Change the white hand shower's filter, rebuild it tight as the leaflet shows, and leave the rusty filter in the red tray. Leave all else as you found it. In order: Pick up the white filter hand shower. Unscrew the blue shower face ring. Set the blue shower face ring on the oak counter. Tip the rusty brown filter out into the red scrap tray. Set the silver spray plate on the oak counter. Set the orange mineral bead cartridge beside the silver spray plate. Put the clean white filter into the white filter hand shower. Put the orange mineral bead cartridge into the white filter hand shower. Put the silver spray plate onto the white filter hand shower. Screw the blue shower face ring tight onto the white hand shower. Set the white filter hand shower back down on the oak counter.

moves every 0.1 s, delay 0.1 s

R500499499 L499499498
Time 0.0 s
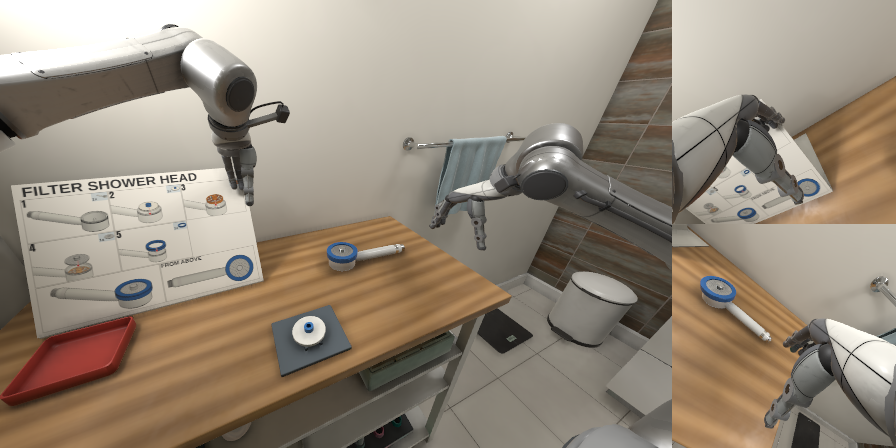C527 R574566371500600500455500589104t509490633i525612635m507613635r489613631e643555293 L451541374500600500545500411104t509510633i525388635m506387635r489387631e407508285 E474527

E510505
E535518
R499498498 L500499499 E567535
E591548
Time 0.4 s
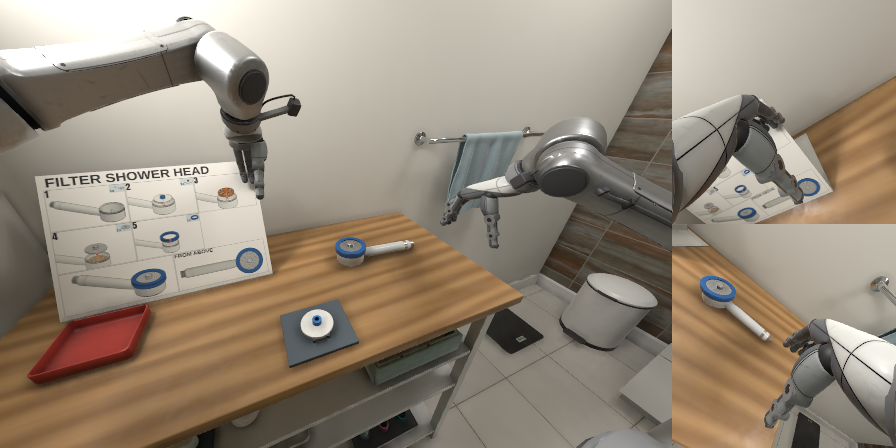C529 R584565366500600500461500592104t509490633i525612635m507613635r489613631e647554284 L461540378500600500539500408104t509510633i525388635m506387635r489387631e411507292 E478529

E596550
E579541
hold
hold
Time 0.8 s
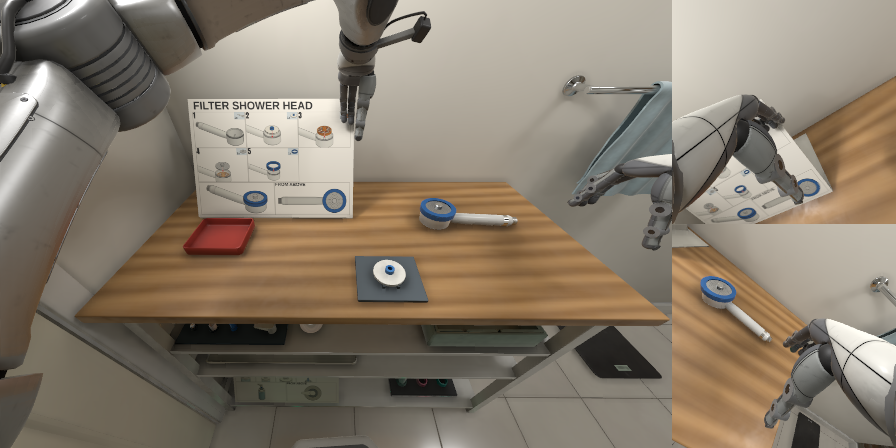C540 R628561328500600500497500600104t509490633i525612635m507613635r489613631e657550229 L519536384500600500503500400104t509510633i525388635m506387635r489387631e441503322 E499540

hold
hold
hold
R499499499
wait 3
R499500499e500497499 Le500499502
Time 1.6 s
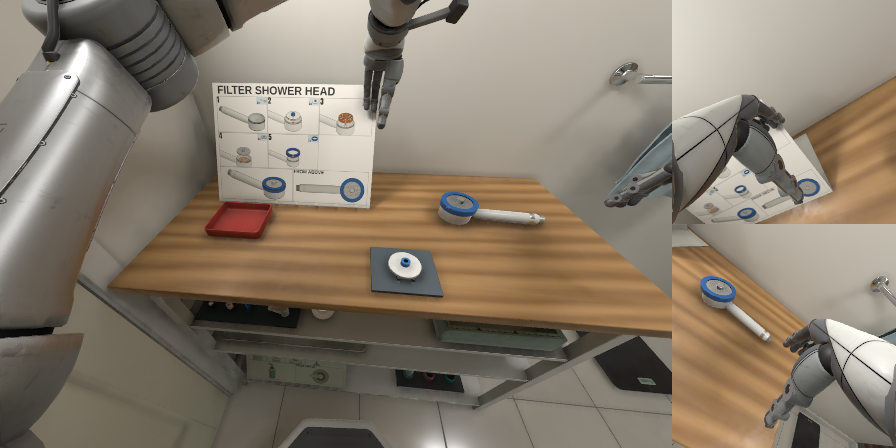C541 R633561323500600500502500600104t509490633i525612635m507613635r489613631e657550222 L526535383500600500498500400104t509510633i525388635m506387635r489387631e446502326 E502541

Re500495497 L498500499e499496503
Re500493497 Le499494503
Re500492496 Le499494504
Re500490496 Le499493504
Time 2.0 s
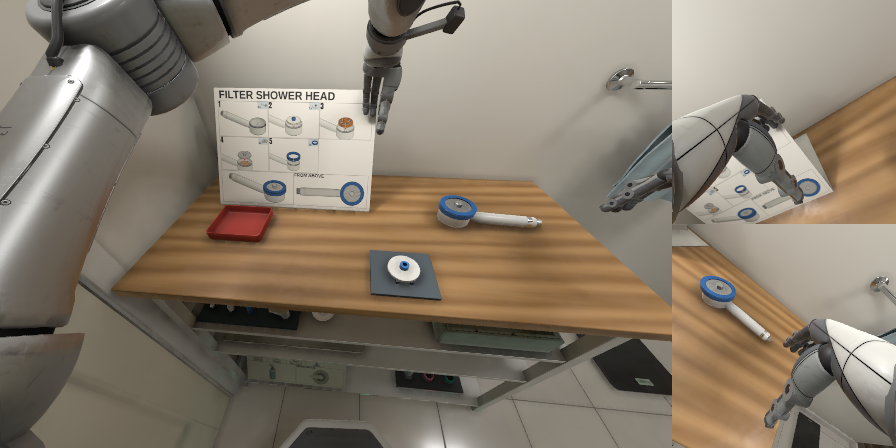C541 R633564323500600500502500600104t509490633i525612635m507613635r489613631e657551221 L526539383500600500498500400104t509510633i525388635m506387635r489387631e445504326 E502541

Re499489495 Le499491504
Re499489495 Le499491505
Re499487495 Le499490505
Re499487495 Le499490505
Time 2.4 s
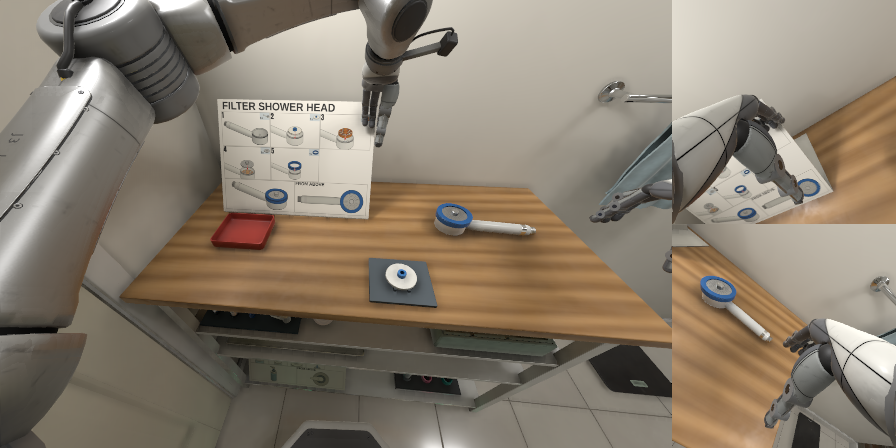C541 R633570323500600500502500600104t509490633i525612635m507613635r489613631e657553219 L526545383500600500498500400104t509510633i525388635m506387635r489387631e443506328 E502541

Re499487495 Le499490505
Re499485495 Le500489505
Re499485495 Le500489504
Re499486496 Le500490504
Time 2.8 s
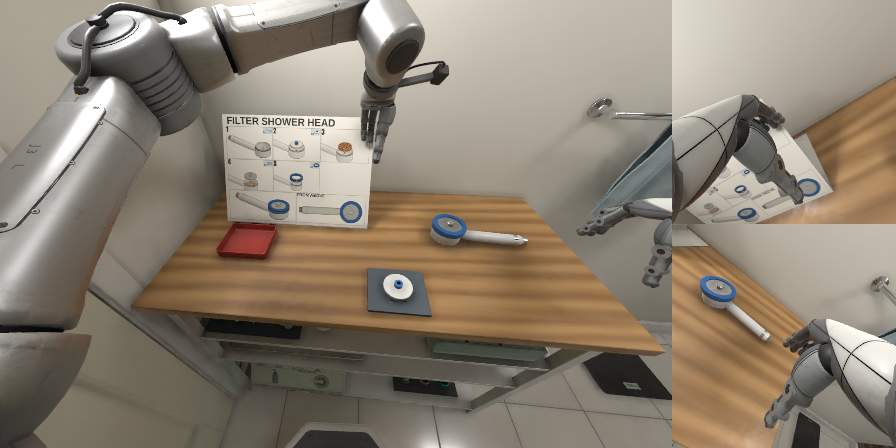C541 R633581323500600500502500600104t509490633i525612635m507613635r489613631e656558216 L526555384500600500498500400104t509510633i525388635m506387635r489387631e442511330 E502541

Re499486496 Le500491504
Re499487497 Le501491504
Re499489498 L499499499e501492503
Re499490498 Le501494503
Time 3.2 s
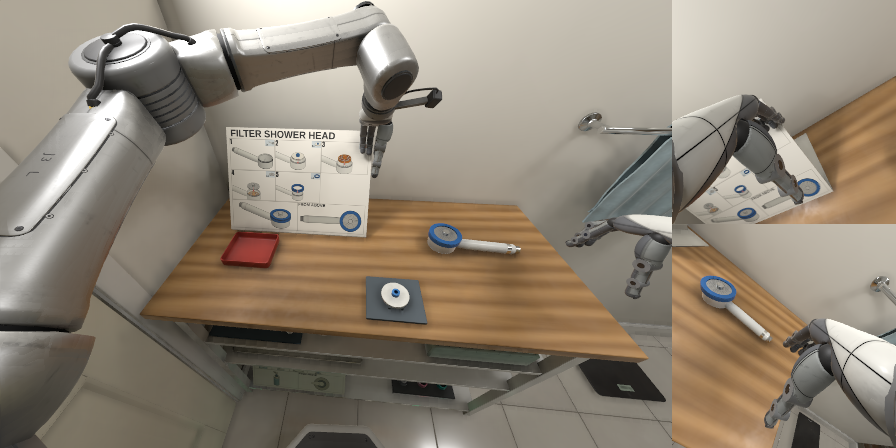C541 R633589323500600500502500600104t509490633i525612635m507613635r489613631e656561214 L526564383500600500498500400104t509510633i525388635m506387635r489387631e441515331 E502541

R499498498 L499498498
Re500494500 Le501496502
R499498499
hold
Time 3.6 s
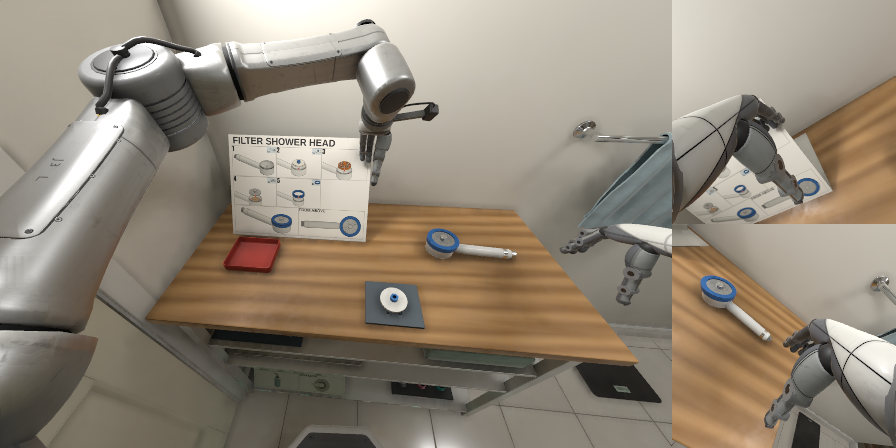C541 R633594322500600500502500600104t509490633i525612635m507613635r489613631e655563213 L526569383500600500498500400104t509510633i525388635m506387635r489387631e441518332 E502541

hold
hold
hold
L499493488500499501500
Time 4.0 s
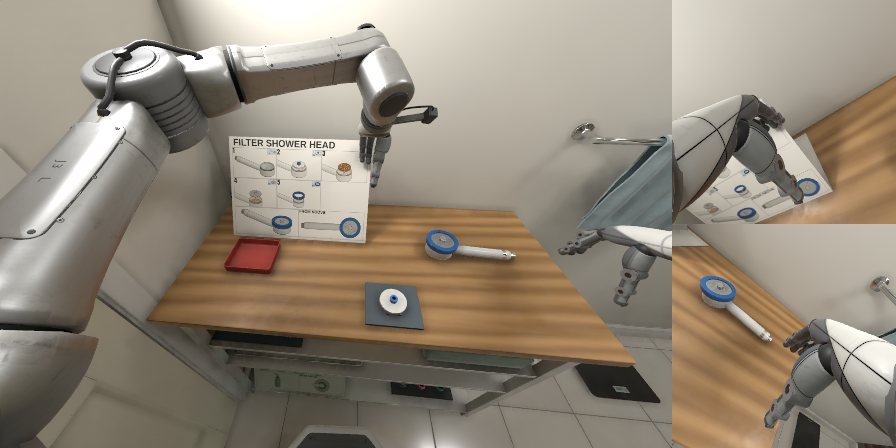C541 R633595322500600500502500600104t509490633i525612635m507613635r489613631e655563213 L526569383500600500498500400104t509510633i525388635m506387635r489387631e441518332 E502541

L499488477500498502500
L500483468501498503500
L500482465500497503500
L500483466499498503500
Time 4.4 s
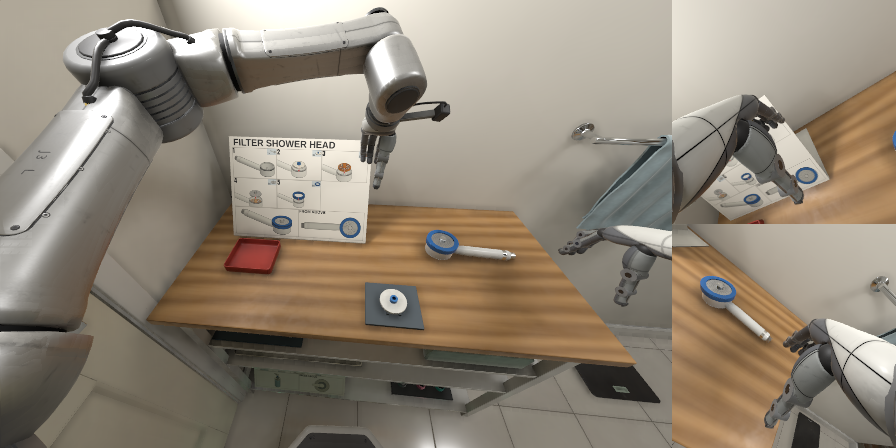C541 R633595322500600500502500600104t509490633i525612635m507613635r489613631e655563213 L526565374497600501500501400104t509510633i525388635m506387635r489387631e441514330 E502541

L501486472
L501491486499502499500
L501497499500504495500
L500500504
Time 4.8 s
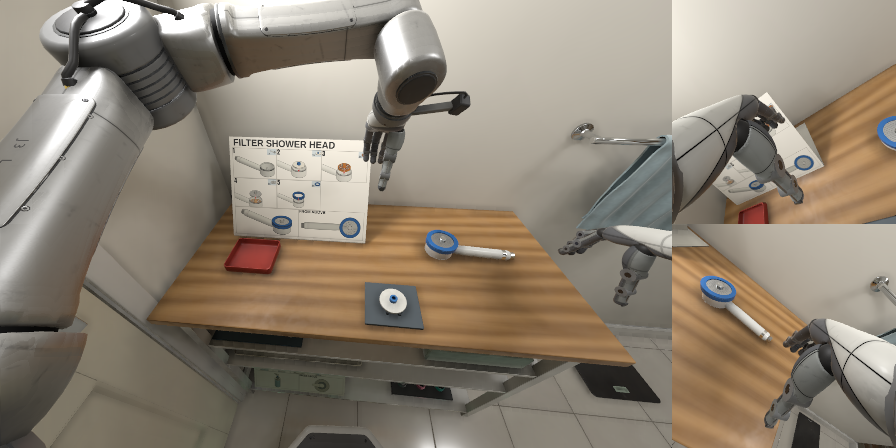C541 R632595323500600500502500600104t509490633i525612635m507613635r489613631e655563214 L527560366497600500500500400104t509510633i525388635m506387635r489387631e441509329 E502541

L499500502500502498500
hold
hold
L499498498
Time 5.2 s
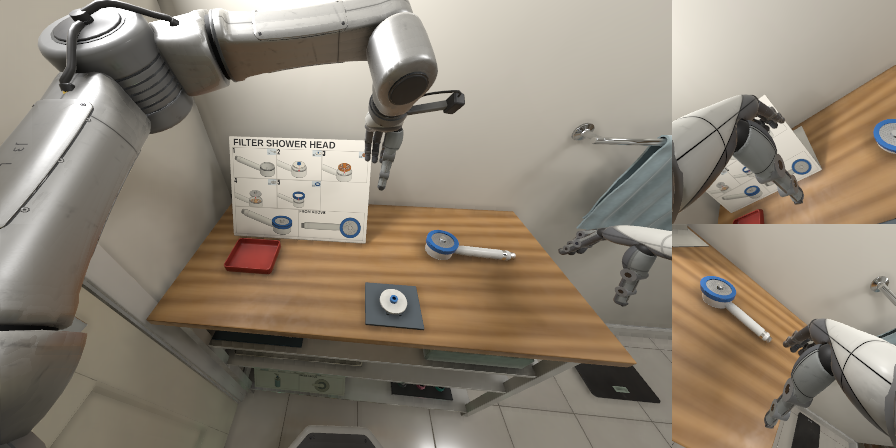C541 R633595322500600500502500600104t509490633i525612635m507613635r489613631e655563213 L527560367500600500497500400104t509510633i525388635m506387635r489387631e439510329 E502541

hold
L498498498
L497498498
L498498498
hold
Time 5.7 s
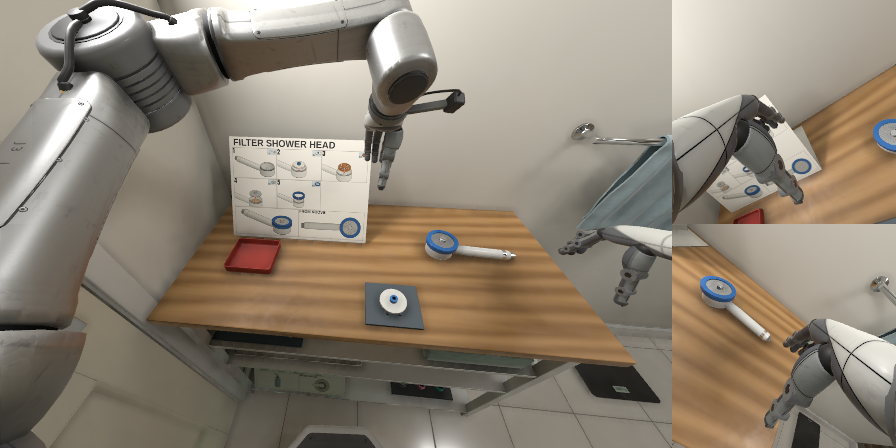C541 R633595323500600500502500600104t509490633i525612635m507613635r489613631e655563213 L527560366500600500497500400104t509510633i525388635m506387635r489387631e439510329 E502541

hold
hold
B500494500
B499482500
B499468500
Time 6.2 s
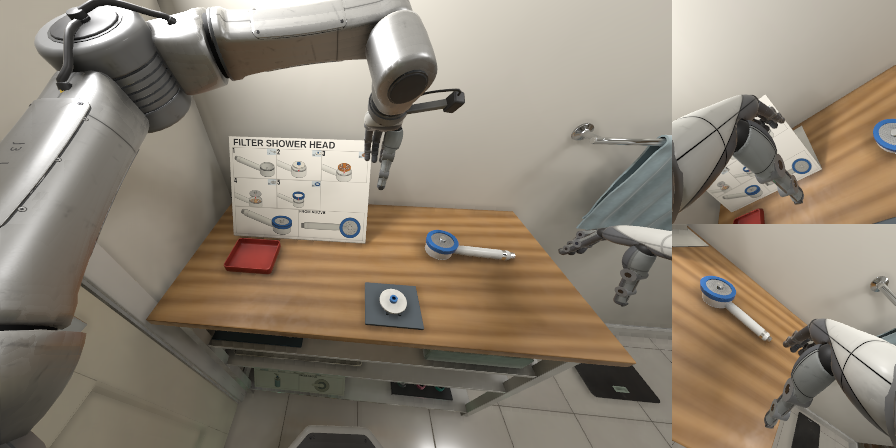C541 R633594323500600500502500600104t509490633i525612635m507613635r489613631e656563213 L527560366500600500497500400104t509510633i525388635m506387635r489387631e440510329 E502541

B498458500
B498454500
B498458500
B499469500
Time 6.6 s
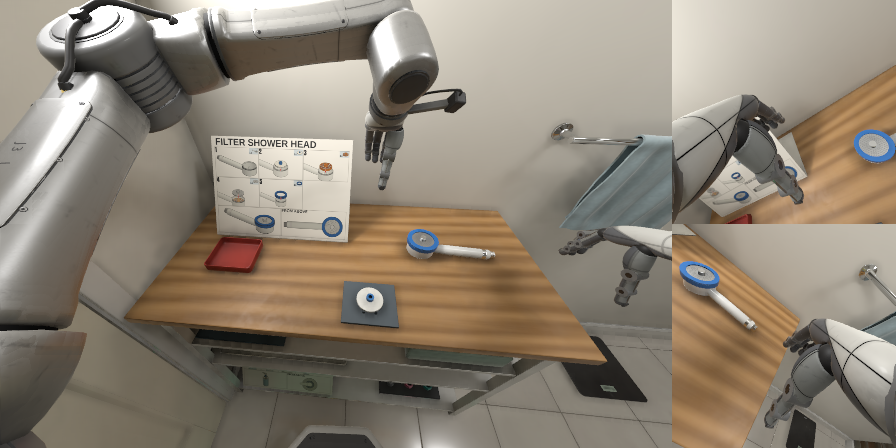C541 R633595322500600500502500600104t509490633i525612635m507613635r489613631e655563213 L527560366500600500497500400104t509510633i525388635m506387635r489387631e439510329 E502541

B500484500
hold
hold
hold
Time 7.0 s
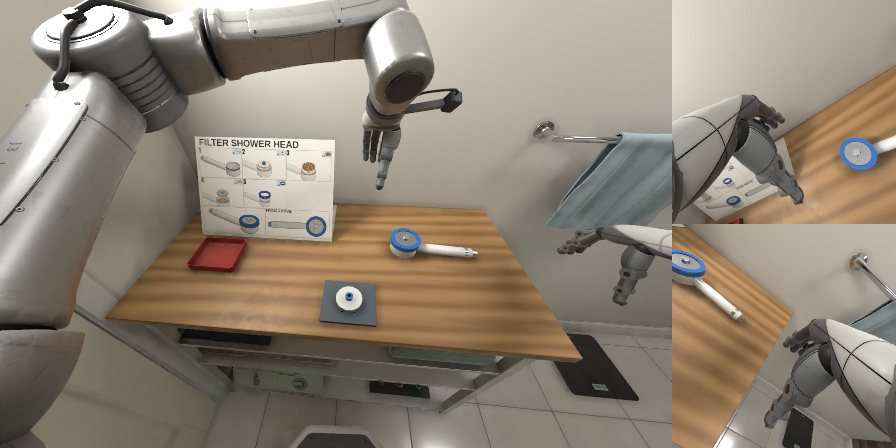C541 R631595323500600500502500600104t509490633i525612635m507613635r489613631e654563214 L526560366500600500498500400104t509510633i525388635m506387635r489387631e437510329 E502541

hold
hold
hold
hold
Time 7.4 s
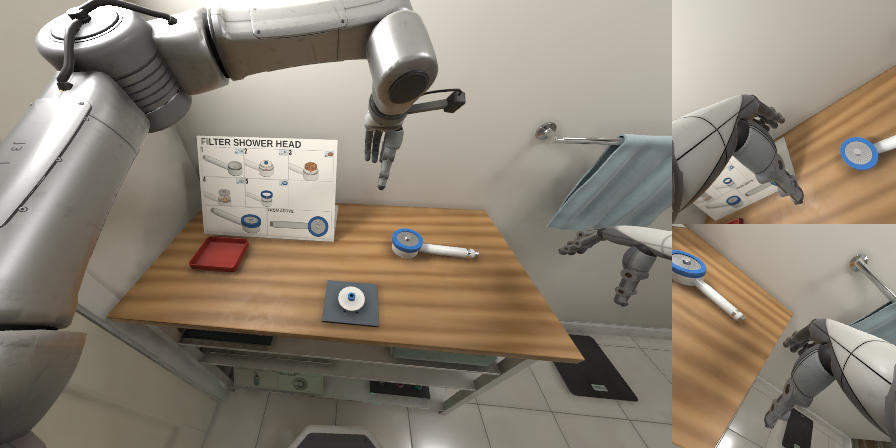C541 R633595323500600500502500600104t509490633i525612635m507613635r489613631e655563213 L527560366500600500497500400104t509510633i525388635m506387635r489387631e439510329 E502541

hold
hold
hold
hold
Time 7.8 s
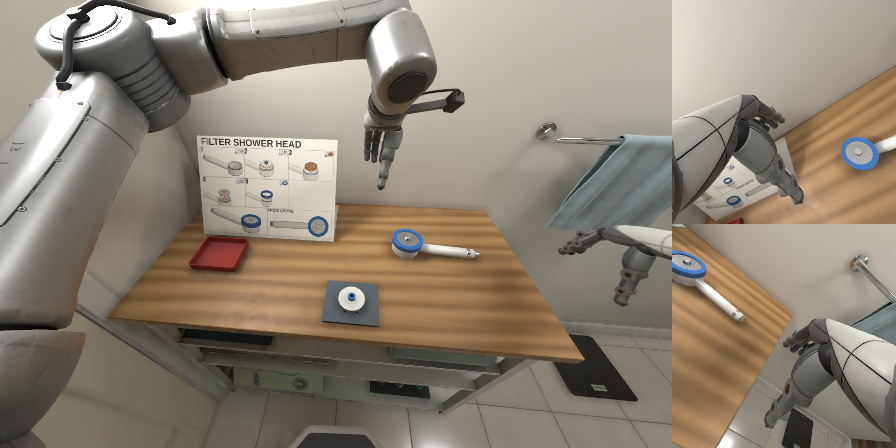C541 R633594323500600500502500600104t509490633i525612635m507613635r489613631e656563214 L527560366500600500497500400104t509510633i525388635m506387635r489387631e439510329 E502541

Rr500495501
Rr499471498 L498499499
Ri501500500r499437474
Rr500441447
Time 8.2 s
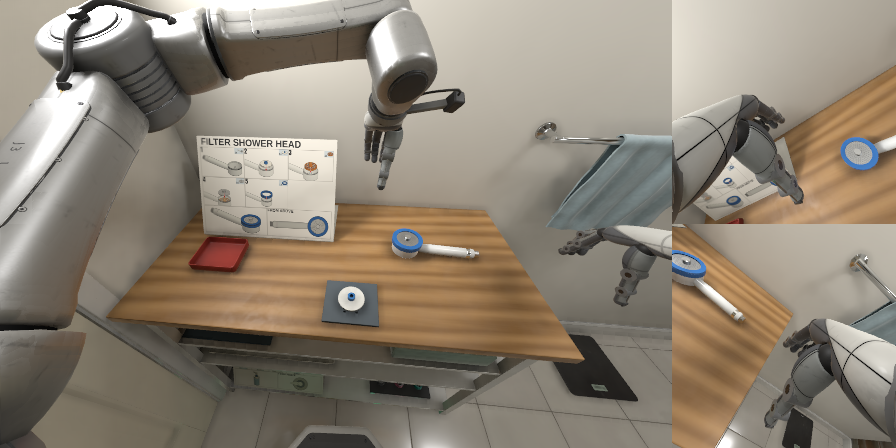C541 R633595323500600500502500600104t509490633i525612635m507613635r488601632e655563214 L527560366500600500497500400104t509510633i525388635m506387635r489387631e439510329 E502541

Rr505469450
Rr501493473
Rr500498491
Rr500500494
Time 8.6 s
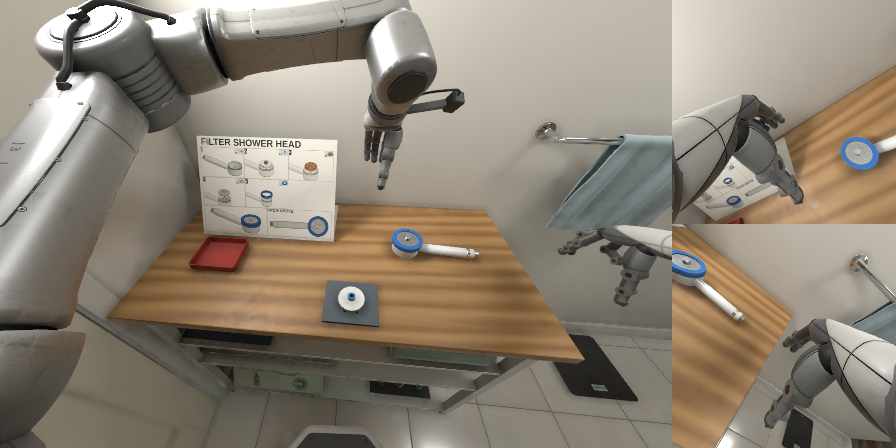C541 R633595323500600500502500600104t509490633i526612635m507613635r489543577e655563214 L527560366500600500497500400104t509510633i525388635m506387635r489387631e439510329 E502541

hold
Lr500505501
Rr500501500 Lr499529498
Li501500500r499563474
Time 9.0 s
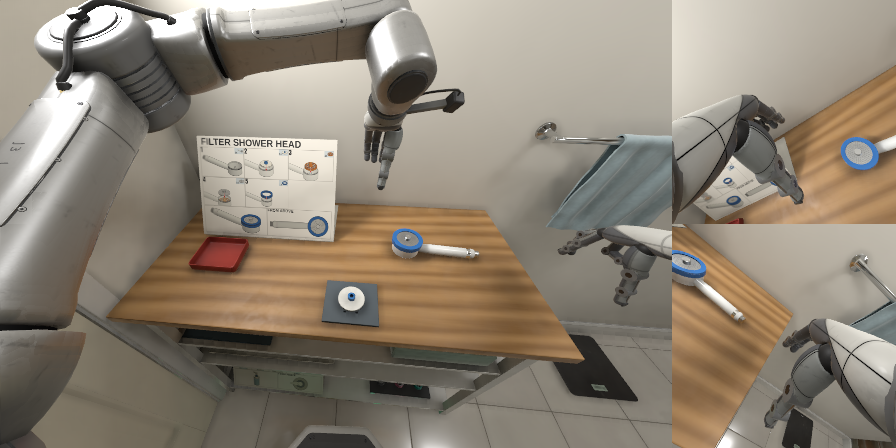C541 R633595323500600500502500600104t509490633i526612635m507613635r489543571e655563214 L527560366500600500497500400104t509510633i525388635m506387635r489388632e439510329 E502541

Lr500560447
Lr505531450
Lr501506473
Lr500501492
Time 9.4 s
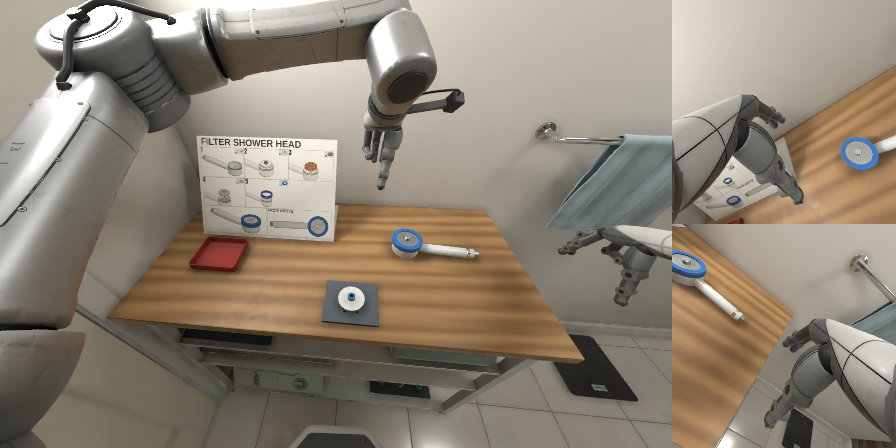C541 R633595323500600500502500600104t509490633i526612635m507613635r489544572e655563214 L527560366500600500497500400104t509510633i526388635m506387635r489457583e439510329 E502541

Lr500500494
R495500502500500501500t501505501i500497501m500497500
R484503511500501504500t501508501i500493501m500494500
R473507520501502508500t502510500i500490500m500491500
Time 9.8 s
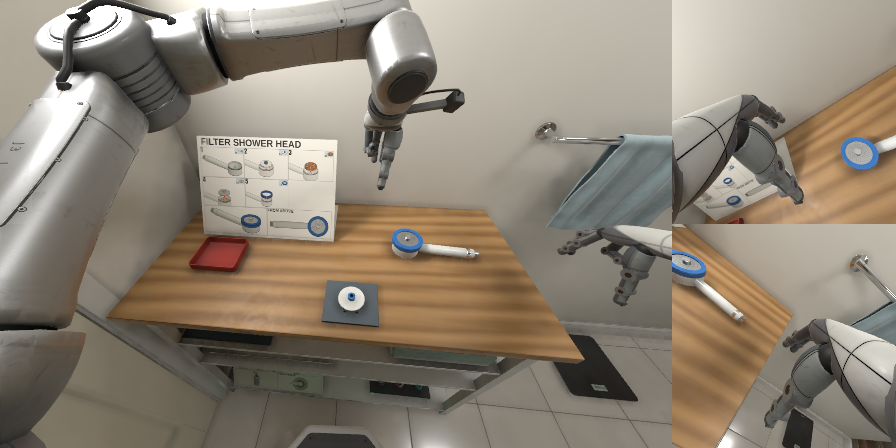C541 R632595323499600500502500600104t509491633i526611635m507612635r489544572e655563214 L527560366500600500497500400104t509510633i526388635m506387635r489457572e439510329 E502541

R464510527501503510500t502510500i500490499m500490500
R460512530501503512500t502510500i500492499m500490500
R458512531502503513500t502510500i500491500m500490500
R458512531502503513500t501505500i500494500m500489500
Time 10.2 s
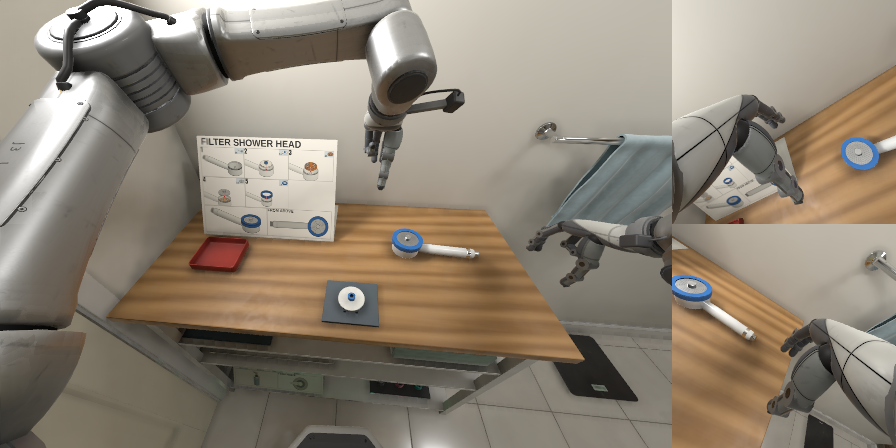C541 R618599333486599500505501600077t511505634i526598635m506599635r489544572e657558226 L527560366500600500497500400104t509510633i526388635m506387635r489457571e439510329 E502541

R458512531502504513500t501504500i500494500m500495500e499523539
R458512531503504513500t500499500i500499500m501500500e494544541
R457512531503503513500t500509499i500495500m500497499r500500499
R459512530503503512500t500499500i500499500m500499500
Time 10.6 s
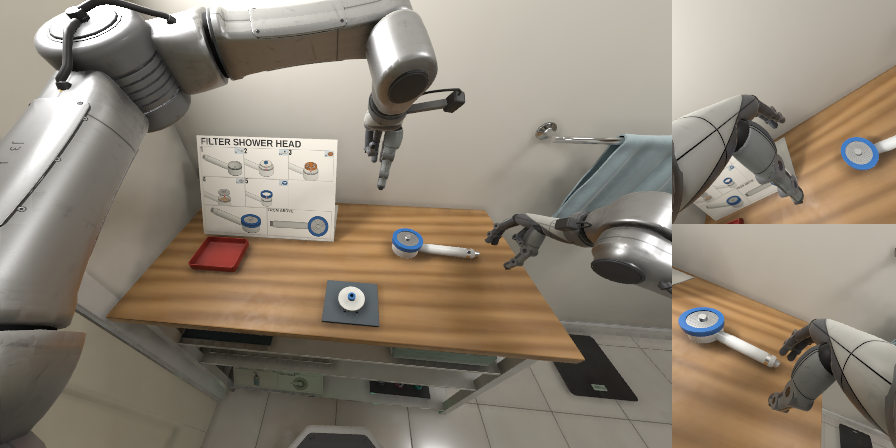C541 R600605347469595502510501599064t512511634i526591635m507591635r489544572e657564242 L527560366500600500497500400104t509510633i526388635m506387635r489457571e439510328 E502541

R463511526503503511500t500502500i500499500m500499500
R468509522502502509500t500499500m500499500
R474507518502502508500m500499500r500500501
R481505513502501506500
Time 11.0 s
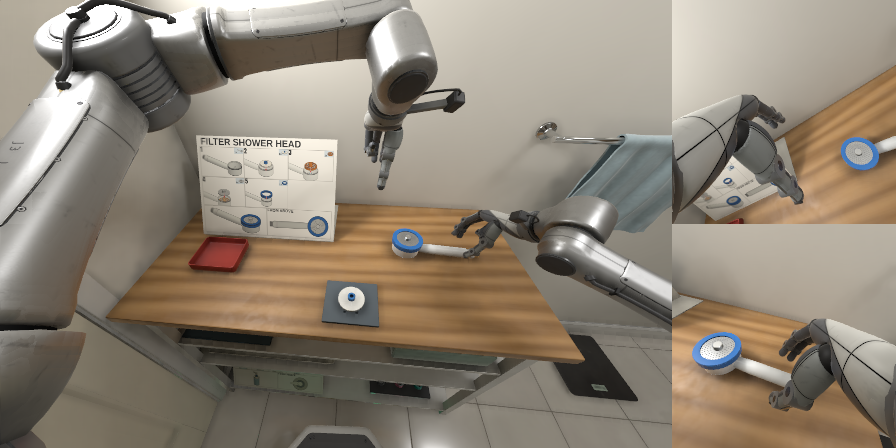C541 R585609358455589506514500599059t513513634i526589635m507589635r489544571e651582255 L527560366500600500497500400104t509510633i526388635m506387635r489457571e439510328 E502541

R490502505501501503500
R496499501
hold
hold
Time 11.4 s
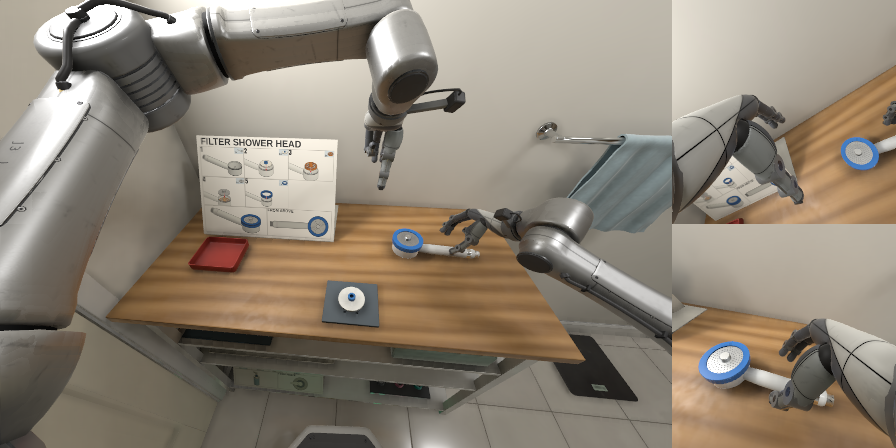C541 R580611361451587507515500599059t513514634i526589635m507589635r489544572e648588259 L527560366500600500497500400104t509510633i526388635m506387635r489457571e439509328 E502541

hold
hold
R499498498
hold
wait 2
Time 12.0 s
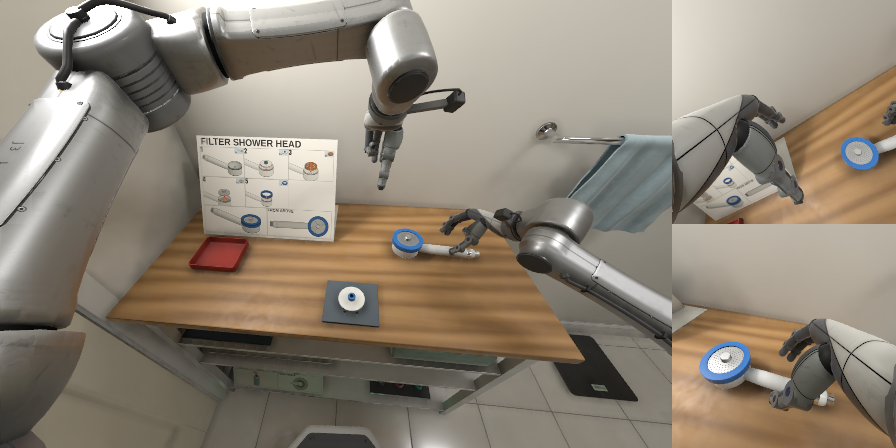C541 R580610361451587508515500599059t513514634i526589635m507589635r489544572e648588259 L527560366500600500497500400104t509510633i526388635m506387635r489457571e439510328 E502541

R499511499t500503500i500497500m500497500
R499523500t501505500i500495500m500495500
R499526500i500495500
R498520499t500504500i500498500m500499500r500500499
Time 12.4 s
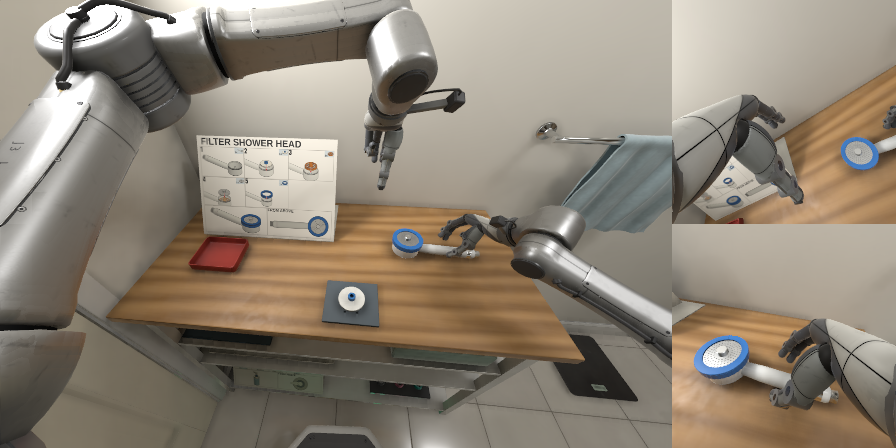C541 R580617362451587507515500599052t513517634i526585635m507585635r489544572e647591258 L527560366500600500497500400104t509510633i526388635m506387635r489457571e439510328 E502541

R499511499t501513499i499494500m500494499r500500497
Rt500501500i500499500m500499500r500499500
Rt499496500r500500501
Rt500498501i500499500m500500501
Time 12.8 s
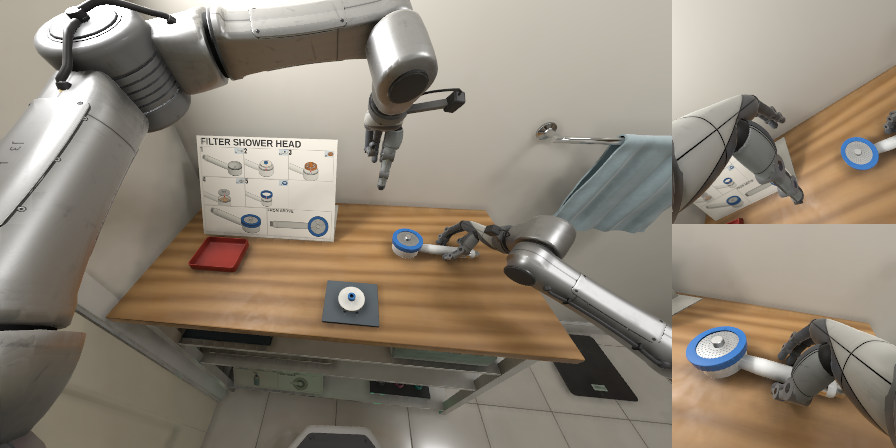C541 R580621362451587508515500599042t514523634i525581635m507582635r489543571e646594257 L527560366500600500497500400104t509510633i526388635m506387635r489457571e439510328 E502541

Rt501505500i500494500m500495500
Rt501509500i500490500m500491500
Rt502510500i500489500m500490500
Rt502510500i500489500m500489500
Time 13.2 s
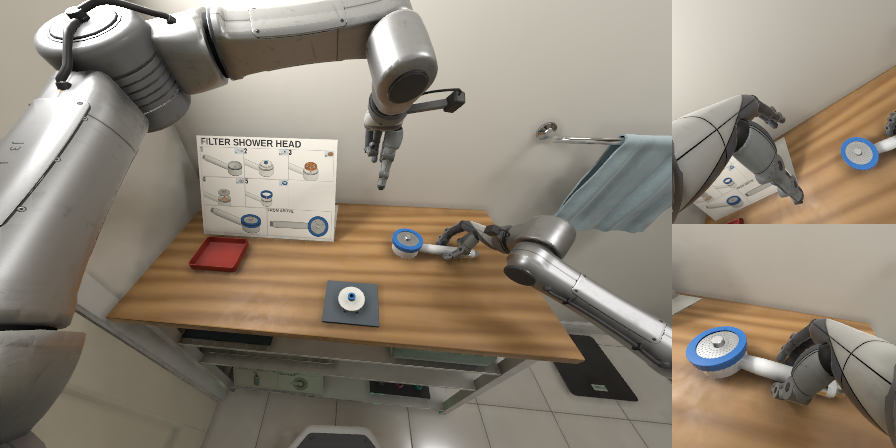C541 R580621362451587508515500599031t515527634i525574635m507576635r489544571e646594257 L527560366500600500497500400104t509510633i526388635m506387635r489457571e439510328 E502541

Rt501508500i500495500m500493500
Rt500503499i500497499m500498499
Rt501515495i499492497m500494497r500500498
Rt502525490i498487495m499489494r500500497
Rt503528489i498485495m499487494r500500497
R499497499t503528489i497484495m499486494r500500497
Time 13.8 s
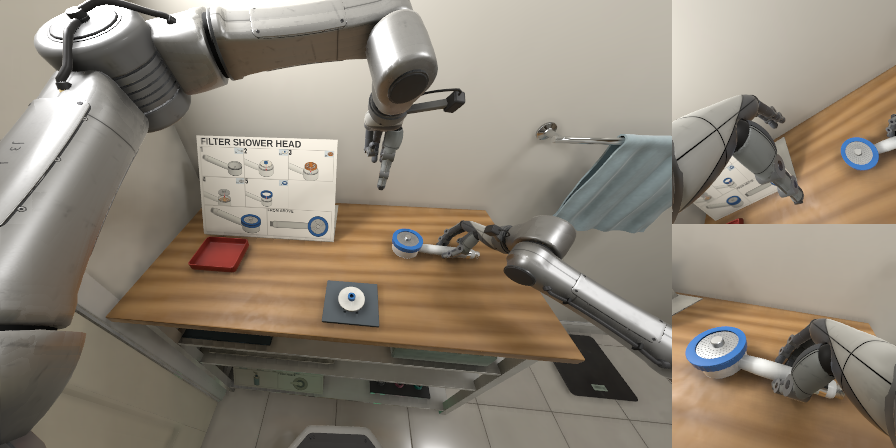C541 R580621362451587508515500599022t516532634i526570635m507570635r489544569e646594257 L527560366500600500497500400104t509510633i526388635m506387635r489457571e439510328 E502541

R499492499t503528490r500500497
R499486499t503528490r500500497
R499479499t503528490i498484495m500487495r500501497
R499474499t503528490r500501497
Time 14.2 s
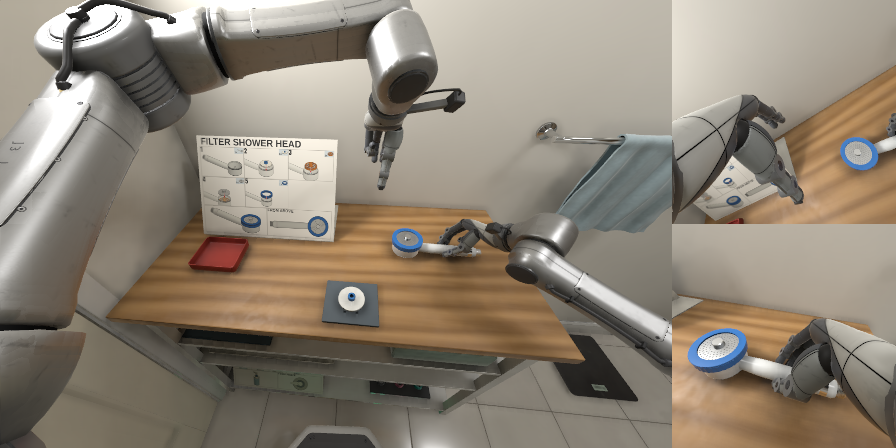C541 R580619361451587507515500599021t516532634i525569635m506569635r489544566e646593257 L527560366500600500497500400104t509510633i526388635m506387635r489457571e439510328 E502541

R499472499t503528489r500501497
R499474499t503529489r500501497
R499482499t503529489
Rt503529489r500501499
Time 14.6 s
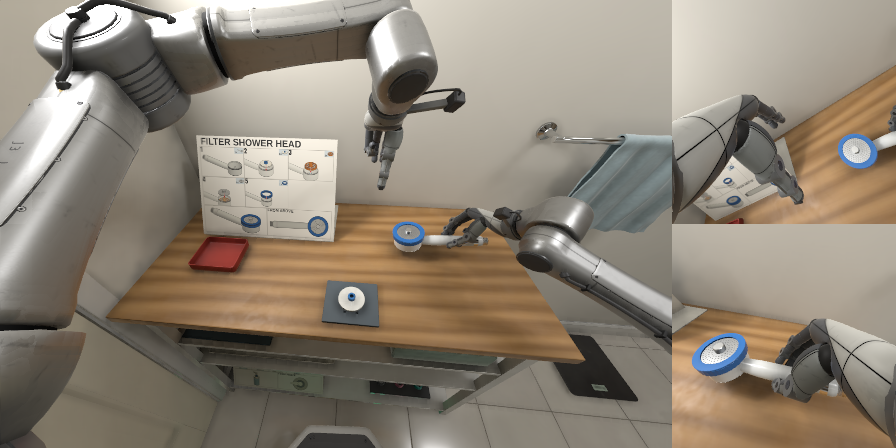C541 R580609361451587508515500599021t515532634i525569636m507569635r489545562e648587259 L527560366500600500497500400104t509510633i526388635m506387635r489457571e439510328 E502541

Rt503529489
Rt503529489
R498498498500499501500t503529489 L500500497500501500500t500497501i500502501m500502500
R495498491501492501500t502529489 L503508488500504500500t500495501m500501500
R492499482501483501500t502529489 L507518477500508500500t500486503i499506502m500506501r500499498
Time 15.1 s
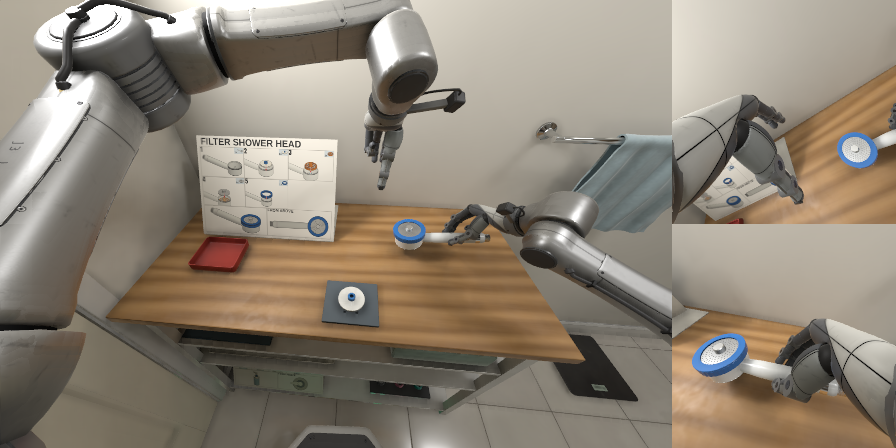C541 R580607361451587507515500599021t515532634i525569636m507569635r489546561e649586259 L527560366500600500497500400104t509509633i526388635m506388635r489457571e439510328 E502541

R488499475500476500500t502529489 L511525467500512500500t500499500i500501500m500503500r500499500
R484498472500473500500t502529489 L513529462500514500500t499496501i499500500m500503500
R480498471500471501500t502529489 L514532460500515500500t499486501i500504501m500507500r500500498
R477500472500471501500t502529489 L514533460499515499500t499504499i501496499m500499500r500501501
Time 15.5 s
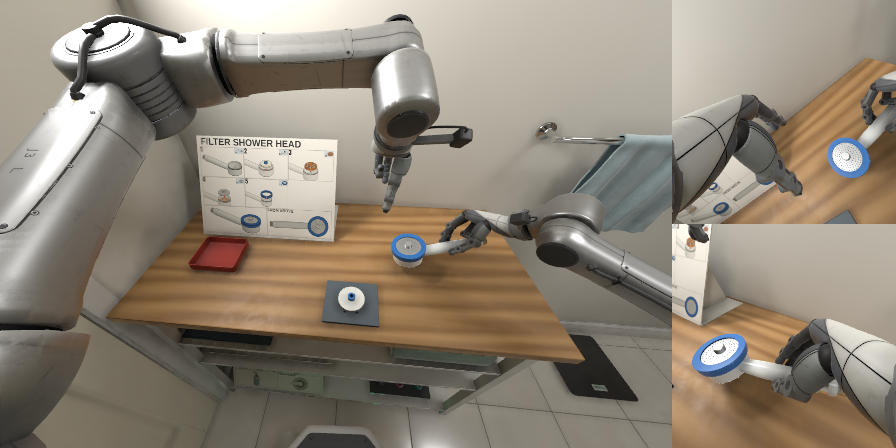C541 R575608352451587493485500599021t515531634i525568636m507569635r489546561e652579256 L532570354499600501482500402093t510503635i525394637m506392636r489456571e439513330 E502541

R479506475500475501500t502529489 L515533460499516500500t499503499i501497499m501500500r500501501
R483513480500481501500t502529489 L514532460499515500500t498511497m500495499
R490521487499490501500t502529489m499488496 L514532461500514500500i500499499
R495524494t502529489 L513533464500513499500m500498500
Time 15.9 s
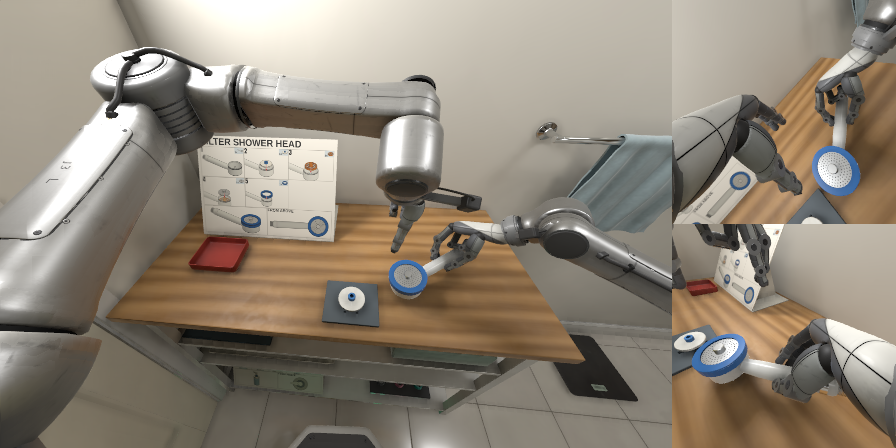C541 R568611341456587477452499588021t515531634i525568636m507569635r489546561e652577258 L538584338499600500460500408094t510502635i526392636m507393635r489457571e444519332 E502541

R498521499t502529489 L509533474500510499500
R499515500t502529489m500488495 L504532484499506500500
R499508499t502529489 L501529492499503500500
Rt502529489 L499524497
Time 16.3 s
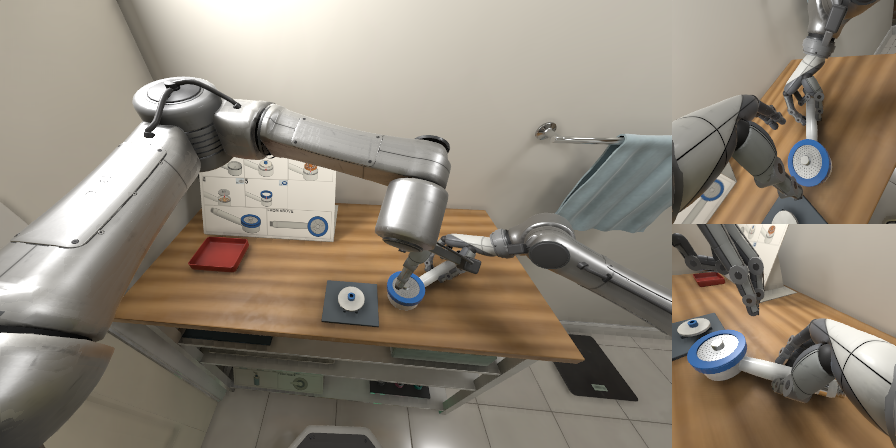C541 R566620340456586475449500586021t515532634i525568636m506569635r489546561e650583258 L543598327500600500447500415099t509506633i526391635m507391635r489457571e449527334 E502541

Rt502529489 L499514499
R499499499t502529489
Rt502529489
Rt502529489
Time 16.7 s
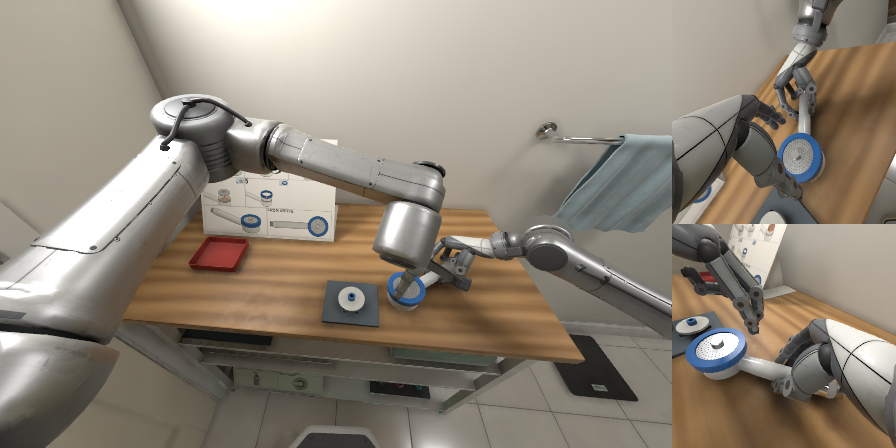C541 R566621340456586475449500586021t515532634i525568636m507569635r489546561e650583258 L543605326500600500447500415099t509507633i526391635m507391635r489457571e450531335 E502541

R499499499500499499500t502529489
Rt502529489
Rt502529489
Rt502529489
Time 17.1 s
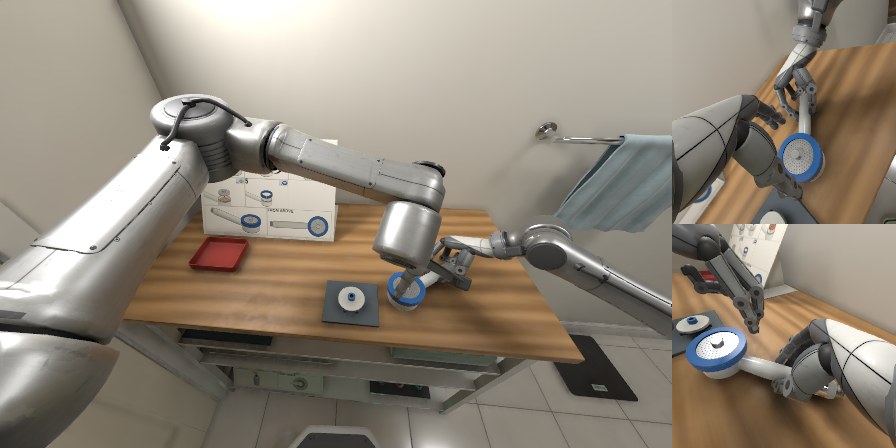C541 R566621340457586474449500586021t515532634i525568636m507569635r489546561e650583258 L543605326500600500447500415099t509507633i526391635m507391635r489457571e450531335 E502541

Rt502529489
Rt502529489
Rt502529489 L499499500
Rt502529489
Rt501528490i498486495 L499505499
Rt501527490m499489495 L499515497
Rt501526490 L499521497
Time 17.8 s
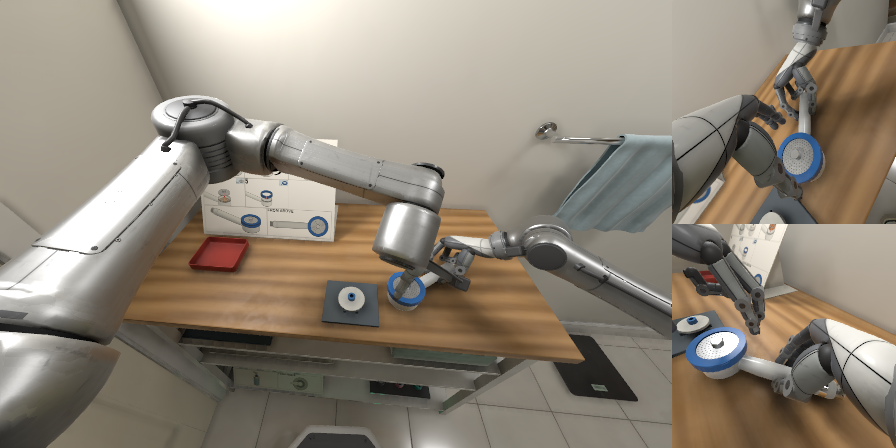C541 R566621340457586474449500586021t515531634i525568635m507569635r489546561e650583258 L543606327500600500447500415099t509507633i526391635m507391635r489457571e450532335 E502541

Rt501526491i499487496 L499519498
Rt501526491 L499513499
Rt501526491
Rt501526491i498488496
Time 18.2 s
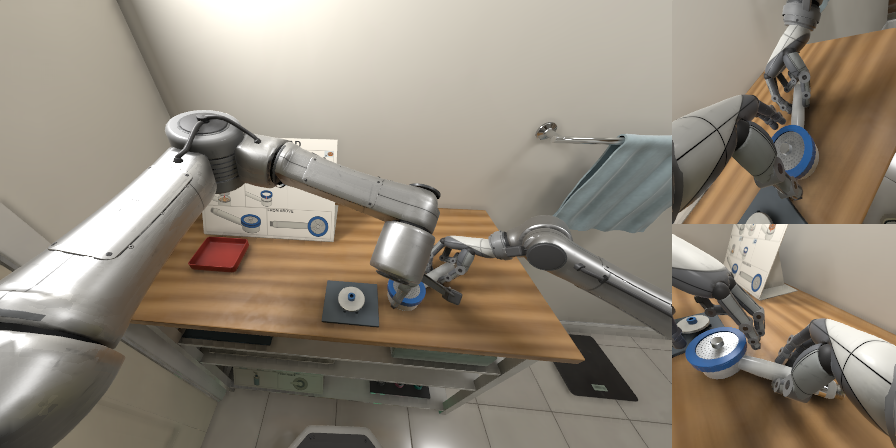C541 R566621340457586474449500586021t515531634i526568635m506569635r489546561e650583258 L543614326500600500447500415099t509507633i526391635m507391635r489457571e452537335 E502541

Rt501526491
Rt501525491 Lt501495500i500504500m500503500
Rt501525491 Lt501492500i500507500m500507500
Rt501525491 Lt502490500i500510500m500510500
Rt501525491 Lt501494500i500505500m500505500
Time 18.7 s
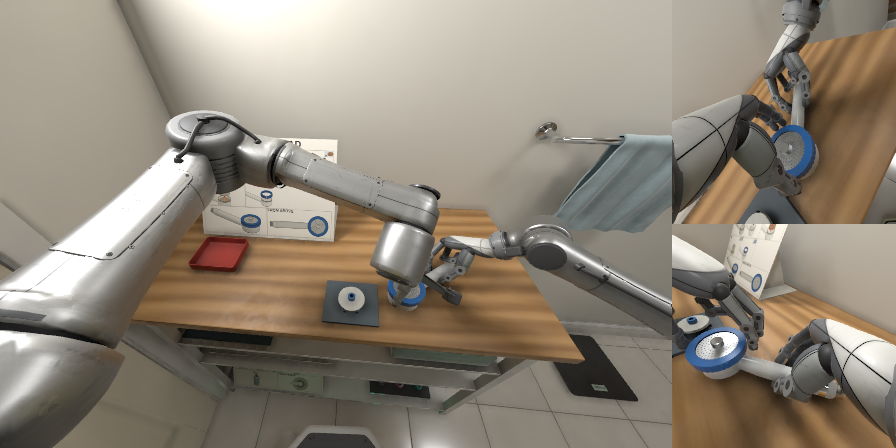C541 R566621340457587474449500586021t515531634i526568635m506569635r489546561e650583258 L543614326500600500447500415087t510500633i526397635m507396635r489457571e452537336 E502541

Rt501525491 Lt500499500i500505500m500505500
Rt501525491 L499499499t500493501i500502500m500502500
Rt501525491 Lt501482501i499507501m500507500r500499498
Rt501525491 Lt502471499i499511501m500510499r500500497
Rt501525491 Lt502470498i499513500m500512499r500500497
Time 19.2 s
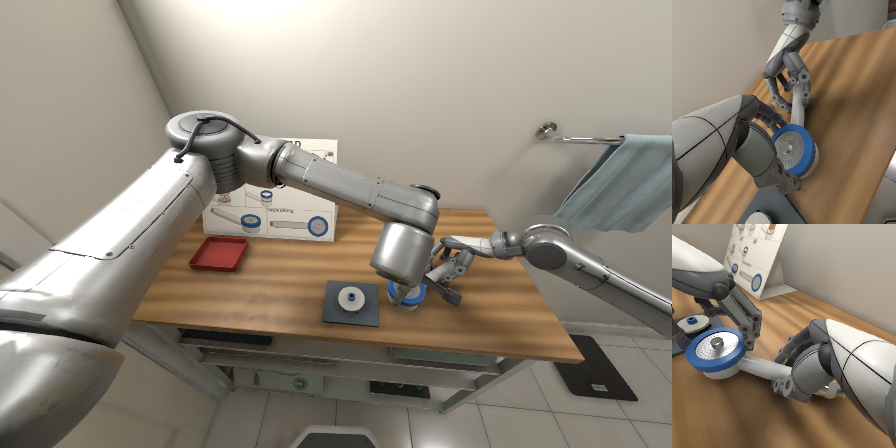C541 R566621340457587474449500586021t515531634i526568635m506569635r489546561e650583258 L543614326500600500447500415080t511498634i526402635m507402635r489457571e452537336 E502541

Rt501525491 Lt502471498i499513500r500500497
Rt501525491 Lt501472498r500500497
Rt501525491 Lt501472498r500500497
Rt501525491 Lt501472498r500499497
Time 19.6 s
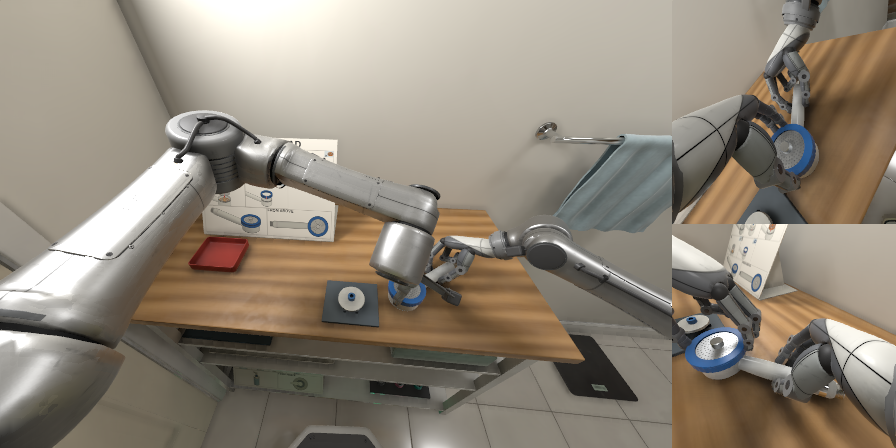C541 R567621340457587474449500586021t515531634i526568635m506569635r489546561e650583258 L543614326500600500446500416078t511496634i526402636m507402635r489457566e452537336 E502541

Rt501525491 L500499499500488500500t501474498i499512500m500511499r500499497
Rt501525491 L500499499500465500500t501476499i499511500m500510499r500499497
Rt501525491 L501499499500449500500t501477499m500509499
Rt501525491m500489495 L501499498501443500500t501478499i499510500r500499498e555503488
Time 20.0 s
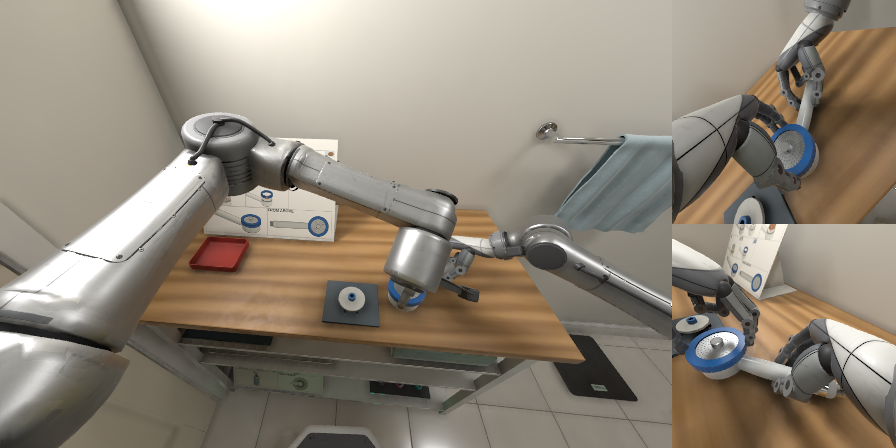C541 R567621340457587474449500586021t515531634i526568635m506569635r489546561e650583258 L543614326500600499475499403078t511496634i526402635m507402635r489455562e458538335 E502541

Rt500525491 L501499498501442501500t501479499m500508499r500498499e558482481
Rt500525491 L500499499501442501500t501479500i499509501e558469475
Rt500525491 L500499499501442501500t501480500e550472474
Rt500525491 L500498500501442501500t501480500m500508500e541484477
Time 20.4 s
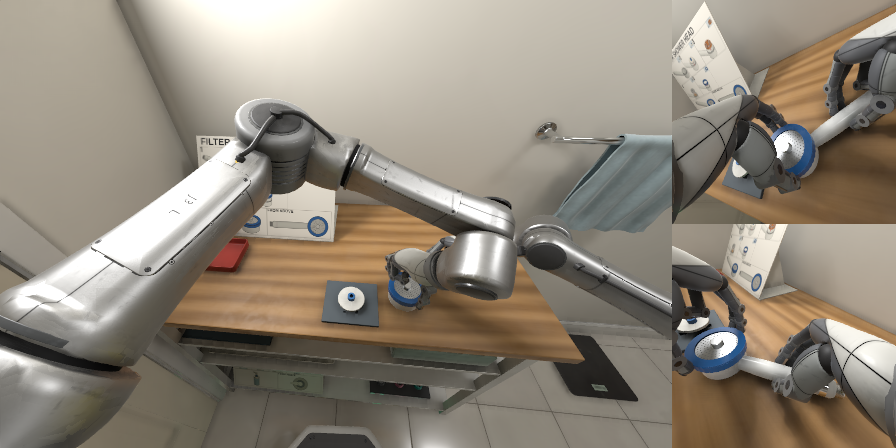C541 R566621340457587474449500586021t515531634i526568635m507569635r489546561e650583258 L543614326500600499546499411078t511497634i526402635m507402635r489454561e479532328 E502541

Rt500525491 L500498501500442500500t501480500e529501485
R498498499t500525491 L500499501500442500500t500481500
Rt500525491 L500499501500442500500t500481499e510524499
Rt500525491 L500499500500443500500t500482499
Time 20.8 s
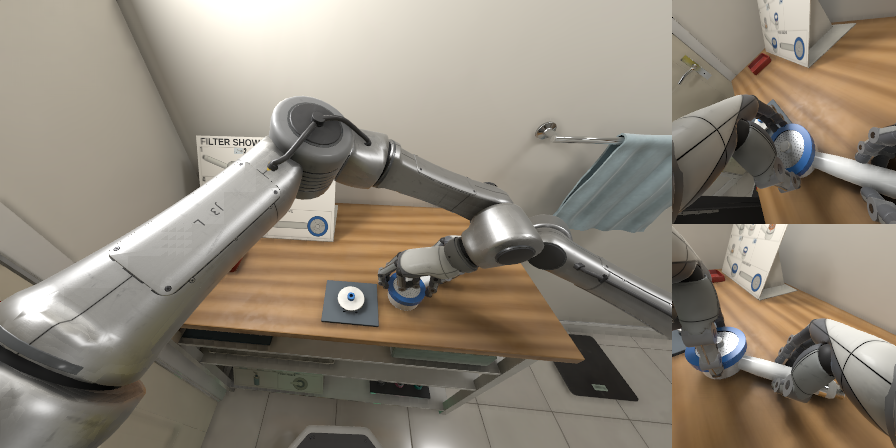C541 R566621340457587474449500586021t515531634i526568635m507569635r489546561e649583258 L543613326500600500599500484078t511496634i526401636m507401635r489453561e491531322 E502541

Rt501525491 L500499500500443500500t500482499
Rt501525491 L499499500500442500500t500483500i499511500
Rt501525491 L499499501500442499500t500483500e476522514
Rt501525491 L498500501500442499500t500483500
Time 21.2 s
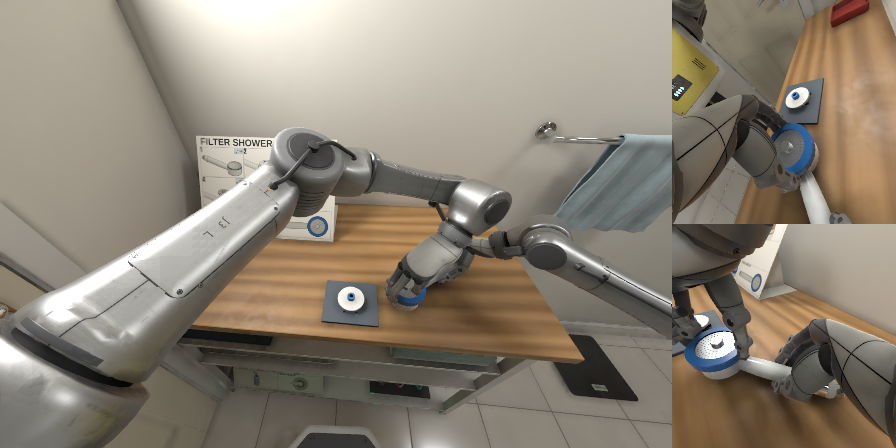C541 R566621340457587474449500586021t515531634i526568635m507569635r489546561e649583258 L543613326499600501578500562078t511495634i526400635m507400636r489453561e488541325 E502541

Rt501525491 L498499501500442499500t500483499
Rt501525491 L498499500499442499500t500483499
Rt501525491 L499499500499442499500t500483500
Rt501525491 L498499500499442499500t500483500
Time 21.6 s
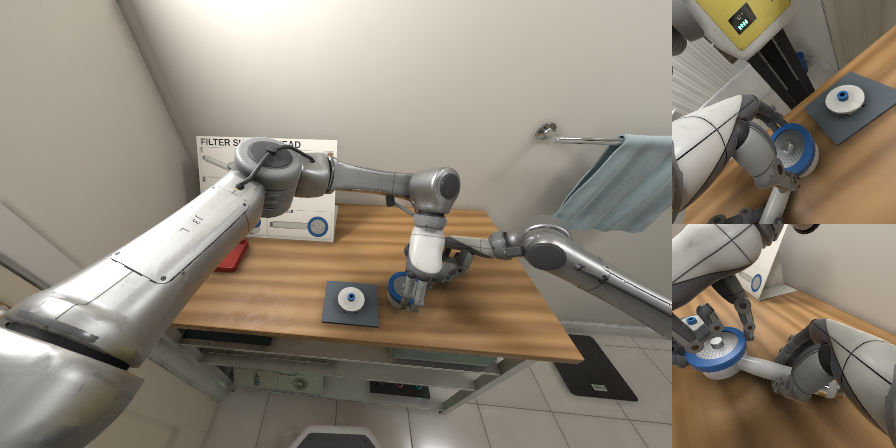C541 R566621340457587474449500586021t515531634i526568635m507569635r489546561e650583258 L543614326499600501518499598078t511495634i526400635m507400636r489453561e472546332 E502541

Rt501525491 L498499500500442499500t500483500
Rt501525491 L498499500500442498500t500483500
Rt501525491 L499499500500453498500t500491500i499505500m500505500
Rt501525491 L499499500499474498500t500499500i500499500m500500501
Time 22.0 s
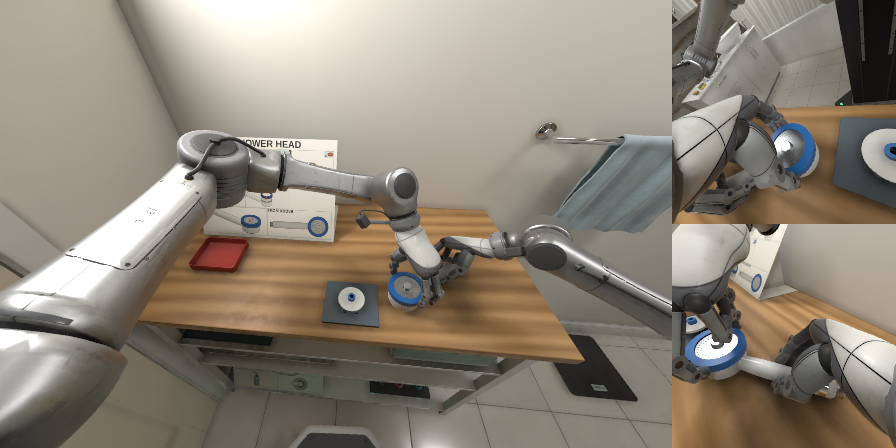C541 R567621340457587474449500586021t515531634i526568635m507569635r489546561e650583258 L543613326499600501433499574078t511496634i527401635m507401635r489453561e450545336 E502541

Rt501525491 Lt500501500m500499500
Rt501525491 L500499500500498499500i500499500m500499500
Rt501525491 L499499499500512500500i500499500m500499500
Rt501525491 L499499499500534500500t500501500m500498500
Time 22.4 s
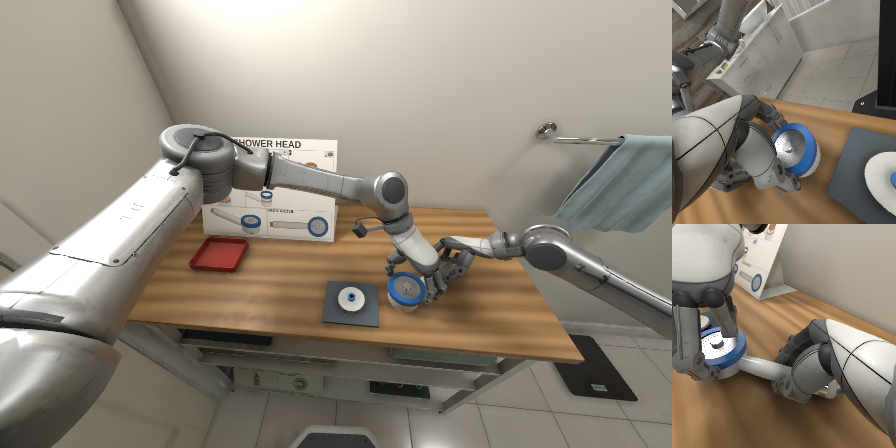C541 R566621340457586474449500586021t515531634i526568635m507569635r489546561e650583258 L543613327500600500424500565082t511497634i527399635m508399636r489453561e444543336 E502541

Rt501525491i497487496 L499500498500551500500t499504500i500495500m500495500
Rt501525491 L500500498500557500500t499506500i499495500m500494500r500502505
Rt501525491 L500499498500558501500m499496500r500503507
Rt501525491 L500499498501559501500i499500500m499500499r500503507
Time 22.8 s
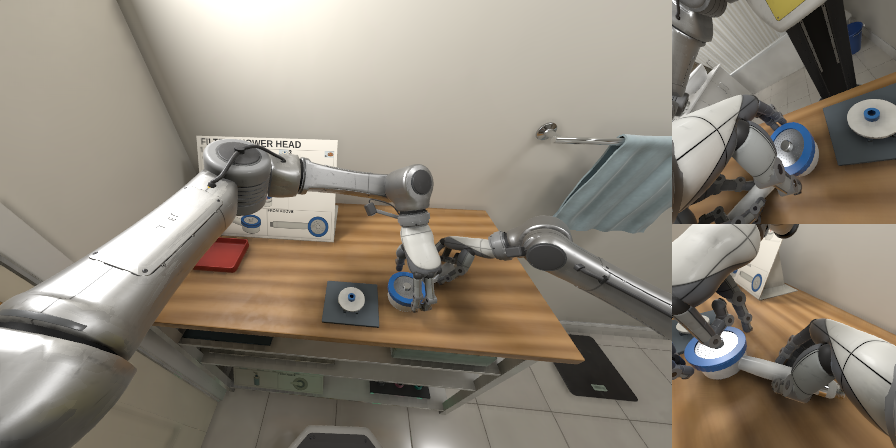C541 R566621340457587474449500586021t515531634i525569635m507569635r489546561e650583258 L543614326501600500485500599093t510502634i526393635m508394636r489455564e459548335 E502541

Rt501525491 L499499498501559501500i500501500r500501505
Rt500525491 L499499498501558501500m500501500r500500503
Rt500525491 L499498498501557501500r500500502e544479480
Rt500525491 L499499499501558501500e539471479
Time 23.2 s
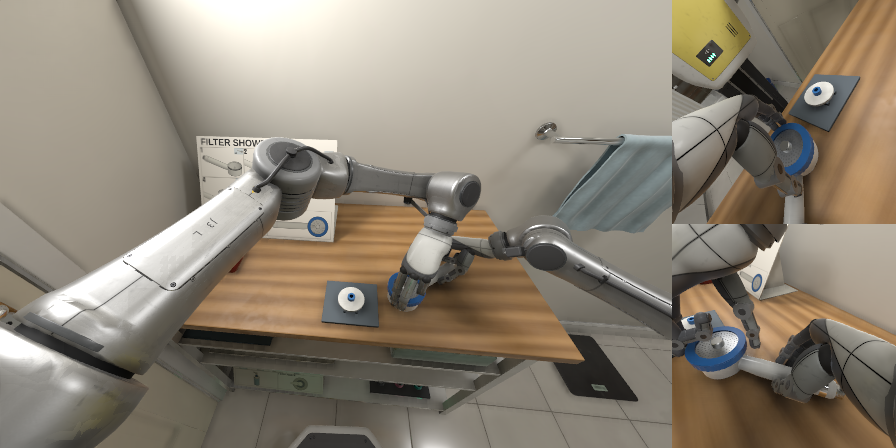C541 R566621340457587474448500586021t515531634i525569635m507569635r489546561e650583258 L543613326502600499563500578093t510503634i526394635m507394635r489457570e480546329 E502541

Rt500525491 L499499499502558501500
Rt500525491 L498499498502558501500
Rt500525491 L498498498501558501500e511479491
Rt500525491 L499498499501558501500
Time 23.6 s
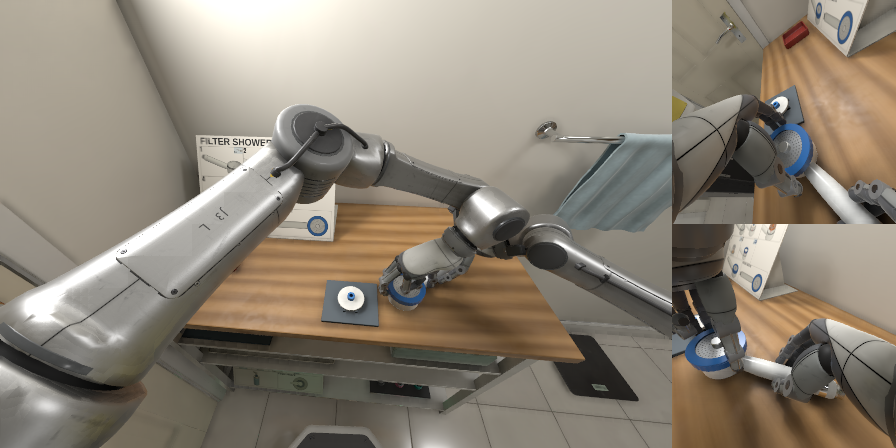C541 R566620340457586474448500586021t515531634i525569635m507569635r489546561e650583258 L543613326501600500600499505093t510503634i526394635m507394635r489457571e491533323 E502541

Rt500525491 L500498499501558501500
Rt500525491i499488496 L499499499501558500500
Rt500525491 L499498499501558500500
Rt500525491 L498498499501558500500
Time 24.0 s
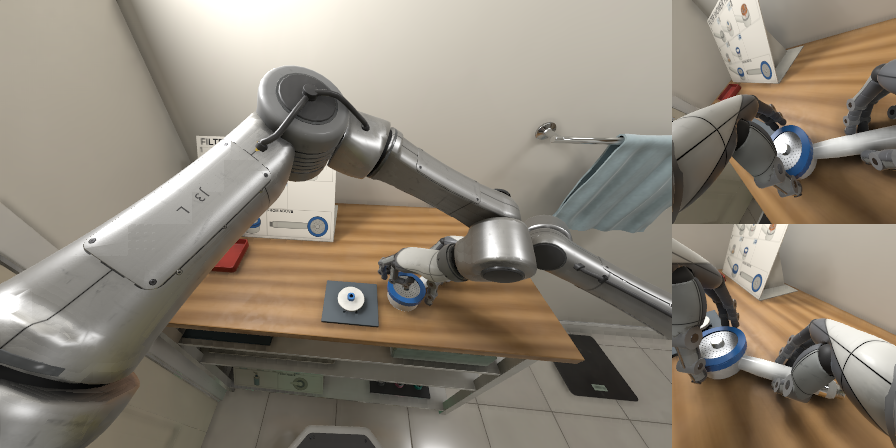C541 R566621340457586474448500586021t515531634i526569635m507569635r489546561e649583258 L543613327500600499571499429093t510503634i526394635m507394635r489457571e489523322 E502541

Rt500525491 L498498498501557500500
Rt500525491 L499499498500557500500
Rt500525491 L499499499500557500500t501496500i500505500m500503500
Rt500525491 L499499499500558499500t501495500i500506500m500505500
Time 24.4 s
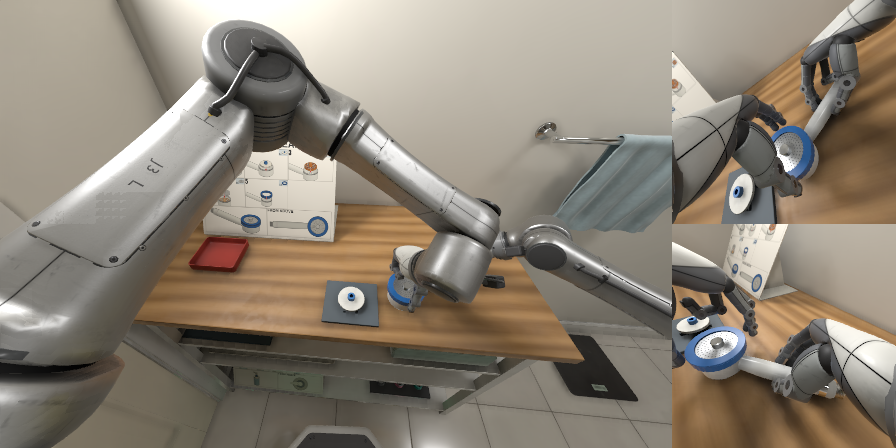C541 R566621340457586474449500586021t515531634i526569635m507569635r489546561e650583258 L543613326499600500495500400092t510503634i526394635m507395635r489457571e478514324 E502541

Rt500525491 L498498498500545499500t501495500i500506500m500505500
Rt500525491i498487496 L497498499500523499500t500501500i500506500m500505500
Rt500525491 L499499499m500505500
Rt500525491 Lt500494501m500501500
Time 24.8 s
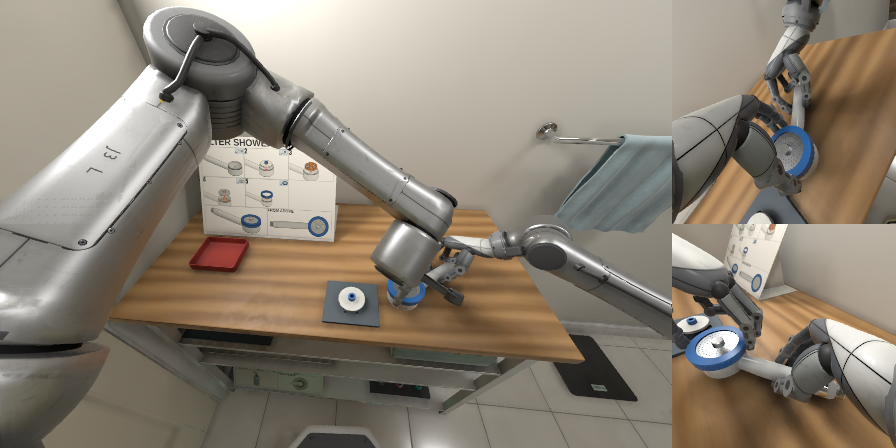C541 R566621340457587474449500586021t515532634i526569635m507569635r489546561e650583258 L543613326499600501446500416083t510501634i526402635m507401635r489457571e464511327 E502541

Rt500525491 Lt501485501i499505501m500503500r500499498
Rt500525491 Lt501479501i499508501m500506500r500500497
Rt500525491 L498499500500496500500t501481500i499509500m500508499r500500497
Rt500525491 L499499500500477500500t500481500i499510500r500500497
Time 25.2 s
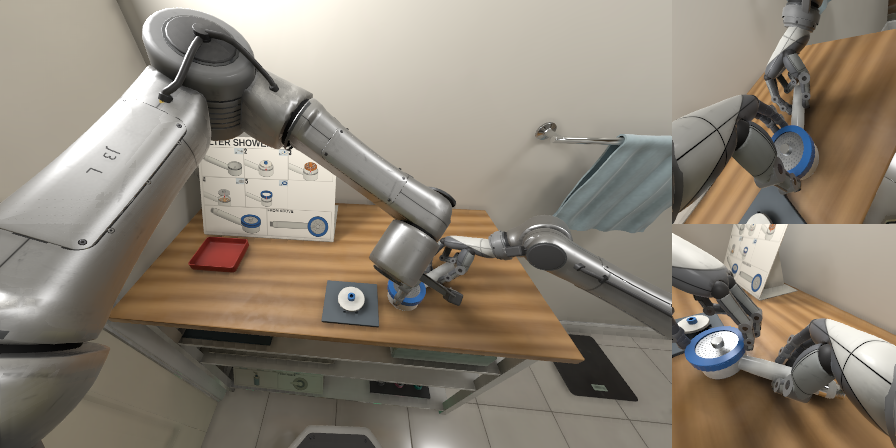C541 R566621340457587474449500586021t515532634i526569635m507569635r489546561e650583258 L543613326500600500447500415079t511498634i526403636m507402636r489456568e463512328 E502541

Rt500525491 L500499500500456500500t500482500r500500497e538506492
Rt500525491 L500499499500444500500t500481500r500499497
Rt500525491 L500499498500442500500t500481500r500499497
Rt500525491 L499499498500442500500t500481500r500499497
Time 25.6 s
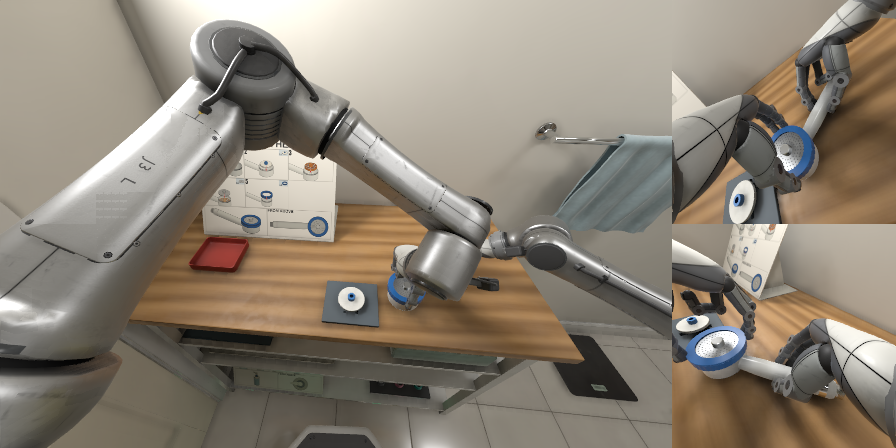C541 R566621340457587474449500586021t515532634i526569635m507569635r489546561e650583258 L543613327500600500506499400079t511498634i526404635m507403635r489456565e474514325 E502541

Rt500525491 L499499499501442501500t500481500r500499497
Rt500525491 L499499499500442501500t500481500
Rt500525491 L500499499500443501500t500481500r500499498
Rt500525491 L499499499500443500500t500481500r500499499
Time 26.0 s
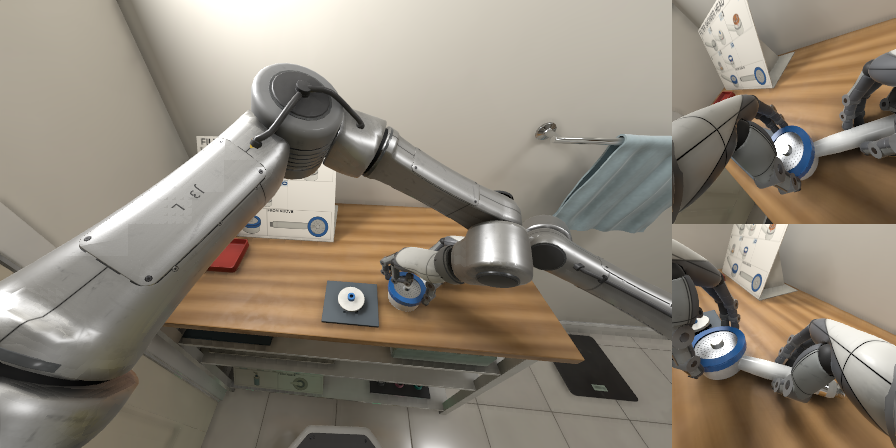C541 R566621340457587474449500586021t515532634i526569635m507569635r489546561e650583258 L543613326500600500578500437079t511498634i526404635m507402635r489455561e487523322 E502541

Rt500525491 L499499499500442500500t500482500
Rt500525492 L499499500500442500500t500482500
Rt500525491 L499500500500442500500t499482500e498526505
Rt500525491 L499500500500442500500t499483500m500509500e493516506
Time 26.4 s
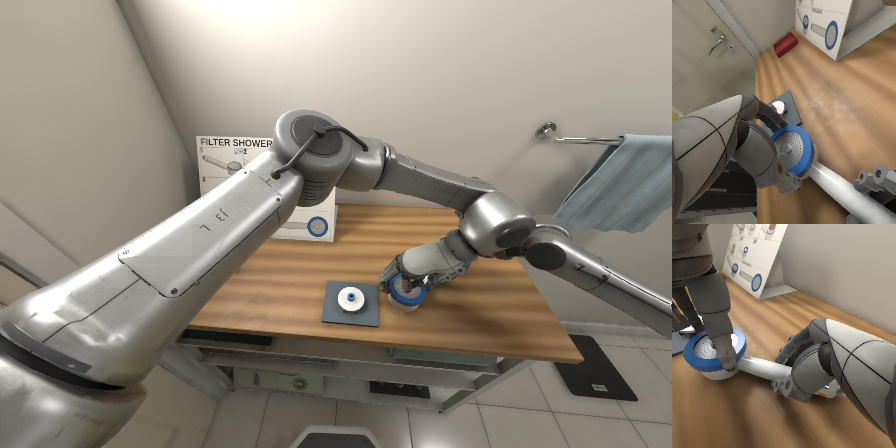C541 R566621340457587474448500586021t515531634i526568635m507569635r489546561e650583258 L543613326500600500599500515079t511497634i526403635m507401635r489454560e491534323 E502541

Rt500525491 L500499499500442499500t499483500
Rt500525491 L500499499500443499500t499483500
Rt500525491 L499499500499442499500t499484500
Rt500525491 L499499500499442499500t499484500
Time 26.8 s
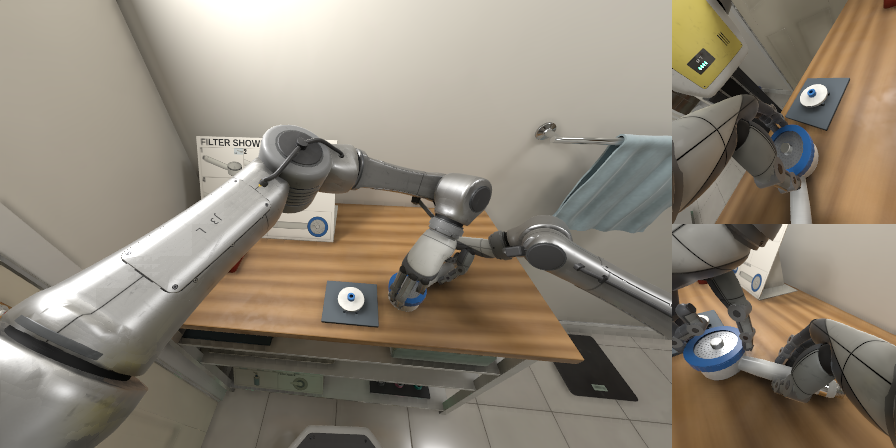C541 R566621340457587474449500586021t515531634i526568635m507569635r489546561e650583258 L543613326499600501556500583079t511496634i527402635m507401635r489454560e484541327 E502541

Rt500525491 L499499500499442499500t499484500
Rt500525491 L499499500500442499500t499484500
Rt500525491 L499499500500442499500t499484500
Rt500525491 L499499500500442498500t498484500
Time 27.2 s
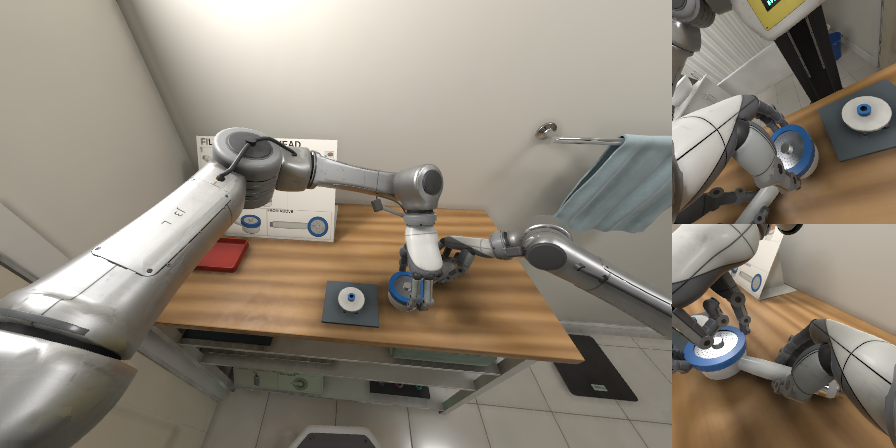C541 R567621340457587474449500586021t515531634i526568635m507569635r489546561e650583258 L543613326498600501477499597079t511497634i527402635m507401635r489454560e464544334 E502541

Rt500525491 L499499500500445498500t499488500i498509500m500507499
Rt500525491 L500499500500463498500t500496500i499503500m500502500
Rt500525491 L500499500499484498500t500499500i500499500m500499500
Rt500525491 Lt500499500
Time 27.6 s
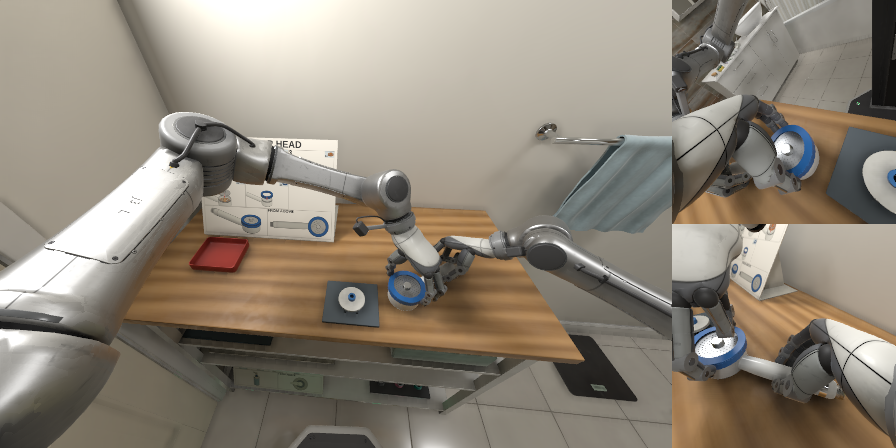C541 R567621340457587474449500586021t515531634i526568635m507569635r489546561e650583258 L543613326499600500424499565080t511498634i527402635m507401635r489454560e446538336 E502541

Rt500525491 L500499500500503499500t500500501i500499500m500498500
Rt500525491 L499499500501523500500i500499500
Rt500525491 L499499499500544500500t500502500i500497500m500496500
Rt500525491 L500500499500555500500t499504499i499493500m500495500r500501503
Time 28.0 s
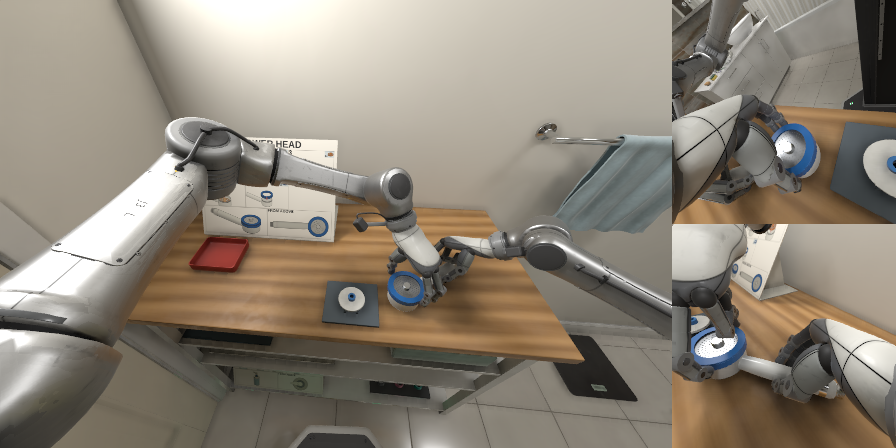C541 R567621340457587474449500586021t515531634i526569635m507569635r489546561e650583258 L543613326500600501438499579083t510499634i527399635m507399635r489454560e448540336 E502541

Rt500525491 L500500499500558500500i499495500r500502506
Rt500525491 L500499498500558501500r500503507
Rt500525491 L500498497501558501500t500501500r500501506
Rt500525491 L499498498501558501500r500500505
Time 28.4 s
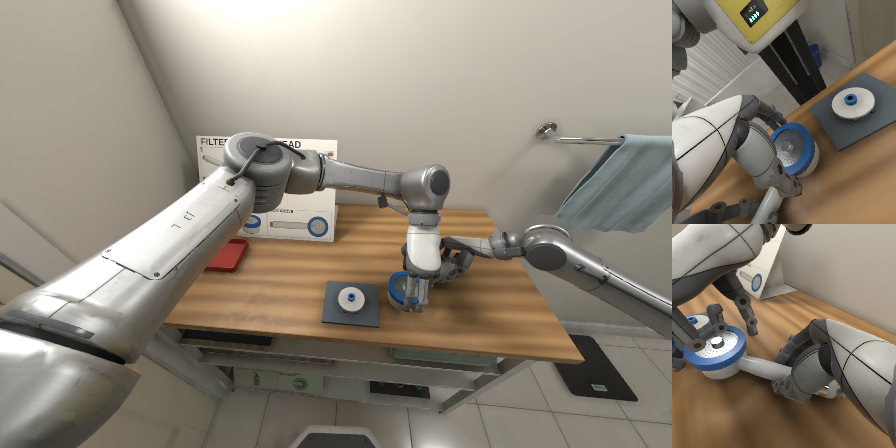C541 R566621340457587474449500586021t515531634i526568635m507569635r489546561e650583258 L543613326501600499516500599092t510503633i526394635m507394635r489457567e468545333 E502541

Rt500525491 L499498499501558501500i499501500
Rt500525491 L499499498501558501500
Rt500525491 L499499498502558501500
Rt500525491 L499499498502558501500
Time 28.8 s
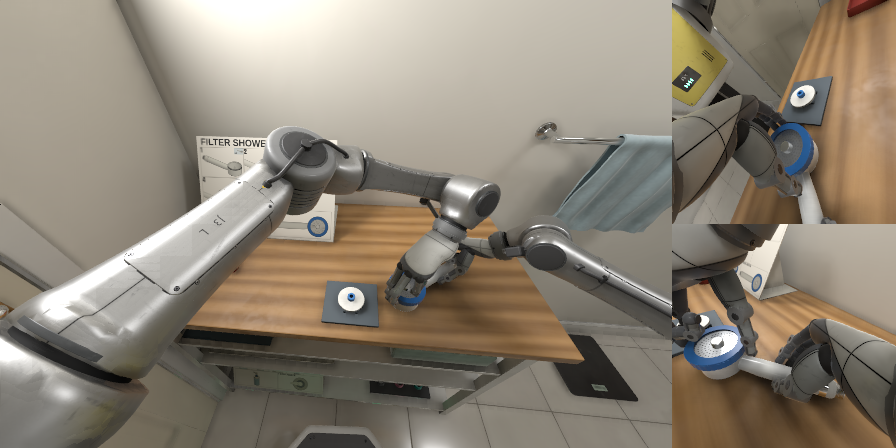C541 R566621340457587474449500586021t515531634i526568635m507569635r489546561e650583258 L543613326501600499584499555092t510503634i525395635m507394635r489456571e485541327 E502541

Rt500525491 L499498499502558501500
Rt500525491 L499498499501559501500
Rt500525491 L499498499501558501500
Rt500525491 L499498499501558501500
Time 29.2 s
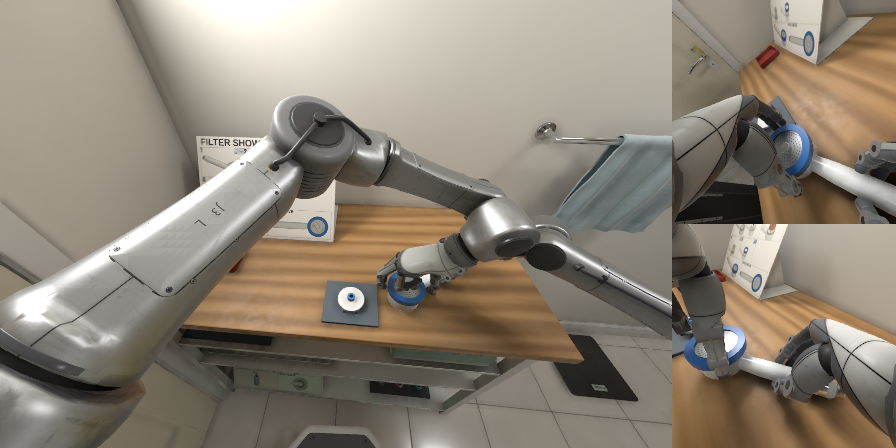C541 R566621340457586474449500586021t515531634i526569635m507569635r489546561e649583258 L543613326501600499597499474092t510503634i525395635m507394635r489456571e491530322 E502541

Rt500525491 L499498499501558500500
Rt500525491 L499498499501558500500e476482507
Rt500525491 L498498499500557500500
Rt500525491 L498499499500557500500
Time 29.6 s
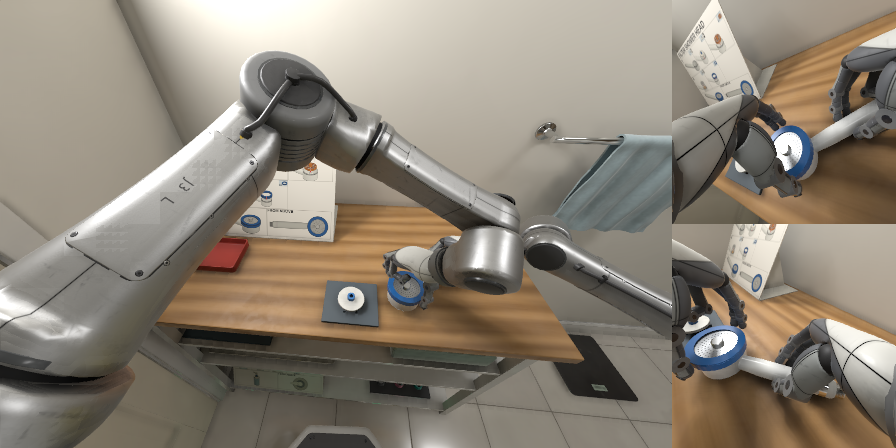C541 R566621340457586474449500586021t515531634i526569635m507569635r489546561e650583258 L543613326500600500545500411092t510503634i525395635m507394635r489456571e485520323 E502541

Rt500525491 L499499499500557499500t500498500i500503500m499502500
Rt500525491 L499498498500557499500t501494500i500506500m499505500
Rt500525491 L499498499500554499500i500506500m500505500
Rt500525491 L498499499500534499500t500499500i500506500m500505500
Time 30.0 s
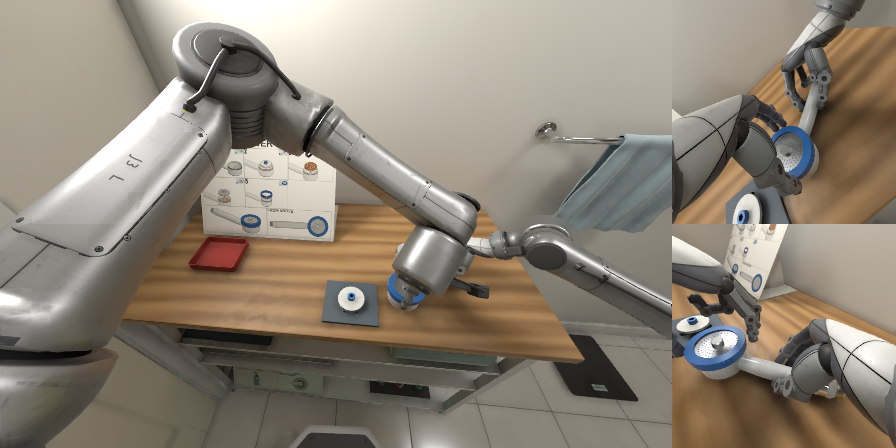C541 R566621340457586474449500586021t515532634i526569635m507569635r489546561e650583258 L543612326499600500465500406085t510500634i525399635m506398635r489456571e469514327 E502541

Rt500525491 L498499500500513499500t500501500m500505500
Rt500525491 Lt500494501m500501500
Rt500525491 Lt501486501i500504501m500503500r500500498
Rt500525491 L499499499500496499500t501479501i500507501m500506500r500500497
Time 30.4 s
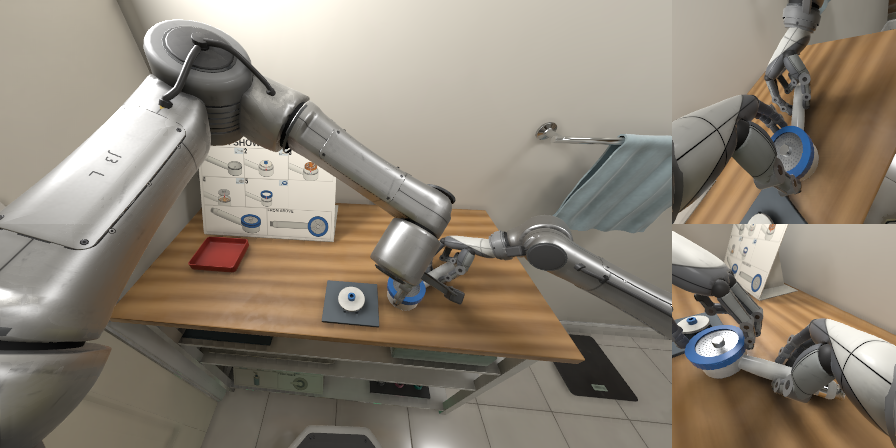C541 R566621340457586474449500586021t515532634i526569635m507569635r489546561e650583258 L543613326499600500447500415081t510500634i525403635m507401635r489456571e461514329 E502541

Rt500525491 L498499500500478499500t501479500i499509501m500507500r500500497
Rt500525491 L499499500500457500500t501480500i499509500m500508499r500500497
Rt500525491 L500499499500447500500t501481500r500500497e547508489
Rt499525491 L501499498501445501500t501481500r500500497
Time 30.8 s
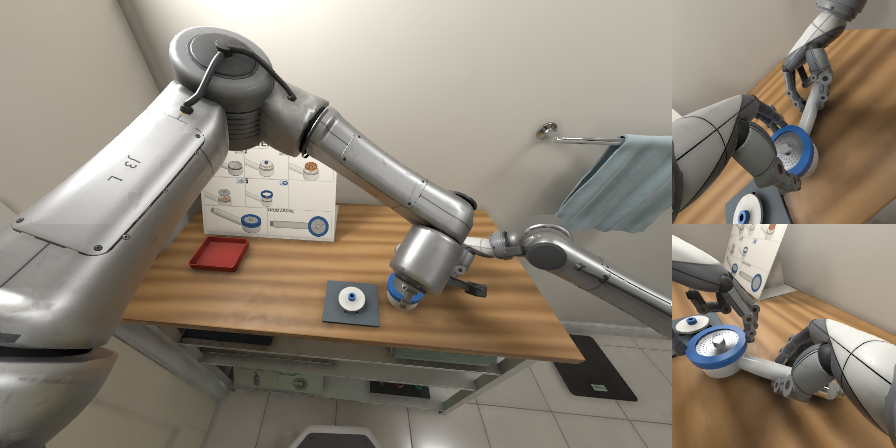C541 R567621340457587474449500586021t515532634i526569635m507569635r489546561e650583258 L543612326500600499484499401079t511497634i526403636m507402635r489456567e468515328 E502541

Rt499525491 L499499499501444501500t501481500r500499497
Rt499525491 L499499499500444501500t501481500r500499497
Rt499525491 L499499499500444500500t501481500m500507500r500499497
Rt499525491 L499499499500444500500t501481500r500499497
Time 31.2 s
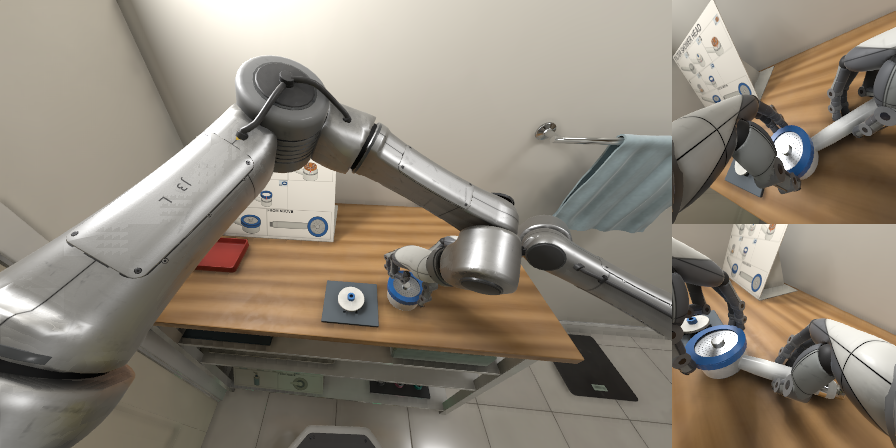C541 R566621340457587474449500586021t515532634i526569635m507569635r489546561e650583258 L543613326500600500559499420079t511497634i526403635m507402635r489455563e484521324 E502541

Rt499525491 L499499499500444501500t501481500r500499498e519523495
Rt499525491 L499500498500445501500t501481499r500499499
Rt499525491 L499499498500445500500t501481499e509520499
Rt499525491 L499499499500444500500t501482500m500509499
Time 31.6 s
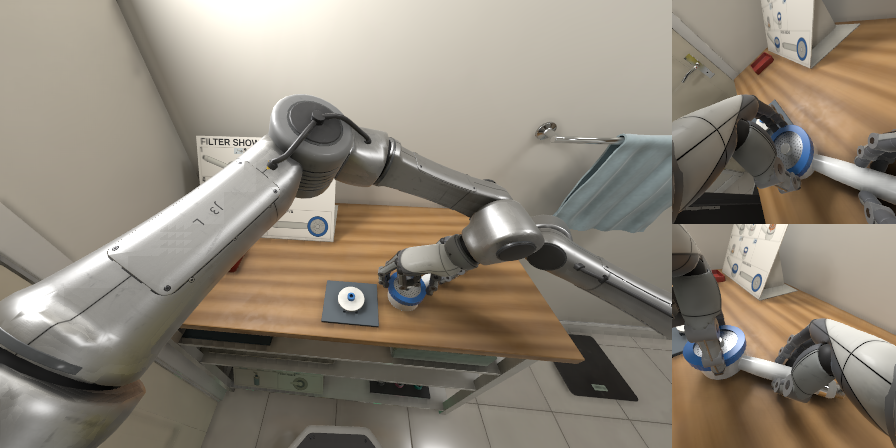C541 R566621340457587474449500586021t515532634i526569635m507569635r489546561e649583258 L543612326500600500599500486079t511497634i526402635m507401635r489454560e491530322 E502541

Rt499525491 L499499499500444500500t501482500
Rt499525491 L499499499500444500500t500482500i499510500e489518509
Rt499525491 L499499500500445500500t500483500
Rt499525491 L499499500500444499500t500483500e472512515
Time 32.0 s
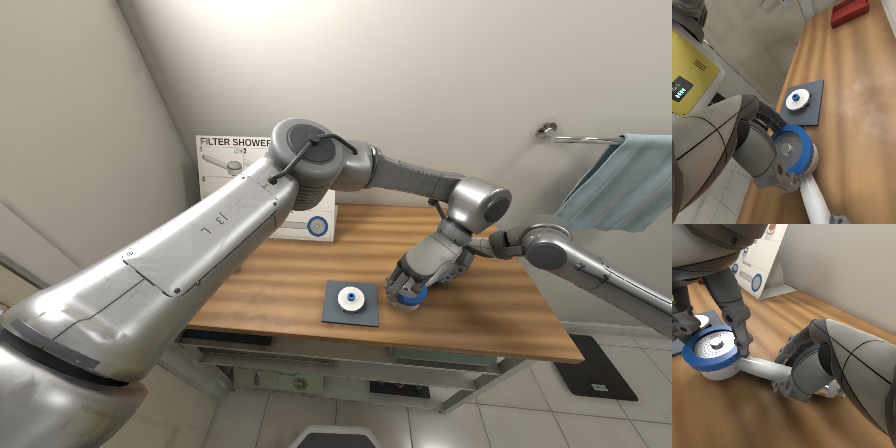C541 R566621340457587474448500586021t515531634i526568635m507569635r489546561e650583258 L543612326499600501579500562079t511496634i526402635m507401635r489454560e488538325 E502541

Rt499525491 L499499499500444499500t500483500i499511500
Rt499525491 L499499500499444499500t500484500
Rt499525491 L499499500499444499500t500484500e448513517
Rt499525491 L499499500499444498500t500484500
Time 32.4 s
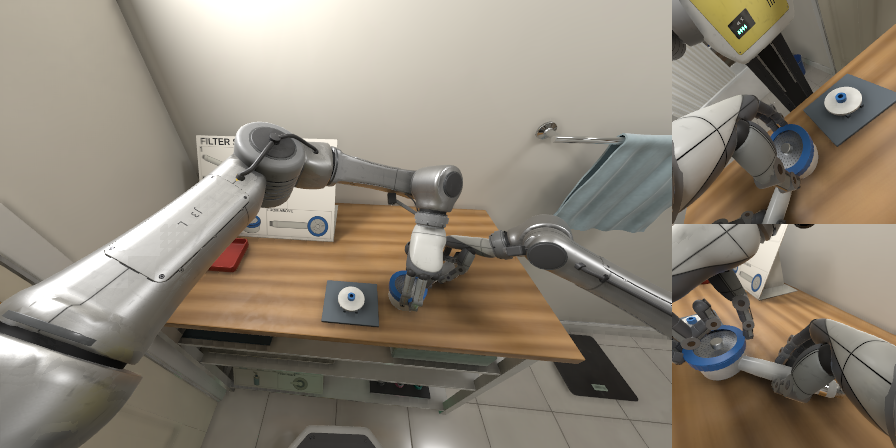C541 R566621340457587474448500586021t515531634i526568635m507569635r489546561e650583258 L543612326499600501511499599078t511496634i526402635m507400635r489454560e473541331 E502541

Rt499525491 L499499499500444498500t500484500
Rt499525491 L500498499500447499500t500483500
Rt499525491 L500494499499466498500t501483500i498511501
Rt499525491 L500490500499487498500t501483500
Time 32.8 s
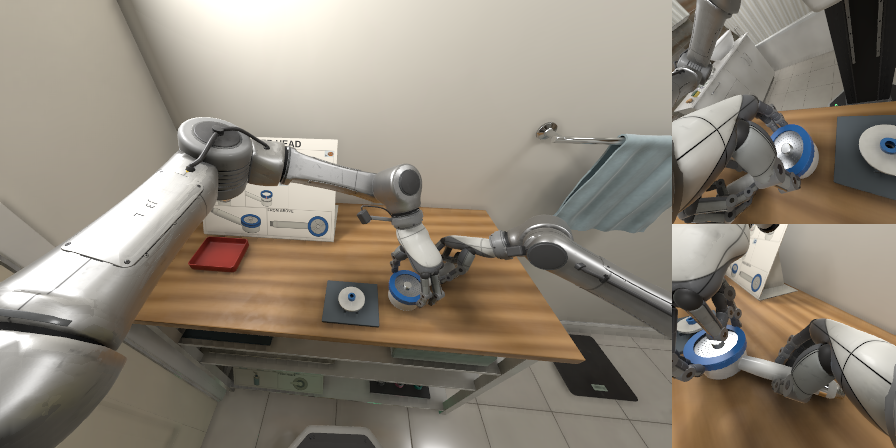C541 R567621340457587474449500586021t515531634i526568635m507569635r489546561e650583258 L543612326498600501440498580078t511496634i527402635m507401635r489454560e452540336 E502541

Rt499525491 L501487500t501483500
Rt499525491 L501486499t501483500
Rt499525491 L500489499t501482500
Rt499525491 Lt501482500
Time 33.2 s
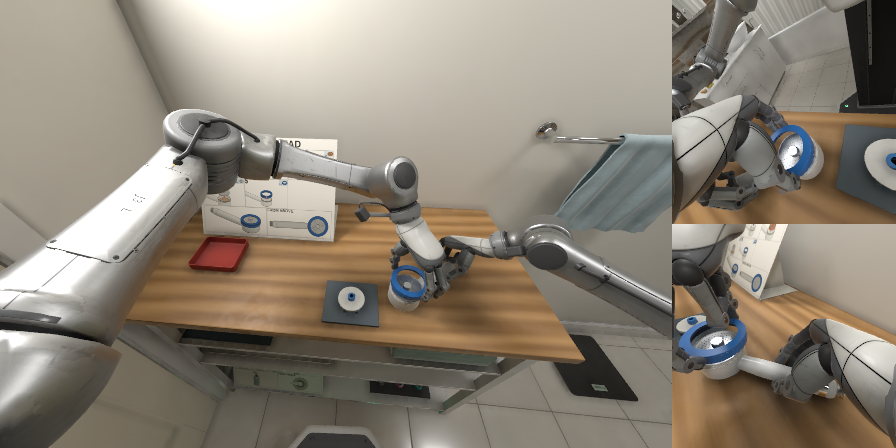C541 R566621340457586474449500586021t515531634i526568635m507569635r489546561e650583258 L543607326500600500437500577078t511497634i526402636m507401635r489454560e448537336 E502541

Rt499525491 L498499499t501482500
Rt499525491 Lt501482500
Rt499525491 Lt501482500
Rt499525491 Lt501482500
Rt499525491 L496495503500504500500t501482500
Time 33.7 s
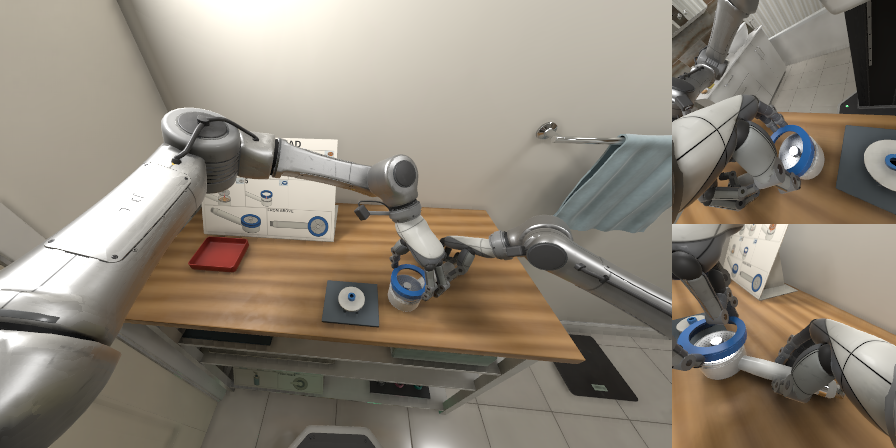C541 R566621340457587474449500586021t515531634i526568635m507569635r489546561e650583258 L543607326500600500437500577078t511497634i526402636m507401635r489454560e448537336 E502541

Rt499525491 L490489510501512500500t501482500
Rt499525491 L483483519502521499500t501482500
Rt499525491m500488494 L476480524502528499500t501482500
Rt499525491 L471482527501532500500t501482500
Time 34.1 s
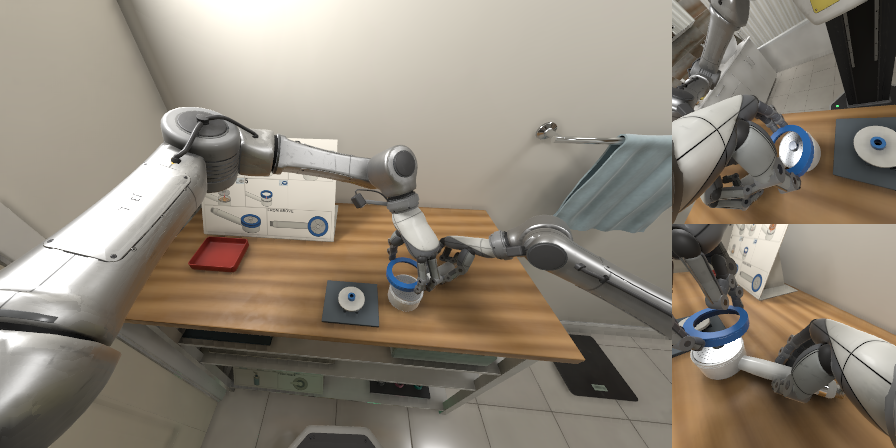C541 R566621340457587474449500586021t515531634i526568635m507569635r489546561e650583258 L540603331501600501450499586078t511497634i526402636m507401635r489454560e449536336 E502541

Rt499525491i497488497 L466488529500534500500t501482500
Rt499525491m499489495 L465496528499536501500t501482500
Rt499525491 L465505526499536502500t501482500
Rt499525491 L470514524500535502500t501482500
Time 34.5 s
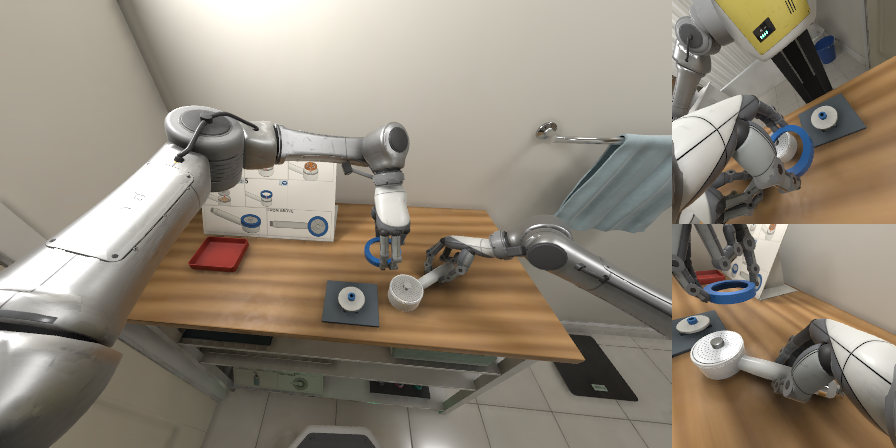C541 R566621340457587474449500586021t515531634i525569636m507569635r489546561e650583258 L527598343503600500496500600078t511497634i526402636m507401635r489454560e451536335 E502541

Rt499525491m500488495 L475521522501535502500t501482500
Rt499525491i499488496 L481525519501532503500t501482500
Rt499525491 L486528515501527503500t501482500
Rt499525491 L490529510502519502500t501482500
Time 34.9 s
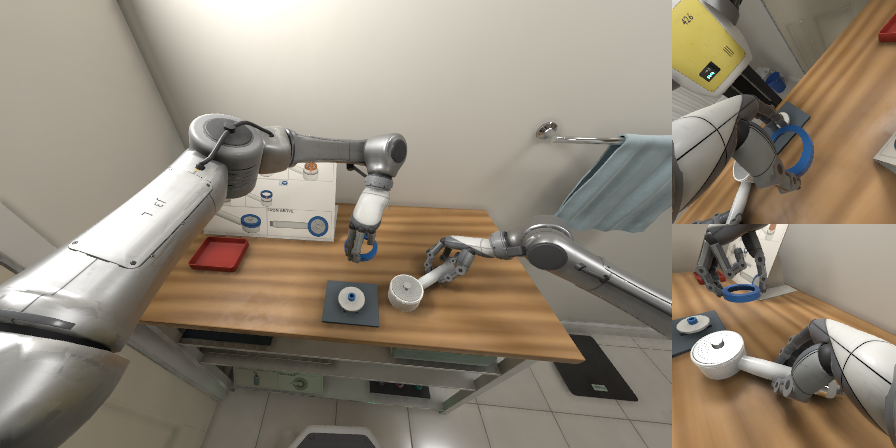C541 R566621340457587474448500586021t515532634i525569636m508569635r489546561e650583258 L516606352502600499543501590078t511497634i526402636m507401635r489454560e458539335 E502541

Rt499525491 L494529505502510501500t501482500
Rt499525491 L497526501t501482500
Rt499525491 L499520499501501500500t501482500
Rt499525491 L499512498t501482500
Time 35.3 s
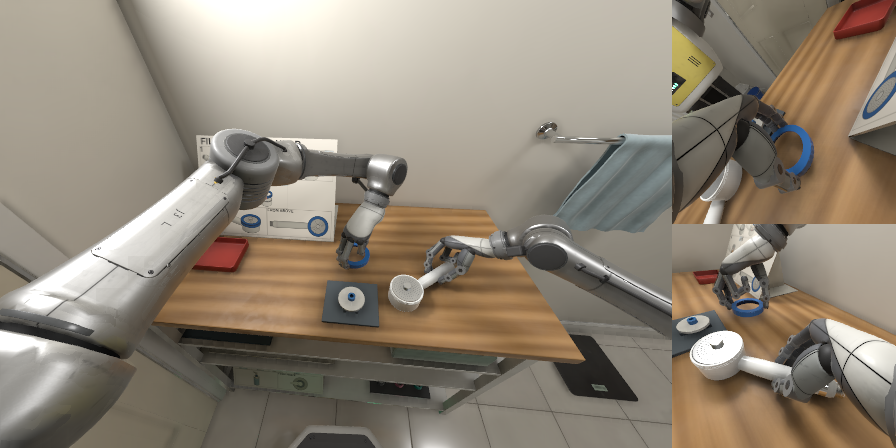C541 R566621340457587474449500586021t515531634i526568635m508569635r489546561e650583258 L513618355500600500558500581078t511497634i526402636m507401635r489454560e462545335 E502541

Rt499525491 L499505499t501483500
Rt499525491 Lt500491500i499505500m500504500
Rt500525491 Lt500499500i500501500m500501500
Rt500525491 Lt500501500i500499500m500499500
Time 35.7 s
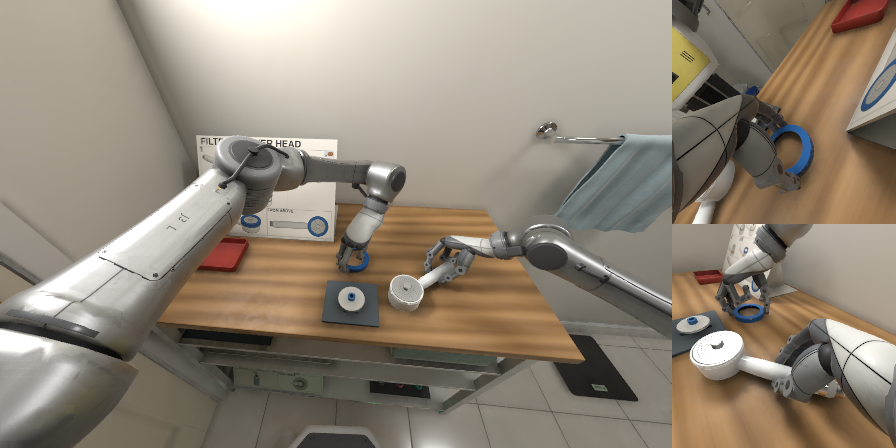C541 R566621340457587474449500586021t515532634i526568635m508569635r489546561e650583258 L513622355500600500559500581080t511498634i526402635m507401635r489454560e462547335 E502541

Rt500525491
Rt500525491 L499493498i500499500m500499500
Rt500525491 L499481498t500501500i500499500m500499500
Rt500525491 L499472499t499504500i500495500m500495500e501482499
Rt500525491 L499471499t499507500i500493500m500493500r500502505
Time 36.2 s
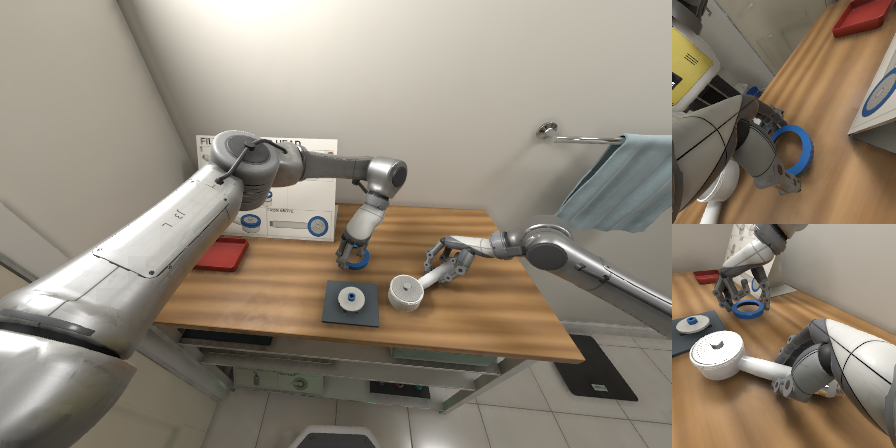C541 R566621340457586474449500586021t515532634i526568635m508569635r489546561e650583258 L514617355500600500559500581084t510500634i526400635m507399635r489454560e462545334 E502541

Rt500525491 L499478499t499505500m500495500r500501506
Rt500525491 Lr500501506
Rt500525491 L499497499r500501506
Rt500525491
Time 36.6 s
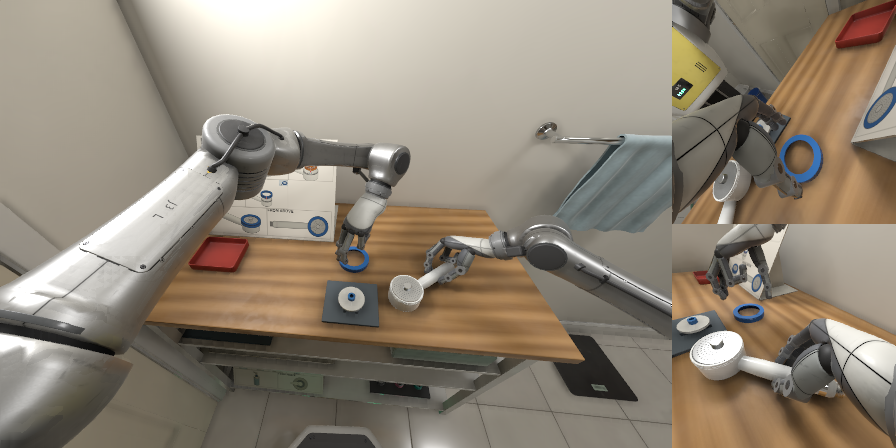C541 R566621340457586474449500586021t515532634i526568635m508569635r489546561e650583258 L514610355500600500559500581096t509506634i526393635m507393635r489455567e461539334 E502541

Rt500525491 Lr500501503
Rt500525491 Li499499500m500501500
Rt500525491 Lt500501500i497498500m499513500
Rt500525491 Lt500503500i494497500m498542484
Rt500525491 Lt499504500i492496499m499555458
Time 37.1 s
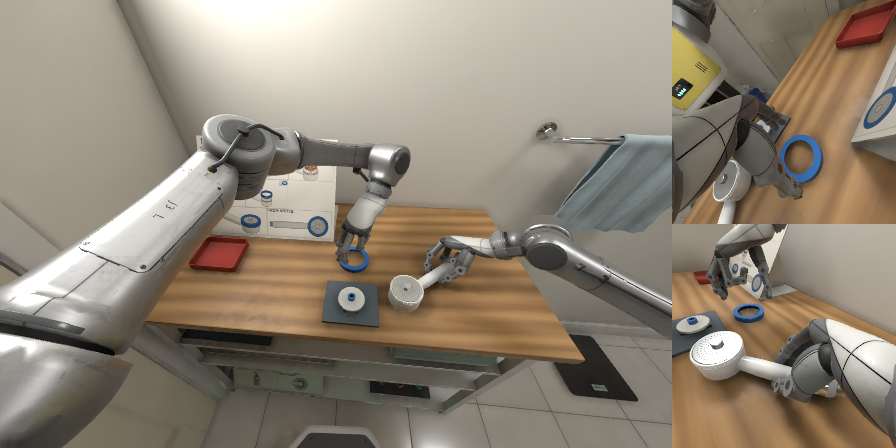C541 R566621340457587474449500586021t515532634i526568635m508569635r489546561e650583258 L514610355500600500559500581095t509506634i525392635m507397635r489457571e461539334 E502541

Rt500525491 Lm501538451
Rt500525491 Lm501515466
Rt500525491 Lt500501500m501503486
Rt500525491
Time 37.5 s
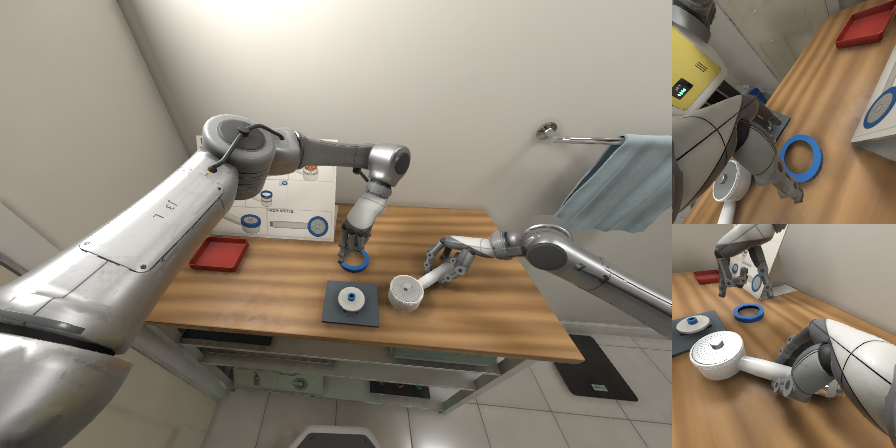C541 R566621340457587474449500586021t515532634i526568635m508569635r489546561e650583258 L514610355500600500559500581073t509510633i517388634m506452585r489457571e461539334 E502541

Rt501525491
Rt501525491 L501498496500505500500t501494501i500503501
Rt501525491 L506496490500513500500t501490501i499507501e514490496
Rt501525491 L511493484500521500500t502489500i500509501e519481493
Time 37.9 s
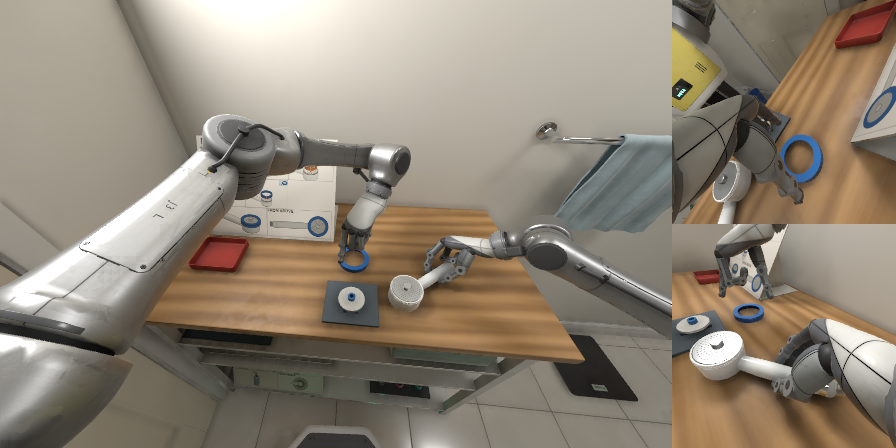C541 R566621340457587474449500586021t515532634i526568635m508569635r489546561e650583258 L514610355500600500561500579071t509508633i517389635m507453581r489457571e462539334 E502541

Rt501525491 L514491480500528499500t502490500i500510500e521479492
Rt501525491 L515490478500532499500t502491498i500509500
Rt501525491 L517490478500534499500t502490495i500510497
Rt501525491 L517490479500535500500t503490491i500510493
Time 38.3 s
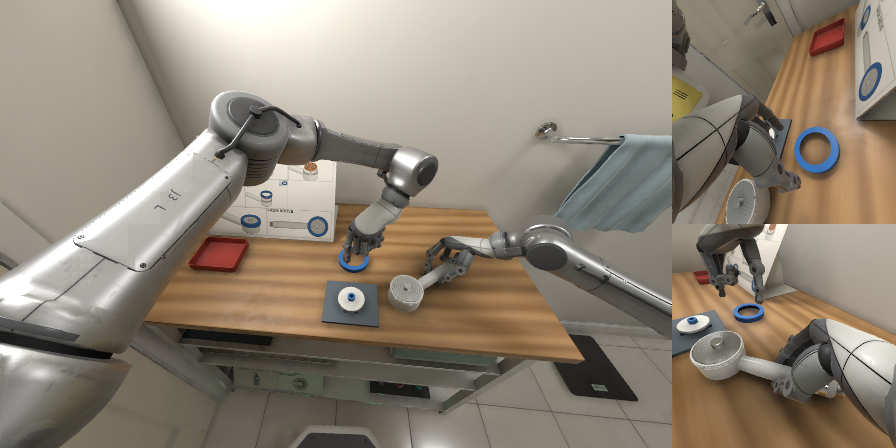C541 R566621340457586474449500586021t515532634i526569635m508569635r489546561e650583258 L520607348501600500586499551050t511494634i516402636m507453581r489457571e469530331 E502541

Rt501525491 L517490479500536500500t503491490i500510490
Rt501525491 L517491479500536500500t502491493i500509491
Rt501525491 L517492480500536500500t502491497i501509495
Rt501525491 L518496481500535500500t501493500i500504499
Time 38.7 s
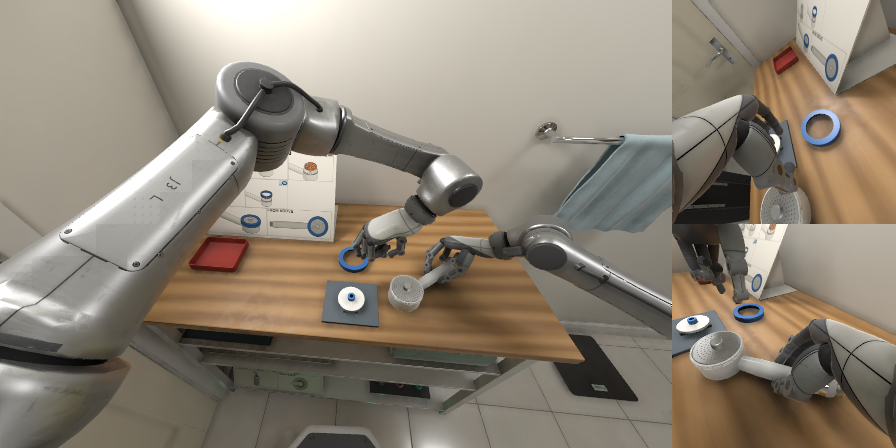C541 R566621340457586474449500586021t515532634i526568635m508569635r489546561e650583258 L527604339501600499600499502029t515481623i517417625m507453581r489457571e476522327 E502541

Rt501525491 L520499481501535500500i500504500
Rt501525491m498488494 L521503481501535500500t499505503i500501500
Rt501525491 L521505481501534500500t499504502i501506499m500500498r500500499
Rt501525491 L519506483500530500500t499504499i500503500m500500499r500500501
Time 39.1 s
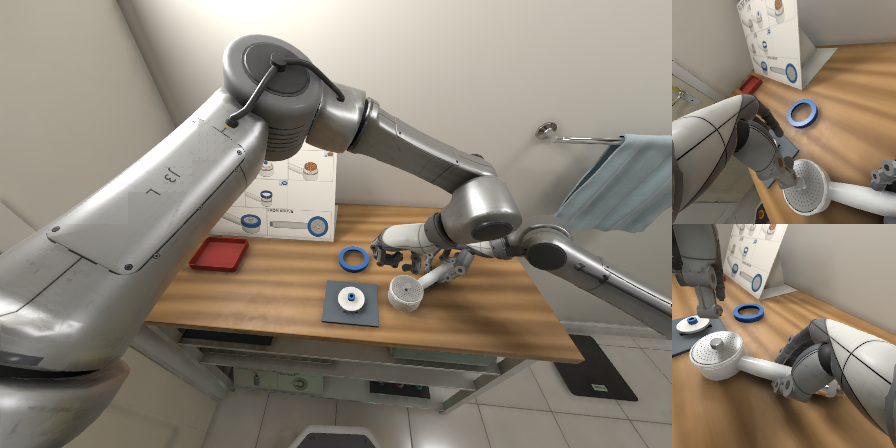C541 R566621340457586474449500586021t515532634i526568635m508569635r489546561e650583258 L536604332500600500588500452022t515476623i517422624m507453581r489457571e482516323 E502541

Rt501525491 L516505486500525500500t500499498r500500501
Rt501525491 L511504490501517499500m500500501
Rt501525491 L504501495501508499500t501495499
Rt501525491 Lt500496499i500503499r500500499
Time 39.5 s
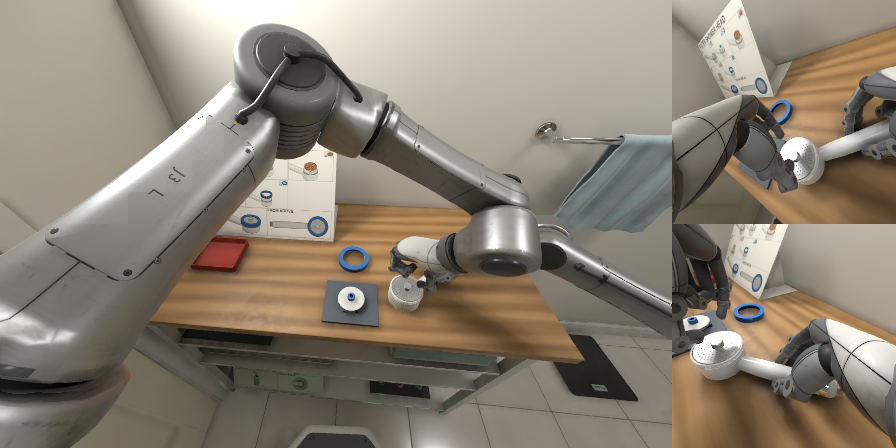C541 R566621340457586474448500586021t515531634i526568635m507569635r489546561e650583258 L543606327499600500565500424023t515478623i517425624m507453580r489457572e486515320 E502541

Rt501525491 Lt500493499i501507498m500500497r500500497
Rt501525491 Lt500498500i500499500m500499500r501500500
Rt501525491 L499505498t501496501i500500501m500500501r500500501
Rt501525491 L498514495t500499500i500501500r500500501
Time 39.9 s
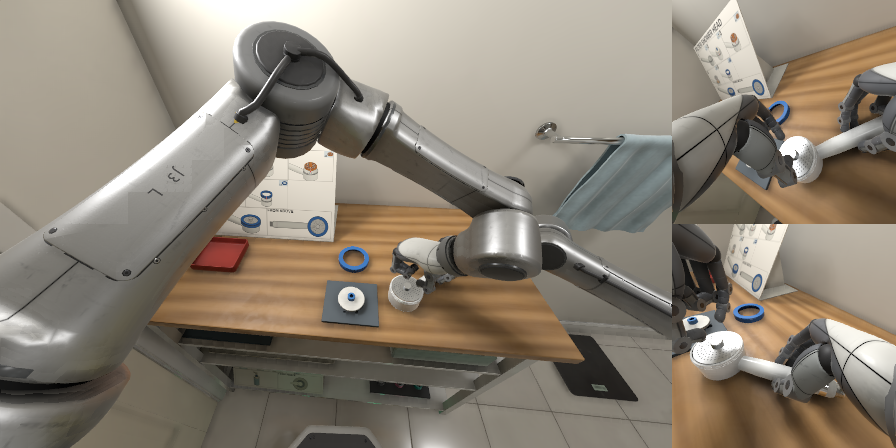C541 R566621340457586474448500586021t515531634i526568635m507569635r489546561e650583258 L543606326500600500563500422015t516472622i518429623m507453578r489457570e486514320 E502541

Rt501525491 L498519495t500495499i501507498m500500498r500499498
Rt501525491 L498518496t500498500i500501500m500500501r500500501
Rt501525491 L499512499t500496500i500502500m500499500r499500500
Rt501525491 Lt500500501i500498501m500500501r500500501
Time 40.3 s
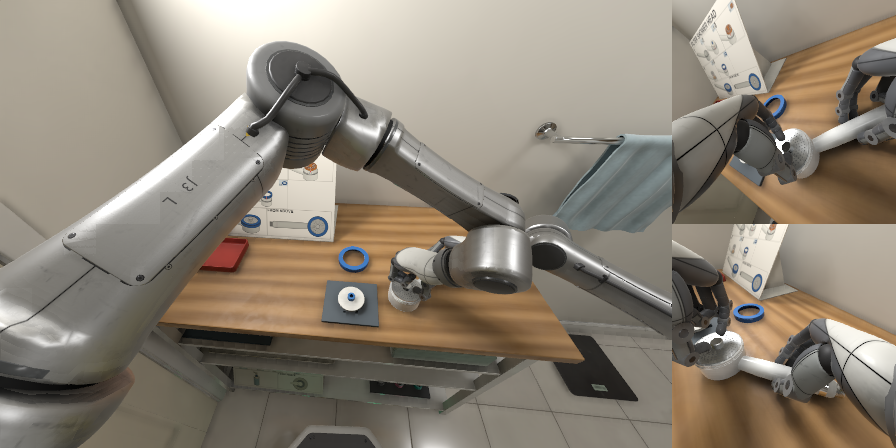C541 R566621340457586474448500586021t515531634i526568635m507569635r489546561e650583258 L543613325500600500563500422010t517469622i518431622m507453579r489456570e488519321 E502541

Rt501525491 L499500499t500501500
Rt501525491 Lm500500501
Rt501525491 Li499499501
Rt501525491 Li499499501
Rt501525491 L499500499i499498501
Rt501525491m500488495 L499501499t500497500i500502500
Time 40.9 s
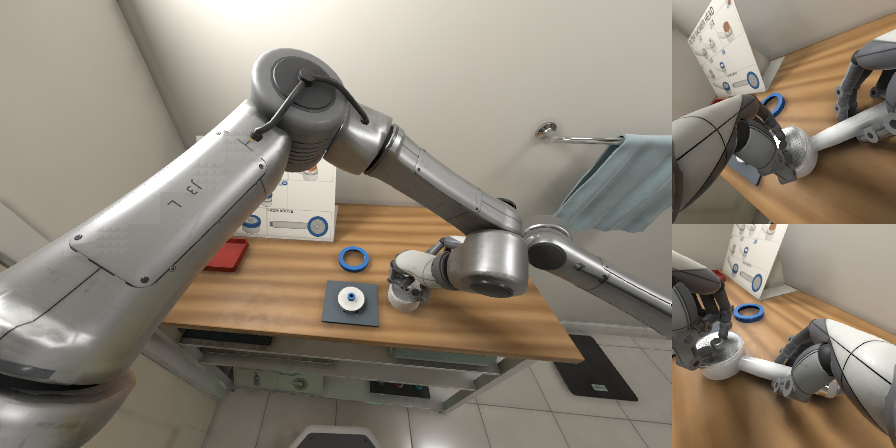C541 R566621340457586474448500586021t515531634i526568635m507569635r489546561e650583258 L543614325500600500563500423011t516469622i518430623m507453580r489456571e489519321 E502541

Rt501525491 Lt501495500i501504500
Rt501525491
Rt501525491 Lt501496500i500501500
Rt501525491 Lt500500501
Rt501525491 Lt500498499i500502499m500500499
Rt501525491 Lt500495498i500505498m500500497r500500497
Rt501525491 Lt500493498i501507498m500500496
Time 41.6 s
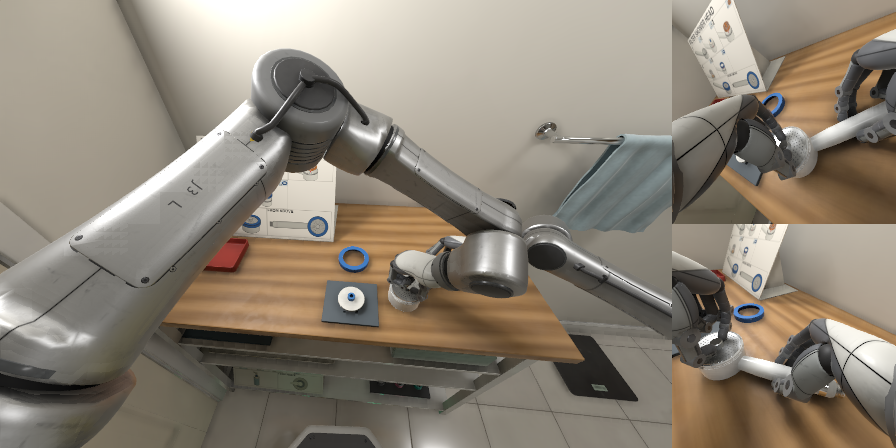C541 R566621340457587474448500586021t515532634i526568635m507569635r489546561e650583258 L543615325500600500563500423005t517464622i518433623m507453580r489456571e489519321 E502541

Rt501525491 L499499499t500494498r500500497
Rt501525491 L499497499t500494498m500500497r500500497
Rt501525491 L499494499t500494498i501506498m500500497r500500497
Rt501525491 L499488499t500493498m500500497r500500497
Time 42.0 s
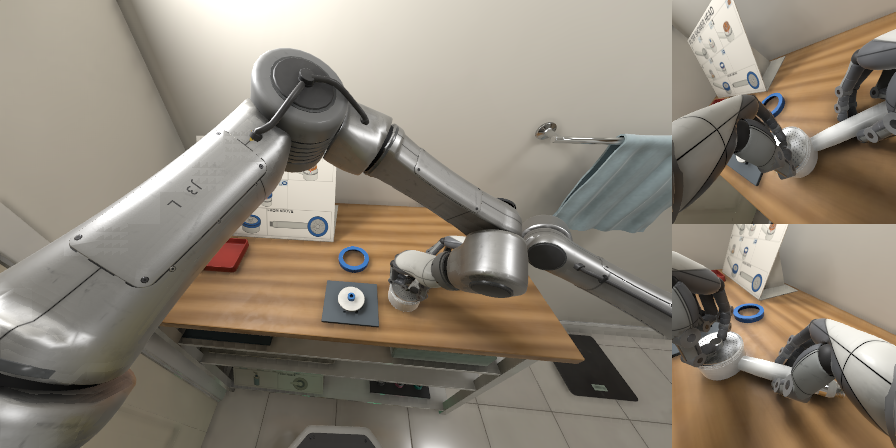C541 R566621340457586474448500586021t515532634i526568635m507569635r489546561e650583258 L543614325500600500563500423004t517464622i519434623m507453575r489456566e489519321 E502541

Rt501525491 L499487499t500493499m500500497r500499497
Rt501525491 L499492499t500493499m500500497r500499497
Rt501525491 Lt500494498i501507498m500500497r500499497
Rt501525491 Lt500494498m500500497
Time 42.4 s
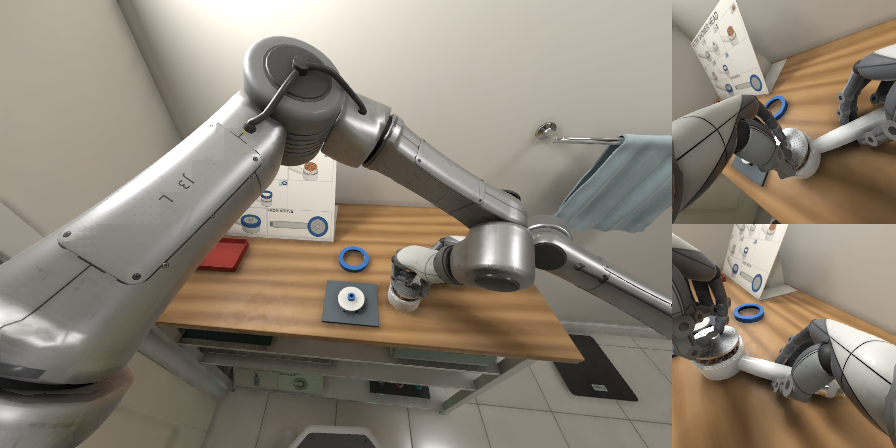C541 R566621340457587474448500586021t515532634i526568635m507569635r489546561e650583258 L543611325500600500563500423004t517463622i519434623m507453571r489455563e488517320 E502541

Rt501525491 Lt500494497m500499498r500499498
Rt501525491 L499493505500499500500t500493498m500499498
Rt501525491 L499483516499497501500t500493498m500499499r499499499
Rt501525491 L498473528499496501500t500493498
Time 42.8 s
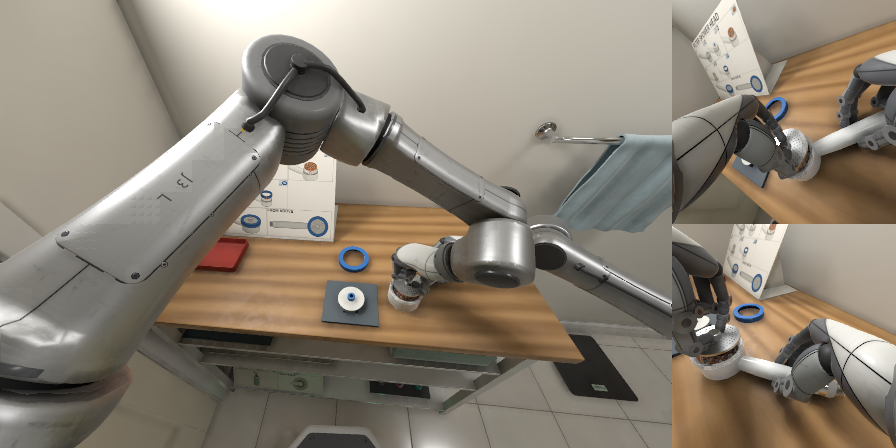C541 R566621340457586474448500586021t515532634i526568635m507569635r489546561e650583258 L543609327500600500564500423004t517464622i518434623m507452568r489454560e487517321 E502541

Rt501525491 L498469536499495501500t500493498
Rt501525491 L500472544500495502500t500493498
Rt501525491 L501481548501496502500t500493498
Rt501525491 L502495550502499501500t500493498
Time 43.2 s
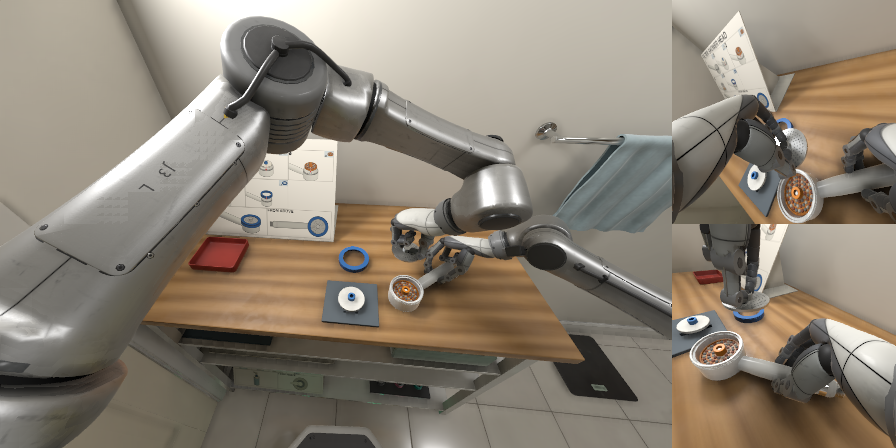C541 R566621340457587474448500586021t515532634i526568635m507569635r489546561e650583258 L543598343497600498569501428004t517464622i518434623m507451568r488454560e484513321 E502541

Rt501525491 L502512549503502500500t500493498
Rt501525491 L501524548503504499500t500493498
Rt501525491 L500528547502505498500t500493498
Rt501525491 L499530541501505497500t499493498i501507497
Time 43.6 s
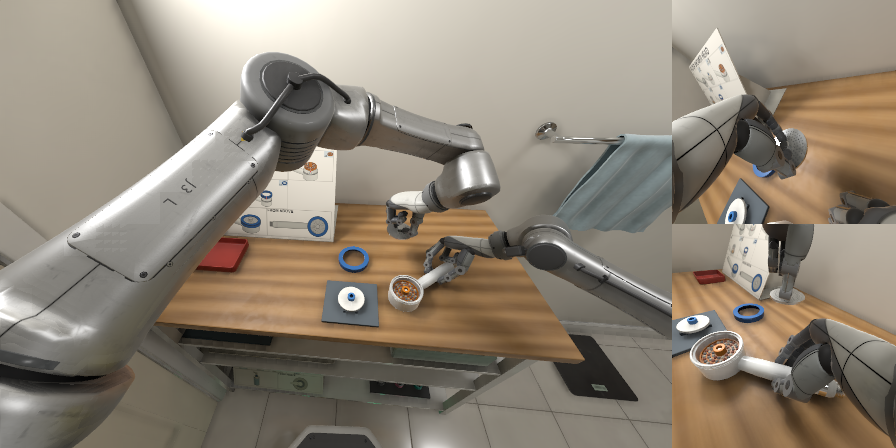C541 R566621340457587474449500586021t515532634i526568635m507569635r489546561e650583258 L544603364497600500567502426004t517463622i518434623m507451568r488454560e485520323 E502541

Rt501525491 L498532532500505497500t499493498
Rt501525491 L498533520t499493498
Rt501525491 L499531508t499493498
Rt501525491 L500527500t499493498
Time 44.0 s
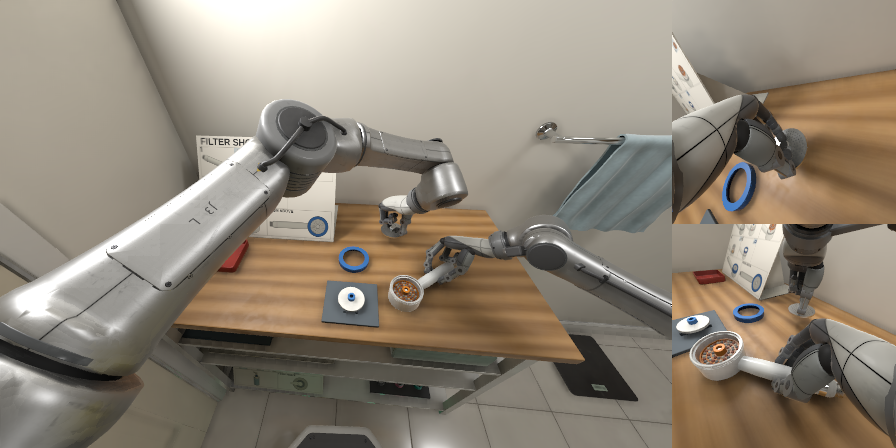C541 R566621340457587474448500586021t515532634i526568635m507569635r489546561e650583258 L544617376499600499564500423004t517464622i518434623m507451568r488454560e485532325 E502541

Rt501525491 L499520498t499493498
Rt501525491 L499513498501501499500t499493498
Rt501525491 Lt499493497
Rt501525491 L499501498t500497499i501503499
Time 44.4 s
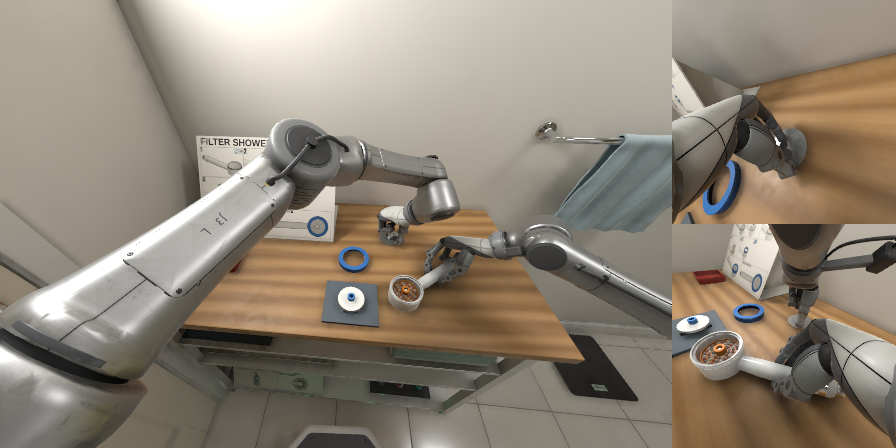C541 R566621340457587474449500586021t515532634i526568635m507569635r489546561e650583258 L544624377500600500563500422004t517464622i518434623m507451568r488454560e486538326 E502541

Rt501525491 L499499498500499500500t500500501i500500501
Rt501525491 Lt500501500i500499500
Rt501525491
Rt501525491 L499492499t500501499i500499499
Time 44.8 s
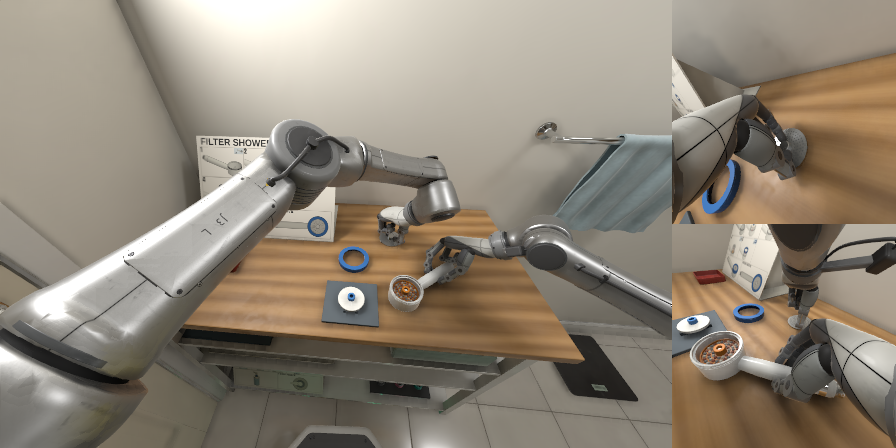C541 R566621340457587474448500586021t515532634i526568635m507569635r489546561e650583258 L544624376500600500564500423006t517465623i518433624m507451568r488454560e486538326 E502541

Rt501525491 L499477499t500501500i500499500
Rt501525491 L499467499t499505500i499495500m500500501r500500501
Rt501525491 L499466498500501500500t499508500i499492500m500501506r500502505
Rt501525491 L498475499i499494500m500502508r501503507
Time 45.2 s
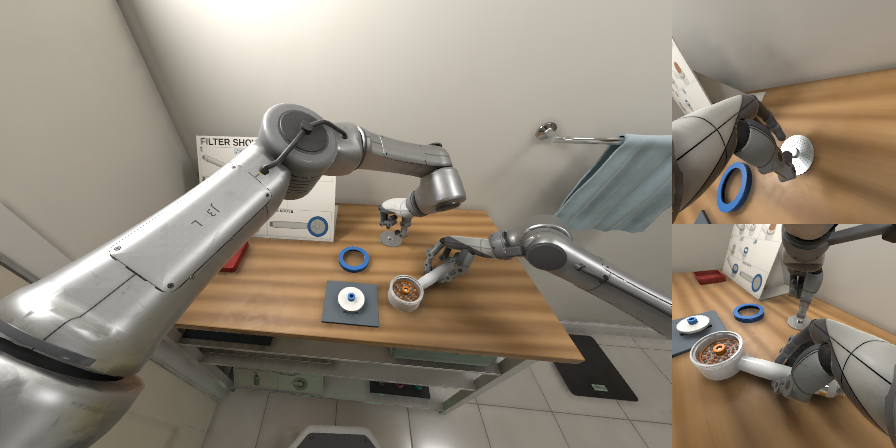C541 R566621340457586474448500586021t515532634i526568635m507569635r489546561e650583258 L544615376500600500564500423011t517468622i518430623m507452569r488454561e485533326 E502541

Rt501525491 L499487499m500501508r501502507
Rt501525491 Lm500500506r500501506
Rt501525491 Lr500500504
Rt501525491
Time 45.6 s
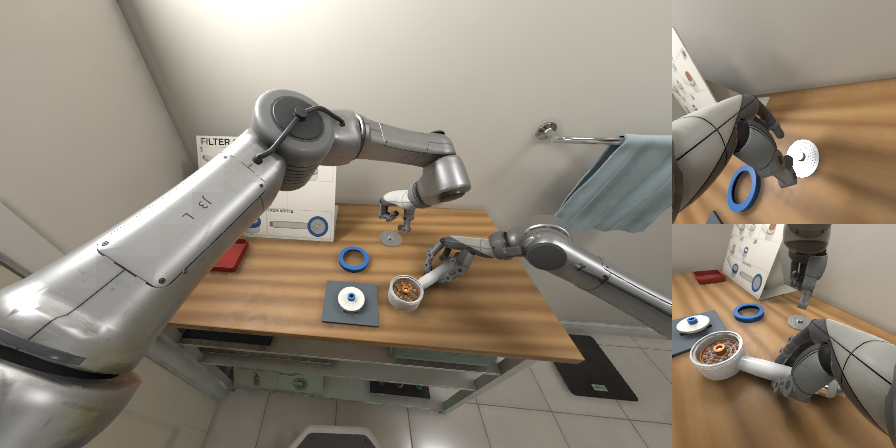C541 R566621340457586474448500586021t515532634i526568635m507569635r489546561e650583258 L544611376500600500563500422018t516473622i517425623m507453579r489457570e484529325 E502541

Rt501525491 Lt500501501i500498502
Rt501525491 Lt498506506i498490508m500500501
Rt501525491 Lt496519512i498477512
Rt501525491 Lt494530510i499470508
Rt501525491 Lt495527504i501476502
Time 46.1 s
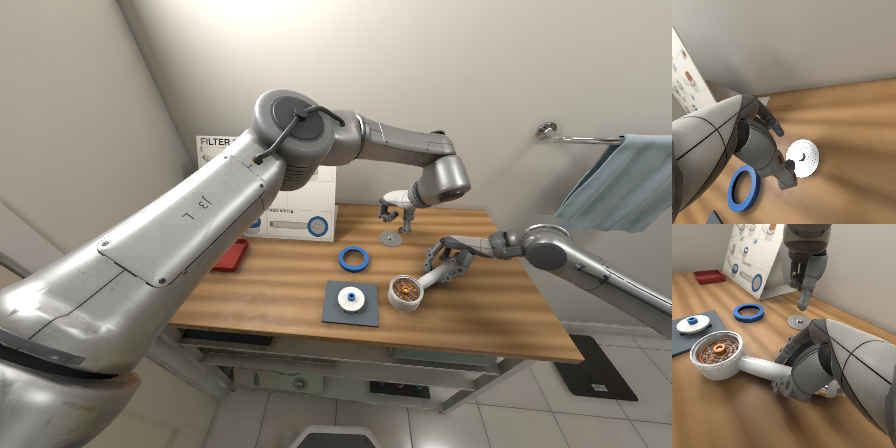C541 R566621340457587474448500586021t515532634i526568635m507569635r489546561e650583258 L544611376500600500563500422033t514482630i515412633m507453580r489457571e484529325 E502541

Rt501525491
Rt501525491 Lt499507498
Rt501525491
Rt502525491
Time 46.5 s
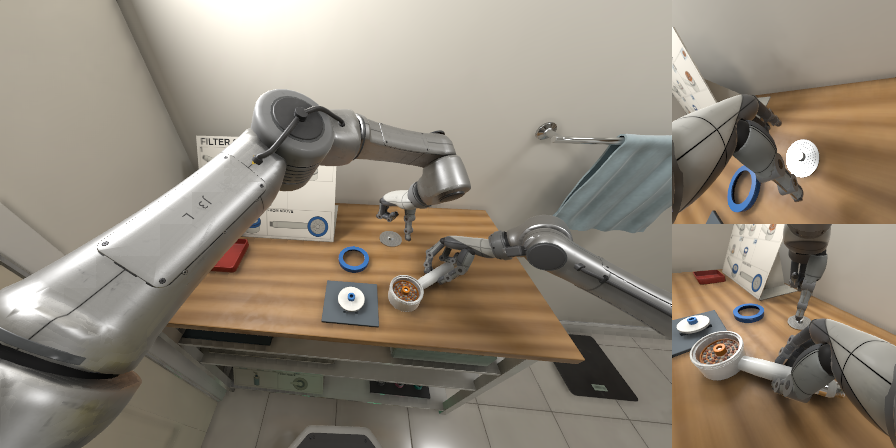C541 R566621340457587474448500586021t515532634i526568635m507569635r489546561e650583258 L544611376500600500563500422071t509508634i516389635m507453580r489457571e484529325 E502541

Rt502525491 L498498491t501495501i500503501
Rt502525491 L498497478t501491501i500507501
Rt502525491 L498496464t502489500i500510500
Rt502525491 L499495454t502490500i500510500
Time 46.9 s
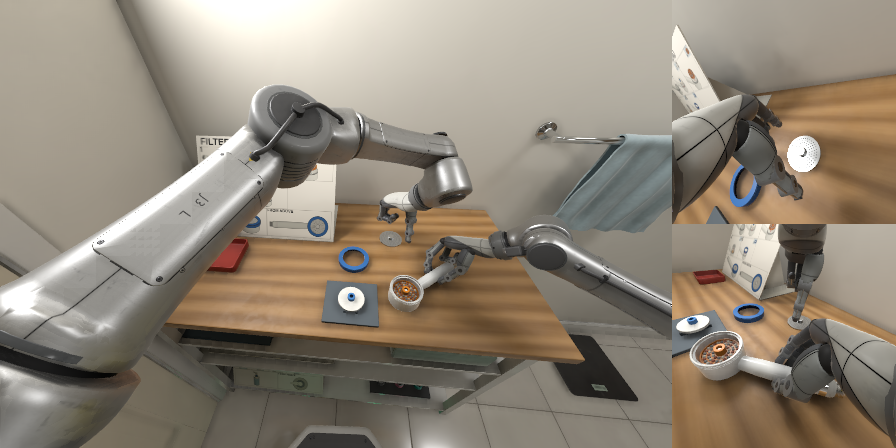C541 R566621340457586474448500586021t515532634i526568635m507569635r489546561e650583258 L544610373500600500563500422065t510504634i516394636m507453580r489457571e483528325 E502541

Rt502525491 L499495449t502491500i500509500
Rt502525491 L498495447t502491500i500509500e505484493
Rt502525491 L498496448t502490500i500510500
Rt502525491 L498496449t502489500i500510499
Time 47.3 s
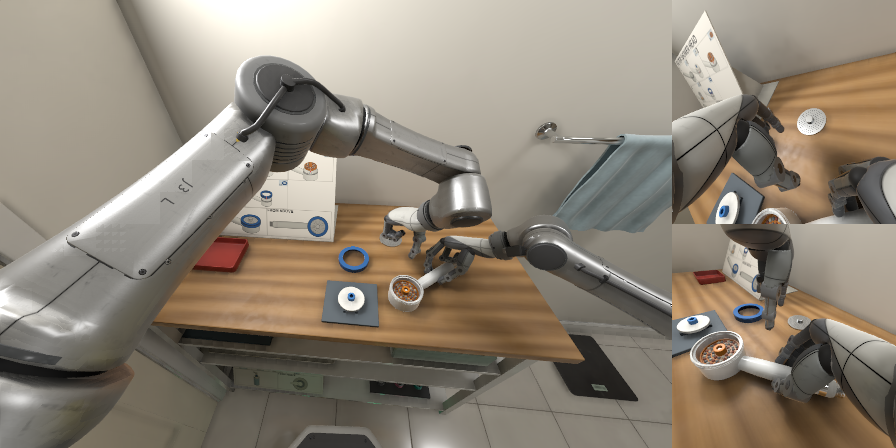C541 R566621340457586474448500586021t515532634i526568635m507569635r489546561e650583258 L544609356500600501563501422048t511493634i516405636m507453580r489457571e483520324 E502541

Rt502525491 L499496453t502490500i500510500
Rt502525491 L499496458t502491500i500510500
Rt502525491 L499496464t501493500i500505500
Rt502525491 L498497470t501494500i500505500
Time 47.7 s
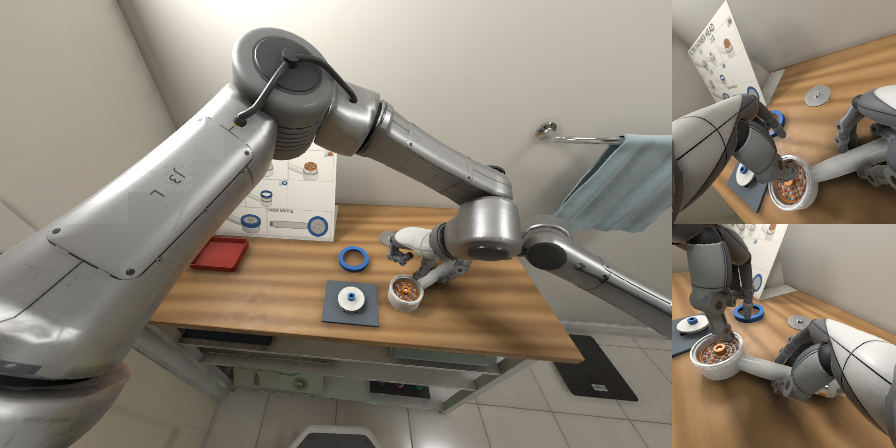C541 R566621340457586474448500586021t515532634i526568635m507569635r489546561e650583258 L544607334500600501563501422026t514479634i516420636m507453580r489457571e485515321 E502541

Rt502525491 L498498479t499502500i500504500
Rt502525491 L499499490t500497499i501509498m500500498r500500499
Rt502525491 Lt500499500i500502500m499500500r500500501
Rt502525491 Lt500499500i500501500r500500501
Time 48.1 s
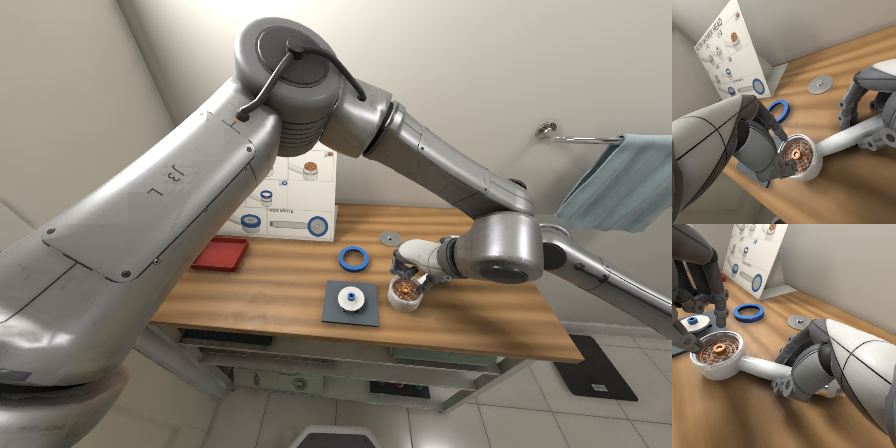C541 R566621340457586474448500586021t515532634i526568635m507569635r489546561e650583258 L543607326500600500563500422019t514476634i517427635m507453580r489457571e487514319 E502541

Rt502525491i498489497 Lt500496500i500504500m500500499r500500499
Rt502525491 L498505499t500498500i499502500m500500501r500501500
Rt502525491 L497515500t500496500m500500501r500500501
Rt502525491 L497521500t500498500i500501500m500500501r500500501
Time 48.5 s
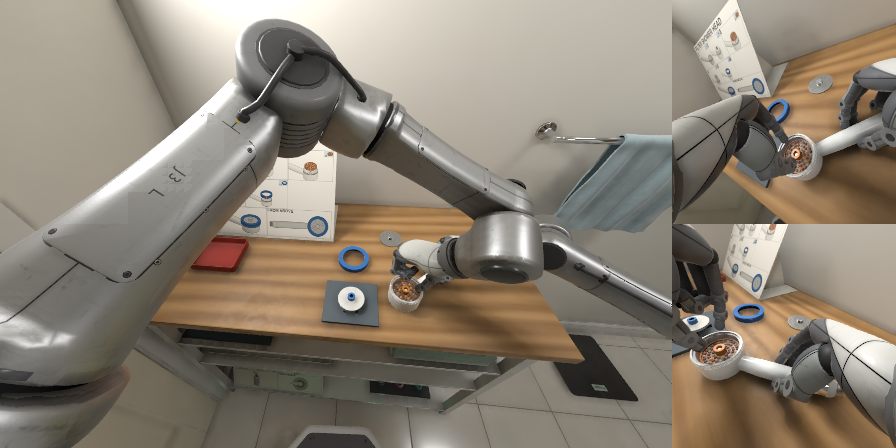C541 R566621340457587474448500586021t515532634i526569636m507570635r489546561e650583258 L543607326500600500563500422014t515472634i517430635m507453579r489457571e487514320 E502541

Rt502525491 L498519500t500494499i501506499m500500498r500499498
Rt502525491 L498512499t500499500i499500500m500499500r500500499
Rt502525491 L499505499t500499500i500501500
Rt502525491 Lt500501501i500497501m500500501r500500501
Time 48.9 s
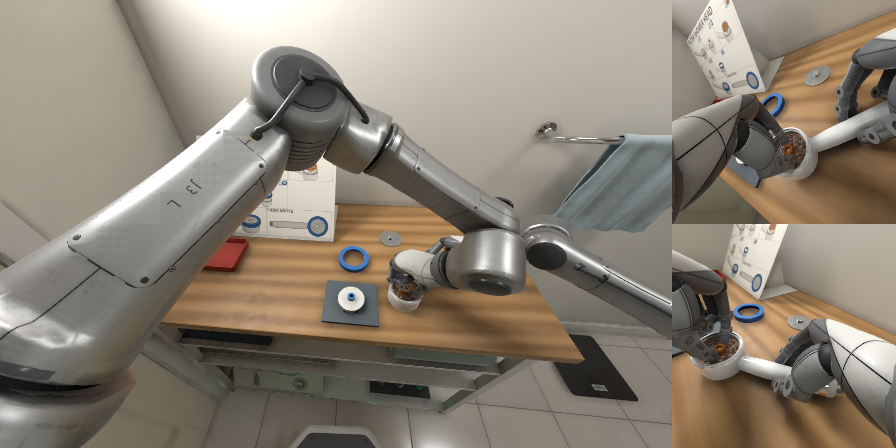C541 R566621340457586474448500586021t515532634i526569636m507570635r489546561e650583258 L543615326499600500563500422009t516468633i517433635m507453579r489456570e489519320 E502541

Rt502525491 L499499499i500498500m500500501
Rt502525491 Lt500499500i500502500
Rt502525491 Lt501495500i500504500
Rt502525491
Rt502525491 Lt501496500i500505500
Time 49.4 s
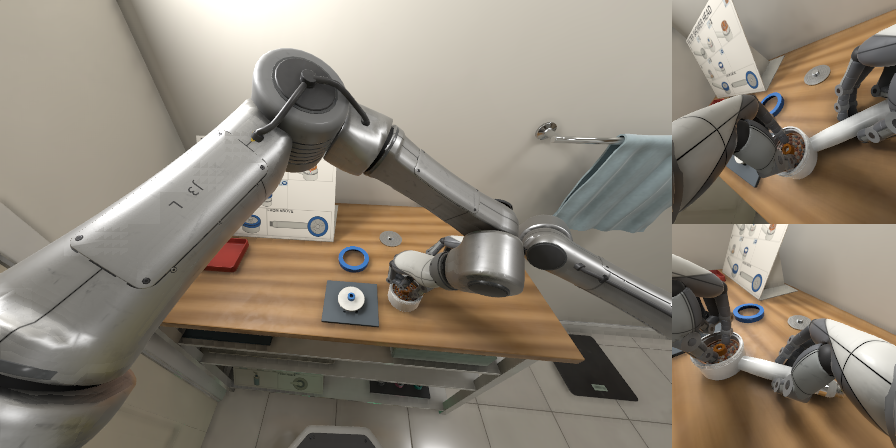C541 R566621340457586474448500586021t515532634i526569636m507570635r489546561e650583258 L543615326500600500563500422008t516467634i517432635m507453580r489456571e489519321 E502541

Rt502525491 Lt500501500i500505500
Rt502525491 Lt500497499i500503499
Rt502525491 Lt501492498i501506498m500500498r500500498
Rt502525491m499487494 Lt501486496i501509496m500500496r500500497
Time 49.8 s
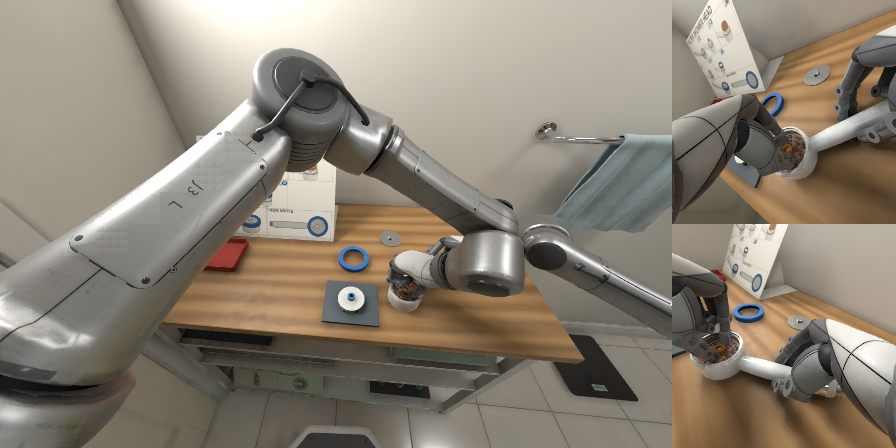C541 R566621340457587474448500586021t515532634i526569636m507570635r489546561e650583258 L543615326500600500563500422006t516467634i517435636m507453580r489456571e489519321 E502541

Rt502525491 L499498499t501487497i502509497r500500497
Rt502525491 L499497499t501488497i502510497m500500497r500500497
Rt502525491 L499493499t501488497i502511497m500500497r500500497
Rt502525491 L499488499t501489497m500500497r500500497
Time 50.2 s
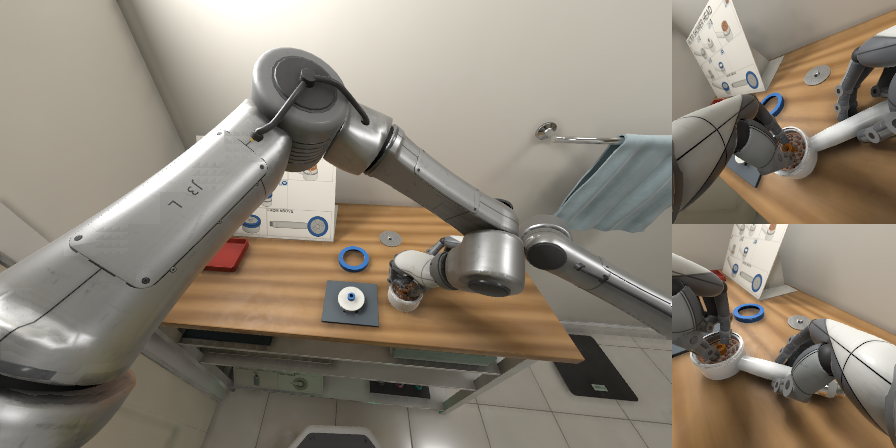C541 R566621340457586474448500586021t515532634i525569636m507570635r489546561e650583258 L543615326500600500563500422004t516464634i517435635m507452576r489456567e489519321 E502541

Rt502525491 L499483499t501489496m500500497r500499497
Rt502525491 L499479499t501489496m500500497r500499497
Rt502525491 L499482499t501489497m500500497r500499497
Rt502525491 L499491499t501489497m500500497
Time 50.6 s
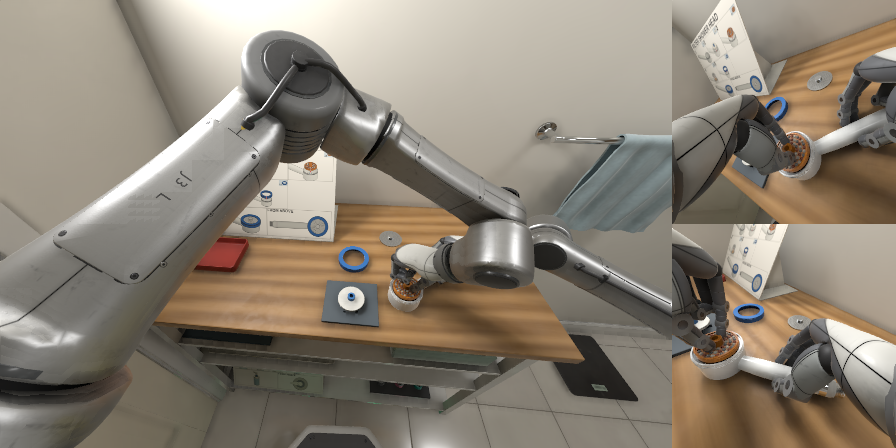C541 R566621340457586474448500586021t515532634i525569636m507570635r489546561e650583258 L543610326500600500563500422004t516464634i517435636m507452573r489456564e487515320 E502541

Rt502525491 L499497499t501489497m500500497r500499498
Rt502525491
Rt502525491
Rt502525491 L499492503
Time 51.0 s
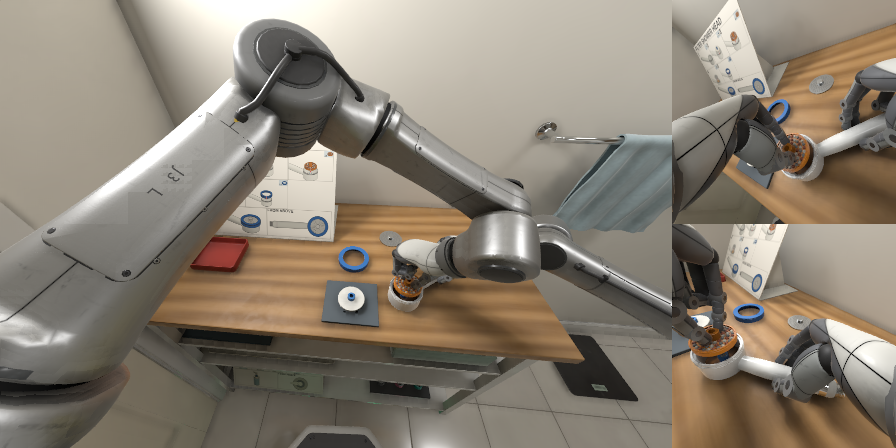C541 R566621340457586474448500586021t515532634i525569636m507570635r489546561e650583258 L543607326500600500563500422004t516464634i517435636m507452569r489454561e487514320 E502541

Rt502525491 L499480509500500502500
Rt502525491 L500469517500500504500
Rt502525491 L500464524500500506500
Rt502525491 L500475531500499505500
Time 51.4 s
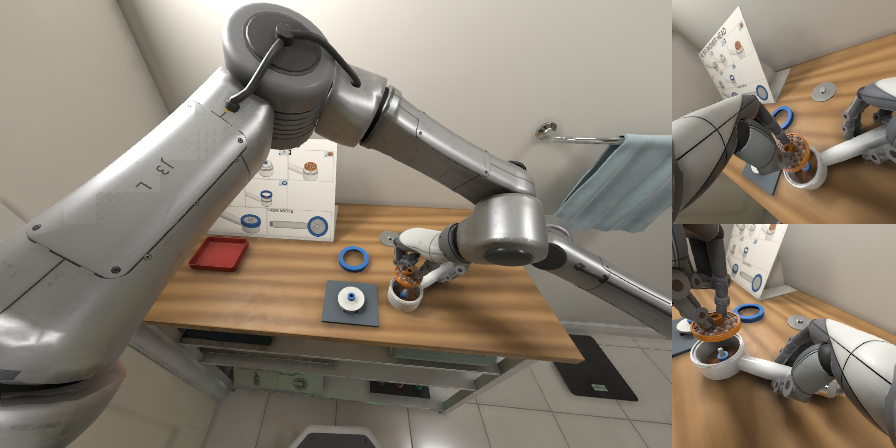C541 R566621340457586474448500586021t515532634i525569636m507570635r489546561e650583258 L543600330497600500563502422004t516464634i517435636m507452569r489454560e485510319 E502541

Rt502525491 L499497537500499503500
Rt502525491 L499519538500500500500
Rt502525491 L500532533501500496500
Rt502525491 L500537525502500494500
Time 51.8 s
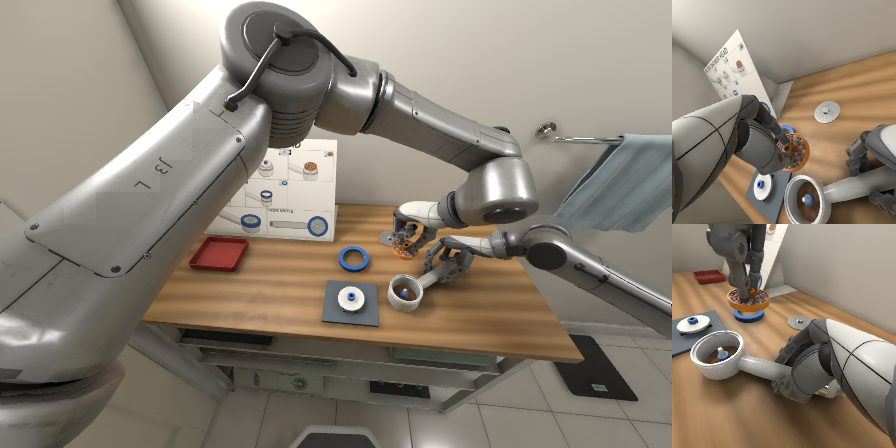C541 R566621340457587474449500586021t515532634i525569636m507570635r489546561e650583258 L543597345492600499564504423004t516464634i517435636m507452569r489454560e485512320 E502541

Rt502525491 L499537518501501494500
Rt502525491 L499533512501501495500
Rt502525491 L499529506
Rt502525491 L499524501
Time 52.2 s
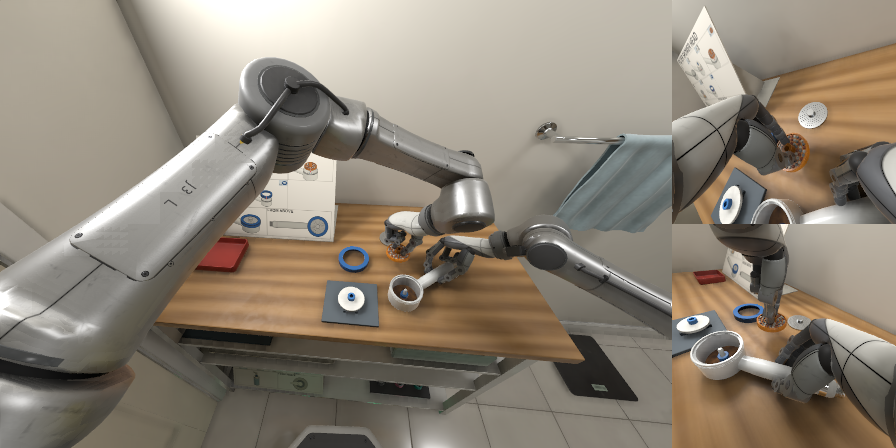C541 R566621340457587474448500586021t515532634i525569636m507570635r489546561e650583258 L543612353499600499563500423004t516464634i517435636m507452569r489454560e483523324 E502541

Rt502525491 L499518499
Rt502525491 L499511498
Rt502525491
Rt501525491 Lt501494498i501506498
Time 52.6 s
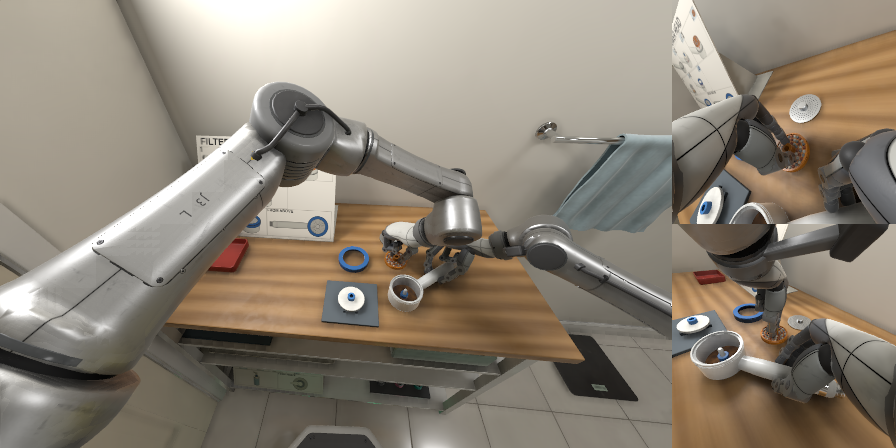C541 R566621340457586474448500586021t515532634i525569636m507570635r489546561e650583258 L543620354500600500563500423004t516464634i517435636m507452569r489454560e485528325 E502541

Rt501525491 Lt500499500i500499500
Rt501525491 Lt500501500
Rt501525491
Rt501525491 L499493500t500501500i500499500
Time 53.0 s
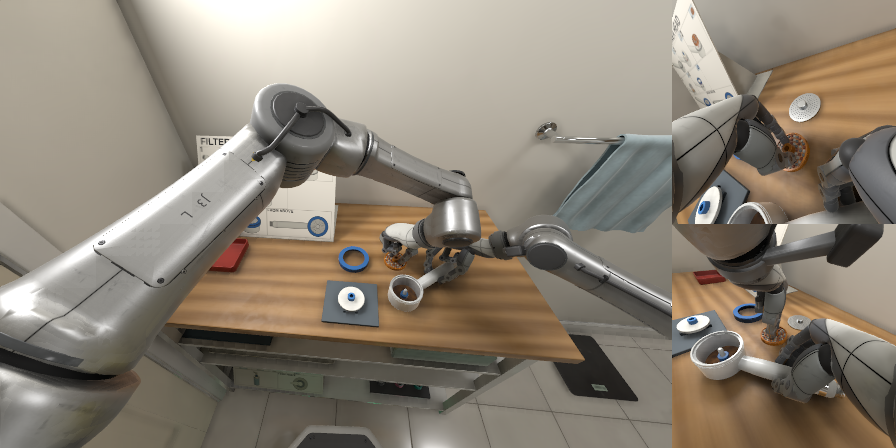C541 R566621340457586474448500586021t515532634i525569636m507570635r489546561e650583258 L543620354500600500563500423006t516465634i517433636m507452569r489454560e485528325 E502541

Rt501525491 L499484499t500501500
Rt501525491 L499477499t499504500i499495500m500500501r500500501
Rt501525491 L499476498t499506500i499493500m500501505r500502505
Rt501525491 L499481499m500501504r500501506
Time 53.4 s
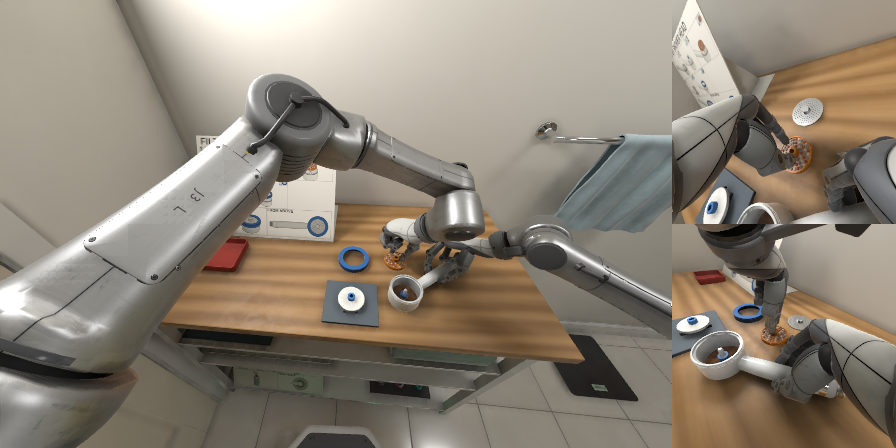C541 R566621340457586474448500586021t515532634i525569636m507570635r489546561e650583258 L543615354500600500563500423009t516467634i517432636m507452569r489454561e484525325 E502541

Rt501525491 Lm500502505r500501506
Rt501525491 Lt500501500m500500506r500501506
Rt501525491 L499499499
Rt501525491 Lm500499504
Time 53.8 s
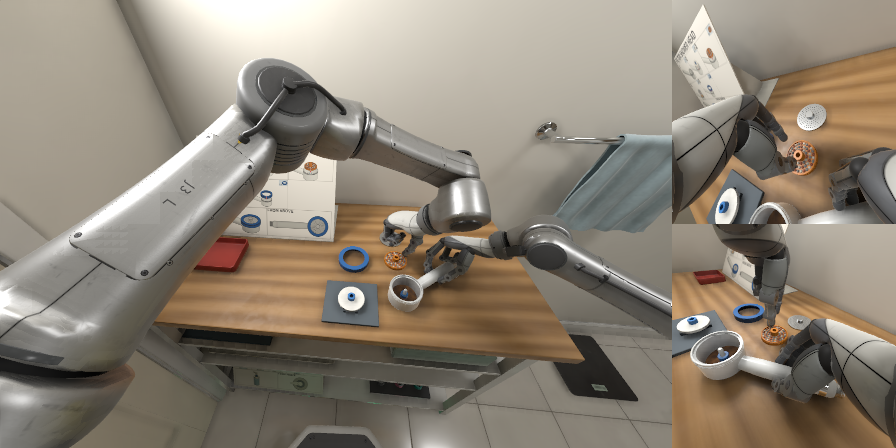C541 R566621340457586474448500586021t515532634i525569636m507570635r489546561e650583258 L543611354500600500563500423015t515472634i517426636m507454576r489456569e483522324 E502541

R499495499t501525491 L495492502500501500500r500500501
R499490499t501525491 L486481507500502500500
R499482499t501525491 L477470513500503500500
R499475499t501525491 L471463517500504500500
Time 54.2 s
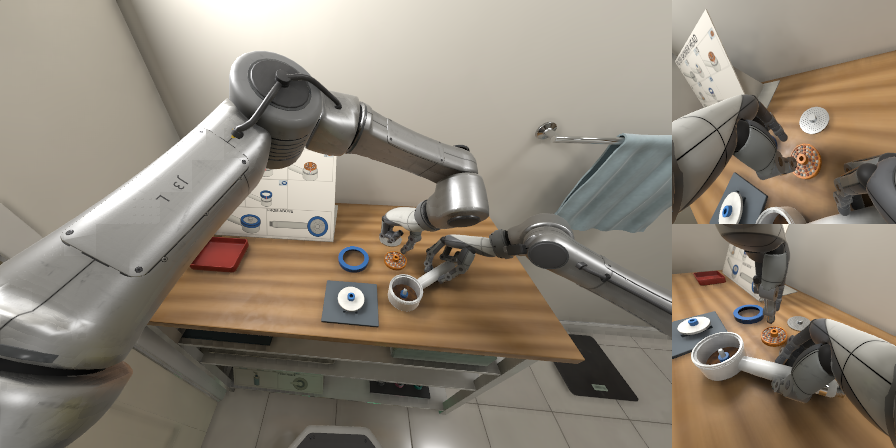C541 R566619340457586474449500586021t515532634i525569636m507569635r489546561e650582258 L541607356500600500562500422016t515472634i517426636m507453579r489457571e480519325 E502541

R499470499t501525491 L468459519500505500500
R499470499t501525491m499488495 L468457519500505500500
R499477499t501525491 L468457519500504500500
R499488499t501525491 L468456519500504500500
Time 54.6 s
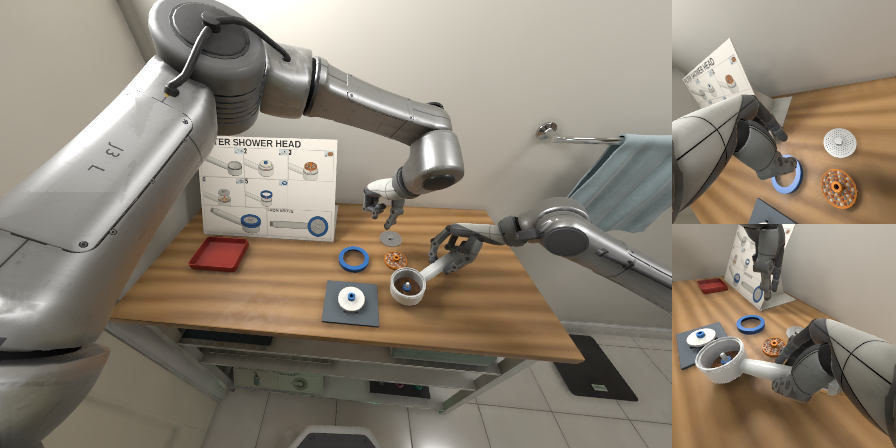C541 R566609340457587474449500586021t515532634i525569636m507569635r489546561e652576259 L529591363500600500557500418016t515472634i517426636m507453579r489457571e465508325 E502541

Rt501525491i499488496 L467457519500504500500
Rt501525491 L467457519500505500500
Rt501525491 L468458519500505500500
Rt501525491 L468459519500504501500e473484491
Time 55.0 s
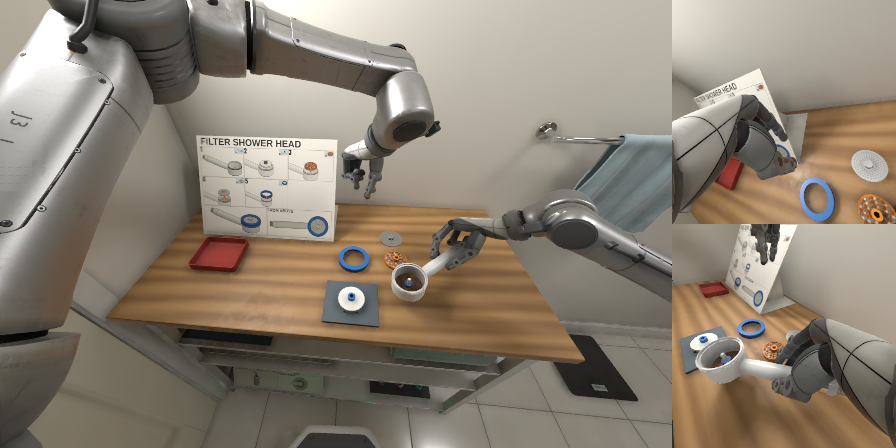C541 R566606340457587474449500586021t515532634i526569636m506569635r489546561e652575260 L516573372500600500551500414016t515472634i517426636m507453579r489457571e449499323 E502541

Rt501525491 L471461517500504501500
Rt501525491 L474464515500504500500
Rt501525491 L478471513500503500500
Rt501525491 L481476511500502500500
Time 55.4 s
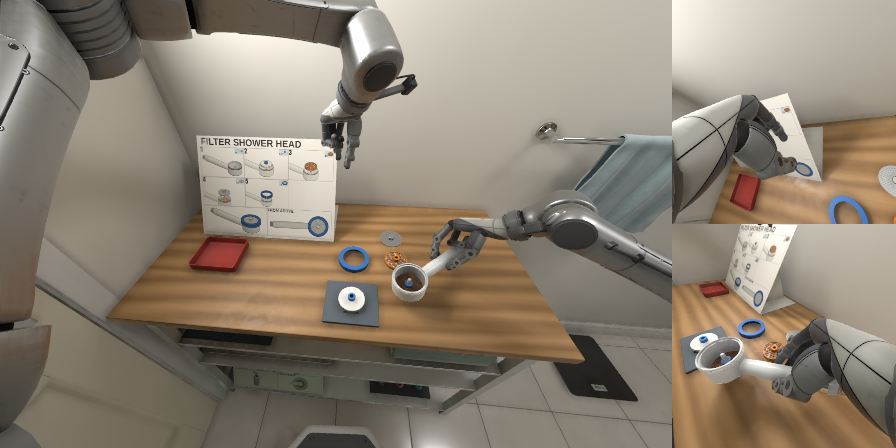C541 R567606340457587474448500586021t515532634i526568636m507569635r489546561e652575260 L505559379500600500546500411016t515472634i517426636m507453579r489457571e437493319 E502541

Rt501525491 L487484506
Rt501525491 L494492502501501500500
Rt501525491
Rt501525491
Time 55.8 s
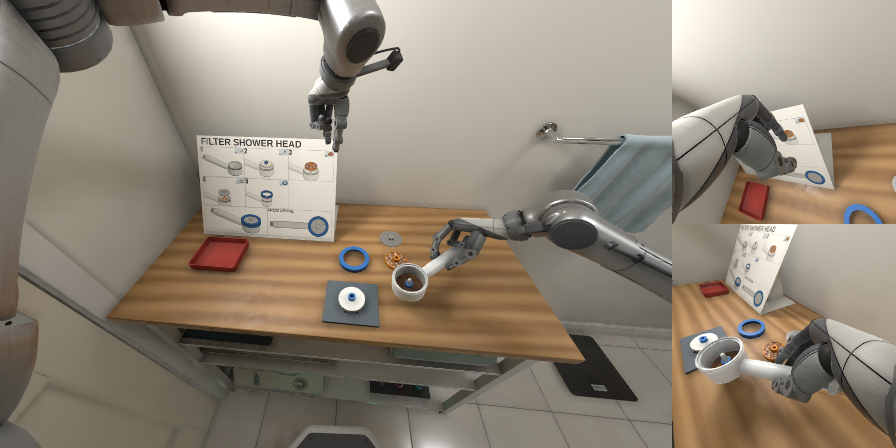C541 R567606340457587474448500586021t515532634i526568636m507569635r489546561e652575260 L499551383500600500544500410016t515472634i517426636m507453579r489457571e433491318 E502541

Rt501525491
Rt501525491
Rt501525491
R498498499t501525491 L498499498
Rt501525491
Rt501525491 L499499498
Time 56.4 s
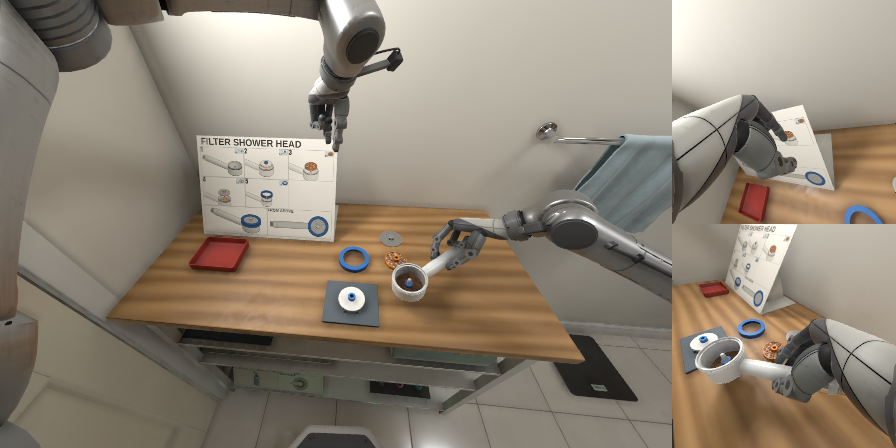C541 R566606340457587474448500586021t515532634i526568636m507569635r489546561e652575260 L499551383500600500544500410016t515472634i517426636m507453579r489457571e433491318 E502541

Rt501525491
Rt501525491
R497497500501500500500t501525491
R487491507503495496500t501525491
R475483514505489492500t501525491
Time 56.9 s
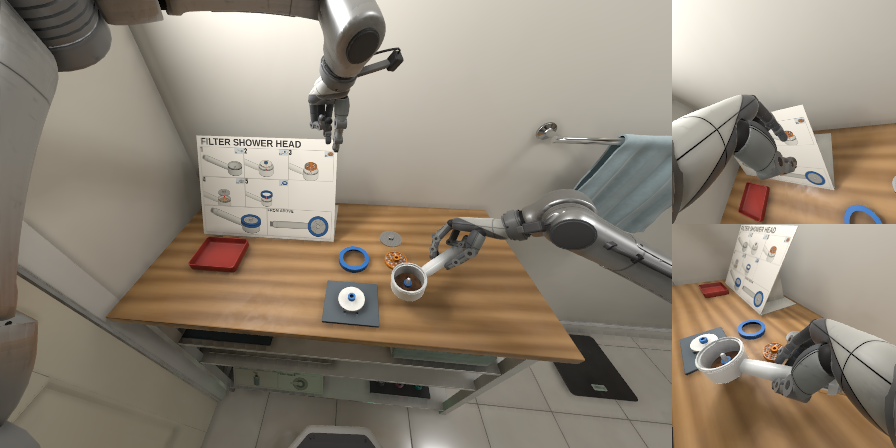C541 R566605340458587475448500585021t515532634i526568636m507569635r489546561e652575260 L499551383500600500544500410016t515472634i517426636m507453579r489457571e433491318 E502541

R463477520508485490500t501525491m500489495
R456474521510483488500t501525491
R453474520511482488500t501525491
R451475518512482489500t501525491
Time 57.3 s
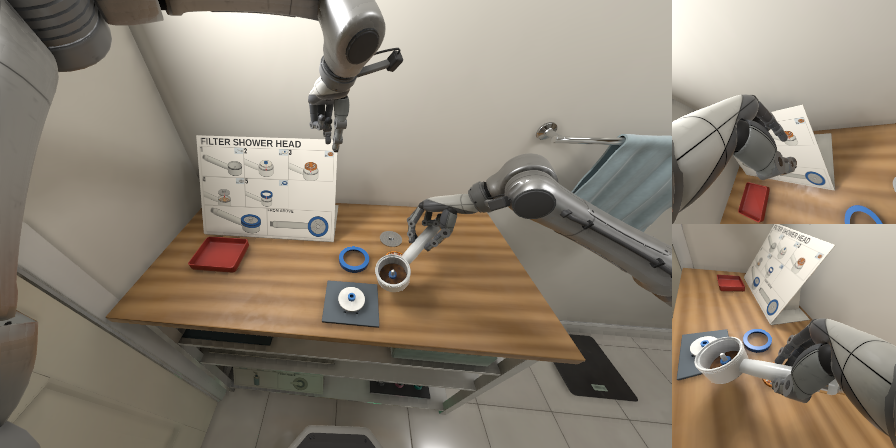C541 R551597349478595478430500572021t515532634i526568636m507569635r489546561e644575280 L499551383500600500544500410016t515472634i517426636m507453579r489457571e433491317 E502541

R449477515514482490500t501525491
R448479513515483491500t501525491
R447482510515483492500t501525491
R446484508515483493500t501525491
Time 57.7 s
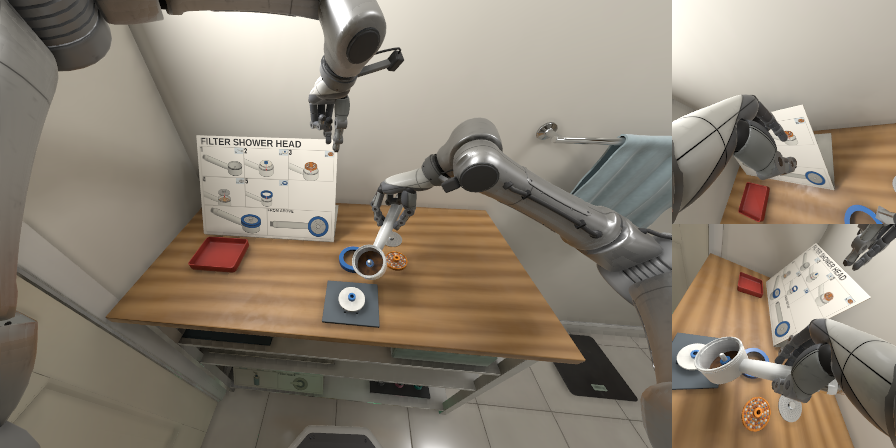C541 R534589355494599491416500554021t515532634i526568636m507569635r489546561e628571303 L499551382500600500544500410016t515472634i517426636m507453579r489457571e433491317 E502541

R445487507516484494500t501525491
R445489505516485495500t501525491
R445491503516485496500t501525491
R445492502516486497500t501525491
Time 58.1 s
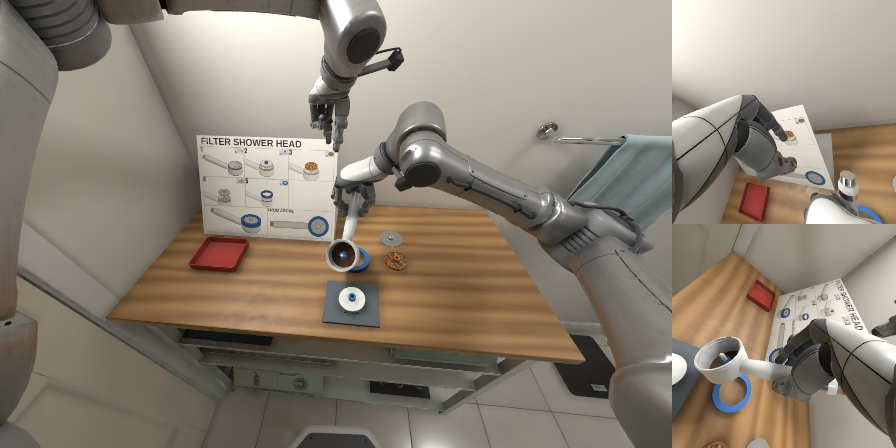C541 R509584360504599516405499530021t515532634i526568636m507569635r489546561e610568318 L499551382500600500544500410016t515472634i517426636m507453579r489457571e433491317 E502541

R445493502515487498500t501525491
R445493503514489499500t501525491
R446494503512491500500t501525491
R446494504512492500500t501525491
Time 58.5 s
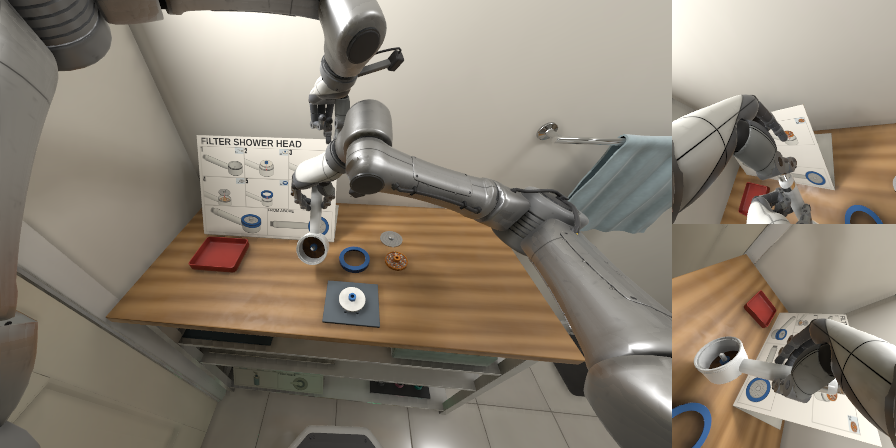C541 R489581362504594535401499514021t515532634i526568636m507569635r489546561e591566327 L499551382500600500544500410016t515472634i517426636m507453579r489457571e433491317 E502541

R446493505511493500500t502525491
R446493505510495500500t502525491
R447493506509496500500t502525491
R447493507509496501500t502525491
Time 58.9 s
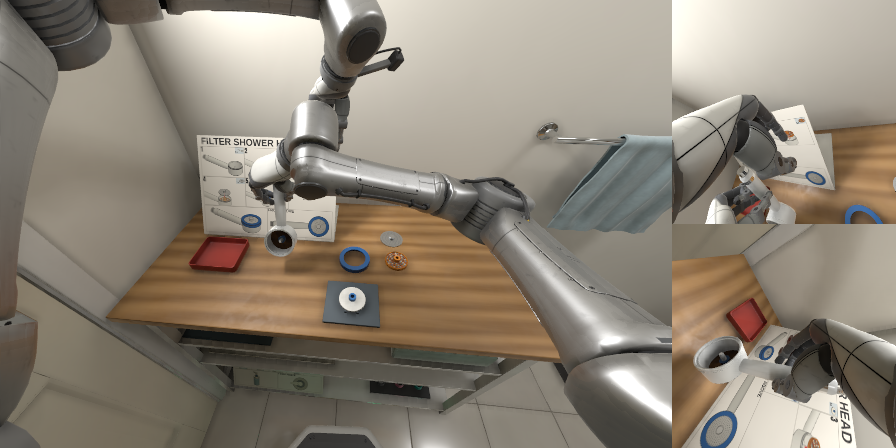C541 R463578365501587550400500503021t515532634i526568636m507569635r489546561e572563332 L499551382500600500544500410016t515472634i517426636m507453579r489457571e434491317 E502541

R447493507509496501500t502525491
R447494506509497501500t502525491
R447494506509497501500t502525491m499489496
R448495505511496501500t502525491
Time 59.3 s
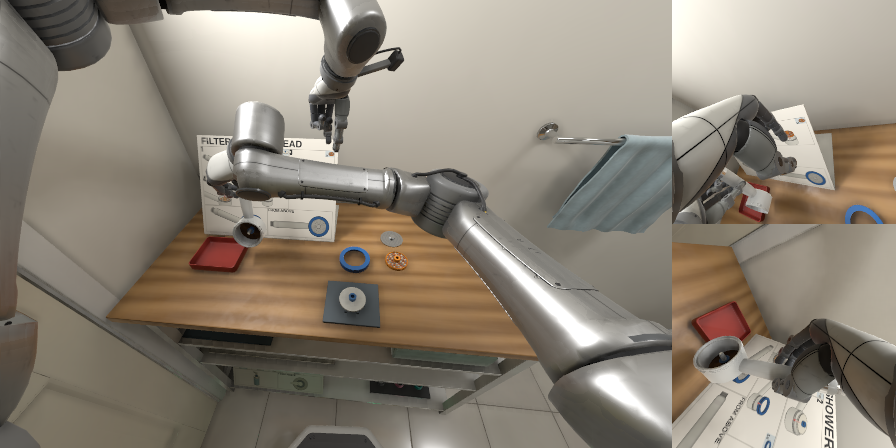C541 R441576368499580560400500498021t515532634i526568636m507569635r489546561e552559333 L499551382500600500544500410016t515472634i517426636m507453579r489457571e434491317 E502541

R452497502514496501500t502525491
R458500499517497502500t502525491
R468506494522497503500t502525491i497488496
R478512490526498503500t502525491
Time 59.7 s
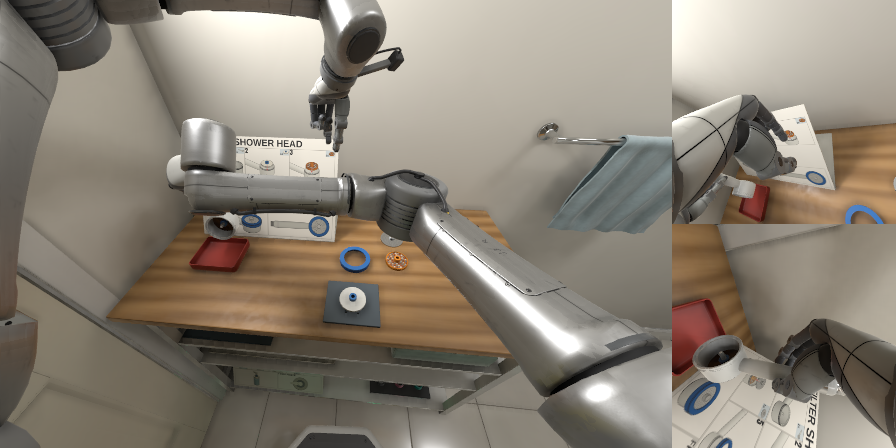C541 R421574370496565575400501493021t516532634i526569636m507570635r489546561e534558329 L499551382500600500544500410016t515472634i517426636m507453579r489457571e434491317 E502541

R490515488525499503500t502525491i498487496
R498515488522499502500t502525491
R502511489516499502500t502525491
R502507491510500501500t502525491
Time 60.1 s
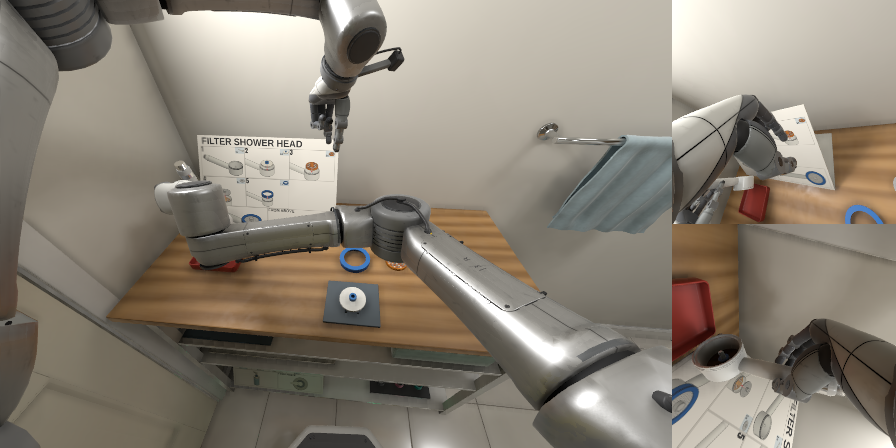C541 R416579366492537593400501492021t516532634i526569636m507570635r489546561e530568326 L499551382500600500544500410016t515472634i517426636m507453579r489457571e434491317 E502541

R502504493507500501500t502525491
R502503493506500501500t502525491
R502502493506500501500t502525491
R501502493506500500500t502525491
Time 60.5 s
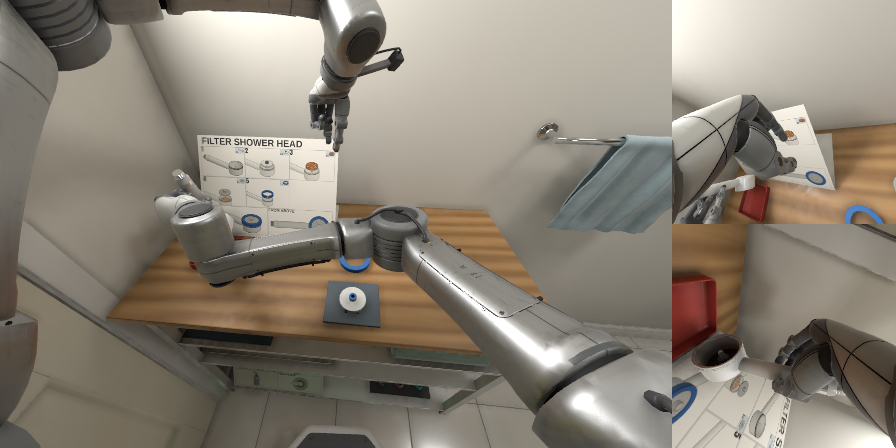C541 R417581363492527596400500492021t516532634i526569636m507570635r489546561e531574325 L499551382500600500544500410016t515472634i517426636m507453579r489457571e434491317 E502541

R501502494506500500500t502525491e501500500
R501502494506500500500t502525491e500497501
R502502494506500501500t502525492e501495502
R502503493507500501500t502525492e502495502
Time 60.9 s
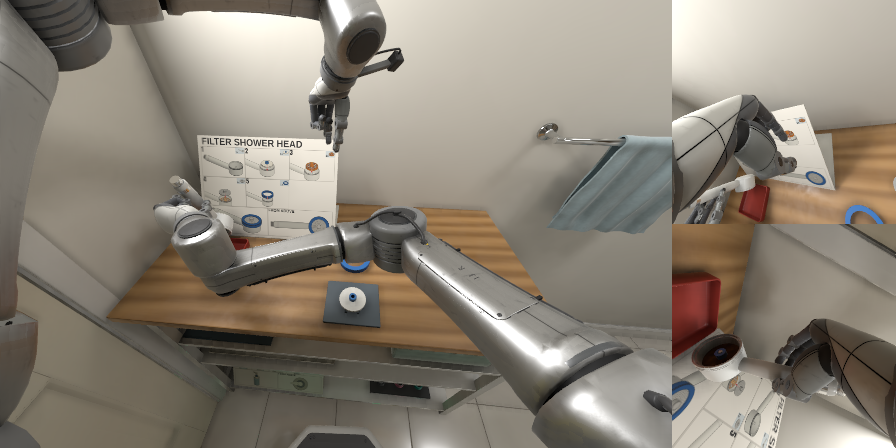C541 R416582361492519598400500491021t516532634i526569636m507570635r489546561e531574325 L499551382500600500544500410016t515472634i517426636m507453579r489457571e434491317 E502541

R502502493507500500500t502525491e500500500
R502502494506500500500t502525491e500504499
R501503494506500500500t502525491
R501502494506500501500t502525491
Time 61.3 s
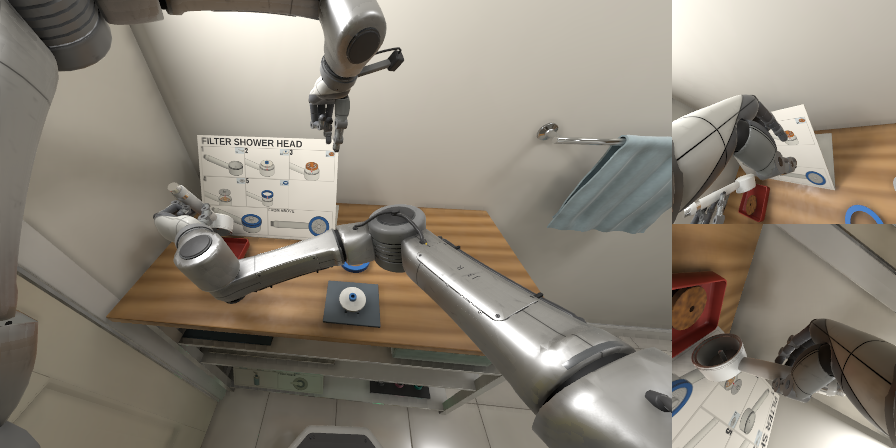C541 R417583359491510599400500491021t516532634i526569636m507570635r489546561e531574325 L499551382500600500544500410016t515472634i517426636m507453579r489457571e434491317 E502541

R501501495t502525491
Rt502525491
Rt502525491
Rt502525491
Rt502525491
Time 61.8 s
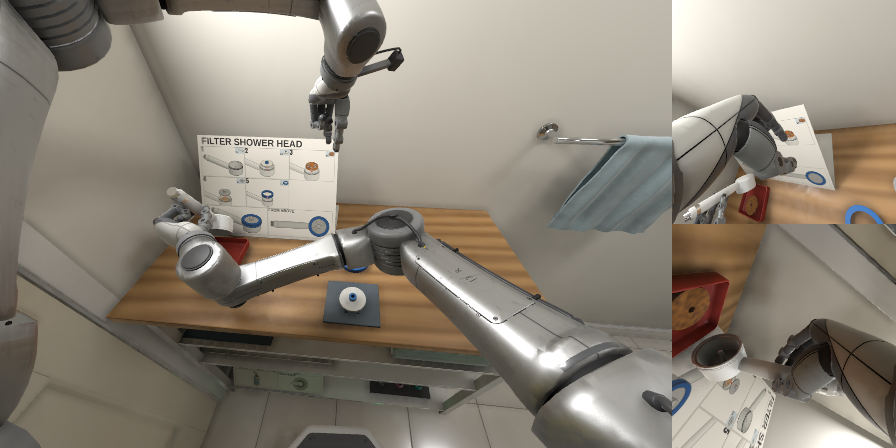C541 R417584357491506599400500491021t516532634i526569636m507570635r489546561e531575325 L499551382500600500544500410016t515472634i517426636m507453579r489457571e434491317 E502541

Rt502525491
R502498499t502525491
R503498499t502525491
Rt502525491
R502499499t502525491
Rt502525491
Rt502525491
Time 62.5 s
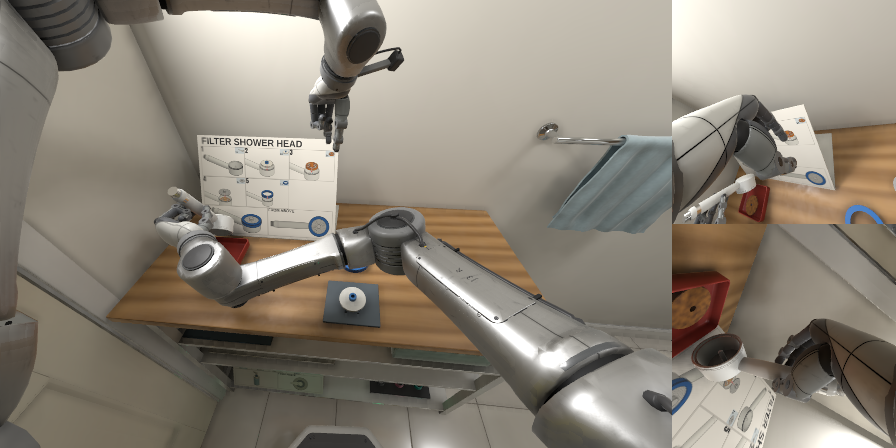C541 R417584358491506599400500491021t516532634i526569636m507570635r489546561e531575325 L499551382500600500544500410016t515472634i517426636m507453579r489457571e434491317 E502541

R501496502497500500500t502525491
R501489509489500499500t502525491
R500482516481500498500t502525491
R499478522475500498500t502525491
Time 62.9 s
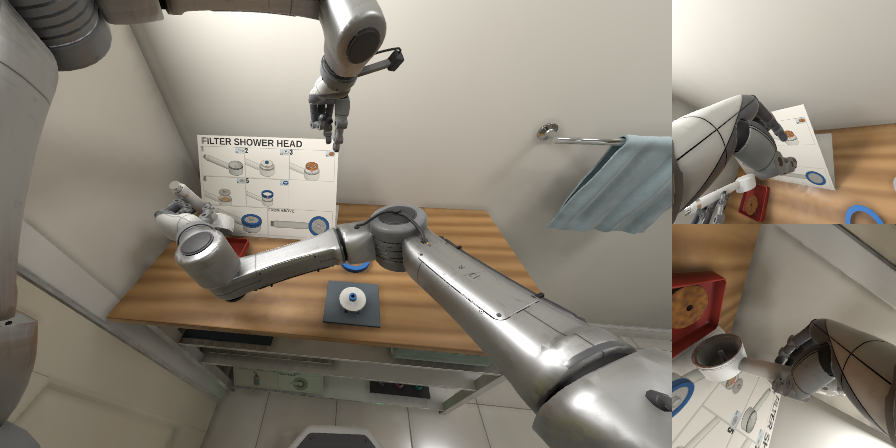C541 R417582360492516598400500492021t516532634i526569636m507570635r489546561e532574326 L499551382500600500544500410016t515472634i517426636m507453579r489457571e434491317 E502541

R504479523472502498500t502525491e503466507
R515483519471504499500t502525491e508467508
R529488513473508500500t502525491
R544494505476511501500t502525491
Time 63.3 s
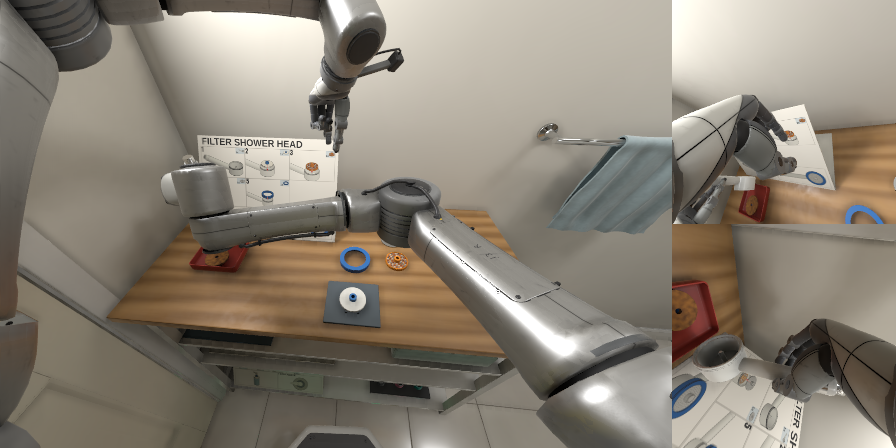C541 R421577369497553585400500496021t516532634i526569636m507570635r489546561e533561329 L499551382500600500544500410016t515472634i517426636m507453579r489457571e434491317 E502541

R554498499479513501500t502525491
R558502497480514501500t502524491
R557504497481514502500t502525491
R557505497482514503500t502524492e542508503
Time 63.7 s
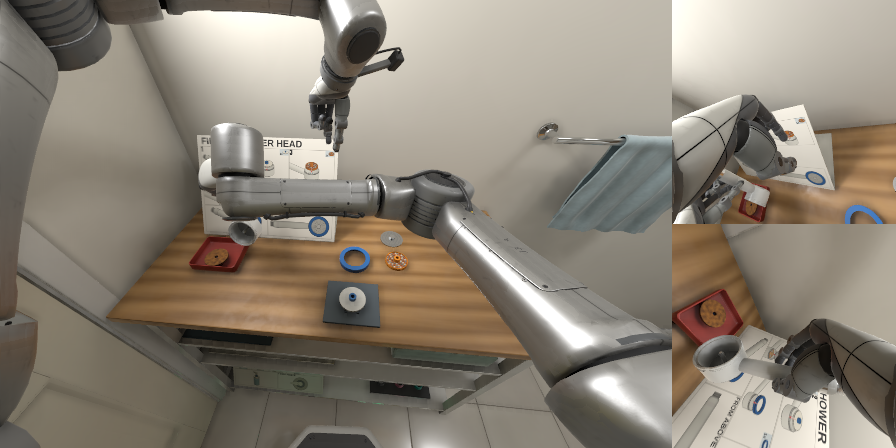C541 R443578369509576564401500514021t516532634i526569636m507570635r489546561e546559332 L499551382500600500544500410016t515472634i517426636m507453579r489457571e434491317 E502541

R557506496483514503500t502524492e543509501
R558507495483513504500t502524491e544510499
R558508495484513505500t502524491
R558509495484513505500t502524491
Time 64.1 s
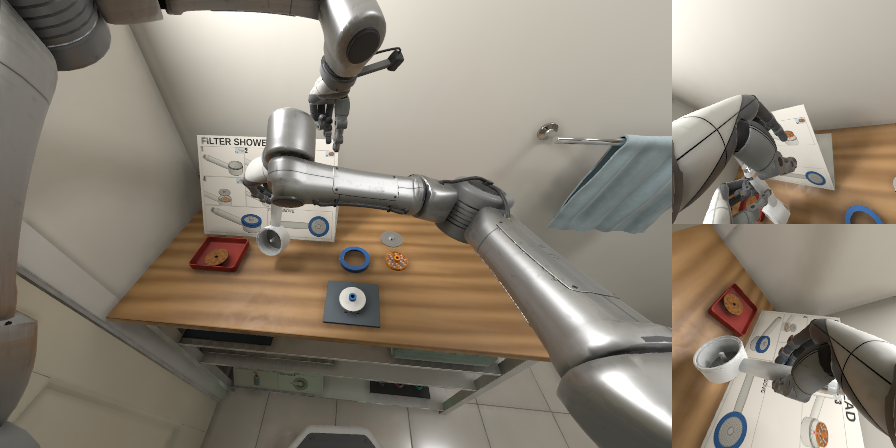C541 R467581367513590542405499531021t516532634i526569636m507570635r489546561e564563333 L499551382500600500544500410016t515472634i517426636m507453579r489457571e434491317 E502541

R558509493485512505500t502524492
R558510492485512506500t502524492
R557511491486512507500t502524492 L501503495500499500500
R557513491486512507500t502524491 L502512485500498500500
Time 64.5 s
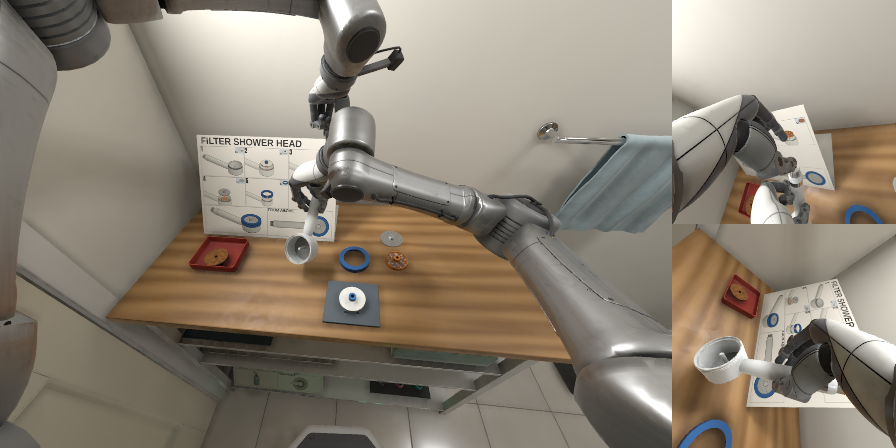C541 R487585364510597523411499545021t516532634i526569636m507570635r489546561e584570328 L499550382500600500544500410016t515472634i517426636m507453579r489457571e433491317 E502541

R557513490486511507500t502525491 L504522475500497500500
R557513488487511508500t502524491 L506530467500497500500
R556514486488511508500t502524492 L507534463500497500500
R556515485488511509500t502524492 L507535462499496500500
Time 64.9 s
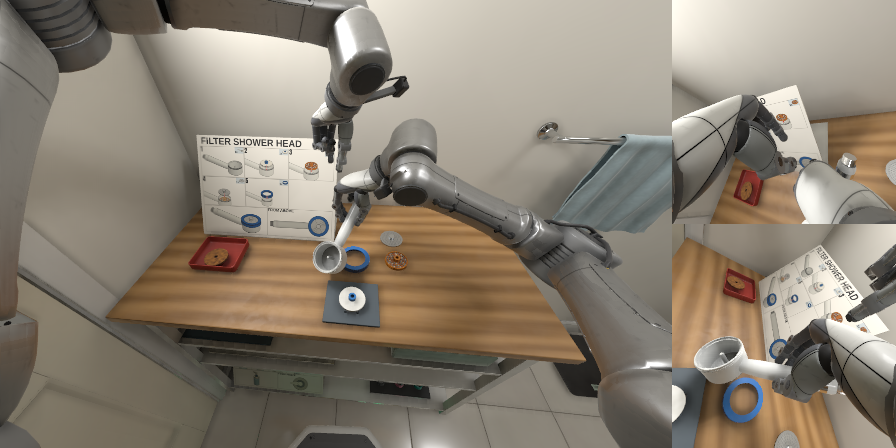C541 R513591358499600501420499560021t516532634i526569636m507570635r489546561e606578318 L501561372500600501547501412016t515472634i517426636m507453579r489457571e433491317 E502541

R556515485488511509500t502524492 L506536461499495500500
R556516484489511510500t502524491 L506537461499496500500
R555517482489511510500t502524491 L506537461499496500500e519507507
R554517481489511510500t502524491 L506536461499496501500
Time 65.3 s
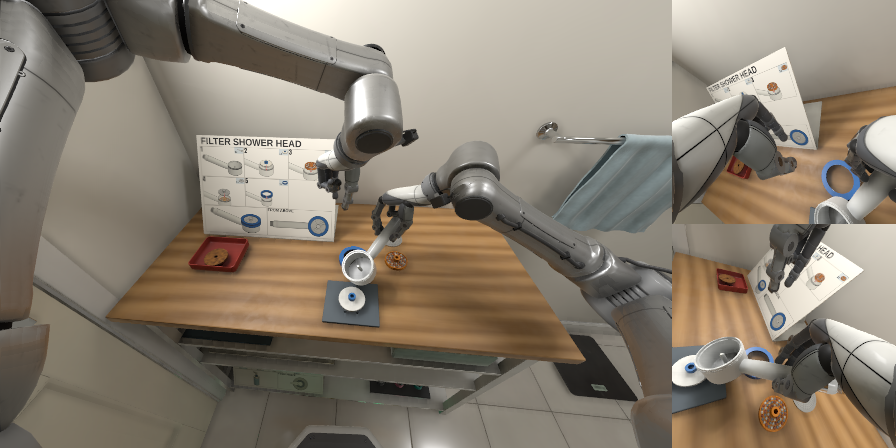C541 R536597352484598486431499572021t516532634i526569636m507570635r489546561e626584299 L504577356501600501552500415016t515472634i517426636m507453579r489457571e437494320 E502541

R554517480490511510500t502524492 L506536461499496501500
R553518479491511511500t502524492e532506438 L506536462499496500500
R548519480492510511500t502524492 L506535462500496500500
R540523482493508509500t502524491 L506534463500496500500
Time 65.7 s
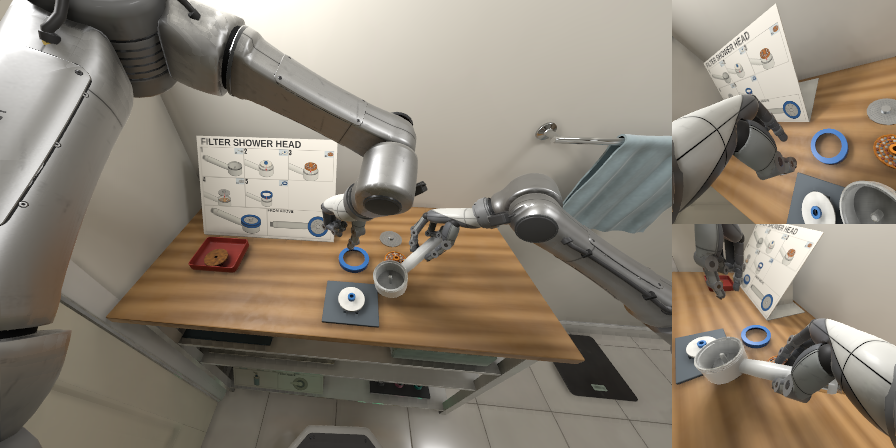C541 R557605343466591477443499582021t516532634i526569636m507570635r489546561e643587274 L507592340500600500557500418016t515472634i517426636m507453579r489457571e446498323 E502541

R529527486495506506500t502524491 L505533465499496500500
R514529493497503503500t502524491 L504530469499497500500
R503527498t502524492i497486495 L503525474499497500500
R499521499t502524492 L503520479
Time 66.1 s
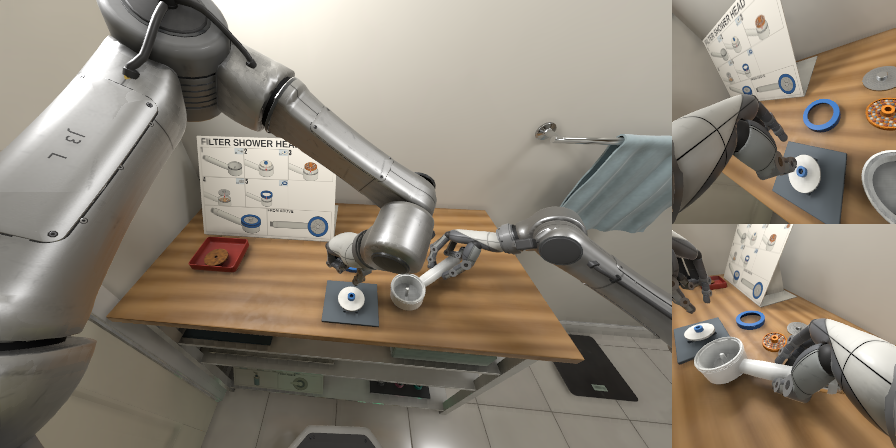C541 R567616339457586475449499586021t516532634i526569636m507570635r489546561e647590257 L509606327500600501561500421016t515472634i517426636m507453579r489457571e458505326 E502541

R499514499t502524492 L502514483500498500500
Rt503525492i498487496 L501507490
Rt503525491
Rt503525491
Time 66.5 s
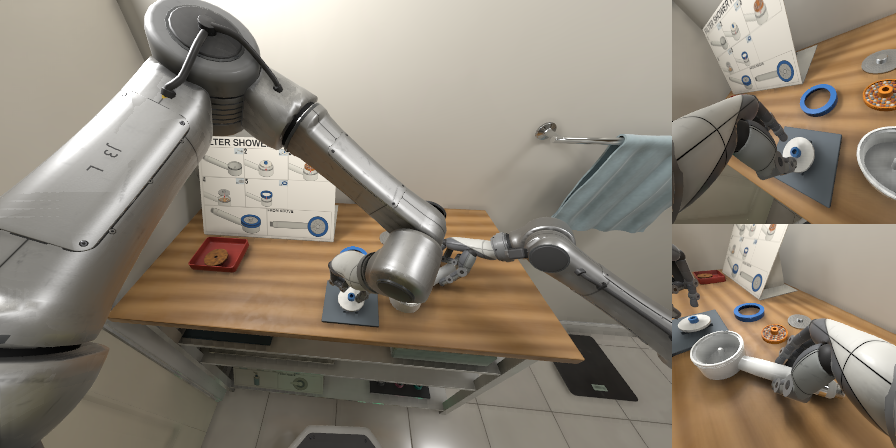C541 R567621339457586474449500586021t515531634i525568635m507569635r489546561e646593256 L511611322500600501563501423016t515472634i517426636m507453579r489457571e464510326 E502541

Rt503525491
R499499499t502525491
Rt502525491
R498499499t502525491
R497500499t502525492
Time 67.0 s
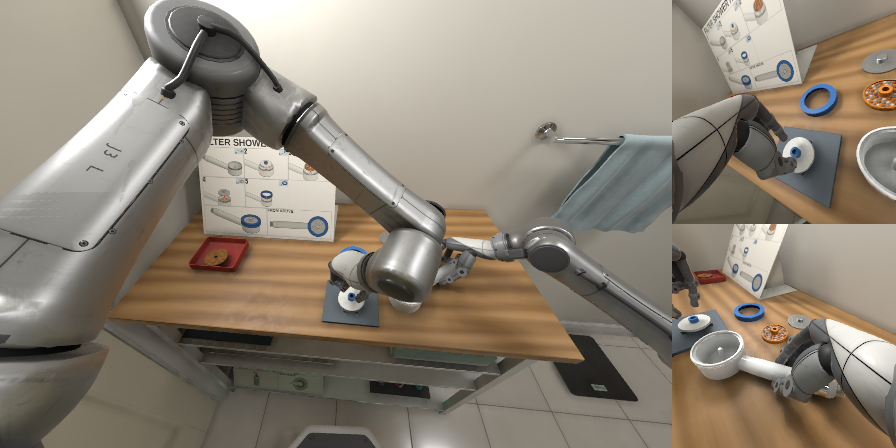C541 R567621339457587475449500586021t515531634i525568635m507569635r489546561e646593256 L511611322500600500563500423016t515472634i517426636m507453579r489457571e464510326 E502541

Rt502525491
Rt502525491
Rt502525491
Rt502525491 Lt500499500i500502500
Rt502525491 L499505500
Rt502525492 L499513501t500494499i500507499r500500499
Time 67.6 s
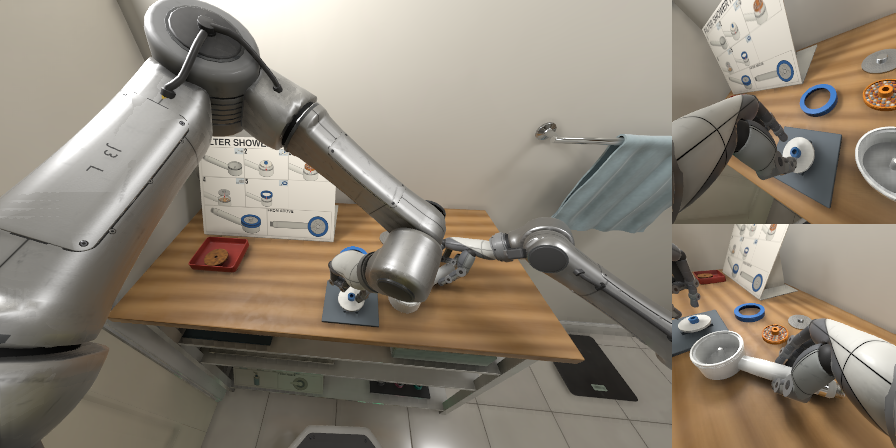C541 R567621339457587475449500586021t515531634i525568635m507569635r489546561e646593256 L511611322500600500563500423015t515472634i517426636m507453579r489457571e464510327 E502541

Rt502525492 L499516501t500498500i499503500r500500501
Rt502525491 L499513500t500498499i500503499r500500501
Rt502525491 L499507499t500495499i501506498m500500499r500500499
Rt502525491 Lt500500501i500499500m499500501r500500499
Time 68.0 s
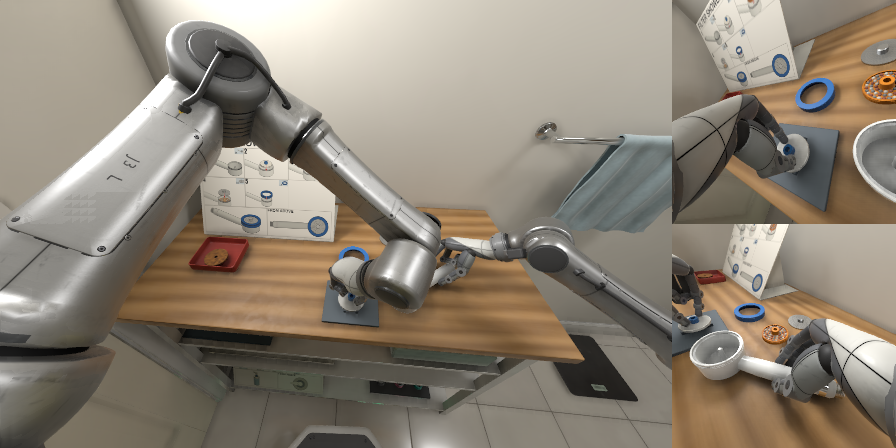C541 R567621339457587475449500586021t515531634i525568635m507569635r489546561e646593256 L511617322500600500563500423009t516468634i517431635m507453579r489457572e466514328 E502541

Rt502525491 Lt499503501
Rt502525492 Lt500499500i500502500m500499500
Rt502525492 Lt500493498i501509498m500500497r500499498
Rt502525491 Lt501490497i502511497m500500496r500500497
Rt502525491 L499499499t500491498i501509498r500500497
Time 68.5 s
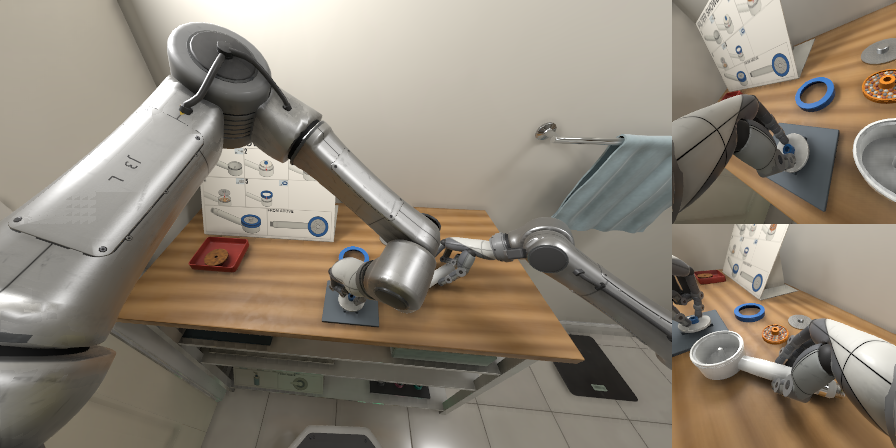C541 R567621339457587475449500586021t515531634i525568635m507569635r489546561e646593256 L511617322500600500563500423006t516466634i517434635m507453579r489456570e466514328 E502541

Rt502525491 L499497499t500492498m500500497r500500497
Rt502525491 L499491499t500491498m500500497r500500497
Rt502525491 L500484499t500490497i501509497m500500497r500500497
Rt502525491 L506477498500501500500t501490497m500500497r500499497e498483494
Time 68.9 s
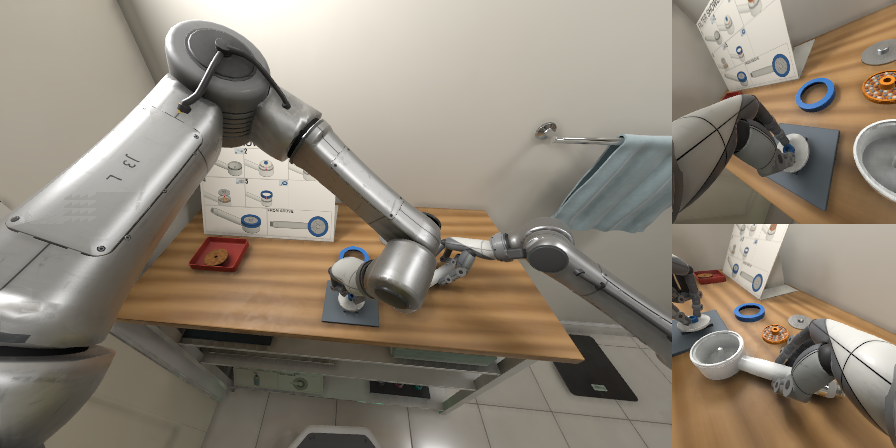C541 R566621339457587474449500586021t515531634i525568635m507569635r489546561e646593256 L510616322500600500563500423004t516465634i517436635m507453575r489456566e466513328 E502541

Rt502525491 L514472498499502500500t501490497m500500497r500499497e503482491
Rt502525491 L527474498499502500500t501490497m500500497r500499497
Rt502525492 L540479498499502500500t501490497m500500497r500499498
Rt502525492 L545488501t500490497m500499497
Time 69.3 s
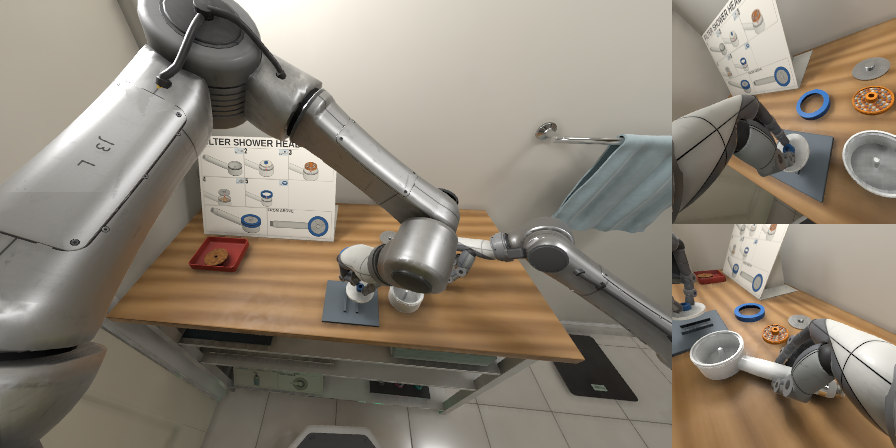C541 R567621339457587475449500586021t515532634i525568635m507569635r489546561e646593256 L517606322500600499562500421004t516464634i517436635m507453571r489455562e467507324 E502541

Rt502525491 L543496504t500490497r500498499
Rt502525491 L536504506501499499500t500490497m500499499
Rt501525491 L530510505501498499500t500490497
Rt501525491 L523513504501498499500t500490498
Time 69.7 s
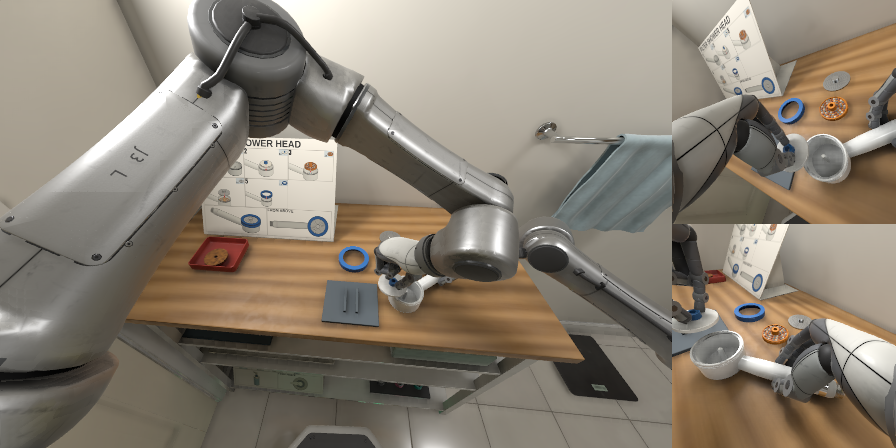C541 R566621339457587474449500586021t515532634i525568635m507569635r489546561e646593256 L535603323499600499561500421004t516464633i517436635m507452568r489453560e480509321 E502541

Rt501525491 L517512503t500490498
Rt501525492 L509507501t500490497
Rt501525492 L502502500501500499500t500490497
Rt501525491 L499500499t500490497
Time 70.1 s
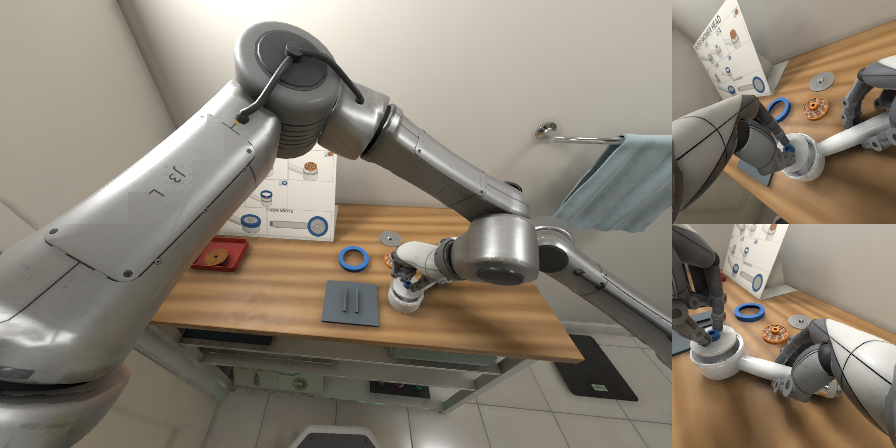C541 R566621339457587474449500586021t515532634i525568635m507569635r489546561e646593256 L542608325499600499563500422005t516464634i517436635m507451568r489453560e487514320 E502541

Rt501525491 Lt500490497
Rt501525491 Lt500490497i501510497
Rt501525491 L500500499t500490497
Rt501525491m500488495 L501502499t500490497
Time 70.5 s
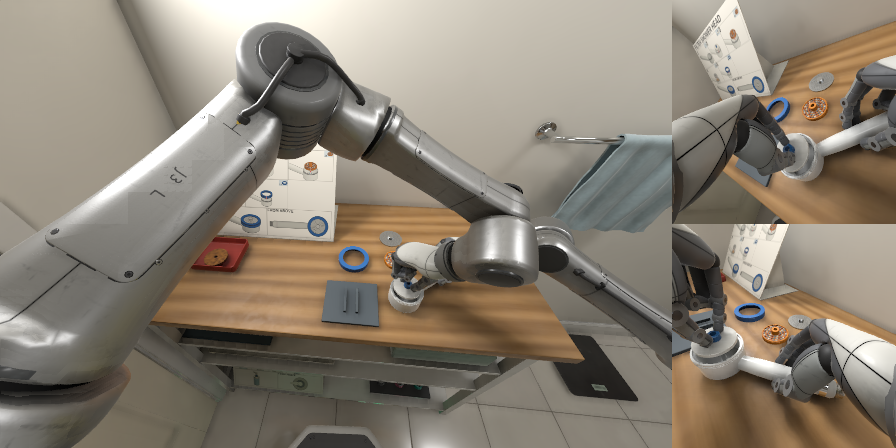C541 R566621339457587474449500586021t515532634i525568635m507569635r489546561e646593256 L543608325500600500563500422004t516464634i517436635m507451568r489453560e487515320 E502541

Rt501525491 L501507498t500490497i502510497
Rt501525491 L500511498t500490497
Rt501525491i498488496 L499514499t500490497
Rt501525491 L498515500t500490497
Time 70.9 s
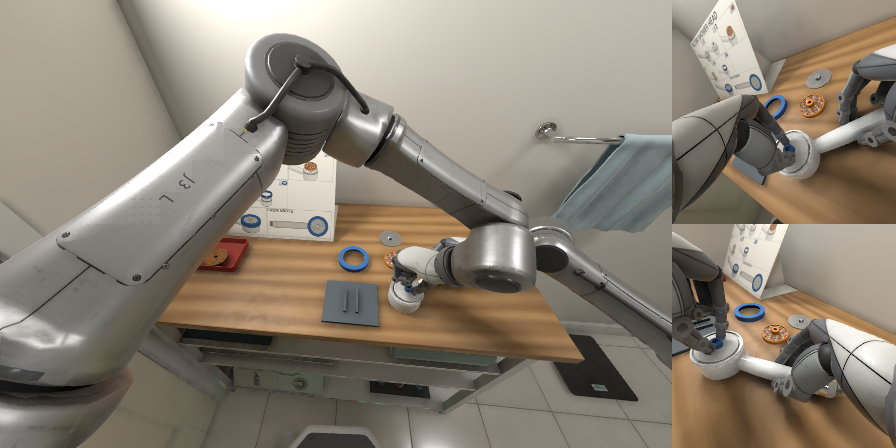C541 R566621339457587475449500586021t515532634i525568635m508569635r489546561e646593256 L543611325500600500563500422004t516464634i517435635m507451568r489453560e488517320 E502541

Rt501525491 L498519500
Rt501525491 L500518501e505518503
Rt501525491 L500507499t501490497i501510497e502512503
Rt501525491 Lt501491498i501508498
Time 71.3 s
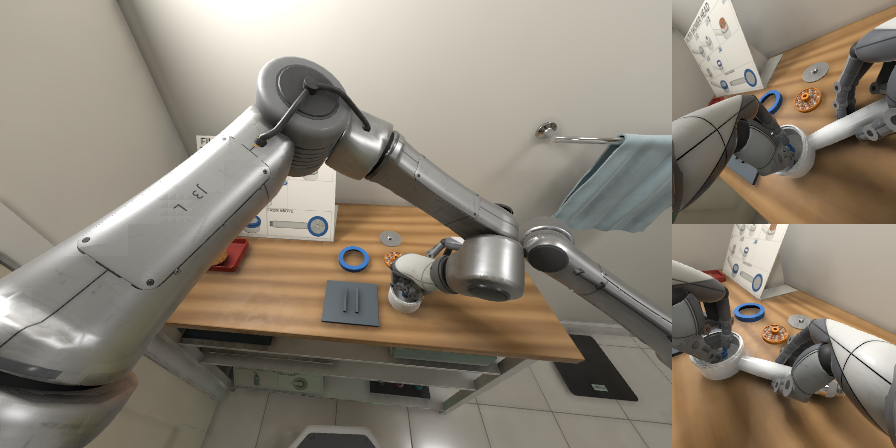C541 R566621339457587474449500586021t515532634i525569635m508570635r489546561e646593256 L543618325500600499563500422004t516464634i517435635m507451568r489453560e489521321 E502541

Rt501525491 L498499499t500496499i500504499
Rt501525491 L499499499500499500500t500501500i501500500
Rt501525491 Li500500499
Rt501525491 L499498499t500501500i500499500
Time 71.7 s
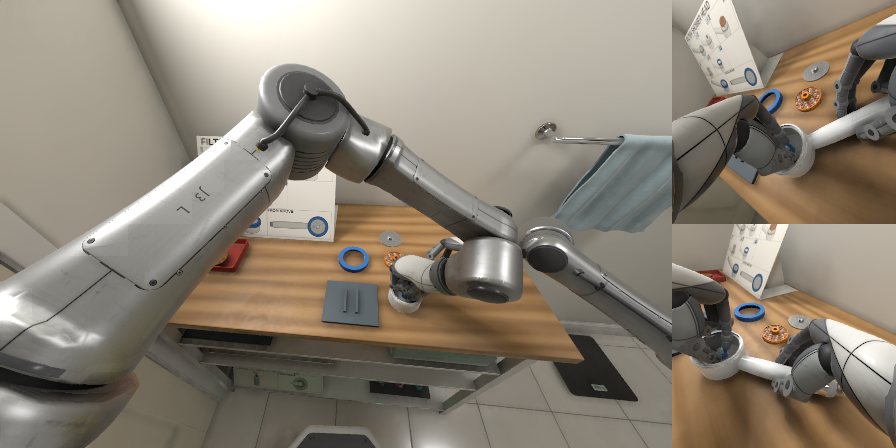C541 R566621339457587475449500586021t515532634i525569635m508570635r489546561e646593256 L543618325500600500564500423006t516465634i518434636m507451568r489453560e489523322 E502541

Rt501525491i499488496 L499487500t500501500
Rt501524491 L499473501t500502500i500498500
Rt501525491 L499466513501501499500t500503500i500498500
Rt501525491 L500468529501502499500t500501500i500499500m500500502r500502504
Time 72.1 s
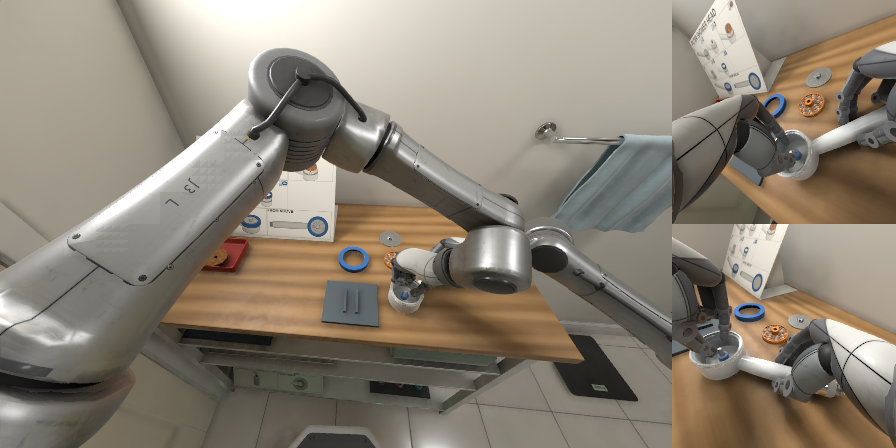C541 R566621339457587474449500586021t515532634i526569635m508570635r489546561e646593256 L543611326500600500563500423008t516467634i517432635m507451568r489453560e488519321 E502541

R499499499t501524492 L500476542t499503500i499496500m500501508r500501505
Rt501524491m498488494 L500487547500498500500t499505500i499494500m500501505r500501506
Rt501525491 L500501543t499505500m500503505r500501506
Rt501525492 L500511536500498500500m500502504
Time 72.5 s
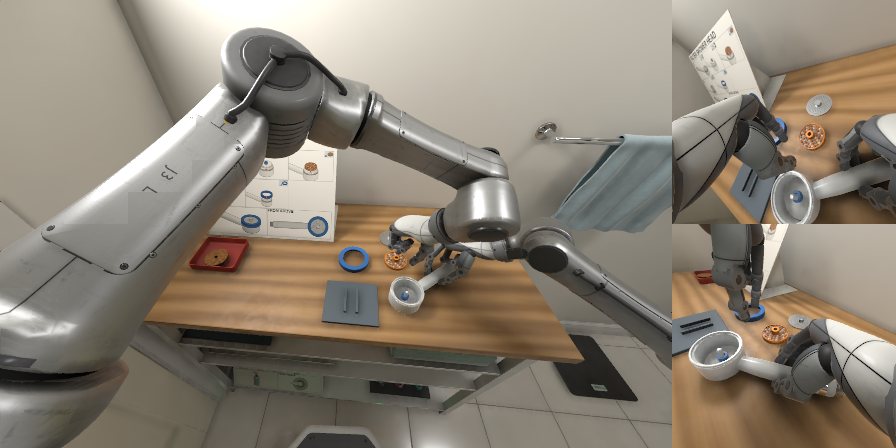C541 R566621339457587474449500586021t515532634i526568635m507570635r489546561e646593256 L544603343500600500564500423015t515471634i517427636m507453574r489455566e482515323 E502541

Rt502525492 L499518526500500500500m500501504r500502504
Rt502525492 L499519518501501500500r500501502
Rt502525492 L499514508m500499502
Rt502525492 L499505502501501499500
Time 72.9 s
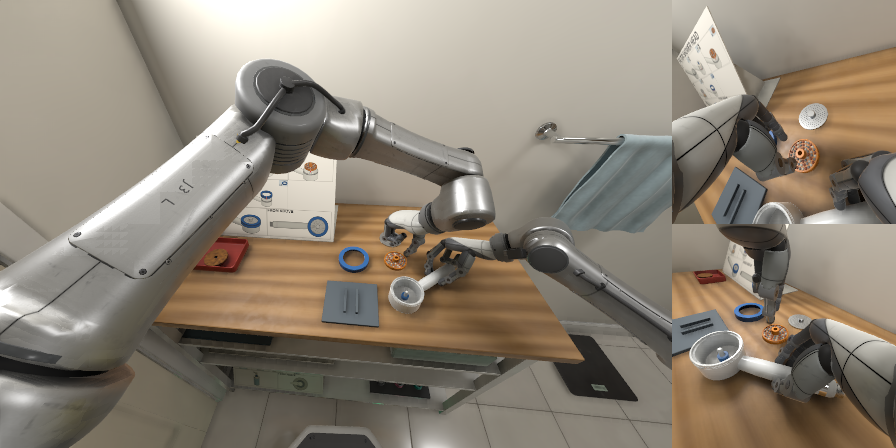C541 R566621339457587474449500586021t515531634i526568635m506569635r489546561e646593256 L544610353499600499564500423017t515473634i516425636m507454578r489457571e482522325 E502541

Rt502525492
Rt502525492 Lm500499501
Rt502525491 L499500499i500502500
Rt502525491 L499507500t501497501i500505500
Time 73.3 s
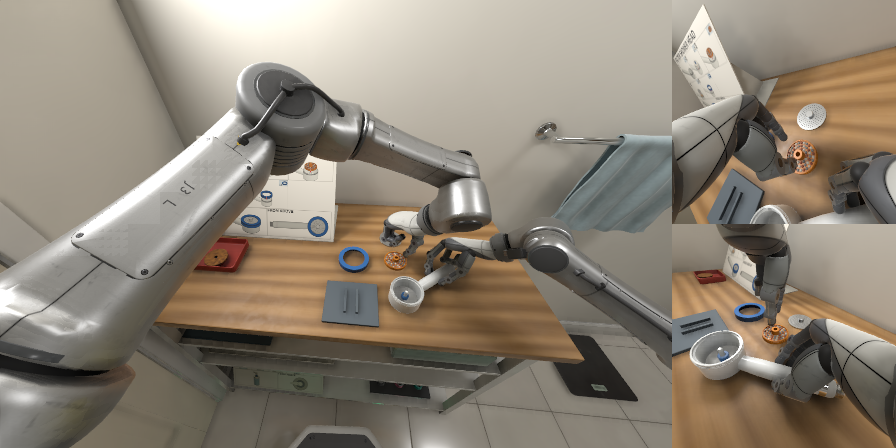C541 R566621339457587474449500586021t515532634i526568635m506569635r489546561e646593256 L544611354500600500563500423017t515473634i516425636m507453579r489456571e482523325 E502541

Rt502525491 L498515501t500497500i500504499
Rt501525492 L498518501t500501500i500501500
Rt501525492 L499516500t500498500i499501500
Rt501525491 L499513499t500496499i500503499
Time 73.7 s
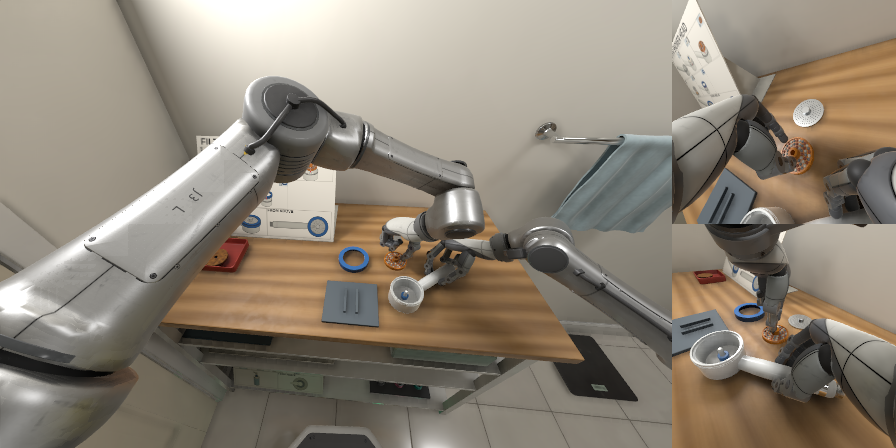C541 R566621339457587474449500586021t515532634i526568635m506569635r489546561e646593256 L543617355500600500563500423014t515472634i517428635m507453580r489456571e483526325 E502541

Rt501525491 L499510498t500499500i500501500
Rt501525491 L499505499t500499500i500501500
Rt501525491 L499502499t500496499i500504499m500500499r500500499
Rt501525491 Lt500500501i500499500m499500500r500500501
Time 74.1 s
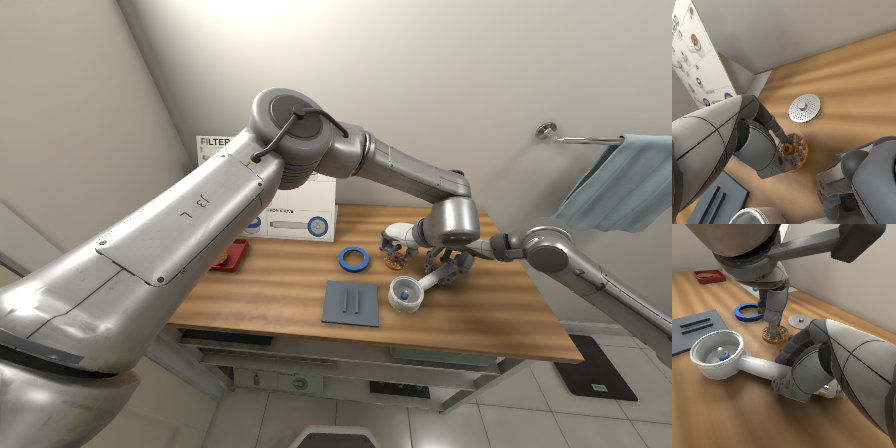C541 R566621339457587474449500586021t515532634i526569635m506569635r489546561e646593256 L543621354500600500563500423011t515469634i516430635m507453580r489456571e484529326 E502541

Rt501525491 Lt500501501i500499501r500500501
Rt501525491 Lt500498501i500502501m500500501
Rt501525491 Lt501495500
Rt501525491 L499499499t501494500i500506500
Rt501525491 Lt500499500i500506500
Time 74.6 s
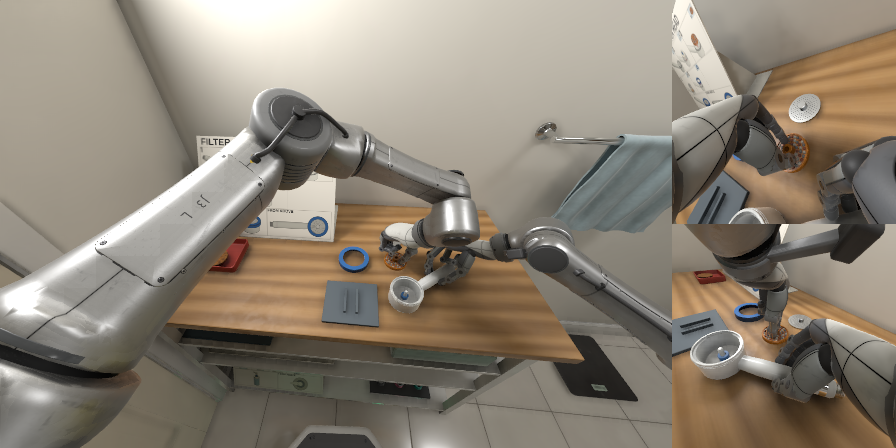C541 R566621339457587474449500586021t515532634i526569635m506570635r489546561e646593256 L543621354500600500563500423007t516466635i517433636m507453580r489456572e484529326 E502541

Rt501525491 Lt500498499i500502499
Rt501525491 Lt501493498i501506498m500500499r500500499
Rt501525491 Lt501487497i501508497m500500497r500500497
Rt501525491 Lt502486496i502511496m500500496
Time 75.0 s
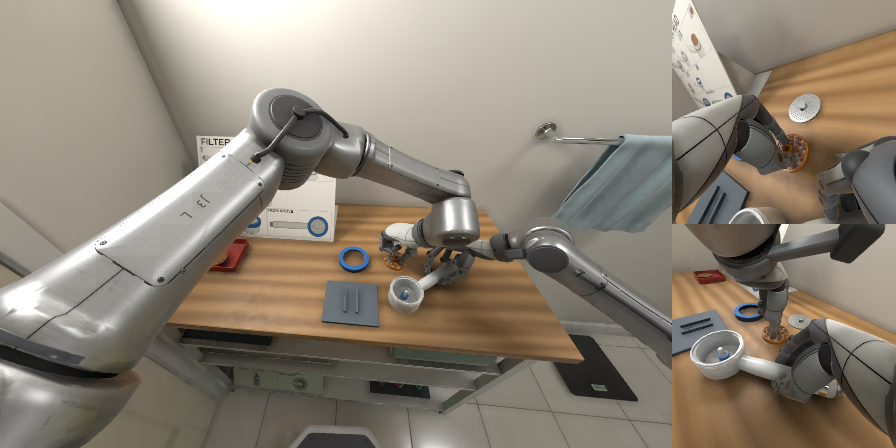C541 R566621339457587474449500586021t515532634i526569635m506570635r489546561e646593256 L543621354500600500563500423005t516465635i517435636m507453580r489456572e484529326 E502541

Rt501525491 L499498499t501487496r500500497
Rt501525491 L499496499t501488496m500500497r500500497
Rt501525491 L499490499t501488496m500500497r500500497
Rt501525491 L499483499t501489496m500500497r500500497
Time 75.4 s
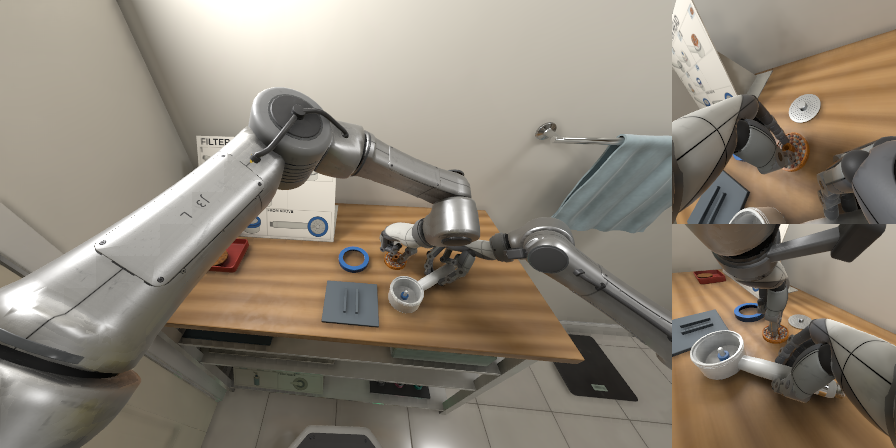C541 R566621339457587474449500586021t515532634i526569635m506570635r489546561e646593256 L543620354500600500563500423003t516463634i517435635m507453576r489456567e484529326 E502541

Rt501525491 L499473496t501488497m500500497r500499497
Rt501525491 L499466491500501500500t501488497m500500497r500499497
Rt501525491 L499464479t501488497m500500497r500499497
Rt501525491 L498469466500499500500t501488496m500500497
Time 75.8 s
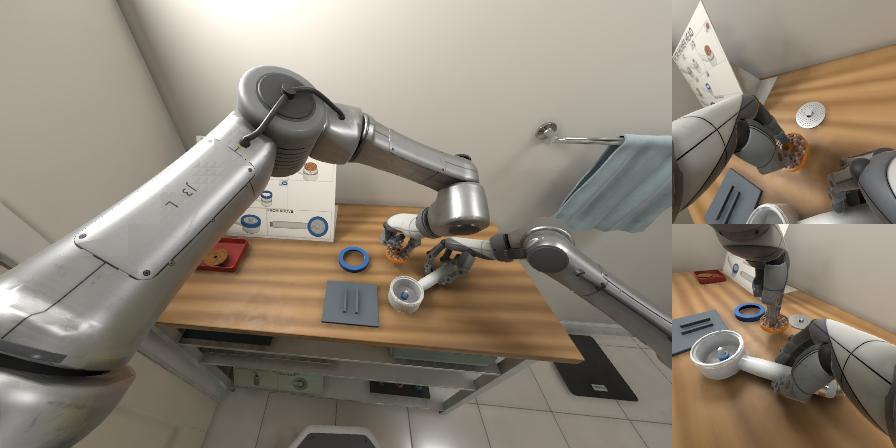C541 R566621339457587474449500586021t515532634i526569635m506570635r489546561e646593256 L543610353500600500563500422003t516464634i517435635m507453572r489455563e482522325 E502541

Rt501525491 L498481458500498500500t501488496m500499497r500499498
Rt501525491 L497496456499498501500
Rt501525491 L498507459
Rt501525491 L498511465499500501500
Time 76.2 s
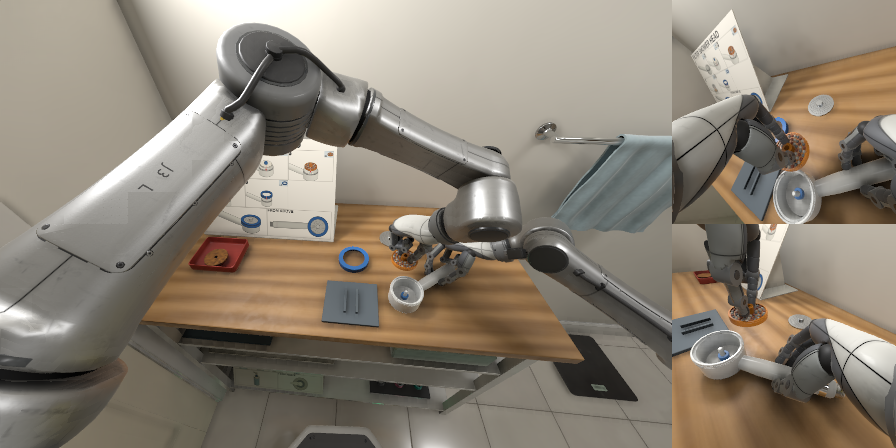C541 R566621339457587474449500586021t515532634i526569635m506570635r489546561e646593256 L543602338501600500564500423004t516463634i517435635m507452568r489454561e482514322 E502541

Rt501525491 L498511473500501500500
Rt501525491 L498510479
Rt501525491 L498507488
Rt501525491 L499503495
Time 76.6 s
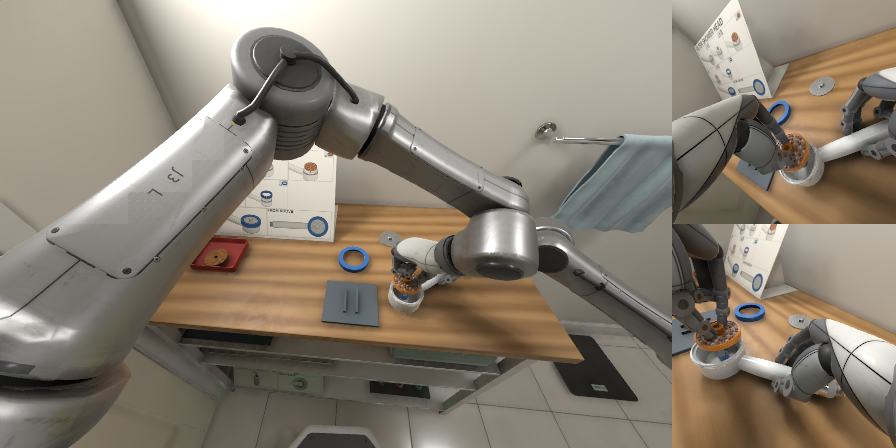C541 R566621339457587474449500586021t515532634i526569635m506570635r489546561e646593256 L543607326500600501563500423004t516463634i517435635m507452568r489454560e486516321 E502541

Rt501525491
Rt501525491
Rt501525491
Rt501525491 L500500499
Rt501525491 L501502499
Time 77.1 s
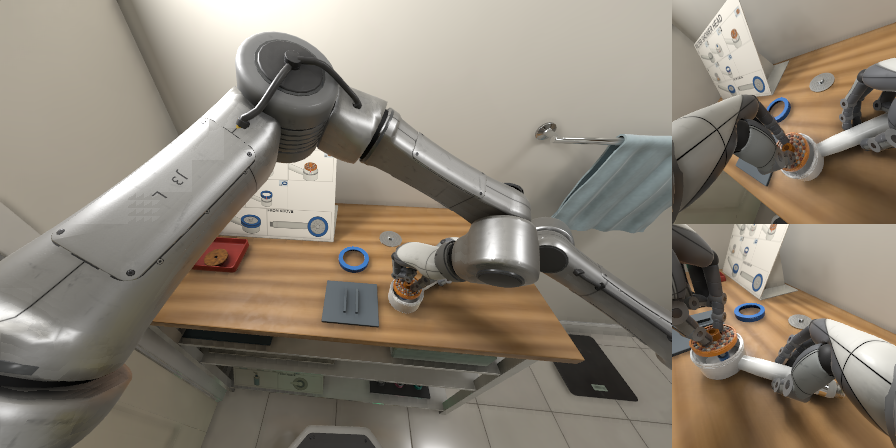C541 R566621339457587474449500586021t515532634i526569635m506570635r489546561e646593256 L543608325500600500564500423004t516463634i517435635m507452568r489454560e486516321 E502541

Rt501525491 L501505499
Rt501525491i497488496 L500508499
Rt501525491 L499510499
Rt501525491 L498511499
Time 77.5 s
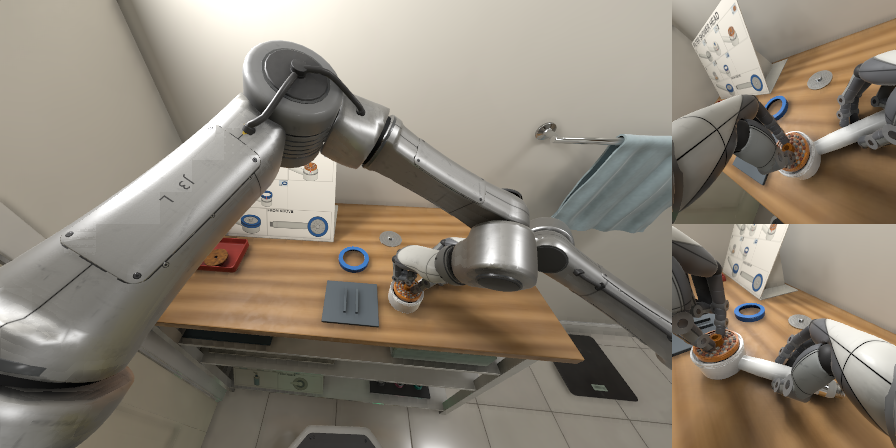C541 R566621339457587474449500586021t515532634i525569635m506570635r489546561e646593256 L543611325500600500563500423004t516463634i517435635m507452568r489454560e487518321 E502541

Rt501525491 L499511499
Rt501525491i499488497m500488495 L499509499
Rt500525491 L499505499
Rt500525491 Lt501490497i501510497r500499500
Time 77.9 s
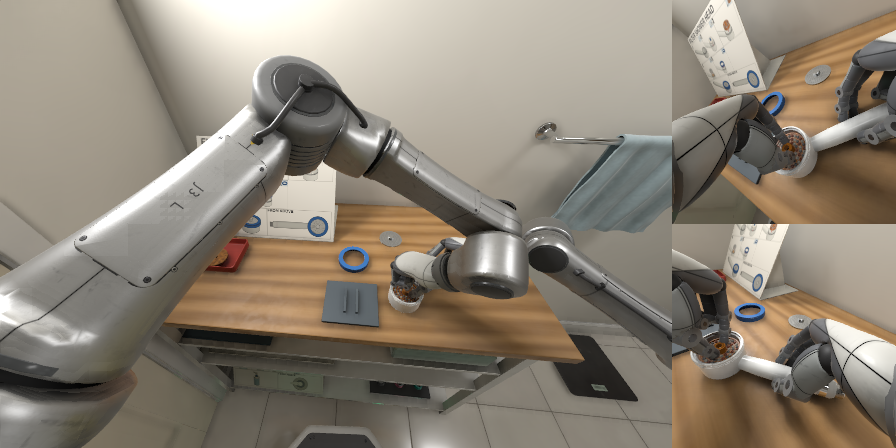C541 R566621339457587474449500586021t515532634i526569635m506570635r489546561e646593256 L543615325500600500564500423004t516463634i517435635m507452568r489454560e488521321 E502541

Rt500525491 Lt500496499i500504499
Rt500525491i498487496 Lt500501500i500499500r500501500
Rt500525491 Lr500501500
Rt500525491
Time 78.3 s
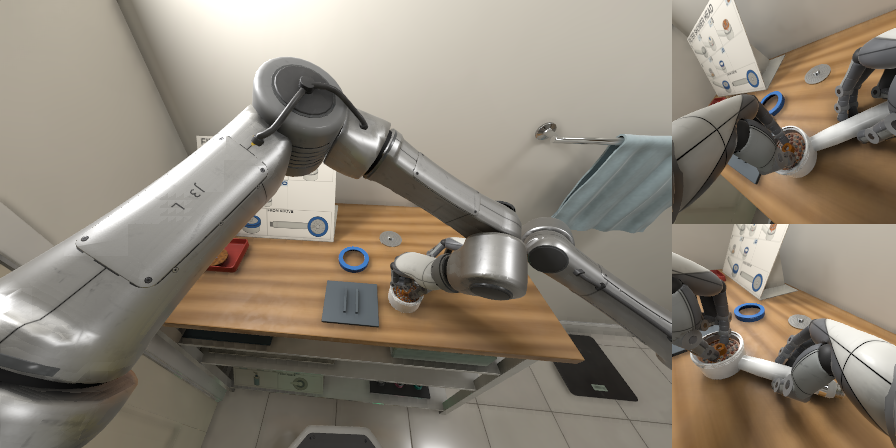C541 R566621339457587474449500586021t515532634i526569635m507570635r489546561e646593256 L543615325500600500564500423006t516465634i517433636m507452568r489454561e488521321 E502541

Rt500525491 L499491499t500501500i500499500
Rt500525491 L499482499t500502500i500498500
Rt500525491 L499478499t499504500i500496500
Rt500525491 L499480499t499504500m500500502r500501504
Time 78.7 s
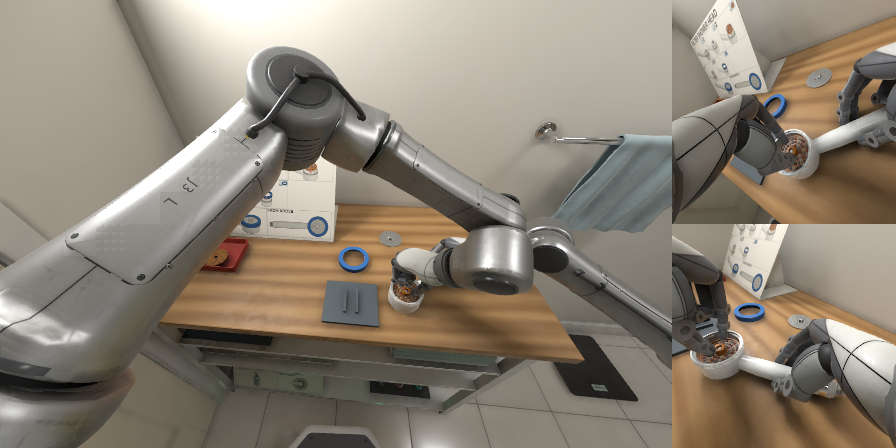C541 R566621339457587474449500586021t515532634i526569635m507570635r489546561e646593256 L543611325500600500563500423008t516466634i517432636m507452568r489455560e488519321 E502541

Rt500525491 L499487499m500501508r500501506
Rt500525491 Lm500502508r500501506
Rt500525491 Li499500500m499500505r500501506
Rt500525491 Lm499499504
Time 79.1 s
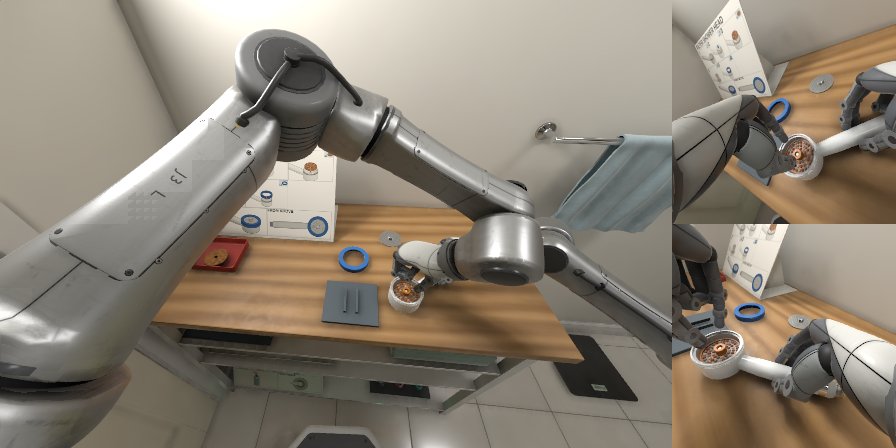C541 R566621339457587474449500586021t515532634i526569635m507570635r489546561e646593256 L543607325500600500564500423012t515470634i517429636m507453576r489456567e486516321 E502541

Rt500525491 Lm500500502r500500503
Rt500525491 Lt500503501i500496501
Rt500525491 Lt497513502i499484502m500500501
Rt500525491 Lt495527501i499471501m500500502
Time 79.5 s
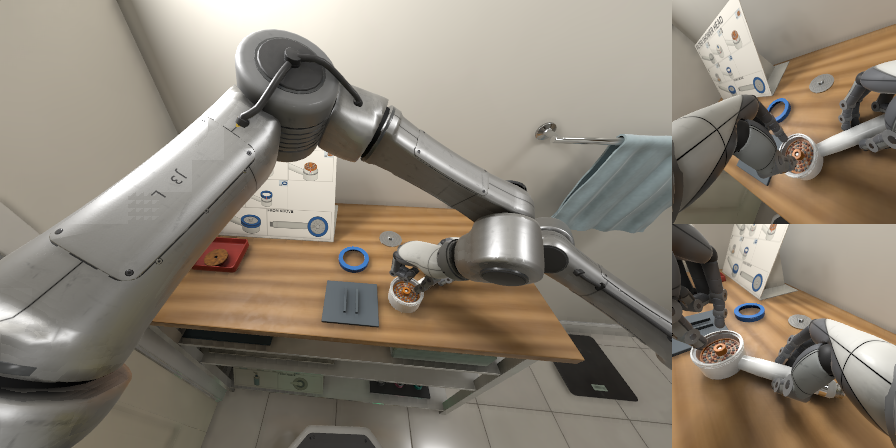C541 R566621339457587474449500586021t515532634i526569635m507570635r489546561e646593256 L543607325500600500564500423016t515472635i516425636m507453578r489456571e486516321 E502541

Rt500525491 Lt495533498i500468498
Rt500525491 Lt496526496i501478496
Rt500525491 Lt498514497
Rt500525491
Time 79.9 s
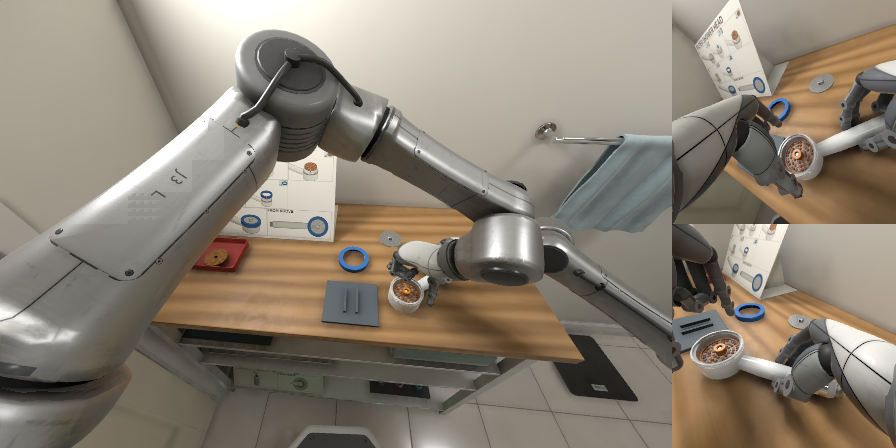C541 R566621339457587474449500586021t515532634i526569635m507570635r489546561e646593256 L543607325500600500564500423066t510505634i516392635m507453580r489456571e486516321 E502541

Rt500525491
Rt500525491
Rt500525491
Rt500525491
Rt500525491
Rt500525491
Rt500525491
Rt500525491
Rt500525491
Rt500525491
Rt500525491 L499499502t501495501i500507501
Rt500525491 L502497514500500499500t501492501i500510501
Rt500525491 L505495527500500498500t502490501i500511501
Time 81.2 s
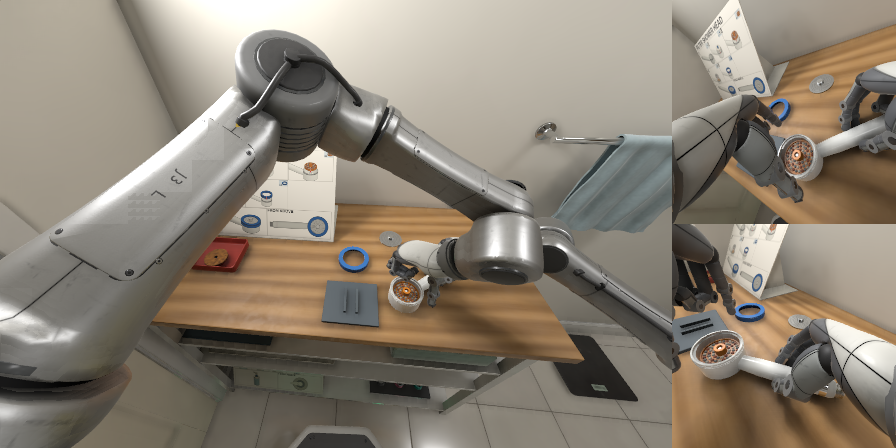C541 R566621339457587475449500586021t515532634i526569635m507570635r489546561e646593256 L543607326500600500563500423067t509507634i516393635m507453580r489456571e486516321 E502541

Rt500525491 L507495540500500498500t502490500i500510500
Rt500525491 L507496547500500498500t502490499i500510497
Rt500525491 L504499551t502490495i500510493
Rt500525491 L501503552t502490492i500510490
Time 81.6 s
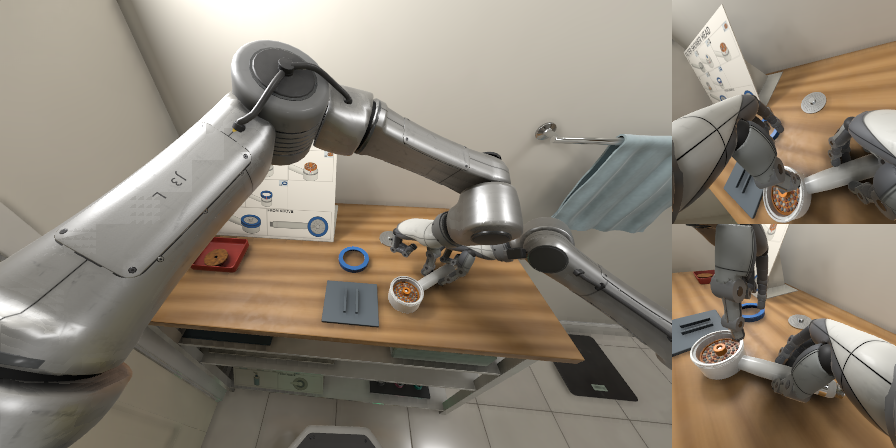C541 R566621339457587474449500586021t515532634i526569635m507570635r489546561e646593256 L547605343502600499564498423046t511493633i516408633m507453580r489456571e484518323 E502541

Rt500525491 L498506551501501500500t502491490i500509492
Rt500525491 L495508548501501501500t502491493i500509496
Rt500525491 L494508543t502490496i500504498
Rt500525491 L494507537501500501500t501492499i500503500
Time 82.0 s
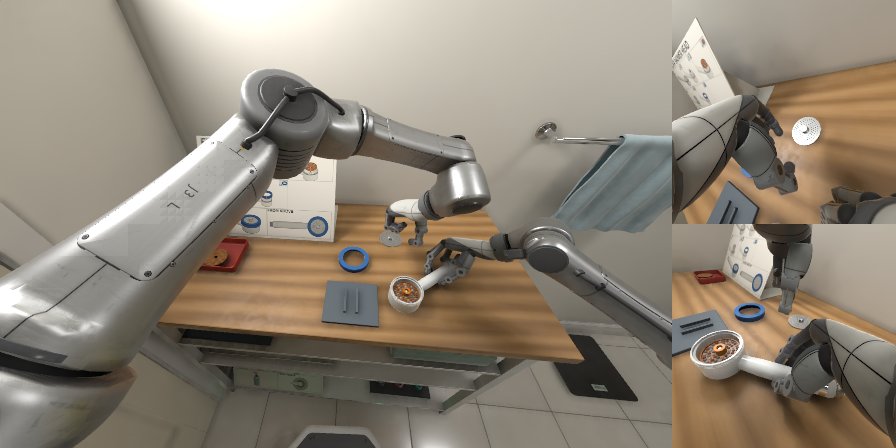C541 R566621339457587475449500586021t515532634i526569635m507570635r489546561e646593256 L546608364501600499563498422027t515480623i517421624m507453580r489456571e483524325 E502541

Rt500525491 L495505530t500498501
Rt500525491 L496504524502500500500t499505503i501504499m500500499
Rt500525491 L497501513502500500500t499507501i500502500m500500501
Rt500525491 L498500504t500501499i500502500
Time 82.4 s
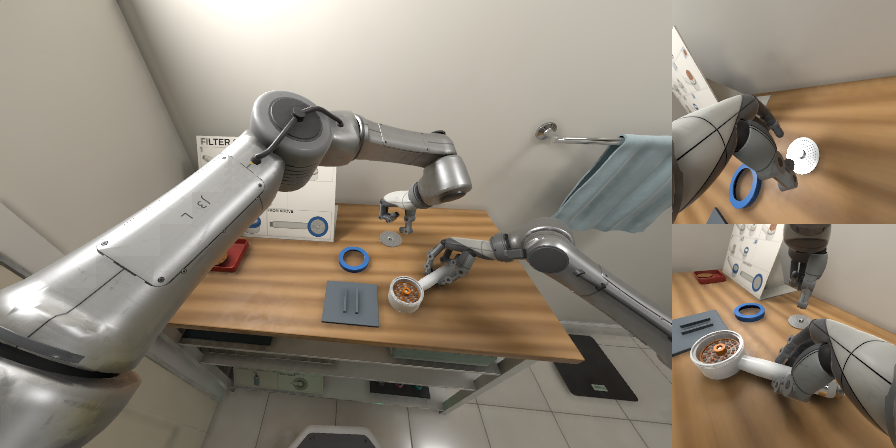C541 R566621339457587474449500586021t515532634i526569635m507570635r489546561e646593256 L544611376500600499563500423024t515479624i517424623m507453579r489456571e484530326 E502541

Rt500525491 Lt501498498
Rt500525491 Lt501496499
Rt500525491 L499501498t501495499i500502500
Rt500525491 L499511498t501495500i501504500
Rt500525491 L498523498t501495500
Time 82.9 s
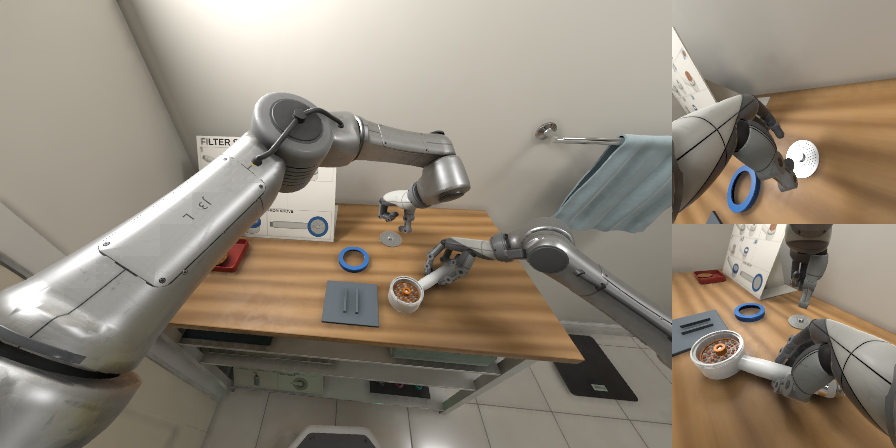C541 R566621339457587474449500586021t515532634i526569635m507570635r489546561e646593256 L544611377500600500563500423021t515477622i517425624m507453581r489456571e484530326 E502541

Rt500525491 L498527498t501495500
Rt500525491 L498524499t500499500i500501500
Rt500525491 L499518499t500496499i500505499m500500498r500500499
Rt500525491 L499513499t500499500i499500500m499500500r500500501
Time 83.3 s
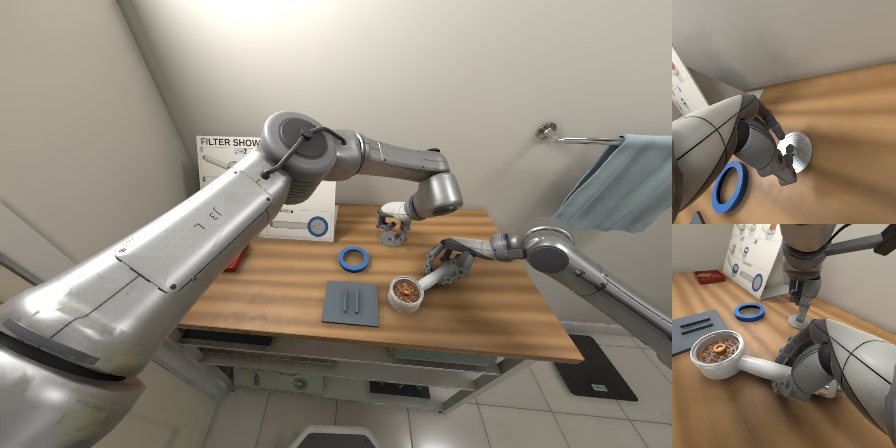C541 R566621339457587474449500586021t515532634i526569635m507570635r489546561e646593256 L544621376500600500563500422014t516471622i518429624m507453581r489456571e485537326 E502541

Rt500525491 Lt500496499i500502499m500500499r500501500
Rt500525491 L499501499t500499500i500498500m500500501r500500501
Rt500525491 L499500499i500500501
Rt500525491 Lt500497501i500503501
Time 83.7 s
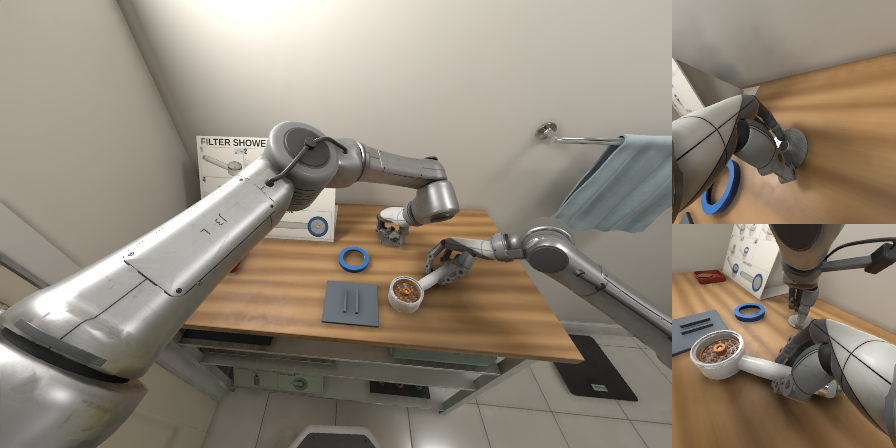C541 R566621339457587475449500586021t515532634i526569635m507570635r489546561e646593256 L544625377500600500563500423010t517468622i518431623m507453580r489457571e486539326 E502541

Rt500525491 Lt501496500
Rt500525491 Lt501495500i501504501
Rt500525491 Lt500499500i500504501
Rt500525491 Li500504501
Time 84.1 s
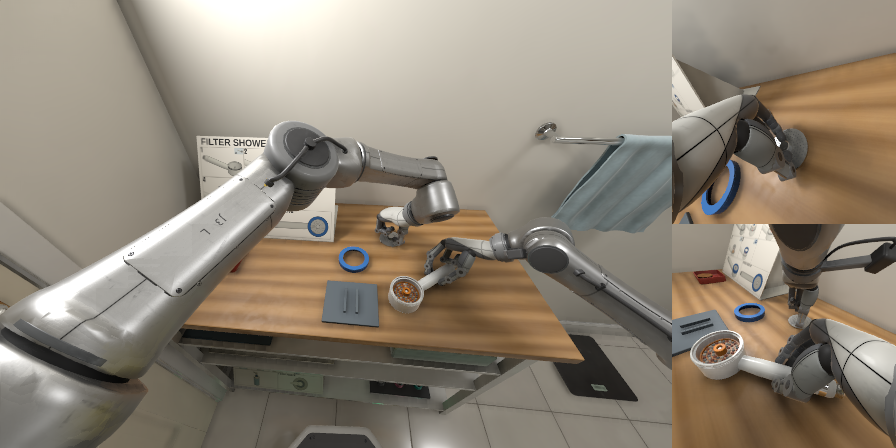C541 R566621339457587475449500586021t515532634i526569635m507570635r489546561e646593256 L544625377500600500563500423006t517466622i519434623m507453580r489456572e486539326 E502541

Rt500525491 Lt500497499i500501499
Rt500525491 Lt501493498i501503498m500500498r500500498
Rt500525491 Lt501490497i501506497m500500496r500500497
Rt500525491 Lt501492498r500500497
Rt500525491m500488494 Lt501492498m500500497r500500497
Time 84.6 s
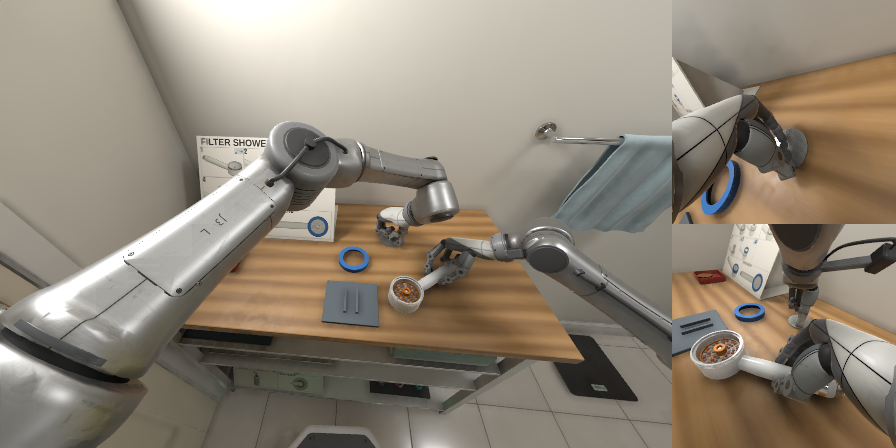C541 R566621339457587474449500586021t515532634i526569635m507570635r489546561e646593256 L544625377500600500563500423004t517465622i519435623m507453578r489456570e486539326 E502541

Rt500525491 L499498499t500492498m500500497r500500497
Rt500525491 L499496499t500492498m500500497r500500497
Rt500525491i497487496m499488495 L499489499t500493498m500500497r500500497
Rt500525491 L499481498t500493498i501507497m500500497r500499497
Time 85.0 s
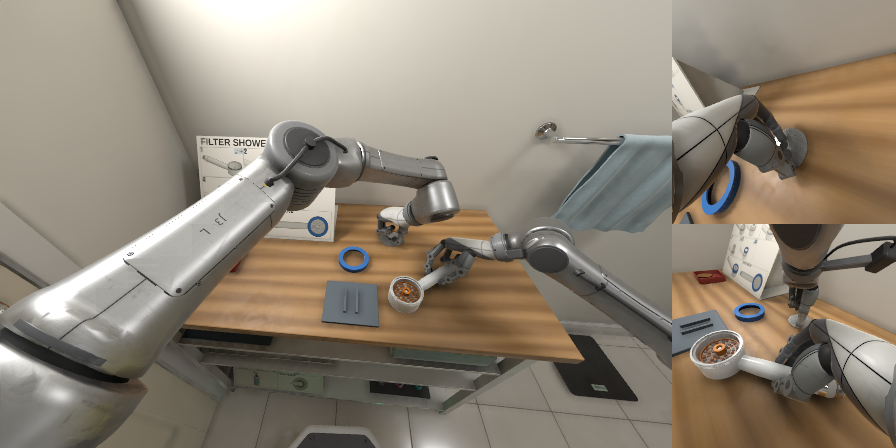C541 R566621339457587474449500586021t515532634i526569635m507570635r489546561e646593256 L544624377500600500563500422004t517464622i518435623m507453574r489456566e486539326 E502541

Rt500525491 L498471497
Rt500525491 L498465494t500493497m500500497r500499497
Rt500525491 L498468478499501500500
Rt500525491 L498476460499502500500
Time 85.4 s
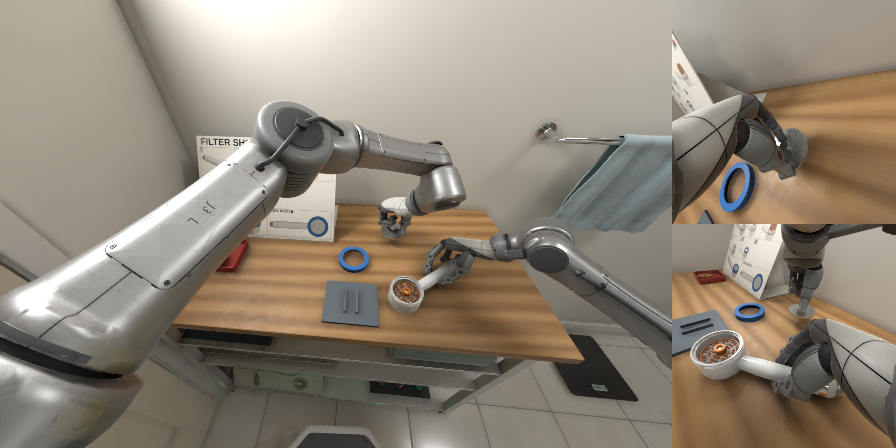C541 R566621339457587474449500586021t515532634i525569635m507570635r489546561e646593256 L544614375500600500563500422004t517464622i518435623m507453570r489455562e484531326 E502541

Rt500525491 L497484449499502500500t500493498m500499499r500498499
Rt500525491 L496489447499502500500
Rt499525491 L495492446
Rt499525491 L495494446t500493498m500499499
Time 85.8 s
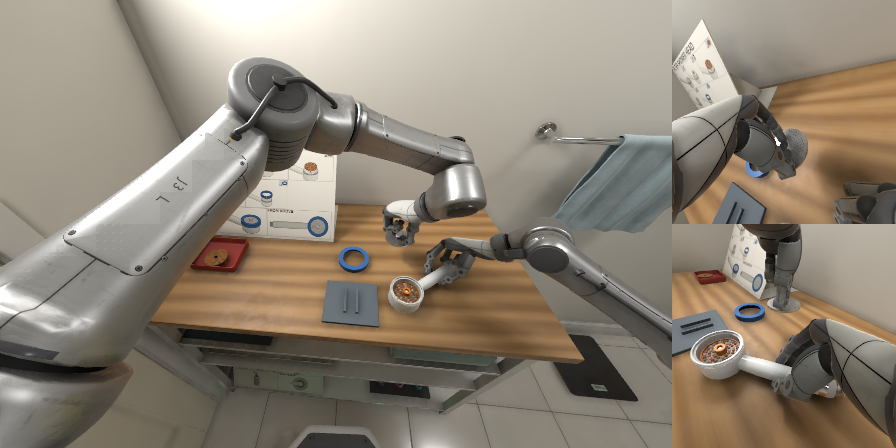C541 R566621339457587474449500586021t516532634i525569635m507570635r489546561e646593256 L543606357501600500561500421004t517464622i518435623m507452568r489453560e480521325 E502541

Rt499525491i499488496 L496500449t500493498
Rt499525491 L498506453499499501500t500493498
Rt499525491 L499510459499498501500t500493498
Rt499525491 L500512466500497500500t500493498
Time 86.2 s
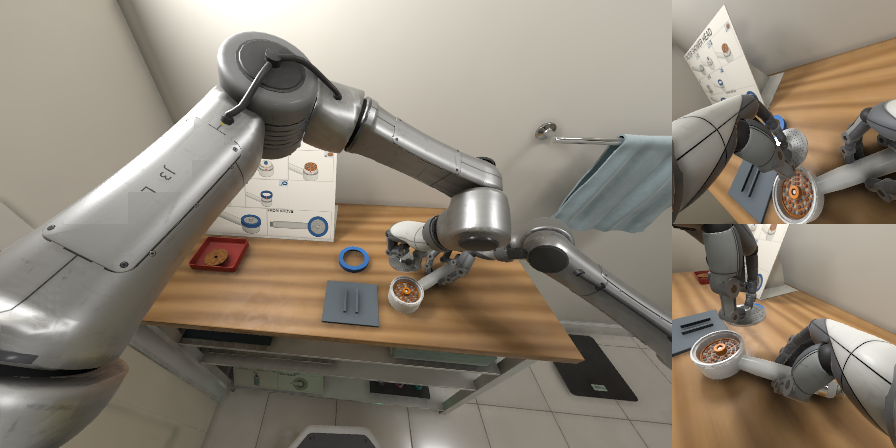C541 R566621339457587474449500586021t515532634i526569635m507570635r489546561e646593256 L542606337500600500561500421004t517464622i518435623m507451568r489453560e481516323 E502541

Rt499525491 L500512474t500493498
Rt499525491 L500511481t500493498
Rt499525491 L500506490499499501500t500493498
Rt499525491 Lt500493498
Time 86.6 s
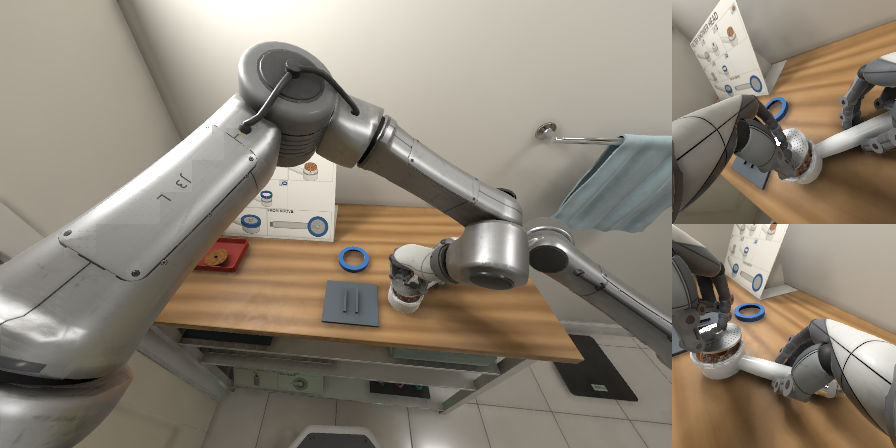C541 R566621339457587474449500586021t516532634i526569635m507570635r489546561e646593256 L542611325500600500563500422004t517464622i518435623m507451568r489453560e486518322 E502541

Rt499525491 Lt500493498
Rt499525491 Lt500493498
Rt499525491 Lt500493498
Rt499525491 L500501498t500493498
Rt499525491 L500503498t499493498
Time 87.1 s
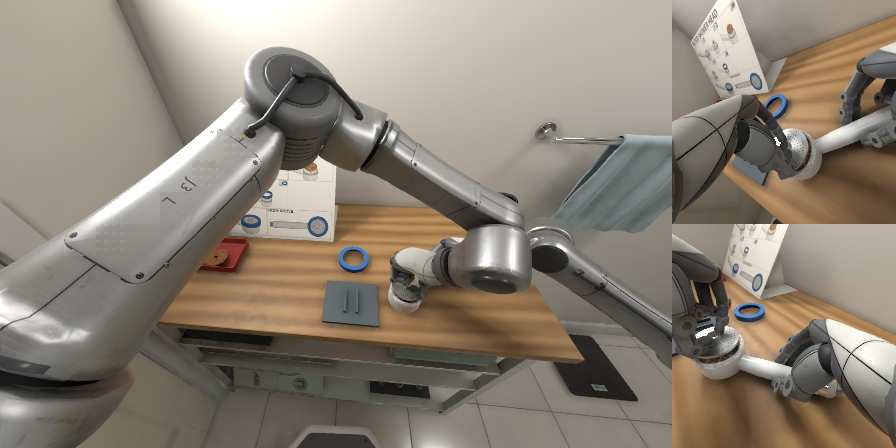C541 R566621339457587474449500586021t516532634i526569635m507570635r489546561e646593256 L542612325500600500563500423004t517464622i518435623m507451568r489453560e487519322 E502541

Rt499525491 L500505499t499493498
Rt499525491 L499506500t499493498
Rt499525491 L499504499t499493498
Rt499525491 Lt500495499i501506498
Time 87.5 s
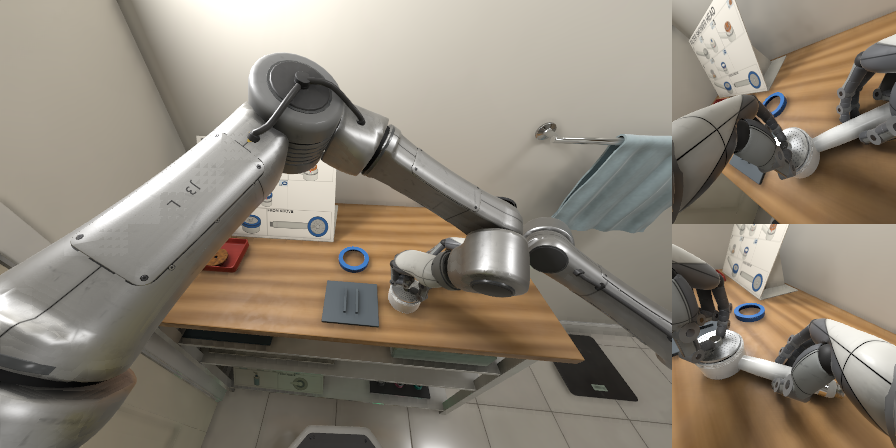C541 R566621339457587474449500586021t516532634i526569635m507570635r489546561e646593256 L543614325500600500563500423004t517464622i518435623m507451568r489453560e488521322 E502541

Rt499525491 Lt500498499i500502499
Rt499525491 Lt500500499i500499500
Rt499525491 Lt500501500
Rt499525491 L499498500501499500500i500499500
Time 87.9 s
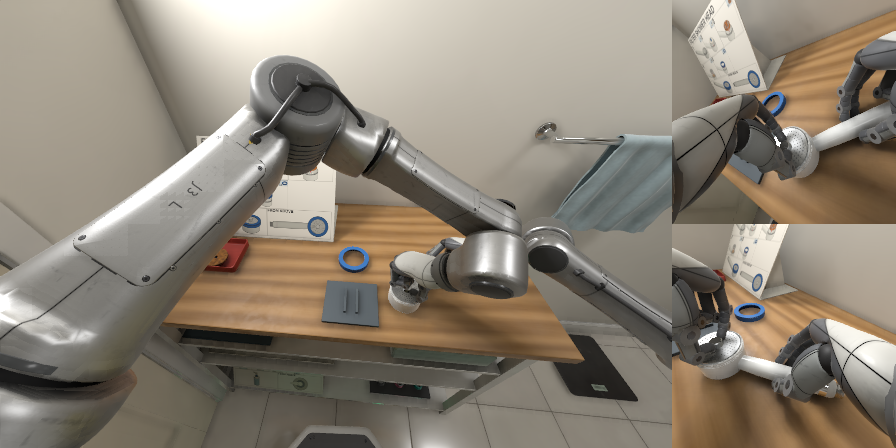C541 R566621339457587474449500586021t516532634i526569635m507570635r489546561e646593256 L543614324500600500563500423006t517465622i518434623m507451568r489453560e488521322 E502541

Rt499525491 L498489501500497500500t500501500i500499500
Rt499525491 L496480503500494500500t500503500i500497500e495487498
Rt499525491 L491482507500487499500t499506500i499494500m500501504r500501503
Rt499525491 L487490511500479500500t499507500i499493500m500501506r500503507
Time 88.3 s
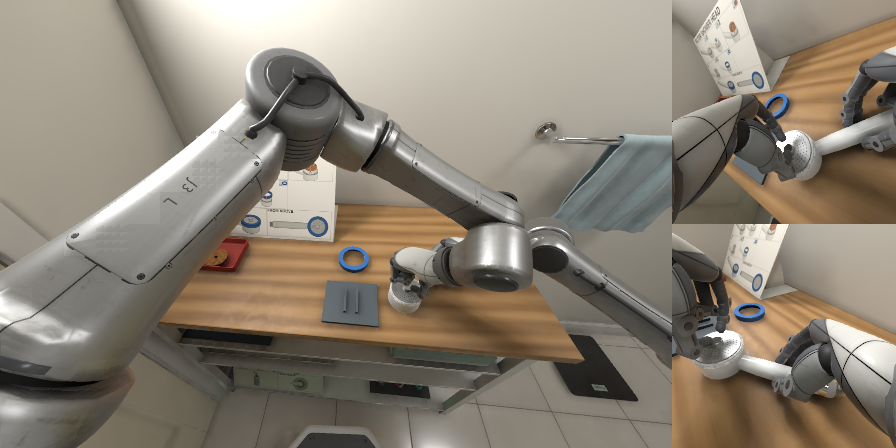C541 R566621339457587474449500586021t515532634i526569635m507570635r489546561e646593256 L542610325500600500567500426009t517467622i518432623m507451568r489453560e487518321 E502541

Rt499525491 L484497515500472500500m500500506r500503507
Rt499525491 L482500518500469500500m500500507r500502506
Rt499525491 L481502519500467500500m500500506r500501504
Rt499525491 L481502519500466500500m500501504r500500503
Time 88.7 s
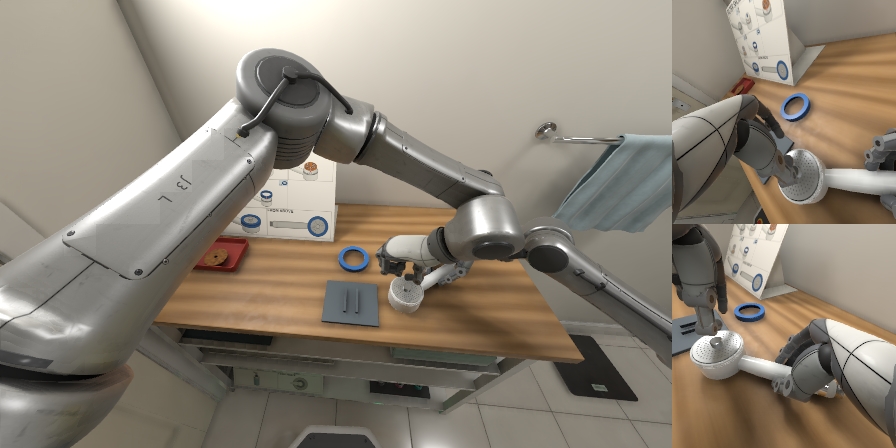C541 R566621339457587474449500586021t516532634i526569635m507570635r489546561e646593256 L536608331500600500589500455018t516473622i517425623m507452575r489456568e483520324 E502541

Rt499525491 L481502519500466500500m500500502
Rt499525491 L480501519500466500500
Rt499525491 L480501519500467500500
Rt499525491 L480501518500467500500e489510507
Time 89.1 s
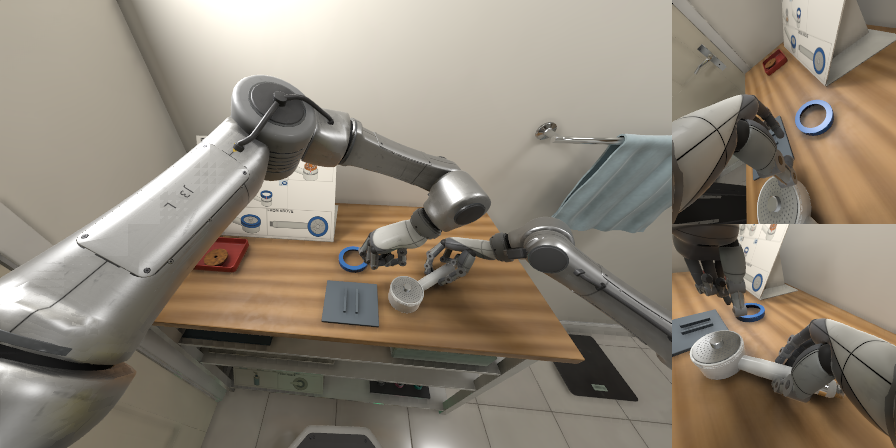C541 R566621339457587474449500586021t516532634i526569635m507570635r489546561e646593256 L529609339500600500600500496018t516474622i517425623m507453580r489456571e478527328 E502541

Rt499525491 L481502518500466500500e489506505
Rt499525491 L481501519500466500500
Rt499525491m500487494 L481501518500468500500
Rt499525491 L482501517500470500500
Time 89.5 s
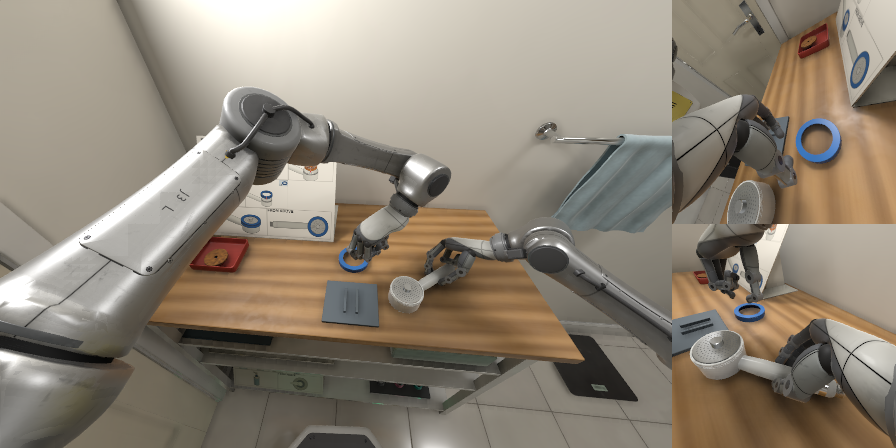C541 R566621339457587475449500586021t516532634i526569635m507570635r489546561e646593256 L521610348500600500587500550018t516474622i517425623m507453580r489456571e472531331 E502541

Rt499525491m499488494 L485501514500474500500
Rt499525491 L488500511500479500500
Rt499525491 L492500505500489500500
Rt499525491
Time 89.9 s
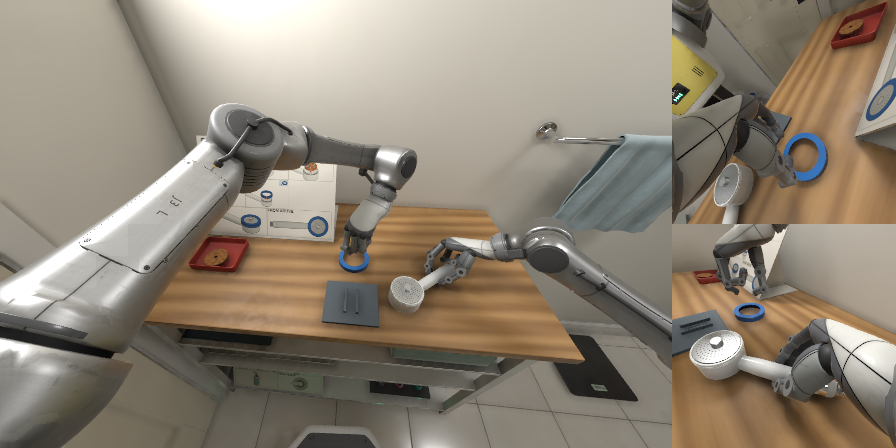C541 R567621339457587474449500586021t516532634i526569635m507570635r489546561e646593256 L515610354499600500561501579018t516474622i517425623m507453580r489456571e464536333 E502541

Rt499525491
Rt499525491 L500499499501500499500
Rt499525491
Rt499525491 L498499499500500500500
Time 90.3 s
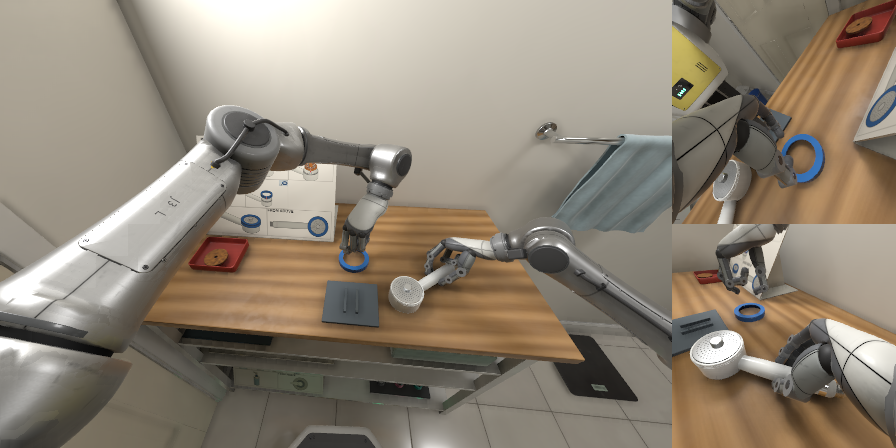C541 R567621339457587474449500586021t516532634i526569635m507570635r489546561e646593256 L514611355500600500559500581018t516474622i517425623m507453580r489456571e463536334 E502541

Rt499525491
Rt500525491i498488497
Rt500525491
Rt500525491 Lt499503503i500495505m499500505
Rt500525491 Lt497512509i501484511m498495524
Rt500525491 Lt495525512i504472511m498471547
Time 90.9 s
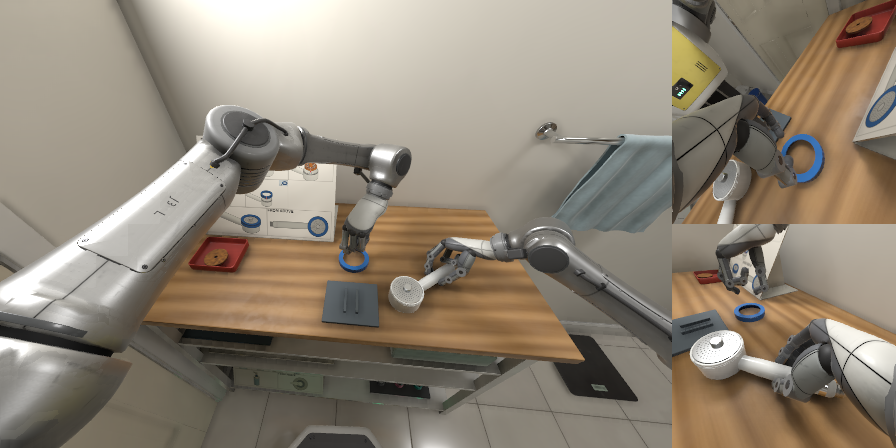C541 R567621339457587474449500586021t516532634i526569636m507570635r489546561e646593256 L514611355500600500559500581020t515474623i517423625m507453581r489456571e463536334 E502541

Rt500525491 Lt495529507i505474505m501444546
Rt500525491 Lt496523501i503487501m502448527
Rt500525491 Li504493499m501465506
Rt500525491 Li503496499m500485500
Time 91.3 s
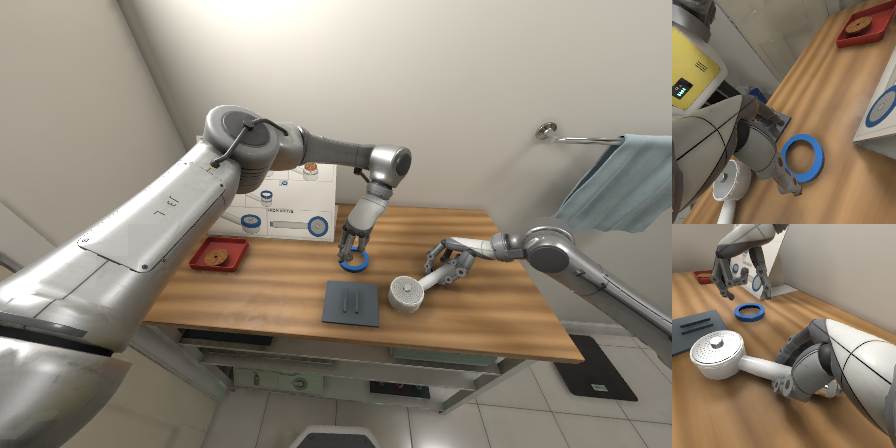C541 R567621339457587474449500586021t516532634i526569636m507570635r489546561e646593256 L514611355500600500559500581092t509506634i522391636m506403635r489456571e463536334 E502541

Rt500525491
Rt500525491 L499501499t500497501i501499500m500501500
Rt500525491 L500509499i501499500m500501500
Rt500525491 L500518500t500493502i500501500m500503500r500500499
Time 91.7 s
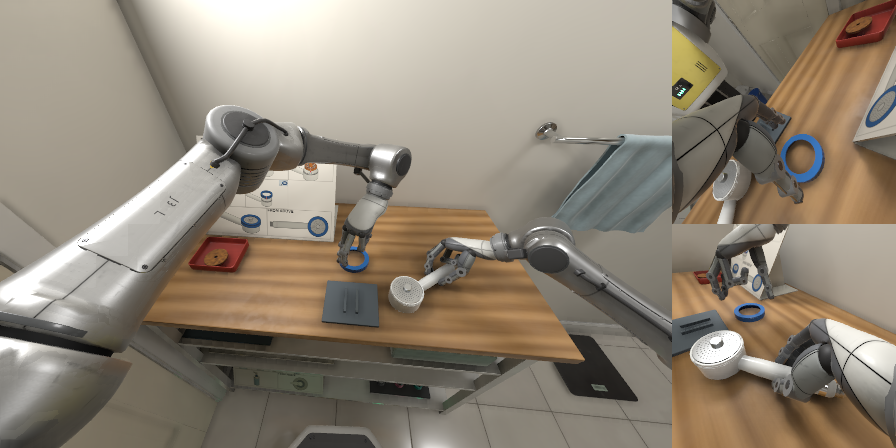C541 R567621339457587474449500586021t516532634i526569636m507570635r489546561e646593256 L514611355500600500559500581104t509509633i525390636m506389636r489456571e463536334 E502541

Rt500525491 L500521500t500499500i500499500m500501500r500500501
Rt500525491 L499519499t500501500i500499500r500500501
Rt500525491 L499515499t499496501i500499500m500503500r500500499
Rt500525491 L499510499t500501500i500498500m500501500r500500499
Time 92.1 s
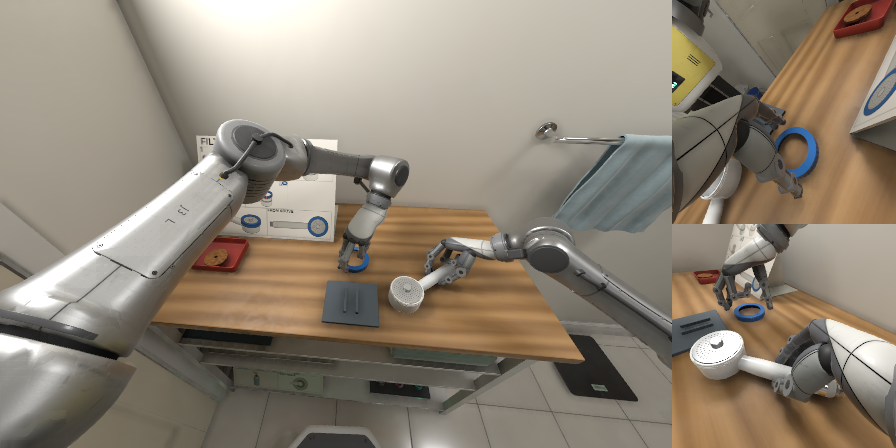C541 R567621339457587474449500586021t516532634i526569636m507570635r489546561e646593256 L514619355500600500559501581098t509506634i525391636m507391636r489456572e465542334 E502541

Rt500525491 L499505499t500498500i500502500m500504500
Rt500525491 Lt501496499i500505500m500506500r500500501
Rt500525491 Lt501492499i500508500m500509500
Rt500525491 Lt501493499i500509499m500505500
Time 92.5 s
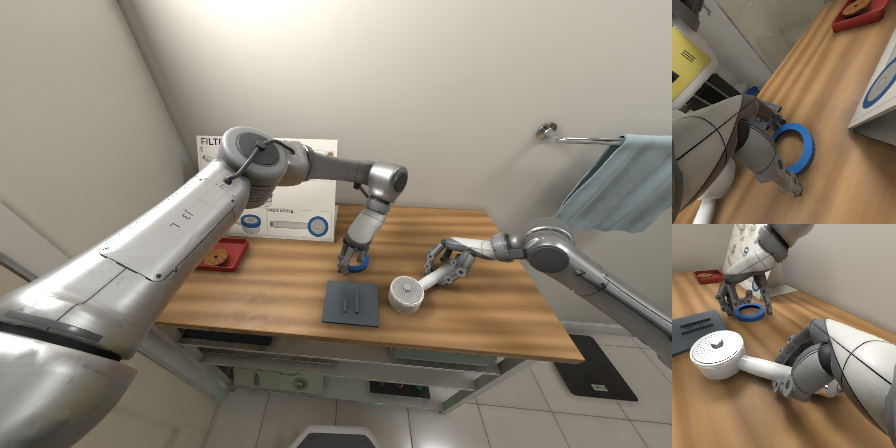C541 R567621339457587474449500586021t516532634i526569636m507570635r489546561e646593256 L514622355500600500559500581091t510502635i525394636m506396635r489456571e465544334 E502541

Rt500525491 Lt500498500i500503500m500505500
Rt500525491 Li500499500m500501500
Rt500525491 Lt500492501i500501501m500503500r500500499
Rt500525491 Lt501484500i500506500m500505499r500500497
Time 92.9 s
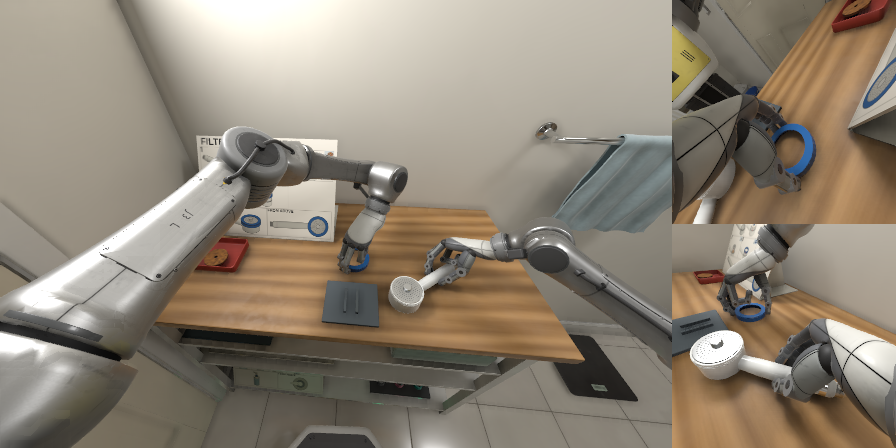C541 R567621339457587474449500586021t516532634i526569636m507570635r489546561e646593256 L514622355500600500559500581082t511498634i525399636m506401636r489456571e465543334 E502541

Rt500525491 Lt501481499i500508500m500508499
Rt500525491 Lt500483499m500509499r500500497
Rt500525491 L499498499t500483500i499509501m500511500r500500497
Rt500525491 L499495499t500483500r500500497
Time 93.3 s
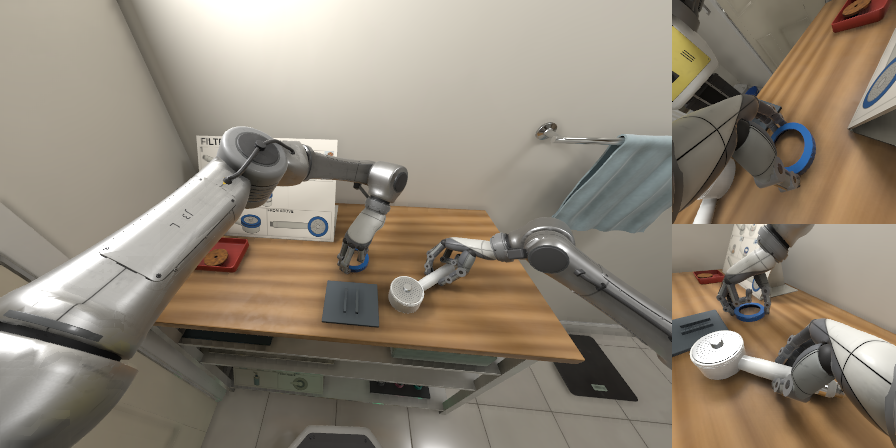C541 R567621339457587474449500586021t516532634i526569636m507570635r489546561e646593256 L514622355500600500559500581078t511495634i526400635m507401635r489456568e465543334 E502541

Rt500525491 L499489499t500483500r500500497
Rt500525491 L499482498t500482499m500509499r500499497
Rt500525491 L500475496500498500500t500482499r500499497
Rt500525491m499488495 L503471493500494500500t500482499r500499497
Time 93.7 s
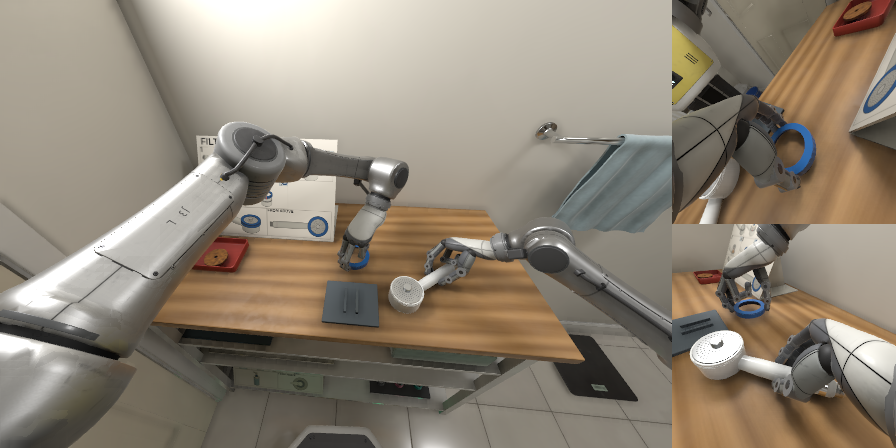C541 R567621339457587474449500586021t516532634i526569636m507570635r489546561e646593256 L514618355500600500559500581078t511495634i525401636m507402636r489456564e464541334 E502541

Rt500525491 L508475487500487500500t500482499
Rt500525491 L512481481500480499500t500482499r500499498
Rt500525491 L516486476500474499500t500482500
Rt500525491 L518488473500470499500t500482500r500499499
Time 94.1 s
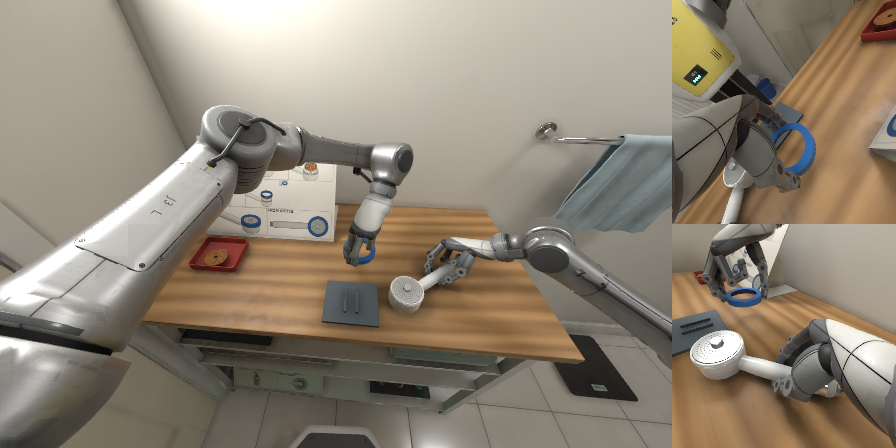C541 R567621339457587474449500586021t516532634i526569636m507570635r489546561e646593256 L518608350500600501544499590078t511495634i525401636m507402635r489455561e461536334 E502541

Rt500525491 L519490472500467499500t500482500e484495502
Rt500525491 L519490473500466499500t500482499
Rt500525491 L519491475499466499500t500482499
Rt500525491 L519494477499467498500t500482499
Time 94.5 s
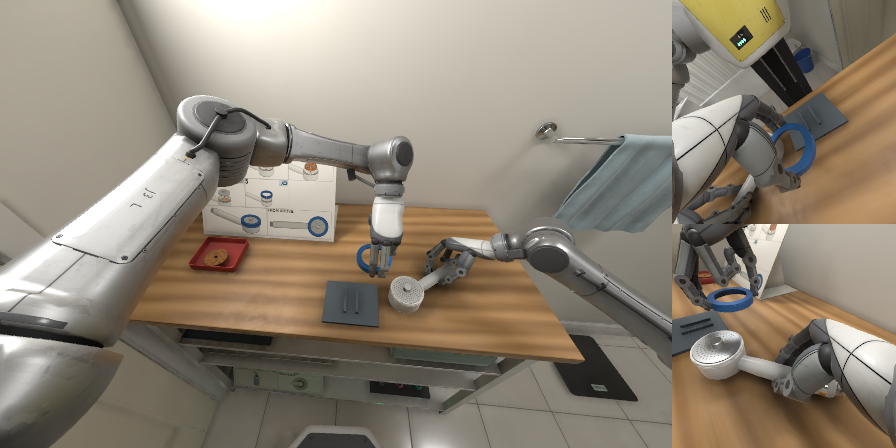C541 R567621339457587474449500586021t516532634i526569636m507570635r489546561e646593256 L526604340499600502500498600078t511495634i525401636m507402635r489454560e454532335 E502541

Rt500525491 L520499479499467498500t500482500
Rt500525491 L520503479499467499500t500482500
Rt500525491 L520506481499468499500t500482500
Rt500525491 L519508482499470498500t500482499
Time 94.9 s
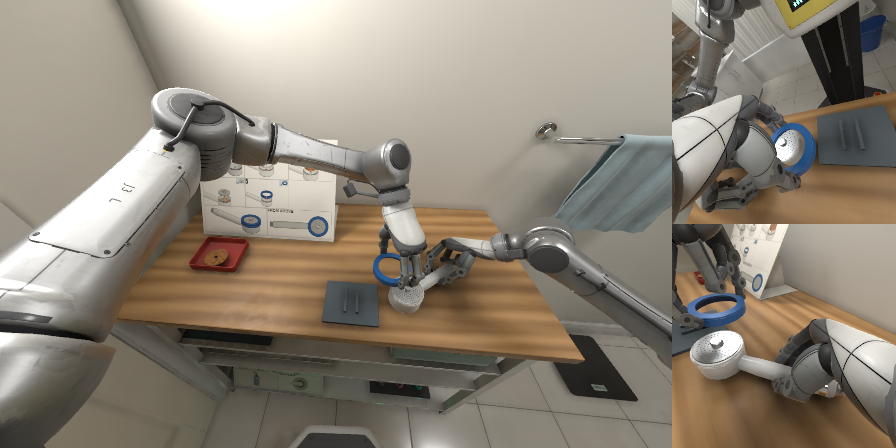C541 R567621339457587474449500586021t516532634i526569636m507570635r489546561e646593256 L535603331499600501454498589078t511495634i525401636m507402635r489454560e448530335 E502541

Rt500525491 L515509486499476498500t500482499
Rt500525491 L511509489499482498500t500482499
Rt500525491 L506506494500490499500t500482499
Rt500525491 L501502497t500482500
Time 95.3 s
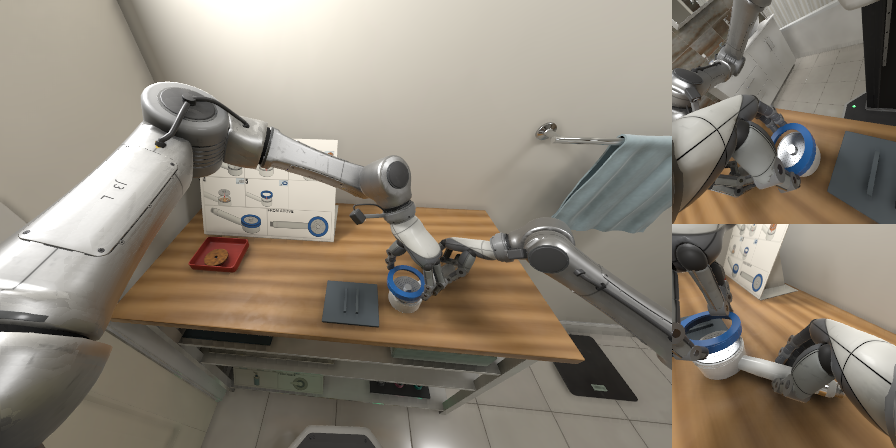C541 R567621339457587474449500586021t516532634i526569636m507570635r489546561e646593256 L542607325499600500426500567078t511495634i525401636m507402635r489454560e446529335 E502541

Rt500525491 Lt500482500
Rt500525491 L499500499500500499500t500482500
Rt500525491 Lt500482499
Rt500525491 L500504500t500482499
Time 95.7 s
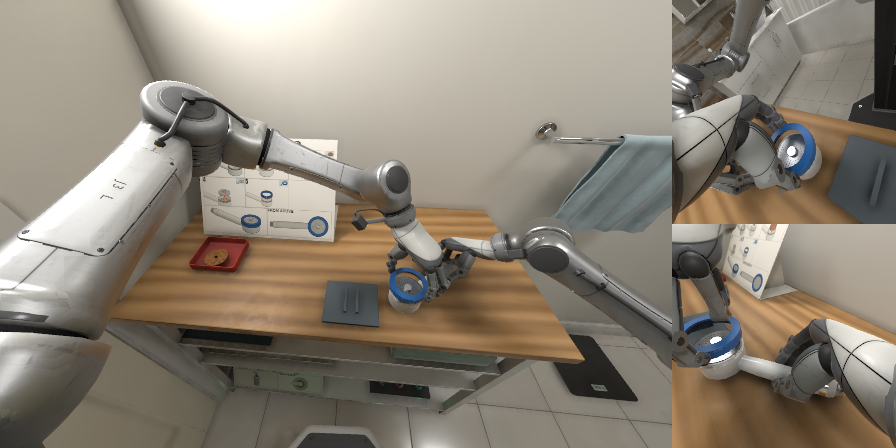C541 R567621339457587474449500586021t516532634i526569636m507570635r489546561e646593256 L543607325500600500424500565078t511495634i525401636m507402635r489454560e446529335 E502541

Rt500525491 L501507501t500482499
Rt500525491i498487496 L501509501t500482499
Rt500525491 L500508500t500482500
Rt500525491 L499507499t499482500
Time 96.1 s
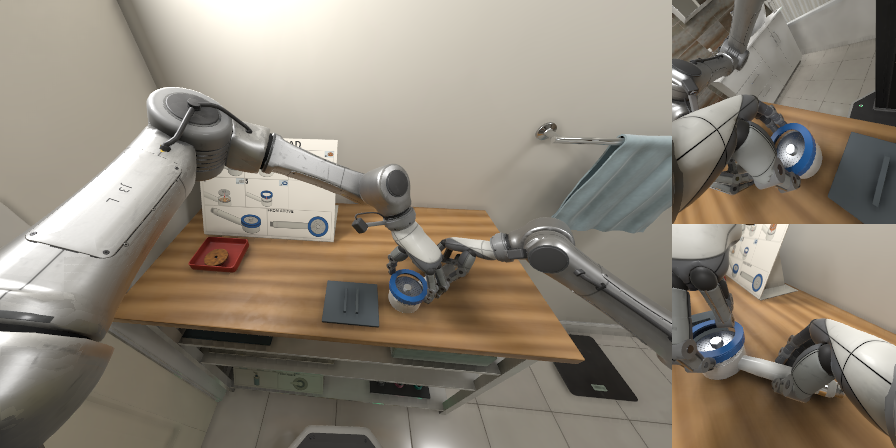C541 R567621339457587474449500586021t516532634i526569636m507570635r489546561e646593256 L543610325500600500424500565078t511495634i525401636m507402635r489454560e447531335 E502541

Rt500525491 L499506499500504500500t499482500
Rt500525491 L499503499501523500500t499482499
Rt500525491 L500501499501544500500t499482499
Rt500525491 L501501499500555500500t499482499
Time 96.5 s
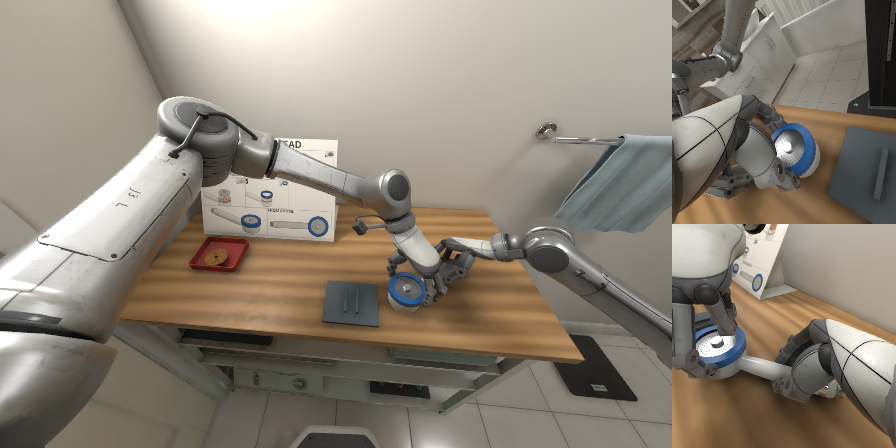C541 R567621339457587475449500586021t516532634i526569636m507570635r489546561e647593256 L543613326500600500433500574078t511495634i525400636m506402635r489454560e449534335 E502541

Rt500525491 L501501499500557501500t499482499
Rt500525491 L501501498501558501500t499483500
Rt500525491 L501500498501558501500t499483500e561498481
Rt500525491 L500500498501558501500t499483500
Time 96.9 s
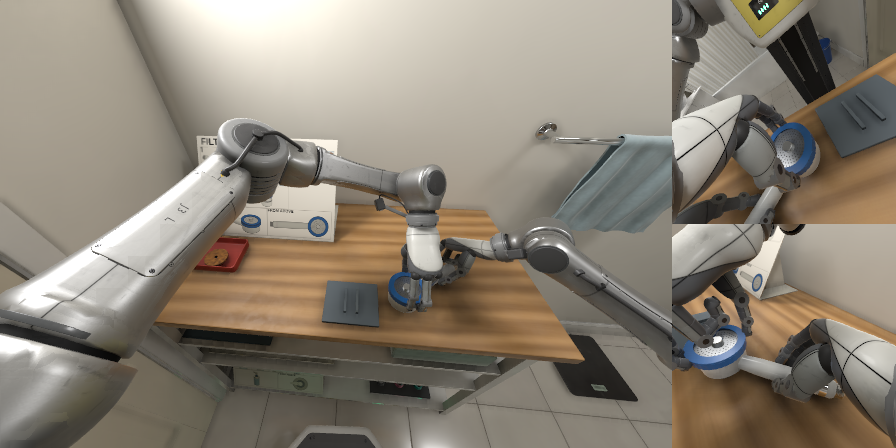C541 R567621339457587475449500586021t516532634i526569636m507570635r489546561e646593256 L544613325501600500497500600078t511495634i525400636m506401635r489454560e470540333 E502541

Rt500525491 L500501498502558501500t499483499
Rt500525491 L500501498502558501500t499483499
Rt500525491 L500501498501558501500t499483499e531489482
Rt500525491 L499500498501558501500t499483500m501510500e519495489
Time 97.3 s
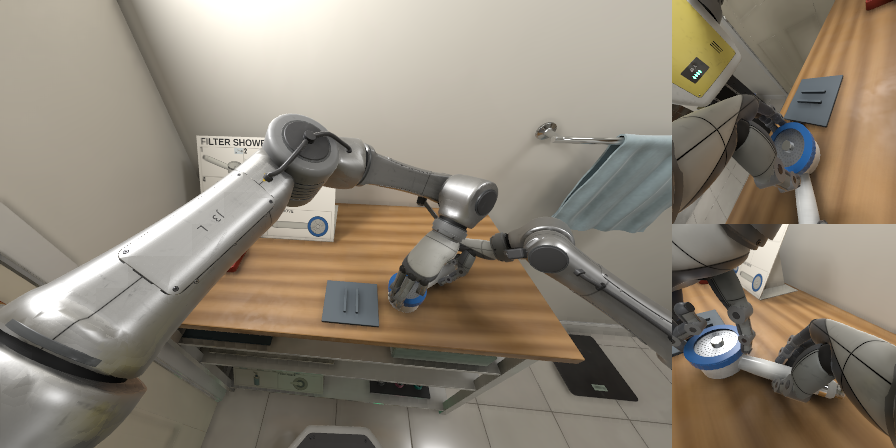C541 R566621339457587475449500586021t516532634i526569636m507570635r489546561e646593256 L544613325501600499578500562078t511494634i525400636m506401635r489454560e488536325 E502541

Rt500525491 L499500498501558500500t499484500e507499496
Rt500525491 L499500499502558500500t499484500
Rt500525491 L499500499502558500500t499483499
Rt500525491 L499501499501558500500t499483499
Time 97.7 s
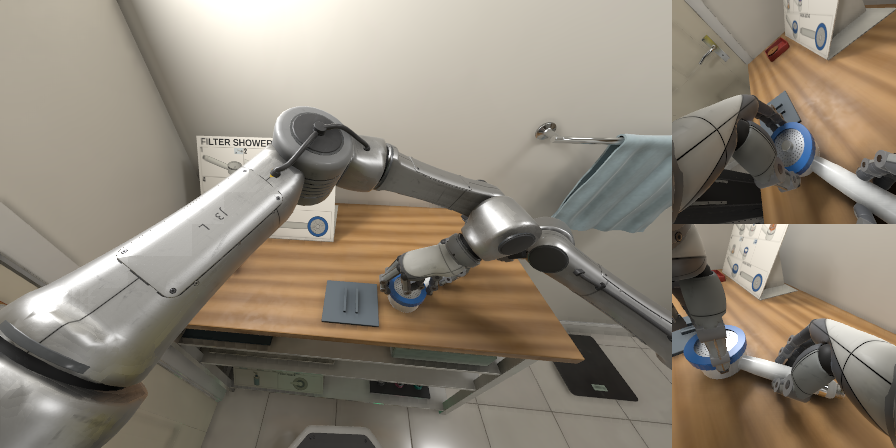C541 R566621339457587475449500586021t516532634i526569636m507570635r489546561e646593256 L543613325500600499599500484078t511494634i525400636m507401635r489454560e491532323 E502541

Rt500525491 L499501499500558500500t498483499
Rt500525491 L499500499500558499500t498484499m500511499e478480506
Rt500525491 L499500499500558499500t498484500e469486511
Rt500525491 L499500499500558499500t498483500
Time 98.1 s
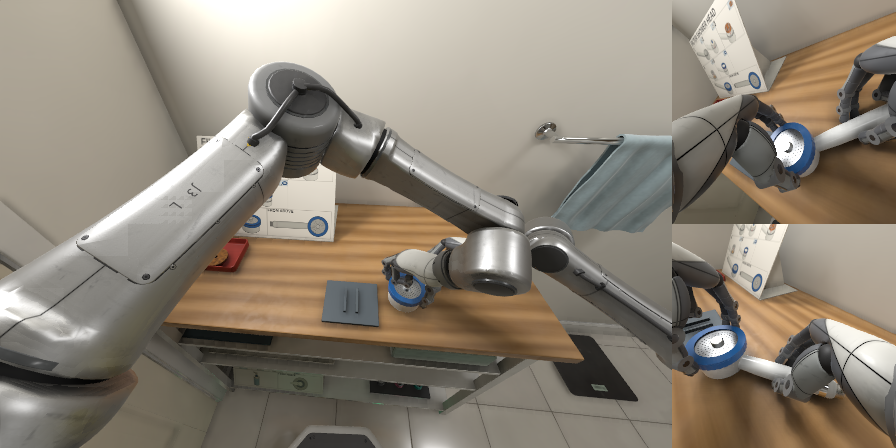C541 R567621339457587475449500586021t516532634i526569636m507570635r489546561e646593256 L543613325500600500555500416078t511494634i525400636m507401635r489454560e485521323 E502541

Rt500525491 L499500500500557499500t498483500m501510500
Rt500525491 L499500499500558499500t498482500
Rt500525491 L499500499500554500500t499486500i500506500m501507500
Rt500525491 L499500499500536499500t500495500i500502500m500502500
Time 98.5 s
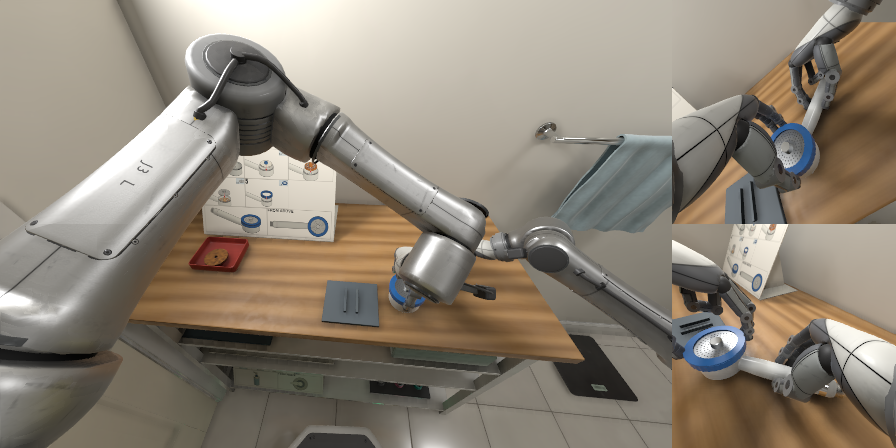C541 R567621339457587475449500586021t516532634i526569636m507570635r489546561e646593256 L543613325500600500475500403078t511496634i525401636m506402635r489454560e469516328 E502541

Rt500525491 L499500499500515499500t500499500i500499500m500499500
Rt500525491 Lt500500501
Rt500525491 L499500499499496500500t500501500i500499500m500499500
Rt500525491 L499500499499477499500i500499500m500499500
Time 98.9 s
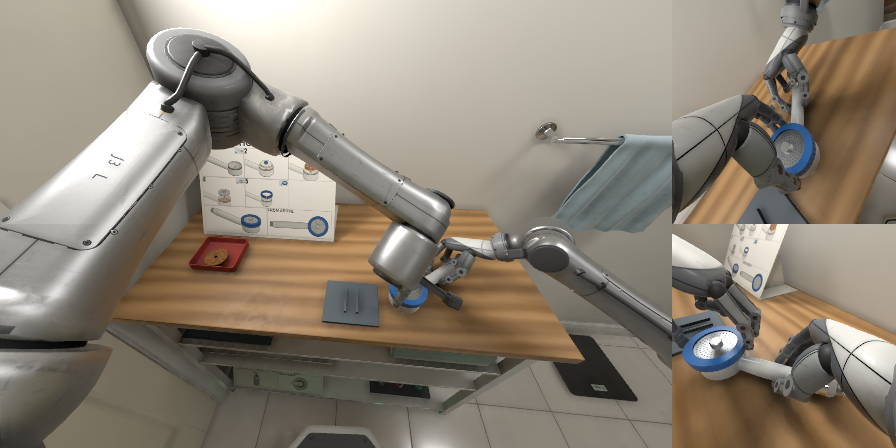C541 R567621339457587474449500586021t516532634i526569636m507570635r489546561e646593256 L543613325499600501445500416081t511497634i525400636m506401635r489454560e461515329 E502541

Rt500525491 L499500499500456499500t500502500i500497501m500497500
Rt500525491 L501499499501444500500t499506500i500494500m500494500r500501503e549509489
Rt500525491 L501499499501442501500t499506500r500502506
Rt500525491 L500499499500442501500t500503500i500498499r500502508
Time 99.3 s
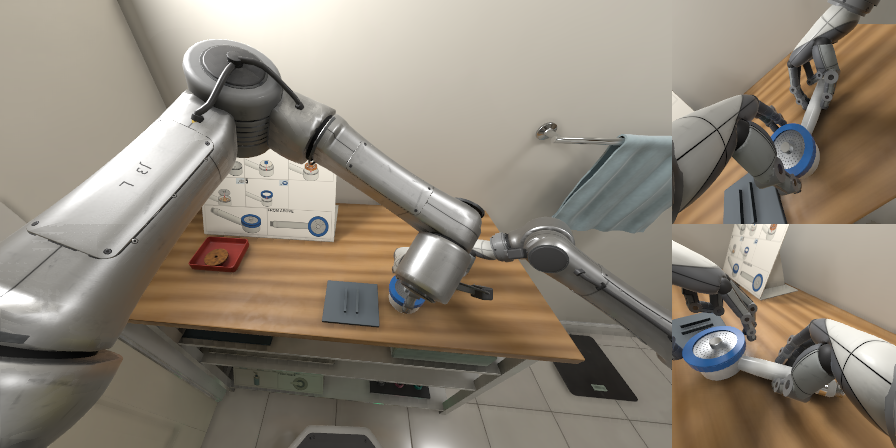C541 R567621339457587474449500586021t516532634i526569636m507570635r489546561e646593256 L543613325501600499494499400089t510501634i525395636m506397635r489454561e473518327 E502541

Rt500525491 L498500499500442501500i500501500r500501506
Rt500525491 L498500499500442501500t500499500i500501500r500501505e529523492
Rt500525491 L499500499500442501500e527516490
Rt500525491 L500499499500442501500
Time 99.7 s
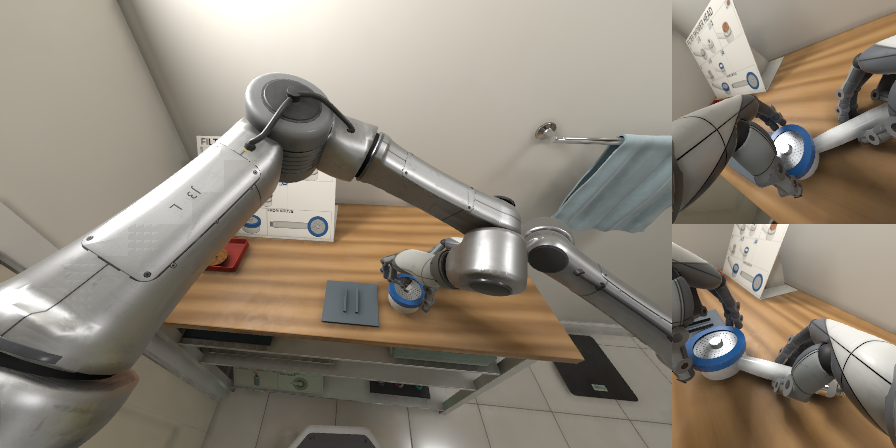C541 R566621339457587474449500586021t516532634i526569636m507570635r489546561e646593256 L543614325501600499570499429093t510504634i525394636m506394635r489456569e486526324 E502541

Rt500525491 L500498499501442501500
Rt499525491 L499499499500442500500
Rt499525491 L498500500500442500500e499520504
Rt499525491 L498500500500443500500
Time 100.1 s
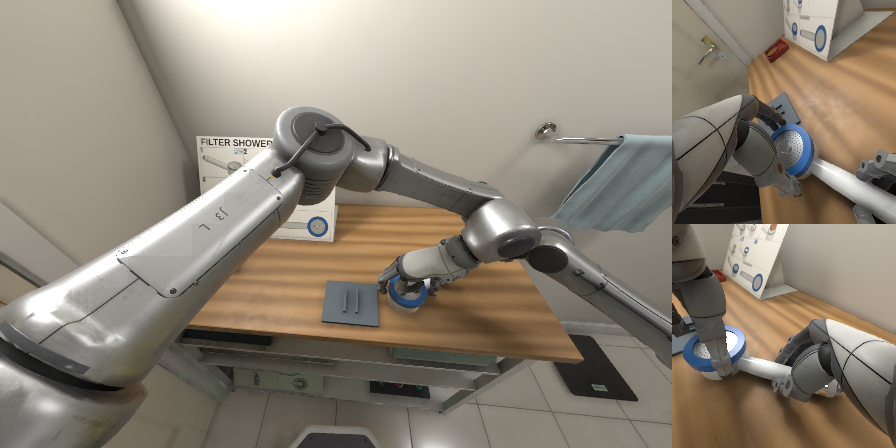C541 R566621339457587474449500586021t516532634i526569636m507570635r489546561e646593256 L543613325500600500600500504093t510504634i525395636m506394635r489457571e491535323 E502541

Rt500525491 L499499499500443500500
Rt499525491 L499499499499442499500e471519516
Rt499525491 L498499500499442499500
Rt500525491 L498499500500442499500
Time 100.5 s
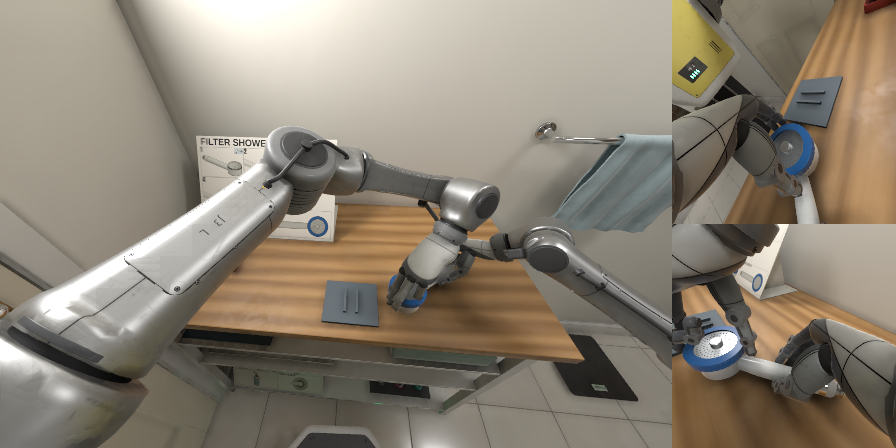C541 R566621339457587474449500586021t516532634i526569636m507570635r489546561e646593256 L543614325500600501564500576093t510504634i525395636m506394635r489457571e483541328 E502541

Rt500525491 L499499499500442499500
Rt500525491 L499499499499442499500
Rt500525491 L499498500499442499500t500499500i500501500m500502500
Rt499525491 L498498500499442498500t501495500i500504500m500505500
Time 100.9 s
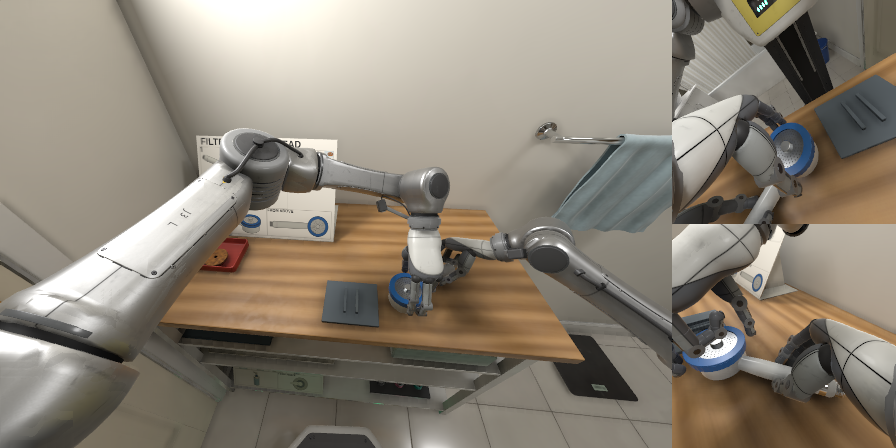C541 R566621339457587474449500586021t516532634i526569636m507570635r489546561e646593256 L543614325499600501487499599093t510504634i525395636m506394635r489457571e464544334 E502541

Rt500525491 L498498499500446498500i500508500m500505500
Rt499525491 L498498499499465498500t501496500i500504500m500505500
Rt499525491 L499498499499486498500t501496500i500498500m500505500
Rt499525491 Lt500498500i500499500m501500500
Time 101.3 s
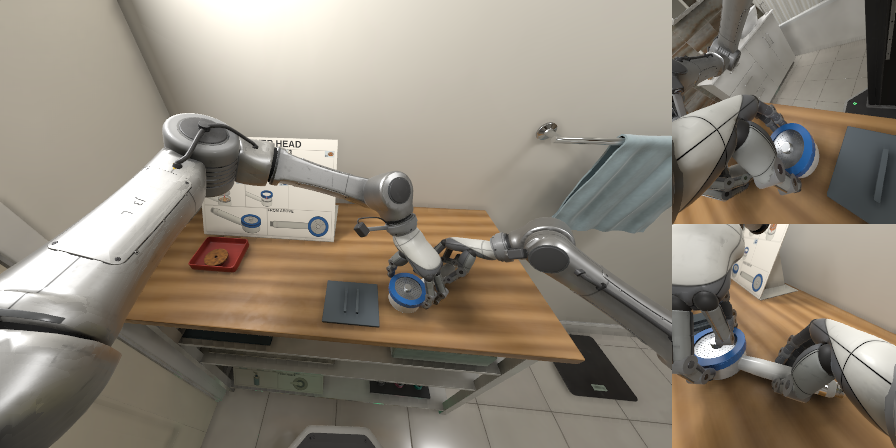C541 R567621339457587474449500586021t516532634i526569636m507570635r489546561e647593256 L544613325499600500426499567082t511499634i526400636m506400635r489457571e447539336 E502541

Rt499525491 Lt500494501i500504500m500502500
Rt499525491 L499499499500504499500t500487501i500508501m500506500r500500497
Rt499525491 L499500499500523500500t500482500i499509500m500509499
Rt499525491 L499500498500544500500t500483500r500500497
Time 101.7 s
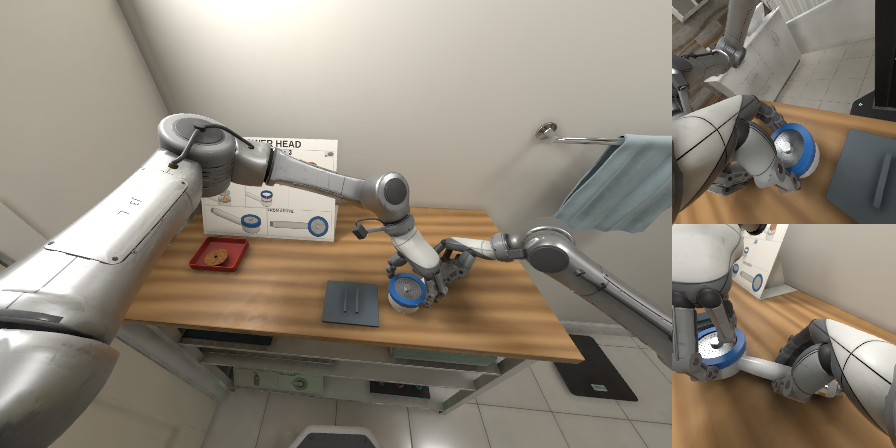C541 R567621339457587474449500586021t516532634i526569636m507570635r489546561e646593256 L543613325500600500425500566079t511497634i526401636m507401635r489457570e445539336 E502541

Rt499525491 L500500499500555500500t500483499i500509500m500509499r500500497
Rt499525491 L500500499500558500500t500483500r500500497
Rt499525491 L500499498501558501500t500483500r500500497
Rt499525491 L499499498501558501500t500483500r500499497
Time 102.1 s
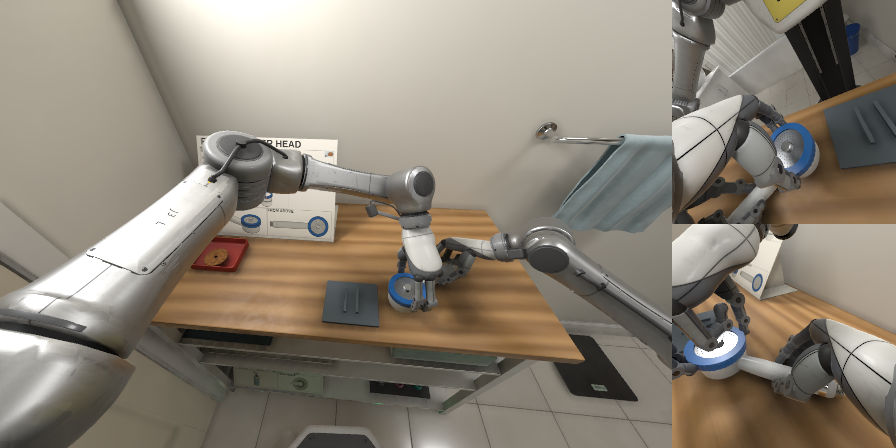C541 R567621339457587474449500586021t516532634i526569636m507570635r489546561e646593256 L543614325501600500487500599078t511496634i526401635m507402635r489457566e463545335 E502541

Rt499525491 L499499499501558501500t500483500r500499497
Rt499525491 L499499499501558501500t500483500
Rt499525491 L499499499501558501500t500483500r500499498
Rt499525491 L499499499502557501500t500483500i499509501
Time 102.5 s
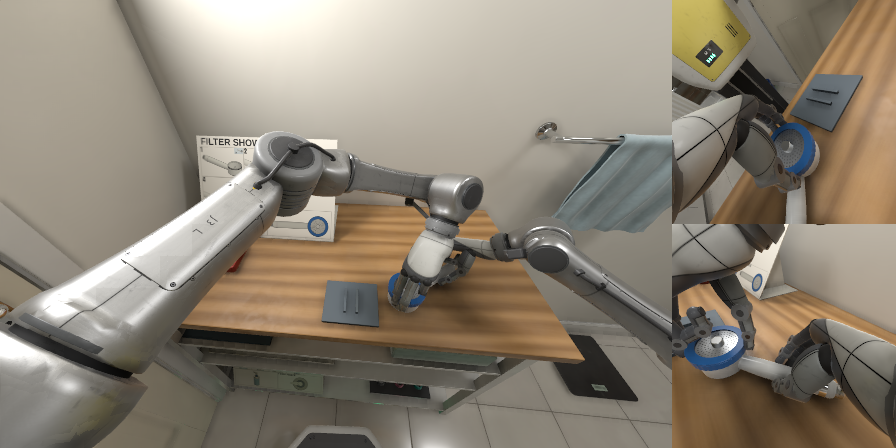C541 R566621339457587475449500586021t516532634i526569636m507570635r489546561e646593256 L543614325502600499564500577078t511496634i526401635m507402635r489456562e482543328 E502541

Rt499525491 L499499499502558501500t500483500r500499499
Rt499525491 L499499499502558501500t500484500r500498499
Rt499525491 L499499500501558501500t500484500e508478492
Rt499525491 L499499500501558500500t500484500m500509500
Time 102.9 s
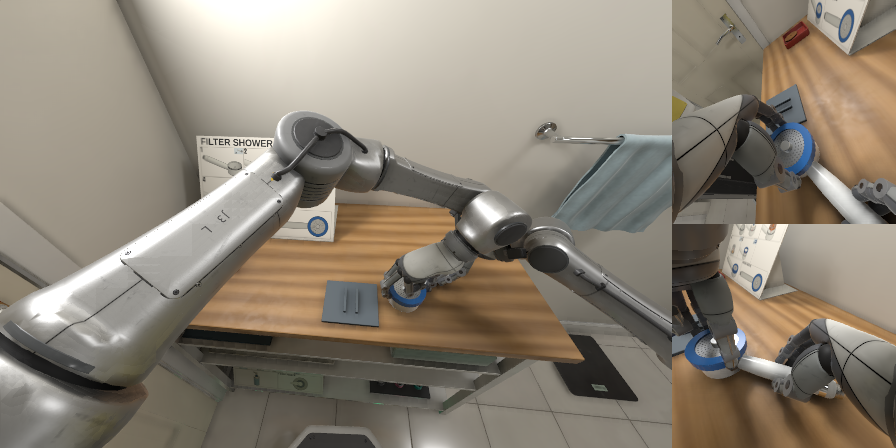C541 R566621339457587475449500586021t516532634i526569636m507570635r489546561e646593256 L543614325501600499600499505078t511496634i526401636m507402635r489454561e491534323 E502541

Rt499525491 L500499500501558500500t500484500
Rt499525491 L500499500501557500500t500484500
Rt499525491 L500499500501558500500t500484500e478480506
Rt499525491 L500499500500558499500t500484500
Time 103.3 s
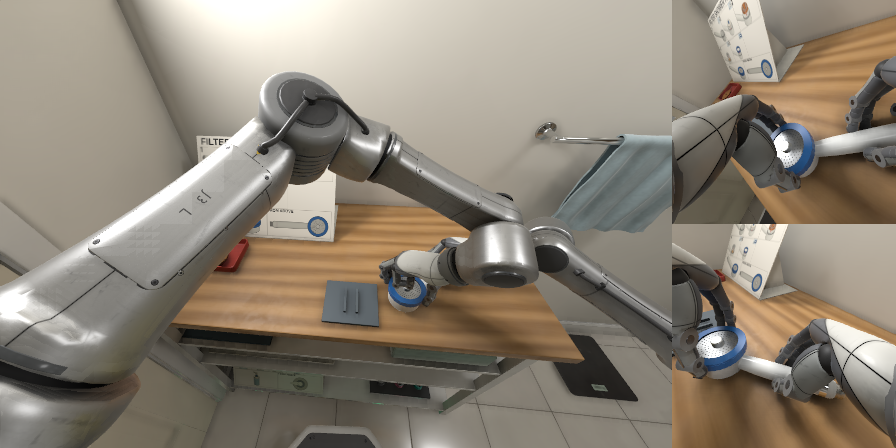C541 R567621339457587475449500586021t516532634i526569636m507570635r489546561e646593256 L543614325500600499571500429078t511496634i525401636m506402635r489453560e488523322 E502541

Rt499525491 L500499500500558499500t500483500
Rt499525491 L500499499500557499500t499483500
Rt499525491 L500499499500557499500t499483499i500508500
Rt499525491 L500499499500553499500t500487500i500506500m500506500
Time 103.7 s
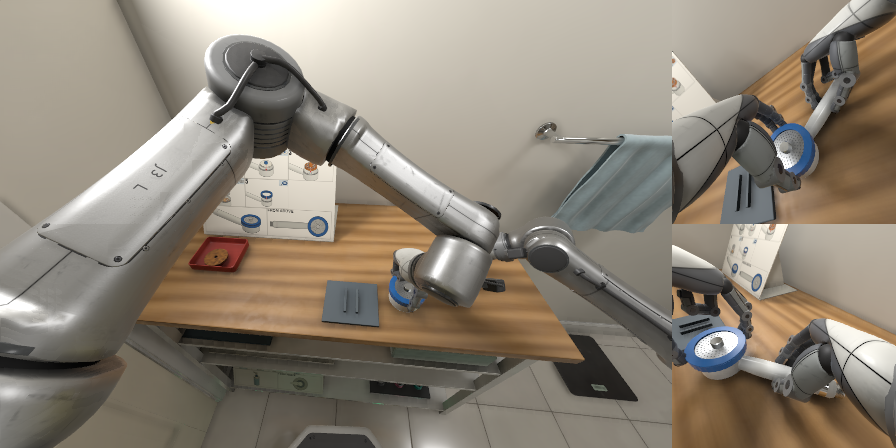C541 R567621339457587475449500586021t515532634i526569636m507570635r489546561e646593256 L543614325499600500495500400078t511497634i525402636m506402635r489453560e475516326 E502541

Rt499525491 L499499499500535499500t500495500i500501500m500501500
Rt499525491 L499499499500515499500t500499500i500499500m500499500
Rt499525491 Lt500499500i500499500m500499500
Rt499525491 L500499499500496500500t500500501i500498500m500498500
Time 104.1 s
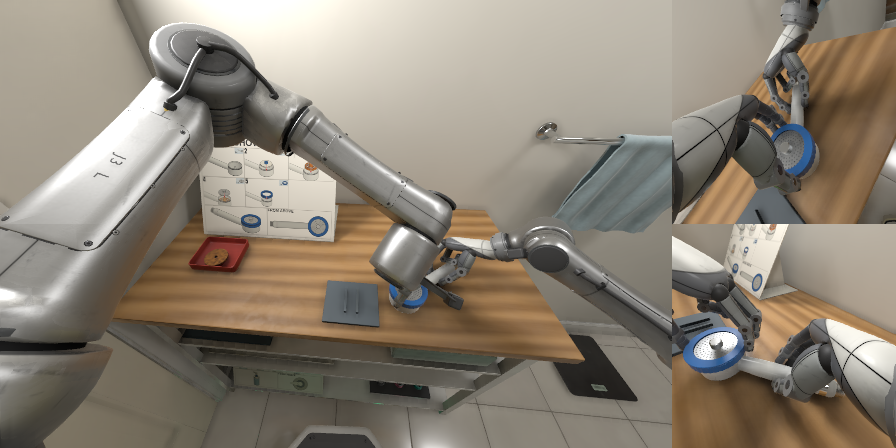C541 R567621339457587474449500586021t515532634i526569636m507570635r489546561e647593256 L544614325500600500445500416080t511499634i525402636m506402635r489453560e462514329 E502541

Rt499525491 L499499499499477500500m500498500
Rt499525491 L499499499499456500500t500501500i500496500m500496500
Rt499525491 L500500499500444500500t499504500i500495500m500494500r500501503
Rt499525491 L500500499501441500500r500503506
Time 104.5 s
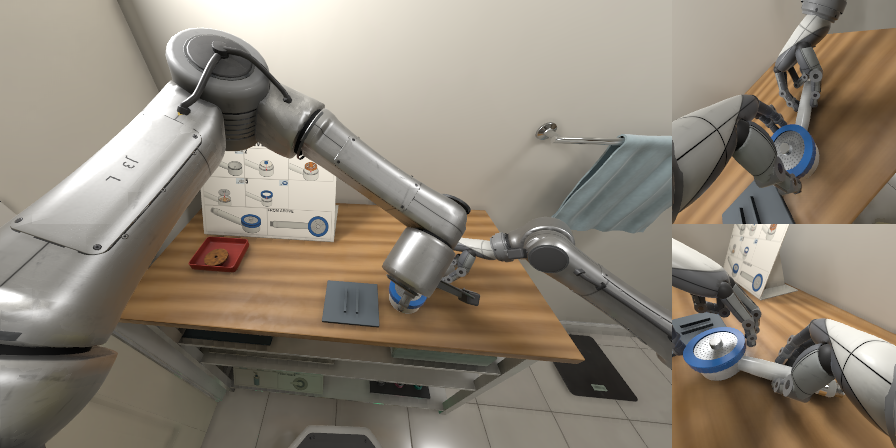C541 R567621339457587474449500586021t515532634i526569636m507570635r489546561e647593256 L544614325500600499473499404085t510501634i525399636m506399635r489453560e469516328 E502541

Rt499525491 L499499499501441501500m501497500r500503507
Rt499525491 L498499499501442501500r500502507
Rt499525491 L498500499500442501500t500499500
Rt499525491 L498500499500442501500r500500503e526522492
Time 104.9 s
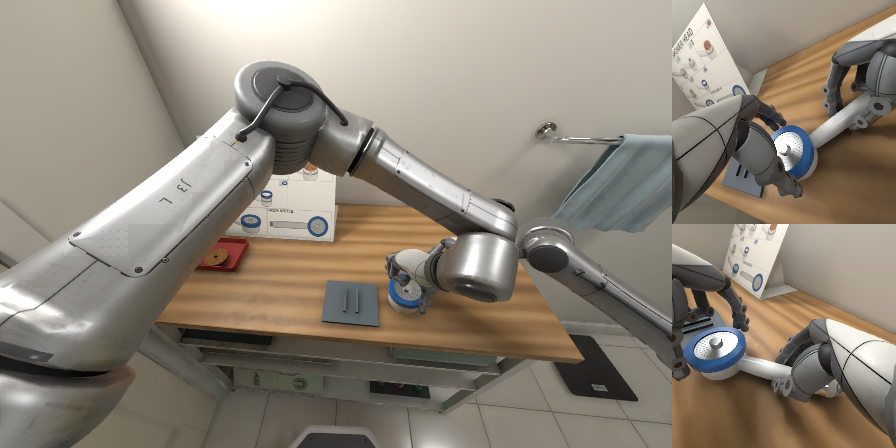C541 R566621339457587474449500586021t515532634i526569636m507570635r489546561e646593256 L543614325501600500554499416093t510504634i525395636m507395635r489457568e484523324 E502541

Rt499525491 L499500499500442501500
Rt499525491 L499499499500442501500e513522497
Rt499525491 L499500499500442500500
Rt499525491 L499499499500442500500
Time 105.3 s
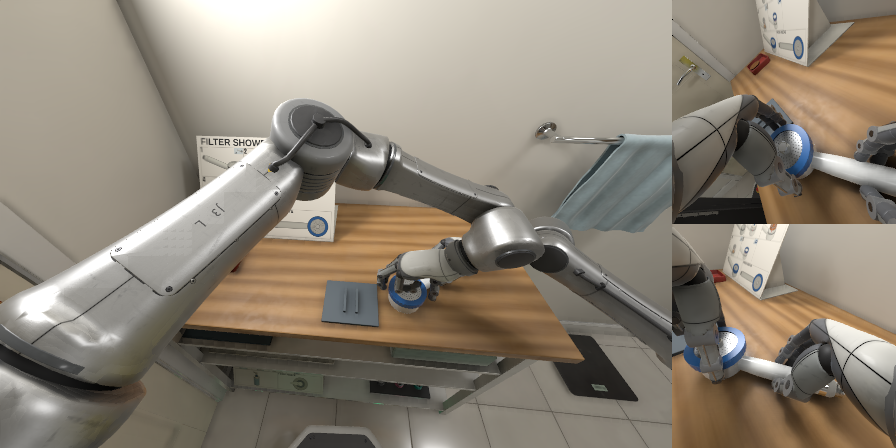C541 R566621339457587474449500586021t515532634i526569636m507570635r489546561e646593256 L543614325500600500599500483092t510503634i525395636m507394635r489457571e491532323 E502541

Rt499525491 L498500499500442500500e488523509
Rt499525491 L498499500500442500500e483512510
Rt499525491 L498499500500442499500
Rt499525491 L498499500499442499500
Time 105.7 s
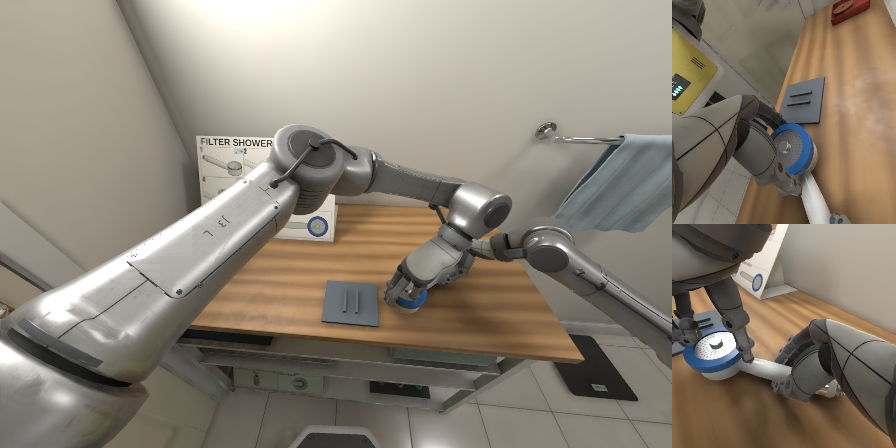C541 R566621339457587474449500586021t515532634i526569636m507570635r489546561e646593256 L543614325500600501579500562092t510503634i525395636m507394635r489457571e487540326 E502541

Rt499525491 L498500499499442499500
Rt499525491 L498499499499442499500
Rt499525491 L498499499499442499500
Rt499525491 L498498499499442499500i500501500m500501500
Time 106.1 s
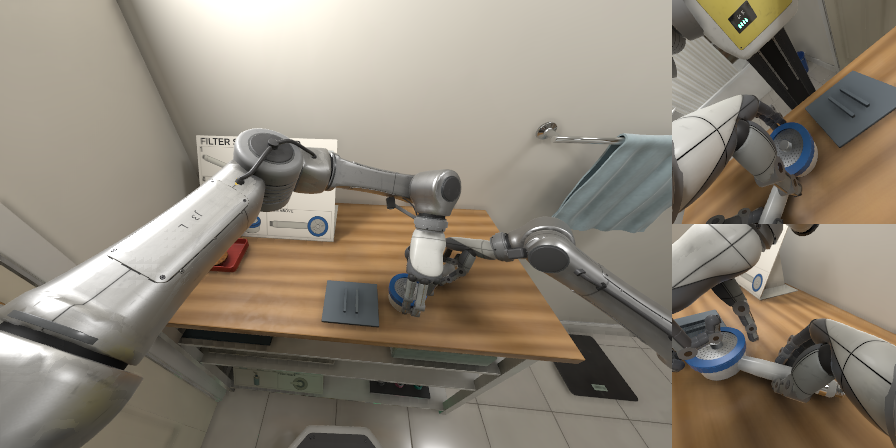C541 R566621339457587474449500586021t515532634i526569636m507570635r489546561e646593256 L543614325499600501508499600092t510503634i525395636m507394635r489457571e470543333 E502541

Rt499525491 L499498499499442498500t501496500i500504500m500505500
Rt499525491 L499498499499446498500t501493500i500504500
Rt499525491 L498498499499465498500t501492500i500504500m500505500
Rt499525491 Lt500497500i500504500m500505500
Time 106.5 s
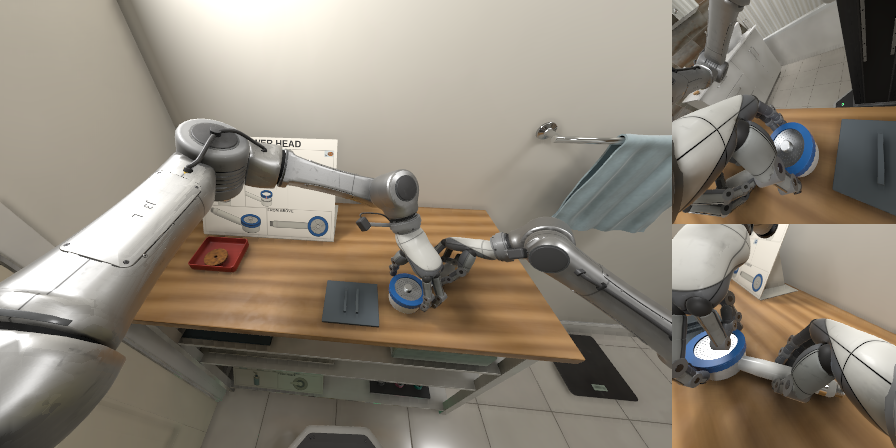C541 R567621339457587474449500586021t516532634i526569636m507570635r489546561e646593256 L544614325499600501439499579086t510501634i525398636m507398635r489457571e449540336 E502541

Rt499525491 Lt500501500i500501500m500501500
Rt499525491 L499499499500503499500t500494501i500503501m500503500r500500499
Rt499525491 L499499499500521500500t500485501i500505501m500505500r500500497
Rt499525491 L499500499500541500500t501482500i499508501m500508500
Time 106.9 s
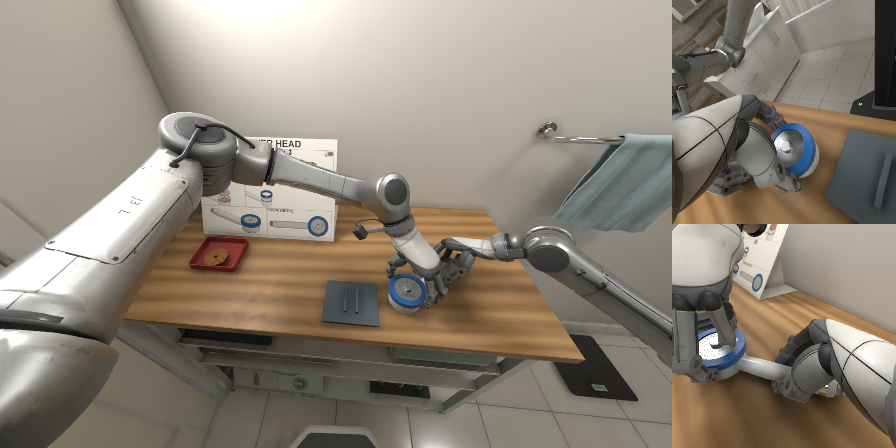C541 R567621339457587474449500586021t516532634i526569636m507570635r489546561e646593256 L543614325500600500425500566081t511497634i526400636m507400636r489457571e446539336 E502541

Rt499525491 L500500499500552500500t500484499m500508499r500500497
Rt499525491 L500500498500554500500t500485499i499509500r500500497
Rt499525491 L499500498500555501500t500485499r500500497
Rt499525491 L499499498501555501500t500485500r500500497
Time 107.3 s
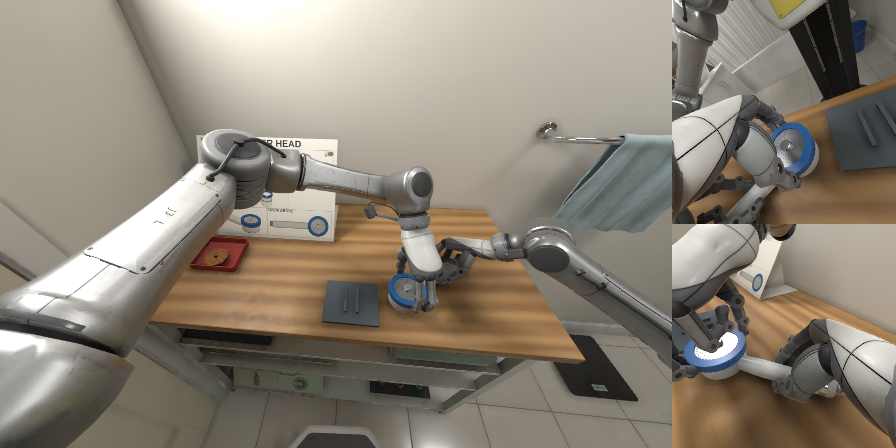C541 R567621339457587474449500586021t516532634i526569636m507570635r489546561e646593256 L544614325501600500482500598078t511495634i525400636m507401635r489457567e462545335 E502541

Rt499525491 L499499499501554501500t500484500r500499497
Rt499525491 L499499499501554501500t500484500i500507501r500499497
Rt499525491 L499499499501554501500t500484500
Rt499525491m500488495 L498499499502554501500t500484500r500499498
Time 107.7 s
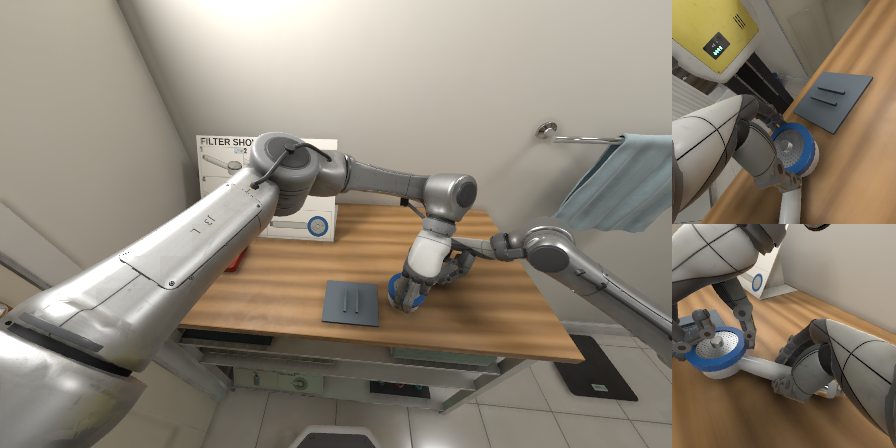C541 R566621339457587475449500586021t516532634i526569636m507570635r489546561e646593256 L543614325501600499556500583078t511496634i525400636m507401635r489456563e481543329 E502541

Rt499525491 L498499499502554501500t499484500
Rt499525491 L498499499502554501500t499485500r500498499
Rt499525491 L499499499501554501500t499484500e511482491
Rt499525491 L499499500501554500500t499485500
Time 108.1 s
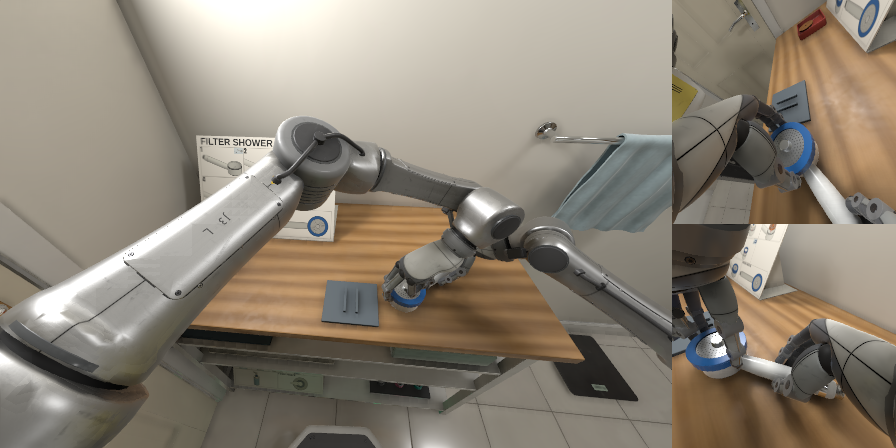C541 R566621339457587475449500586021t516532634i526569636m508570635r489546561e646593256 L543614325500600499598500519078t511495634i526400636m507401635r489454561e491535323 E502541

Rt499525491 L500499500501554500500t499485500
Rt499525491 L500499500501553500500t499485500i499508501
Rt499525491 L500499499500553500500t499485500
Rt499525491 L499499499500550500500t499485500
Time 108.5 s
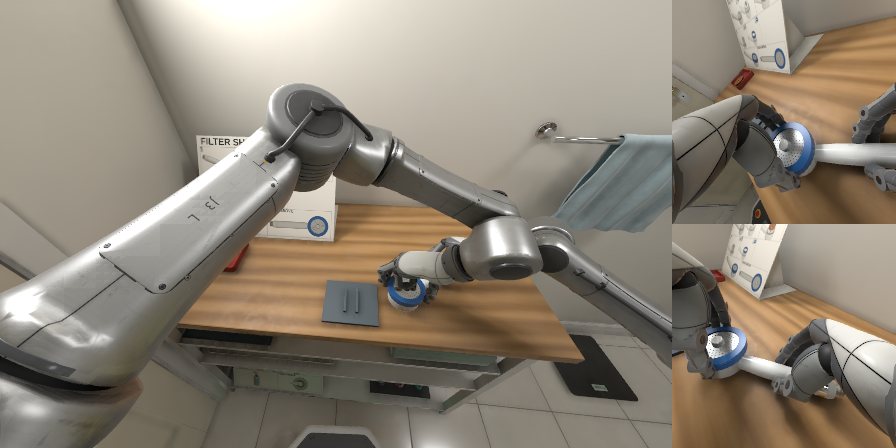C541 R567621339457587475449500586021t515532634i526569636m508570635r489546561e646593256 L543614325500600500583500444078t511495634i525400636m506400635r489453560e490526322 E502541

Rt499525491 L499499499500532499500t499485500e487490504
Rt499525491 L500499499500512499500t499485500
Rt499525491 Lt499485500i500508500
Rt500525491 Lt498484500
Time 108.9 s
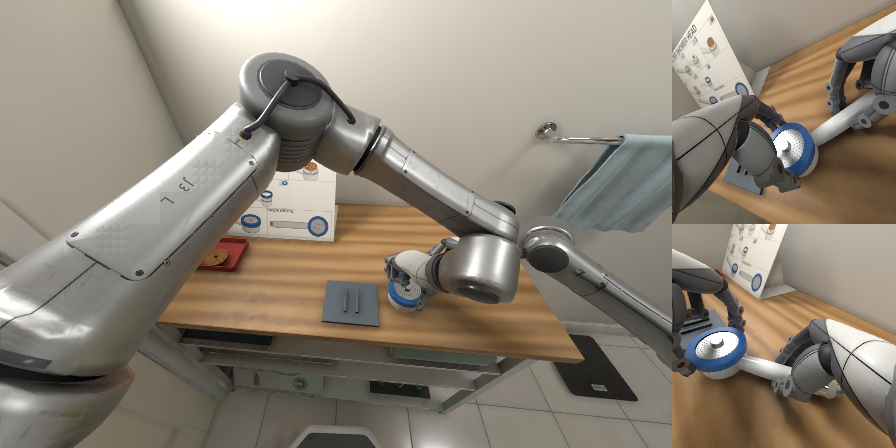C541 R567621339457587475449500586021t515532634i526569636m508570635r489546561e646593256 L543614325500600500548500412079t511495634i525400636m506401635r489453560e485520323 E502541

Rt500527490i498486495 L500499500500500500500t499480500i500509501m501509500
Rt500528489m499487494 L500499500500504500500t499471498i500514501m501513499
Rt500529489 L500499500500509499500t499470498m501514499
Rt500529489 L500499499500512499500t500469497i500516500m501515499
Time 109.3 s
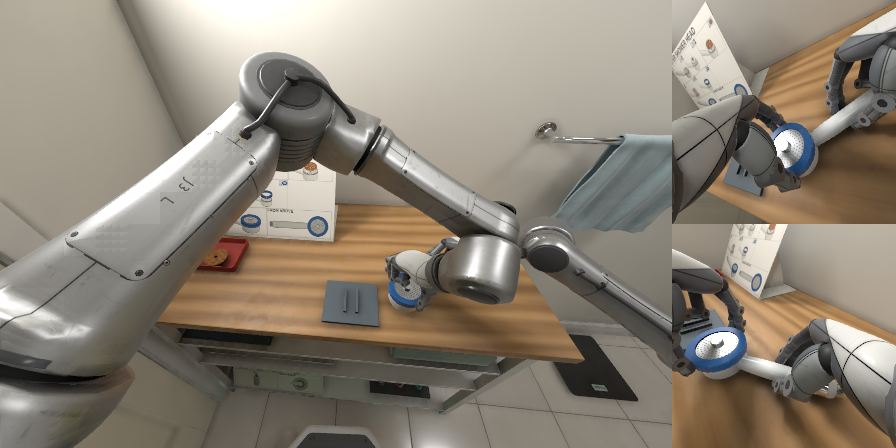C541 R567621339457587475449500586021t516532634i526569635m508570635r489546561e646593256 L543614325499600500545500411078t511495634i525401636m506401635r489453560e485520323 E502541

Rt500529489 L499499500500513499500t499469497
Rt500529489 L500499500500513499500t499469497i499515500
Rt500529489 L500499500500513499500t499468497m500514498
Rt500529489 L500499500500513500500t499468497
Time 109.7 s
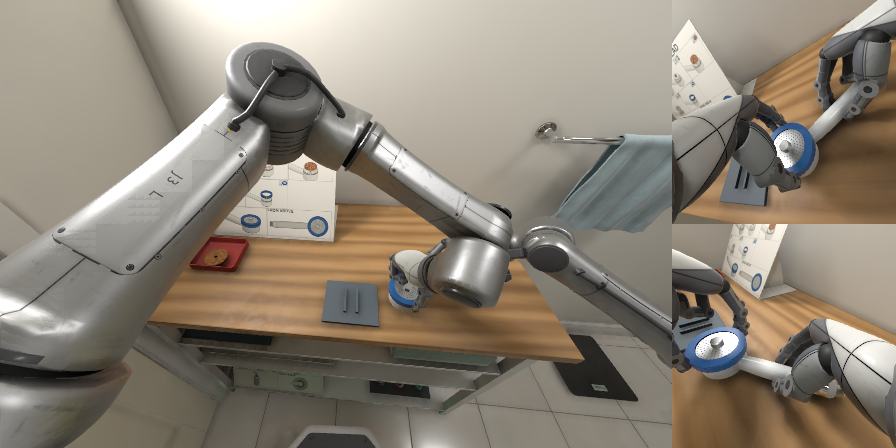C541 R567621339457587475449500586021t516532634i526569635m508570635r489546561e646593256 L543614325500600500527500404077t511495634i526401636m507402636r489453560e482518324 E502541

Rt500529489 L500499499500513500500t499468497
Rt501529489 L500499499500513499500t499468497
Rt501529489m499487494 L500499499500513499500t499469497
Rt501529489 L500499499500513499500t499469497
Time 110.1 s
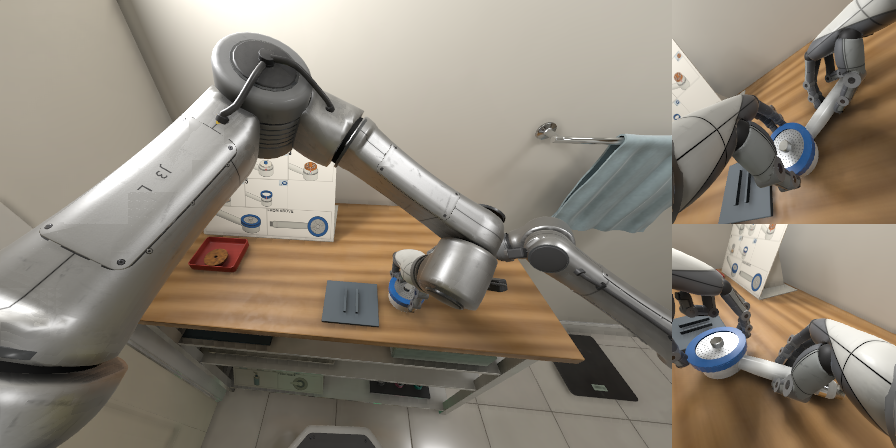C541 R567621339457587475449500586021t515532634i526568635m508569635r489546561e646593256 L543614325499600500509501400077t511495634i525401636m506402635r489453560e478516324 E502541

Rt501529489 L501499499499513499500t499469497
Rt501529489m499488495 L501499499499511499500t498469496
Rt501530489i498487496 L501499498499508499500t498470496
R499499499500500500500t501530489 L499499499500498500500t498470496i501517500m503516498
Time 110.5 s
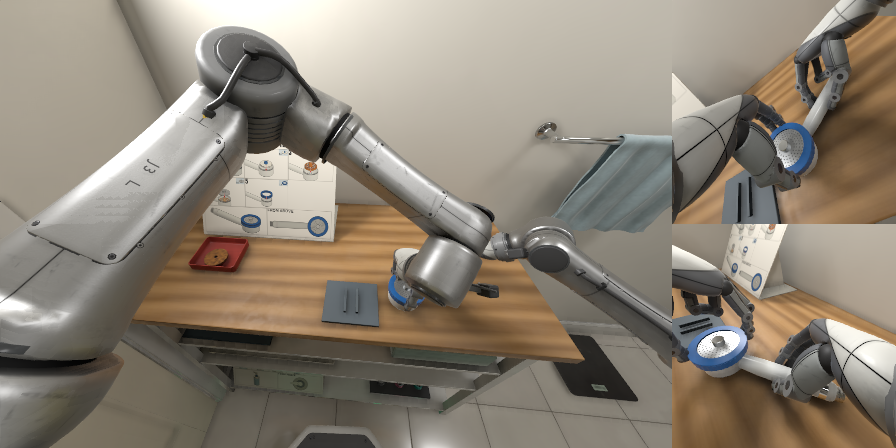C541 R567621339457587475449500586021t515531634i526568635m507568634r489546561e646593256 L543614325499600501493501400077t511494634i524400636m505401635r489453560e475515325 E502541

Rt501530489 Lt497471497
Rt501530488 Lt497471497
Rt501531488 Lt497470497i499516500m501515499
Rt501531488 Lt497470497
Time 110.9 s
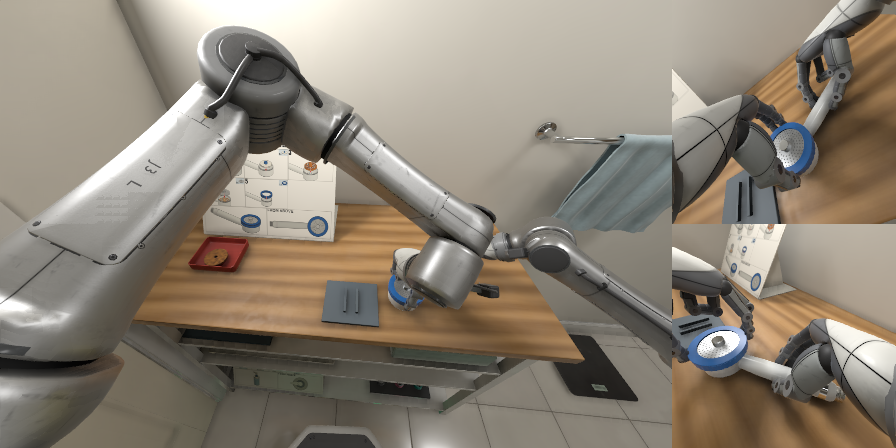C541 R567621339457586474450500586021t515531634i526568635m507568635r489546561e646593256 L543614325499600501496501400077t511495634i526401636m506402635r489453560e476515325 E502541

Rt500520494i498491498m500492497 Lt498480499i499510500m501510499
Rt500505499i500498500m500498500 Lt499495500i500502500m500503500
Rt500499500i501500500m500501500 Lt500501500i500500501m500499500
Ri500501500 Li500500501
Rt500500499m500501499 Lt500501500i500499500
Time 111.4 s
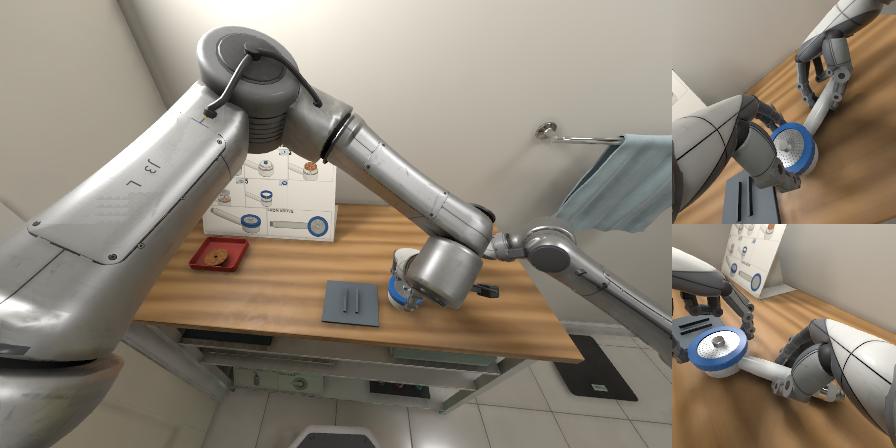C541 R567621339457587474450500586023t515529634i526568635m507569635r489546561e646593256 L543614325499600501495501400079t511496634i526400635m506401635r489453560e476515325 E502541

Ri500501500m500501500 Lm500499500
Rt500498500i500504500m500504500 Lt500503500i500497500m500497500
Rt499494500i500509499m500507500r500498504 Lt499508500i500493500m501492500r500502504
Rt499492500i500509500m500509500r500497507 Lt499508500i500493500r500501506
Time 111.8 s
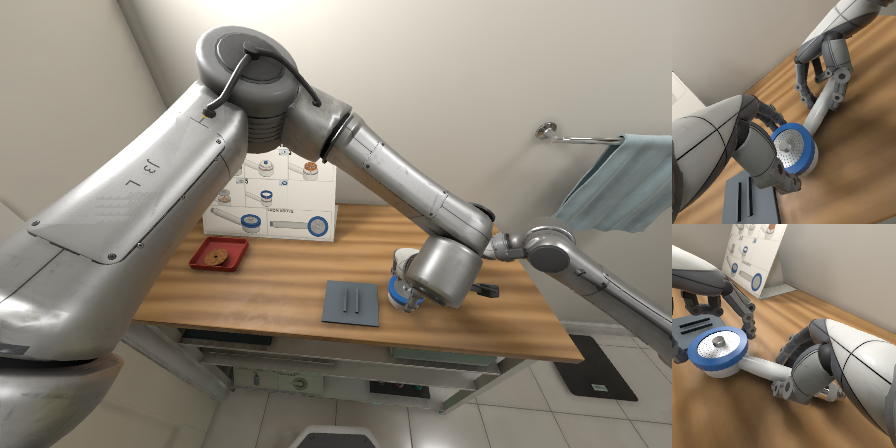C541 R567621339457587474449500586029t515527634i526572635m507573635r489546561e646593256 L543614325499600500495500400086t510499634i526396636m506397635r489454561e475515325 E502541

Rt499495500r500498507 Li500497500m500497500r500501506
Rr500499506 Lt500501500i500501500r500501506
Li500502500m500501500
R499495499r500500502 L499495499r500501503
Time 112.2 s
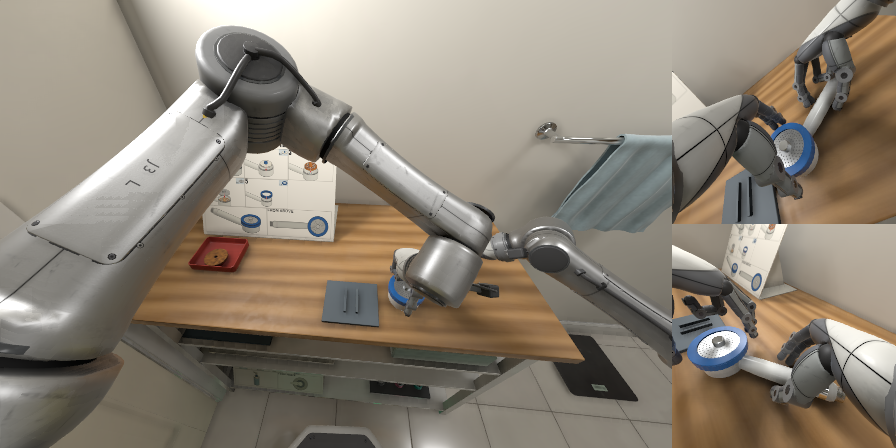C541 R567621339457587474449500586043t514521634i526580635m507580635r489543570e646593256 L543614325499600500495500400097t509506634i526392636m506392635r490456569e475515325 E502541

R499481499 L498483498
R499468499 L494471495
R499461499 L484466489
R499462498 L477467483
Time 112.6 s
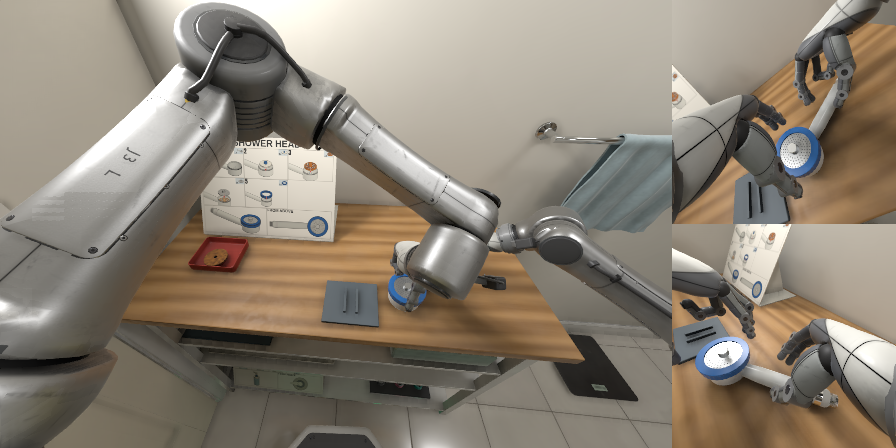C541 R567612339457587475449500586043t514521634i526580635m507580635r489543571e647590257 L541606324500600501495501400096t509505634i526393636m507393635r490456571e473511324 E502541

R499466499 L474472481
R499474499 L476477482
R499486499 L480483485
R499495499 L484487489
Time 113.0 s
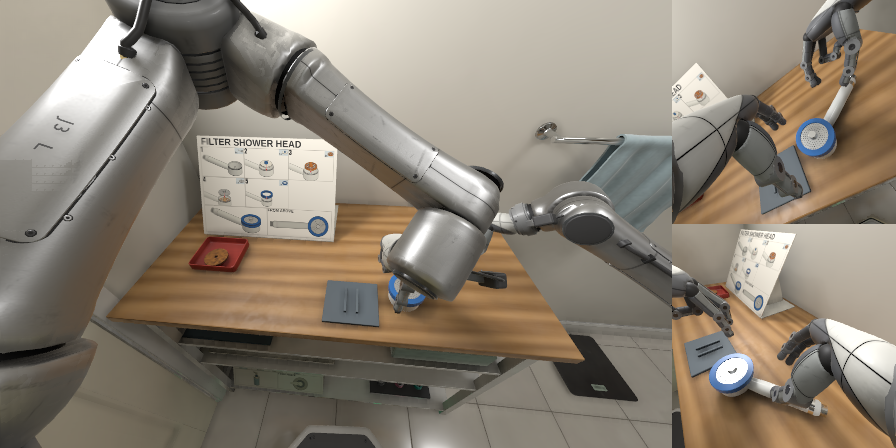C541 R567600339457587475449500586043t514521634i526580635m507580635r489543571e650582260 L532595317500600501495501400096t509505634i526393636m507393635r490456571e465501322 E502541

L491493494
hold
hold
hold
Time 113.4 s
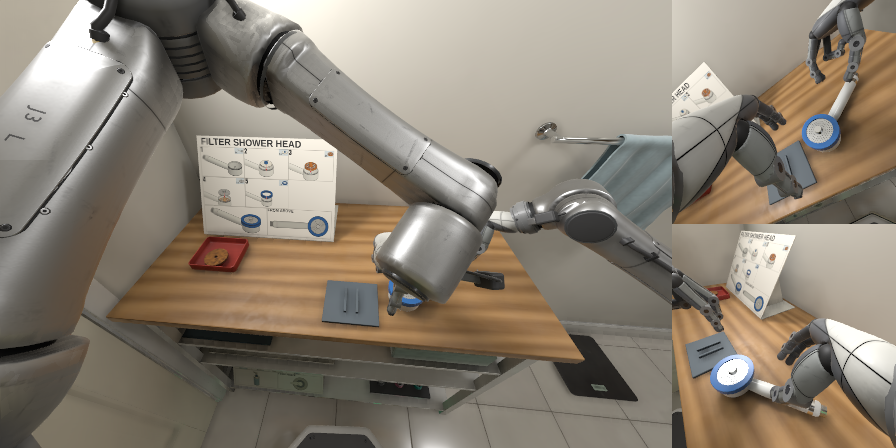C541 R567600339457587474449500586043t514521634i526580635m507580635r489543571e650582260 L529593315500600501495501400096t509505634i526393636m507393635r490456571e461498321 E502541

hold
R499499499
hold
hold
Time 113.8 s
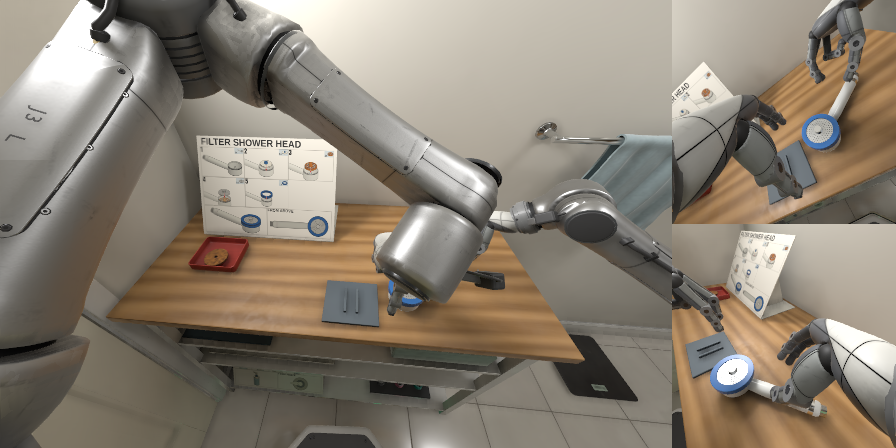C541 R567600339457587474449500586043t514521634i526580635m507580635r489543571e650582260 L529593315499600500495500400096t509505634i526393636m507393635r490456571e461498321 E502541

hold
hold
hold
hold
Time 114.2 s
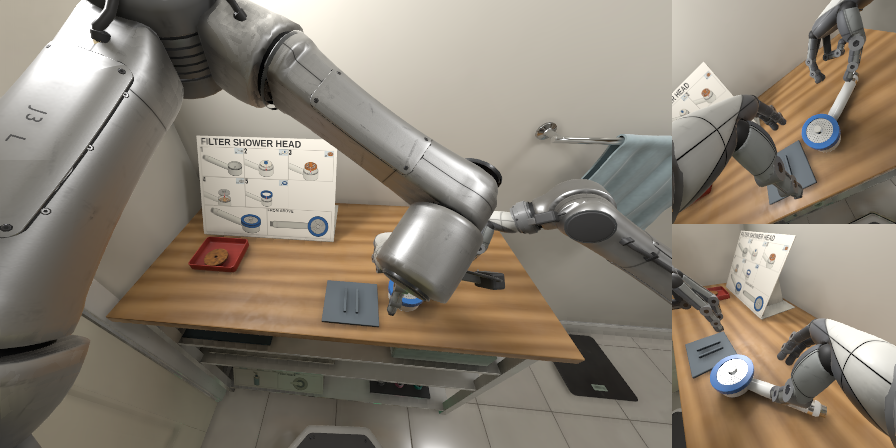C541 R567600339457587474449500586043t514521634i526580635m507580635r489543571e650582260 L529593315499600500495500400096t509505634i526393636m507393635r490456571e461498321 E502541

done
